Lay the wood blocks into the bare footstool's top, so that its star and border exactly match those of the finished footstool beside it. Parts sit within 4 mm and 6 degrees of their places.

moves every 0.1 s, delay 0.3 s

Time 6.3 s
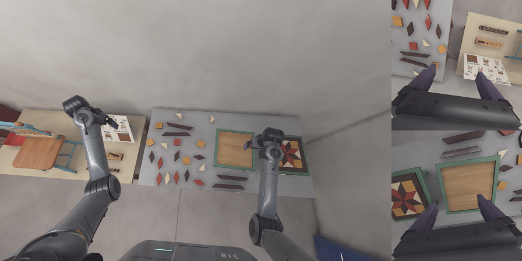C569 R583699302500600500400500507094e561650215 L378679329500600500400500507094e415640249 E504569

hold
B500500498
B499499492
B497498485
B496496477
B494495469
B493495462
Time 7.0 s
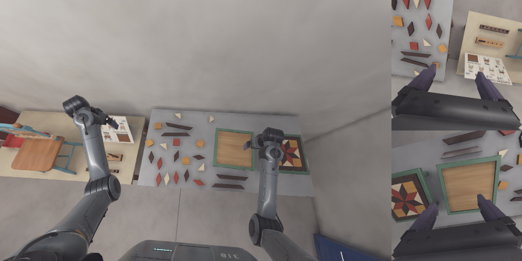C569 R583699303500600500400500507094e561650215 L378679329500600500400500507094e415640249 E504569

B492494455
B491493449
B490493444
B489492438
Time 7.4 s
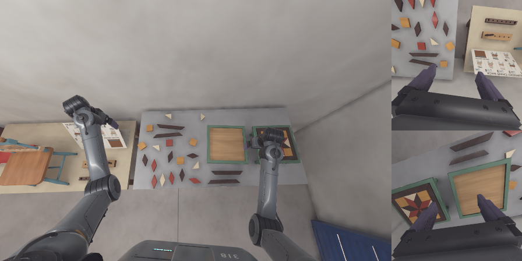C569 R583699302500600500400500507094e561650215 L378679329500600500400500507094e415640249 E504569

B488491433
B487490429
B487490426
B486490423
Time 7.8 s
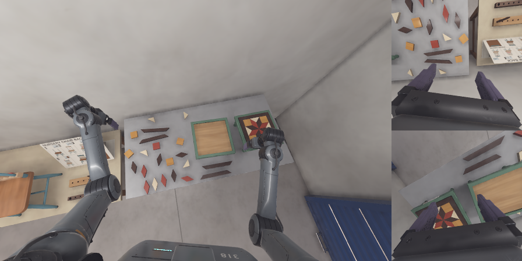C569 R583699303500600500400500507094e561650215 L378679329500600500400500507094e415640249 E504569

B485490420
B485490419
B485490419
B486489419
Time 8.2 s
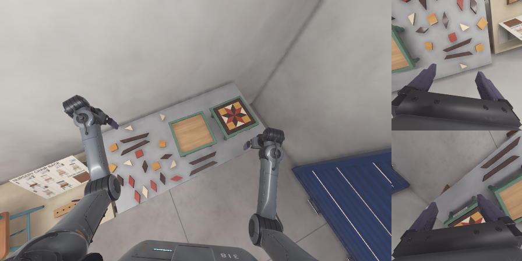C569 R583699303500600500400500507094e561650215 L378679329500600500400500507094e415640249 E504569

B486489419
B486490421
B486490423
B486490427
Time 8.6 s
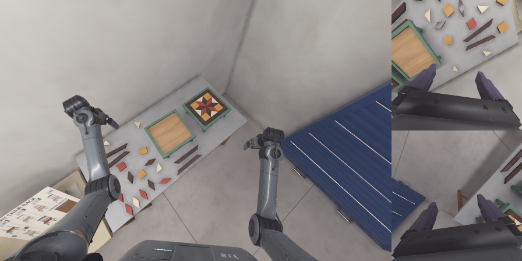C569 R583699303500600500400500507094e561650215 L378680329500600500400500507094e415640249 E504569

B487491430
B488492434
B490492439
B491492445
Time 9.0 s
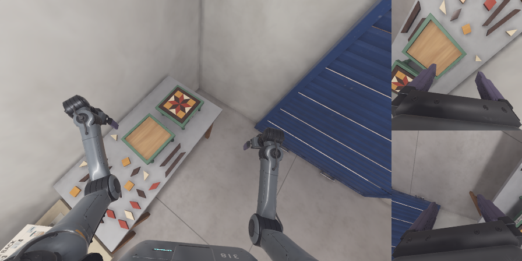C569 R583699302500600500400500507094e561650215 L378680329500600500400500507094e415640249 E504569

B491493451
B492494457
B494495464
B495496471
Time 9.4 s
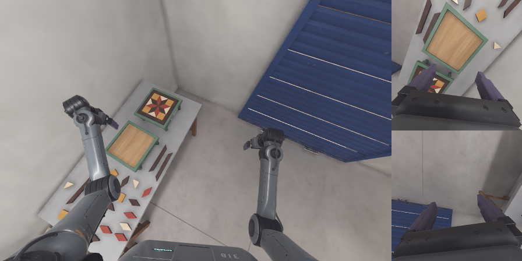C569 R583699303500600500400500507094e561650215 L378680329500600500400500507094e415640249 E504569

B496497479
B498498486
hold
hold
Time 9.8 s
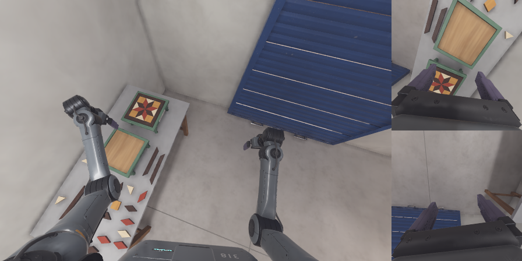C569 R583699302500600500400500507094e561650215 L378680329500600500400500507094e415640249 E504569

hold
hold
hold
E505498
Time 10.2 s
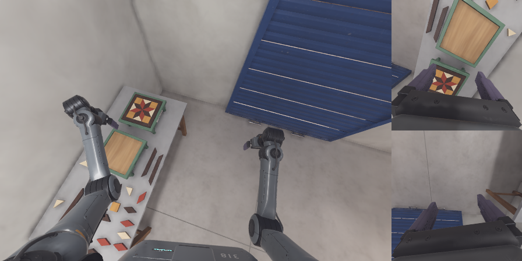C569 R583699302500600500400500507094e561650215 L378679329500600500400500507094e415640249 E504569

E524492
E555482
E589471
E617461
E632456
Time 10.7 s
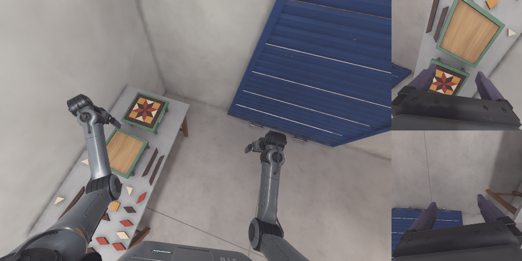C567 R591699289500600500402500521094e557650205 L392680344500600500402500521094e417640259 E512566

E634455
E622459
E597468
E561480
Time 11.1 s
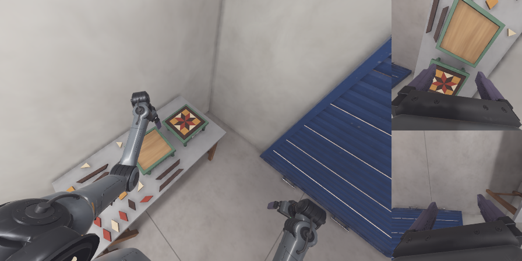C557 R604702237500600500424500565094e535652179 L455682379500600500424500565094e437643293 E540557

hold
hold
hold
hold
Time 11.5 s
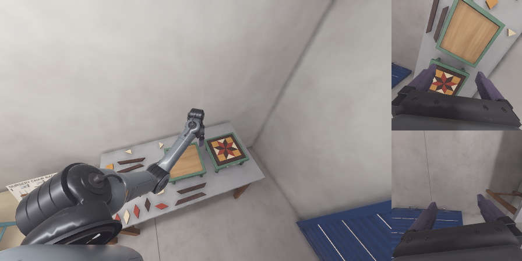C551 R599703200500600500450500586094e514654168 L505684384500600500449500586094e460644308 E560550

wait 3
L500499501
L500498503502501501500
L500496507504502501500
L500493510506504501500
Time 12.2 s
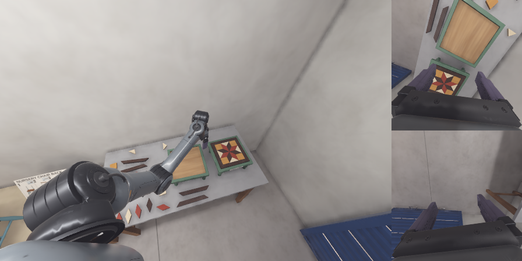C551 R598703199500600500451500587094e513654168 L507684384500600500451500587094e461644309 E560550

L500490514508505502500
L500488517510506503500
L501485520512508504500
L502483521514509505500e486493516
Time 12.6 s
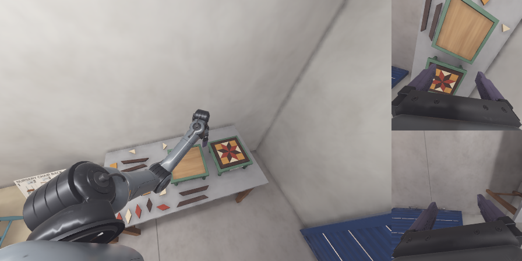C551 R598703199500600500451500587094e513654168 L507681388498600509455491589094e459644311 E560550

L502480523516511506500
L503479523517513507500
L504478522518514508500
L505476520519515509500
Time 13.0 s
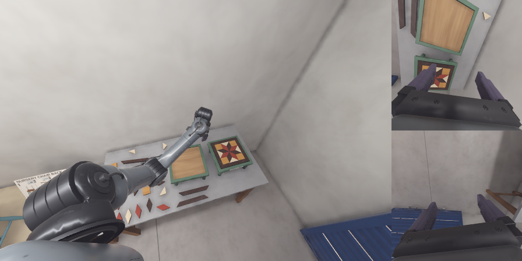C551 R598703199500600500451500587094e513654168 L508673398493595531470469590094e453641317 E560550

L506477519519517511500e480486520
L507478518520520513500e481483521
L507477516522522515500e477481521
L506477515522524517500e474478522
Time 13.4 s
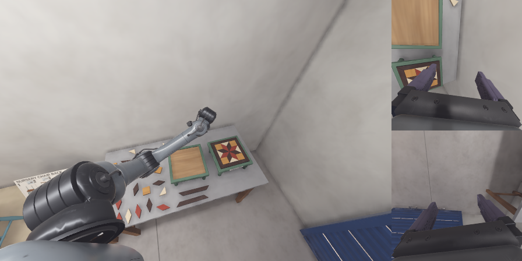C551 R598704199500600500451500587094e513654168 L510663407491581558497442581094e444636325 E560550

L507478516523526520500e473474522
L508478516523527522500e473470522
L508479516523529524500e473467521
L509480515523531526500
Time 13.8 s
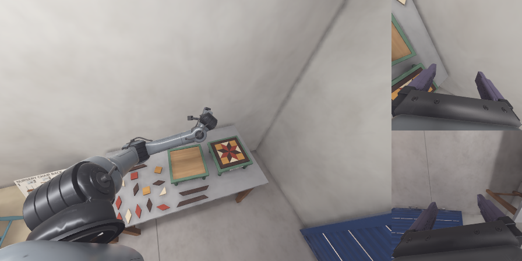C551 R598704199500600500451500587094e513654168 L513653414499555584541424550094e433626335 E560550

L508484511521531528500
L506489508520532530500
L502496505518532531500e475453514
L495503501516532532500e476448512
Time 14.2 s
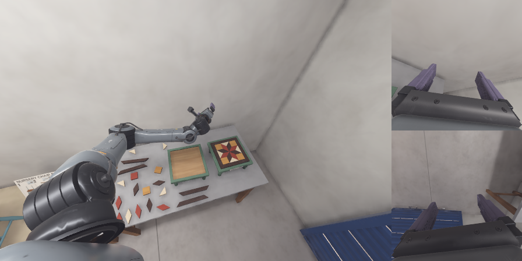C551 R598704199500600500451500587094e513654168 L517645420524528593580441497094e421611343 E560550

L485509500513530531500e478449508
L474515499510529531500e481449505
L463517498507527531500
L451517499503525530500
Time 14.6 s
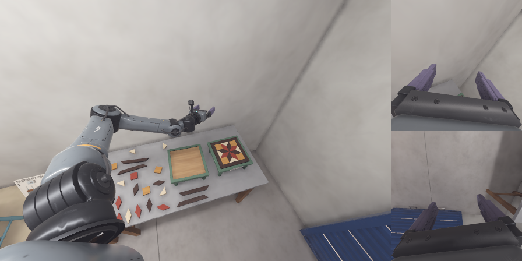C551 R598703199500600500451500587094e513654168 L514645421555525580584490446094e411589348 E560550

L441516498500523529500
L431512497498520527500e486450490
L423507495495517525500e486455487
L417501493493514523500e488455484
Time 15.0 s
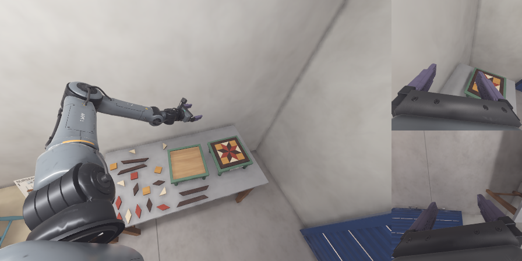C551 R598703199500600500451500587094e513654168 L493653421565548558552527419094e404566347 E560550

L414494490492511522500e489458482
L415488486490508520500e490461480
L417483483489506517500e493463480
L421478480489504514500e495466479
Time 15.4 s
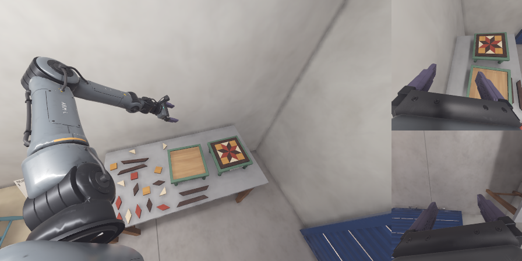C551 R598703199500600500451500587094e513654168 L457654417554575539522533408094e398547341 E560550

L427475477489502511500e495470479
L434473474489500509500e496473479
L441472474490499508500e497475480
L449473475491499506500e498479481
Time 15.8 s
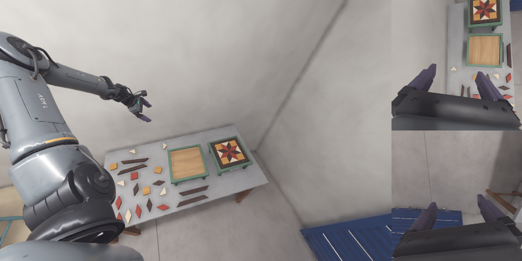C551 R598703199500600500451500587094e513654168 L422644408538590523509521403094e395531331 E560550

L457474476492498504500e499482483
L464477477493497503500e500485485
L471480480494498502500e500488487
L478483483495498501500e500491490
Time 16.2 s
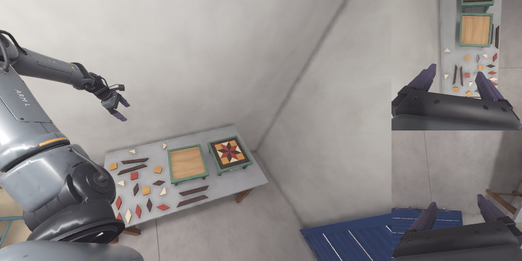C551 R598704199500600500451500587094e513654168 L398632397529595511510509401094e394521322 E560550

L483487487496498501500e500493492
L488491491497499501500
L494495495
hold
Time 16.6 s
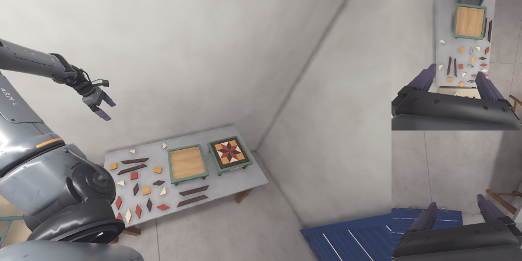C551 R598703199500600500451500587094e513654168 L386623388526596504513501401094e394517317 E560550

hold
hold
R500501500 L500501500
R500503500 L500503500
R500506500e500507500 L500506500e499507499
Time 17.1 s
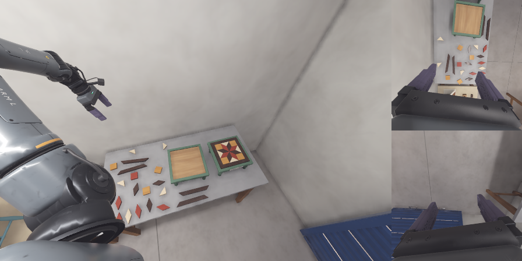C551 R598703199500600500451500587094e513654168 L386623387526597504513500401094e394516316 E560550

R500509500e500512500 L500510500e500511499
R500512500e500514500 L501512500e500513499
R500515500e500515500 L500515500e500515499
R500519500e500519500 L500519500e500518500
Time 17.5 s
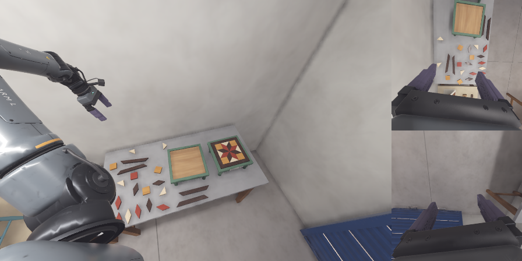C551 R598703199500600500451500587094e513654168 L385623387526597504513500401094e394516316 E560550

R500522500e500520500 L500521500e500521500
R500524500e500520500 L500523500e499522501
R500525500e499520500 L500525500e499522502
R500522500e500520500 L500522500e500521501
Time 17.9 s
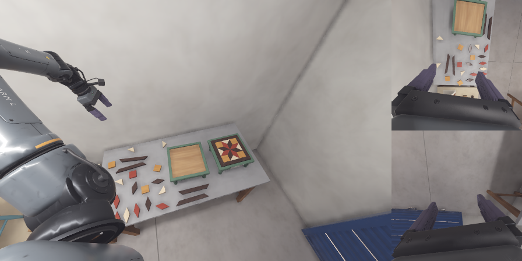C551 R598704199500600500451500587094e513654168 L386623387526597503513500401094e394516316 E560550

R500520500e500520500 L500521500e500520500
R500519500e500520500 L500520500e500520500
R500519500e500520500 L500520499e500520500
R500519500e500520500 L500520500e500520500
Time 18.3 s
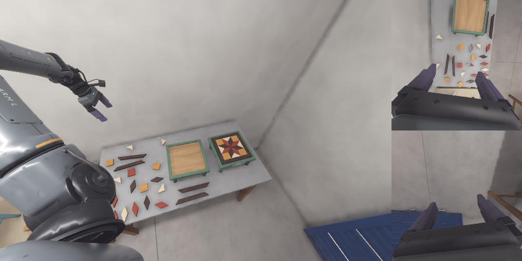C551 R598705199500600500451500587094e513654168 L386624388526597504513500401094e394517317 E560550

R500519500e500520500 L500519500e500519500
R500520500e500520500 L500519500e500520500
R500520500e500520500 L500519500e500520500
R500520500e500520500 L500521500e500520500
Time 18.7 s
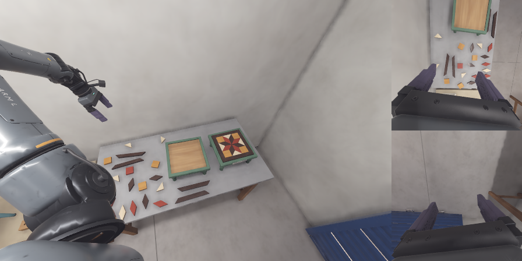C551 R598705199500600500451500587094e513654168 L386624387526597504513500401094e394517317 E560550

R500520500e500520500 L500520500e500520500
R500519500e500520500 L500519500e500520500
R500520500e500520500 L500520500e500520500
R500521500e500520500 L500521500e500520500
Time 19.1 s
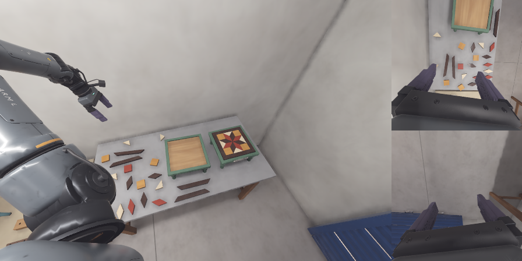C551 R598705199500600500451500587094e513654168 L386625387526597503513500401094e394517317 E560550

R500520500e500520500 L500520500e500520500
R500519500e500520500 L500519500e500520500
R500519500e500520500 L500519500e500520500
R500519500e500520500 L500519500e500520500
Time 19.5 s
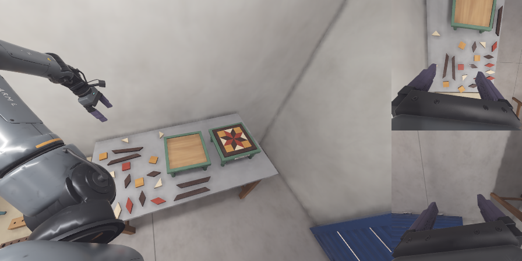C551 R598705199500600500451500587094e513654168 L386625387526597503513500401094e394517317 E560550

R500521500e500520500 L500521500e500520500
R500521500e500520500 L500521500e500520500
R500519500e500520500 L500520500e500520500
R500518500e500520500 L500519500e500519499
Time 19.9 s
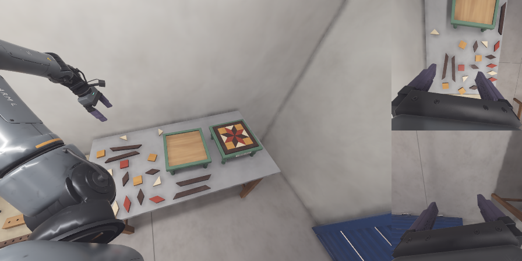C551 R598705199500600500451500587094e513654168 L386624387526597504513500401094e394517317 E560550

R500520500e500520500 L500520500e500520500
R500520500e500520500 L500519500e500520500
R500520500e500520500 L500520500e500520500
R500521500e500520500 L500521500e500520500
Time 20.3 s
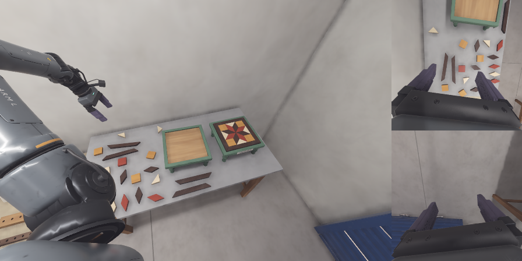C551 R598705199500600500451500587094e513654168 L386624387526597504513500401094e393517317 E560550

R500520500e500520500 L500520500e500520500
R500519500e500520500 L500519500e500519500
R500520500e500520500 L500520500e500520500
R500520500e500520500 L500520500e500520500
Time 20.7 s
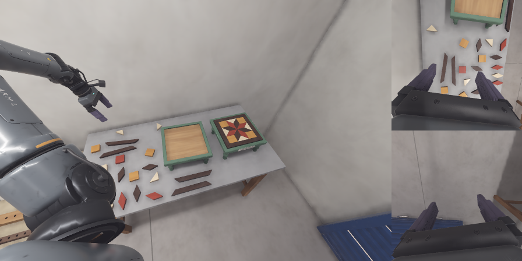C551 R598705199500600500451500587094e513654168 L386624387526597503513500401094e393517317 E560550

R500520500e500520500 L500520500e500520500
R500519500e500520500 L500519500e500520500
R500520500e500520500 L500520500e500520500
R500520500e500520500 L500519500e500519500
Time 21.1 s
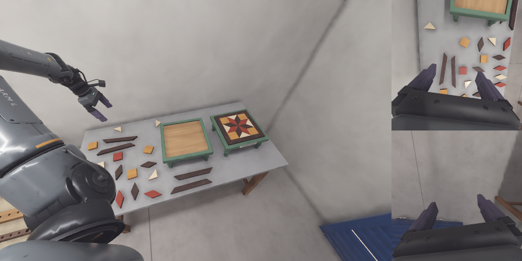C551 R598705199500600500451500587094e513654168 L386624387526597504513500401094e394517317 E560550

R500520500e500520500 L500520500e500520500
R500519500e500520500 L500520500e500520500
R500517500e500520500 L500518500e501519499
R500514500e501520500 L500514500e501517498
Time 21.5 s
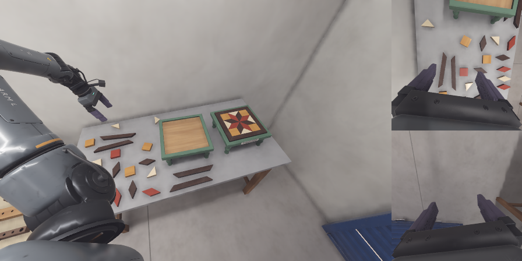C551 R598705199500600500451500587094e513654168 L386624387526597504513500401094e394517317 E560550

R500511500e501516500 L500510500e501513498
R500508500e500509500 L500507500e500508499
R500505500e500504500 L500504500e500504500
hold
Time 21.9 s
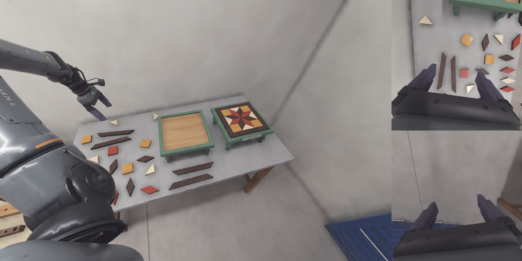C551 R598703199500600500451500587094e513654168 L386622387526597503513500401094e394516316 E560550

R500501500
L500501500
hold
hold
R500502500 L500501500
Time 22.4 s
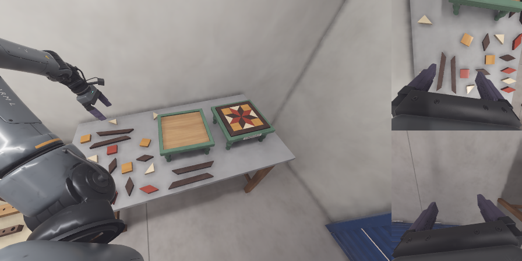C551 R598703199500600500451500587094e513654168 L386622387526597504513500401094e394516316 E560550

R500506500e500505500 L500506500e500506500
R500513500e500513500 L500513500e500513500
R500520500e500519500 L500520500e500519500
R500524500e500521500 L500525500e499522501
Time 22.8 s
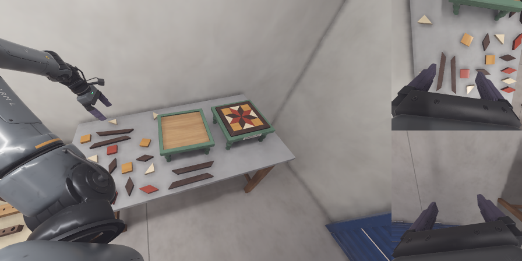C551 R598704199500600500451500587094e513655168 L386623387526597504513500401094e394517316 E560550

R500525500e499521500 L500526500e499523502
R500522500e499520500 L500522500e500521501
R500520500e500520500 L500520500e500520500
R500519500e500520500 L500519500e500520499
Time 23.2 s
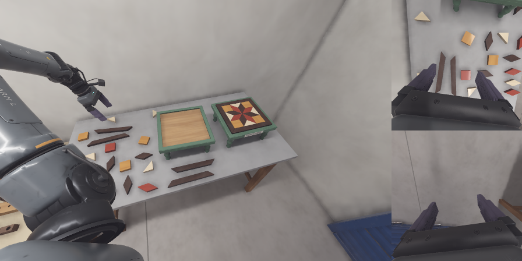C551 R598705199500600500451500587094e513655168 L386624387526597504513500401094e394518317 E560550

R500520500e500520500 L500520500e500520500
R500520500e500520500 L500520500e500520500
R500520500e500520500 L500520500e500520500
R500520500e500520500 L500520500e500520500
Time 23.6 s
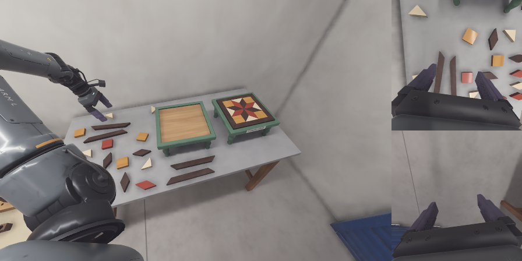C551 R598705199500600500451500587094e513655168 L386624387526597504513500401094e394518317 E560550

R500517500e500520500 L500517500e501518499
R500510500e500517500 L500510500e501514498
hold
hold
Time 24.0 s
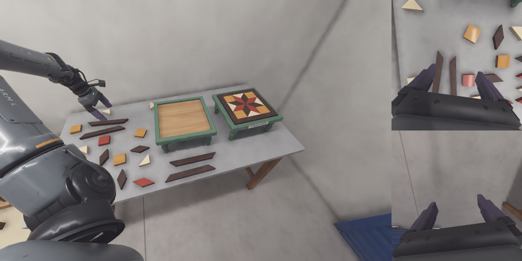C551 R598705199500600500451500587094e513655168 L386624387526597504513500401094e394518317 E560550

hold
hold
hold
L496495507500499500460
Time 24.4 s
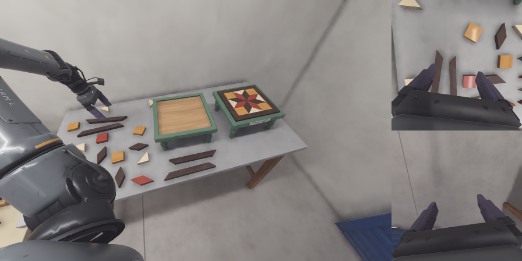C551 R598703199500600500451500587094e513654168 L386622387526597504513500401094e394516316 E560550

L490490516500499500460
L482496528500500500460
L478509534
L482527528500500500465
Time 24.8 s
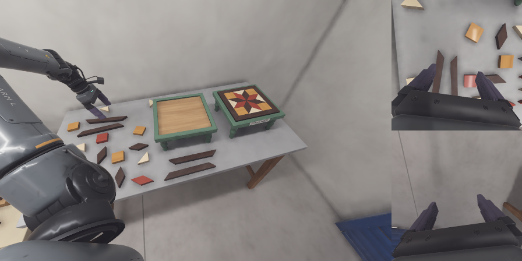C551 R598703199500600500451500587094e513654168 L383620391526597504514500401093e394517318 E560550

L489540517
L495540507
L498532502
L499520501
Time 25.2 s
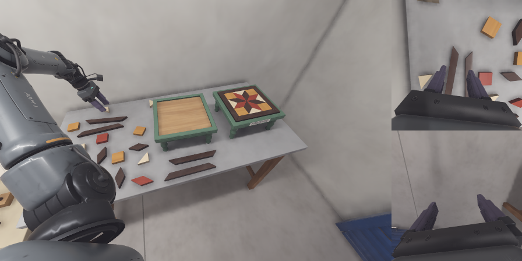C551 R598703199500600500451500587094e513654168 L376630402526596503514499401043e393532329 E560550

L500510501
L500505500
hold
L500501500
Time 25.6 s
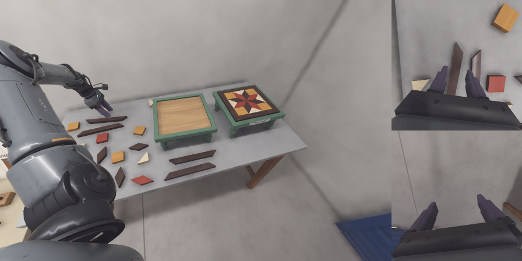C551 R598703199500600500451500587094e513654168 L376640403526597503514500401043e391538332 E560550

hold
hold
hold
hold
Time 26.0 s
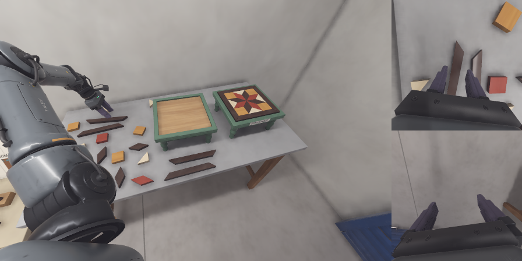C551 R598703199500600500451500587094e513654168 L376640403526597503514500401043e391538332 E560550

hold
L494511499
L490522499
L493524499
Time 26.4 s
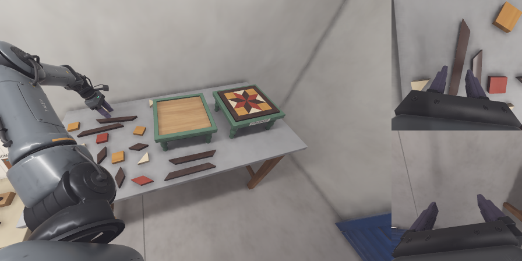C551 R598703199500600500451500587094e513654168 L376640403526597503514500401043e391538332 E560550

L497520500
L500511500
L500504500500500501500
hold
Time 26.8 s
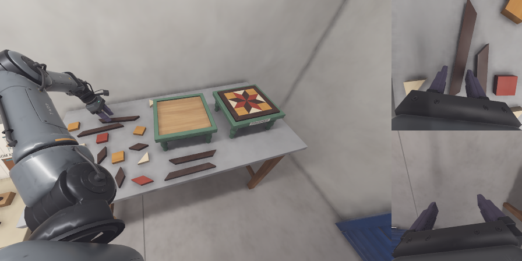C551 R598703199500600500451500587094e513654168 L373650403526597503514500401043e390545334 E560550

L500500500500500500481
hold
hold
hold
hold
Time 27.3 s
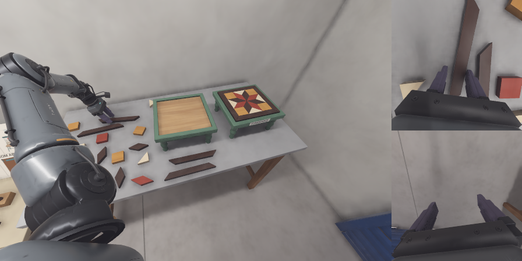C551 R598703199500600500451500587094e513654168 L373651403525597503514500401043e390545334 E560550

hold
hold
L500500500500500500497
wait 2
L500500500500500500517
L500498500
L501490500
L504481501
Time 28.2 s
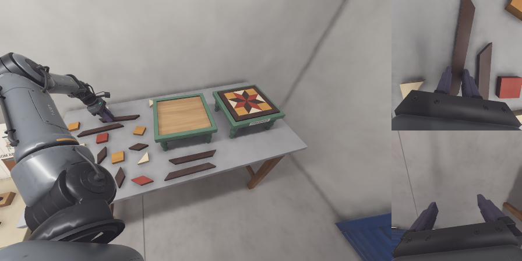C551 R598703199500600500451500587094e513654168 L373651403525597503514500401027e390545334 E560550

L518480503
L534483505
R501500500 L540487505
L538490505
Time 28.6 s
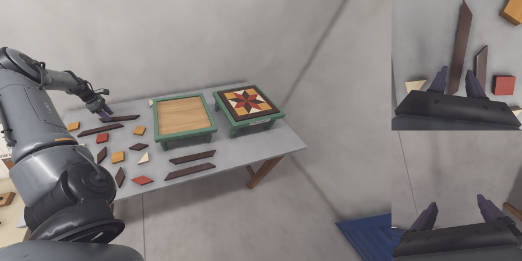C551 R598703199500600500451500587094e513654168 L376644403525597504514500401044e392540333 E560550

L529493504500499500500e505492499
L518495503
L508500502
L503505500
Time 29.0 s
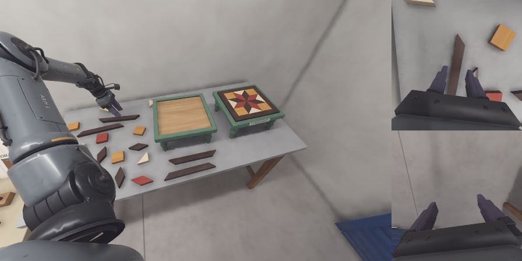C551 R598703199500600500451500587094e513654168 L392639405525597504514500401044e396533333 E560550

L501505500
hold
hold
hold
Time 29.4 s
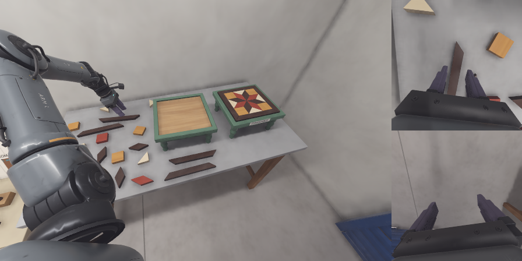C551 R598703199500600500451500587094e513654168 L394640406525597504515500401044e396533333 E560550

L500501500
hold
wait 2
L495510499
L491521498
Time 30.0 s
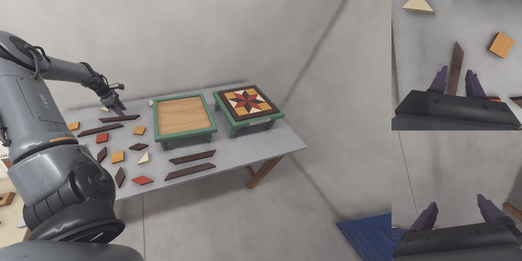C551 R598703199500600500451500587094e513654168 L394641406525597504515500401044e396534333 E560550

L493524498
L496519500
L500511500
L500504500
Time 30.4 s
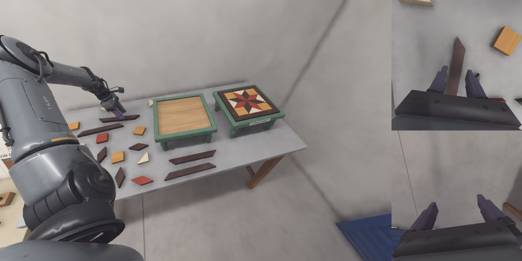C551 R598703199500600500451500587094e513654168 L391648405525597504515500401044e395538335 E560550

hold
L500500500500500499480
hold
L500500500500500500500
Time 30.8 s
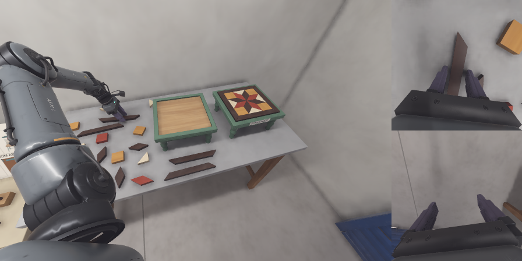C551 R598703199500600500451500587094e513654168 L391651405525597504515500401044e395540335 E560550

hold
hold
hold
hold
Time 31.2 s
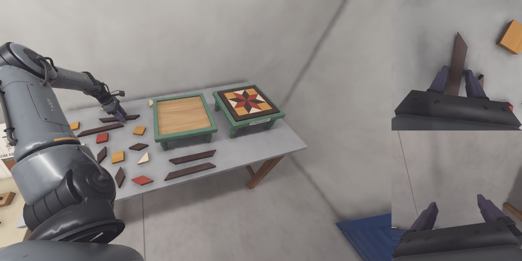C551 R598703199500600500451500587094e513654168 L391651405526597504515500401031e394540335 E560550

hold
L500487500
L501473500
L503460501
L508453501500499500500
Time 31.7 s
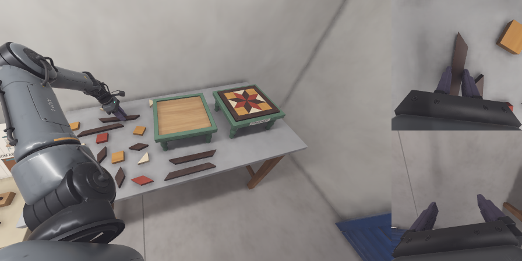C551 R598703199500600500451500587094e513654168 L391649405526596504515500401027e395539335 E560550

L514450502
L522452502
L532458503
L539465503500499500500
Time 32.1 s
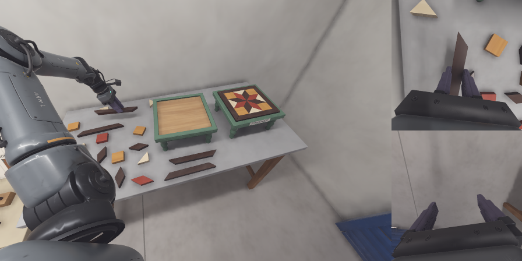C551 R598703199500600500451500587094e513654168 L395629406526597504516500401027e397527329 E560550

L546474504
L550482504499499500500e512490499
L553490504499499499500
L554495505500499499500
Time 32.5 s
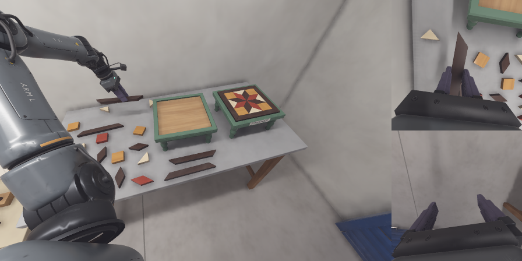C551 R598703199500600500451500587094e513654168 L412613407525597505517501401027e404517326 E560550

L553499505
L554499504500499500500
L554500504
L554500505500499500500
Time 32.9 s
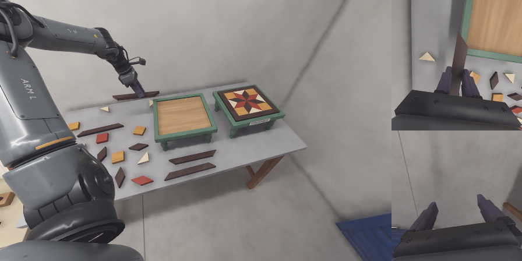C551 R598703199500600500451500587094e513654168 L435610409526597505518500402027e410515328 E560550

L554500505
L554500504
L553500504500499499500
L550501505
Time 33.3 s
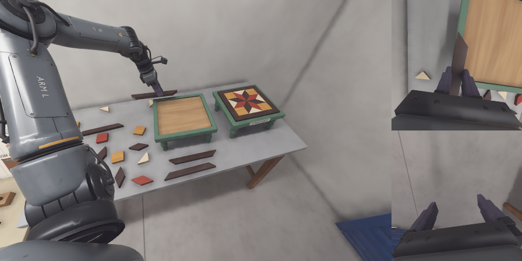C551 R598703199500600500451500587094e513654168 L459610411525597505519500402027e419516334 E560550

L540504504501499500500
L528506502
L514506501
L504506501
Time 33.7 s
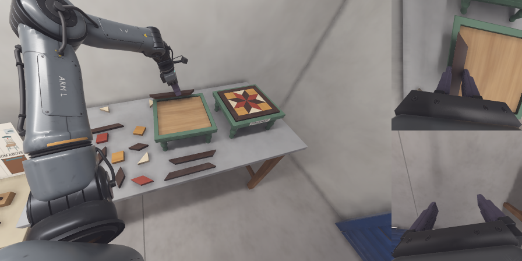C551 R598703199500600500451500587094e513654168 L481612413525597505521500402027e430519339 E560550

L500504500
L499502500
hold
hold
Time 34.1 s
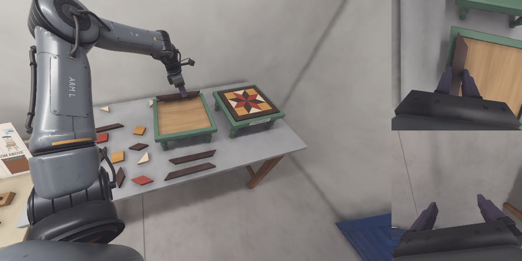C551 R598703199500600500451500587094e513654168 L485614413526597506521500402027e433520340 E560550

L500500500
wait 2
L500501499499499500500
L499502498
L499504498
L500505499
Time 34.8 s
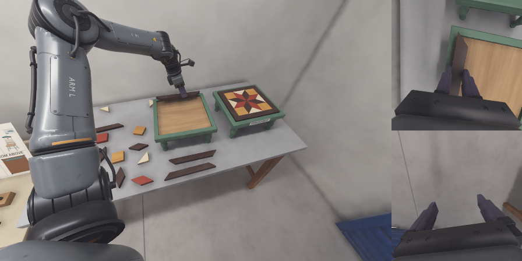C551 R598703199500600500451500587094e513654168 L485614413526596506522500402027e432520340 E560550

L500507500
L500508500
L500506500
L500504501
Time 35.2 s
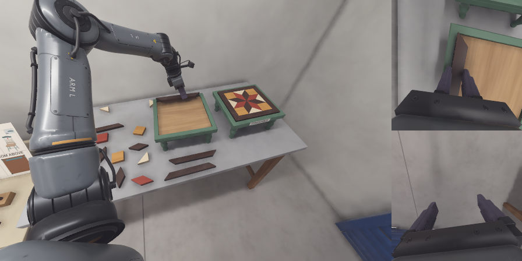C551 R598703199500600500451500587094e513654168 L484617412526597505522500402027e432521341 E560550

hold
L500501501
hold
hold
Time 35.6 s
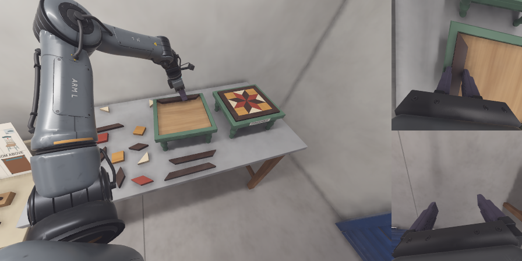C551 R598703199500600500451500587094e513654168 L484619412526597505522499402027e432522342 E560550

hold
hold
hold
L499500501
hold
hold
L499500501500500500506
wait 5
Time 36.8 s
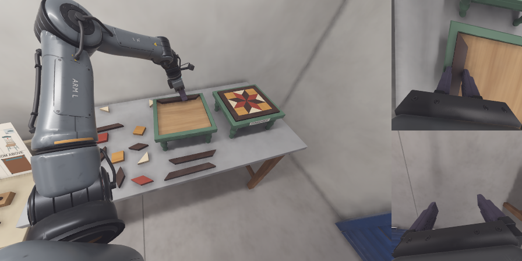C551 R598703199500600500451500587094e513654168 L484619413526596505521499402027e432523342 E560550

L500494499
L499483499
L487479497500499501500
L468485493500499502500
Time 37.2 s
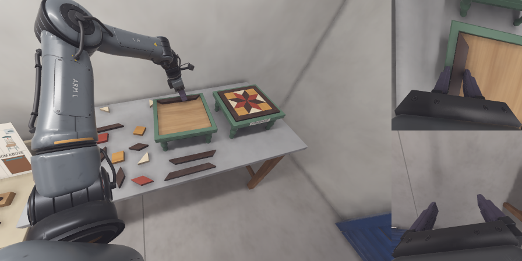C551 R598703199500600500451500587094e513654168 L484619413526597505521499402033e432522341 E560550

L455493489499499503511
L449498487499499503500
L448500487499499503500
L449500488499498503500
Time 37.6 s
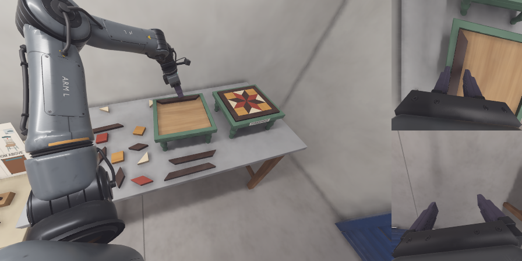C551 R598703199500600500451500587094e513654168 L472611410523597505523500403033e426517336 E560550

L449500488499498504500
L449500488499499504500
L448501487499499503500
L448502487499499503500
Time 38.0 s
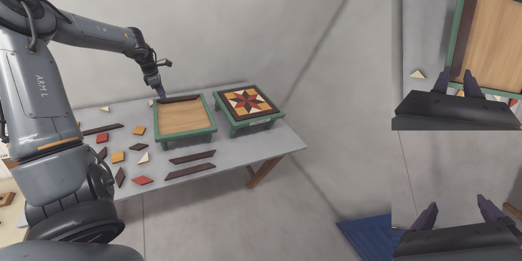C551 R598703199500600500451500587094e513654168 L452611405519598505525500403044e416512329 E560550

L448503487499499504500
L449504488499498504500
L450506488499498503500
L450507488499499503500
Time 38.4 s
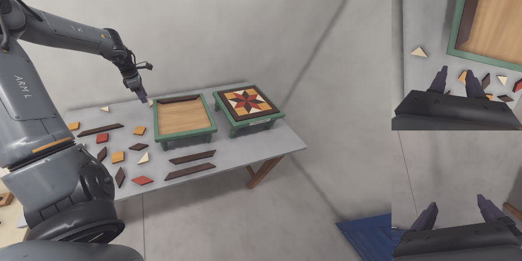C551 R598703199500600500451500587094e513654168 L429612400514599504527500404044e410510322 E560550

L449510488498499504500
L450513488499499504500
L453518488499499503500
L454522489499498503500
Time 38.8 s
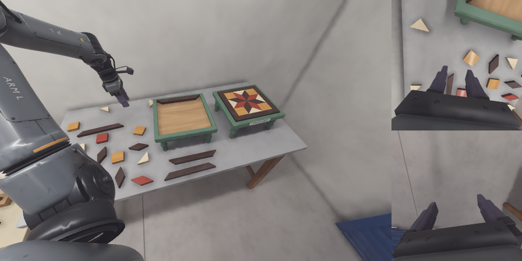C551 R598703199500600500451500587094e513654168 L406615394510599503529500404044e406510319 E560550

L459529490499498504500
L467536492499499504500
L478537494499499503500
L488532497499499503500
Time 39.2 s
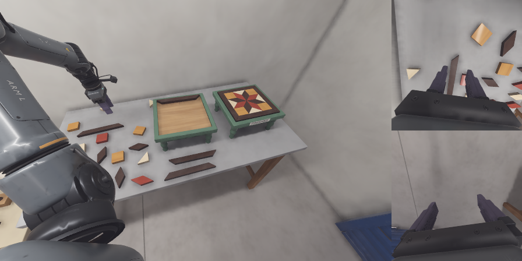C551 R598703199500600500451500587094e513654168 L385624389505600501531500405044e401515321 E560550

L496522499500499502500
L499513500
L500507500
L500503500
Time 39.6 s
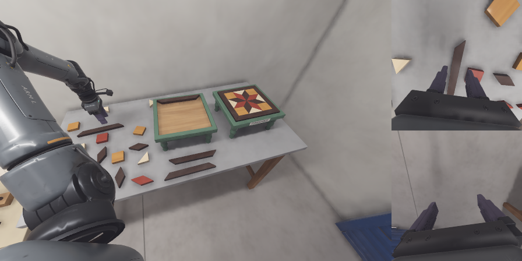C551 R598703199500600500451500587094e513654168 L376638387500600500532499405044e398522326 E560550

L500502500
hold
hold
hold
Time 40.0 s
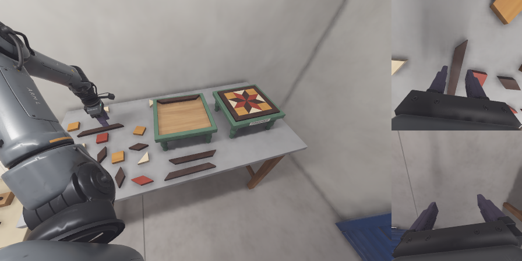C551 R598703199500600500451500587094e513654168 L376641387500600500533500406044e398523327 E560550

L496510499
L492521497
L493523497
L496519499e493513504
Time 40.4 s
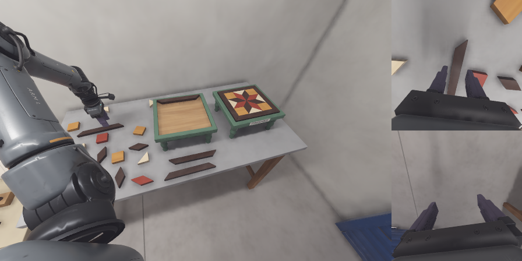C551 R598703199500600500451500587094e513654168 L376643387500600500533500406044e397524328 E560550

L499511500
hold
hold
L500500500500500500480
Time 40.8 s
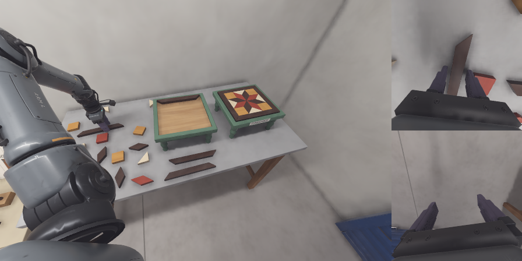C551 R598703199500600500451500587094e513654168 L374651386500600500533500406044e395530330 E560550

hold
hold
hold
hold
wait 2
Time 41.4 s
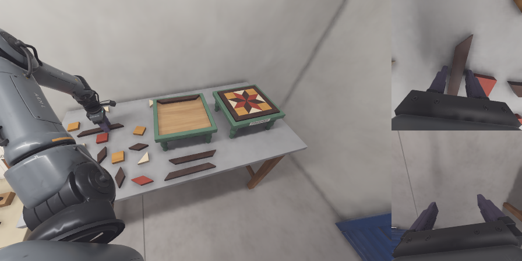C551 R598703199500600500451500587094e513654168 L374651386500600500533500406031e395530330 E560550

hold
L500488500
L501474500500498500500
L507462501500493500500
L514455502500488500500
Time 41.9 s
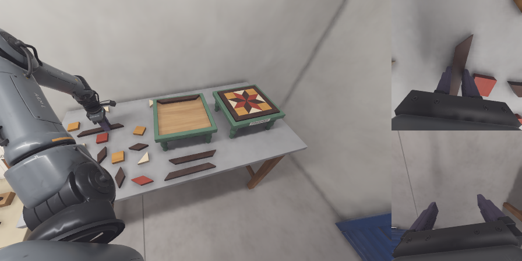C551 R598703199500600500451500587094e513654168 L374650386500600500533500406027e395529329 E560550

L524455503500486500500
L533460503499485500500
L541467504499485500500
L546473505500485500500
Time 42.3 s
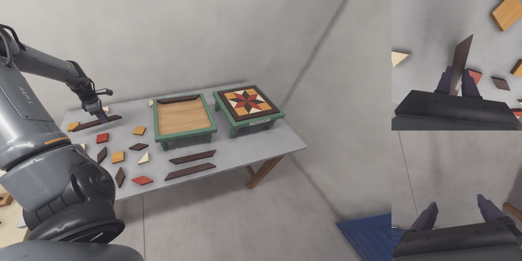C551 R598704199500600500451500587094e513654168 L380631387500600501547501412027e399517322 E560550

L548478505500485500500
L550482505500486499500
L552486505500486499500e505499503
L552489505499485500500e500506507
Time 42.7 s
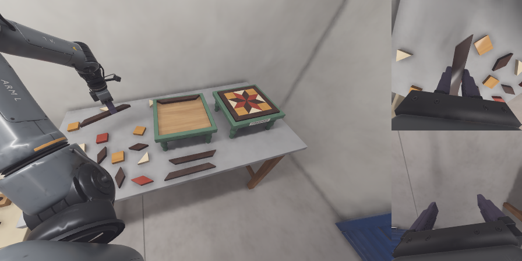C551 R598703199500600500451500587094e513654168 L400618389499600501567501425027e404510318 E560550

L553492505499485500500e502508512
L553493506500486500500
L553495506500486500500
L553496506500486500500
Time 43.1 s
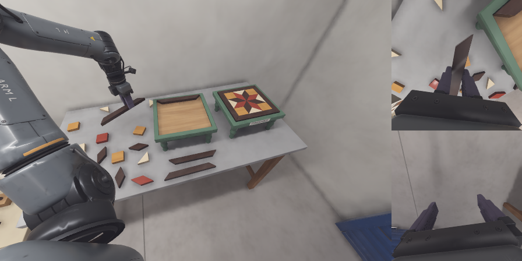C551 R598703199500600500451500587094e513654168 L423613391500600500582500442027e405511321 E560550

L553497505500486500500
L553499505500485499500
L553499506500485499500
L554500506500486500500
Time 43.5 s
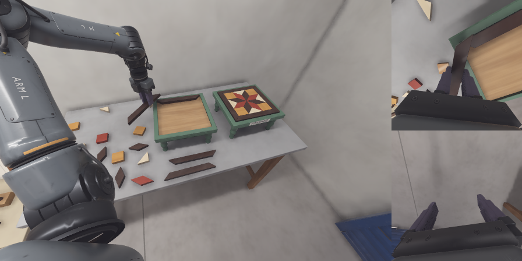C551 R598704199500600500451500587094e513654168 L446611393499600500592500462027e413514329 E560550

L554500505500486500500
L554500505500486500500
L553499506501485500500
L553499506501485499500
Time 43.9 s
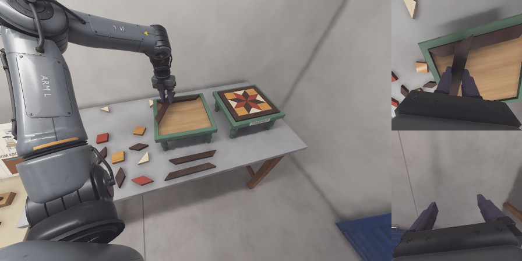C551 R598704199500600500451500587094e513654168 L470611395500600500599500483027e426517337 E560550

L552500505500486499500
L549502505500486500500
L540504504500487500500
L528506502500490499500
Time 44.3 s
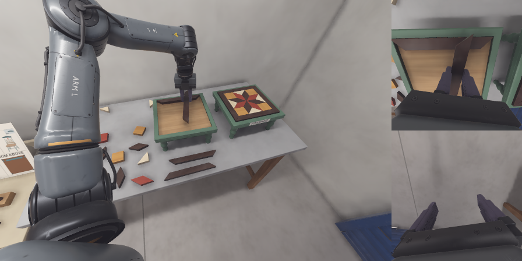C551 R598704199500600500451500587094e513654168 L494611398500600500600500506027e445520341 E560550

L514507501500494499500
L503506501
L499504501
hold
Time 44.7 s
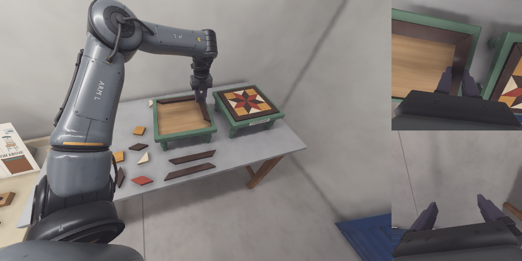C551 R598704199500600500451500587094e513654168 L507614399500600500598500522027e456524343 E560550

L500501500
hold
hold
L500500500
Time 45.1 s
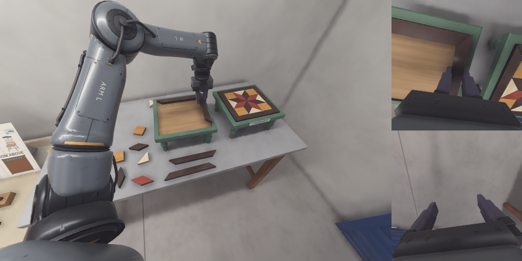C551 R598704199500600500451500587094e513654168 L507615399500600500598500522027e456525343 E560550

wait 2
L501501499
L501502498
L501504498500501501500
L500505499
L499504500
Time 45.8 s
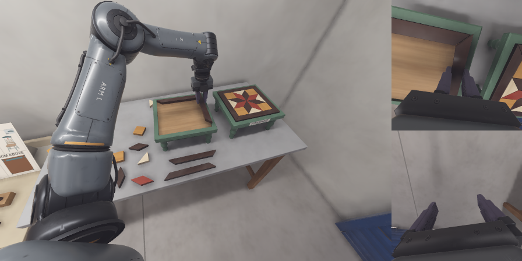C551 R598704199500600500451500587094e513654168 L507616399500600500598500522027e456525343 E560550

L499503501
L499504501
L500505500
L500504500
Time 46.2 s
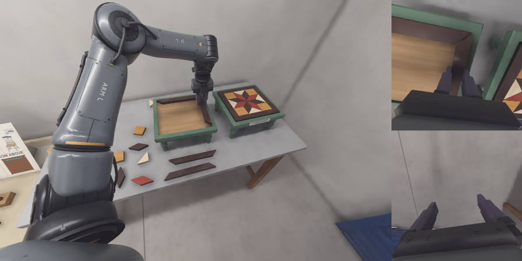C551 R598704199500600500451500587094e513654168 L507618398499600500598501521027e457526343 E560550

L501503500
L501502501
L500501501
L500501500
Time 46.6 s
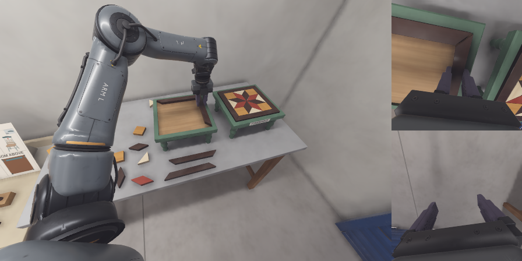C551 R598704199500600500451500587094e513654168 L507619399499600500598501521027e457527344 E560550

hold
hold
hold
L500500500500500500510
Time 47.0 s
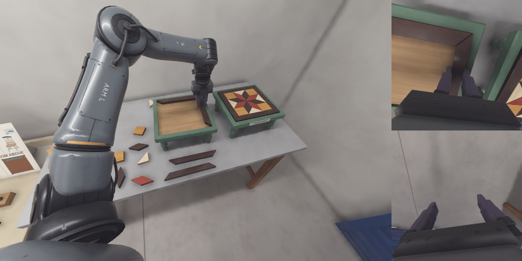C551 R598704199500600500451500587094e513654168 L507620399499600500598501521027e457527344 E560550

L500499500500500500506
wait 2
L500500500
hold
L500497500
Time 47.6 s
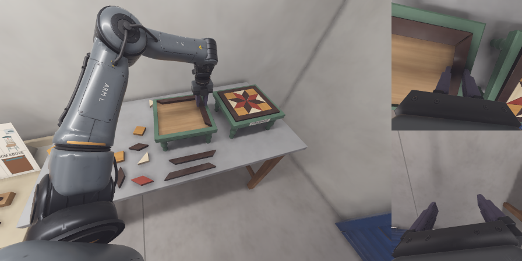C551 R598704199500600500451500587094e513654168 L507620399499600500598501521033e457527344 E560550

L500491501
L500488501
L500490500
L500493500
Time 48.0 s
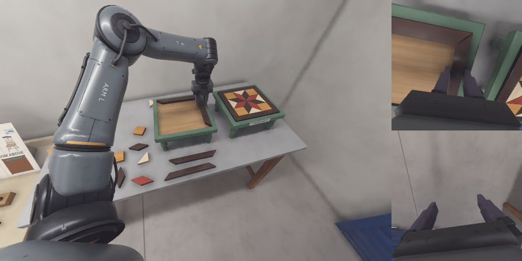C551 R598704199500600500451500587094e513654168 L507618399499600500598501521033e457526343 E560550

hold
hold
hold
hold
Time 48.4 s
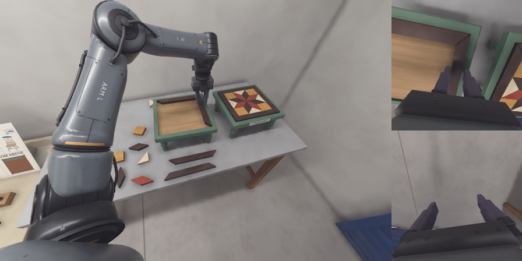C551 R598704199500600500451500587094e513654168 L507615399499600500598501521033e457525343 E560550

B499500500
B491500500
B478500500
B469499500
B472499500
B485500500
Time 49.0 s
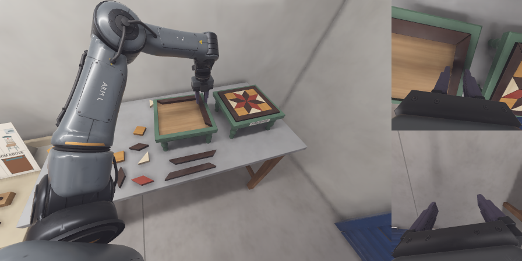C550 R599703200501600500451500587094e513654168 L508615399500600500598500521033e456525342 E560550

hold
hold
hold
hold
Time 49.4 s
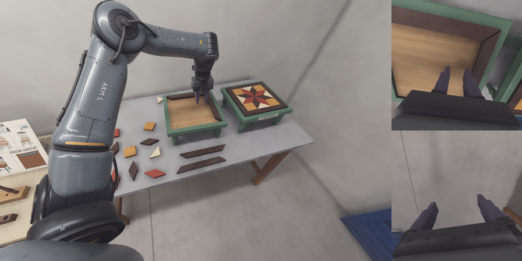C551 R598704198500600500451500587094e514654168 L507615399499600500598501521033e457525343 E560550

hold
hold
hold
hold
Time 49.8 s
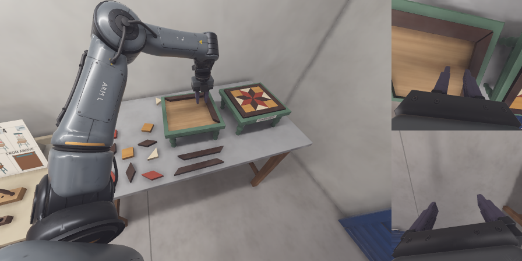C551 R598704199500600500451500587094e514654168 L507615399499600500598501521033e457525343 E560550

hold
L500495493501504500511
L501490487501508500500e490492497
L502491479502512500500e484493498
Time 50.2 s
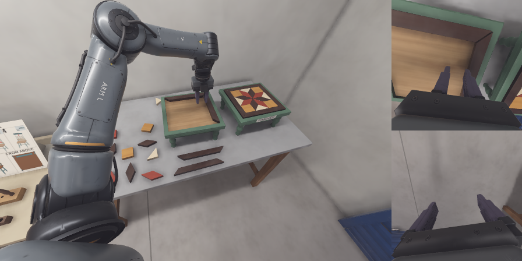C551 R598704199500600500451500587094e513654168 L507615399499600500598501520033e457525343 E560550

L502496473503516500500
L502498468503517500500
L503499465502517500500e482494497
L503500465502517500500e481499501
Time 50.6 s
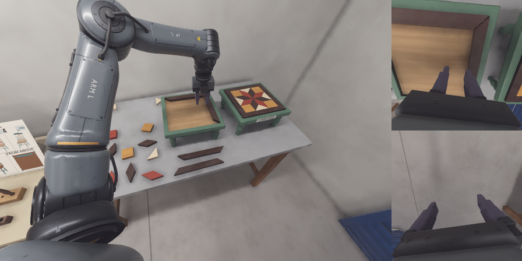C551 R598704199500600500451500587094e513654168 L508612390500600504600500503044e450521341 E560550

L503500466503518500500e483498499
L503500466503518499500
L504501465502517499500
L504502465502517499500
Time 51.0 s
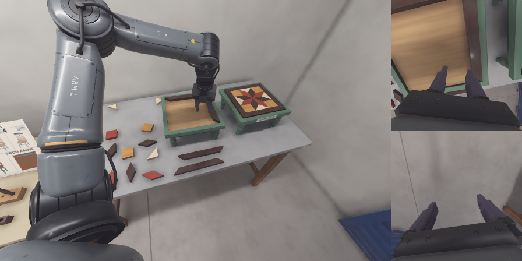C551 R598704199500600500451500587094e513654168 L509612375502600508597500476044e442519340 E560550

L504504465502518499500
L504505466502517498500
L503507466502517498500
L503510467502517498500
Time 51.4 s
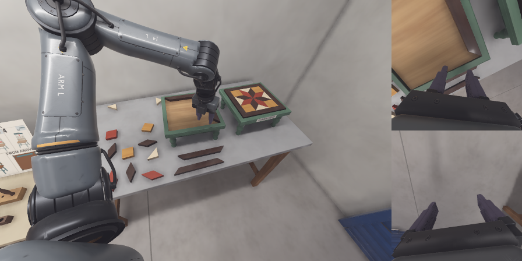C551 R598704199500600500451500587094e513654168 L511612359506599511587500451044e437517338 E560550

L504513467502518498500
L504516469502517498500
L503520471501517498500
L503524475501518497500
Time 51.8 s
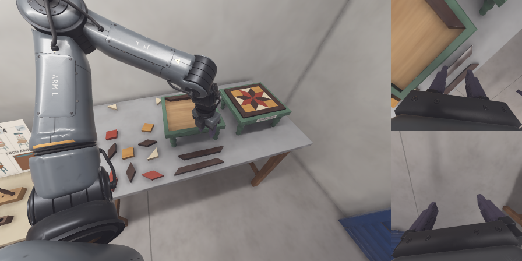C551 R598704199500600500451500587094e513654168 L512617344512598513571500429044e436517338 E560550

L503527480501518497500
L502529485501517497500
L502528490501517497500
L501524494501515498500
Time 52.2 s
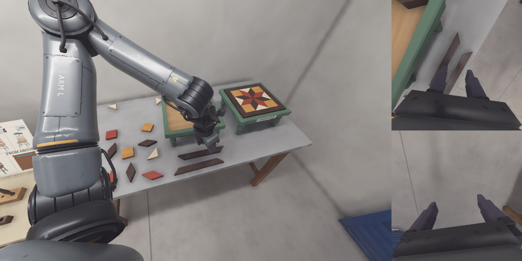C551 R598704199500600500451500587094e513654168 L514627333519598511549500413044e439520341 E560550

L501520498501511498500
L500514500500506498500
L500508500
L500504500500500500500
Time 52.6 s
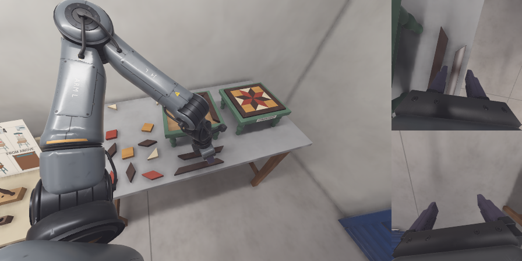C551 R598704199500600500451500587094e513654168 L514638330524597508529500404044e441526344 E560550

L500502500
hold
hold
hold
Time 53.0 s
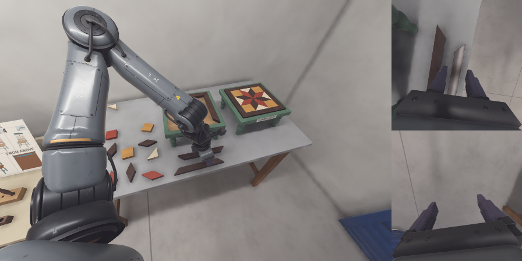C551 R598704199500600500451500587094e513654168 L514641330525597507527500404044e442527345 E560550

L495511498
L490521497
L491523498500499500500
L496520499
L499512499
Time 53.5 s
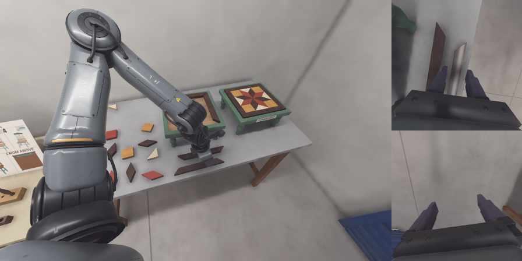C551 R598704199500600500451500587094e513654168 L512645329525597507527500404044e442530347 E560550

hold
hold
L500500501500500500480
hold
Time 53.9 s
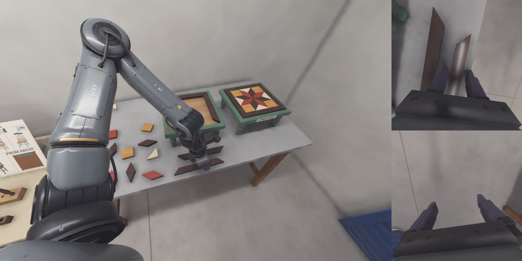C551 R598704199500600500451500587094e513654168 L511651329525597507528500404044e444533348 E560550

hold
hold
hold
hold
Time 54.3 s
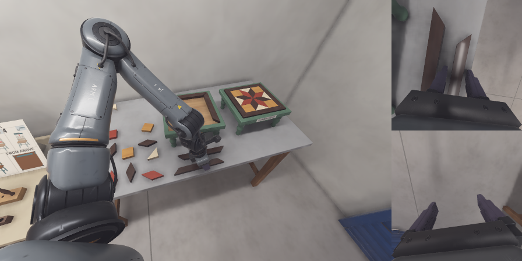C551 R598704199500600500451500587094e513654168 L511651329525597507528500404044e444533348 E560550

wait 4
L501500499
hold
hold
hold
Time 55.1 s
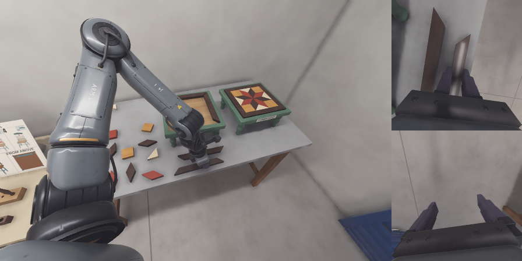C551 R598704199500600500451500587094e513654168 L511651329525597507528500404027e445533348 E560550

L500489500
L500476500
L500463502500501500500
L499455503
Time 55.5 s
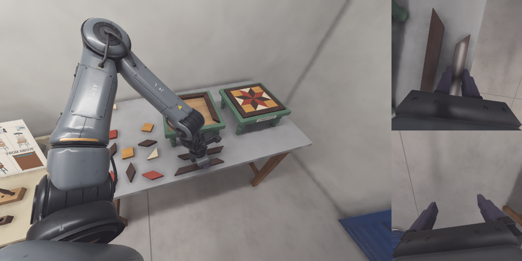C551 R598704199500600500451500587094e513654168 L511649329525597507528500404027e444532348 E560550

L499452507500501501500
L498452512500502501500
L497454520500502500500
L496460528500502500500
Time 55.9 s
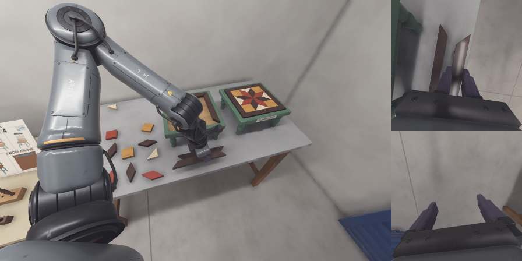C551 R598704199500600500451500587094e513654168 L511628331525597507526500403027e433524343 E560550

L495471537
L494482545500501501500
L494492548500502500500
L493499546
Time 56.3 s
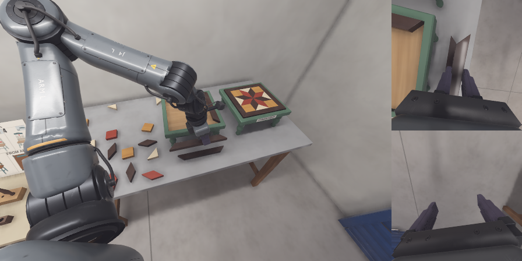C551 R598704199500600500451500587094e513654168 L509613343525597506524500403027e421522339 E560550

L494504537501501500500
L496507525
L498508513
L500507504500500500500
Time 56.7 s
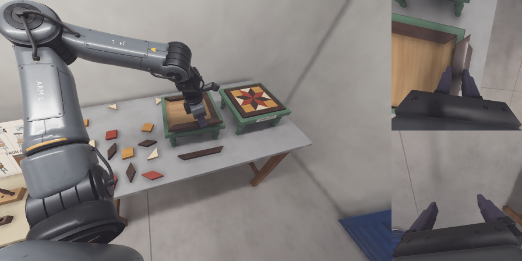C551 R598704199500600500451500587094e513654168 L507612362526597505521500402027e419524339 E560550

L500505500
L500502499
hold
hold
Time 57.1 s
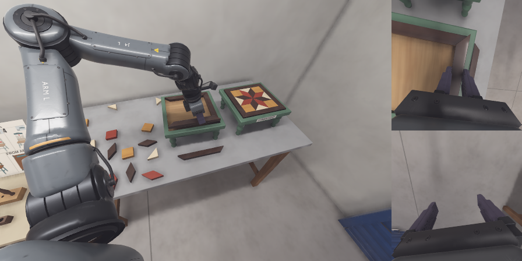C551 R598704199500600500451500587094e513654168 L506615365525597505521500402027e419526341 E560550

hold
L500501500
L499502500
L499504500500501500500
L500505500
L500504501
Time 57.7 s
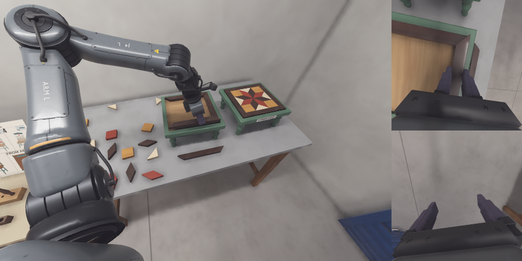C551 R598704199500600500451500587094e513654168 L506615365525597505521500402027e419526341 E560550

L500503501
L500504501
L500505500
L500504500
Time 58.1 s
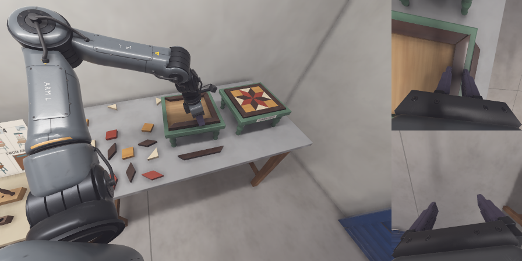C551 R598704199500600500451500587094e513654168 L506617365526597505520500402027e419527341 E560550

L500504499
hold
L500501499
hold
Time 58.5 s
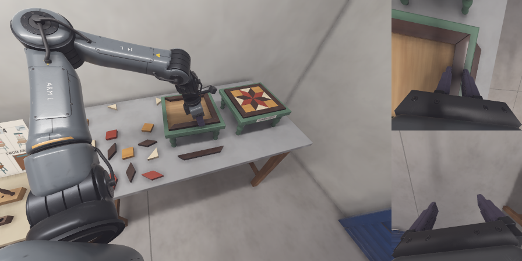C551 R598704199500600500451500587094e513654168 L506619365526597505520500402027e420527342 E560550

L500501499
hold
hold
L500501499500500500506
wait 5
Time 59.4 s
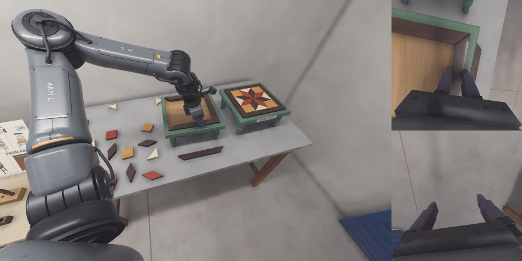C551 R598704199500600500451500587094e513654168 L506619365526597506521500402027e420528342 E560550

L500496500
L500487500
L502481492501498499500
L504483477501494496500
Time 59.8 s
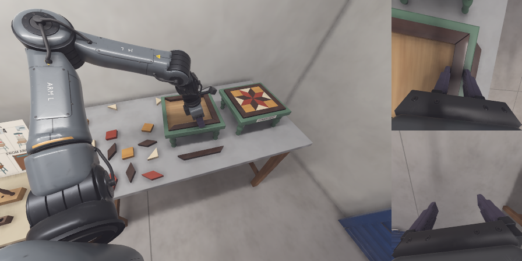C551 R598704199500600500451500587094e513654168 L506619365525597505521500402033e420527342 E560550

L505493466501490494497
L505506462502489493500
L505521467503488493500
L505534478503488493500
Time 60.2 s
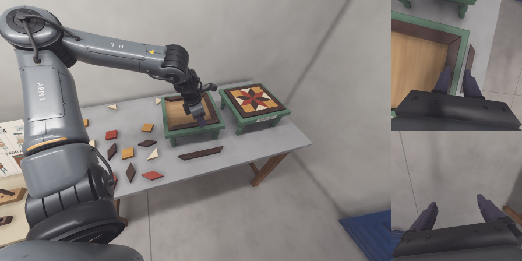C551 R598704199500600500451500587094e513654168 L507613356530595509529500404033e415527340 E560550

L503540489503488493500
L501541495503488493497
L501536498503489494500
L501528500503491495497
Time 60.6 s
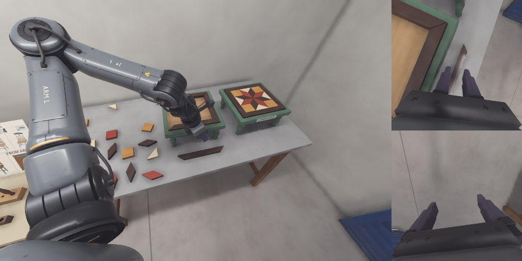C551 R598704199500600500451500587094e513654168 L509626346537591520546501411030e416533344 E560550

L500519501502495496500
L500512501501498498497
L500507500
L500504500500500501497
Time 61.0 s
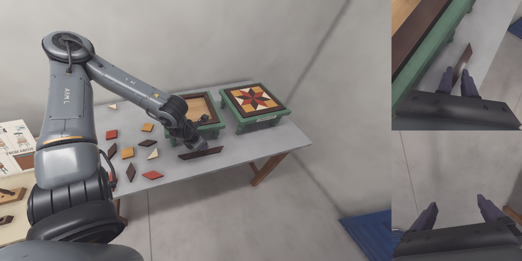C551 R598704199500600500451500587094e513654168 L509639346541587529558500418024e421540348 E560550

hold
L500500500500500500497
hold
hold
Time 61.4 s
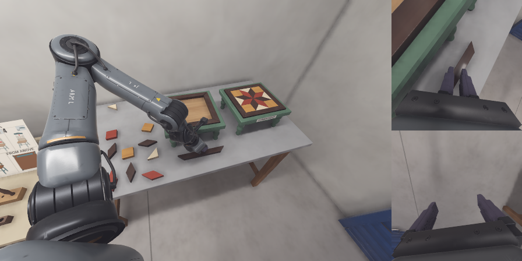C551 R598704199500600500451500587094e513654168 L510641346540587529558500419018e422540349 E560550

hold
hold
L500508500
L499516499
L499517499
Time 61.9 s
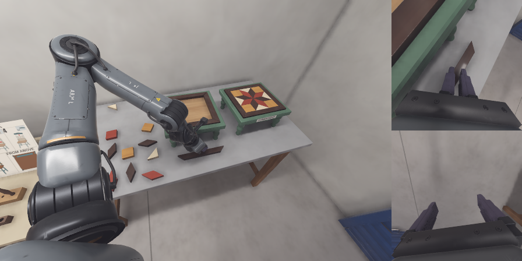C551 R598704199500600500451500587094e513654168 L509641346540587529558500419015e422540349 E560550

L500514500
L500509500
L500504500
L500502500
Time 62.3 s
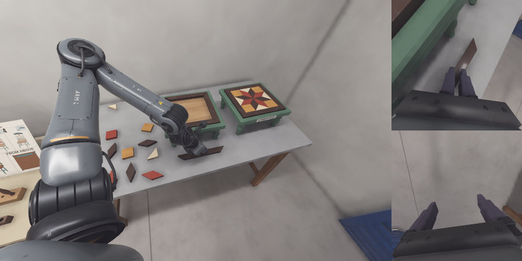C551 R598704199500600500451500587094e513654168 L509647345540587529558500419015e424544351 E560550

L501502499
L507502495
L515502490
L518502487
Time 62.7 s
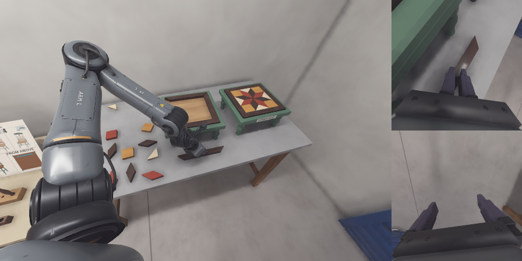C551 R598704199500600500451500587094e513654168 L509648345541587529558500419015e425544351 E560550

L517502487
L510502491
L503501496
L500493498
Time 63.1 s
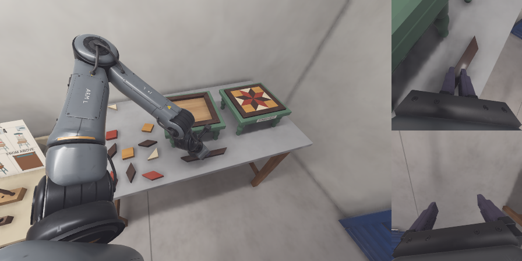C551 R598704199500600500451500587094e513654168 L515648342541587529558500419014e438539351 E560550

L500483499499502501500
L502479500498506503500
L502481500496511506528
L506483501495513508500
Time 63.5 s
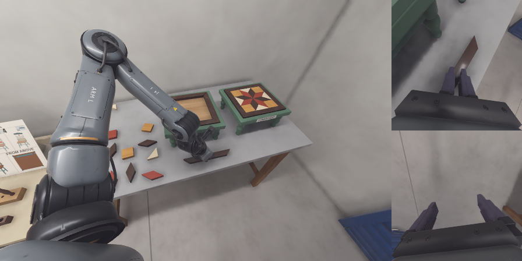C551 R598704199500600500451500587094e513654168 L517646340540587529558500418015e438537350 E560550

L511486502496513509500
L514492502496513509500
L514499502496513508500
L511504502497511507500
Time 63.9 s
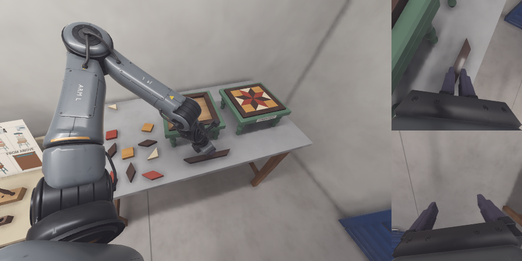C551 R598704199500600500451500587094e513654168 L519638340536592517544500410023e436532348 E560550

L508507502498509506500
L504508501
L501507500
L500504500
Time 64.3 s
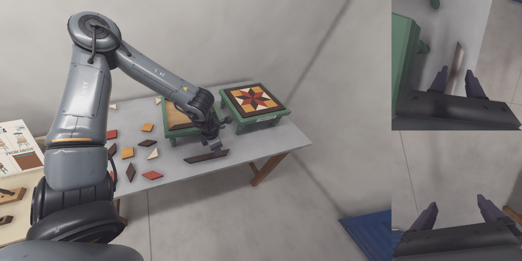C551 R598704199500600500451500587094e513654168 L524638341526596507527500404043e446529346 E560550

L500502501
L500501501
hold
hold
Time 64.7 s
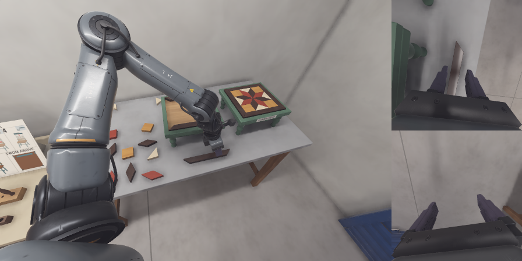C551 R598704199500600500451500587094e513654168 L525640341525597506524500403043e447530347 E560550

hold
L496511499500501500500
L492522499
L493524499
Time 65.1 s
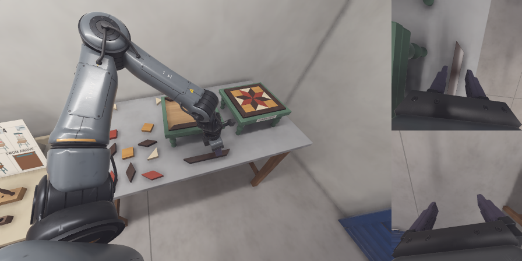C551 R598704199500600500451500587094e513654168 L525640342525597506524500403043e447530347 E560550

L497519500501500500500
L500511500
hold
L500500500
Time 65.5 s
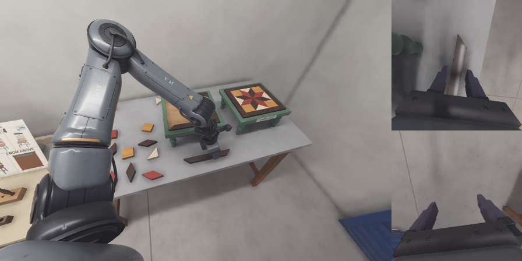C551 R598704199500600500451500587094e513654168 L522650341525597507524501403043e449534349 E560550

L499500500500500500481
hold
hold
hold
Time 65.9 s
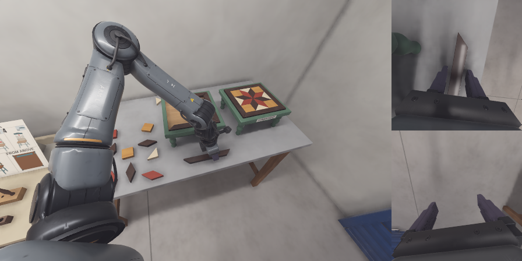C551 R598704199500600500451500587094e513654168 L522651341525597507524501403043e450534349 E560550

hold
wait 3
L500488501
L500474501500497500500
L500463501500490500500
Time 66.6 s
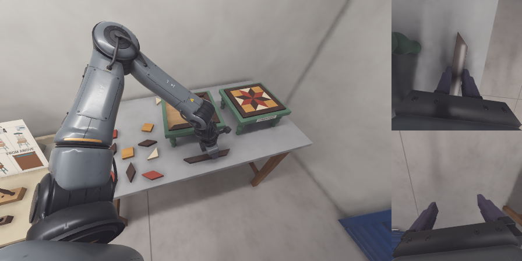C551 R598704199500600500451500587094e513654168 L522651341525597507524501403027e450534349 E560550

L499457501500485500500
L499453502500482500500
L497452503500481500500
L496452505500481501500e487482488
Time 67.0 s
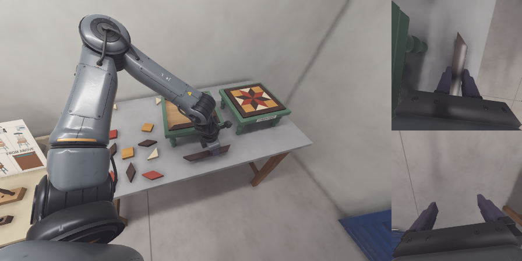C551 R598704199500600500451500587094e513654168 L522635342525596510536500407027e444527345 E560550

L493453507500482501500
L487459512500482500500
L480468518500481500500
L471482526500481500500
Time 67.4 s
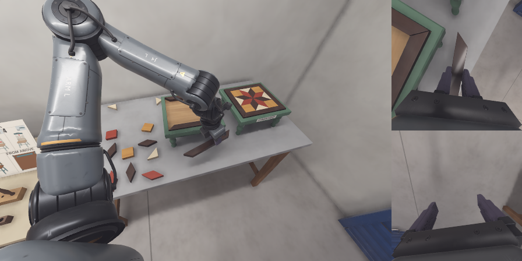C551 R598704199500600500451500587094e513654168 L521617343521597516558500419027e437519340 E560550

L465494531500482501500
L463500532500482501500
L463501533500481500500e475505496
L462501533500482500500e477500492
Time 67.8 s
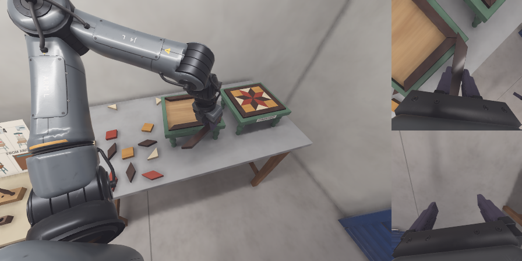C551 R598704199500600500451500587094e513654168 L510605353516596521579500439027e426520339 E560550

L462500533500482501500e481495489
L462500533500481501500e484497491
L462499532501481500500e485500493
L462500532501482500500e490494490
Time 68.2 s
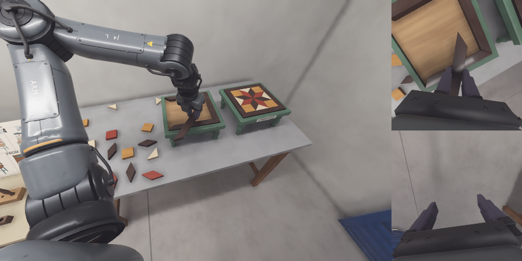C551 R598704199500600500451500587094e513654168 L494606367510597524593499463027e415521336 E560550

R500500500 L462500532500482501500e494493491
L464503531500481501500e494500497
L468507528501482500500
L478514519501484500500
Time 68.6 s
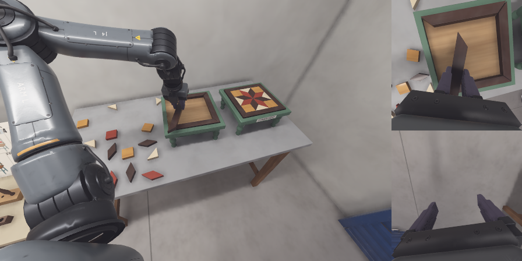C551 R598704199500600500451500587094e513654168 L475606383501597525600500494027e410520332 E560550

L488519508500487500500
L496516502500493501500
L500510500
L501505500
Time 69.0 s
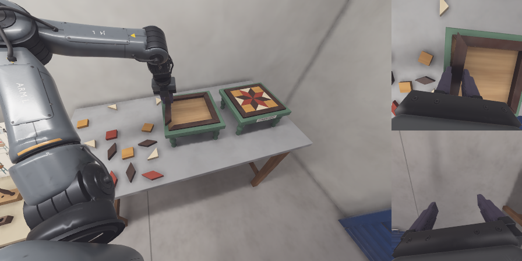C551 R598704199500600500451500587094e513654168 L465610392496597526599500517027e409523335 E560550

L500502500
hold
L500500500
hold
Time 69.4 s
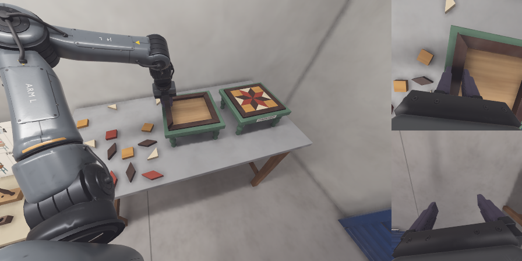C551 R598703199500600500451500587094e513654168 L464614392494597525598500521027e410525336 E560550

hold
L499501500500499499500
L499502500
L499504500
L500505500
L502505500
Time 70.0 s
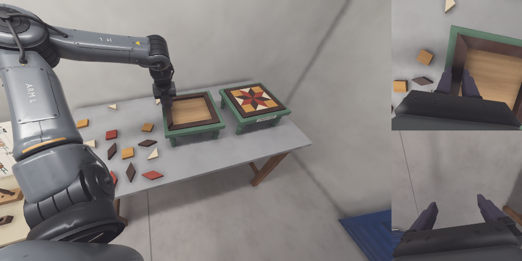C551 R598703199500600500451500587094e513654168 L464615392495597525598500521027e409525336 E560550

L502504501
L501504501
L501504500
L500504500
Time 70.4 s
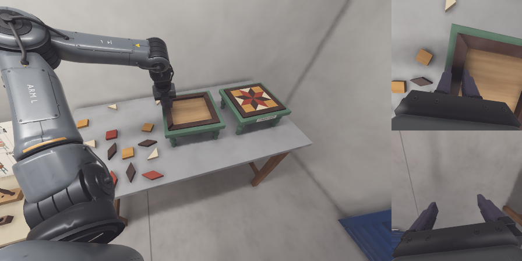C551 R598703199500600500451500587094e513654168 L464617392495597525598500521027e409526337 E560550

L499504500
hold
L499501499
hold
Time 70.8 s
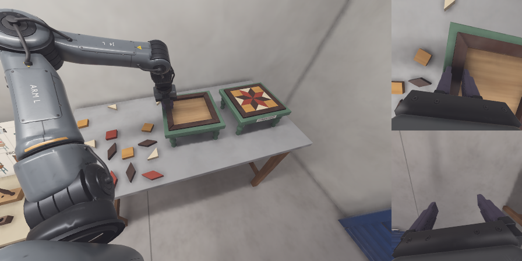C551 R598703199500600500451500587094e513654168 L464619392495597525598500521027e409527337 E560550

hold
L499501500
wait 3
L499500500500500500506
hold
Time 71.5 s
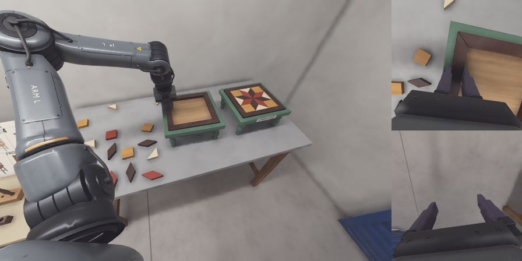C551 R598703199500600500451500587094e513654168 L464619392495597525598499521027e409527337 E560550

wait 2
L500494500
L499483500
L487479498499502500500
L467485495496506499500
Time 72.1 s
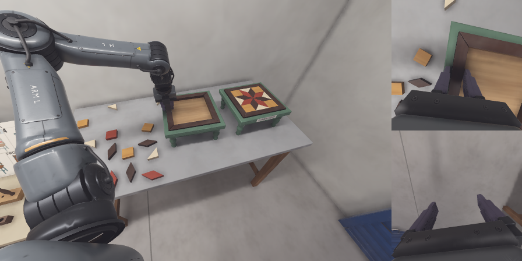C551 R598704199500600500451500587094e513654168 L464619392495597525598499521033e409527337 E560550

L453495493493509499538
L449503493492511499500
L453514493493511500500
L460528494493510500500
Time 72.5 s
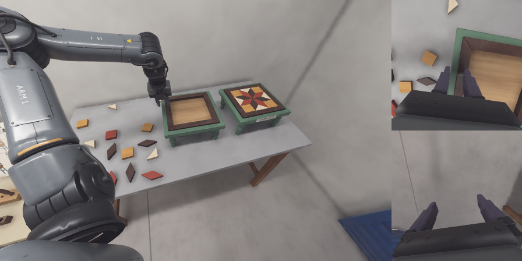C551 R599703199500600500451500587094e513654168 L454612391497598522599499515033e400524329 E560550

L470540495493510500500
L481546496493510501500
L490544497493510501500
L496536498494508501500
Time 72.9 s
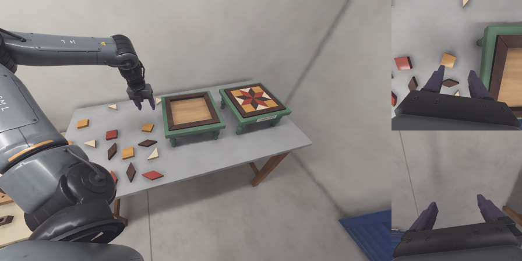C551 R598703199500600500451500587094e513654168 L435621388501599511600500499070e393526325 E560550

L499524499496505501500
L499514499
L499506500
L500503500
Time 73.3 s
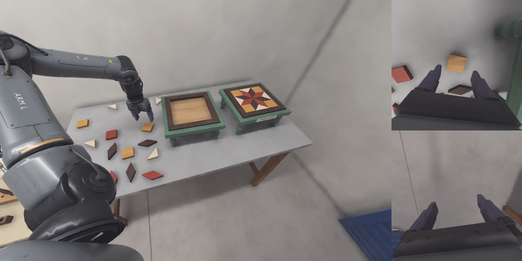C551 R598703199500600500451500587094e513654168 L431638387500600500599500485071e395533332 E560550

hold
hold
hold
L500500500
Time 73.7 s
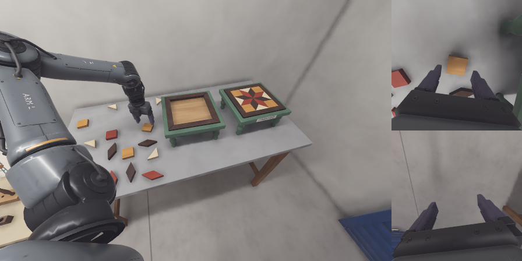C551 R598704199500600500451500587094e513654168 L431641387500600500599500485071e395534333 E560550

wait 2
L500511499
L499521499500501499500
L500522499
L500518500
L499510501
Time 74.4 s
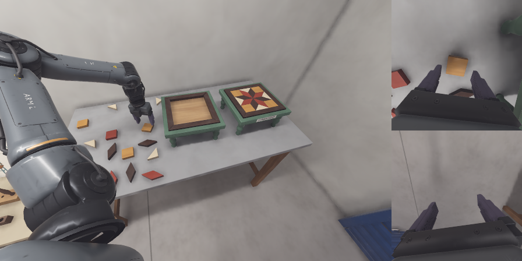C551 R598703199500600500451500587094e513654168 L431646387500600500599500484071e395536334 E560550

hold
L500500500
L501500500500500500480
hold
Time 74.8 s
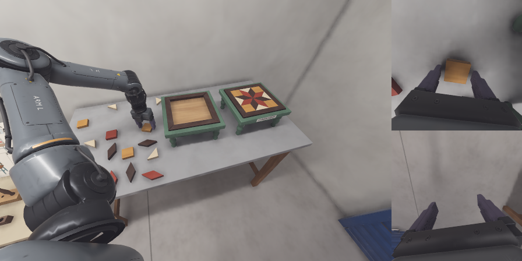C551 R598703199500600500451500587094e513654168 L430651387500600500599500484071e396538335 E560550

L500500500
hold
hold
hold
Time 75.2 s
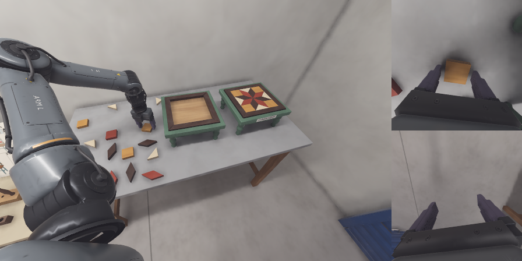C551 R598703199500600500451500587094e513654168 L431651387500600500599500484071e396538335 E560550

hold
hold
L500490500
L501478500
L502466501500497500500
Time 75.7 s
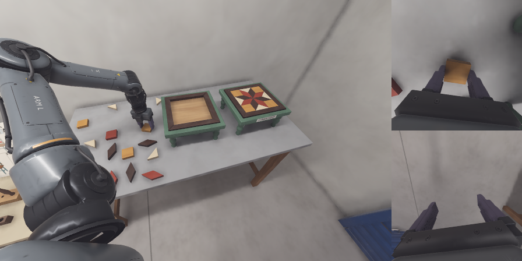C551 R598703199500600500451500587094e513654168 L431650386500600500599500484053e396538335 E560550

L503458502500494500500
L506454503500493500500
L512455504500492500500
L519457507500492500500
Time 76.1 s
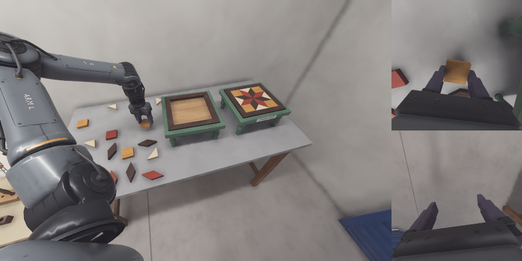C551 R598704199500600500451500587094e513654168 L431637387501600500599499488053e395532331 E560550

L525461510499493500500
L532469513499493500500
L538477515500493500500e532491515
L542487517500493500500e540488515
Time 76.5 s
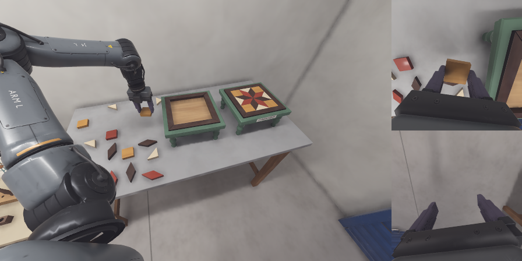C551 R598704199500600500451500587094e513654168 L439618390501600500600499500053e399526330 E560550

L544494518500493500500
L544499517500493500500
L541501516500493500500
L532504513500494500500
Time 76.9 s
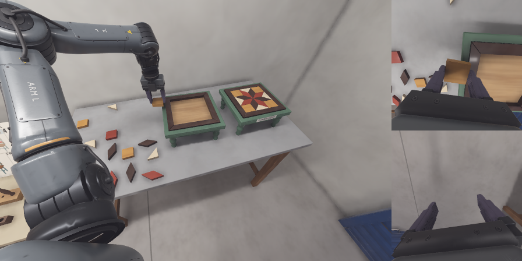C551 R598704199500600500451500587094e513654168 L457611397500600500599500511053e415523337 E560550

L521507509500495500500
L510507504
L503506501
L500504500
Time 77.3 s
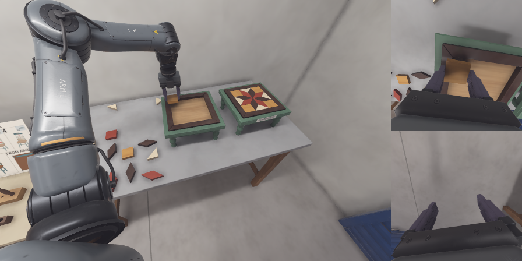C551 R599704199500600500451500587094e513654168 L472613403500600499598500520053e429525343 E560550

L499502500
L500501500
hold
hold
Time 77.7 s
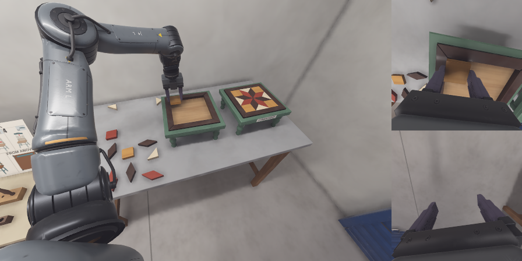C551 R598704199500600500451500587094e513654168 L473615403500600500598500521053e429526343 E560550

hold
L500501500
L501502499500499500500
L502504499
L501506500
L499506501
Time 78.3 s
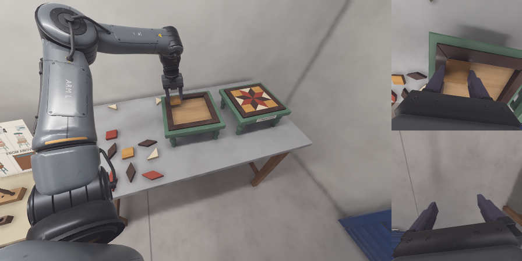C551 R598704199500600500451500587094e513654168 L473615403500600500598500521053e429526343 E560550

L498505501
L498503501
L499502501
hold
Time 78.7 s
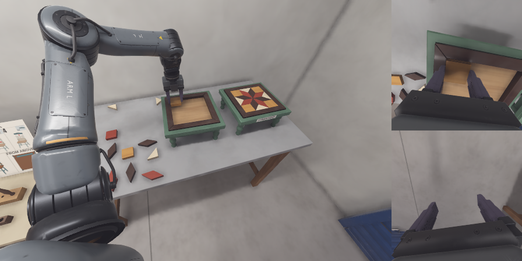C551 R598704199500600500451500587094e513654168 L473618403500600500598500522053e429527344 E560550

hold
hold
hold
hold
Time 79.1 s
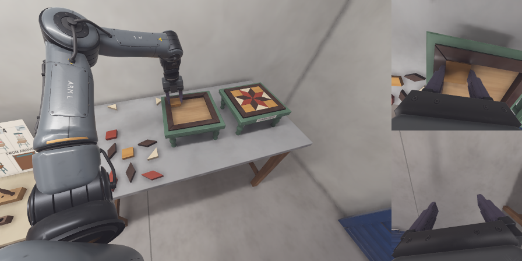C551 R598704199500600500451500587094e513654168 L472618403500600500598500521053e429527344 E560550

L499500500
hold
hold
L499500500500500500506
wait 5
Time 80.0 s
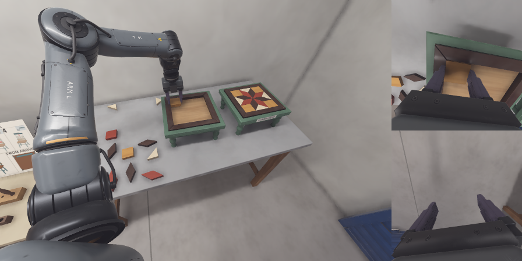C551 R598704199500600500451500587094e513654168 L472618403501600500598499521053e428528344 E560550

L500493500
L499483501
L487480505502497500500
L467485510504492501500
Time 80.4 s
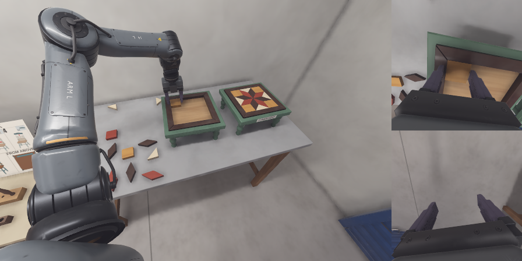C551 R598704199500600500451500587094e513654168 L472617403500600500598500521059e429527344 E560550

L453493513505489502497
L449497514506488503500
L449499515506488503500
L449500516506488503500
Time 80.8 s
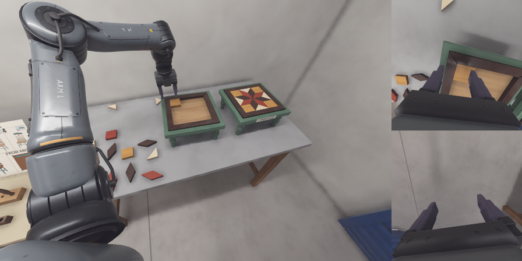C551 R598704199500600500451500587094e513654168 L460611407499600505595499531059e421525341 E560550

L448500516506488503497
L447500515505488503500
L447501515505488504500
L449501515506488505500
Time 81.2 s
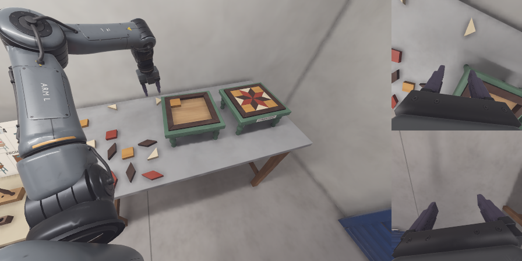C551 R598704199500600500451500587094e513654168 L437610414494599513588499548053e411527338 E560550

L449502515506488505500
L448503514505488504500
L447505514505488504500
L448507514505488505500
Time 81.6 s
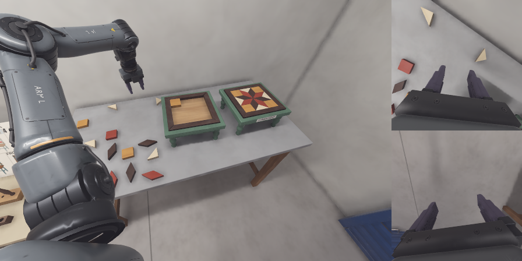C551 R598704199500600500451500587094e513654168 L414611421485597519577500564053e406529337 E560550

L449510514504488506500
L450512514504488506500
L451517514504488505500
L453522513504488505500
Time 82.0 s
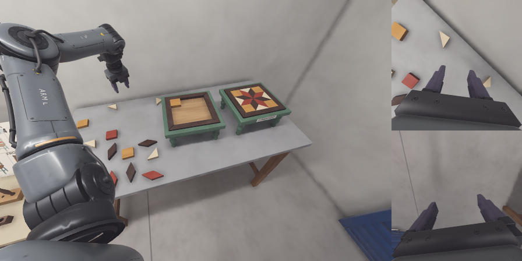C551 R598704199500600500451500587094e513654168 L390614427474594522564500577053e404534339 E560550

L459528511504488506500
L469533509503489506500
L478535506502490506500
L487531503502491505500
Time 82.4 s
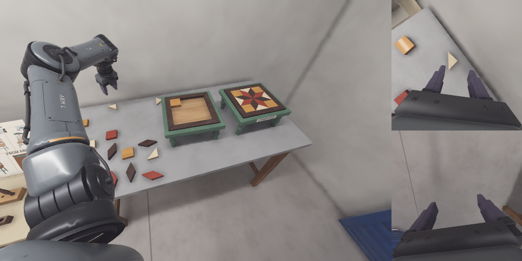C551 R598704199500600500451500587094e513654168 L370624433463591521549500587053e407546345 E560550

L493525501502493504500
L497517500502496502500
L499510500
L501505501500500500500
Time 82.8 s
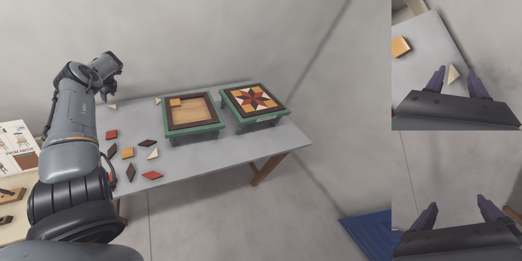C551 R598704199500600500451500587094e513654168 L363637434454587518536500593053e412559350 E560550

hold
hold
hold
hold
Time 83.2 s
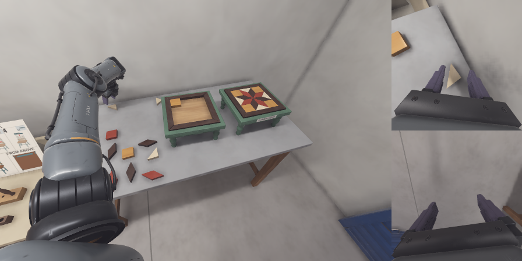C551 R598704199500600500451500587094e513654168 L363640434453587518535500594053e412561351 E560550

L500511500
L501522500
L500523499
L500518500
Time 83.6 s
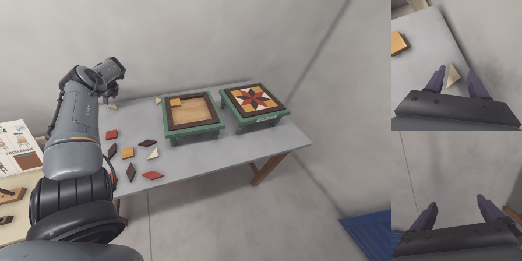C551 R598704199500600500451500587094e513654168 L363641434453587518535500594053e413562351 E560550

L500511500
hold
hold
L500499501500500500481
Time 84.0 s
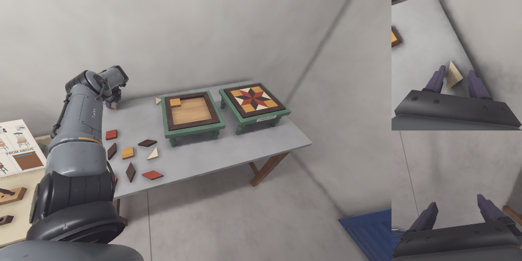C551 R598704199500600500451500587094e513654168 L363649434453587517535500594053e414565352 E560550

hold
L500500500
hold
hold
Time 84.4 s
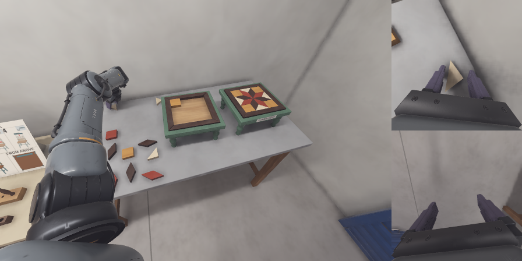C551 R598704199500600500451500587094e513654168 L363649434453587518535500594053e414565352 E560550

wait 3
L500488500500501500497
L501477500
L503476500500502500500
L504480499500503500500
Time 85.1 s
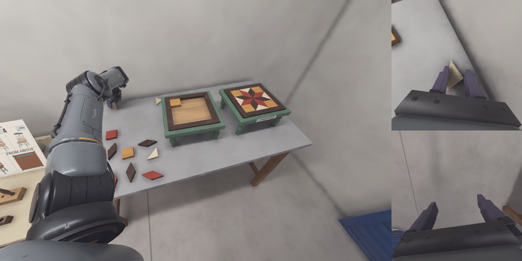C551 R598704199500600500451500587094e513654168 L363649434453587518535500594037e413564351 E560550

L505483498500504500500
L505483498500504500500
L504483498500504500500
L510478497499505500500
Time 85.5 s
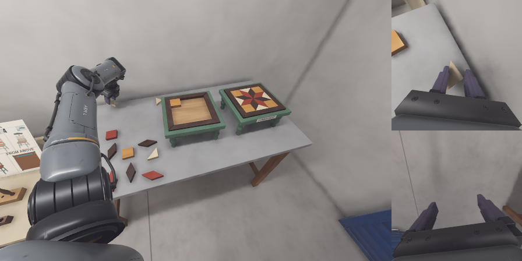C551 R598704199500600500451500587094e513654168 L364639434454587520539500592037e409558349 E560550

L521469493499508500500
L530464488500510500500
L536467484500511500500
L542474482500511500500
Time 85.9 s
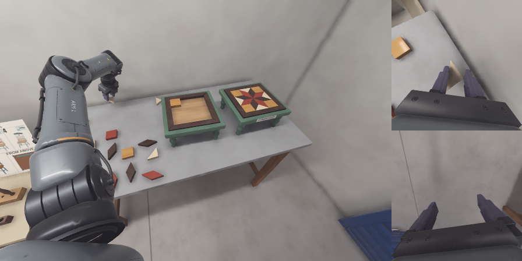C551 R598704199500600500451500587094e513654168 L368630433456587523546500589037e405546344 E560550

L546480481500511499500
L547484481499511499500
L548487481499511500500
L550490481500511500500
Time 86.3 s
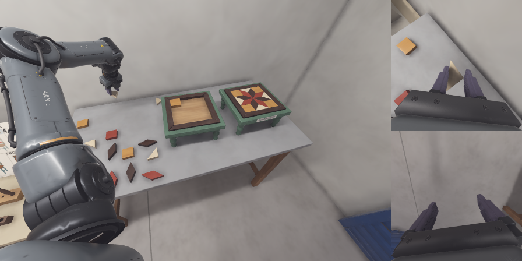C551 R598704199500600500451500587094e513654168 L385616425460586531560500580037e401530334 E560550

L550492481500511500500
L550495481499511499500
L550497481499511499500
L550497480500511500500
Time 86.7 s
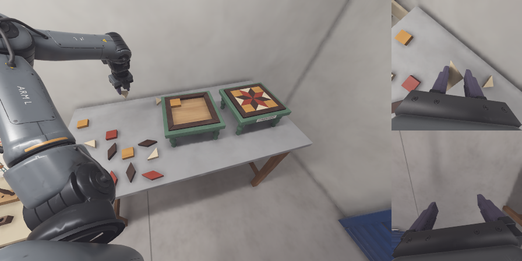C551 R598704199500600500451500587094e513654168 L406611417465586537573500568037e401522329 E560550

L550499480500511500500
L550500480499511499500e511495503
L550500480499511500500
L549500480500511500500
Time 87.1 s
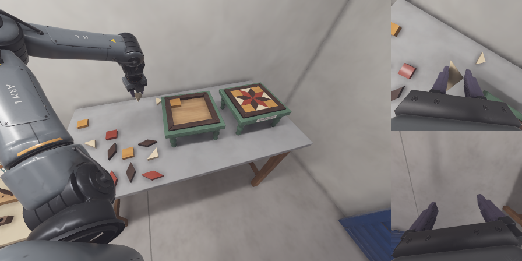C551 R598704199500600500451500587094e513654168 L428609408472586542584500555037e403520328 E560550

L549501480500511499500
L549501479499511499500
L549501480499511500500
L543503482500510500500
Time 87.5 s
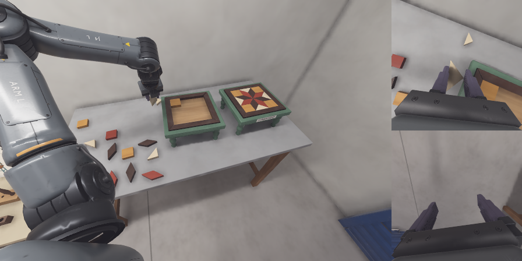C551 R598704199500600500451500587094e513654168 L450609399480586546592500540037e409518331 E560550

L532505487500508500500
L520506492500506500500
L509507496
L502506499500501499500
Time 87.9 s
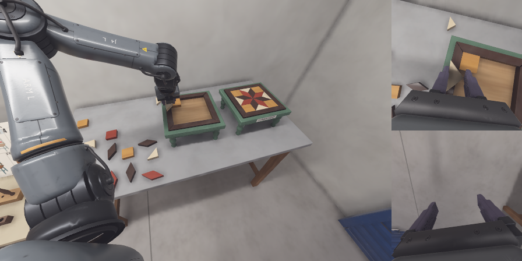C551 R598704199500600500451500587094e513654168 L470610390487587548597500525037e418518334 E560550

L500504501
hold
hold
hold
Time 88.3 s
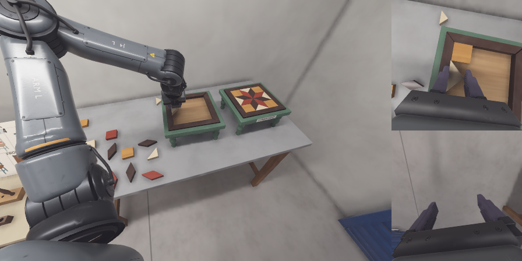C551 R598704199500600500451500587094e513654168 L474613389490587549598500521037e419519336 E560550

hold
L501502499
L501503499499500500500
L501504500
L501505500
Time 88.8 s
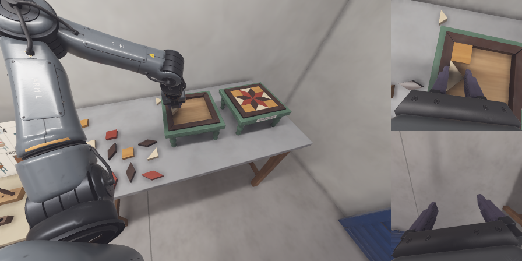C551 R598704199500600500451500587094e513654168 L474613389490587549598500521037e419519336 E560550

L500506500
L499505500
L498504500
hold
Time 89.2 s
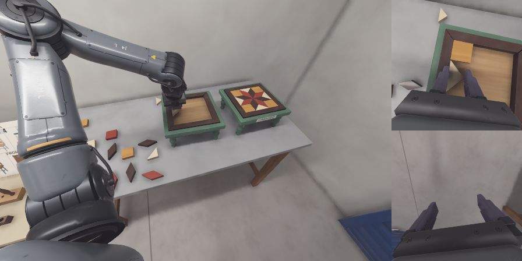C551 R598704199500600500451500587094e513654168 L474616389490587548598500521037e420520337 E560550

hold
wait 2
L500500500500500501506
hold
L500500500500500500500
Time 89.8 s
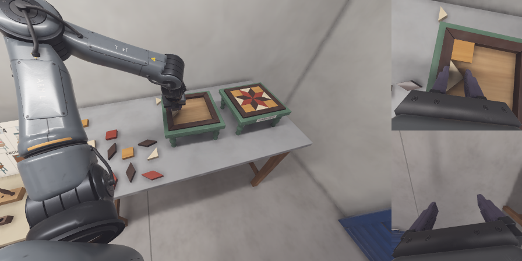C551 R598704199500600500451500587094e513654168 L474617389490587548598500521037e419521337 E560550

hold
hold
hold
L499494499
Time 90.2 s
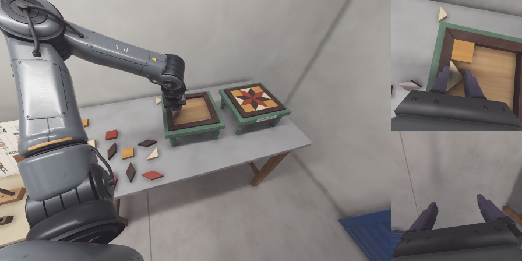C551 R598704199500600500451500587094e513654168 L474617389489587548598500521043e420520337 E560550

L498483498
L489480492498499499500e485490486
L473486481495499499500e469493480
L461493472493499499527e458498475
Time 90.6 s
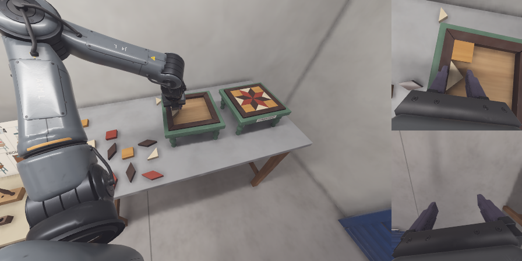C551 R598704199500600500451500587094e513654168 L473613388489587548598500521043e418519336 E560550

L457498468492498498500e456501471
L457501468491497498500e458501468
L457502468491498498500e461500464
L457504468491498498500e463503461
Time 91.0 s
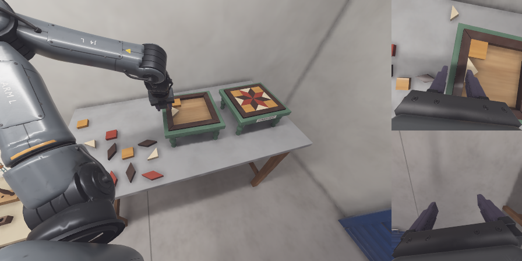C551 R598704199500600500451500587094e513654168 L458609377491591540597500523043e402517325 E560550

L456506468491498498500e461514464
L457510469491498498500e465516465
L459514470491498498500e469518466
L461521471491498498500e472523470
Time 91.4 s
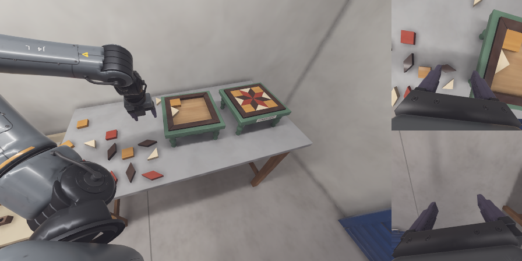C551 R598704199500600500451500587094e513654168 L439611363493596527597500526070e384520308 E560550

L465528473491498498500e478520475
L471535477491498498500
L479541483491498498500
L487540489492498498500
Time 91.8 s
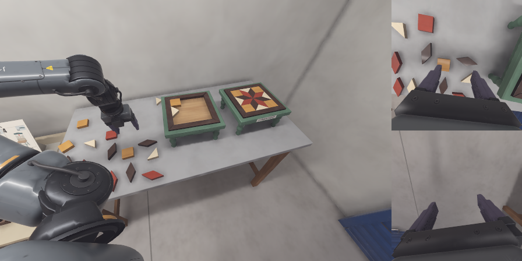C551 R598704199500600500451500587094e513654168 L422620350496599514596500529070e372529295 E560550

L493533495494498498500
L498523498496498499500
L500513499
L500507500500500500500
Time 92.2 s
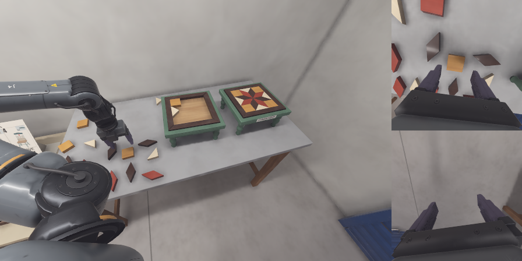C551 R598704199500600500451500587094e513654168 L415638345500600501595500532070e369534296 E560550

L500503500
L500501500
hold
hold
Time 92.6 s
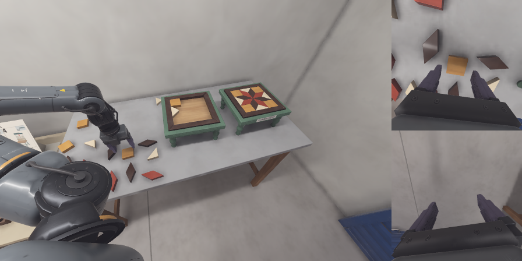C551 R598704199500600500451500587094e513654168 L415641345500600500595500532070e369536299 E560550

hold
L500511500
L500521500
L501522499e499512510
L500518500
L499510500
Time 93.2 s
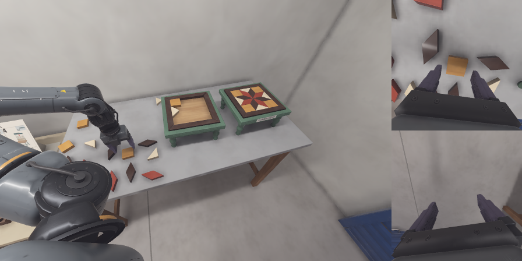C551 R598704199500600500451500587094e513654168 L415645345500600500595500532070e370538301 E560550

L500503500
hold
L500500500500500500481
hold
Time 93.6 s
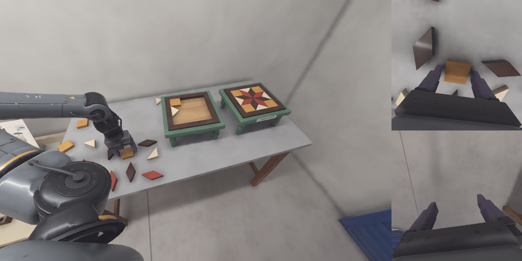C551 R598703199500600500451500587094e513654168 L415651345500600500595500532070e369540303 E560550

hold
hold
hold
hold
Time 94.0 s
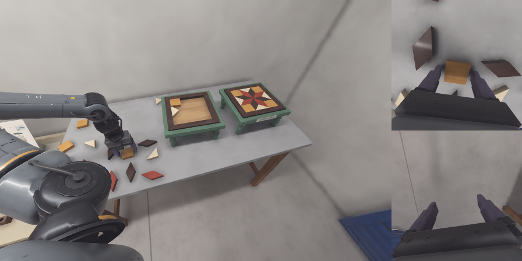C551 R598703199500600500451500587094e513654168 L415651345500600500595500533063e369540303 E560550

hold
L500500500500500500497
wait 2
L500488500
L501474500
L503462501500501500500
L508454503e502485486
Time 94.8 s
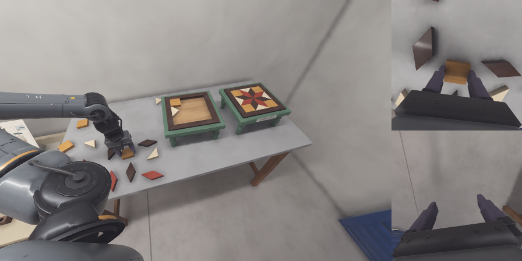C551 R598703199500600500451500587094e513654168 L415650345500600500595500532053e369539302 E560550

L515451506499502500500e504487495
L523453509499502500500
L531460513500502500500
L538467516500502500500
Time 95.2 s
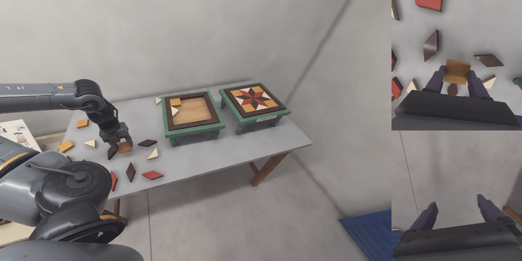C551 R598703199500600500451500587094e513654168 L418632346500600501595500531053e370533297 E560550

L544475517499502499500e526483532
L547482519499502499500e531482535
L549489520500502500500e536484536
L550493519500502500500e538488536
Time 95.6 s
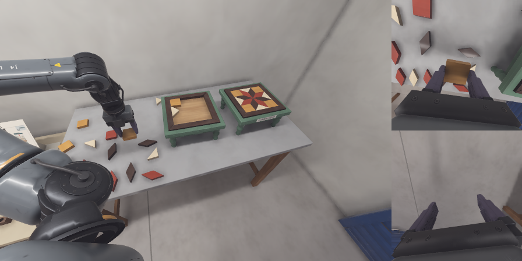C551 R598704199500600500451500587094e513654168 L432615351500600500596500528053e378527307 E560550

L550497519500502500500e541488532
L550499520500502499500e542492531
L550501520500502499500e542498530
L547501519501502500500
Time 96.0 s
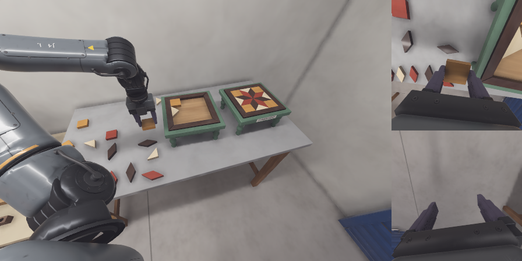C551 R598704199500600500451500587094e513654168 L454611360500600500597500525053e396521323 E560550

L538504515501502500500
L526507510500502499500
L512508505
L503506502
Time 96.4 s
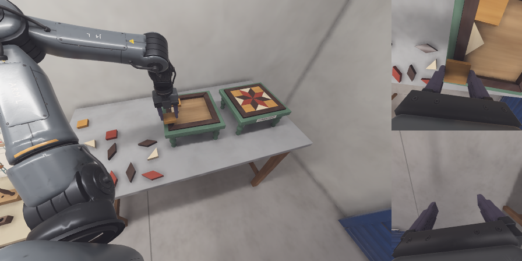C551 R598703199500600500451500587094e513654168 L475611368499600500598501522053e414520334 E560550

L500504500
hold
L500501500
hold
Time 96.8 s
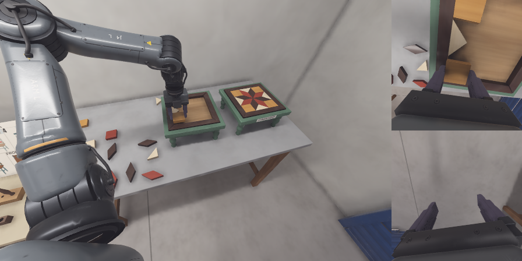C551 R598703199500600500451500587094e513654168 L480614370500600500598500521053e417521337 E560550

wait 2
L500501501
L501502503501500501500
L501504502
L501505500
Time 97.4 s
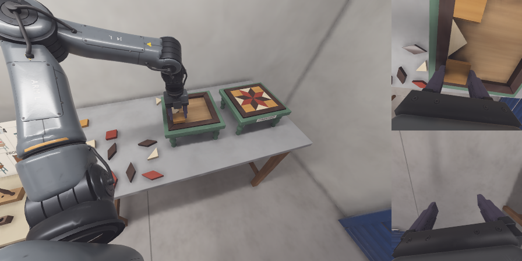C551 R598703199500600500451500587094e513654168 L480615370500600500598500521053e417521337 E560550

L499506499
L498506499
L499504499
L500502499
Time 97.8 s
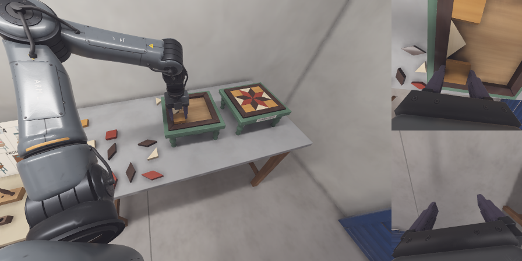C551 R598703199500600500451500587094e513654168 L480617371499600501598500521053e417522338 E560550

hold
hold
hold
L500500500500499500506
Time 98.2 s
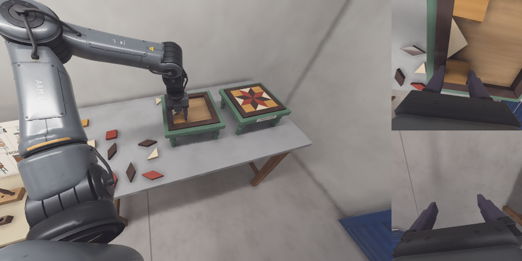C551 R598703199500600500451500587094e513654168 L480618370499600501598501521053e417523338 E560550

hold
hold
hold
hold
hold
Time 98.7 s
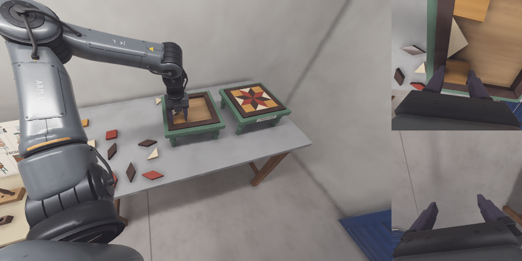C551 R598703199500600500451500587094e513654168 L480618370499600501598500522053e417523338 E560550

L499494501
L498483501
L488480507500502500500
L473485518500505500500
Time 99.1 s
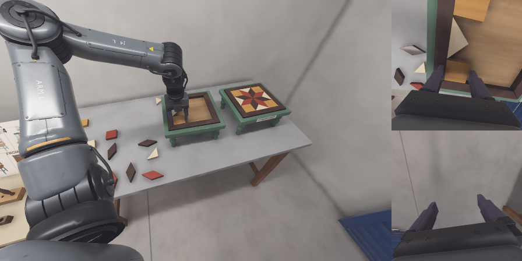C551 R598703199500600500451500587094e513654168 L480618370499600501598501522059e417522338 E560550

L461492525500507500511
L455497527500507500500
L455499526500507500500
L455500526500507500500
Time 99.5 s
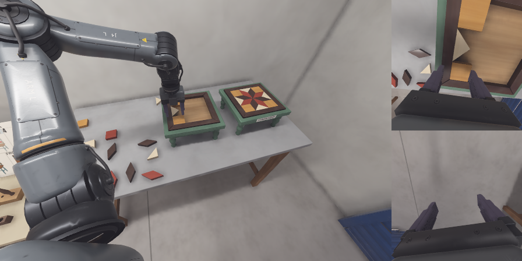C551 R598703199500600500451500587094e513654168 L471611376500600501599500517059e411520333 E560550

L454500525500507500500
L453500523500508500500
L452500521500508501500
L452500519500507501500
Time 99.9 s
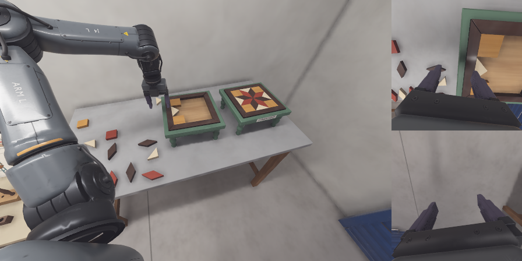C551 R598703199500600500451500587094e513654168 L451610387500600500600500506070e405520330 E560550

L451500516500507500500
L450500514501507500500
L449500510501507500500
L449500505500507500500
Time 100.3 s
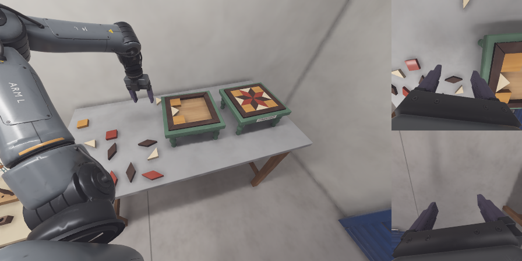C551 R598703199500600500451500587094e513654168 L430610396500600500600500494070e403519328 E560550

L448501500500507501500
L448502496500507501500
L449503491500507500500
L450503486500507500500
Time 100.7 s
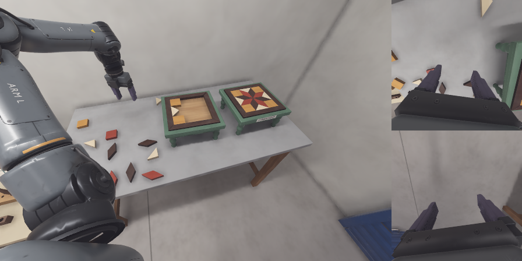C551 R598703199500600500451500587094e513654168 L407610400500600500599500483070e400519325 E560550

L452504481500507500500
L453505478501507500500
L455506475500507501500
L457507472500507501500
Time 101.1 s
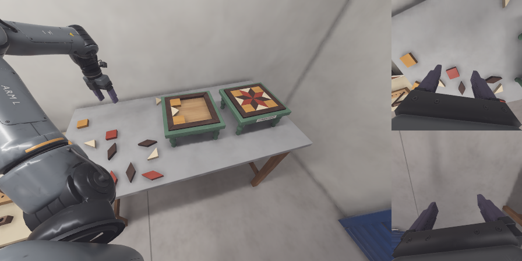C551 R598703199500600500451500587094e513654168 L382612394500600500596500471070e395518320 E560550

L458508471500507500500
L459509469500508500500
L461511468500508500500
L462513467500507500500
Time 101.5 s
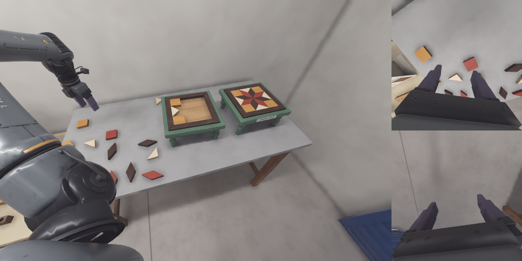C551 R598703199500600500451500587094e513654168 L365615384500600500592500462070e389517312 E560550

L464516467500507500500
L465519467500507501500
L468525469500507501500
L473531474500507500500
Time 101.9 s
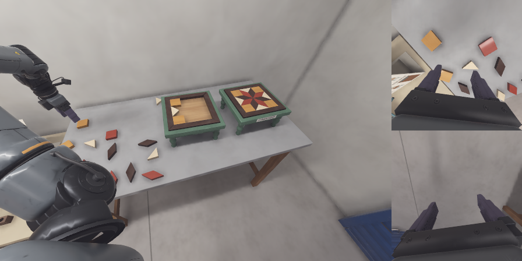C551 R598703199500600500451500587094e513654168 L347620369501600500587500451070e384518305 E560550

L481533481500506500500
L490530489500506500500
L496522496500504501500
L499513500
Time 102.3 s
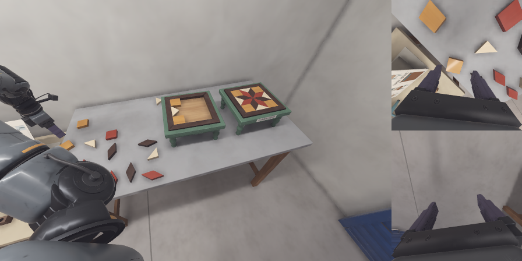C551 R598703199500600500451500587094e513654168 L334632357500600500581500442070e378524303 E560550

L499506500500500500500
L499503500
hold
hold
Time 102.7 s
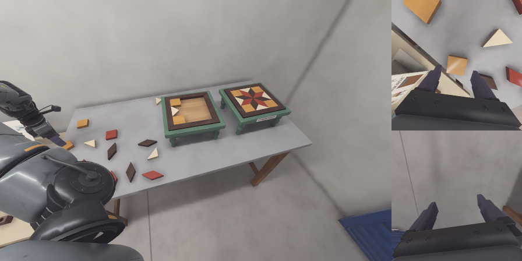C551 R598703199500600500451500587094e513654168 L332641355500600500578500438070e376528304 E560550

L501500500
hold
L500500500
hold
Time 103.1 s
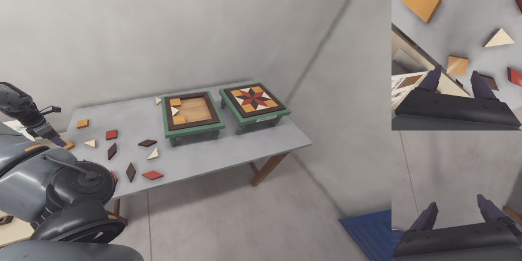C551 R598703199500600500451500587094e513654168 L332641355500600500578500438070e376528304 E560550

hold
L500511499
L500521499
L500523499e492516503
L499518500
L500510500
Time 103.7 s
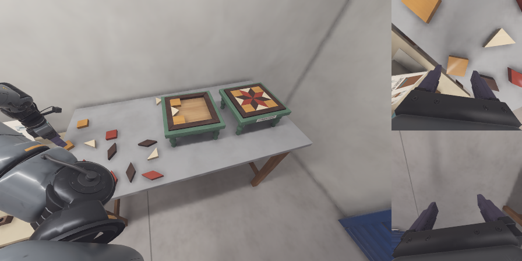C551 R598704199500600500451500587094e513654168 L332645355500600500578500438070e375531305 E560550

hold
L500500500
L500500500500500500481
hold
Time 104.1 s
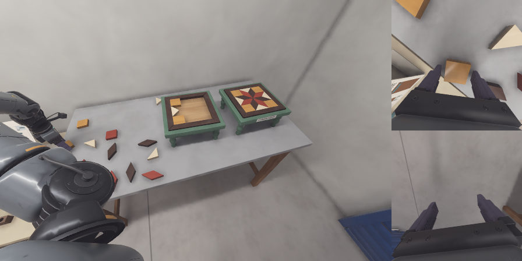C551 R598704199500600500451500587094e513654168 L332651355500600500578500438070e373534306 E560550

hold
hold
hold
hold
L500500500500500501497
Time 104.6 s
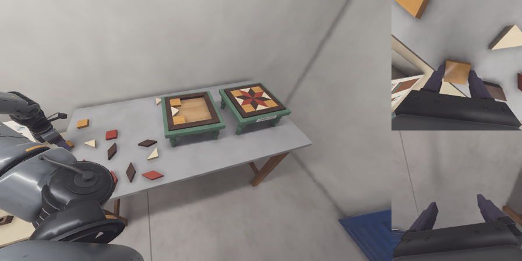C551 R598704199500600500451500587094e513654168 L332651355500600500578500438054e373534306 E560550

hold
L500500500500500500500
hold
hold
L500488500
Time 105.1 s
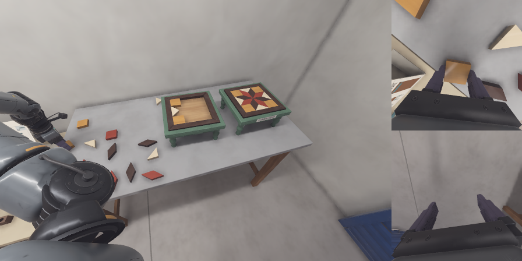C551 R598704199500600500451500587094e513654168 L332651355500600500578500438054e373534306 E560550

L501475502500499500500
L506465506500497500500
L514459512500495500500
L521459519500493500500
L528465524500493499500
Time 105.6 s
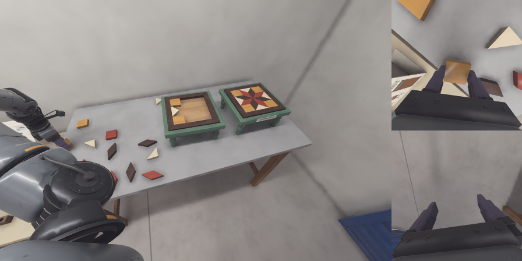C551 R598704199500600500451500587094e513654168 L333644355500600500579500439053e376528304 E560550

L533472528500494499500e512488506
L535477529499494500500e512492509
L537481530499494500500
L538484531500494500500
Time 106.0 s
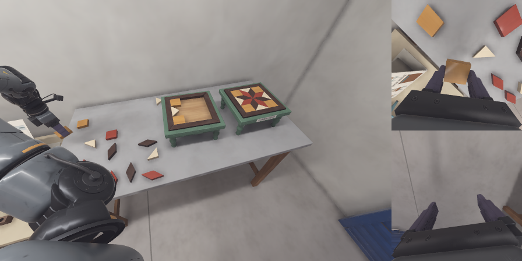C551 R598704199500600500451500587094e513654168 L343627364500600500585500447053e382520305 E560550

L539486531500493500500
L541488531500493499500
L542490530500494499500
L542492529500494500500
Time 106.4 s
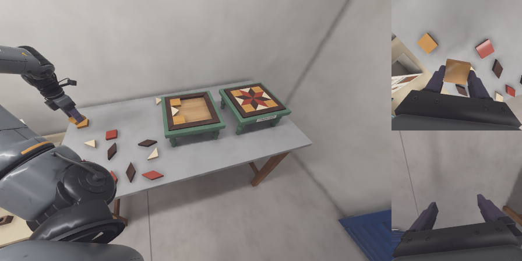C551 R598703199500600500451500587094e513654168 L360618378499600500589500455054e388517311 E560550

L543493528500494500500
L545494527500494500500
L546494525500493500500
L546495523500493500500
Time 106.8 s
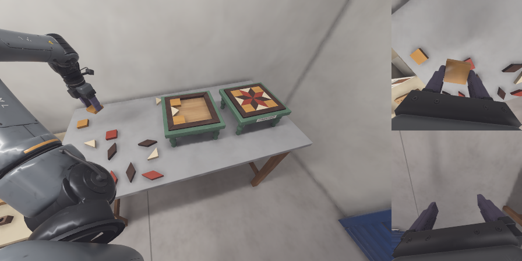C551 R598703199500600500451500587094e513654168 L378614391500600500594500465054e395518319 E560550

L547496521500494500500
L548497520501494500500
L549498517501494500500
L550498515500494500500
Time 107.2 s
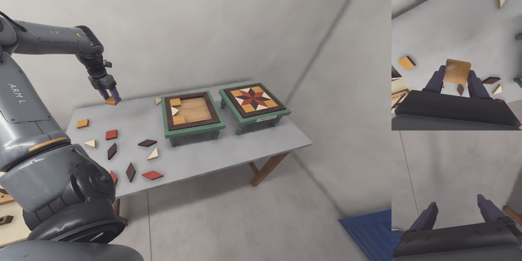C551 R598703199500600500451500587094e513654168 L402612403500600499597500475054e403519328 E560550

L551499513500494499500
L551500512500494499500
L551500510500494500500
L551500507500493500500
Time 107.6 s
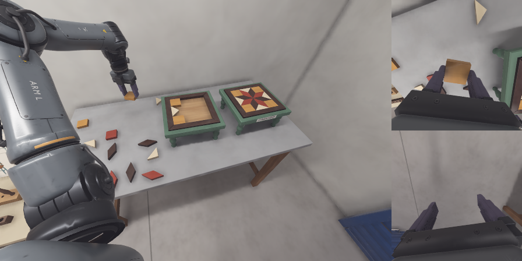C551 R598703199500600500451500587094e513654168 L421611409500600500599500484053e412521335 E560550

L552499505500493500500
L552500503500494500500
L552500502500494499500
L552500501500494499500
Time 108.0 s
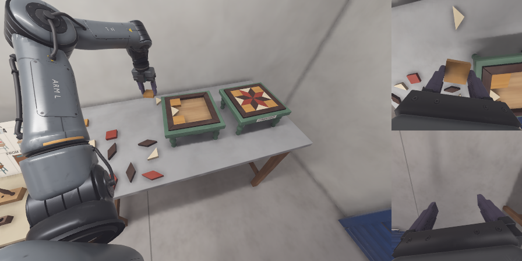C551 R598703199500600500451500587094e513654168 L444611413500600500600500494053e425523341 E560550

L552499499501494500500
L552500498501494500500
L552499498500494499500
L552500497500494499500
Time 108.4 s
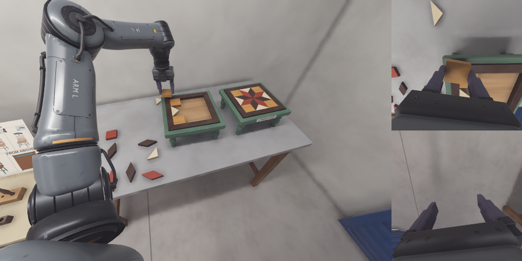C551 R598704199500600500451500587094e513654168 L467611413500600500600500503053e438524344 E560550

L551500496500494500500
L548502496500494500500
L538504496500494500500
L527506497500495499500
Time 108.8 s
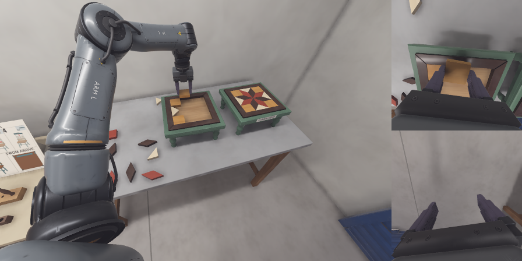C551 R598703199500600500451500587094e513654168 L491611412500600500599500513053e455527344 E560550

L513507499
L503506500
L499504501
L500502501
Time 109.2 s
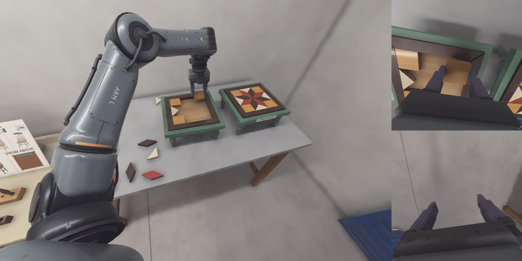C551 R599703199500600500451500587094e513654168 L506613410500600500598500521053e463530344 E560550

L500501500
hold
hold
hold
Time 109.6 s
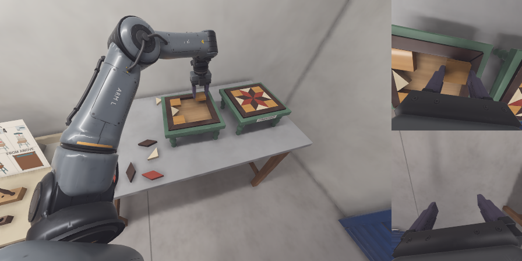C551 R598703199500600500451500587094e513654168 L506615410501600500598499521053e463531345 E560550

L499501499500500501500
L498503499
L499505499
L500505500
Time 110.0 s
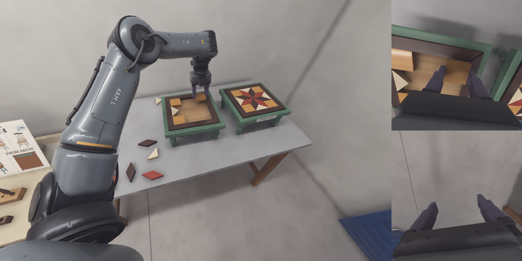C551 R598703199500600500451500587094e513654168 L506615410500600500598500521053e463531345 E560550

L501505501
L501505501
L501504501
L501502501
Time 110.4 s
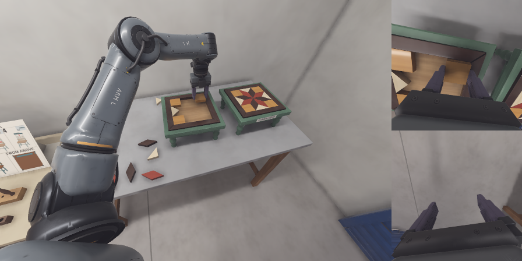C551 R598703199500600500451500587094e513654168 L505617410500600500598500521053e463532345 E560550

hold
hold
hold
hold
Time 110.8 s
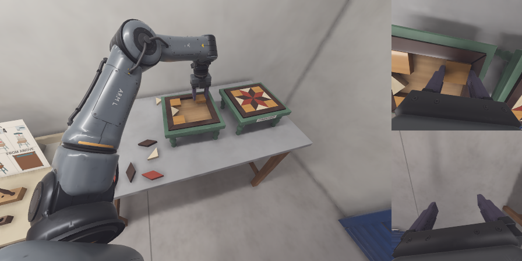C551 R598703199500600500451500587094e513654168 L506618410500600500598500521053e464532345 E560550

hold
hold
L501500500
hold
hold
L501500501500500500506
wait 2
L501500500500500500500
L500500500
hold
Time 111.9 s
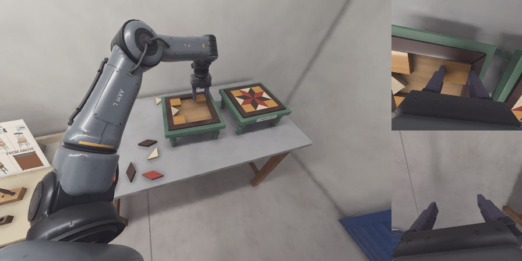C551 R598703199500600500451500587094e513654168 L506618410500600500598501521057e464533345 E560550

L498494500
L497482501
L487479508502500500500
L469485518505500501500
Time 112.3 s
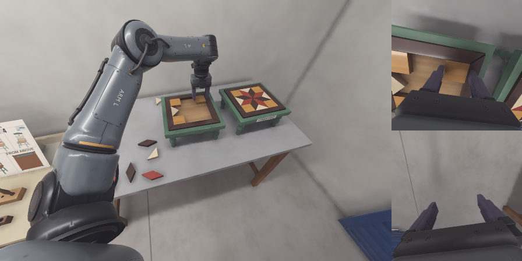C551 R598703199500600500451500587094e513654168 L506618410499600500598501521059e464532345 E560550

L454493525508499502497
L450498527509499502500
L450500528509499502500e469502506
L451500528509499502500
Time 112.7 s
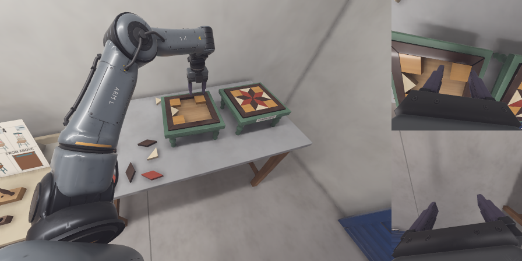C551 R599703199500600500451500587094e513654168 L497610416499600505598500521059e457528345 E560550

L452501527509499502497
L451504527509500503500
L451507527509500503500
L452511527509499502500
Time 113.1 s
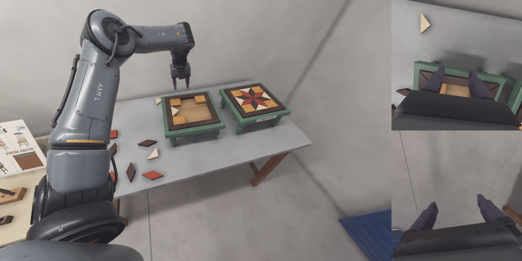C551 R598704199500600500451500587094e513654168 L474610428496598519597500523053e443529346 E560550

L454517526509499502500
L457524524509499502500
L463532521509499502500
L471540517509499502500
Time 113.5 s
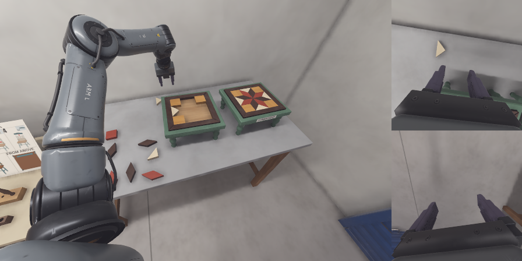C551 R598704199500600500451500587094e513654168 L453614440492595531597500523053e432534348 E560550

L482540511508499502500
L491535506507500502500
L498525503505500501500
L500514501
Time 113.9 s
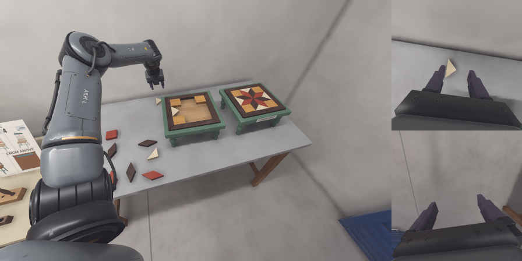C551 R598704199500600500451500587094e513654168 L438629449489590543597500525053e425543351 E560550

L500507500501500500500
hold
L500501500
hold
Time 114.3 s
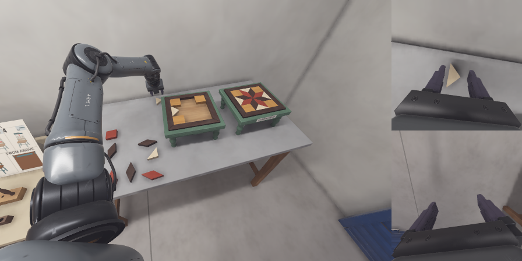C551 R598704199500600500451500587094e513654168 L437639450488587548597500525053e424547352 E560550

hold
hold
L500511500
L500522499
L500524499
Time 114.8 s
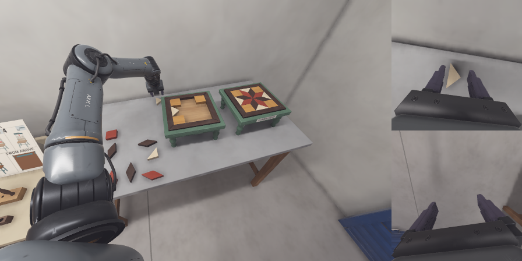C551 R598704199500600500451500587094e513654168 L437639450488587548597500525053e423547352 E560550

L501518500
L500510500
hold
hold
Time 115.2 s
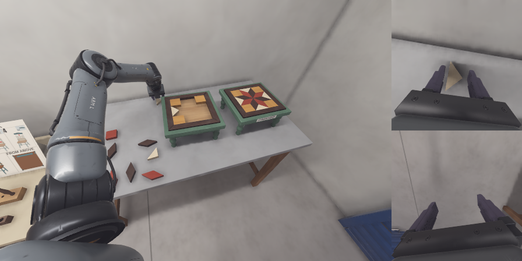C551 R598704199500600500451500587094e513654168 L437648450488587548597500525053e425552353 E560550

L500500500500501500481
hold
hold
hold
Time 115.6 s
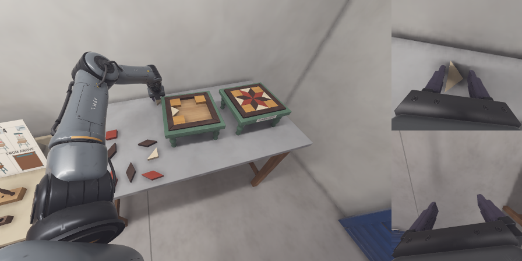C551 R598704199500600500451500587094e513654168 L437649450488587548597500524053e425552353 E560550

hold
hold
hold
hold
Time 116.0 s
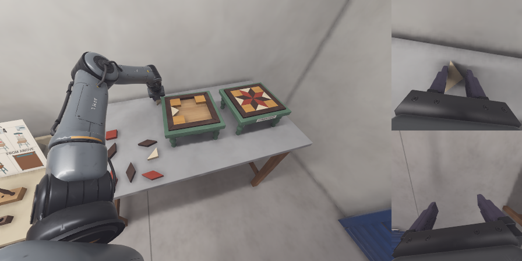C551 R598704199500600500451500587094e513654168 L437649450488587548597500524037e425552353 E560550

L500489500500500500497
L500477500500502500500
L503471500500508500500
L504470499500515501500
L506469497500518500500
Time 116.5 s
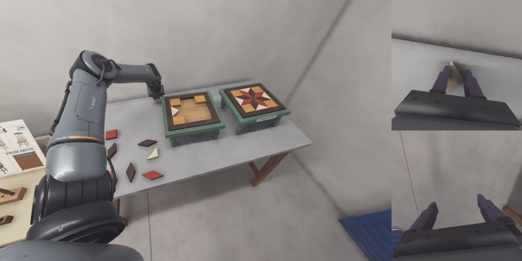C551 R598704199500600500451500587094e513654168 L437644450489587549597500523037e423550352 E560550

L508469495500518500500
L511470493500517500500
L514470492499517500500
L517472489499518500500
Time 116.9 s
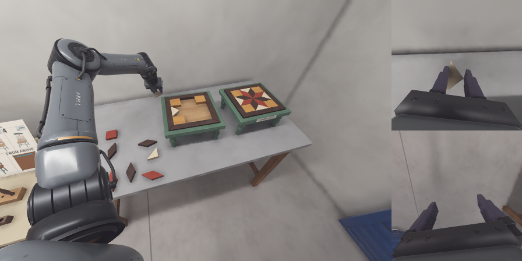C551 R598704199500600500451500587094e513654168 L440630449501586550600500498037e417540347 E560550

L519475487500518500500
L522479485500518500500
L524482483500517500500
L525485482500517500500
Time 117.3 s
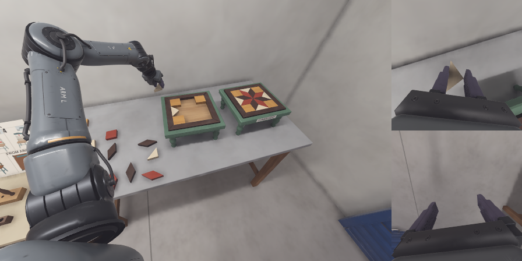C551 R598704199500600500451500587094e513654168 L447618444514587548596500471037e414531342 E560550

L527488481499518500500
L528491480499518500500
L528493479500518499500
L528495479500518499500
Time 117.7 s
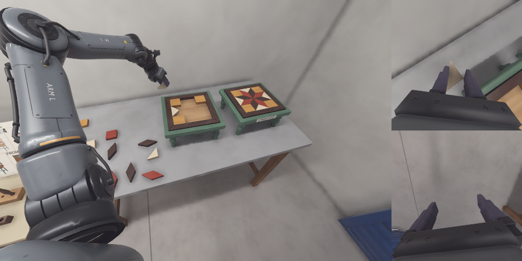C551 R598704199500600500451500587094e513654168 L458611436526587542585501447037e413526338 E560550

L528498479500518500500
L528499479499518500500
L528500478499517500500
L528500478500518500500
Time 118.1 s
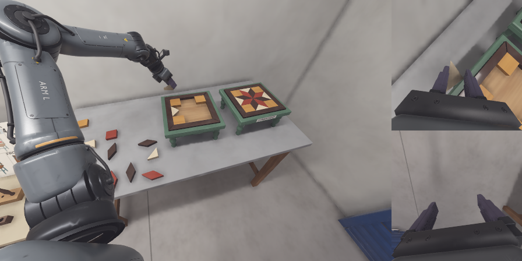C551 R598704199500600500451500587094e513654168 L470609426537587534567501425037e413523336 E560550

L527500478500518500500
L526501480500518499500
L523502482499517499500
L519504485499515500500
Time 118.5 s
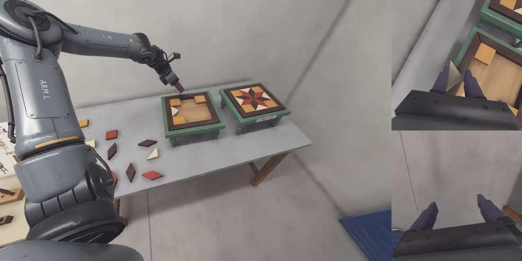C551 R598704199500600500451500587094e513654168 L483609417544587522544501410037e415521336 E560550

L513506489500511500500
L507507494500506500500
L502506498
L500504500
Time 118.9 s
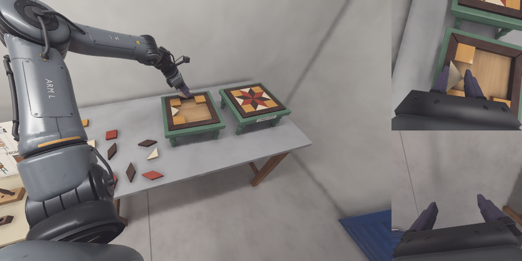C551 R598704199500600500451500587094e513654168 L491611409549587511522500402037e419522338 E560550

hold
L500501500
hold
hold
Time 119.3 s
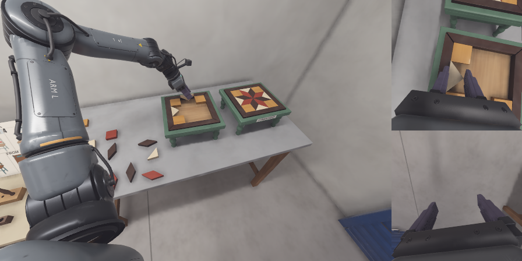C551 R598704199500600500451500587094e513654168 L492613409549587510521500402037e419523339 E560550

hold
L499502500
L499503499
L499505499
L499506500
L499506501
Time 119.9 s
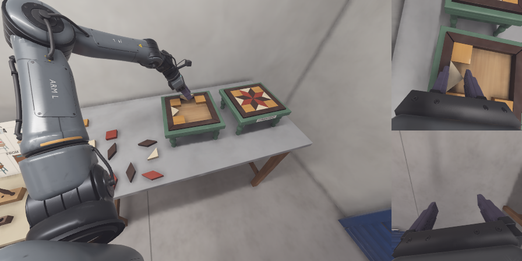C551 R598704199500600500451500587094e513654168 L491614409549587510521500402037e419523339 E560550

L500505501
L500504501
L500502501
hold
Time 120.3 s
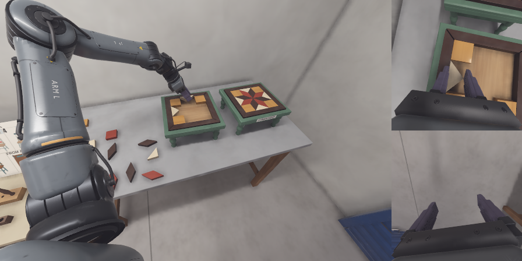C551 R598704199500600500451500587094e513654168 L491616409548587510521500402037e419524340 E560550

hold
hold
L500500501500500499506
hold
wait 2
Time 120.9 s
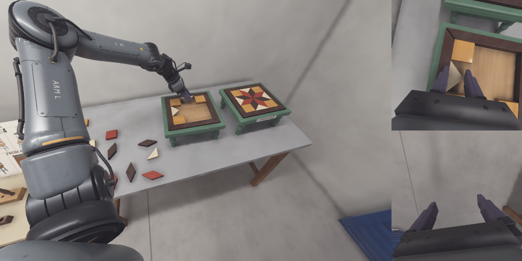C551 R598704199500600500451500587094e513654168 L491617409549587510521500402037e419525340 E560550

L500494500
L499483499
L487480498500497502500e496484487
L467486498499491503500e488483482
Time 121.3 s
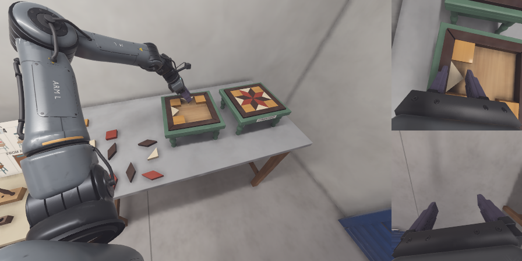C551 R598704199500600500451500587094e513654168 L491616410549586510521500402043e419524340 E560550

L453492498499487504527
L447498496499485504500
L447500496498485504500
L447501496497485505500
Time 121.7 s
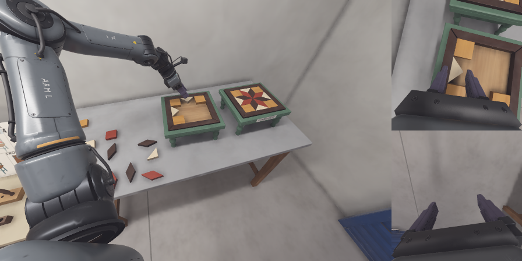C551 R599703199500600500451500587094e513654168 L481609409546588514530500405043e413518332 E560550

L447500497497485505500
L447500497497484504500
L447501495497484504500
L447501495497485504500
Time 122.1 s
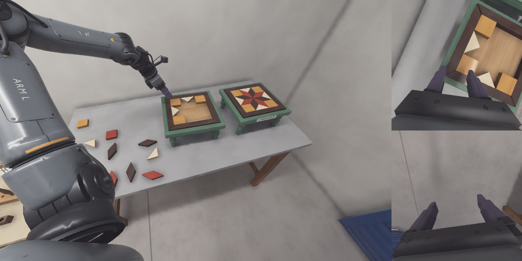C551 R598703199500600500451500587094e513654168 L455609407534591522554500416070e406514324 E560550

L447501496497485504500
L447500496497485503500
L447501495496485503500
L447501495496485503500
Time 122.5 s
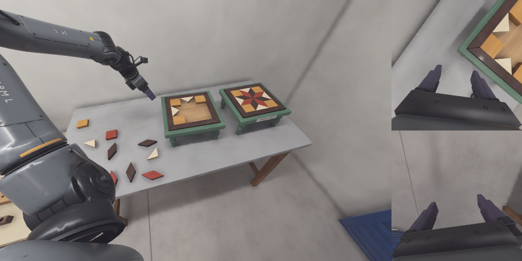C551 R598703199500600500451500587094e513654168 L434609406525594524570500429070e401511317 E560550

L447502495496485503500
L448503495496485503500
L448504495496485502500
L448504495495485502500
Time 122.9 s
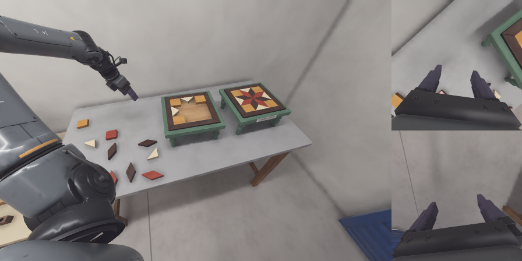C551 R598703199500600500451500587094e513654168 L410610404515596524585499447070e398511314 E560550

L448505495495485502500
L448507495496485502500
L448508494496484502500
L449510494495484501500
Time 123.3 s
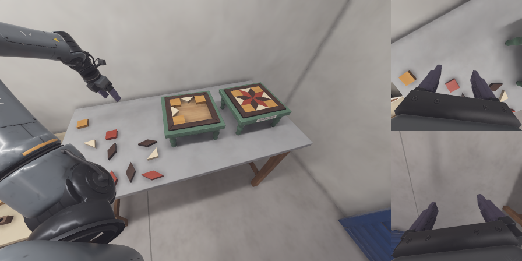C551 R598703199500600500451500587094e513654168 L387611401507598519595499468070e395514315 E560550

L450511495495485501500
L450514495496485501500
L451518494496485500500
L454522494496485500500
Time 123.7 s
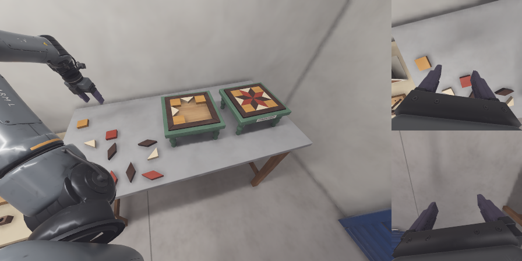C551 R598703199500600500451500587094e513654168 L364615399502599513600499492070e392521320 E560550

L459528495496485500500
L465534496495485500500
L476535497496486500500
L488531499497488500500
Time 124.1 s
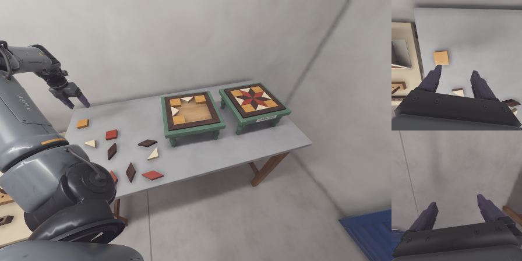C551 R598703199500600500451500587094e513654168 L343624396500600507599499515070e388535327 E560550

L496523499498491500500
L499514500499496500500
L499507500
L500504500
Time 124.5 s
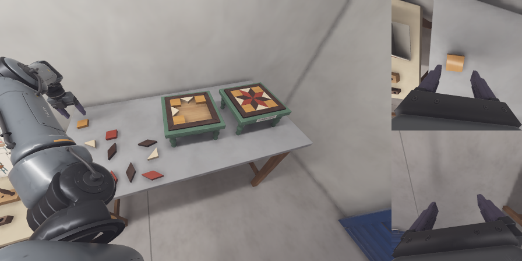C551 R598703199500600500451500587094e513654168 L334638395500600501594500535070e386550333 E560550

hold
hold
hold
hold
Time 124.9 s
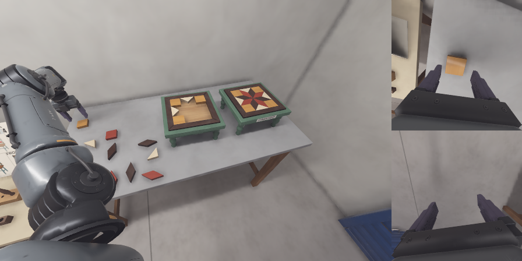C551 R598703199500600500451500587094e513654168 L334641395500600500593500536070e386552333 E560550

L499511499
L498522498
L499523499
L500518500
L500510500
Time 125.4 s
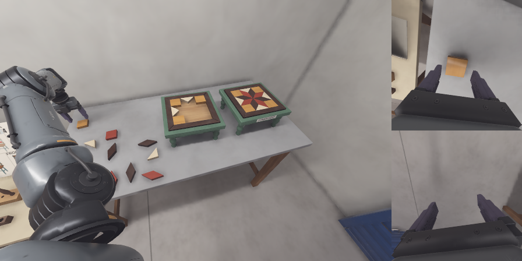C551 R598704199500600500451500587094e513654168 L333646395500600500593500536070e386555333 E560550

hold
hold
L500500500500500500481
L500500500
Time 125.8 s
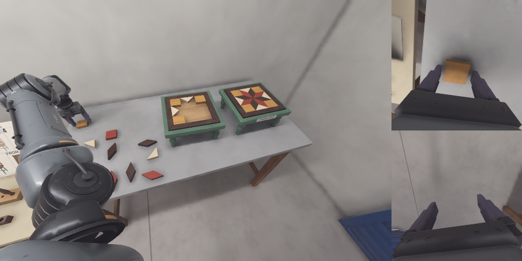C551 R598703199500600500451500587094e513654168 L333651395500600500593500536070e385558333 E560550

hold
hold
hold
hold
hold
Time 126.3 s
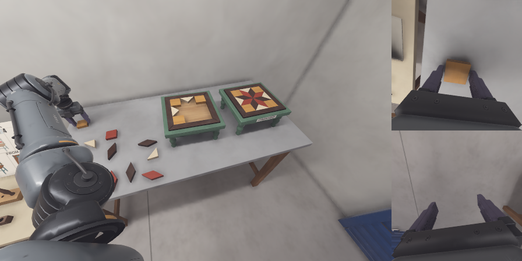C551 R598703199500600500451500587094e513654168 L333651395500600500593500536054e385558333 E560550

hold
L500488500500499500500
L502475500500498500500
L508464499500495500500
L516457498500491500500
L527458498499489500500
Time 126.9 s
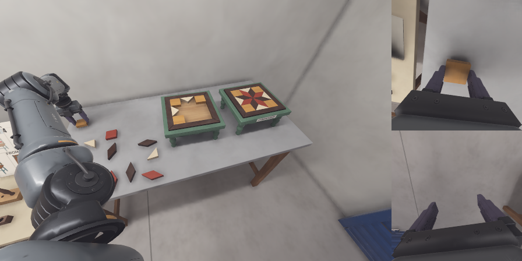C551 R598703199500600500451500587094e513654168 L334646395500600500593500538054e385554333 E560550

L537464497499489500500
L544471496500489499500
L547475496500489499500
L549479495500489499500
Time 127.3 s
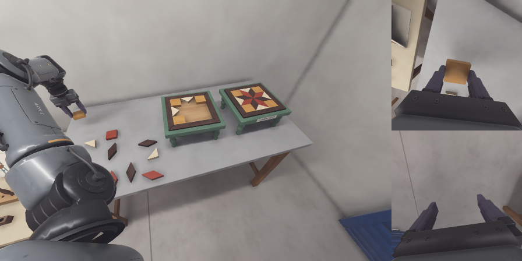C551 R598704199500600500451500587094e513654168 L345628394499600500586501551054e388536328 E560550

L550483495499489500500e500482484
L551486495499489500500
L552489495500489499500
L552491495500489499500
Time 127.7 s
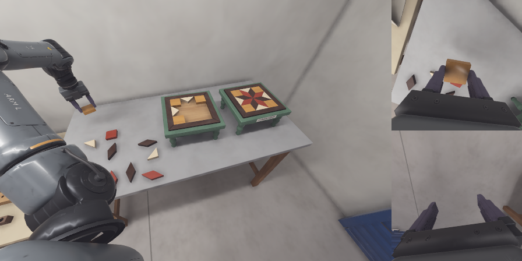C551 R598704199500600500451500587094e513654168 L366618392499600500576501565054e389524320 E560550

L552492495499489499500
L553493495499489499500
L553494495500489500500
L552495495500489500500
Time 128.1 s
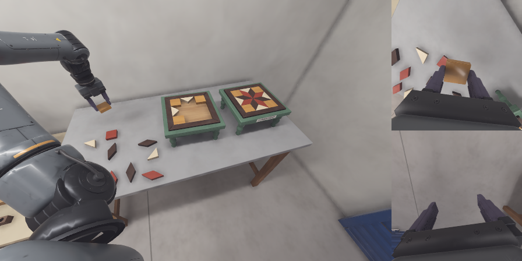C551 R598704199500600500451500587094e513654168 L389614389499600500564500577054e389521316 E560550

L553496495500489499500
L552497495500490499500
L552498495500490500500
L553499495499489500500
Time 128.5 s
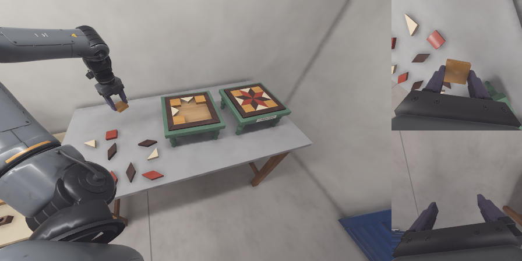C551 R598704199500600500451500587094e513654168 L413612387500600500550500587054e390521318 E560550

L553499495499489500500e519497516
L552499495500489499500e522495515
L552499496500489499500e524496515
L552500495500489500500e527496516
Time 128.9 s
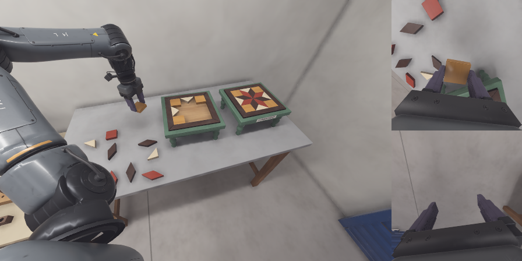C551 R598704199500600500451500587094e513654168 L436611385499600500535500594054e396522325 E560550

L553500495500489500500e528499518
L553500495500490499500e528503519
L552500496500490499500e531503518
L552500495500489500500e535501515
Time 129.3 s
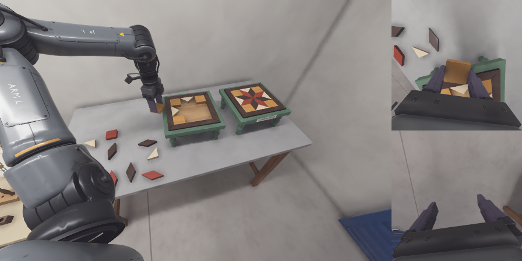C551 R598704199500600500451500587094e513654168 L459611382499600500519500598054e408521332 E560550

L553500495500489500500e539498512
L553500495500489499500
L552499496500489499500
L551500496500489499500
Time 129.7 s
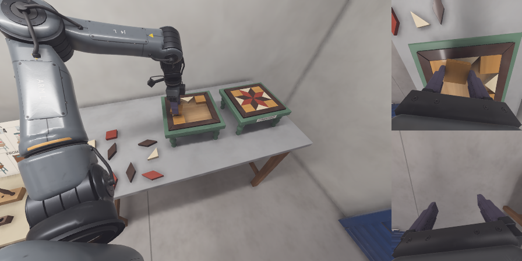C551 R598703199500600500451500587094e513654168 L483611380499600500503500600054e424521339 E560550

L549501495500490499500
L540504496500491500500
L527506497500493500500
L513507499
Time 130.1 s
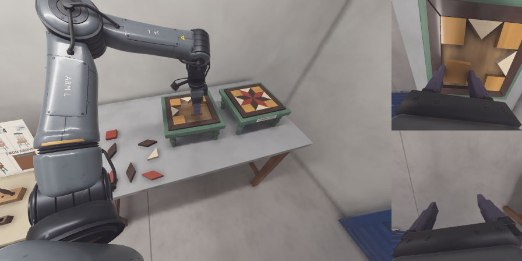C551 R598703199500600500451500587094e513654168 L506611378500600500486500599054e443520341 E560550

L503506501500499499500
L500504501
hold
L500501500
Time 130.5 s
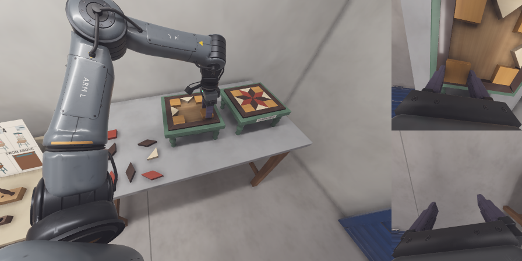C551 R598703199500600500451500587094e513654168 L513614377500600500479500598054e449522342 E560550

hold
hold
hold
hold
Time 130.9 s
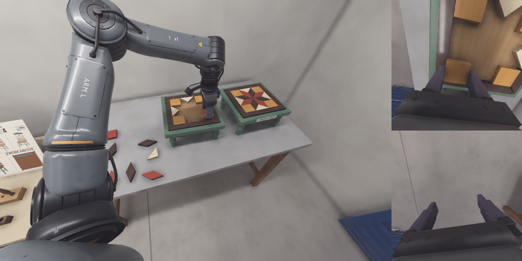C551 R598703199500600500451500587094e513654168 L513615377500600500479500598054e449522342 E560550

L499501501
L498502502
L498504501501499501500
L499505500
L501506499500500500500
L502506499
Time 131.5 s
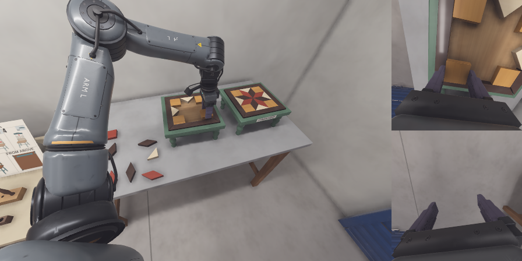C551 R598703199500600500451500587094e513654168 L512615378500600500479500598054e449522342 E560550

L501504499
L501502500
hold
L500500500
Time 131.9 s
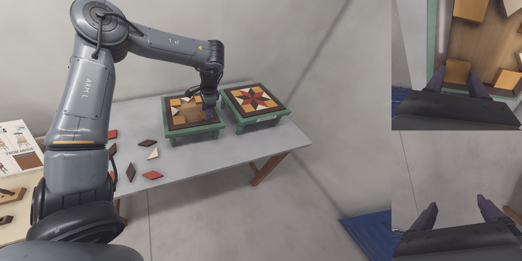C551 R598703199500600500451500587094e513654168 L513618377499600500479500598054e450523343 E560550

hold
hold
L500500500500500500506
hold
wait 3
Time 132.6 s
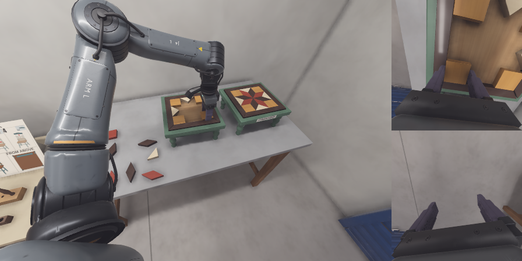C551 R598703199500600500451500587094e513654168 L513618377500600500479500598054e450524343 E560550

hold
L500497500
L500491500
L501488500
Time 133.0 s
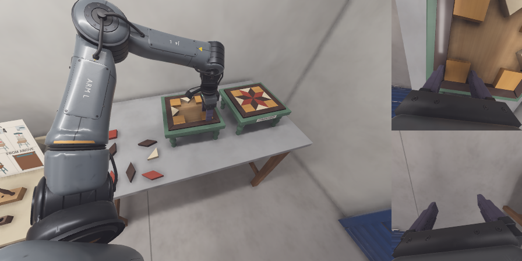C551 R598703199500600500451500587094e513654168 L513618377500600500479500598060e450524343 E560550

L501489500
L500493500
hold
L500499500
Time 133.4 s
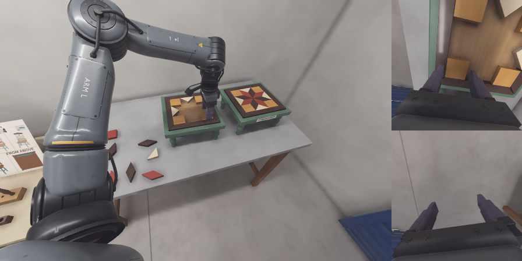C551 R598703199500600500451500587094e513654168 L513614377500600500479500598060e450522342 E560550

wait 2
B502497500
B508488500
B516477500
B523466500
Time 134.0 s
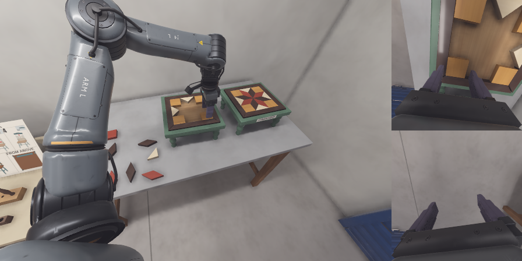C551 R598704199500600500451500587094e514654168 L513613377500600500479500598060e450521341 E560550

B528457500
B531453501
B532452501
B530456500
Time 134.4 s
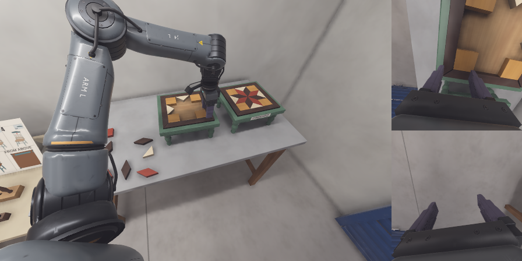C550 R598704199500600500451500587094e516654166 L513613377500600500479500598060e452521340 E560550

B525462500
B519471500
B511483501
hold
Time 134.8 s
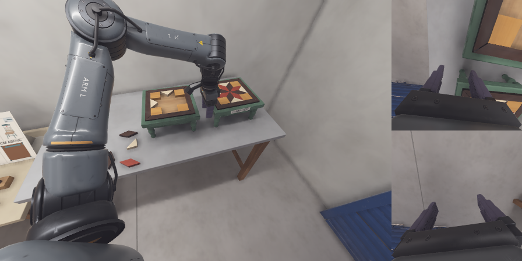C551 R599703199500600500451500587094e515654167 L513613377500600500479500598060e451521340 E560550

hold
hold
hold
hold
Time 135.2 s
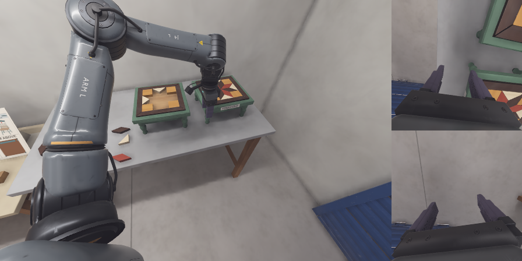C551 R599703199500600500451500587094e513654169 L513613377500600500479500598060e449521342 E560550

hold
hold
hold
hold
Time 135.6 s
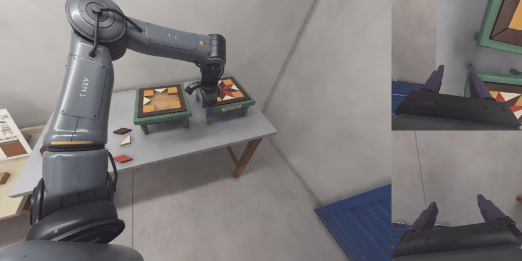C551 R599703199500600500451500587094e513654168 L513613377500600500479500598060e449521342 E560550

hold
L492495498500498500497
L480489496500495500500
L465491494500492500500
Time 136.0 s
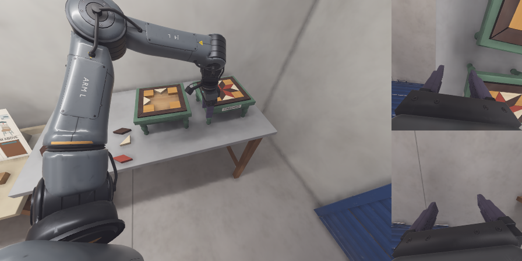C551 R598703199500600500451500587094e513654168 L513613377500600500479500598060e450521341 E560550

L454496492500490500500
L450499490500490500497e451500494
L449500489499490501497e455494486
L448500489499490501500e456496483
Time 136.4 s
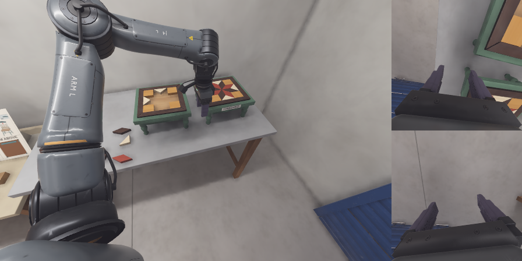C551 R598703199500600500451500587094e513654168 L502610375500600501470499595056e434522341 E560550

L449500490500490500500e457496479
L448500490500489500500e459494475
L448501489500489501500e461496474
L448502489500490501500e462500474
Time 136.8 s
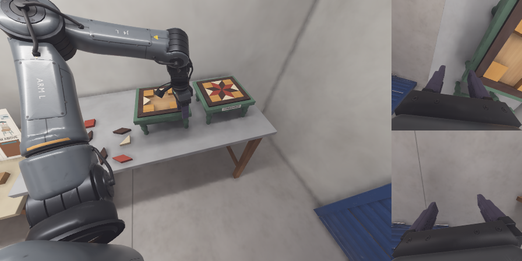C551 R598703199500600500451500587094e513654168 L479609371500600500456500590054e413520334 E560550

L449503490499490500500e465500472
L449504490499489500500e466504471
L448505490500489501500e468505470
L449508490500490501500e473502469
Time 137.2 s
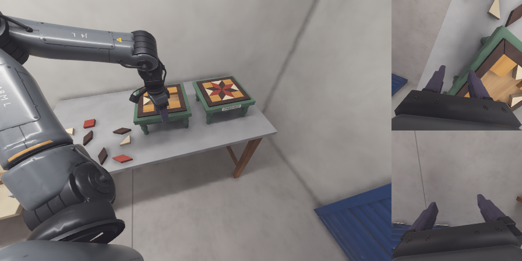C551 R598703199500600500451500587094e513654168 L456610366500600500442500581054e396519322 E560550

L450510490500490500500e478500468
L451514491500490500500e476509472
L452518491500490501500e476516476
L456525491500489501500e481515481
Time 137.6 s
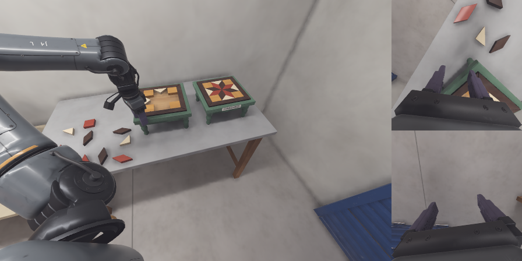C551 R598704199500600500451500587094e513654168 L434613362500600500429500571054e383521308 E560550

L462531492500489500500
L473537497500490500500
L486541502500490500500
L499532510500491501500
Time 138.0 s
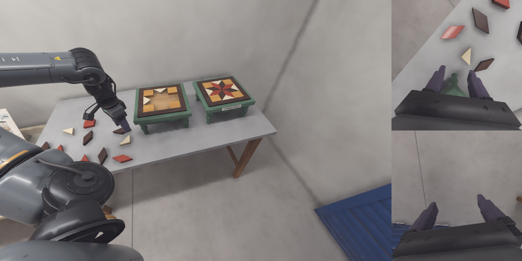C551 R598703199500600500451500587094e513654168 L413623358500600500419500558054e374527299 E560550

L506520516500493501500
L505512512501496500500
L502508504
L500504500500500500500
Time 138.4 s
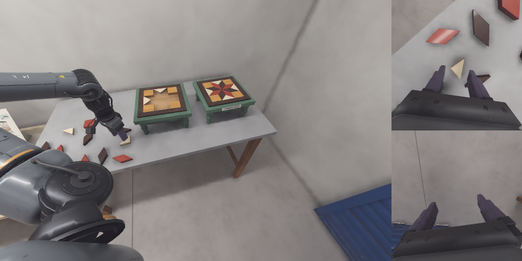C551 R598703199500600500451500587094e513654168 L409638360500600499411500546054e374534306 E560550

L500502499
hold
hold
hold
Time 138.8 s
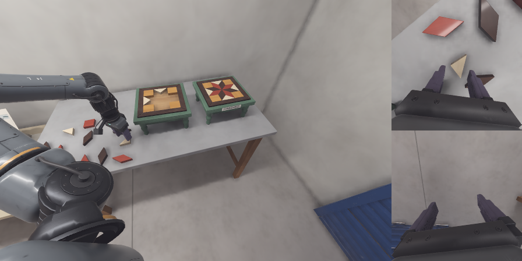C551 R598703199500600500451500587094e513654168 L409641362500600500410500544054e374535308 E560550

hold
hold
L500511501
L499521501
L500522500
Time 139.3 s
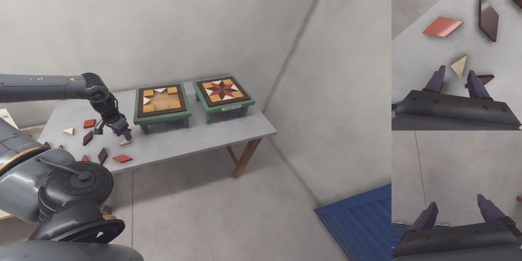C551 R598703199500600500451500587094e513654168 L409641362500600500410500544054e374535308 E560550

L500518500
L500510500
hold
hold
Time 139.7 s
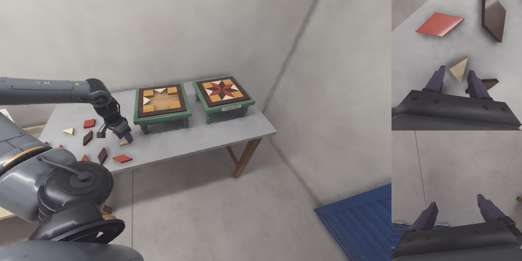C551 R598703199500600500451500587094e513654168 L409649362500600500410500544054e374539312 E560550

L500500500500500501481
hold
L500500499500500500500
hold
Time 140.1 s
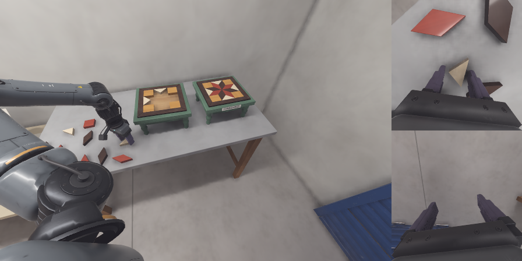C551 R598703199500600500451500587094e513654168 L409651362500600500410500544054e375539312 E560550

hold
hold
hold
hold
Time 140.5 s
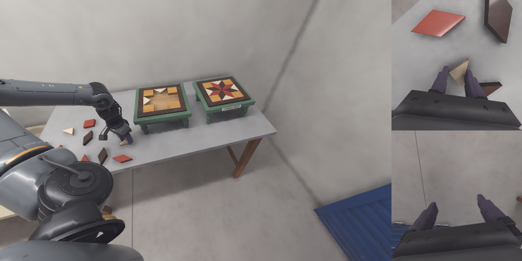C551 R598703199500600500451500587094e513654168 L409651362500600500410500544037e375539312 E560550

L498491497500501500497
L497482493500503500500
L495479488500508500500
L494480486500515500500
L496477491500518500500
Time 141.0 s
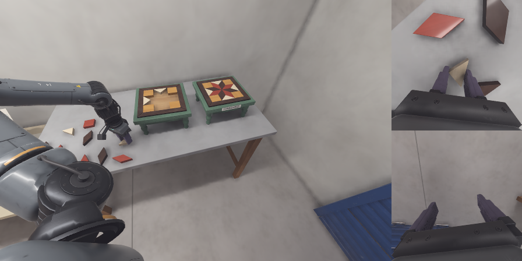C551 R598703199500600500451500587094e513654168 L408647361500600500411500546037e374536309 E560550

L499473498500518500500e501487486
L502470502500518500500
L504470503500518500500
L505471504499518500500e504490495
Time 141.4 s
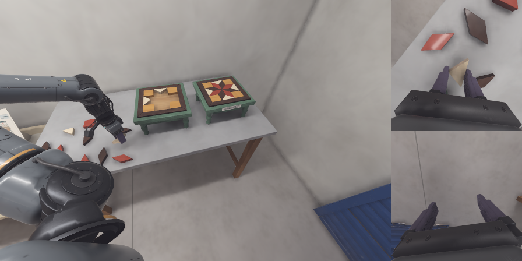C551 R598703199500600500451500587094e513654168 L407636357500600500425499566037e374530301 E560550

L506472506499518500500e499500498
L508473508500518500500e501499501
L511474510500517500500
L514478513500517500500
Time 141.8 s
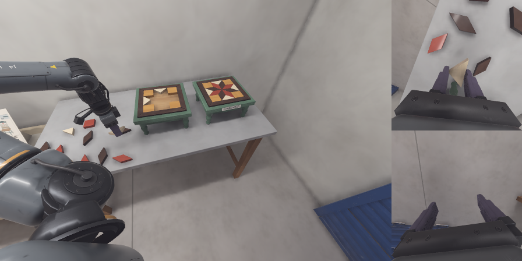C551 R598703199500600500451500587094e513654168 L409623359500600500446500584037e375526298 E560550

L517482516500518500500
L519487517499518500500
L521492519500518500500
L522496520500518500500
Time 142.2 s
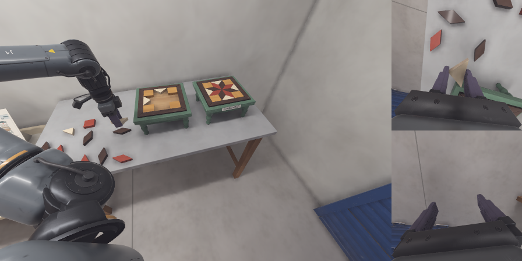C551 R598704199500600500451500587094e513654168 L415613364500600501472499596037e379523302 E560550

L522499520500518500500
L522500521500518500500
L522500521500517500500e520496520
L522500520500517500500e521495519
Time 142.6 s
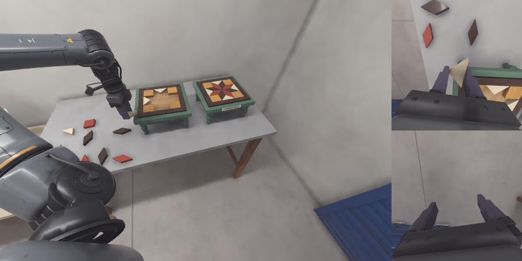C551 R598704199500600500451500587094e513654168 L424611373500600500499500600037e386521312 E560550

L522500520500518500500e520498519
L523500520501518500500e520500519
L522500520501518500500e521500518
L522500520500518500500
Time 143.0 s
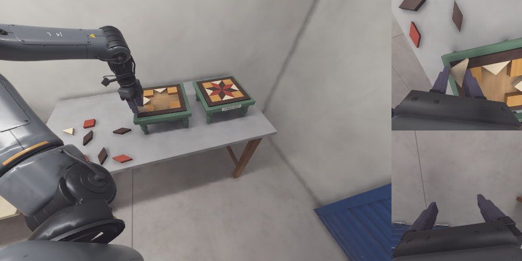C551 R598703199500600500451500587094e513654168 L434611382499600500526500596037e395520322 E560550

L522500520500518499500
L522500521500518499500
L522500521500518500500
L522500520500517500500
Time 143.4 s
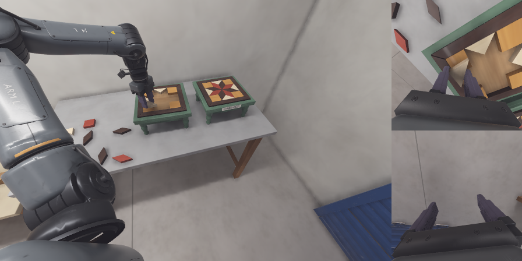C551 R598703199500600500451500587094e513654168 L444611391500600500552500585037e405520330 E560550

L523500520501517500500
L523500520501518500500
L522500520500518500500
L522500521500518500500
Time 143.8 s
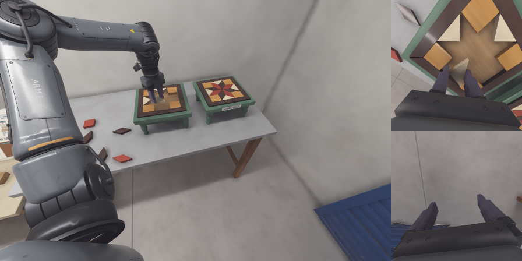C551 R598703199500600500451500587094e513654168 L454611400500600500573500568037e417520336 E560550

L522500520500518499500
L520501518501518499500
L517502517501517500500
L514504513500515500500
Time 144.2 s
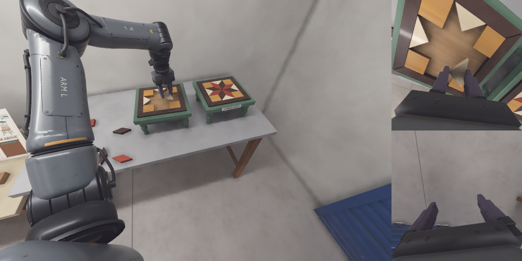C551 R598703199500600500451500587094e513654168 L464611409500600499589500545037e432521341 E560550

L511505509500513500500
L506506505
L501506502501502500500
L499505500
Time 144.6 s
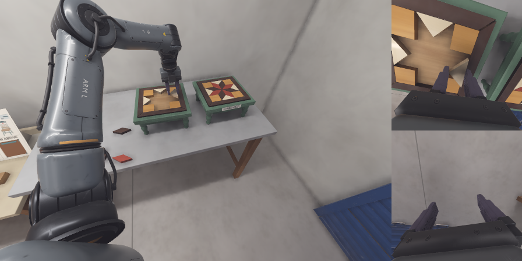C551 R598703199500600500451500587094e513654168 L471613414500600500597500522037e442523343 E560550

hold
L500501500
hold
hold
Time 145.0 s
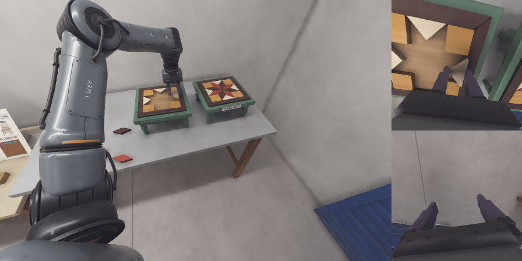C551 R598703199500600500451500587094e513654168 L471614415500600500598500521037e442524343 E560550

hold
hold
hold
L499500500
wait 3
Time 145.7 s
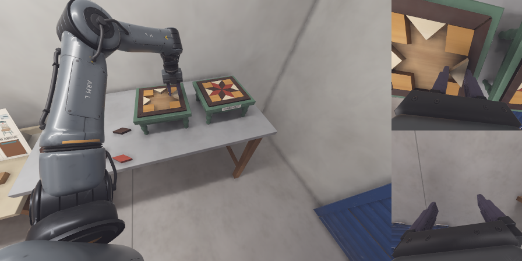C551 R598703199500600500451500587094e513654168 L471615415500600501598500521037e441524343 E560550

L499501500499500500500
L499502500
L499504500
L500505500
L500506500
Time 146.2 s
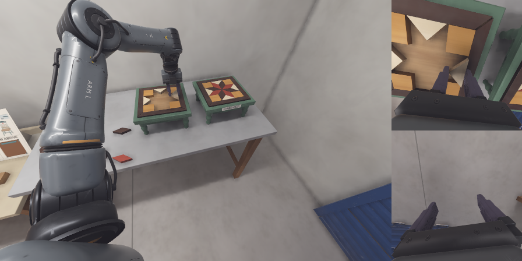C551 R598703199500600500451500587094e513654168 L470615415500600500598500521037e442524344 E560550

L501505500
L501504500
hold
hold
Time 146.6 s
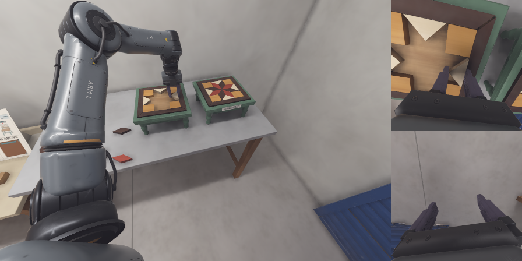C551 R598703199500600500451500587094e513654168 L471618415500600500598500521037e441525344 E560550

hold
hold
L500500500500500499506
hold
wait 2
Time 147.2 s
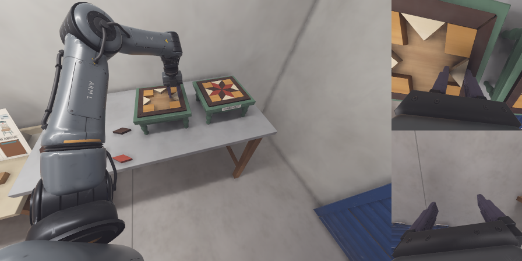C551 R598703199500600500451500587094e513654168 L471618415500600500598500521037e441525344 E560550

hold
hold
L499494500
L498483500
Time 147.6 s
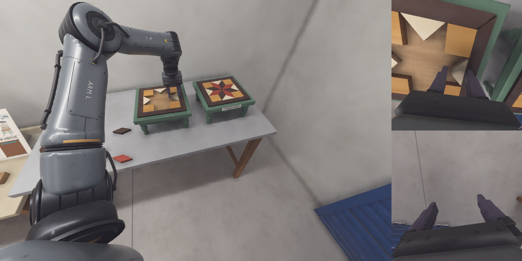C551 R598703199500600500451500587094e513654168 L471618415501600500598500521043e441525344 E560550

L486479497500498500500
L467485492500494500500
L452493489500491501511
L447498487500490501500
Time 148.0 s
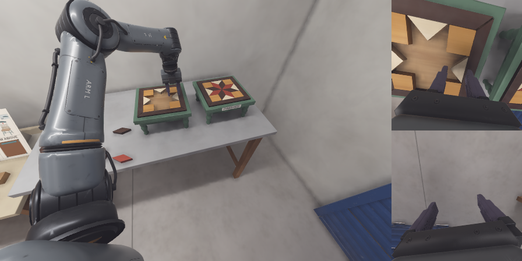C551 R599703199500600500451500587094e513654168 L468612414501600500598499522043e439522342 E560550

L447500487499490500500
L447501487499490500500
L448500488500491500500
L447500488500491500500
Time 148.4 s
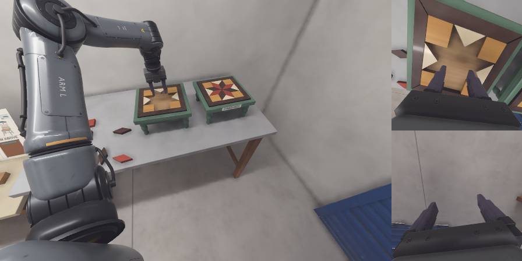C551 R598703199500600500451500587094e513654168 L446610409500600500593500536054e422520337 E560550

L447500488500490501500
L447500487500490501500
L447500487500491500500
L447500488499491500500
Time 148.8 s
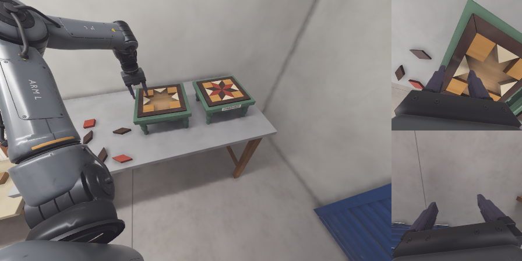C551 R598703199500600500451500587094e513654168 L422610404500600500587500549054e408519330 E560550

L448501488499490500500
L448502488500490501500
L447502488500491501500
L447503488500491500500
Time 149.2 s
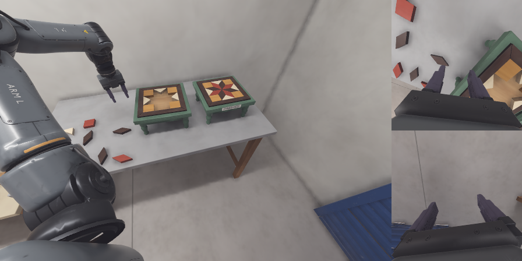C551 R598703199500600500451500587094e513654168 L399611398501600499579500562054e398519324 E560550

L448504488500490500500
L448506488500490501500
L448507488500491501500
L448509488500491500500
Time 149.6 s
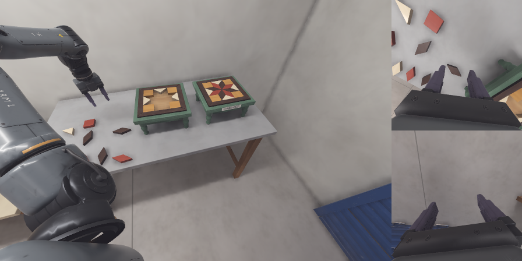C551 R598703199500600500451500587094e513654168 L375612393501600500569500573054e392521320 E560550

L448511488500490500500
L449513488500490501500
L451517488500491501500
L452521489501491501500
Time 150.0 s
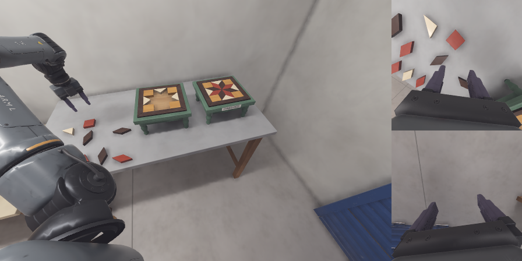C551 R598703199500600500451500587094e513654168 L352616388501600500557500582054e387527319 E560550

L457527490501490500500
L463534491500490500500
L473536494500491501500
L486532497500493501500
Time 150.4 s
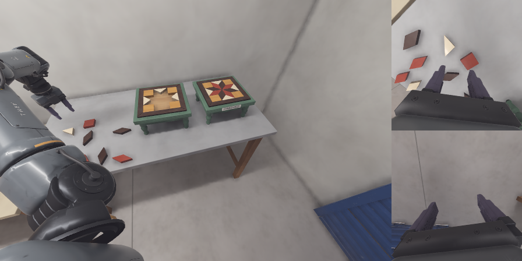C551 R598703199500600500451500587094e513654168 L331626383501600500545500590054e382539322 E560550

L494524499500495501500
L498514500
L500507501
L500504501
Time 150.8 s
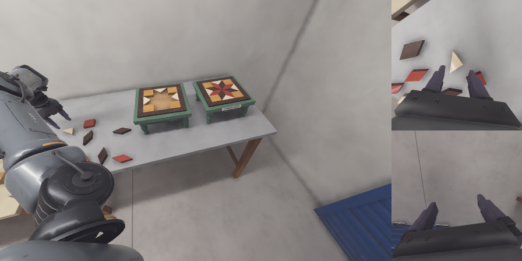C551 R598703199500600500451500587094e513654168 L323639381500600500535500594054e379551325 E560550

L500502500
hold
hold
hold
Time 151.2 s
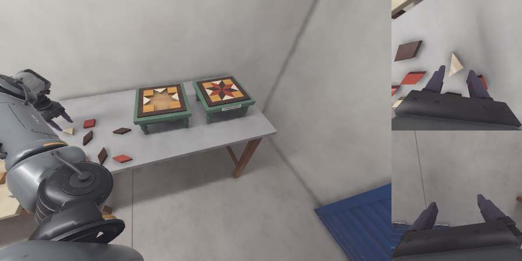C551 R598703199500600500451500587094e513654168 L323641381500600500534500594054e379552325 E560550

L500510500
L500521501
L501522501
L501517500
L500510500
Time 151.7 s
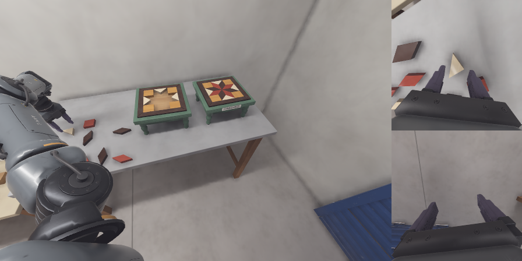C551 R598703199500600500451500587094e513654168 L323646381500600500534500594054e378555325 E560550

hold
hold
L500500500500500500481
L500500500
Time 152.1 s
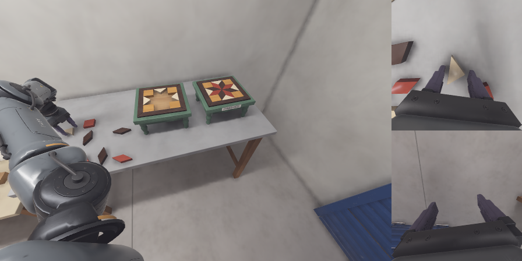C551 R598703199500600500451500587094e513654168 L323651381500600500534500594054e378558326 E560550

hold
hold
hold
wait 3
L500488500500499500497
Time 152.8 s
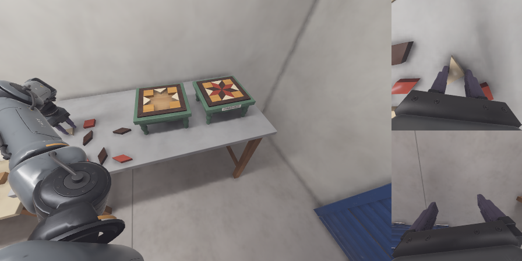C551 R598703199500600500451500587094e513654168 L323651381500600500534500594037e378558326 E560550

L502474501
L507461503500497500500
L514455506500495500500
L524456509500495500500
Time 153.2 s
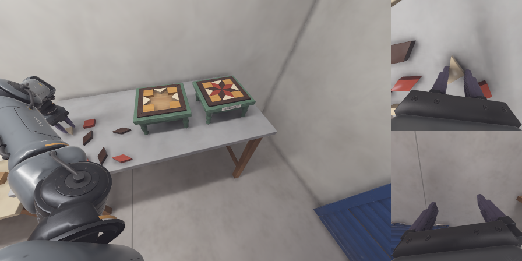C551 R598703199500600500451500587094e513654168 L323645381500600500533500594037e378554325 E560550

L533461513500495499500
L540468515500494499500
L545474516500494499500
L547479516500494499500
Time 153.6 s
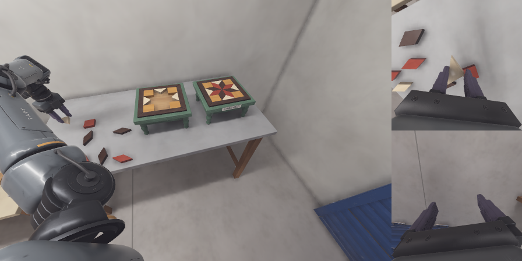C551 R598703199500600500451500587094e513654168 L333626385499600500526500597037e382540323 E560550

L549483516499494499500
L550486515499495499500
L551489514500495500500e505494502
L552491512500494500500
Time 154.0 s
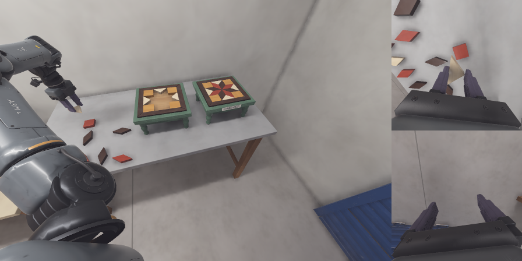C551 R598703199500600500451500587094e513654168 L354616392500600500517500599037e386531323 E560550

L553493511500494499500e508493503
L553495509500495499500e511491504
L554497507500495500500e510494505
L554498504500494500500e510494505
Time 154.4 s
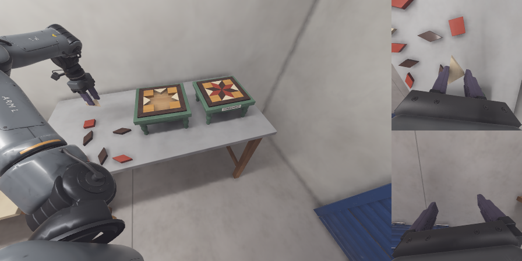C551 R598704199500600500451500587094e513654168 L377612398500600500508500600037e389529324 E560550

L554499502500494499500e512493505
L554499500500495499500
L554499498500495499500e511496507
L554500496500494500500e513494507
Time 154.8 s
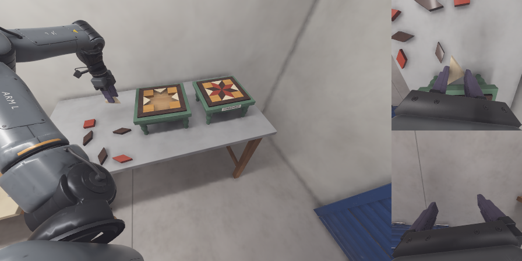C551 R598703199500600500451500587094e513654168 L401611400500600500500500600037e394525326 E560550

L554500494500494500500e513498509
L554500493500495499500e512501510
L553500492500495499500e517496509
L553501491499495499500e520496510
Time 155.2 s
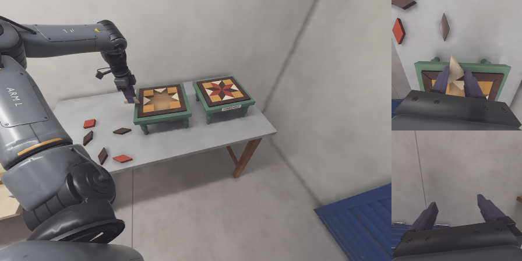C551 R598704199500600500451500587094e513654168 L425611398500600500491500600037e400524329 E560550

L550502490499495500500
L540504492500495500500
L528506494500496499500
L514507497500497499500
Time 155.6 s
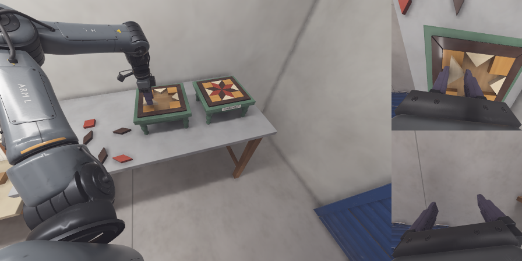C551 R598703199500600500451500587094e513654168 L448611394500600500483500599037e408523334 E560550

L504507499
L500504501
L500502501
hold
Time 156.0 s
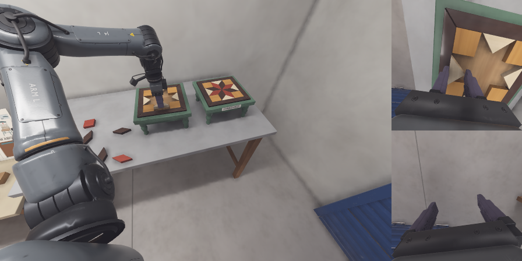C551 R598703199500600500451500587094e513654168 L456614392500600500479500598037e410525336 E560550

hold
hold
L499501501500501500500
L500502501
L500504501
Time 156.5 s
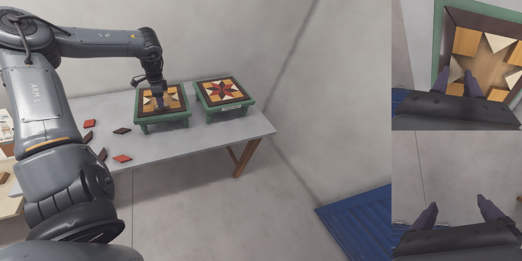C551 R598703199500600500451500587094e513654168 L456615392501600500479500598037e410526337 E560550

L500506500
L500506499
L500506499
L500504499
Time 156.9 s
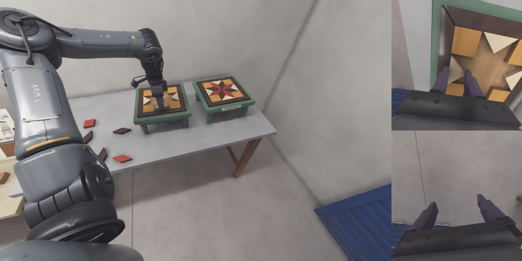C551 R598703199500600500451500587094e513654168 L456616393500600500480500598037e410526337 E560550

L500502499
hold
hold
hold
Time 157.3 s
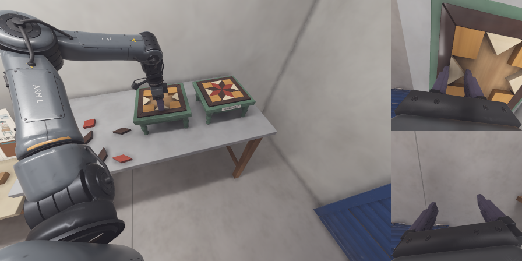C551 R598703199500600500451500587094e513654168 L456618392501600500480500598037e409527338 E560550

L501500500500500501506
hold
hold
hold
L499500500
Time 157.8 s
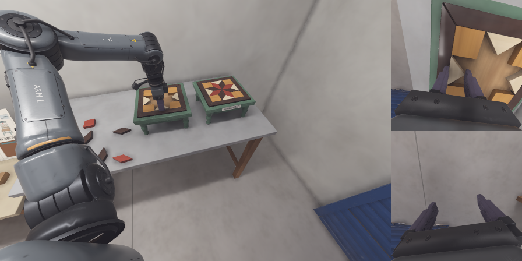C551 R598703199500600500451500587094e513654168 L456618392500600500480500598037e410527338 E560550

hold
L499493500
L498482500
L486480497500499500500
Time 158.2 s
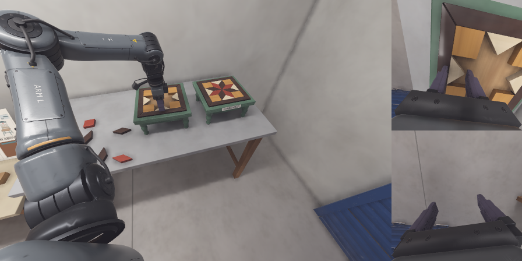C551 R598703199500600500451500587094e513654168 L456618392500600500480500598043e410527338 E560550

L466486493500496500500
L452493490500493500511e471493476
L447497489500492500500e471493474
L448500489500492500500e473495474
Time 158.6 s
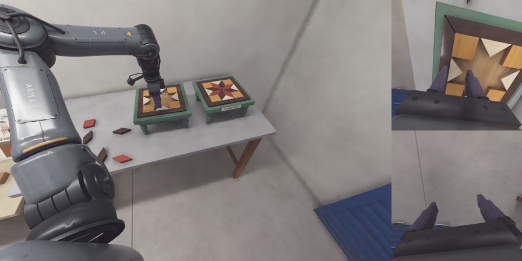C551 R599703199500600500451500587094e513654168 L449611391500600500477500597043e405524333 E560550

L448503489500492500500
L448507489500493500500
L449512490500493500500
L451519490500492500500
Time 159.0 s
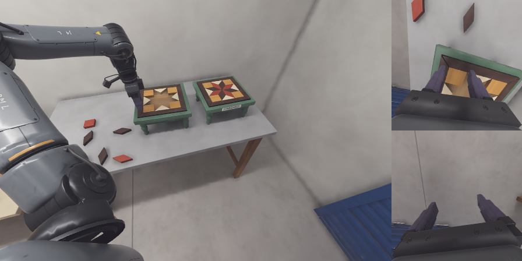C551 R598704199500600500451500587094e513654168 L425611386500600500465500594054e392522321 E560550

L456527491500492501500
L465535493500492501500
L474542495500492500500
L484542497500493500500
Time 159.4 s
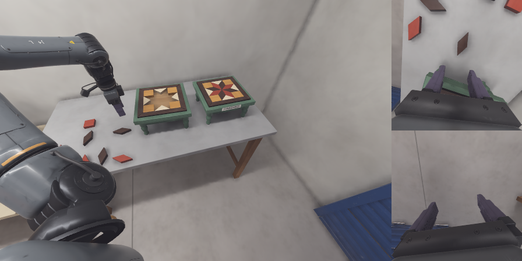C551 R598704199500600500451500587094e513654168 L404620382500600500454500589054e384524314 E560550

L492535498500494500500
L498524499500496500500
L500513500
L500506500
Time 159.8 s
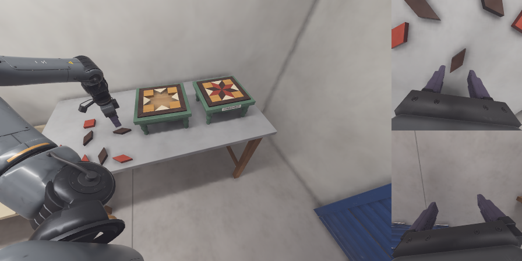C551 R598704199500600500451500587094e513654168 L396637380501600500445500583054e380532316 E560550

L500503500
L500502500
hold
hold
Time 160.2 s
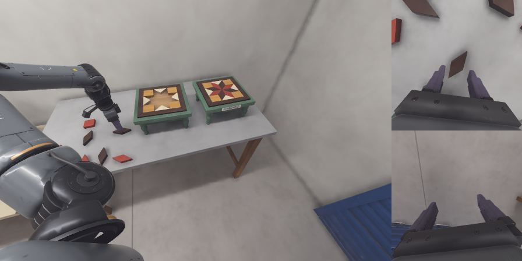C551 R598704199500600500451500587094e513654168 L396641380500600500444500583054e380534317 E560550

hold
L500510501
L500521501500501501500
L500522500
L500518500
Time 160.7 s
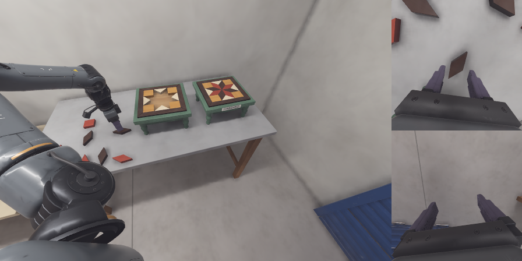C551 R598704199500600500451500587094e513654168 L396642380500600500444500583054e380535317 E560550

L500510500
hold
hold
L500500500500500500481
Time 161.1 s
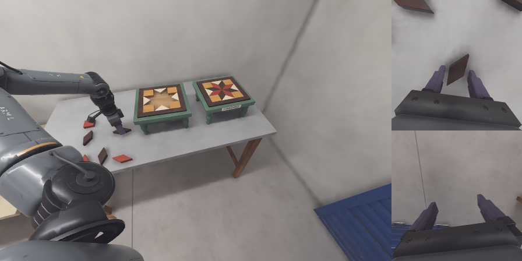C551 R598704199500600500451500587094e513654168 L396651380500600500445500583054e380538320 E560550

hold
hold
hold
hold
hold
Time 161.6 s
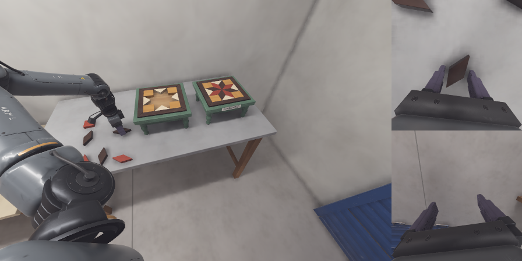C551 R598704199500600500451500587094e513654168 L396651380500600500445500583043e380538320 E560550

hold
L500500500500500500497
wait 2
L500488500
L500474500500501500500
L501461501500503500500
L503453502500505500500
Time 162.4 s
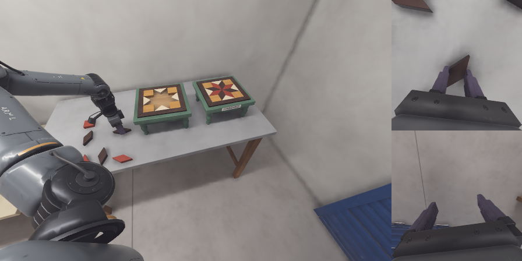C551 R598704199500600500451500587094e513654168 L396649380500600500445500583037e380537320 E560550

L507449503500505500500
L511449504500505500500
L519452508499506500500
L527459512499506500500
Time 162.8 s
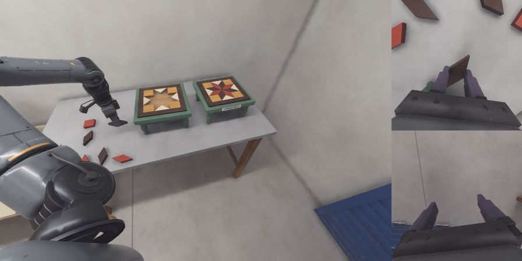C551 R598704199500600500451500587094e513654168 L397629381499600500450499586037e382528314 E560550

L538474516500506500500
L546488518500505500500
L549497519499505500500
L549500521500506499500
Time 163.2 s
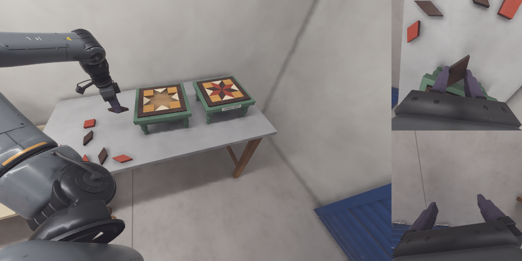C551 R598704199500600500451500587094e513654168 L409611386499600501458499591037e389521316 E560550

L549501521500506499500
L549500520500505500500e532504527
L550500520500505500500e537502525
L550500521500506500500
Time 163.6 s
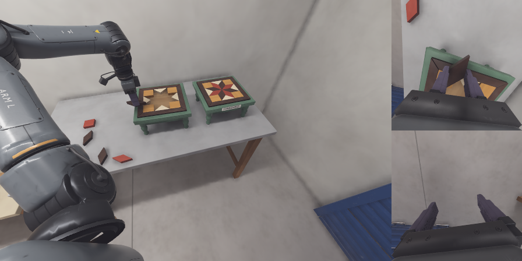C551 R598704199500600500451500587094e513654168 L431611395500600500466500594037e399524329 E560550

L548500521501506500500
L546502519500505500500
L537505515500505499500
L526507510500504499500
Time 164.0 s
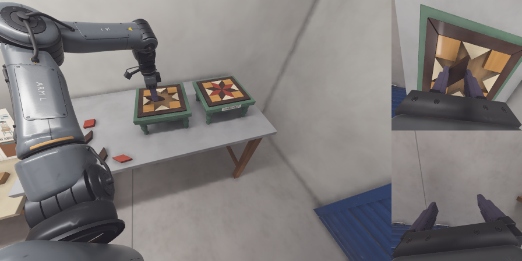C551 R598703199500600500451500587094e513654168 L453610404499600500474500597037e417525339 E560550

L512507505501502500500
L503506502
L500505500
hold
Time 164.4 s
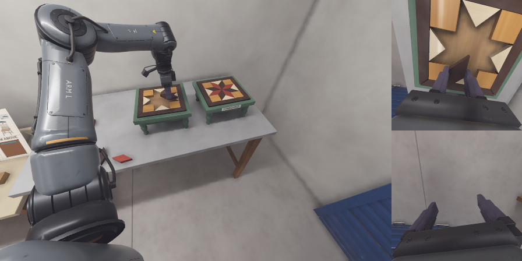C551 R598703199500600500451500587094e513654168 L465613409499600500479500598037e429526344 E560550

hold
L499500500
hold
hold
hold
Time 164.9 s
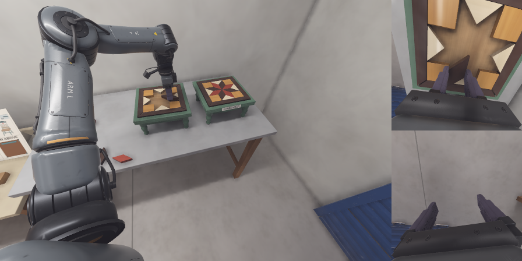C551 R598703199500600500451500587094e513654168 L465614409499600500479500598037e428527344 E560550

L500501500
L499502500499500499500
L499504500
L499506500
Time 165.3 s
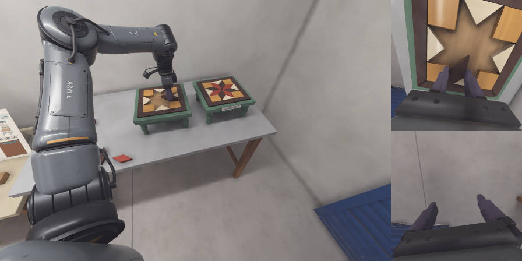C551 R598703199500600500451500587094e513654168 L465615409499600500479500598037e428527344 E560550

L500507500
L501506500
L502504500
L501502500
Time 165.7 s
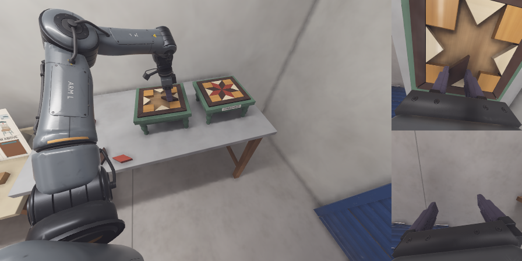C551 R598703199500600500451500587094e513654168 L465617409500600499479501598037e428528345 E560550

hold
L500500500
hold
hold
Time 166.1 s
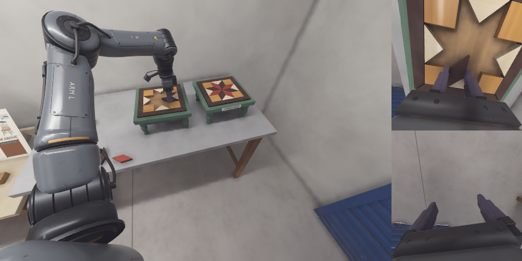C551 R598703199500600500451500587094e513654168 L465618409500600499479501598037e428529345 E560550

L500500500500500500506
hold
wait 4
L500494499
L498482498
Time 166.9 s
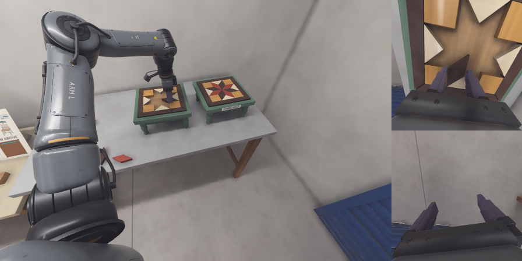C551 R598703199500600500451500587094e513654168 L465618409500600499479501598043e428529345 E560550

L490479488500500502500
L478486472499499505500e479484484
L469493460498498507511e474481479
L466497456498498508500e477477475
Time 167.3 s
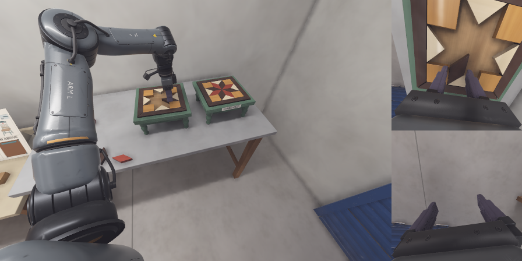C551 R598703199500600500451500587094e513654168 L464613408500600500479500598043e426526343 E560550

L466499456498498508500e478479475
L465500455497497508500e477485476
L465501455497498508500
L465501455498498508500
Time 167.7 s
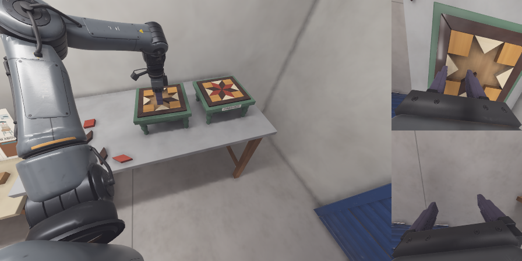C551 R598703199500600500451500587094e513654168 L451610390490599498477500597043e415517332 E560550

L465503455497498508500
L466505456497498508500
L467508457497497508500
L467512457497497508500e488494481
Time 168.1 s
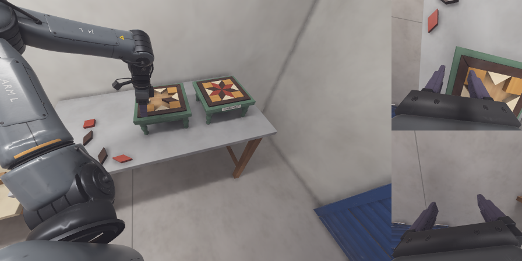C551 R598703199500600500451500587094e513654168 L435611371478597494473500596054e404513322 E560550

L468517458497498508500e491496486
L470522460497498508500e492501493
L473530466497498507500e495507505
L479538473497498507500
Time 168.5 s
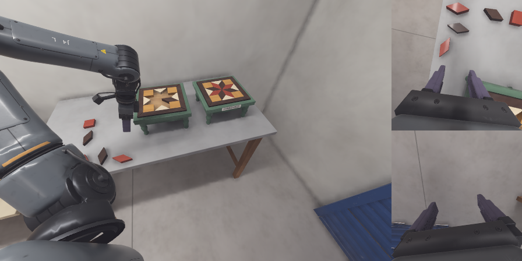C551 R598703199500600500451500587094e513654168 L420615351467594490470500595054e398511314 E560550

L486538482498498507500
L493533491498498506500
L497524496499499504500
L499514499
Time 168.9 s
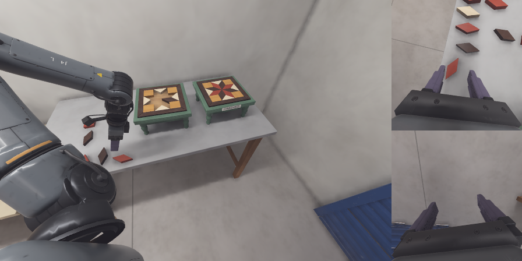C551 R598704199500600500451500587094e513654168 L410630338457589485467500594054e397517320 E560550

L500506500
L500503500
hold
hold
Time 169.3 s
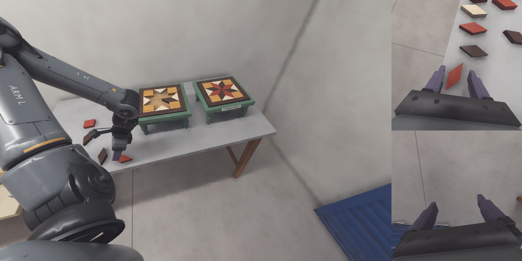C551 R598704199500600500451500587094e513654168 L408639336453587483465500594054e399522327 E560550

hold
hold
L500511500499500500500
L501522500
L501523499
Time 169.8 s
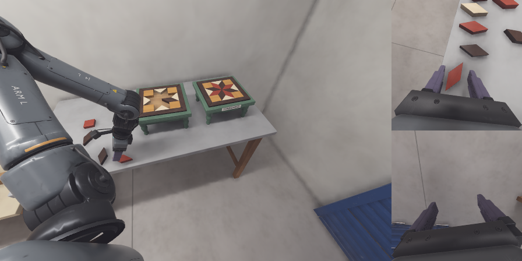C551 R598704199500600500451500587094e513654168 L408640336453587483465500594054e399522327 E560550

L500518499
L500510500
hold
hold
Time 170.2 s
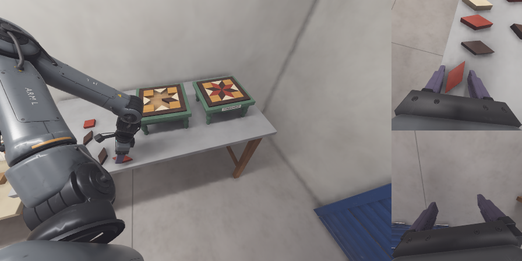C551 R598704199500600500451500587094e513654168 L408648336453587482465501594054e400529333 E560550

L500500500500500500481
hold
hold
hold
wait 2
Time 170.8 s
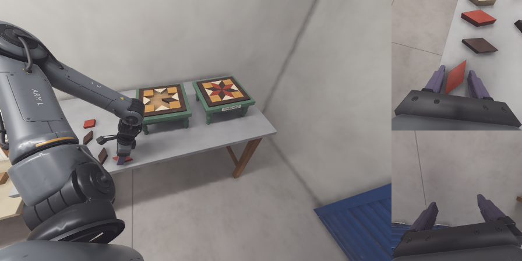C551 R598704199500600500451500587094e513654168 L408650336453587482465500594054e400530334 E560550

hold
hold
L500488500500500500497
L500475501500502500500
L502463505500507500500
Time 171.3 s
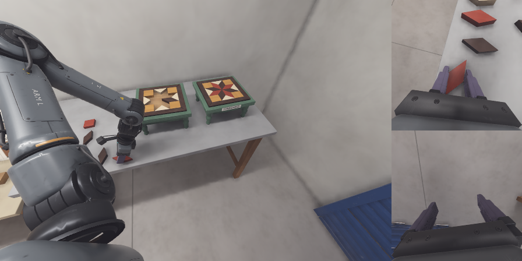C551 R598704199500600500451500587094e513654168 L408650336453587482465500594037e400530334 E560550

L505455509500511500500
L509453515500513500500
L514455521500514500500
L520460528500514500500e523473486
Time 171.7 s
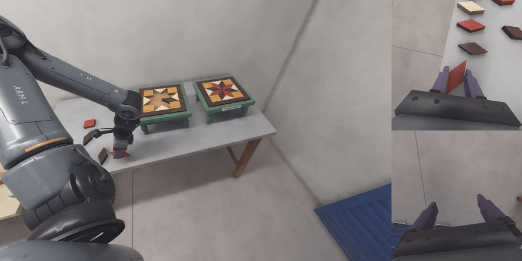C551 R598704199500600500451500587094e513654168 L409634338452587487475500597037e400519325 E560550

L524467533500514500500e530476493
L528475538500514500500e527488504
L530481540500514500500
L531486541500514500500
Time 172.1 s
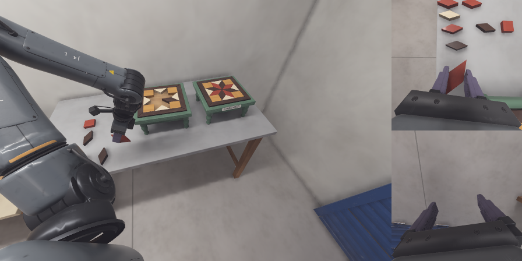C551 R598704199500600500451500587094e513654168 L418616349450587498496500600037e407508318 E560550

L532491542500514500500
L532495543500513500500
L532497544501513500500e531503515
L532499543501514500500e530505515
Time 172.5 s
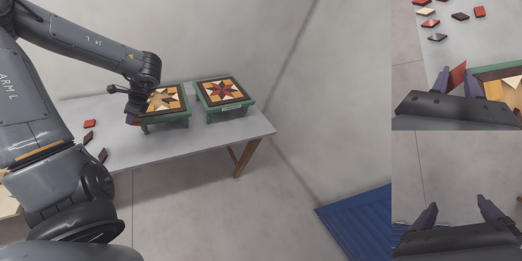C551 R598704199500600500451500587094e513654168 L432610367451587508517501599037e419507324 E560550

L533500543501514500500e526510517
L532501543501514500500e526511515
L530502541500514500500e527509512
L524504532500512500500
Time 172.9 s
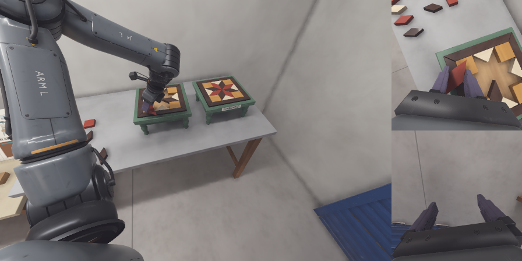C551 R598704199500600500451500587094e513654168 L446609386453587518537501593037e432510332 E560550

L517506522501510499500e510509509
L508507512e501508506
L502507504e499505504
L500504500
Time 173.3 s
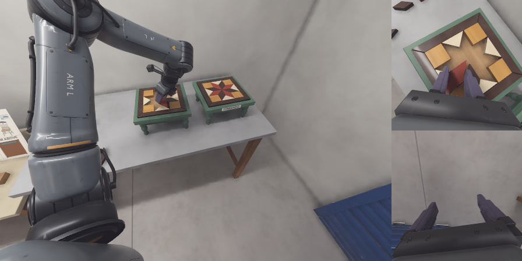C551 R599704199500600500451500587094e513654168 L457611401457587526553501585037e441515336 E560550

L500502500
hold
hold
hold
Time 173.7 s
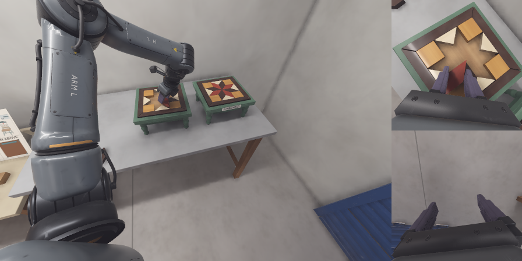C551 R598704199500600500451500587094e513654168 L458613402458587527554500584037e441516338 E560550

L500501500
L500502500500501500500
L500504500
L500506500
L500506500
L500506499
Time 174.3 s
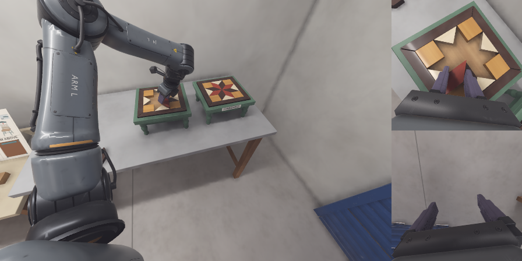C551 R598704199500600500451500587094e513654168 L458614402458587527555500584037e441516338 E560550

hold
L500502500
hold
hold
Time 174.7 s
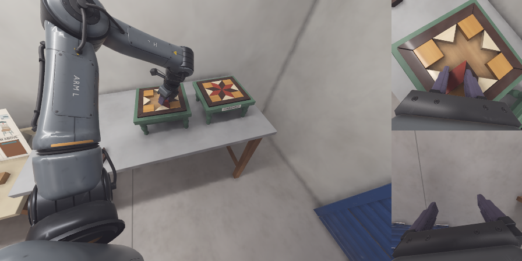C551 R598704199500600500451500587094e513654168 L457616401458587527555500584037e441517339 E560550

hold
L500500500500500500506
hold
hold
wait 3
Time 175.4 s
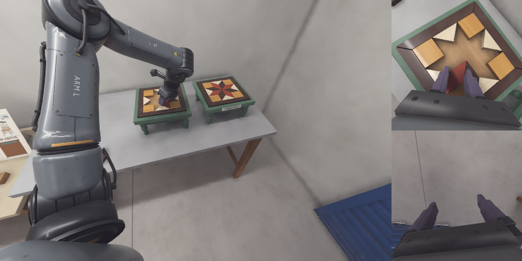C551 R598704199500600500451500587094e513654168 L457617402458587527555500584037e441517339 E560550

L500494500
L498483500
L487479505499501499500
L468486511498504498500
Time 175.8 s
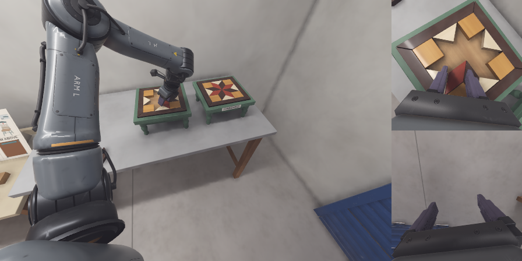C551 R598704199500600500451500587094e513654168 L457616402458587527555500584043e441517339 E560550

L455493515497506496511
L450498515496506495500
L450500513497506495500
L450501511497507496500
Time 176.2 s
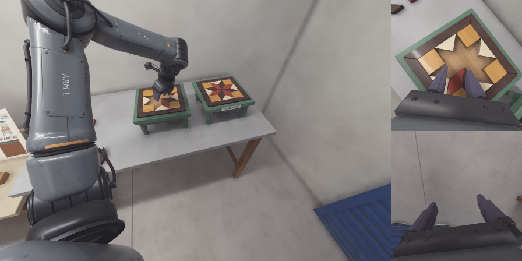C551 R599703199500600500451500587094e513654168 L448610405462588527558500581043e429515335 E560550

L449501509496507496500e471501488
L449500506496506496500
L448500501497506496500
L448501496496507496500
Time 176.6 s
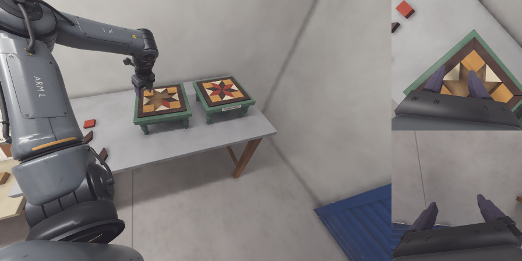C551 R598704199500600500451500587094e513654168 L426610411471592525566500575054e413516331 E560550

L449501490496507496500
L451502485496506496500
L453505479496506496500
L455506474496506497500
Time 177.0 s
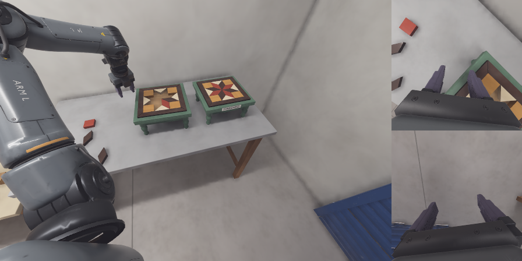C551 R598704199500600500451500587094e513654168 L403610410480595522574500568054e402517324 E560550

L458507470495506497500
L460509466495507497500
L463512464495507497500
L465515462495506497500
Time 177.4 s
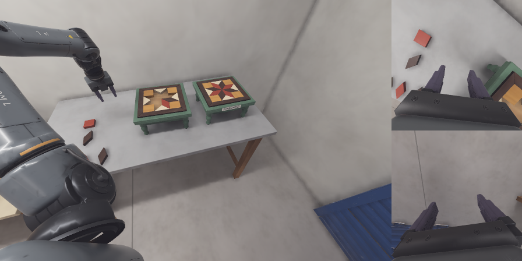C551 R598704199500600500451500587094e513654168 L382612400487598517580500560054e393516315 E560550

L468518462495506497500
L471523463495506497500
L474529466495506497500
L478536471495507497500
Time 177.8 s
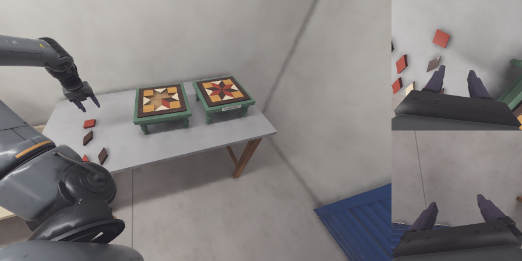C551 R598704199500600500451500587094e513654168 L366618384493599511585500552054e386517307 E560550

L485537479495506498500
L493532489496505499500
L498523496497503499500
L499513499
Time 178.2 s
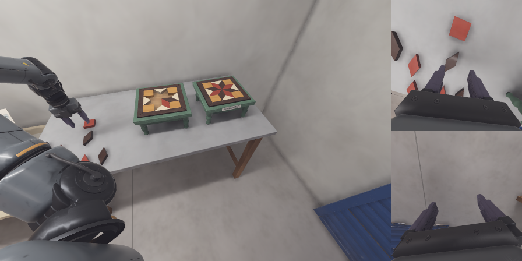C551 R598704199500600500451500587094e513654168 L355632370499600503590500543054e381522307 E560550

L499506500500500500500
L500504500
hold
hold
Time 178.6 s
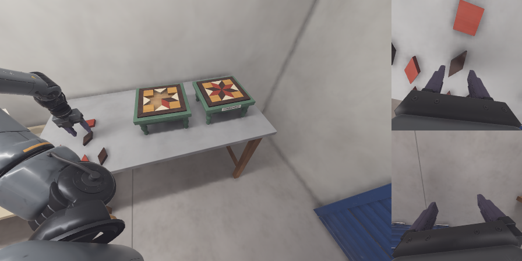C551 R598704199500600500451500587094e513654168 L354641368500600500592500540054e380526310 E560550

hold
hold
L500511501500501500500
L500521501
L501522500
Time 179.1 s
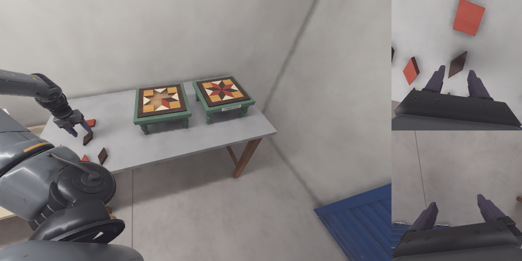C551 R598704199500600500451500587094e513654168 L354641368500600500592500540054e380526310 E560550

L500517500
L500510500
hold
hold
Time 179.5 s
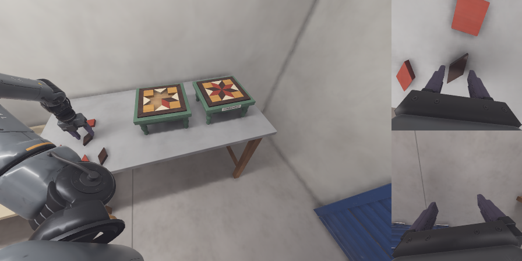C551 R598704199500600500451500587094e513654168 L354649368500600500592500539054e379531313 E560550

L499500500500500500481
hold
L500500500
hold
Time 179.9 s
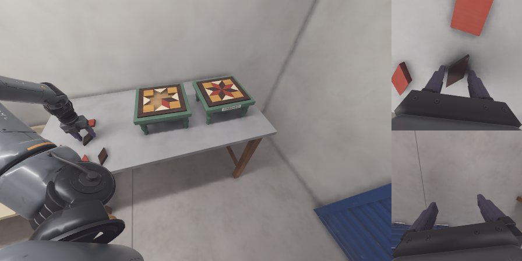C551 R598704199500600500451500587094e513654168 L354651368500600500592500539054e378532313 E560550

hold
hold
hold
hold
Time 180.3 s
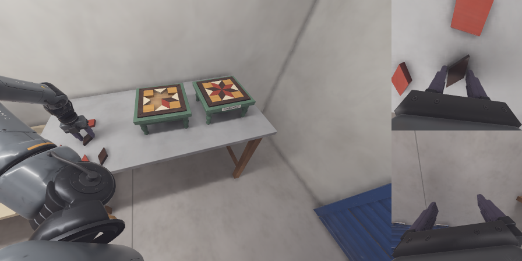C551 R598704199500600500451500587094e513654168 L354651368500600500592500539038e378532313 E560550

L500488500500500500497
L501475501
L504463504500501500500
L509456508500502500500
L516456512500503500500
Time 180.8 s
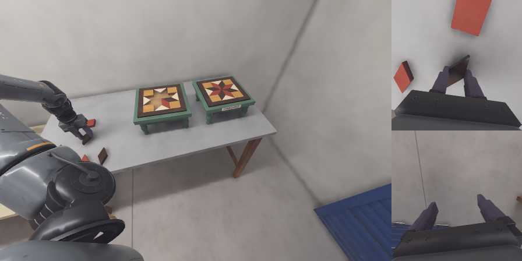C551 R598704199500600500451500587094e513654168 L354646369500600500592500539037e380529311 E560550

L523459518
L529464522499502500500
L533470525499502500500
L538477527500503499500
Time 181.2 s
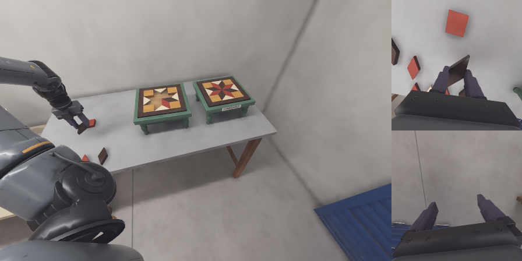C551 R598704199500600500451500587094e513654168 L361627374500600501593500536037e386518309 E560550

L540482527
L542486525500502500500
L545489524500503500500
L547492521
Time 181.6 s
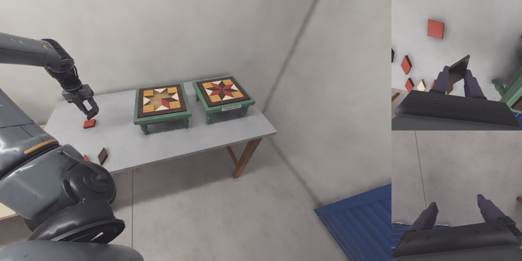C551 R598704199500600500451500587094e513654168 L377615385500600500595500532037e394514314 E560550

L548495519500502500500
L549497515500502500500
L550498512500502500500
L551499509500503500500
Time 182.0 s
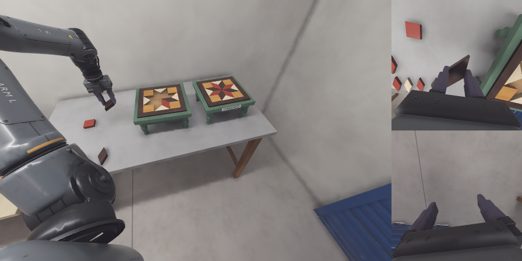C551 R598704199500600500451500587094e513654168 L400611396499600500596501529037e402513321 E560550

L552500506500503499500
L552500503500502499500
L551500501500502500500
L551500499500502500500
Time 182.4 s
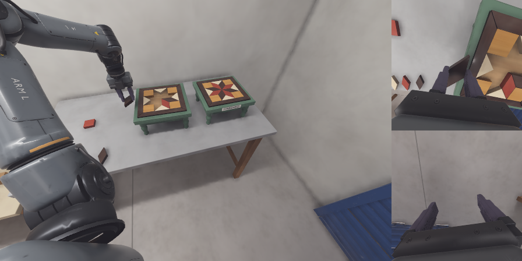C551 R598704199500600500451500587094e513654168 L420611399500600500597500525037e409513326 E560550

L548502498500502500500
L539504498500502499500
L527506498500502499500
L513507499
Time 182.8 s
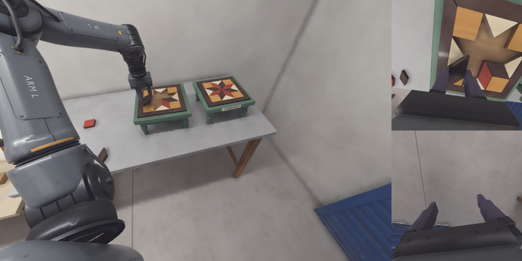C551 R598704199500600500451500587094e513654168 L443611399499600500597501522037e416514330 E560550

L503506500
L500504500
L500503500
hold
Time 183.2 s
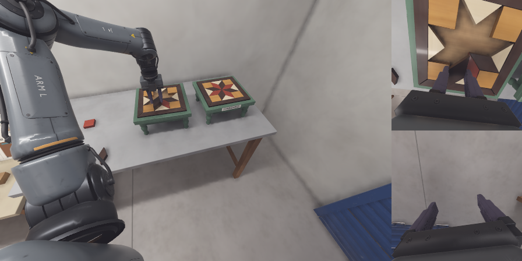C551 R598704199500600500451500587094e513654168 L450614398500600500598500521037e419515333 E560550

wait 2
L499500501
L499502501
L500504501
L500506500
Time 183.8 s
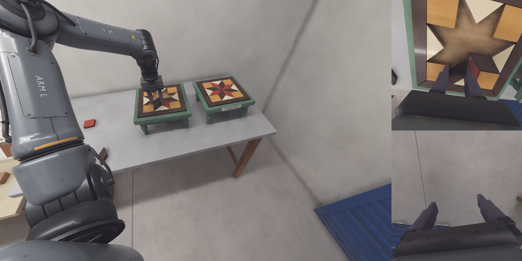C551 R598704199500600500451500587094e513654168 L450615398500600500598500521037e418516333 E560550

L500506500
L500506499
L500504499
L500502499
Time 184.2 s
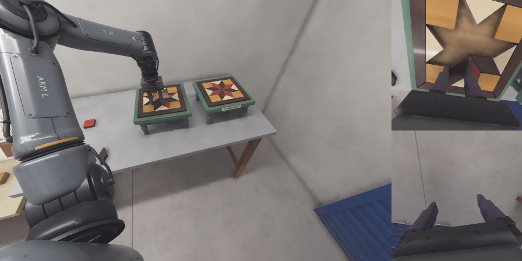C551 R598704199500600500451500587094e513654168 L450617398500600500598500521037e418517334 E560550

hold
hold
hold
L500500500500500500506
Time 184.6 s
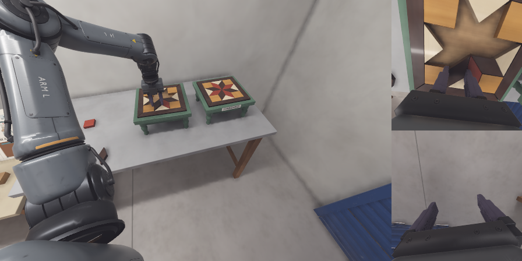C551 R598704199500600500451500587094e513654168 L450618398500600500598500521037e418517334 E560550

hold
hold
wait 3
L499494500
L498483501
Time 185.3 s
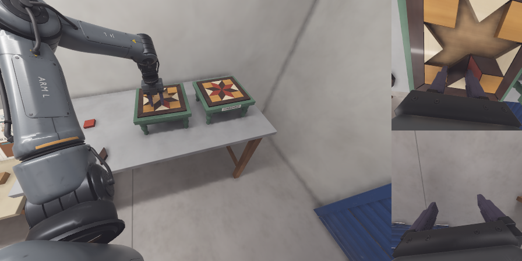C551 R598704199500600500451500587094e513654168 L450618398500600500598500521043e418517334 E560550

L486480502
L467485503500502500500
L465493502
L481497501e502492493
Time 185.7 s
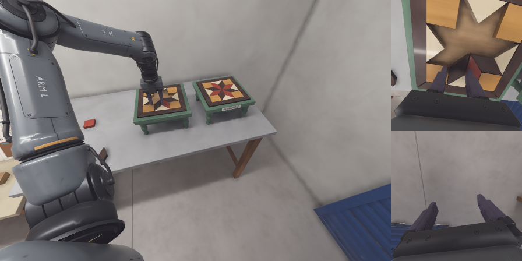C551 R598704199500600500451500587094e513654168 L449614398500600500598500521043e417515332 E560550

Le512490495
L493500500500500501511
L472500501500502500500
L452499502500502500500
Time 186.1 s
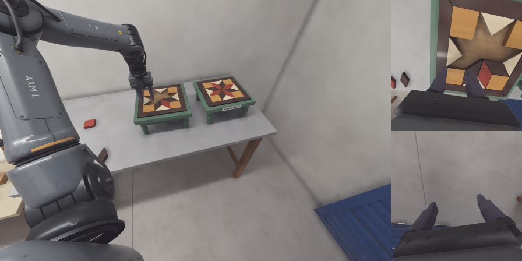C551 R598704199500600500451500587094e513654168 L438611399500600500598500519043e417511328 E560550

L445499502500502500500
L447500500500503500500
L448500498500503500500
L448500495500502500500
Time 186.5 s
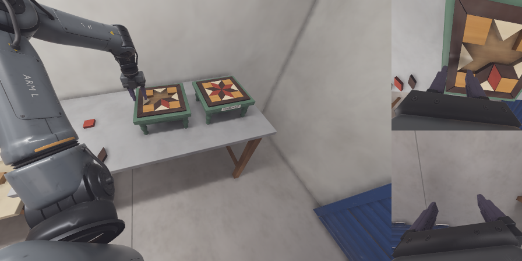C551 R598703199500600500451500587094e513654168 L423610400500600500599500517050e413511326 E560550

L447500493500502501500
L447500489500503501500
L450499486501503500500
L452500481500502500500
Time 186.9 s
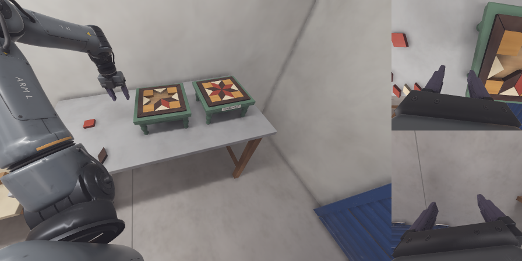C551 R598703199500600500451500587094e513654168 L400611398500600500599500513054e407512323 E560550

L453501475500502500500
L456502471500503500500
L459503466500503501500
L464504462500502501500
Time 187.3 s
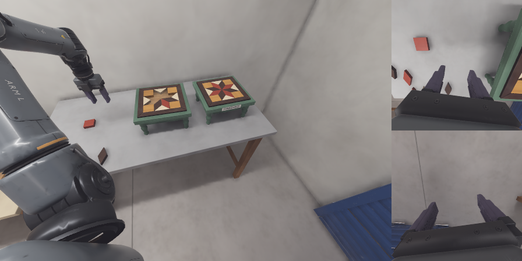C551 R598703199500600500451500587094e513654168 L378610391500600500600500509054e400512317 E560550

L468504459500502500500
L473505463500502500500e497492483
L483504473500502500500e519487503
L491502481e528488514
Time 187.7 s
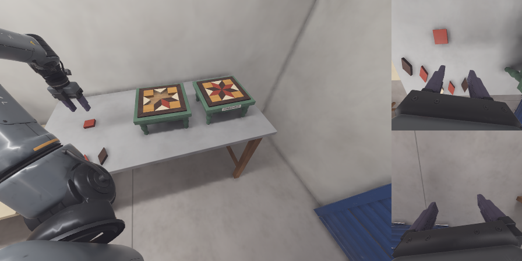C551 R598703199500600500451500587094e513654168 L360612376500600500600500505054e395509308 E560550

L494501484e520493511
L494502485500501500500e511497506
L493502484e506498503
L491503481500501500500e504499502
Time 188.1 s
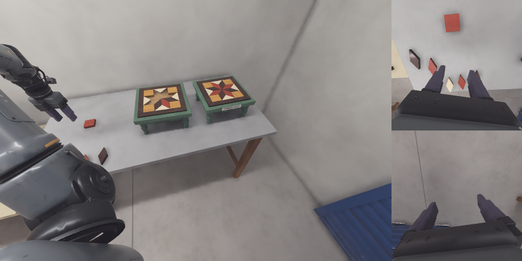C551 R598704199500600500451500587094e513654168 L353614364500600500600500502054e403505310 E560550

L488506469500502500500e504499501
L485510457500502500500e502499500
L484513452500502500500e500501502
L485515451500503500500e500506510
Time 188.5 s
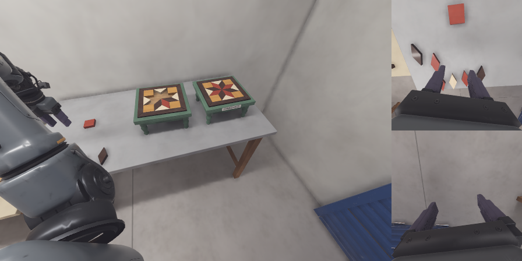C551 R598704199500600500451500587094e513654168 L349615356500600500600500500054e406504311 E560550

L487519452500503500500e499512518
L489523455500502500500e492516515
L490529460500502500500e483517508
L492533467499503500500e478518504
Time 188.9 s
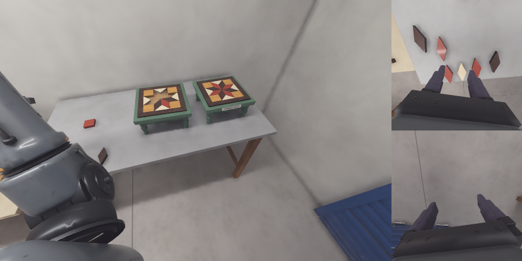C551 R598703199500600500451500587094e513654168 L343621335500600500600500496054e406507315 E560550

L495532480
L498527491500501500500
L500517497500501500500
L500509500
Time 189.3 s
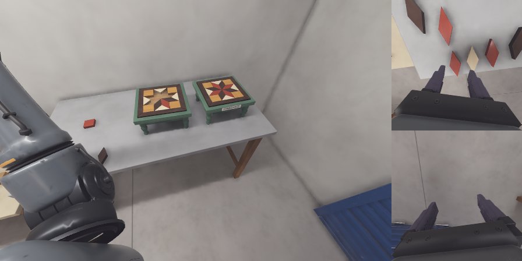C551 R598703199500600500451500587094e513654168 L339634319500600500600500493054e397514318 E560550

L499504500
hold
L500500500
hold
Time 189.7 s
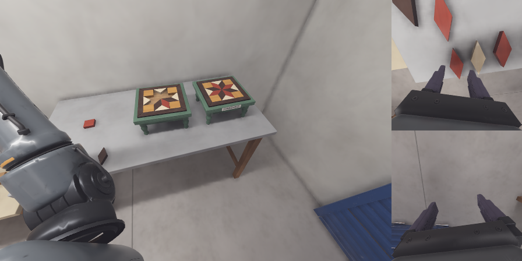C551 R598704199500600500451500587094e513654168 L338641317500600500600500492054e395517319 E560550

hold
L500502500
L500512501
L500521501
L500522500
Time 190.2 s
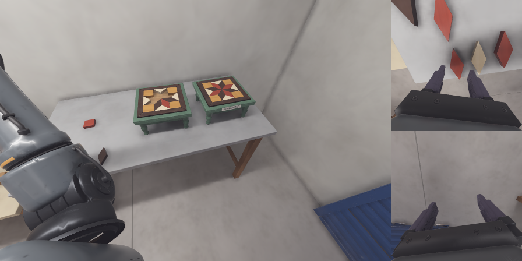C551 R598704199500600500451500587094e513654168 L338641317500600500600500492054e394518319 E560550

L500518500
L500511500
L500503500
hold
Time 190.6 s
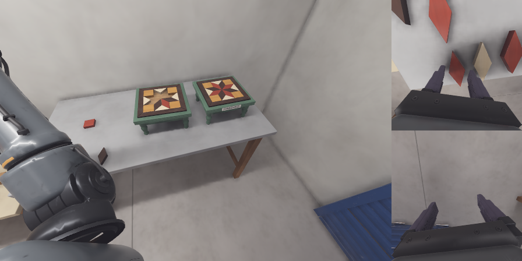C551 R598703199500600500451500587094e513654168 L338650317500600500600500492054e390523320 E560550

L500500500500500500481
L500500500
hold
hold
hold
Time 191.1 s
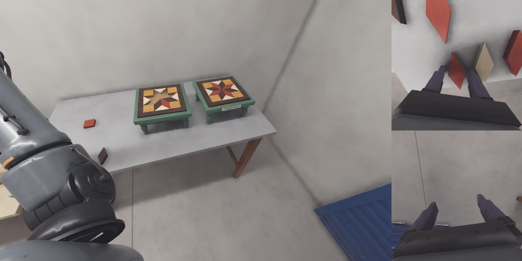C551 R598704199500600500451500587094e513654168 L338651317500600500600500492054e390524321 E560550

hold
hold
L500500500500500500497
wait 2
L500488501
L500475502500498500500
L501464509500492500500
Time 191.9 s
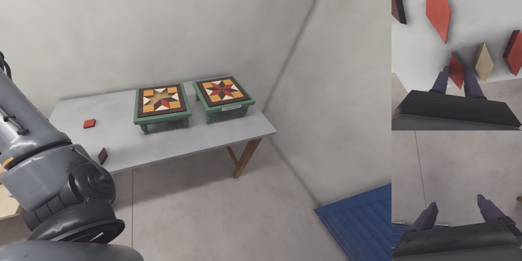C551 R598704199500600500451500587094e513654168 L338651317500600500600500492037e390524321 E560550

L503458517500486500500
L504458527500484500500
L506463536500484499500
L507470542500484499500
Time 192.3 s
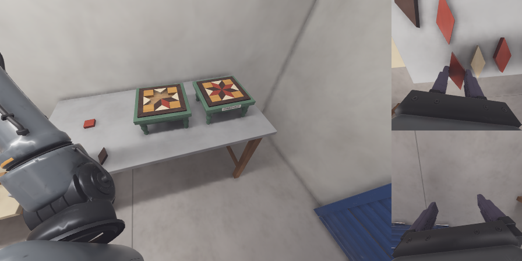C551 R598704199500600500451500587094e513654168 L339636321500600500600500504037e397514318 E560550

L508475546500484500500
L510480548500484500500
L511483549500484500500
L513486549500484500500
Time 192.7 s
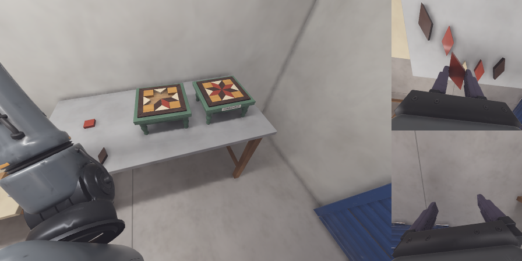C551 R598704199500600500451500587094e513654168 L342622339500600500596500528037e404508316 E560550

L515488549501484500500
L518490549501484500500
L520491548500484500500
L524493546500483500500
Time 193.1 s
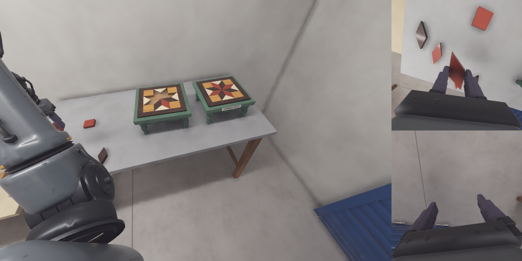C551 R598704199500600500451500587094e513654168 L348616361500600500586500551037e406508317 E560550

L529494544500483500500
L533496540500484500500
L537497537500484500500
L542498532501484500500
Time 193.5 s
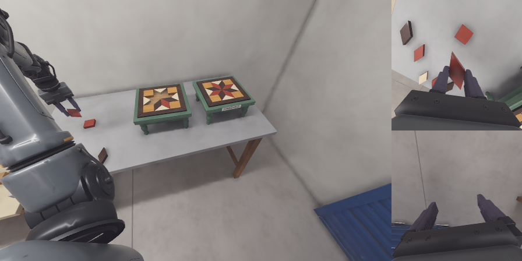C551 R598704199500600500451500587094e513654168 L359612382500600500570500571037e407510322 E560550

L545499527501484500500
L547499522500484500500
L549500518500484500500
L551500514500485500500
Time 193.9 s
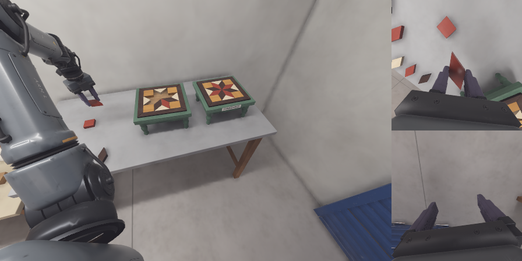C551 R598704199500600500451500587094e513654168 L377611396500600500550500587037e412511325 E560550

L552500511500484500500e517496503
L552500507500484500500
L553499505500484500500
L553500503500484500500
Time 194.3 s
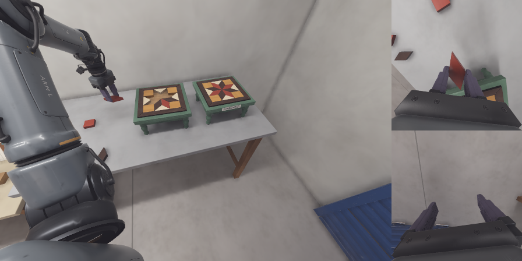C551 R598703199500600500451500587094e513654168 L399611403500600500527500596037e419510327 E560550

L553500501500484499500
L552501500500484499500e504502504
L549502500500484500500e499507507
L539504499499486500500e499509509
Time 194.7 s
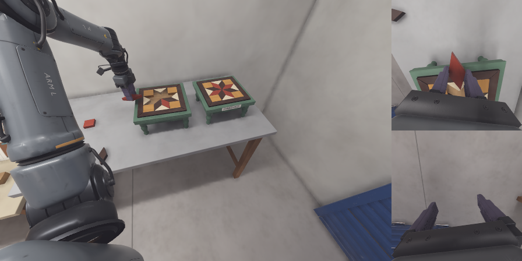C551 R598703199500600500451500587094e513654168 L423611404500600500503500600037e424509328 E560550

L527505500499489500500
L514507500500494500500
L504507500
L500504500
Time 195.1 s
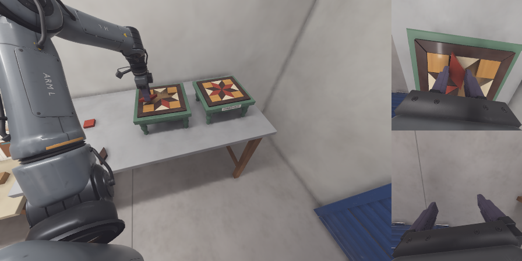C551 R598703199500600500451500587094e513654168 L440613404500600500481500598037e425512331 E560550

L499502500
L500501500
hold
hold
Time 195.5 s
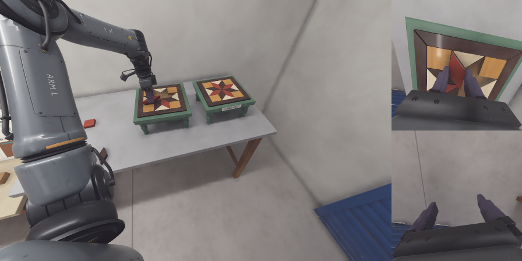C551 R598703199500600500451500587094e513654168 L441615404500600500480500598037e424512332 E560550

hold
L500501500500499500500
L500502500
L501504500
L500506500
L500506500
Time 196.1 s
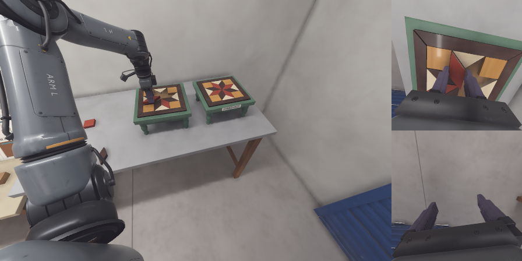C551 R598703199500600500451500587094e513654168 L442615404500600500479500598037e424513332 E560550

L499505500
L500504500
L500502499
hold
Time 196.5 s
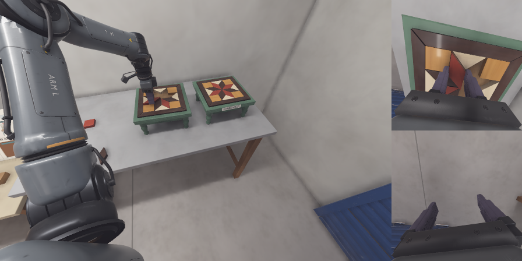C551 R598703199500600500451500587094e513654168 L442617404500600500479500598037e424514333 E560550

hold
hold
L500500501500500500506
hold
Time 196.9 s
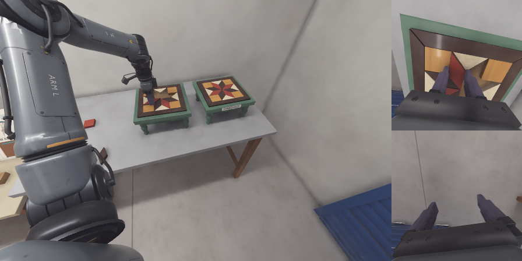C551 R598703199500600500451500587094e513654168 L442618403500600500479500598037e424514333 E560550

L500500500
hold
hold
hold
L499494500
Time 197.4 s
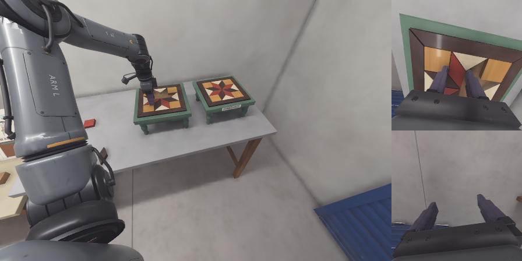C551 R598703199500600500451500587094e513654168 L442618404500600500479500598043e424514333 E560550

L497484501
L486481505500502500500
L468486511500506500500
L455493516500509500511
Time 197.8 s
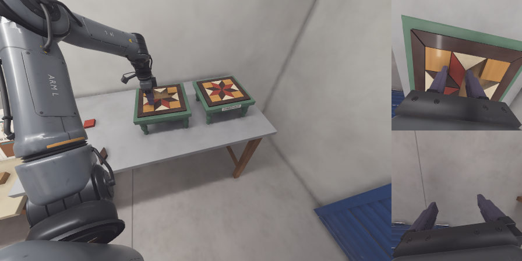C551 R598703199500600500451500587094e513654168 L441615404500600500479500598043e424513332 E560550

L451497517500510500500
L450499516500510500500
L450499516500510500500
L450499515500510500500
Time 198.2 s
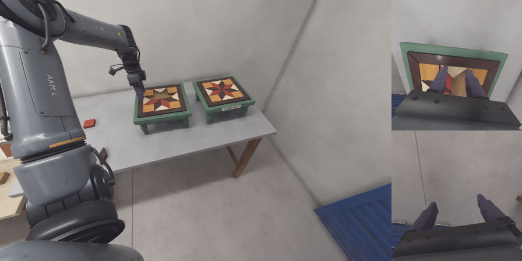C551 R598703199500600500451500587094e513654168 L424611410500600500491500600043e422514332 E560550

L449500514501510500500
L448500513501510500500
L449500511500510500500
L449500507500510501500
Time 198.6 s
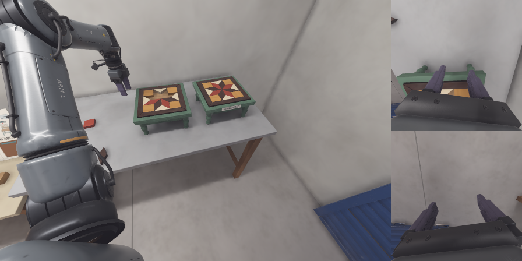C551 R598703199500600500451500587094e513654168 L401610417501600500506500600054e418521337 E560550

L448501503501510501500
L450501494501510500500
L454502482500510500500
L464503469500510500500
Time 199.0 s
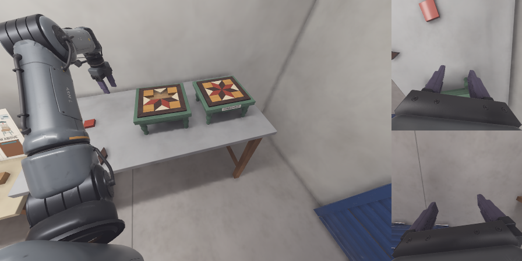C551 R598703199500600500451500587094e513654168 L378610420500600500522500598054e411530340 E560550

L479504457500510501500
L493505450500510501500e497461469
L504506449500510500500e503462469
L511507449500510500500
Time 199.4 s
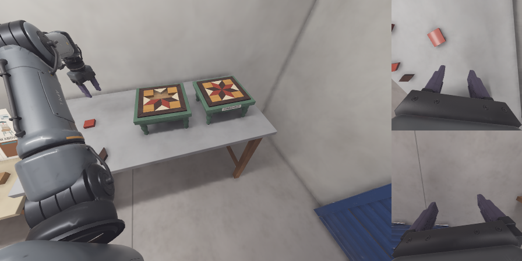C551 R598703199500600500451500587094e513654168 L363612407500600500537500593054e404526333 E560550

L515508450500510500500
L515507457499508500500
L511506469499506500500
L509505478499505499500
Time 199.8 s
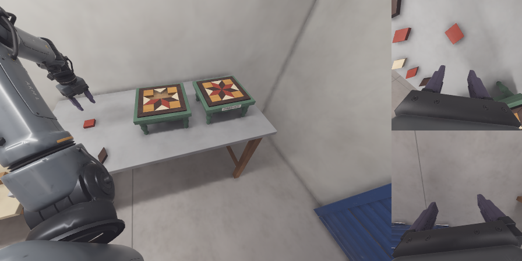C551 R598703199500600500451500587094e513654168 L366615385500600501551499586054e406510320 E560550

L508504481499504499500e508491494
L507504481500504500500e529492510
L512508473500506500500e554496527
L519512461499508500500e563505534
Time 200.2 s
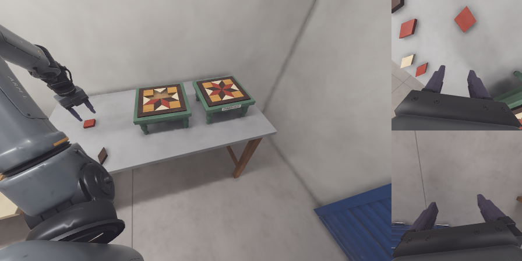C551 R598703199500600500451500587094e513654168 L370617373500600500558500581054e409504315 E560550

L522515456500509500500e554511529
L521519455500510499500e539513523
L518525459500511499500e528520524
L516530465500510500500e516522522
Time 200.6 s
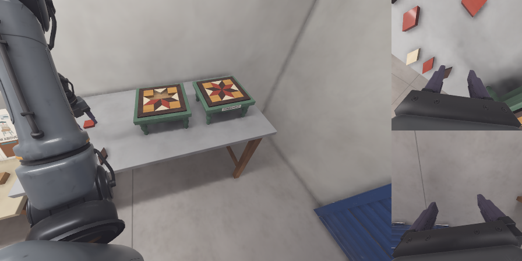C551 R599703199500600500451500587094e513654168 L377622357499600500567501574054e433506327 E560550

L512531475500509500500e503518516
L507528487500508500500e493515513
L502521494499505500500
L500512498
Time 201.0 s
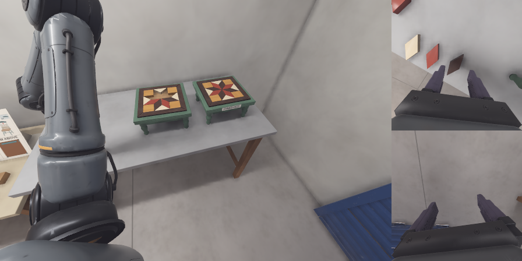C551 R598703199500600500451500587094e513654168 L385634342499600501578500563054e441514336 E560550

L500506501
hold
L500501500
hold
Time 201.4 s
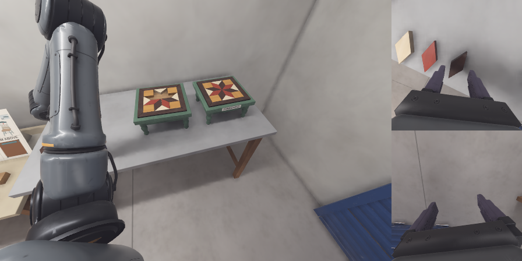C551 R598704199500600500451500587094e513654168 L385641341499600500580501560054e439518339 E560550

hold
L501511500501500499500
L501521499
L500522499
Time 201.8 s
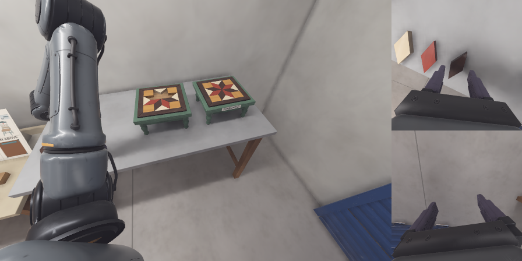C551 R598704199500600500451500587094e513654168 L385642341499600500580501560054e439518339 E560550

L499518500
L500510500
hold
L500500500
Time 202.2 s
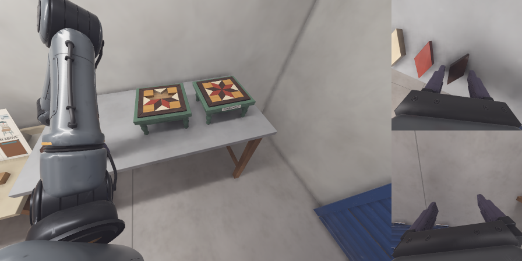C551 R598704199500600500451500587094e513654168 L385650341501600500580499560054e433522342 E560550

L500500500500500500481
hold
hold
hold
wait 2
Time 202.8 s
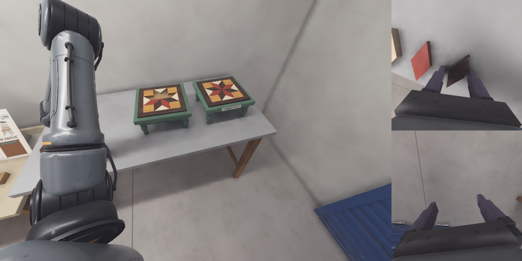C551 R598704199500600500451500587094e513654168 L385651340501600500580499560052e433523342 E560550

hold
L500500500500500500497
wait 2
L500487501
L499473503500498500500
L496462510500494500500e518481487
L493457517500490500500
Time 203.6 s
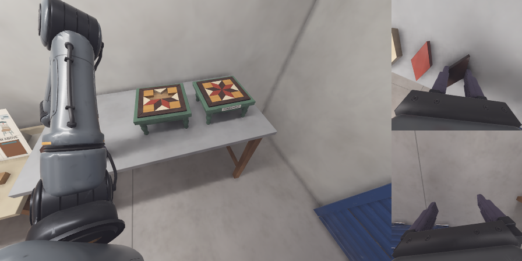C551 R598704199500600500451500587094e513654168 L385651340501600500580499560037e434521341 E560550

L488458528500489500500
L484464536499489500500
L482470542499488500500
L482475545500488500500
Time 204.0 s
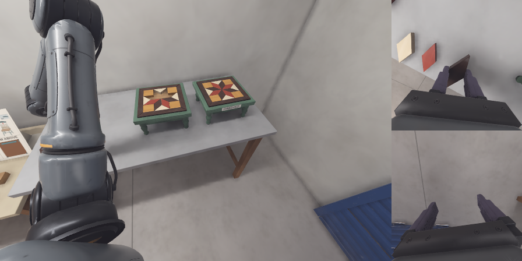C551 R598703199500600500451500587094e513654168 L383633346500600501573499568037e440513335 E560550

L482480547500489500500e479502499
L483483549500489500500e475507502
L486486551501489500500e473509503
L488488552501489500500
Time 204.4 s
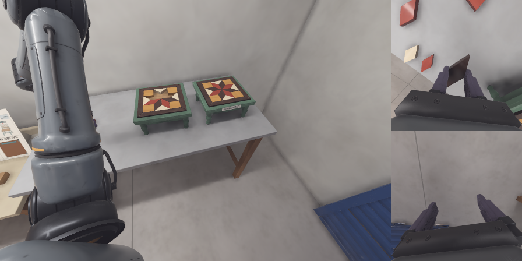C551 R598703199500600500451500587094e513654168 L375620365500600500560500580037e433511332 E560550

L493489553500488500500
L500491554500488500500
L510493551501489500500
L522495547501489500500
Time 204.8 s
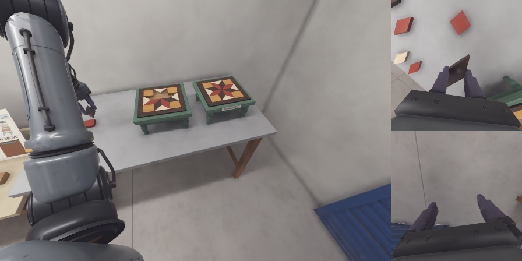C551 R598704199500600500451500587094e513654168 L369614388500600499545500589037e420516334 E560550

L535497538501489501500
L545499528501489501500
L552499517500489500500
L554500509500489500500
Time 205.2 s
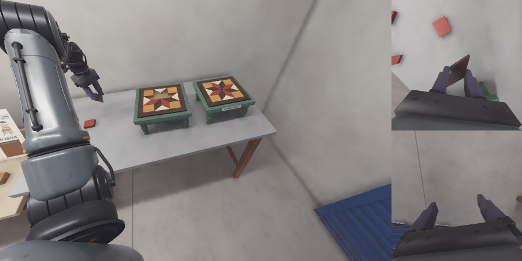C551 R598704199500600500451500587094e513654168 L376611409501600500529500596037e417523338 E560550

L554500504501489500500
L555500501500489500500e529488497
L555500498500488500500e529489496
L555500497500488500500
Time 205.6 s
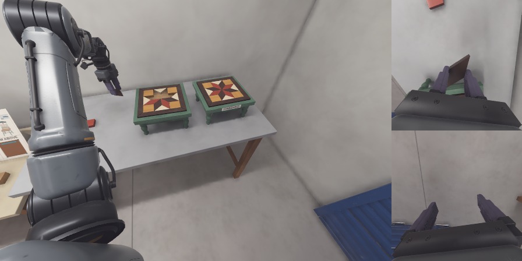C551 R598704199500600500451500587094e513654168 L399611416500600500512500599037e428519338 E560550

L554501495500489500500
L551502495500489500500
L541503496500490500500
L529505497500492499500
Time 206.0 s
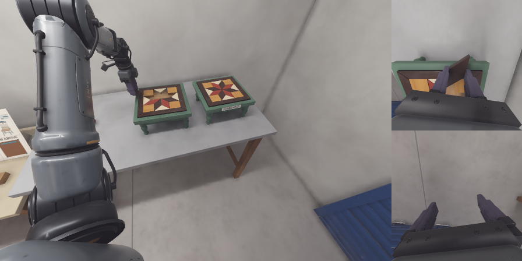C551 R598703199500600500451500587094e513654168 L423611415500600500493500600037e440514336 E560550

L515507498
L504506499500499500500
L500504500
hold
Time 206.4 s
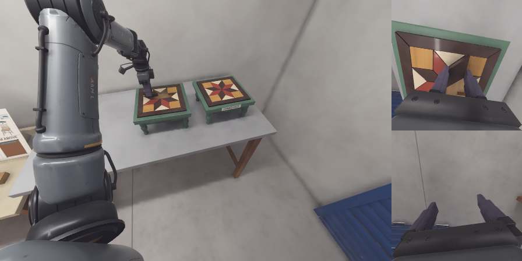C551 R598703199500600500451500587094e513654168 L439613413500600500480500598037e444513335 E560550

L500501500
hold
hold
hold
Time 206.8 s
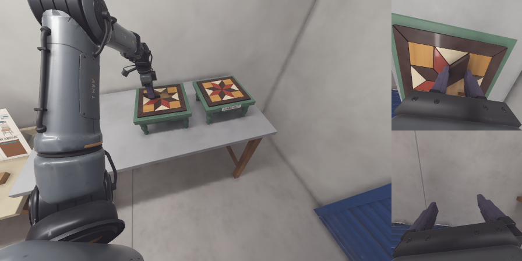C551 R598703199500600500451500587094e513654168 L440615413500600500480500598037e444513335 E560550

L500501501
L500502501
L500504500499499500500
L500505500
L500506500
L499505500
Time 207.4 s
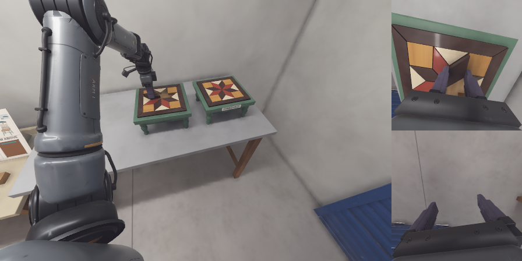C551 R598703199500600500451500587094e513654168 L440616413500600500479500598037e444514336 E560550

L499504499
hold
hold
L500500501
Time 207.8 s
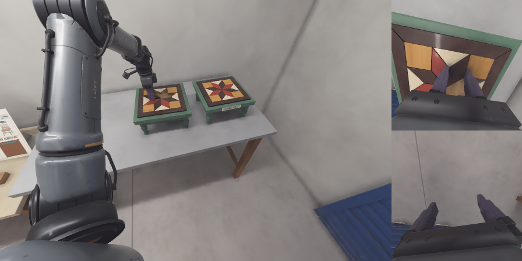C551 R598703199500600500451500587094e513654168 L440618413500600499479501598037e444515337 E560550

hold
L500500500
hold
hold
L500500500500500500506
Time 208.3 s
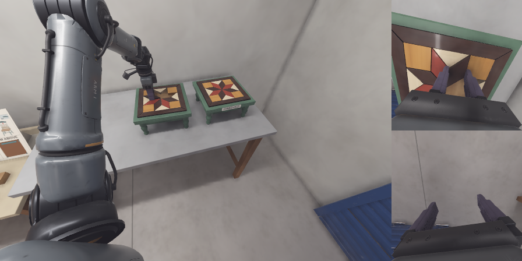C551 R598703199500600500451500587094e513654168 L440618413500600499479501598037e444515337 E560550

hold
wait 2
L500498500
L499488500
L494479499500501500500e500491492
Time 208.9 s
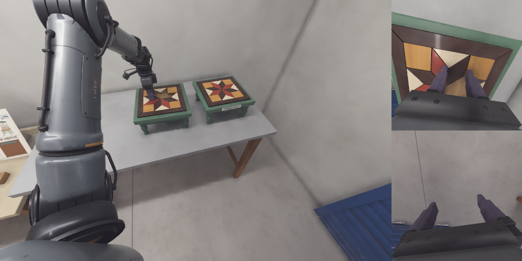C551 R598703199500600500451500587094e513654168 L440618413500600499479501598043e444515337 E560550

L478482494500505500500e496490491
L461490489500509500511e489491492
L451495486500511500500e485494494
L449498485500511500500e485496496
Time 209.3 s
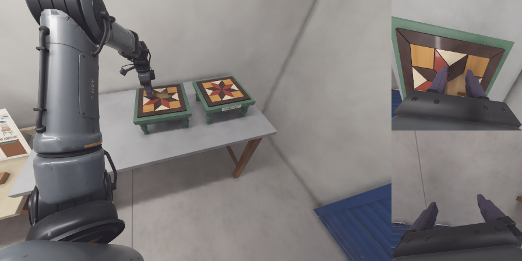C551 R599703199500600500451500587094e513654168 L435612412500600500482500598043e443512334 E560550

L450500484500511500500e485498497
L451501483500511500500e485499498
L451501482500512500500e485500498
L451500481500512500500e485501498
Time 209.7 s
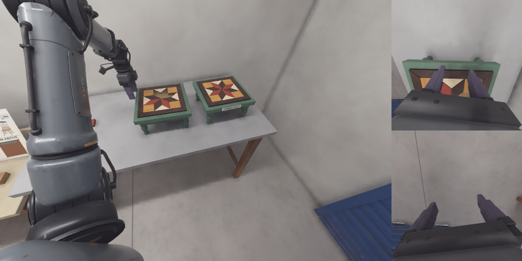C551 R598704199500600500451500587094e513654168 L413610406500600500499500600054e437510332 E560550

L452500479500511500500e485502498
L453500477500511500500e485502498
L454501475500511500500e485502499
L455502474500511500500
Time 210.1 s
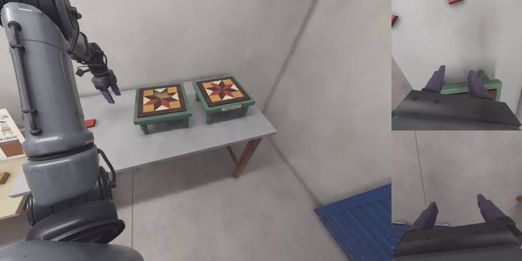C551 R598703199500600500451500587094e513654168 L392610397500600500517500599054e430510331 E560550

L456503472500511500500
L457504470500511501500
L458505468500511501500
L460506467500512500500
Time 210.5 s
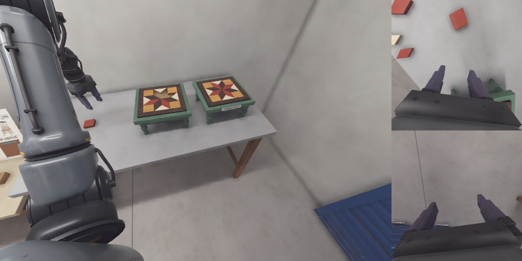C551 R598703199500600500451500587094e513654168 L371611386501600500534500594054e422511330 E560550

L462508466499512500500
L462509465500511500500e483510501
L464512465500511500500
L465515464500511500500
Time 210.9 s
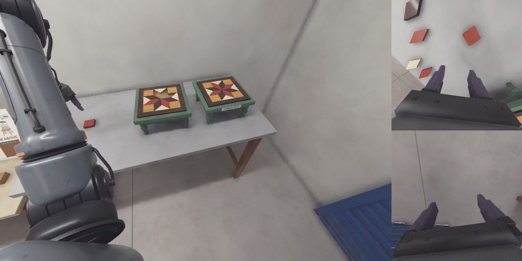C551 R598703199500600500451500587094e513654168 L353614371500600500550500586054e415513329 E560550

L467520465500511501500
L470525467500511501500
L475532471500511500500
L480536477500511500500
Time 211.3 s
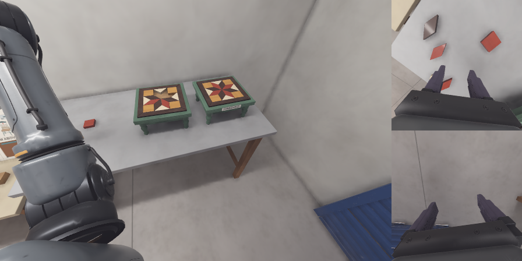C551 R598703199500600500451500587094e513654168 L338621355500600500564500576054e405519329 E560550

L488533486500510500500
L494527493500508501500
L498518498500505501500
L500510500
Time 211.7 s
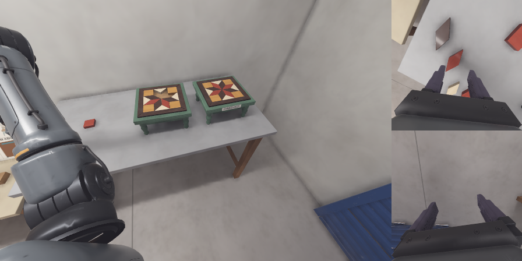C551 R598703199500600500451500587094e513654168 L329635345501600500576499565054e396529330 E560550

L499504500
L499502500
hold
hold
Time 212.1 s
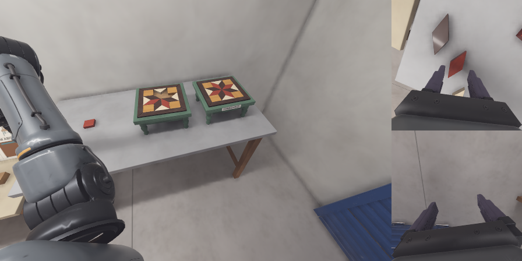C551 R598703199500600500451500587094e513654168 L328641345500600500579500561054e394533331 E560550

hold
L500511500
L499521500
L500523500
L500518500
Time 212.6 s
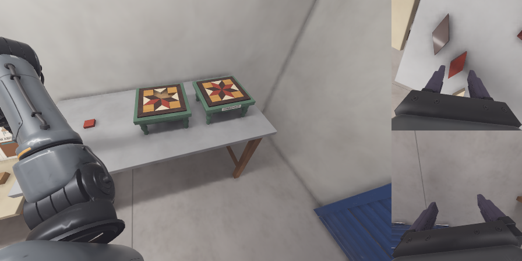C551 R598703199500600500451500587094e513654168 L328642345500600500579500561054e394534332 E560550

L500510500
hold
L500500500
L500500500500500500481
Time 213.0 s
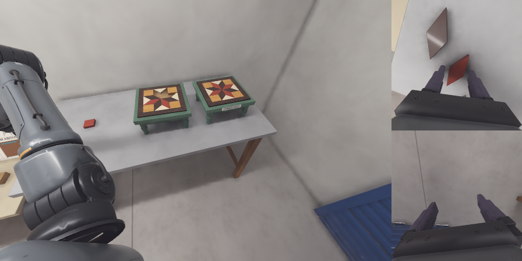C551 R598703199500600500451500587094e513654168 L328651345500600500579500561054e392539333 E560550

hold
hold
hold
hold
hold
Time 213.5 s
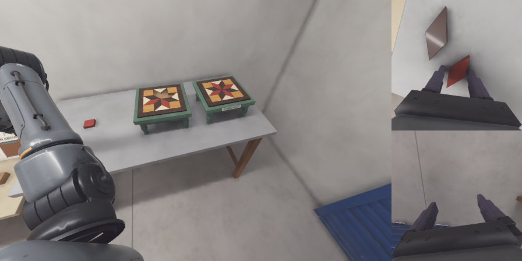C551 R598703199500600500451500587094e513654168 L328651345500600500579500561045e392539333 E560550

L500500500500500500497
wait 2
L500489501
L501475502e509486500
L504463505500498500500
L510457511500497500500
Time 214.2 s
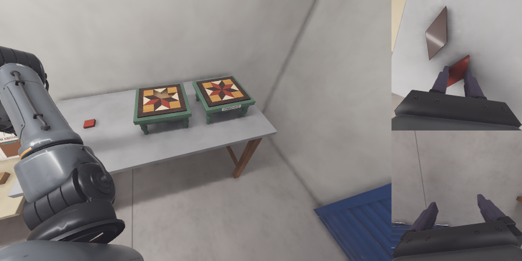C551 R598703199500600500451500587094e513654168 L328649345500600500579500561037e392538332 E560550

L516457519500497500500
L522461525499497500500
L527468530499497500500
L530473533500497499500
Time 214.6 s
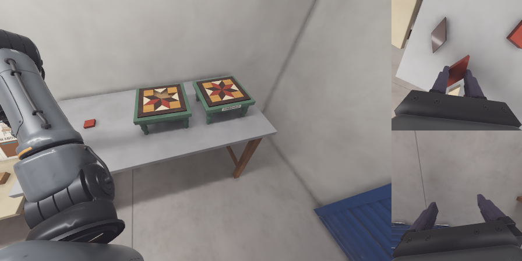C551 R598704199500600500451500587094e513654168 L332631350500600500577500564037e400527331 E560550

L532479535500497499500
L533482536500497500500
L535486536500497500500
L537488536500497499500e520494503
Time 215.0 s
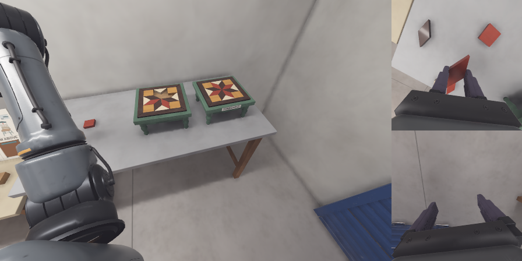C551 R598704199500600500451500587094e513654168 L345619364500600500574501568037e411518331 E560550

L538490535501497499500
L539492534501497500500
L540494533500497500500
L541495532500497500500
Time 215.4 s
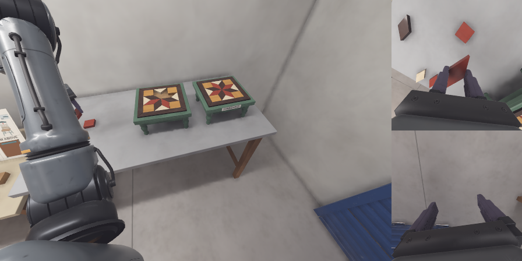C551 R598704199500600500451500587094e513654168 L362613380500600500571500571037e420515332 E560550

L543496530500497500500
L544497528500497500500
L545499527500497500500e517502505
L546499526501497499500e518503505
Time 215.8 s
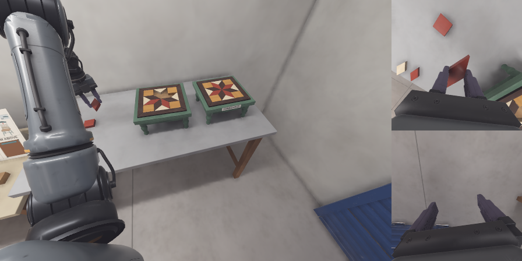C551 R598703199500600500451500587094e513654168 L380611394500600500567500574037e427513333 E560550

L547500524501497499500e516502504
L547500523500497500500
L548500521500497500500
L548499519500497500500
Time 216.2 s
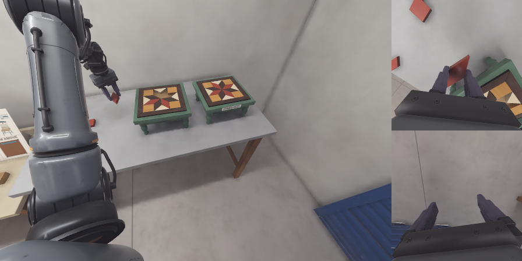C551 R598703199500600500451500587094e513654168 L400611405500600500563500577037e435514335 E560550

L549499519500497500500
L549500518500496500500
L548501517500497500500
L546501516501497499500
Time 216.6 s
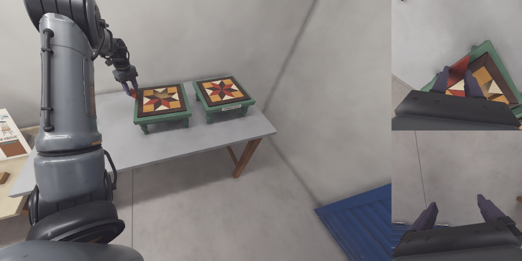C551 R598703199500600500451500587094e513654168 L422610414500600500560500580037e441515337 E560550

L537504512501497499500
L525507508500498500500
L513507504500499500500
L504506501
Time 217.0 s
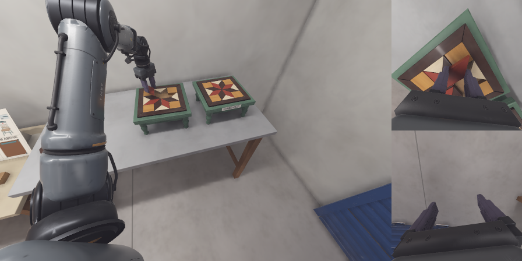C551 R598703199500600500451500587094e513654168 L442611421500600500555500583037e447518339 E560550

L500505500
hold
hold
L500500500
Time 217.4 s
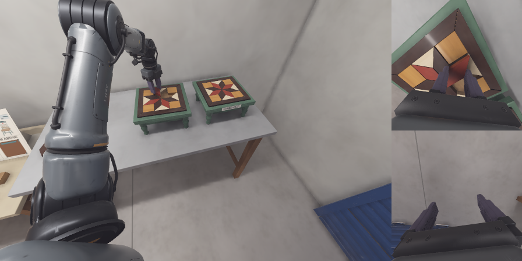C551 R598703199500600500451500587094e513654168 L445614422500600500554500584037e448520341 E560550

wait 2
L500501499
L500502499e505502501
L500504499e505503502
L500505500e501503502
L500507500e500503503
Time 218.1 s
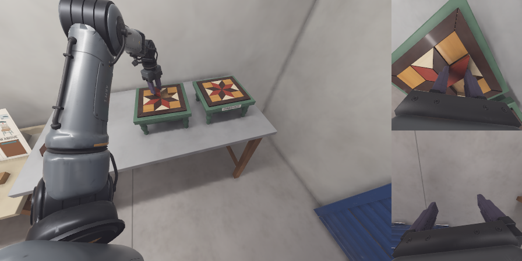C551 R598703199500600500451500587094e513654168 L445615422500600500555500584037e449521341 E560550

L499507500e500503503
hold
L500502501
hold
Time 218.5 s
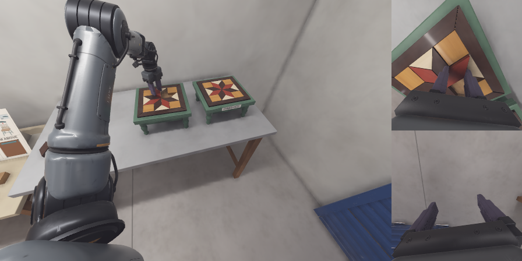C551 R598703199500600500451500587094e513654168 L445617421500600500555500584037e450522342 E560550

L500500500
hold
hold
L500500500499500500506
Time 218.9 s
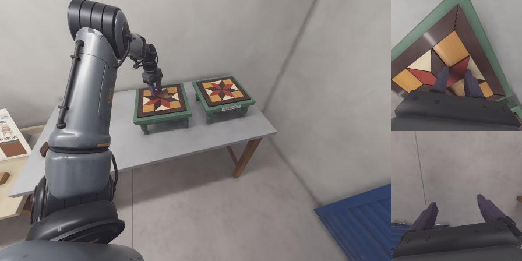C551 R598703199500600500451500587094e513654168 L445618422500600500555500584037e450522342 E560550

hold
hold
hold
L500498500
L499489500
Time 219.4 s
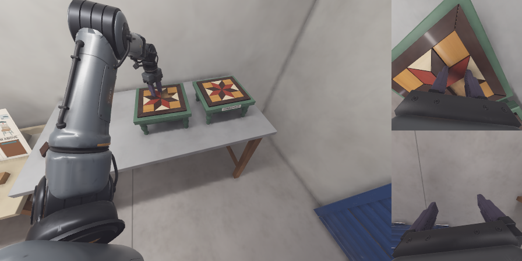C551 R598703199500600500451500587094e513654168 L445618422500600499555500584043e449523342 E560550

L495480498
L480481490
L465489481500501500511
L456496477500502500500
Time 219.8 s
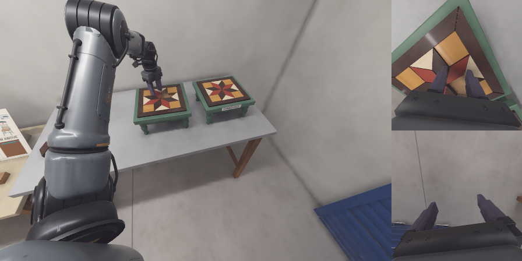C551 R598703199500600500451500587094e513654168 L444614421500600499555500584043e449520341 E560550

L454498476500502500500
L454500476
L454500476500501501500e492493493
L454500476500502501500e492495495
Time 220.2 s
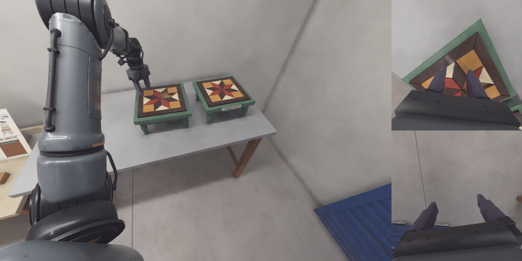C551 R598703199500600500451500587094e513654168 L426611412500600500556500583054e444513335 E560550

L455499477500502500500e488496496
L454500476
L454500476499501500500
L454500476499502500500
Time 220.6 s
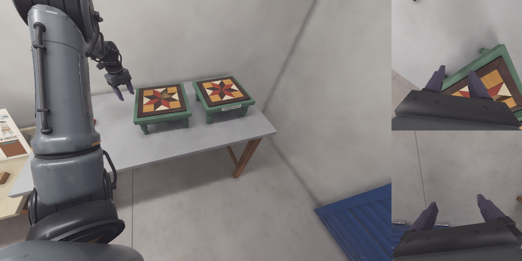C551 R598703199500600500451500587094e513654168 L406610402500600500558500581054e439510333 E560550

L454501476500502500500
L454501476500502501500e484503500
L454501477e483505501
L454502477500501500500e478506500
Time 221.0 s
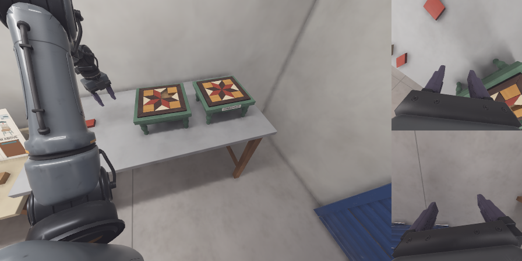C551 R598703199500600500451500587094e513654168 L385610391501600500560500580054e430510331 E560550

L454503476500501500500
L454504476500502500500
L455505477
L455506476500501500500
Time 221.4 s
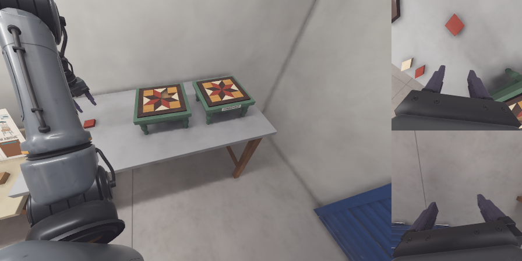C551 R598704199500600500451500587094e513654168 L365611380500600500562500579054e421512331 E560550

L454507476500502501500
L455508477
L455509477500501500500
L455512477500501500500
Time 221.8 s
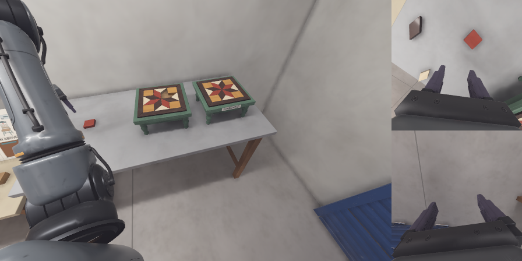C551 R598704199500600500451500587094e513654168 L344614370500600500564500577054e408517328 E560550

L456516477500502501500
L458519479500502501500e467519484
L461523480e466519479
L466530482500501500500e469523482
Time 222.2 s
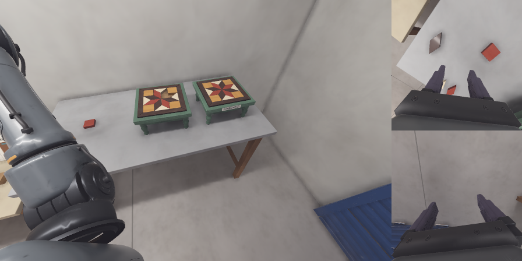C551 R598704199500600500451500587094e513654168 L324619360500600500566500575054e393525324 E560550

L472535485e474525485
L483533491500501501500e482520489
L493527496500501501500e489514494
L498517499500501501500e495508499
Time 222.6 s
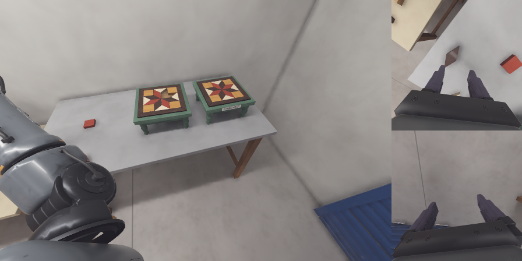C551 R598704199500600500451500587094e513654168 L309632352501600500567499574054e379535315 E560550

L499509500e498504500
L499504501e499501499
L500502501
L500501500
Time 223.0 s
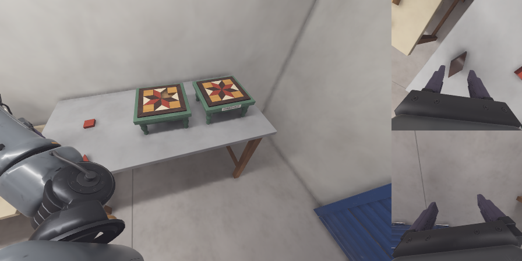C551 R598703199500600500451500587094e513654168 L307641351501600500568500573054e375540314 E560550

hold
hold
L501511500
L502521499500501500500
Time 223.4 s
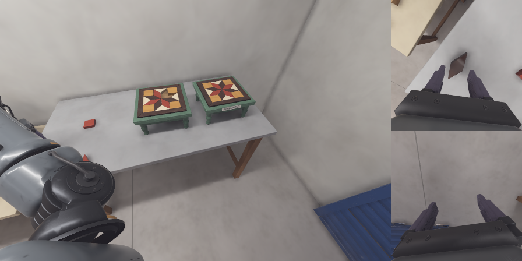C551 R598704199500600500451500587094e513654168 L307642351500600500568500573054e375540314 E560550

L502523499
L501518499
L500510500
hold
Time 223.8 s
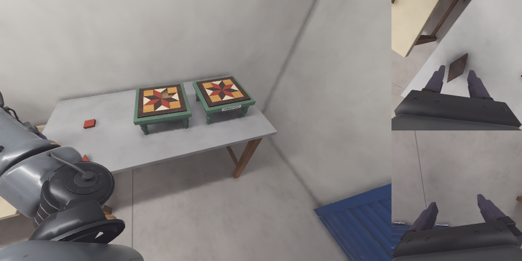C551 R598704199500600500451500587094e513654168 L308649351500600500569500572054e373544314 E560550

hold
L500500500500501500481
hold
hold
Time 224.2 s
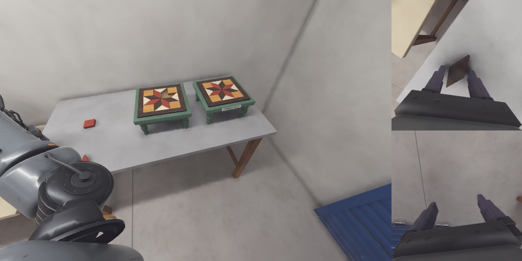C551 R598704199500600500451500587094e513654168 L308651351500600500569500572054e372545313 E560550

hold
hold
hold
hold
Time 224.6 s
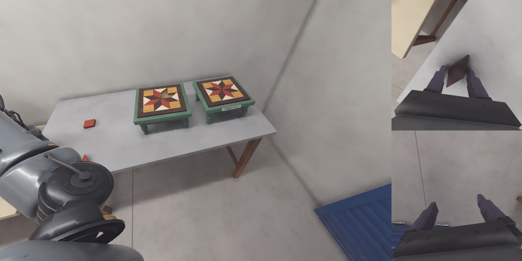C551 R598704199500600500451500587094e513654168 L308651351500600500570500572038e372545313 E560550

L500500500500500500497
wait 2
L500488500e501492496
L501475501e503483493
L505463505500502500500
L512458511500504500500
L520459517500505500500
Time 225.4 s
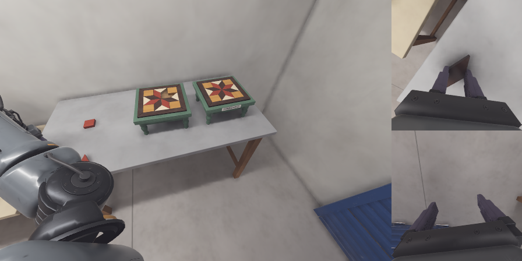C551 R598703199500600500451500587094e513654168 L308647351500600500569500572037e373541312 E560550

L528463523500505500500
L533469527500505499500
L535474529500505499500
L537480530500505499500
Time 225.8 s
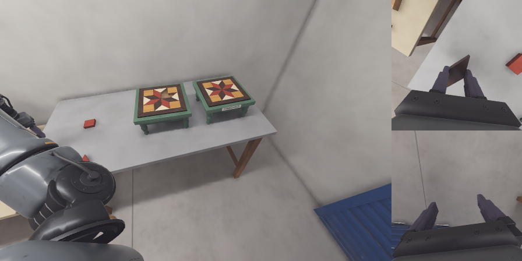C551 R598704199500600500451500587094e513654168 L314630356499600500574500568037e381528313 E560550

L539483530500505500500
L540486530500505500500
L541489530500505499500
L542490530500505499500
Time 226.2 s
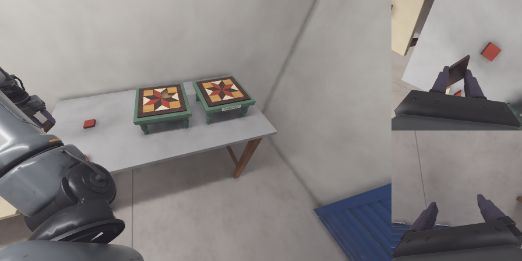C551 R598704199500600500451500587094e513654168 L330619369500600500579500562037e391519317 E560550

L543491530500505500500
L543493529500504500500
L544495528500505499500
L545496526500505499500
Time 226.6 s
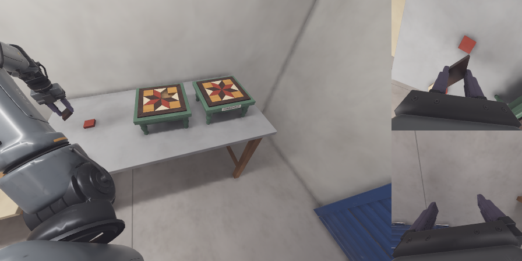C551 R598704199500600500451500587094e513654168 L349614383500600500583500555037e400515321 E560550

L545496525500505500500
L546497525500505500500
L547498524500505500500
L548499522500504500500
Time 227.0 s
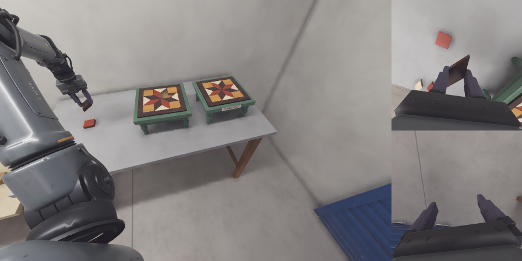C551 R598704199500600500451500587094e513654168 L369612395500600500587500549037e408513326 E560550

L548499520500505499500
L548500519500505499500
L548500518500505500500
L549500517500505500500
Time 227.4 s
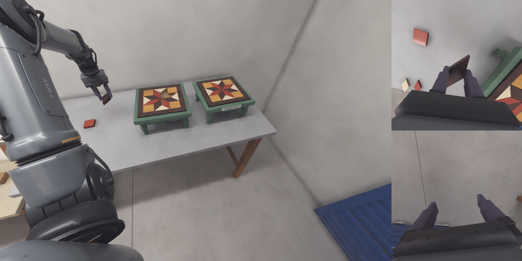C551 R598704199500600500451500587094e513654168 L390611405500600500590500543037e417513330 E560550

L550499517500505500500
L550500516500505500500
L550500514500504499500
L551500513500505499500
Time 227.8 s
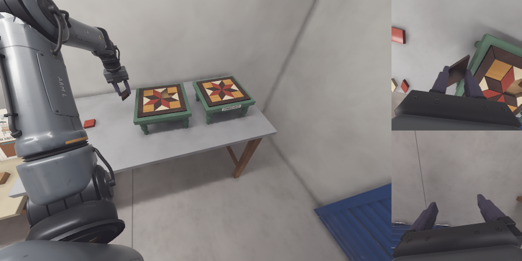C551 R598704199500600500451500587094e513654168 L412611413500600499594500535037e426515334 E560550

L551499513501505500500
L550500513501505500500
L547501512500505499500
L537504509500504499500
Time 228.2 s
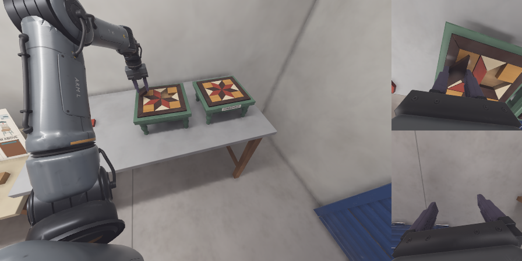C551 R598704199500600500451500587094e513654168 L434611419500600499596500528037e436517338 E560550

L526507506500503500500
L513507503
L504506501
L500504500
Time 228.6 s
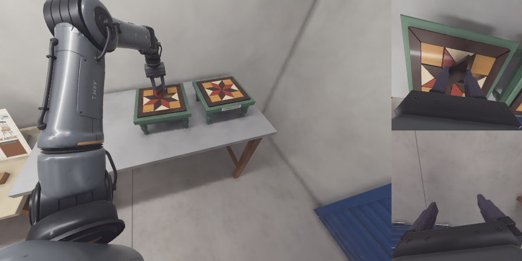C551 R598703199500600500451500587094e513654168 L453612423500600500598500522037e445521342 E560550

L499503500
hold
hold
hold
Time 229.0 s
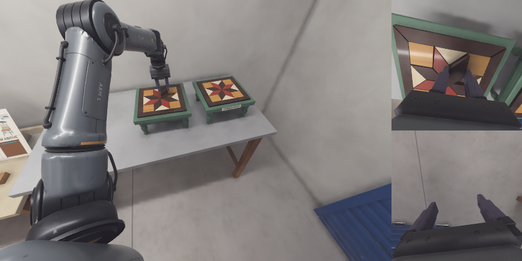C551 R598704199500600500451500587094e513654168 L455614424500600499598500521037e445522342 E560550

L500501499
L500503499
L500504499
L500506500
L500506500
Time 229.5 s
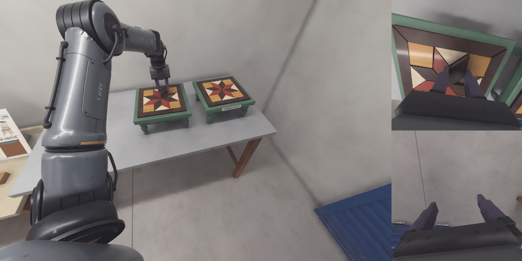C551 R598704199500600500451500587094e513654168 L455615424500600500598500521037e445522342 E560550

L500506500
L500504501
L500502501
hold
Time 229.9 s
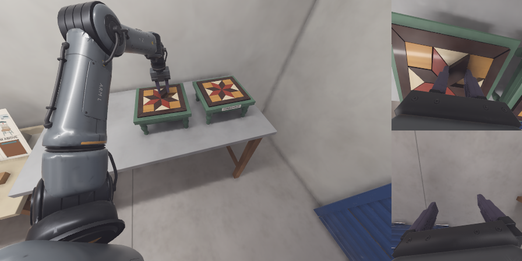C551 R598704199500600500451500587094e513654168 L455617423500600500598500521037e445523343 E560550

hold
hold
L500500500500501500506
hold
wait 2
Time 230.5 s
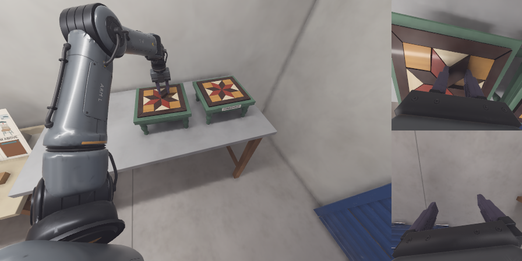C551 R598704199500600500451500587094e513654168 L455618424500600500598500521037e445524343 E560550

hold
hold
L499494500
L497483500
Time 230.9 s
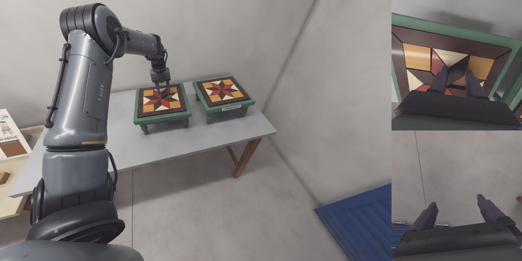C551 R598704199500600500451500587094e513654168 L455618424500600499598500520043e445524343 E560550

L484479501501500500500
L464485503502501501500
L450493504502501501511
L446498503502501500500
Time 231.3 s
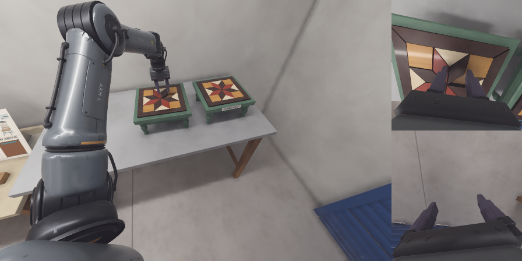C551 R598703199500600500451500587094e513654168 L454614424500600500598500520043e443521342 E560550

L445499502502502500500
L445500502502502501500
L445500500502502501500
L446500498502502501500
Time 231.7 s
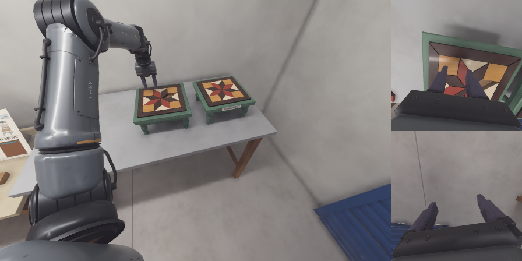C551 R598704199500600500451500587094e513654168 L432611425500600503598499518054e434520340 E560550

L446500496503502501500
L446500493
L447500488502501500500
L449500483503502500500e480496489
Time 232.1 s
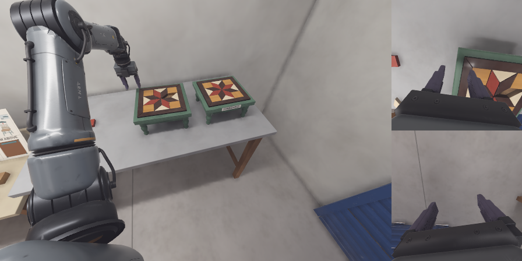C551 R598704199500600500451500587094e513654168 L407611425499600506599500515054e423521339 E560550

L452501477503502501500
L455501470502502501500
L462501464502502500500
L469503458502502500500
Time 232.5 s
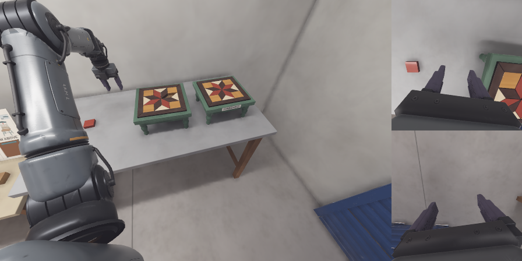C551 R598703199500600500451500587094e513654168 L384610419499599510599500513054e414520334 E560550

L475504452502501501500
L482505449502501501500
L489506448502502500500
L494507447502502500500e504480476
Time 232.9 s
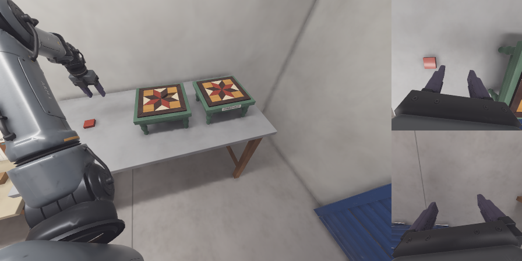C551 R598703199500600500451500587094e513654168 L368611402499599514600500509054e408512324 E560550

L497508447502502500500e523484495
L500509447502502500500e537492513
L503510448502502500500e533498516
L505512449e521501512
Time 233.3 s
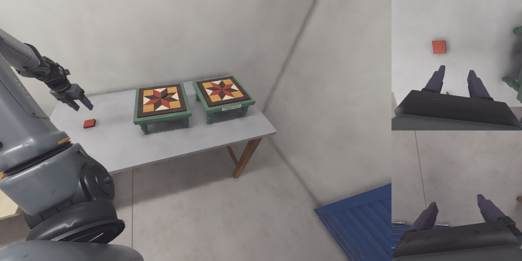C551 R598703199500600500451500587094e513654168 L364614379499598518600500507054e412503315 E560550

L505515449502502500500e514506515
L505519449502502500500e510515523
L506525453502502499500e503525530
L506531459502502499500e492532531
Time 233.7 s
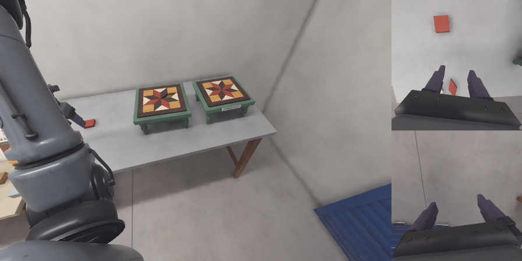C551 R598703199500600500451500587094e513654168 L365619356499598521600500504054e423504322 E560550

L504532469502501500500e483529522
L502530483501501500500
L501524493501501500500
L501514498
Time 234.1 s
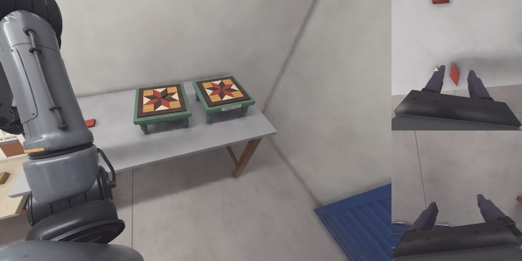C551 R598703199500600500451500587094e513654168 L367631336500597525600500501054e421516334 E560550

L501507499
hold
L500501500
hold
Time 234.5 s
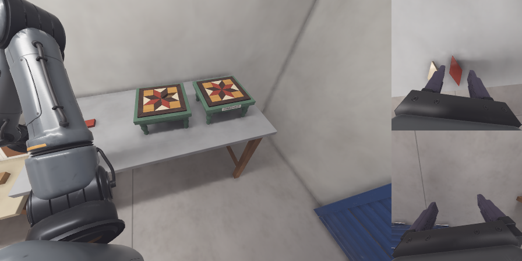C551 R598704199500600500451500587094e513654168 L368640333500597526600500500054e416520335 E560550

hold
hold
L499511501
L499522501500501499500
L500523500
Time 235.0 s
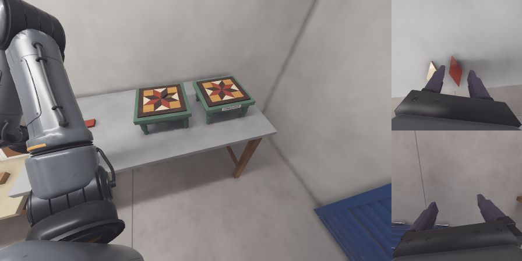C551 R598704199500600500451500587094e513654168 L368640333500597526600500500054e416520335 E560550

L500518500
L500510500
hold
L500500500
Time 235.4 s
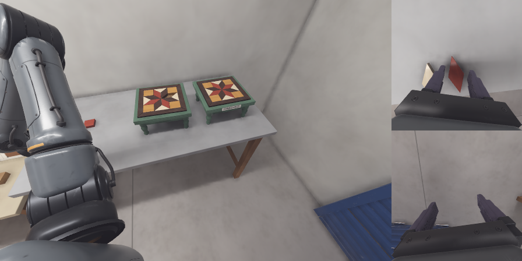C551 R598704199500600500451500587094e513654168 L368649333501597526600499500054e411526337 E560550

L500500500500500500481
hold
hold
hold
hold
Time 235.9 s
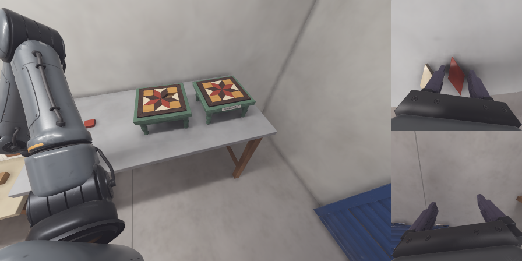C551 R598704199500600500451500587094e513654168 L368650333501597526600499499052e410527338 E560550

hold
L500500500500500500497
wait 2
L500488500500499500500
L499474503500497500500
L497463512500492500500
L495458522500488500500
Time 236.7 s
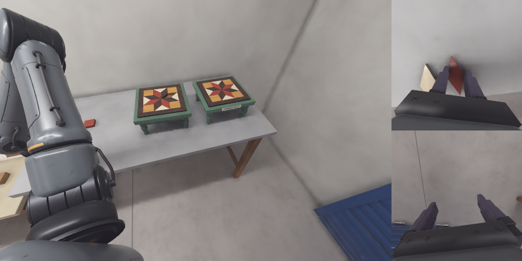C551 R598704199500600500451500587094e513654168 L368650333501597526600499500037e411525337 E560550

L493461533499487500500
L491467541499487500500e529490500
L491473547500486500500e525500507
L491477549500486500500e517500504
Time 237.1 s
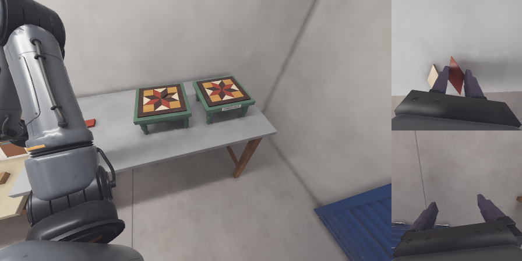C551 R598704199500600500451500587094e513654168 L366633340497597526599500513037e423514333 E560550

L492481551500487500500e508499501
L492484551501486501500
L493486552501486501500
L494488553500486500500
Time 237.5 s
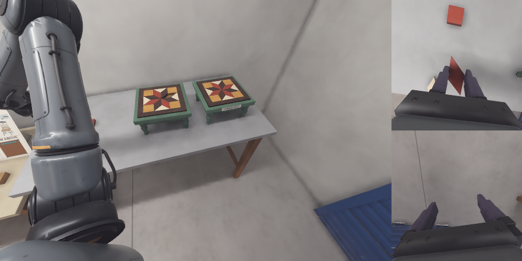C551 R598703199500600500451500587094e513654168 L362622361492597524594500534037e431514335 E560550

L496489553500486500500
L498490553501487500500
L502492553501487500500
L506493553500486501500
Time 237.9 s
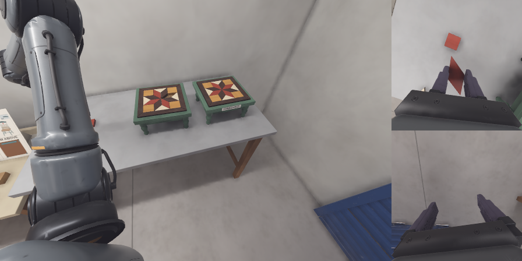C551 R598704199500600500451500587094e513654168 L359616384487597521585500553037e428515336 E560550

L512493552500486501500
L518494550501487500500
L526496545501487500500
L534497539500486501500
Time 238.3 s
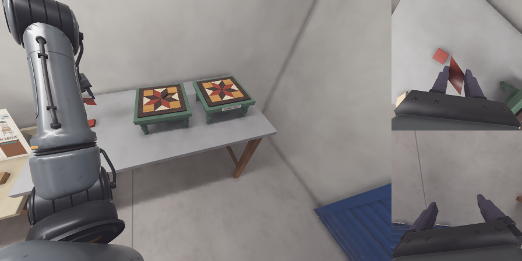C551 R598704199500600500451500587094e513654168 L361612408482597518572500569037e424522339 E560550

L542498530500486501500
L548498522501487500500
L552499514501487500500
L553500506500487500500
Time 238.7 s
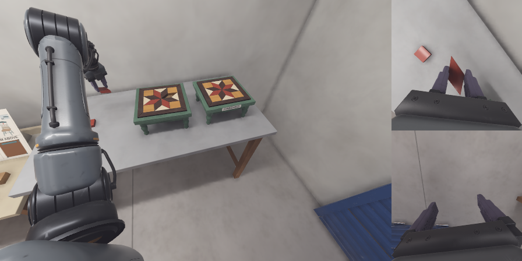C551 R598704199500600500451500587094e513654168 L374610427478597514555501583037e427528344 E560550

L554500500500487500500
L555500497500486500500
L554500494500486500500
L553500491500487500500
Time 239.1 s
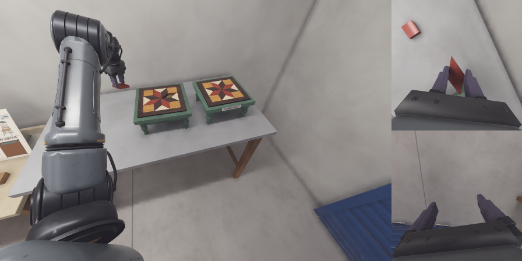C551 R598704199500600500451500587094e513654168 L397610431476597510537500593037e439527345 E560550

L553499489500487500500
L553500488500487500500
L553500487499487499500
L553500487499486499500
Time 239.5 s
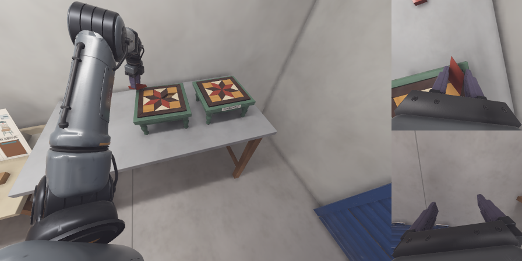C551 R598704199500600500451500587094e513654168 L421610428474596505517500599037e451523342 E560550

L552501487500486500500e514501497
L549502486500487500500e510503500
L540503488499489500500e509506502
L528505492500491500500e508507503
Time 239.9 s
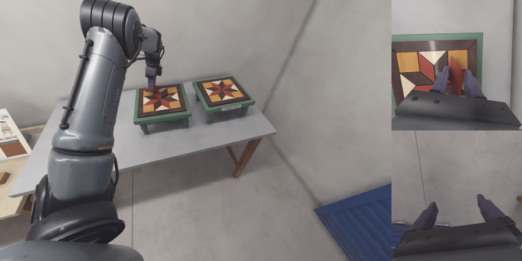C551 R598704199500600500451500587094e513654168 L445610423474597499496500600037e460522340 E560550

L514507496500494500500
L504506499
L500505500
hold
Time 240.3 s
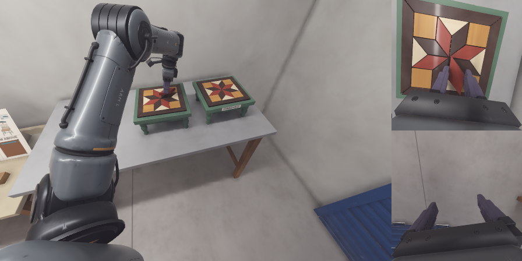C551 R598703199500600500451500587094e513654168 L461612418475597495480500598037e463524341 E560550

hold
hold
hold
L498502500
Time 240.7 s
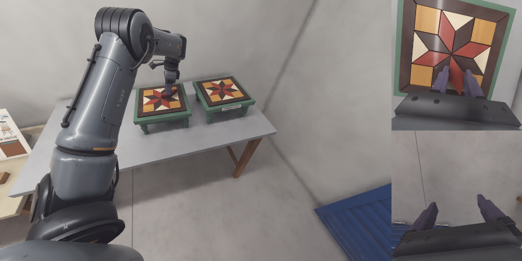C551 R598703199500600500451500587094e513654168 L461613418475597495479500598037e463524341 E560550

L497504499
L498505499
L500505500
L501506501
L501506501
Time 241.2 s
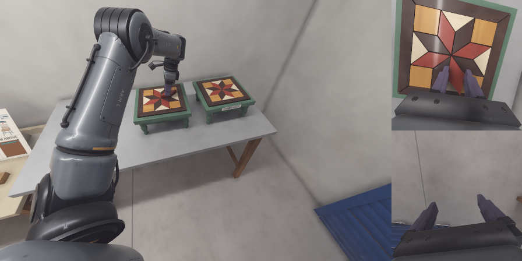C551 R598703199500600500451500587094e513654168 L460615418475597495479500598037e462525341 E560550

L501504500
L501502500
hold
hold
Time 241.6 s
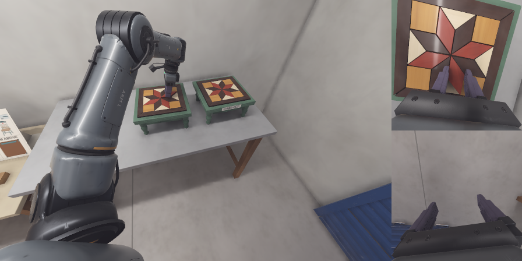C551 R598703199500600500451500587094e513654168 L460617418475597495479500598037e462526342 E560550

hold
L500500500500500500506
hold
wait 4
L500494500
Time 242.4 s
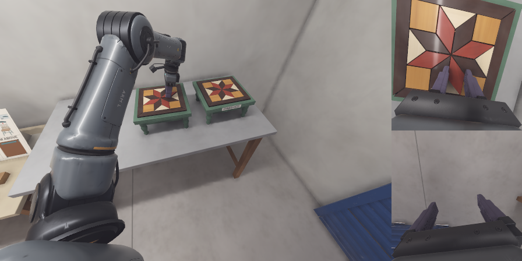C551 R598703199500600500451500587094e513654168 L461617418475597495479500598038e462526342 E560550

L500484500500500499500
L501472500500500498500
L501462500501500497500
L500457495501500497540e489483491
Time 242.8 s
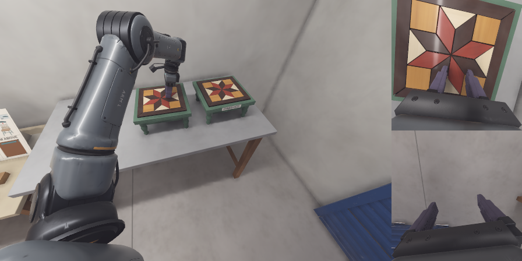C551 R598703199500600500451500587094e513654168 L461615418475597495479500598043e462525341 E560550

L499457486500500496540e484483492
L498462478500500496540e479480488
L497469472500500497540e474478483
L497478473500500497540e473480485
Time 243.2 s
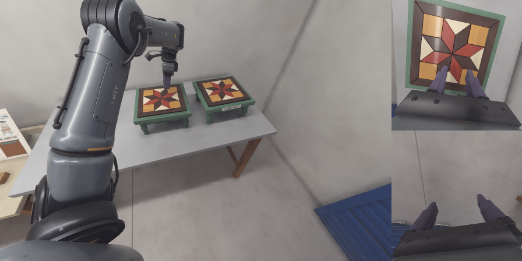C551 R598704199500600500451500587094e513654168 L461599416480598496479500598043e457517337 E560550

L498487480500500496539e474488490
L499493488500500497500e481495495
L499497495e493499499
hold
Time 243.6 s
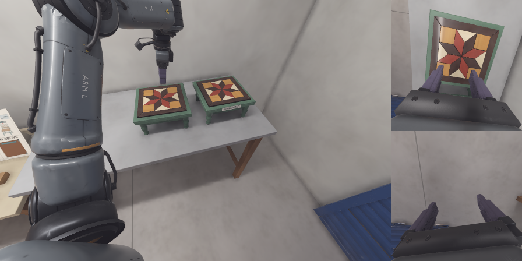C551 R598704199500600500451500587094e513654168 L460586405486599497479500598076e445509331 E560550

hold
hold
hold
hold
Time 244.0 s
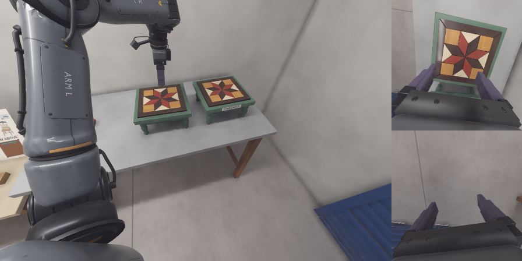C551 R598704199500600500451500587094e513654168 L459585403488599497479500598093e443508331 E560550

hold
hold
hold
hold
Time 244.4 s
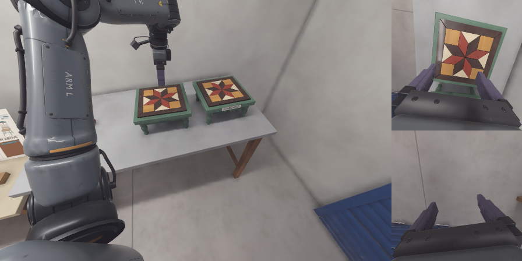C551 R598704199500600500451500587094e513654168 L459585403487599497479500598093e443508331 E560550

hold
hold
hold
hold
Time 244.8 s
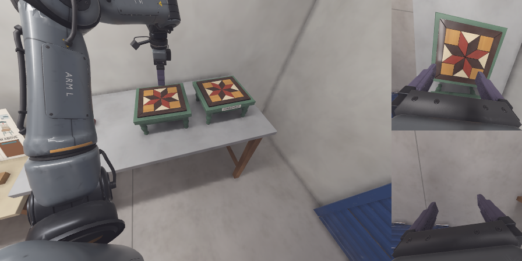C551 R598704199500600500451500587094e513654168 L459585403487599497479500598093e443508331 E560550

done
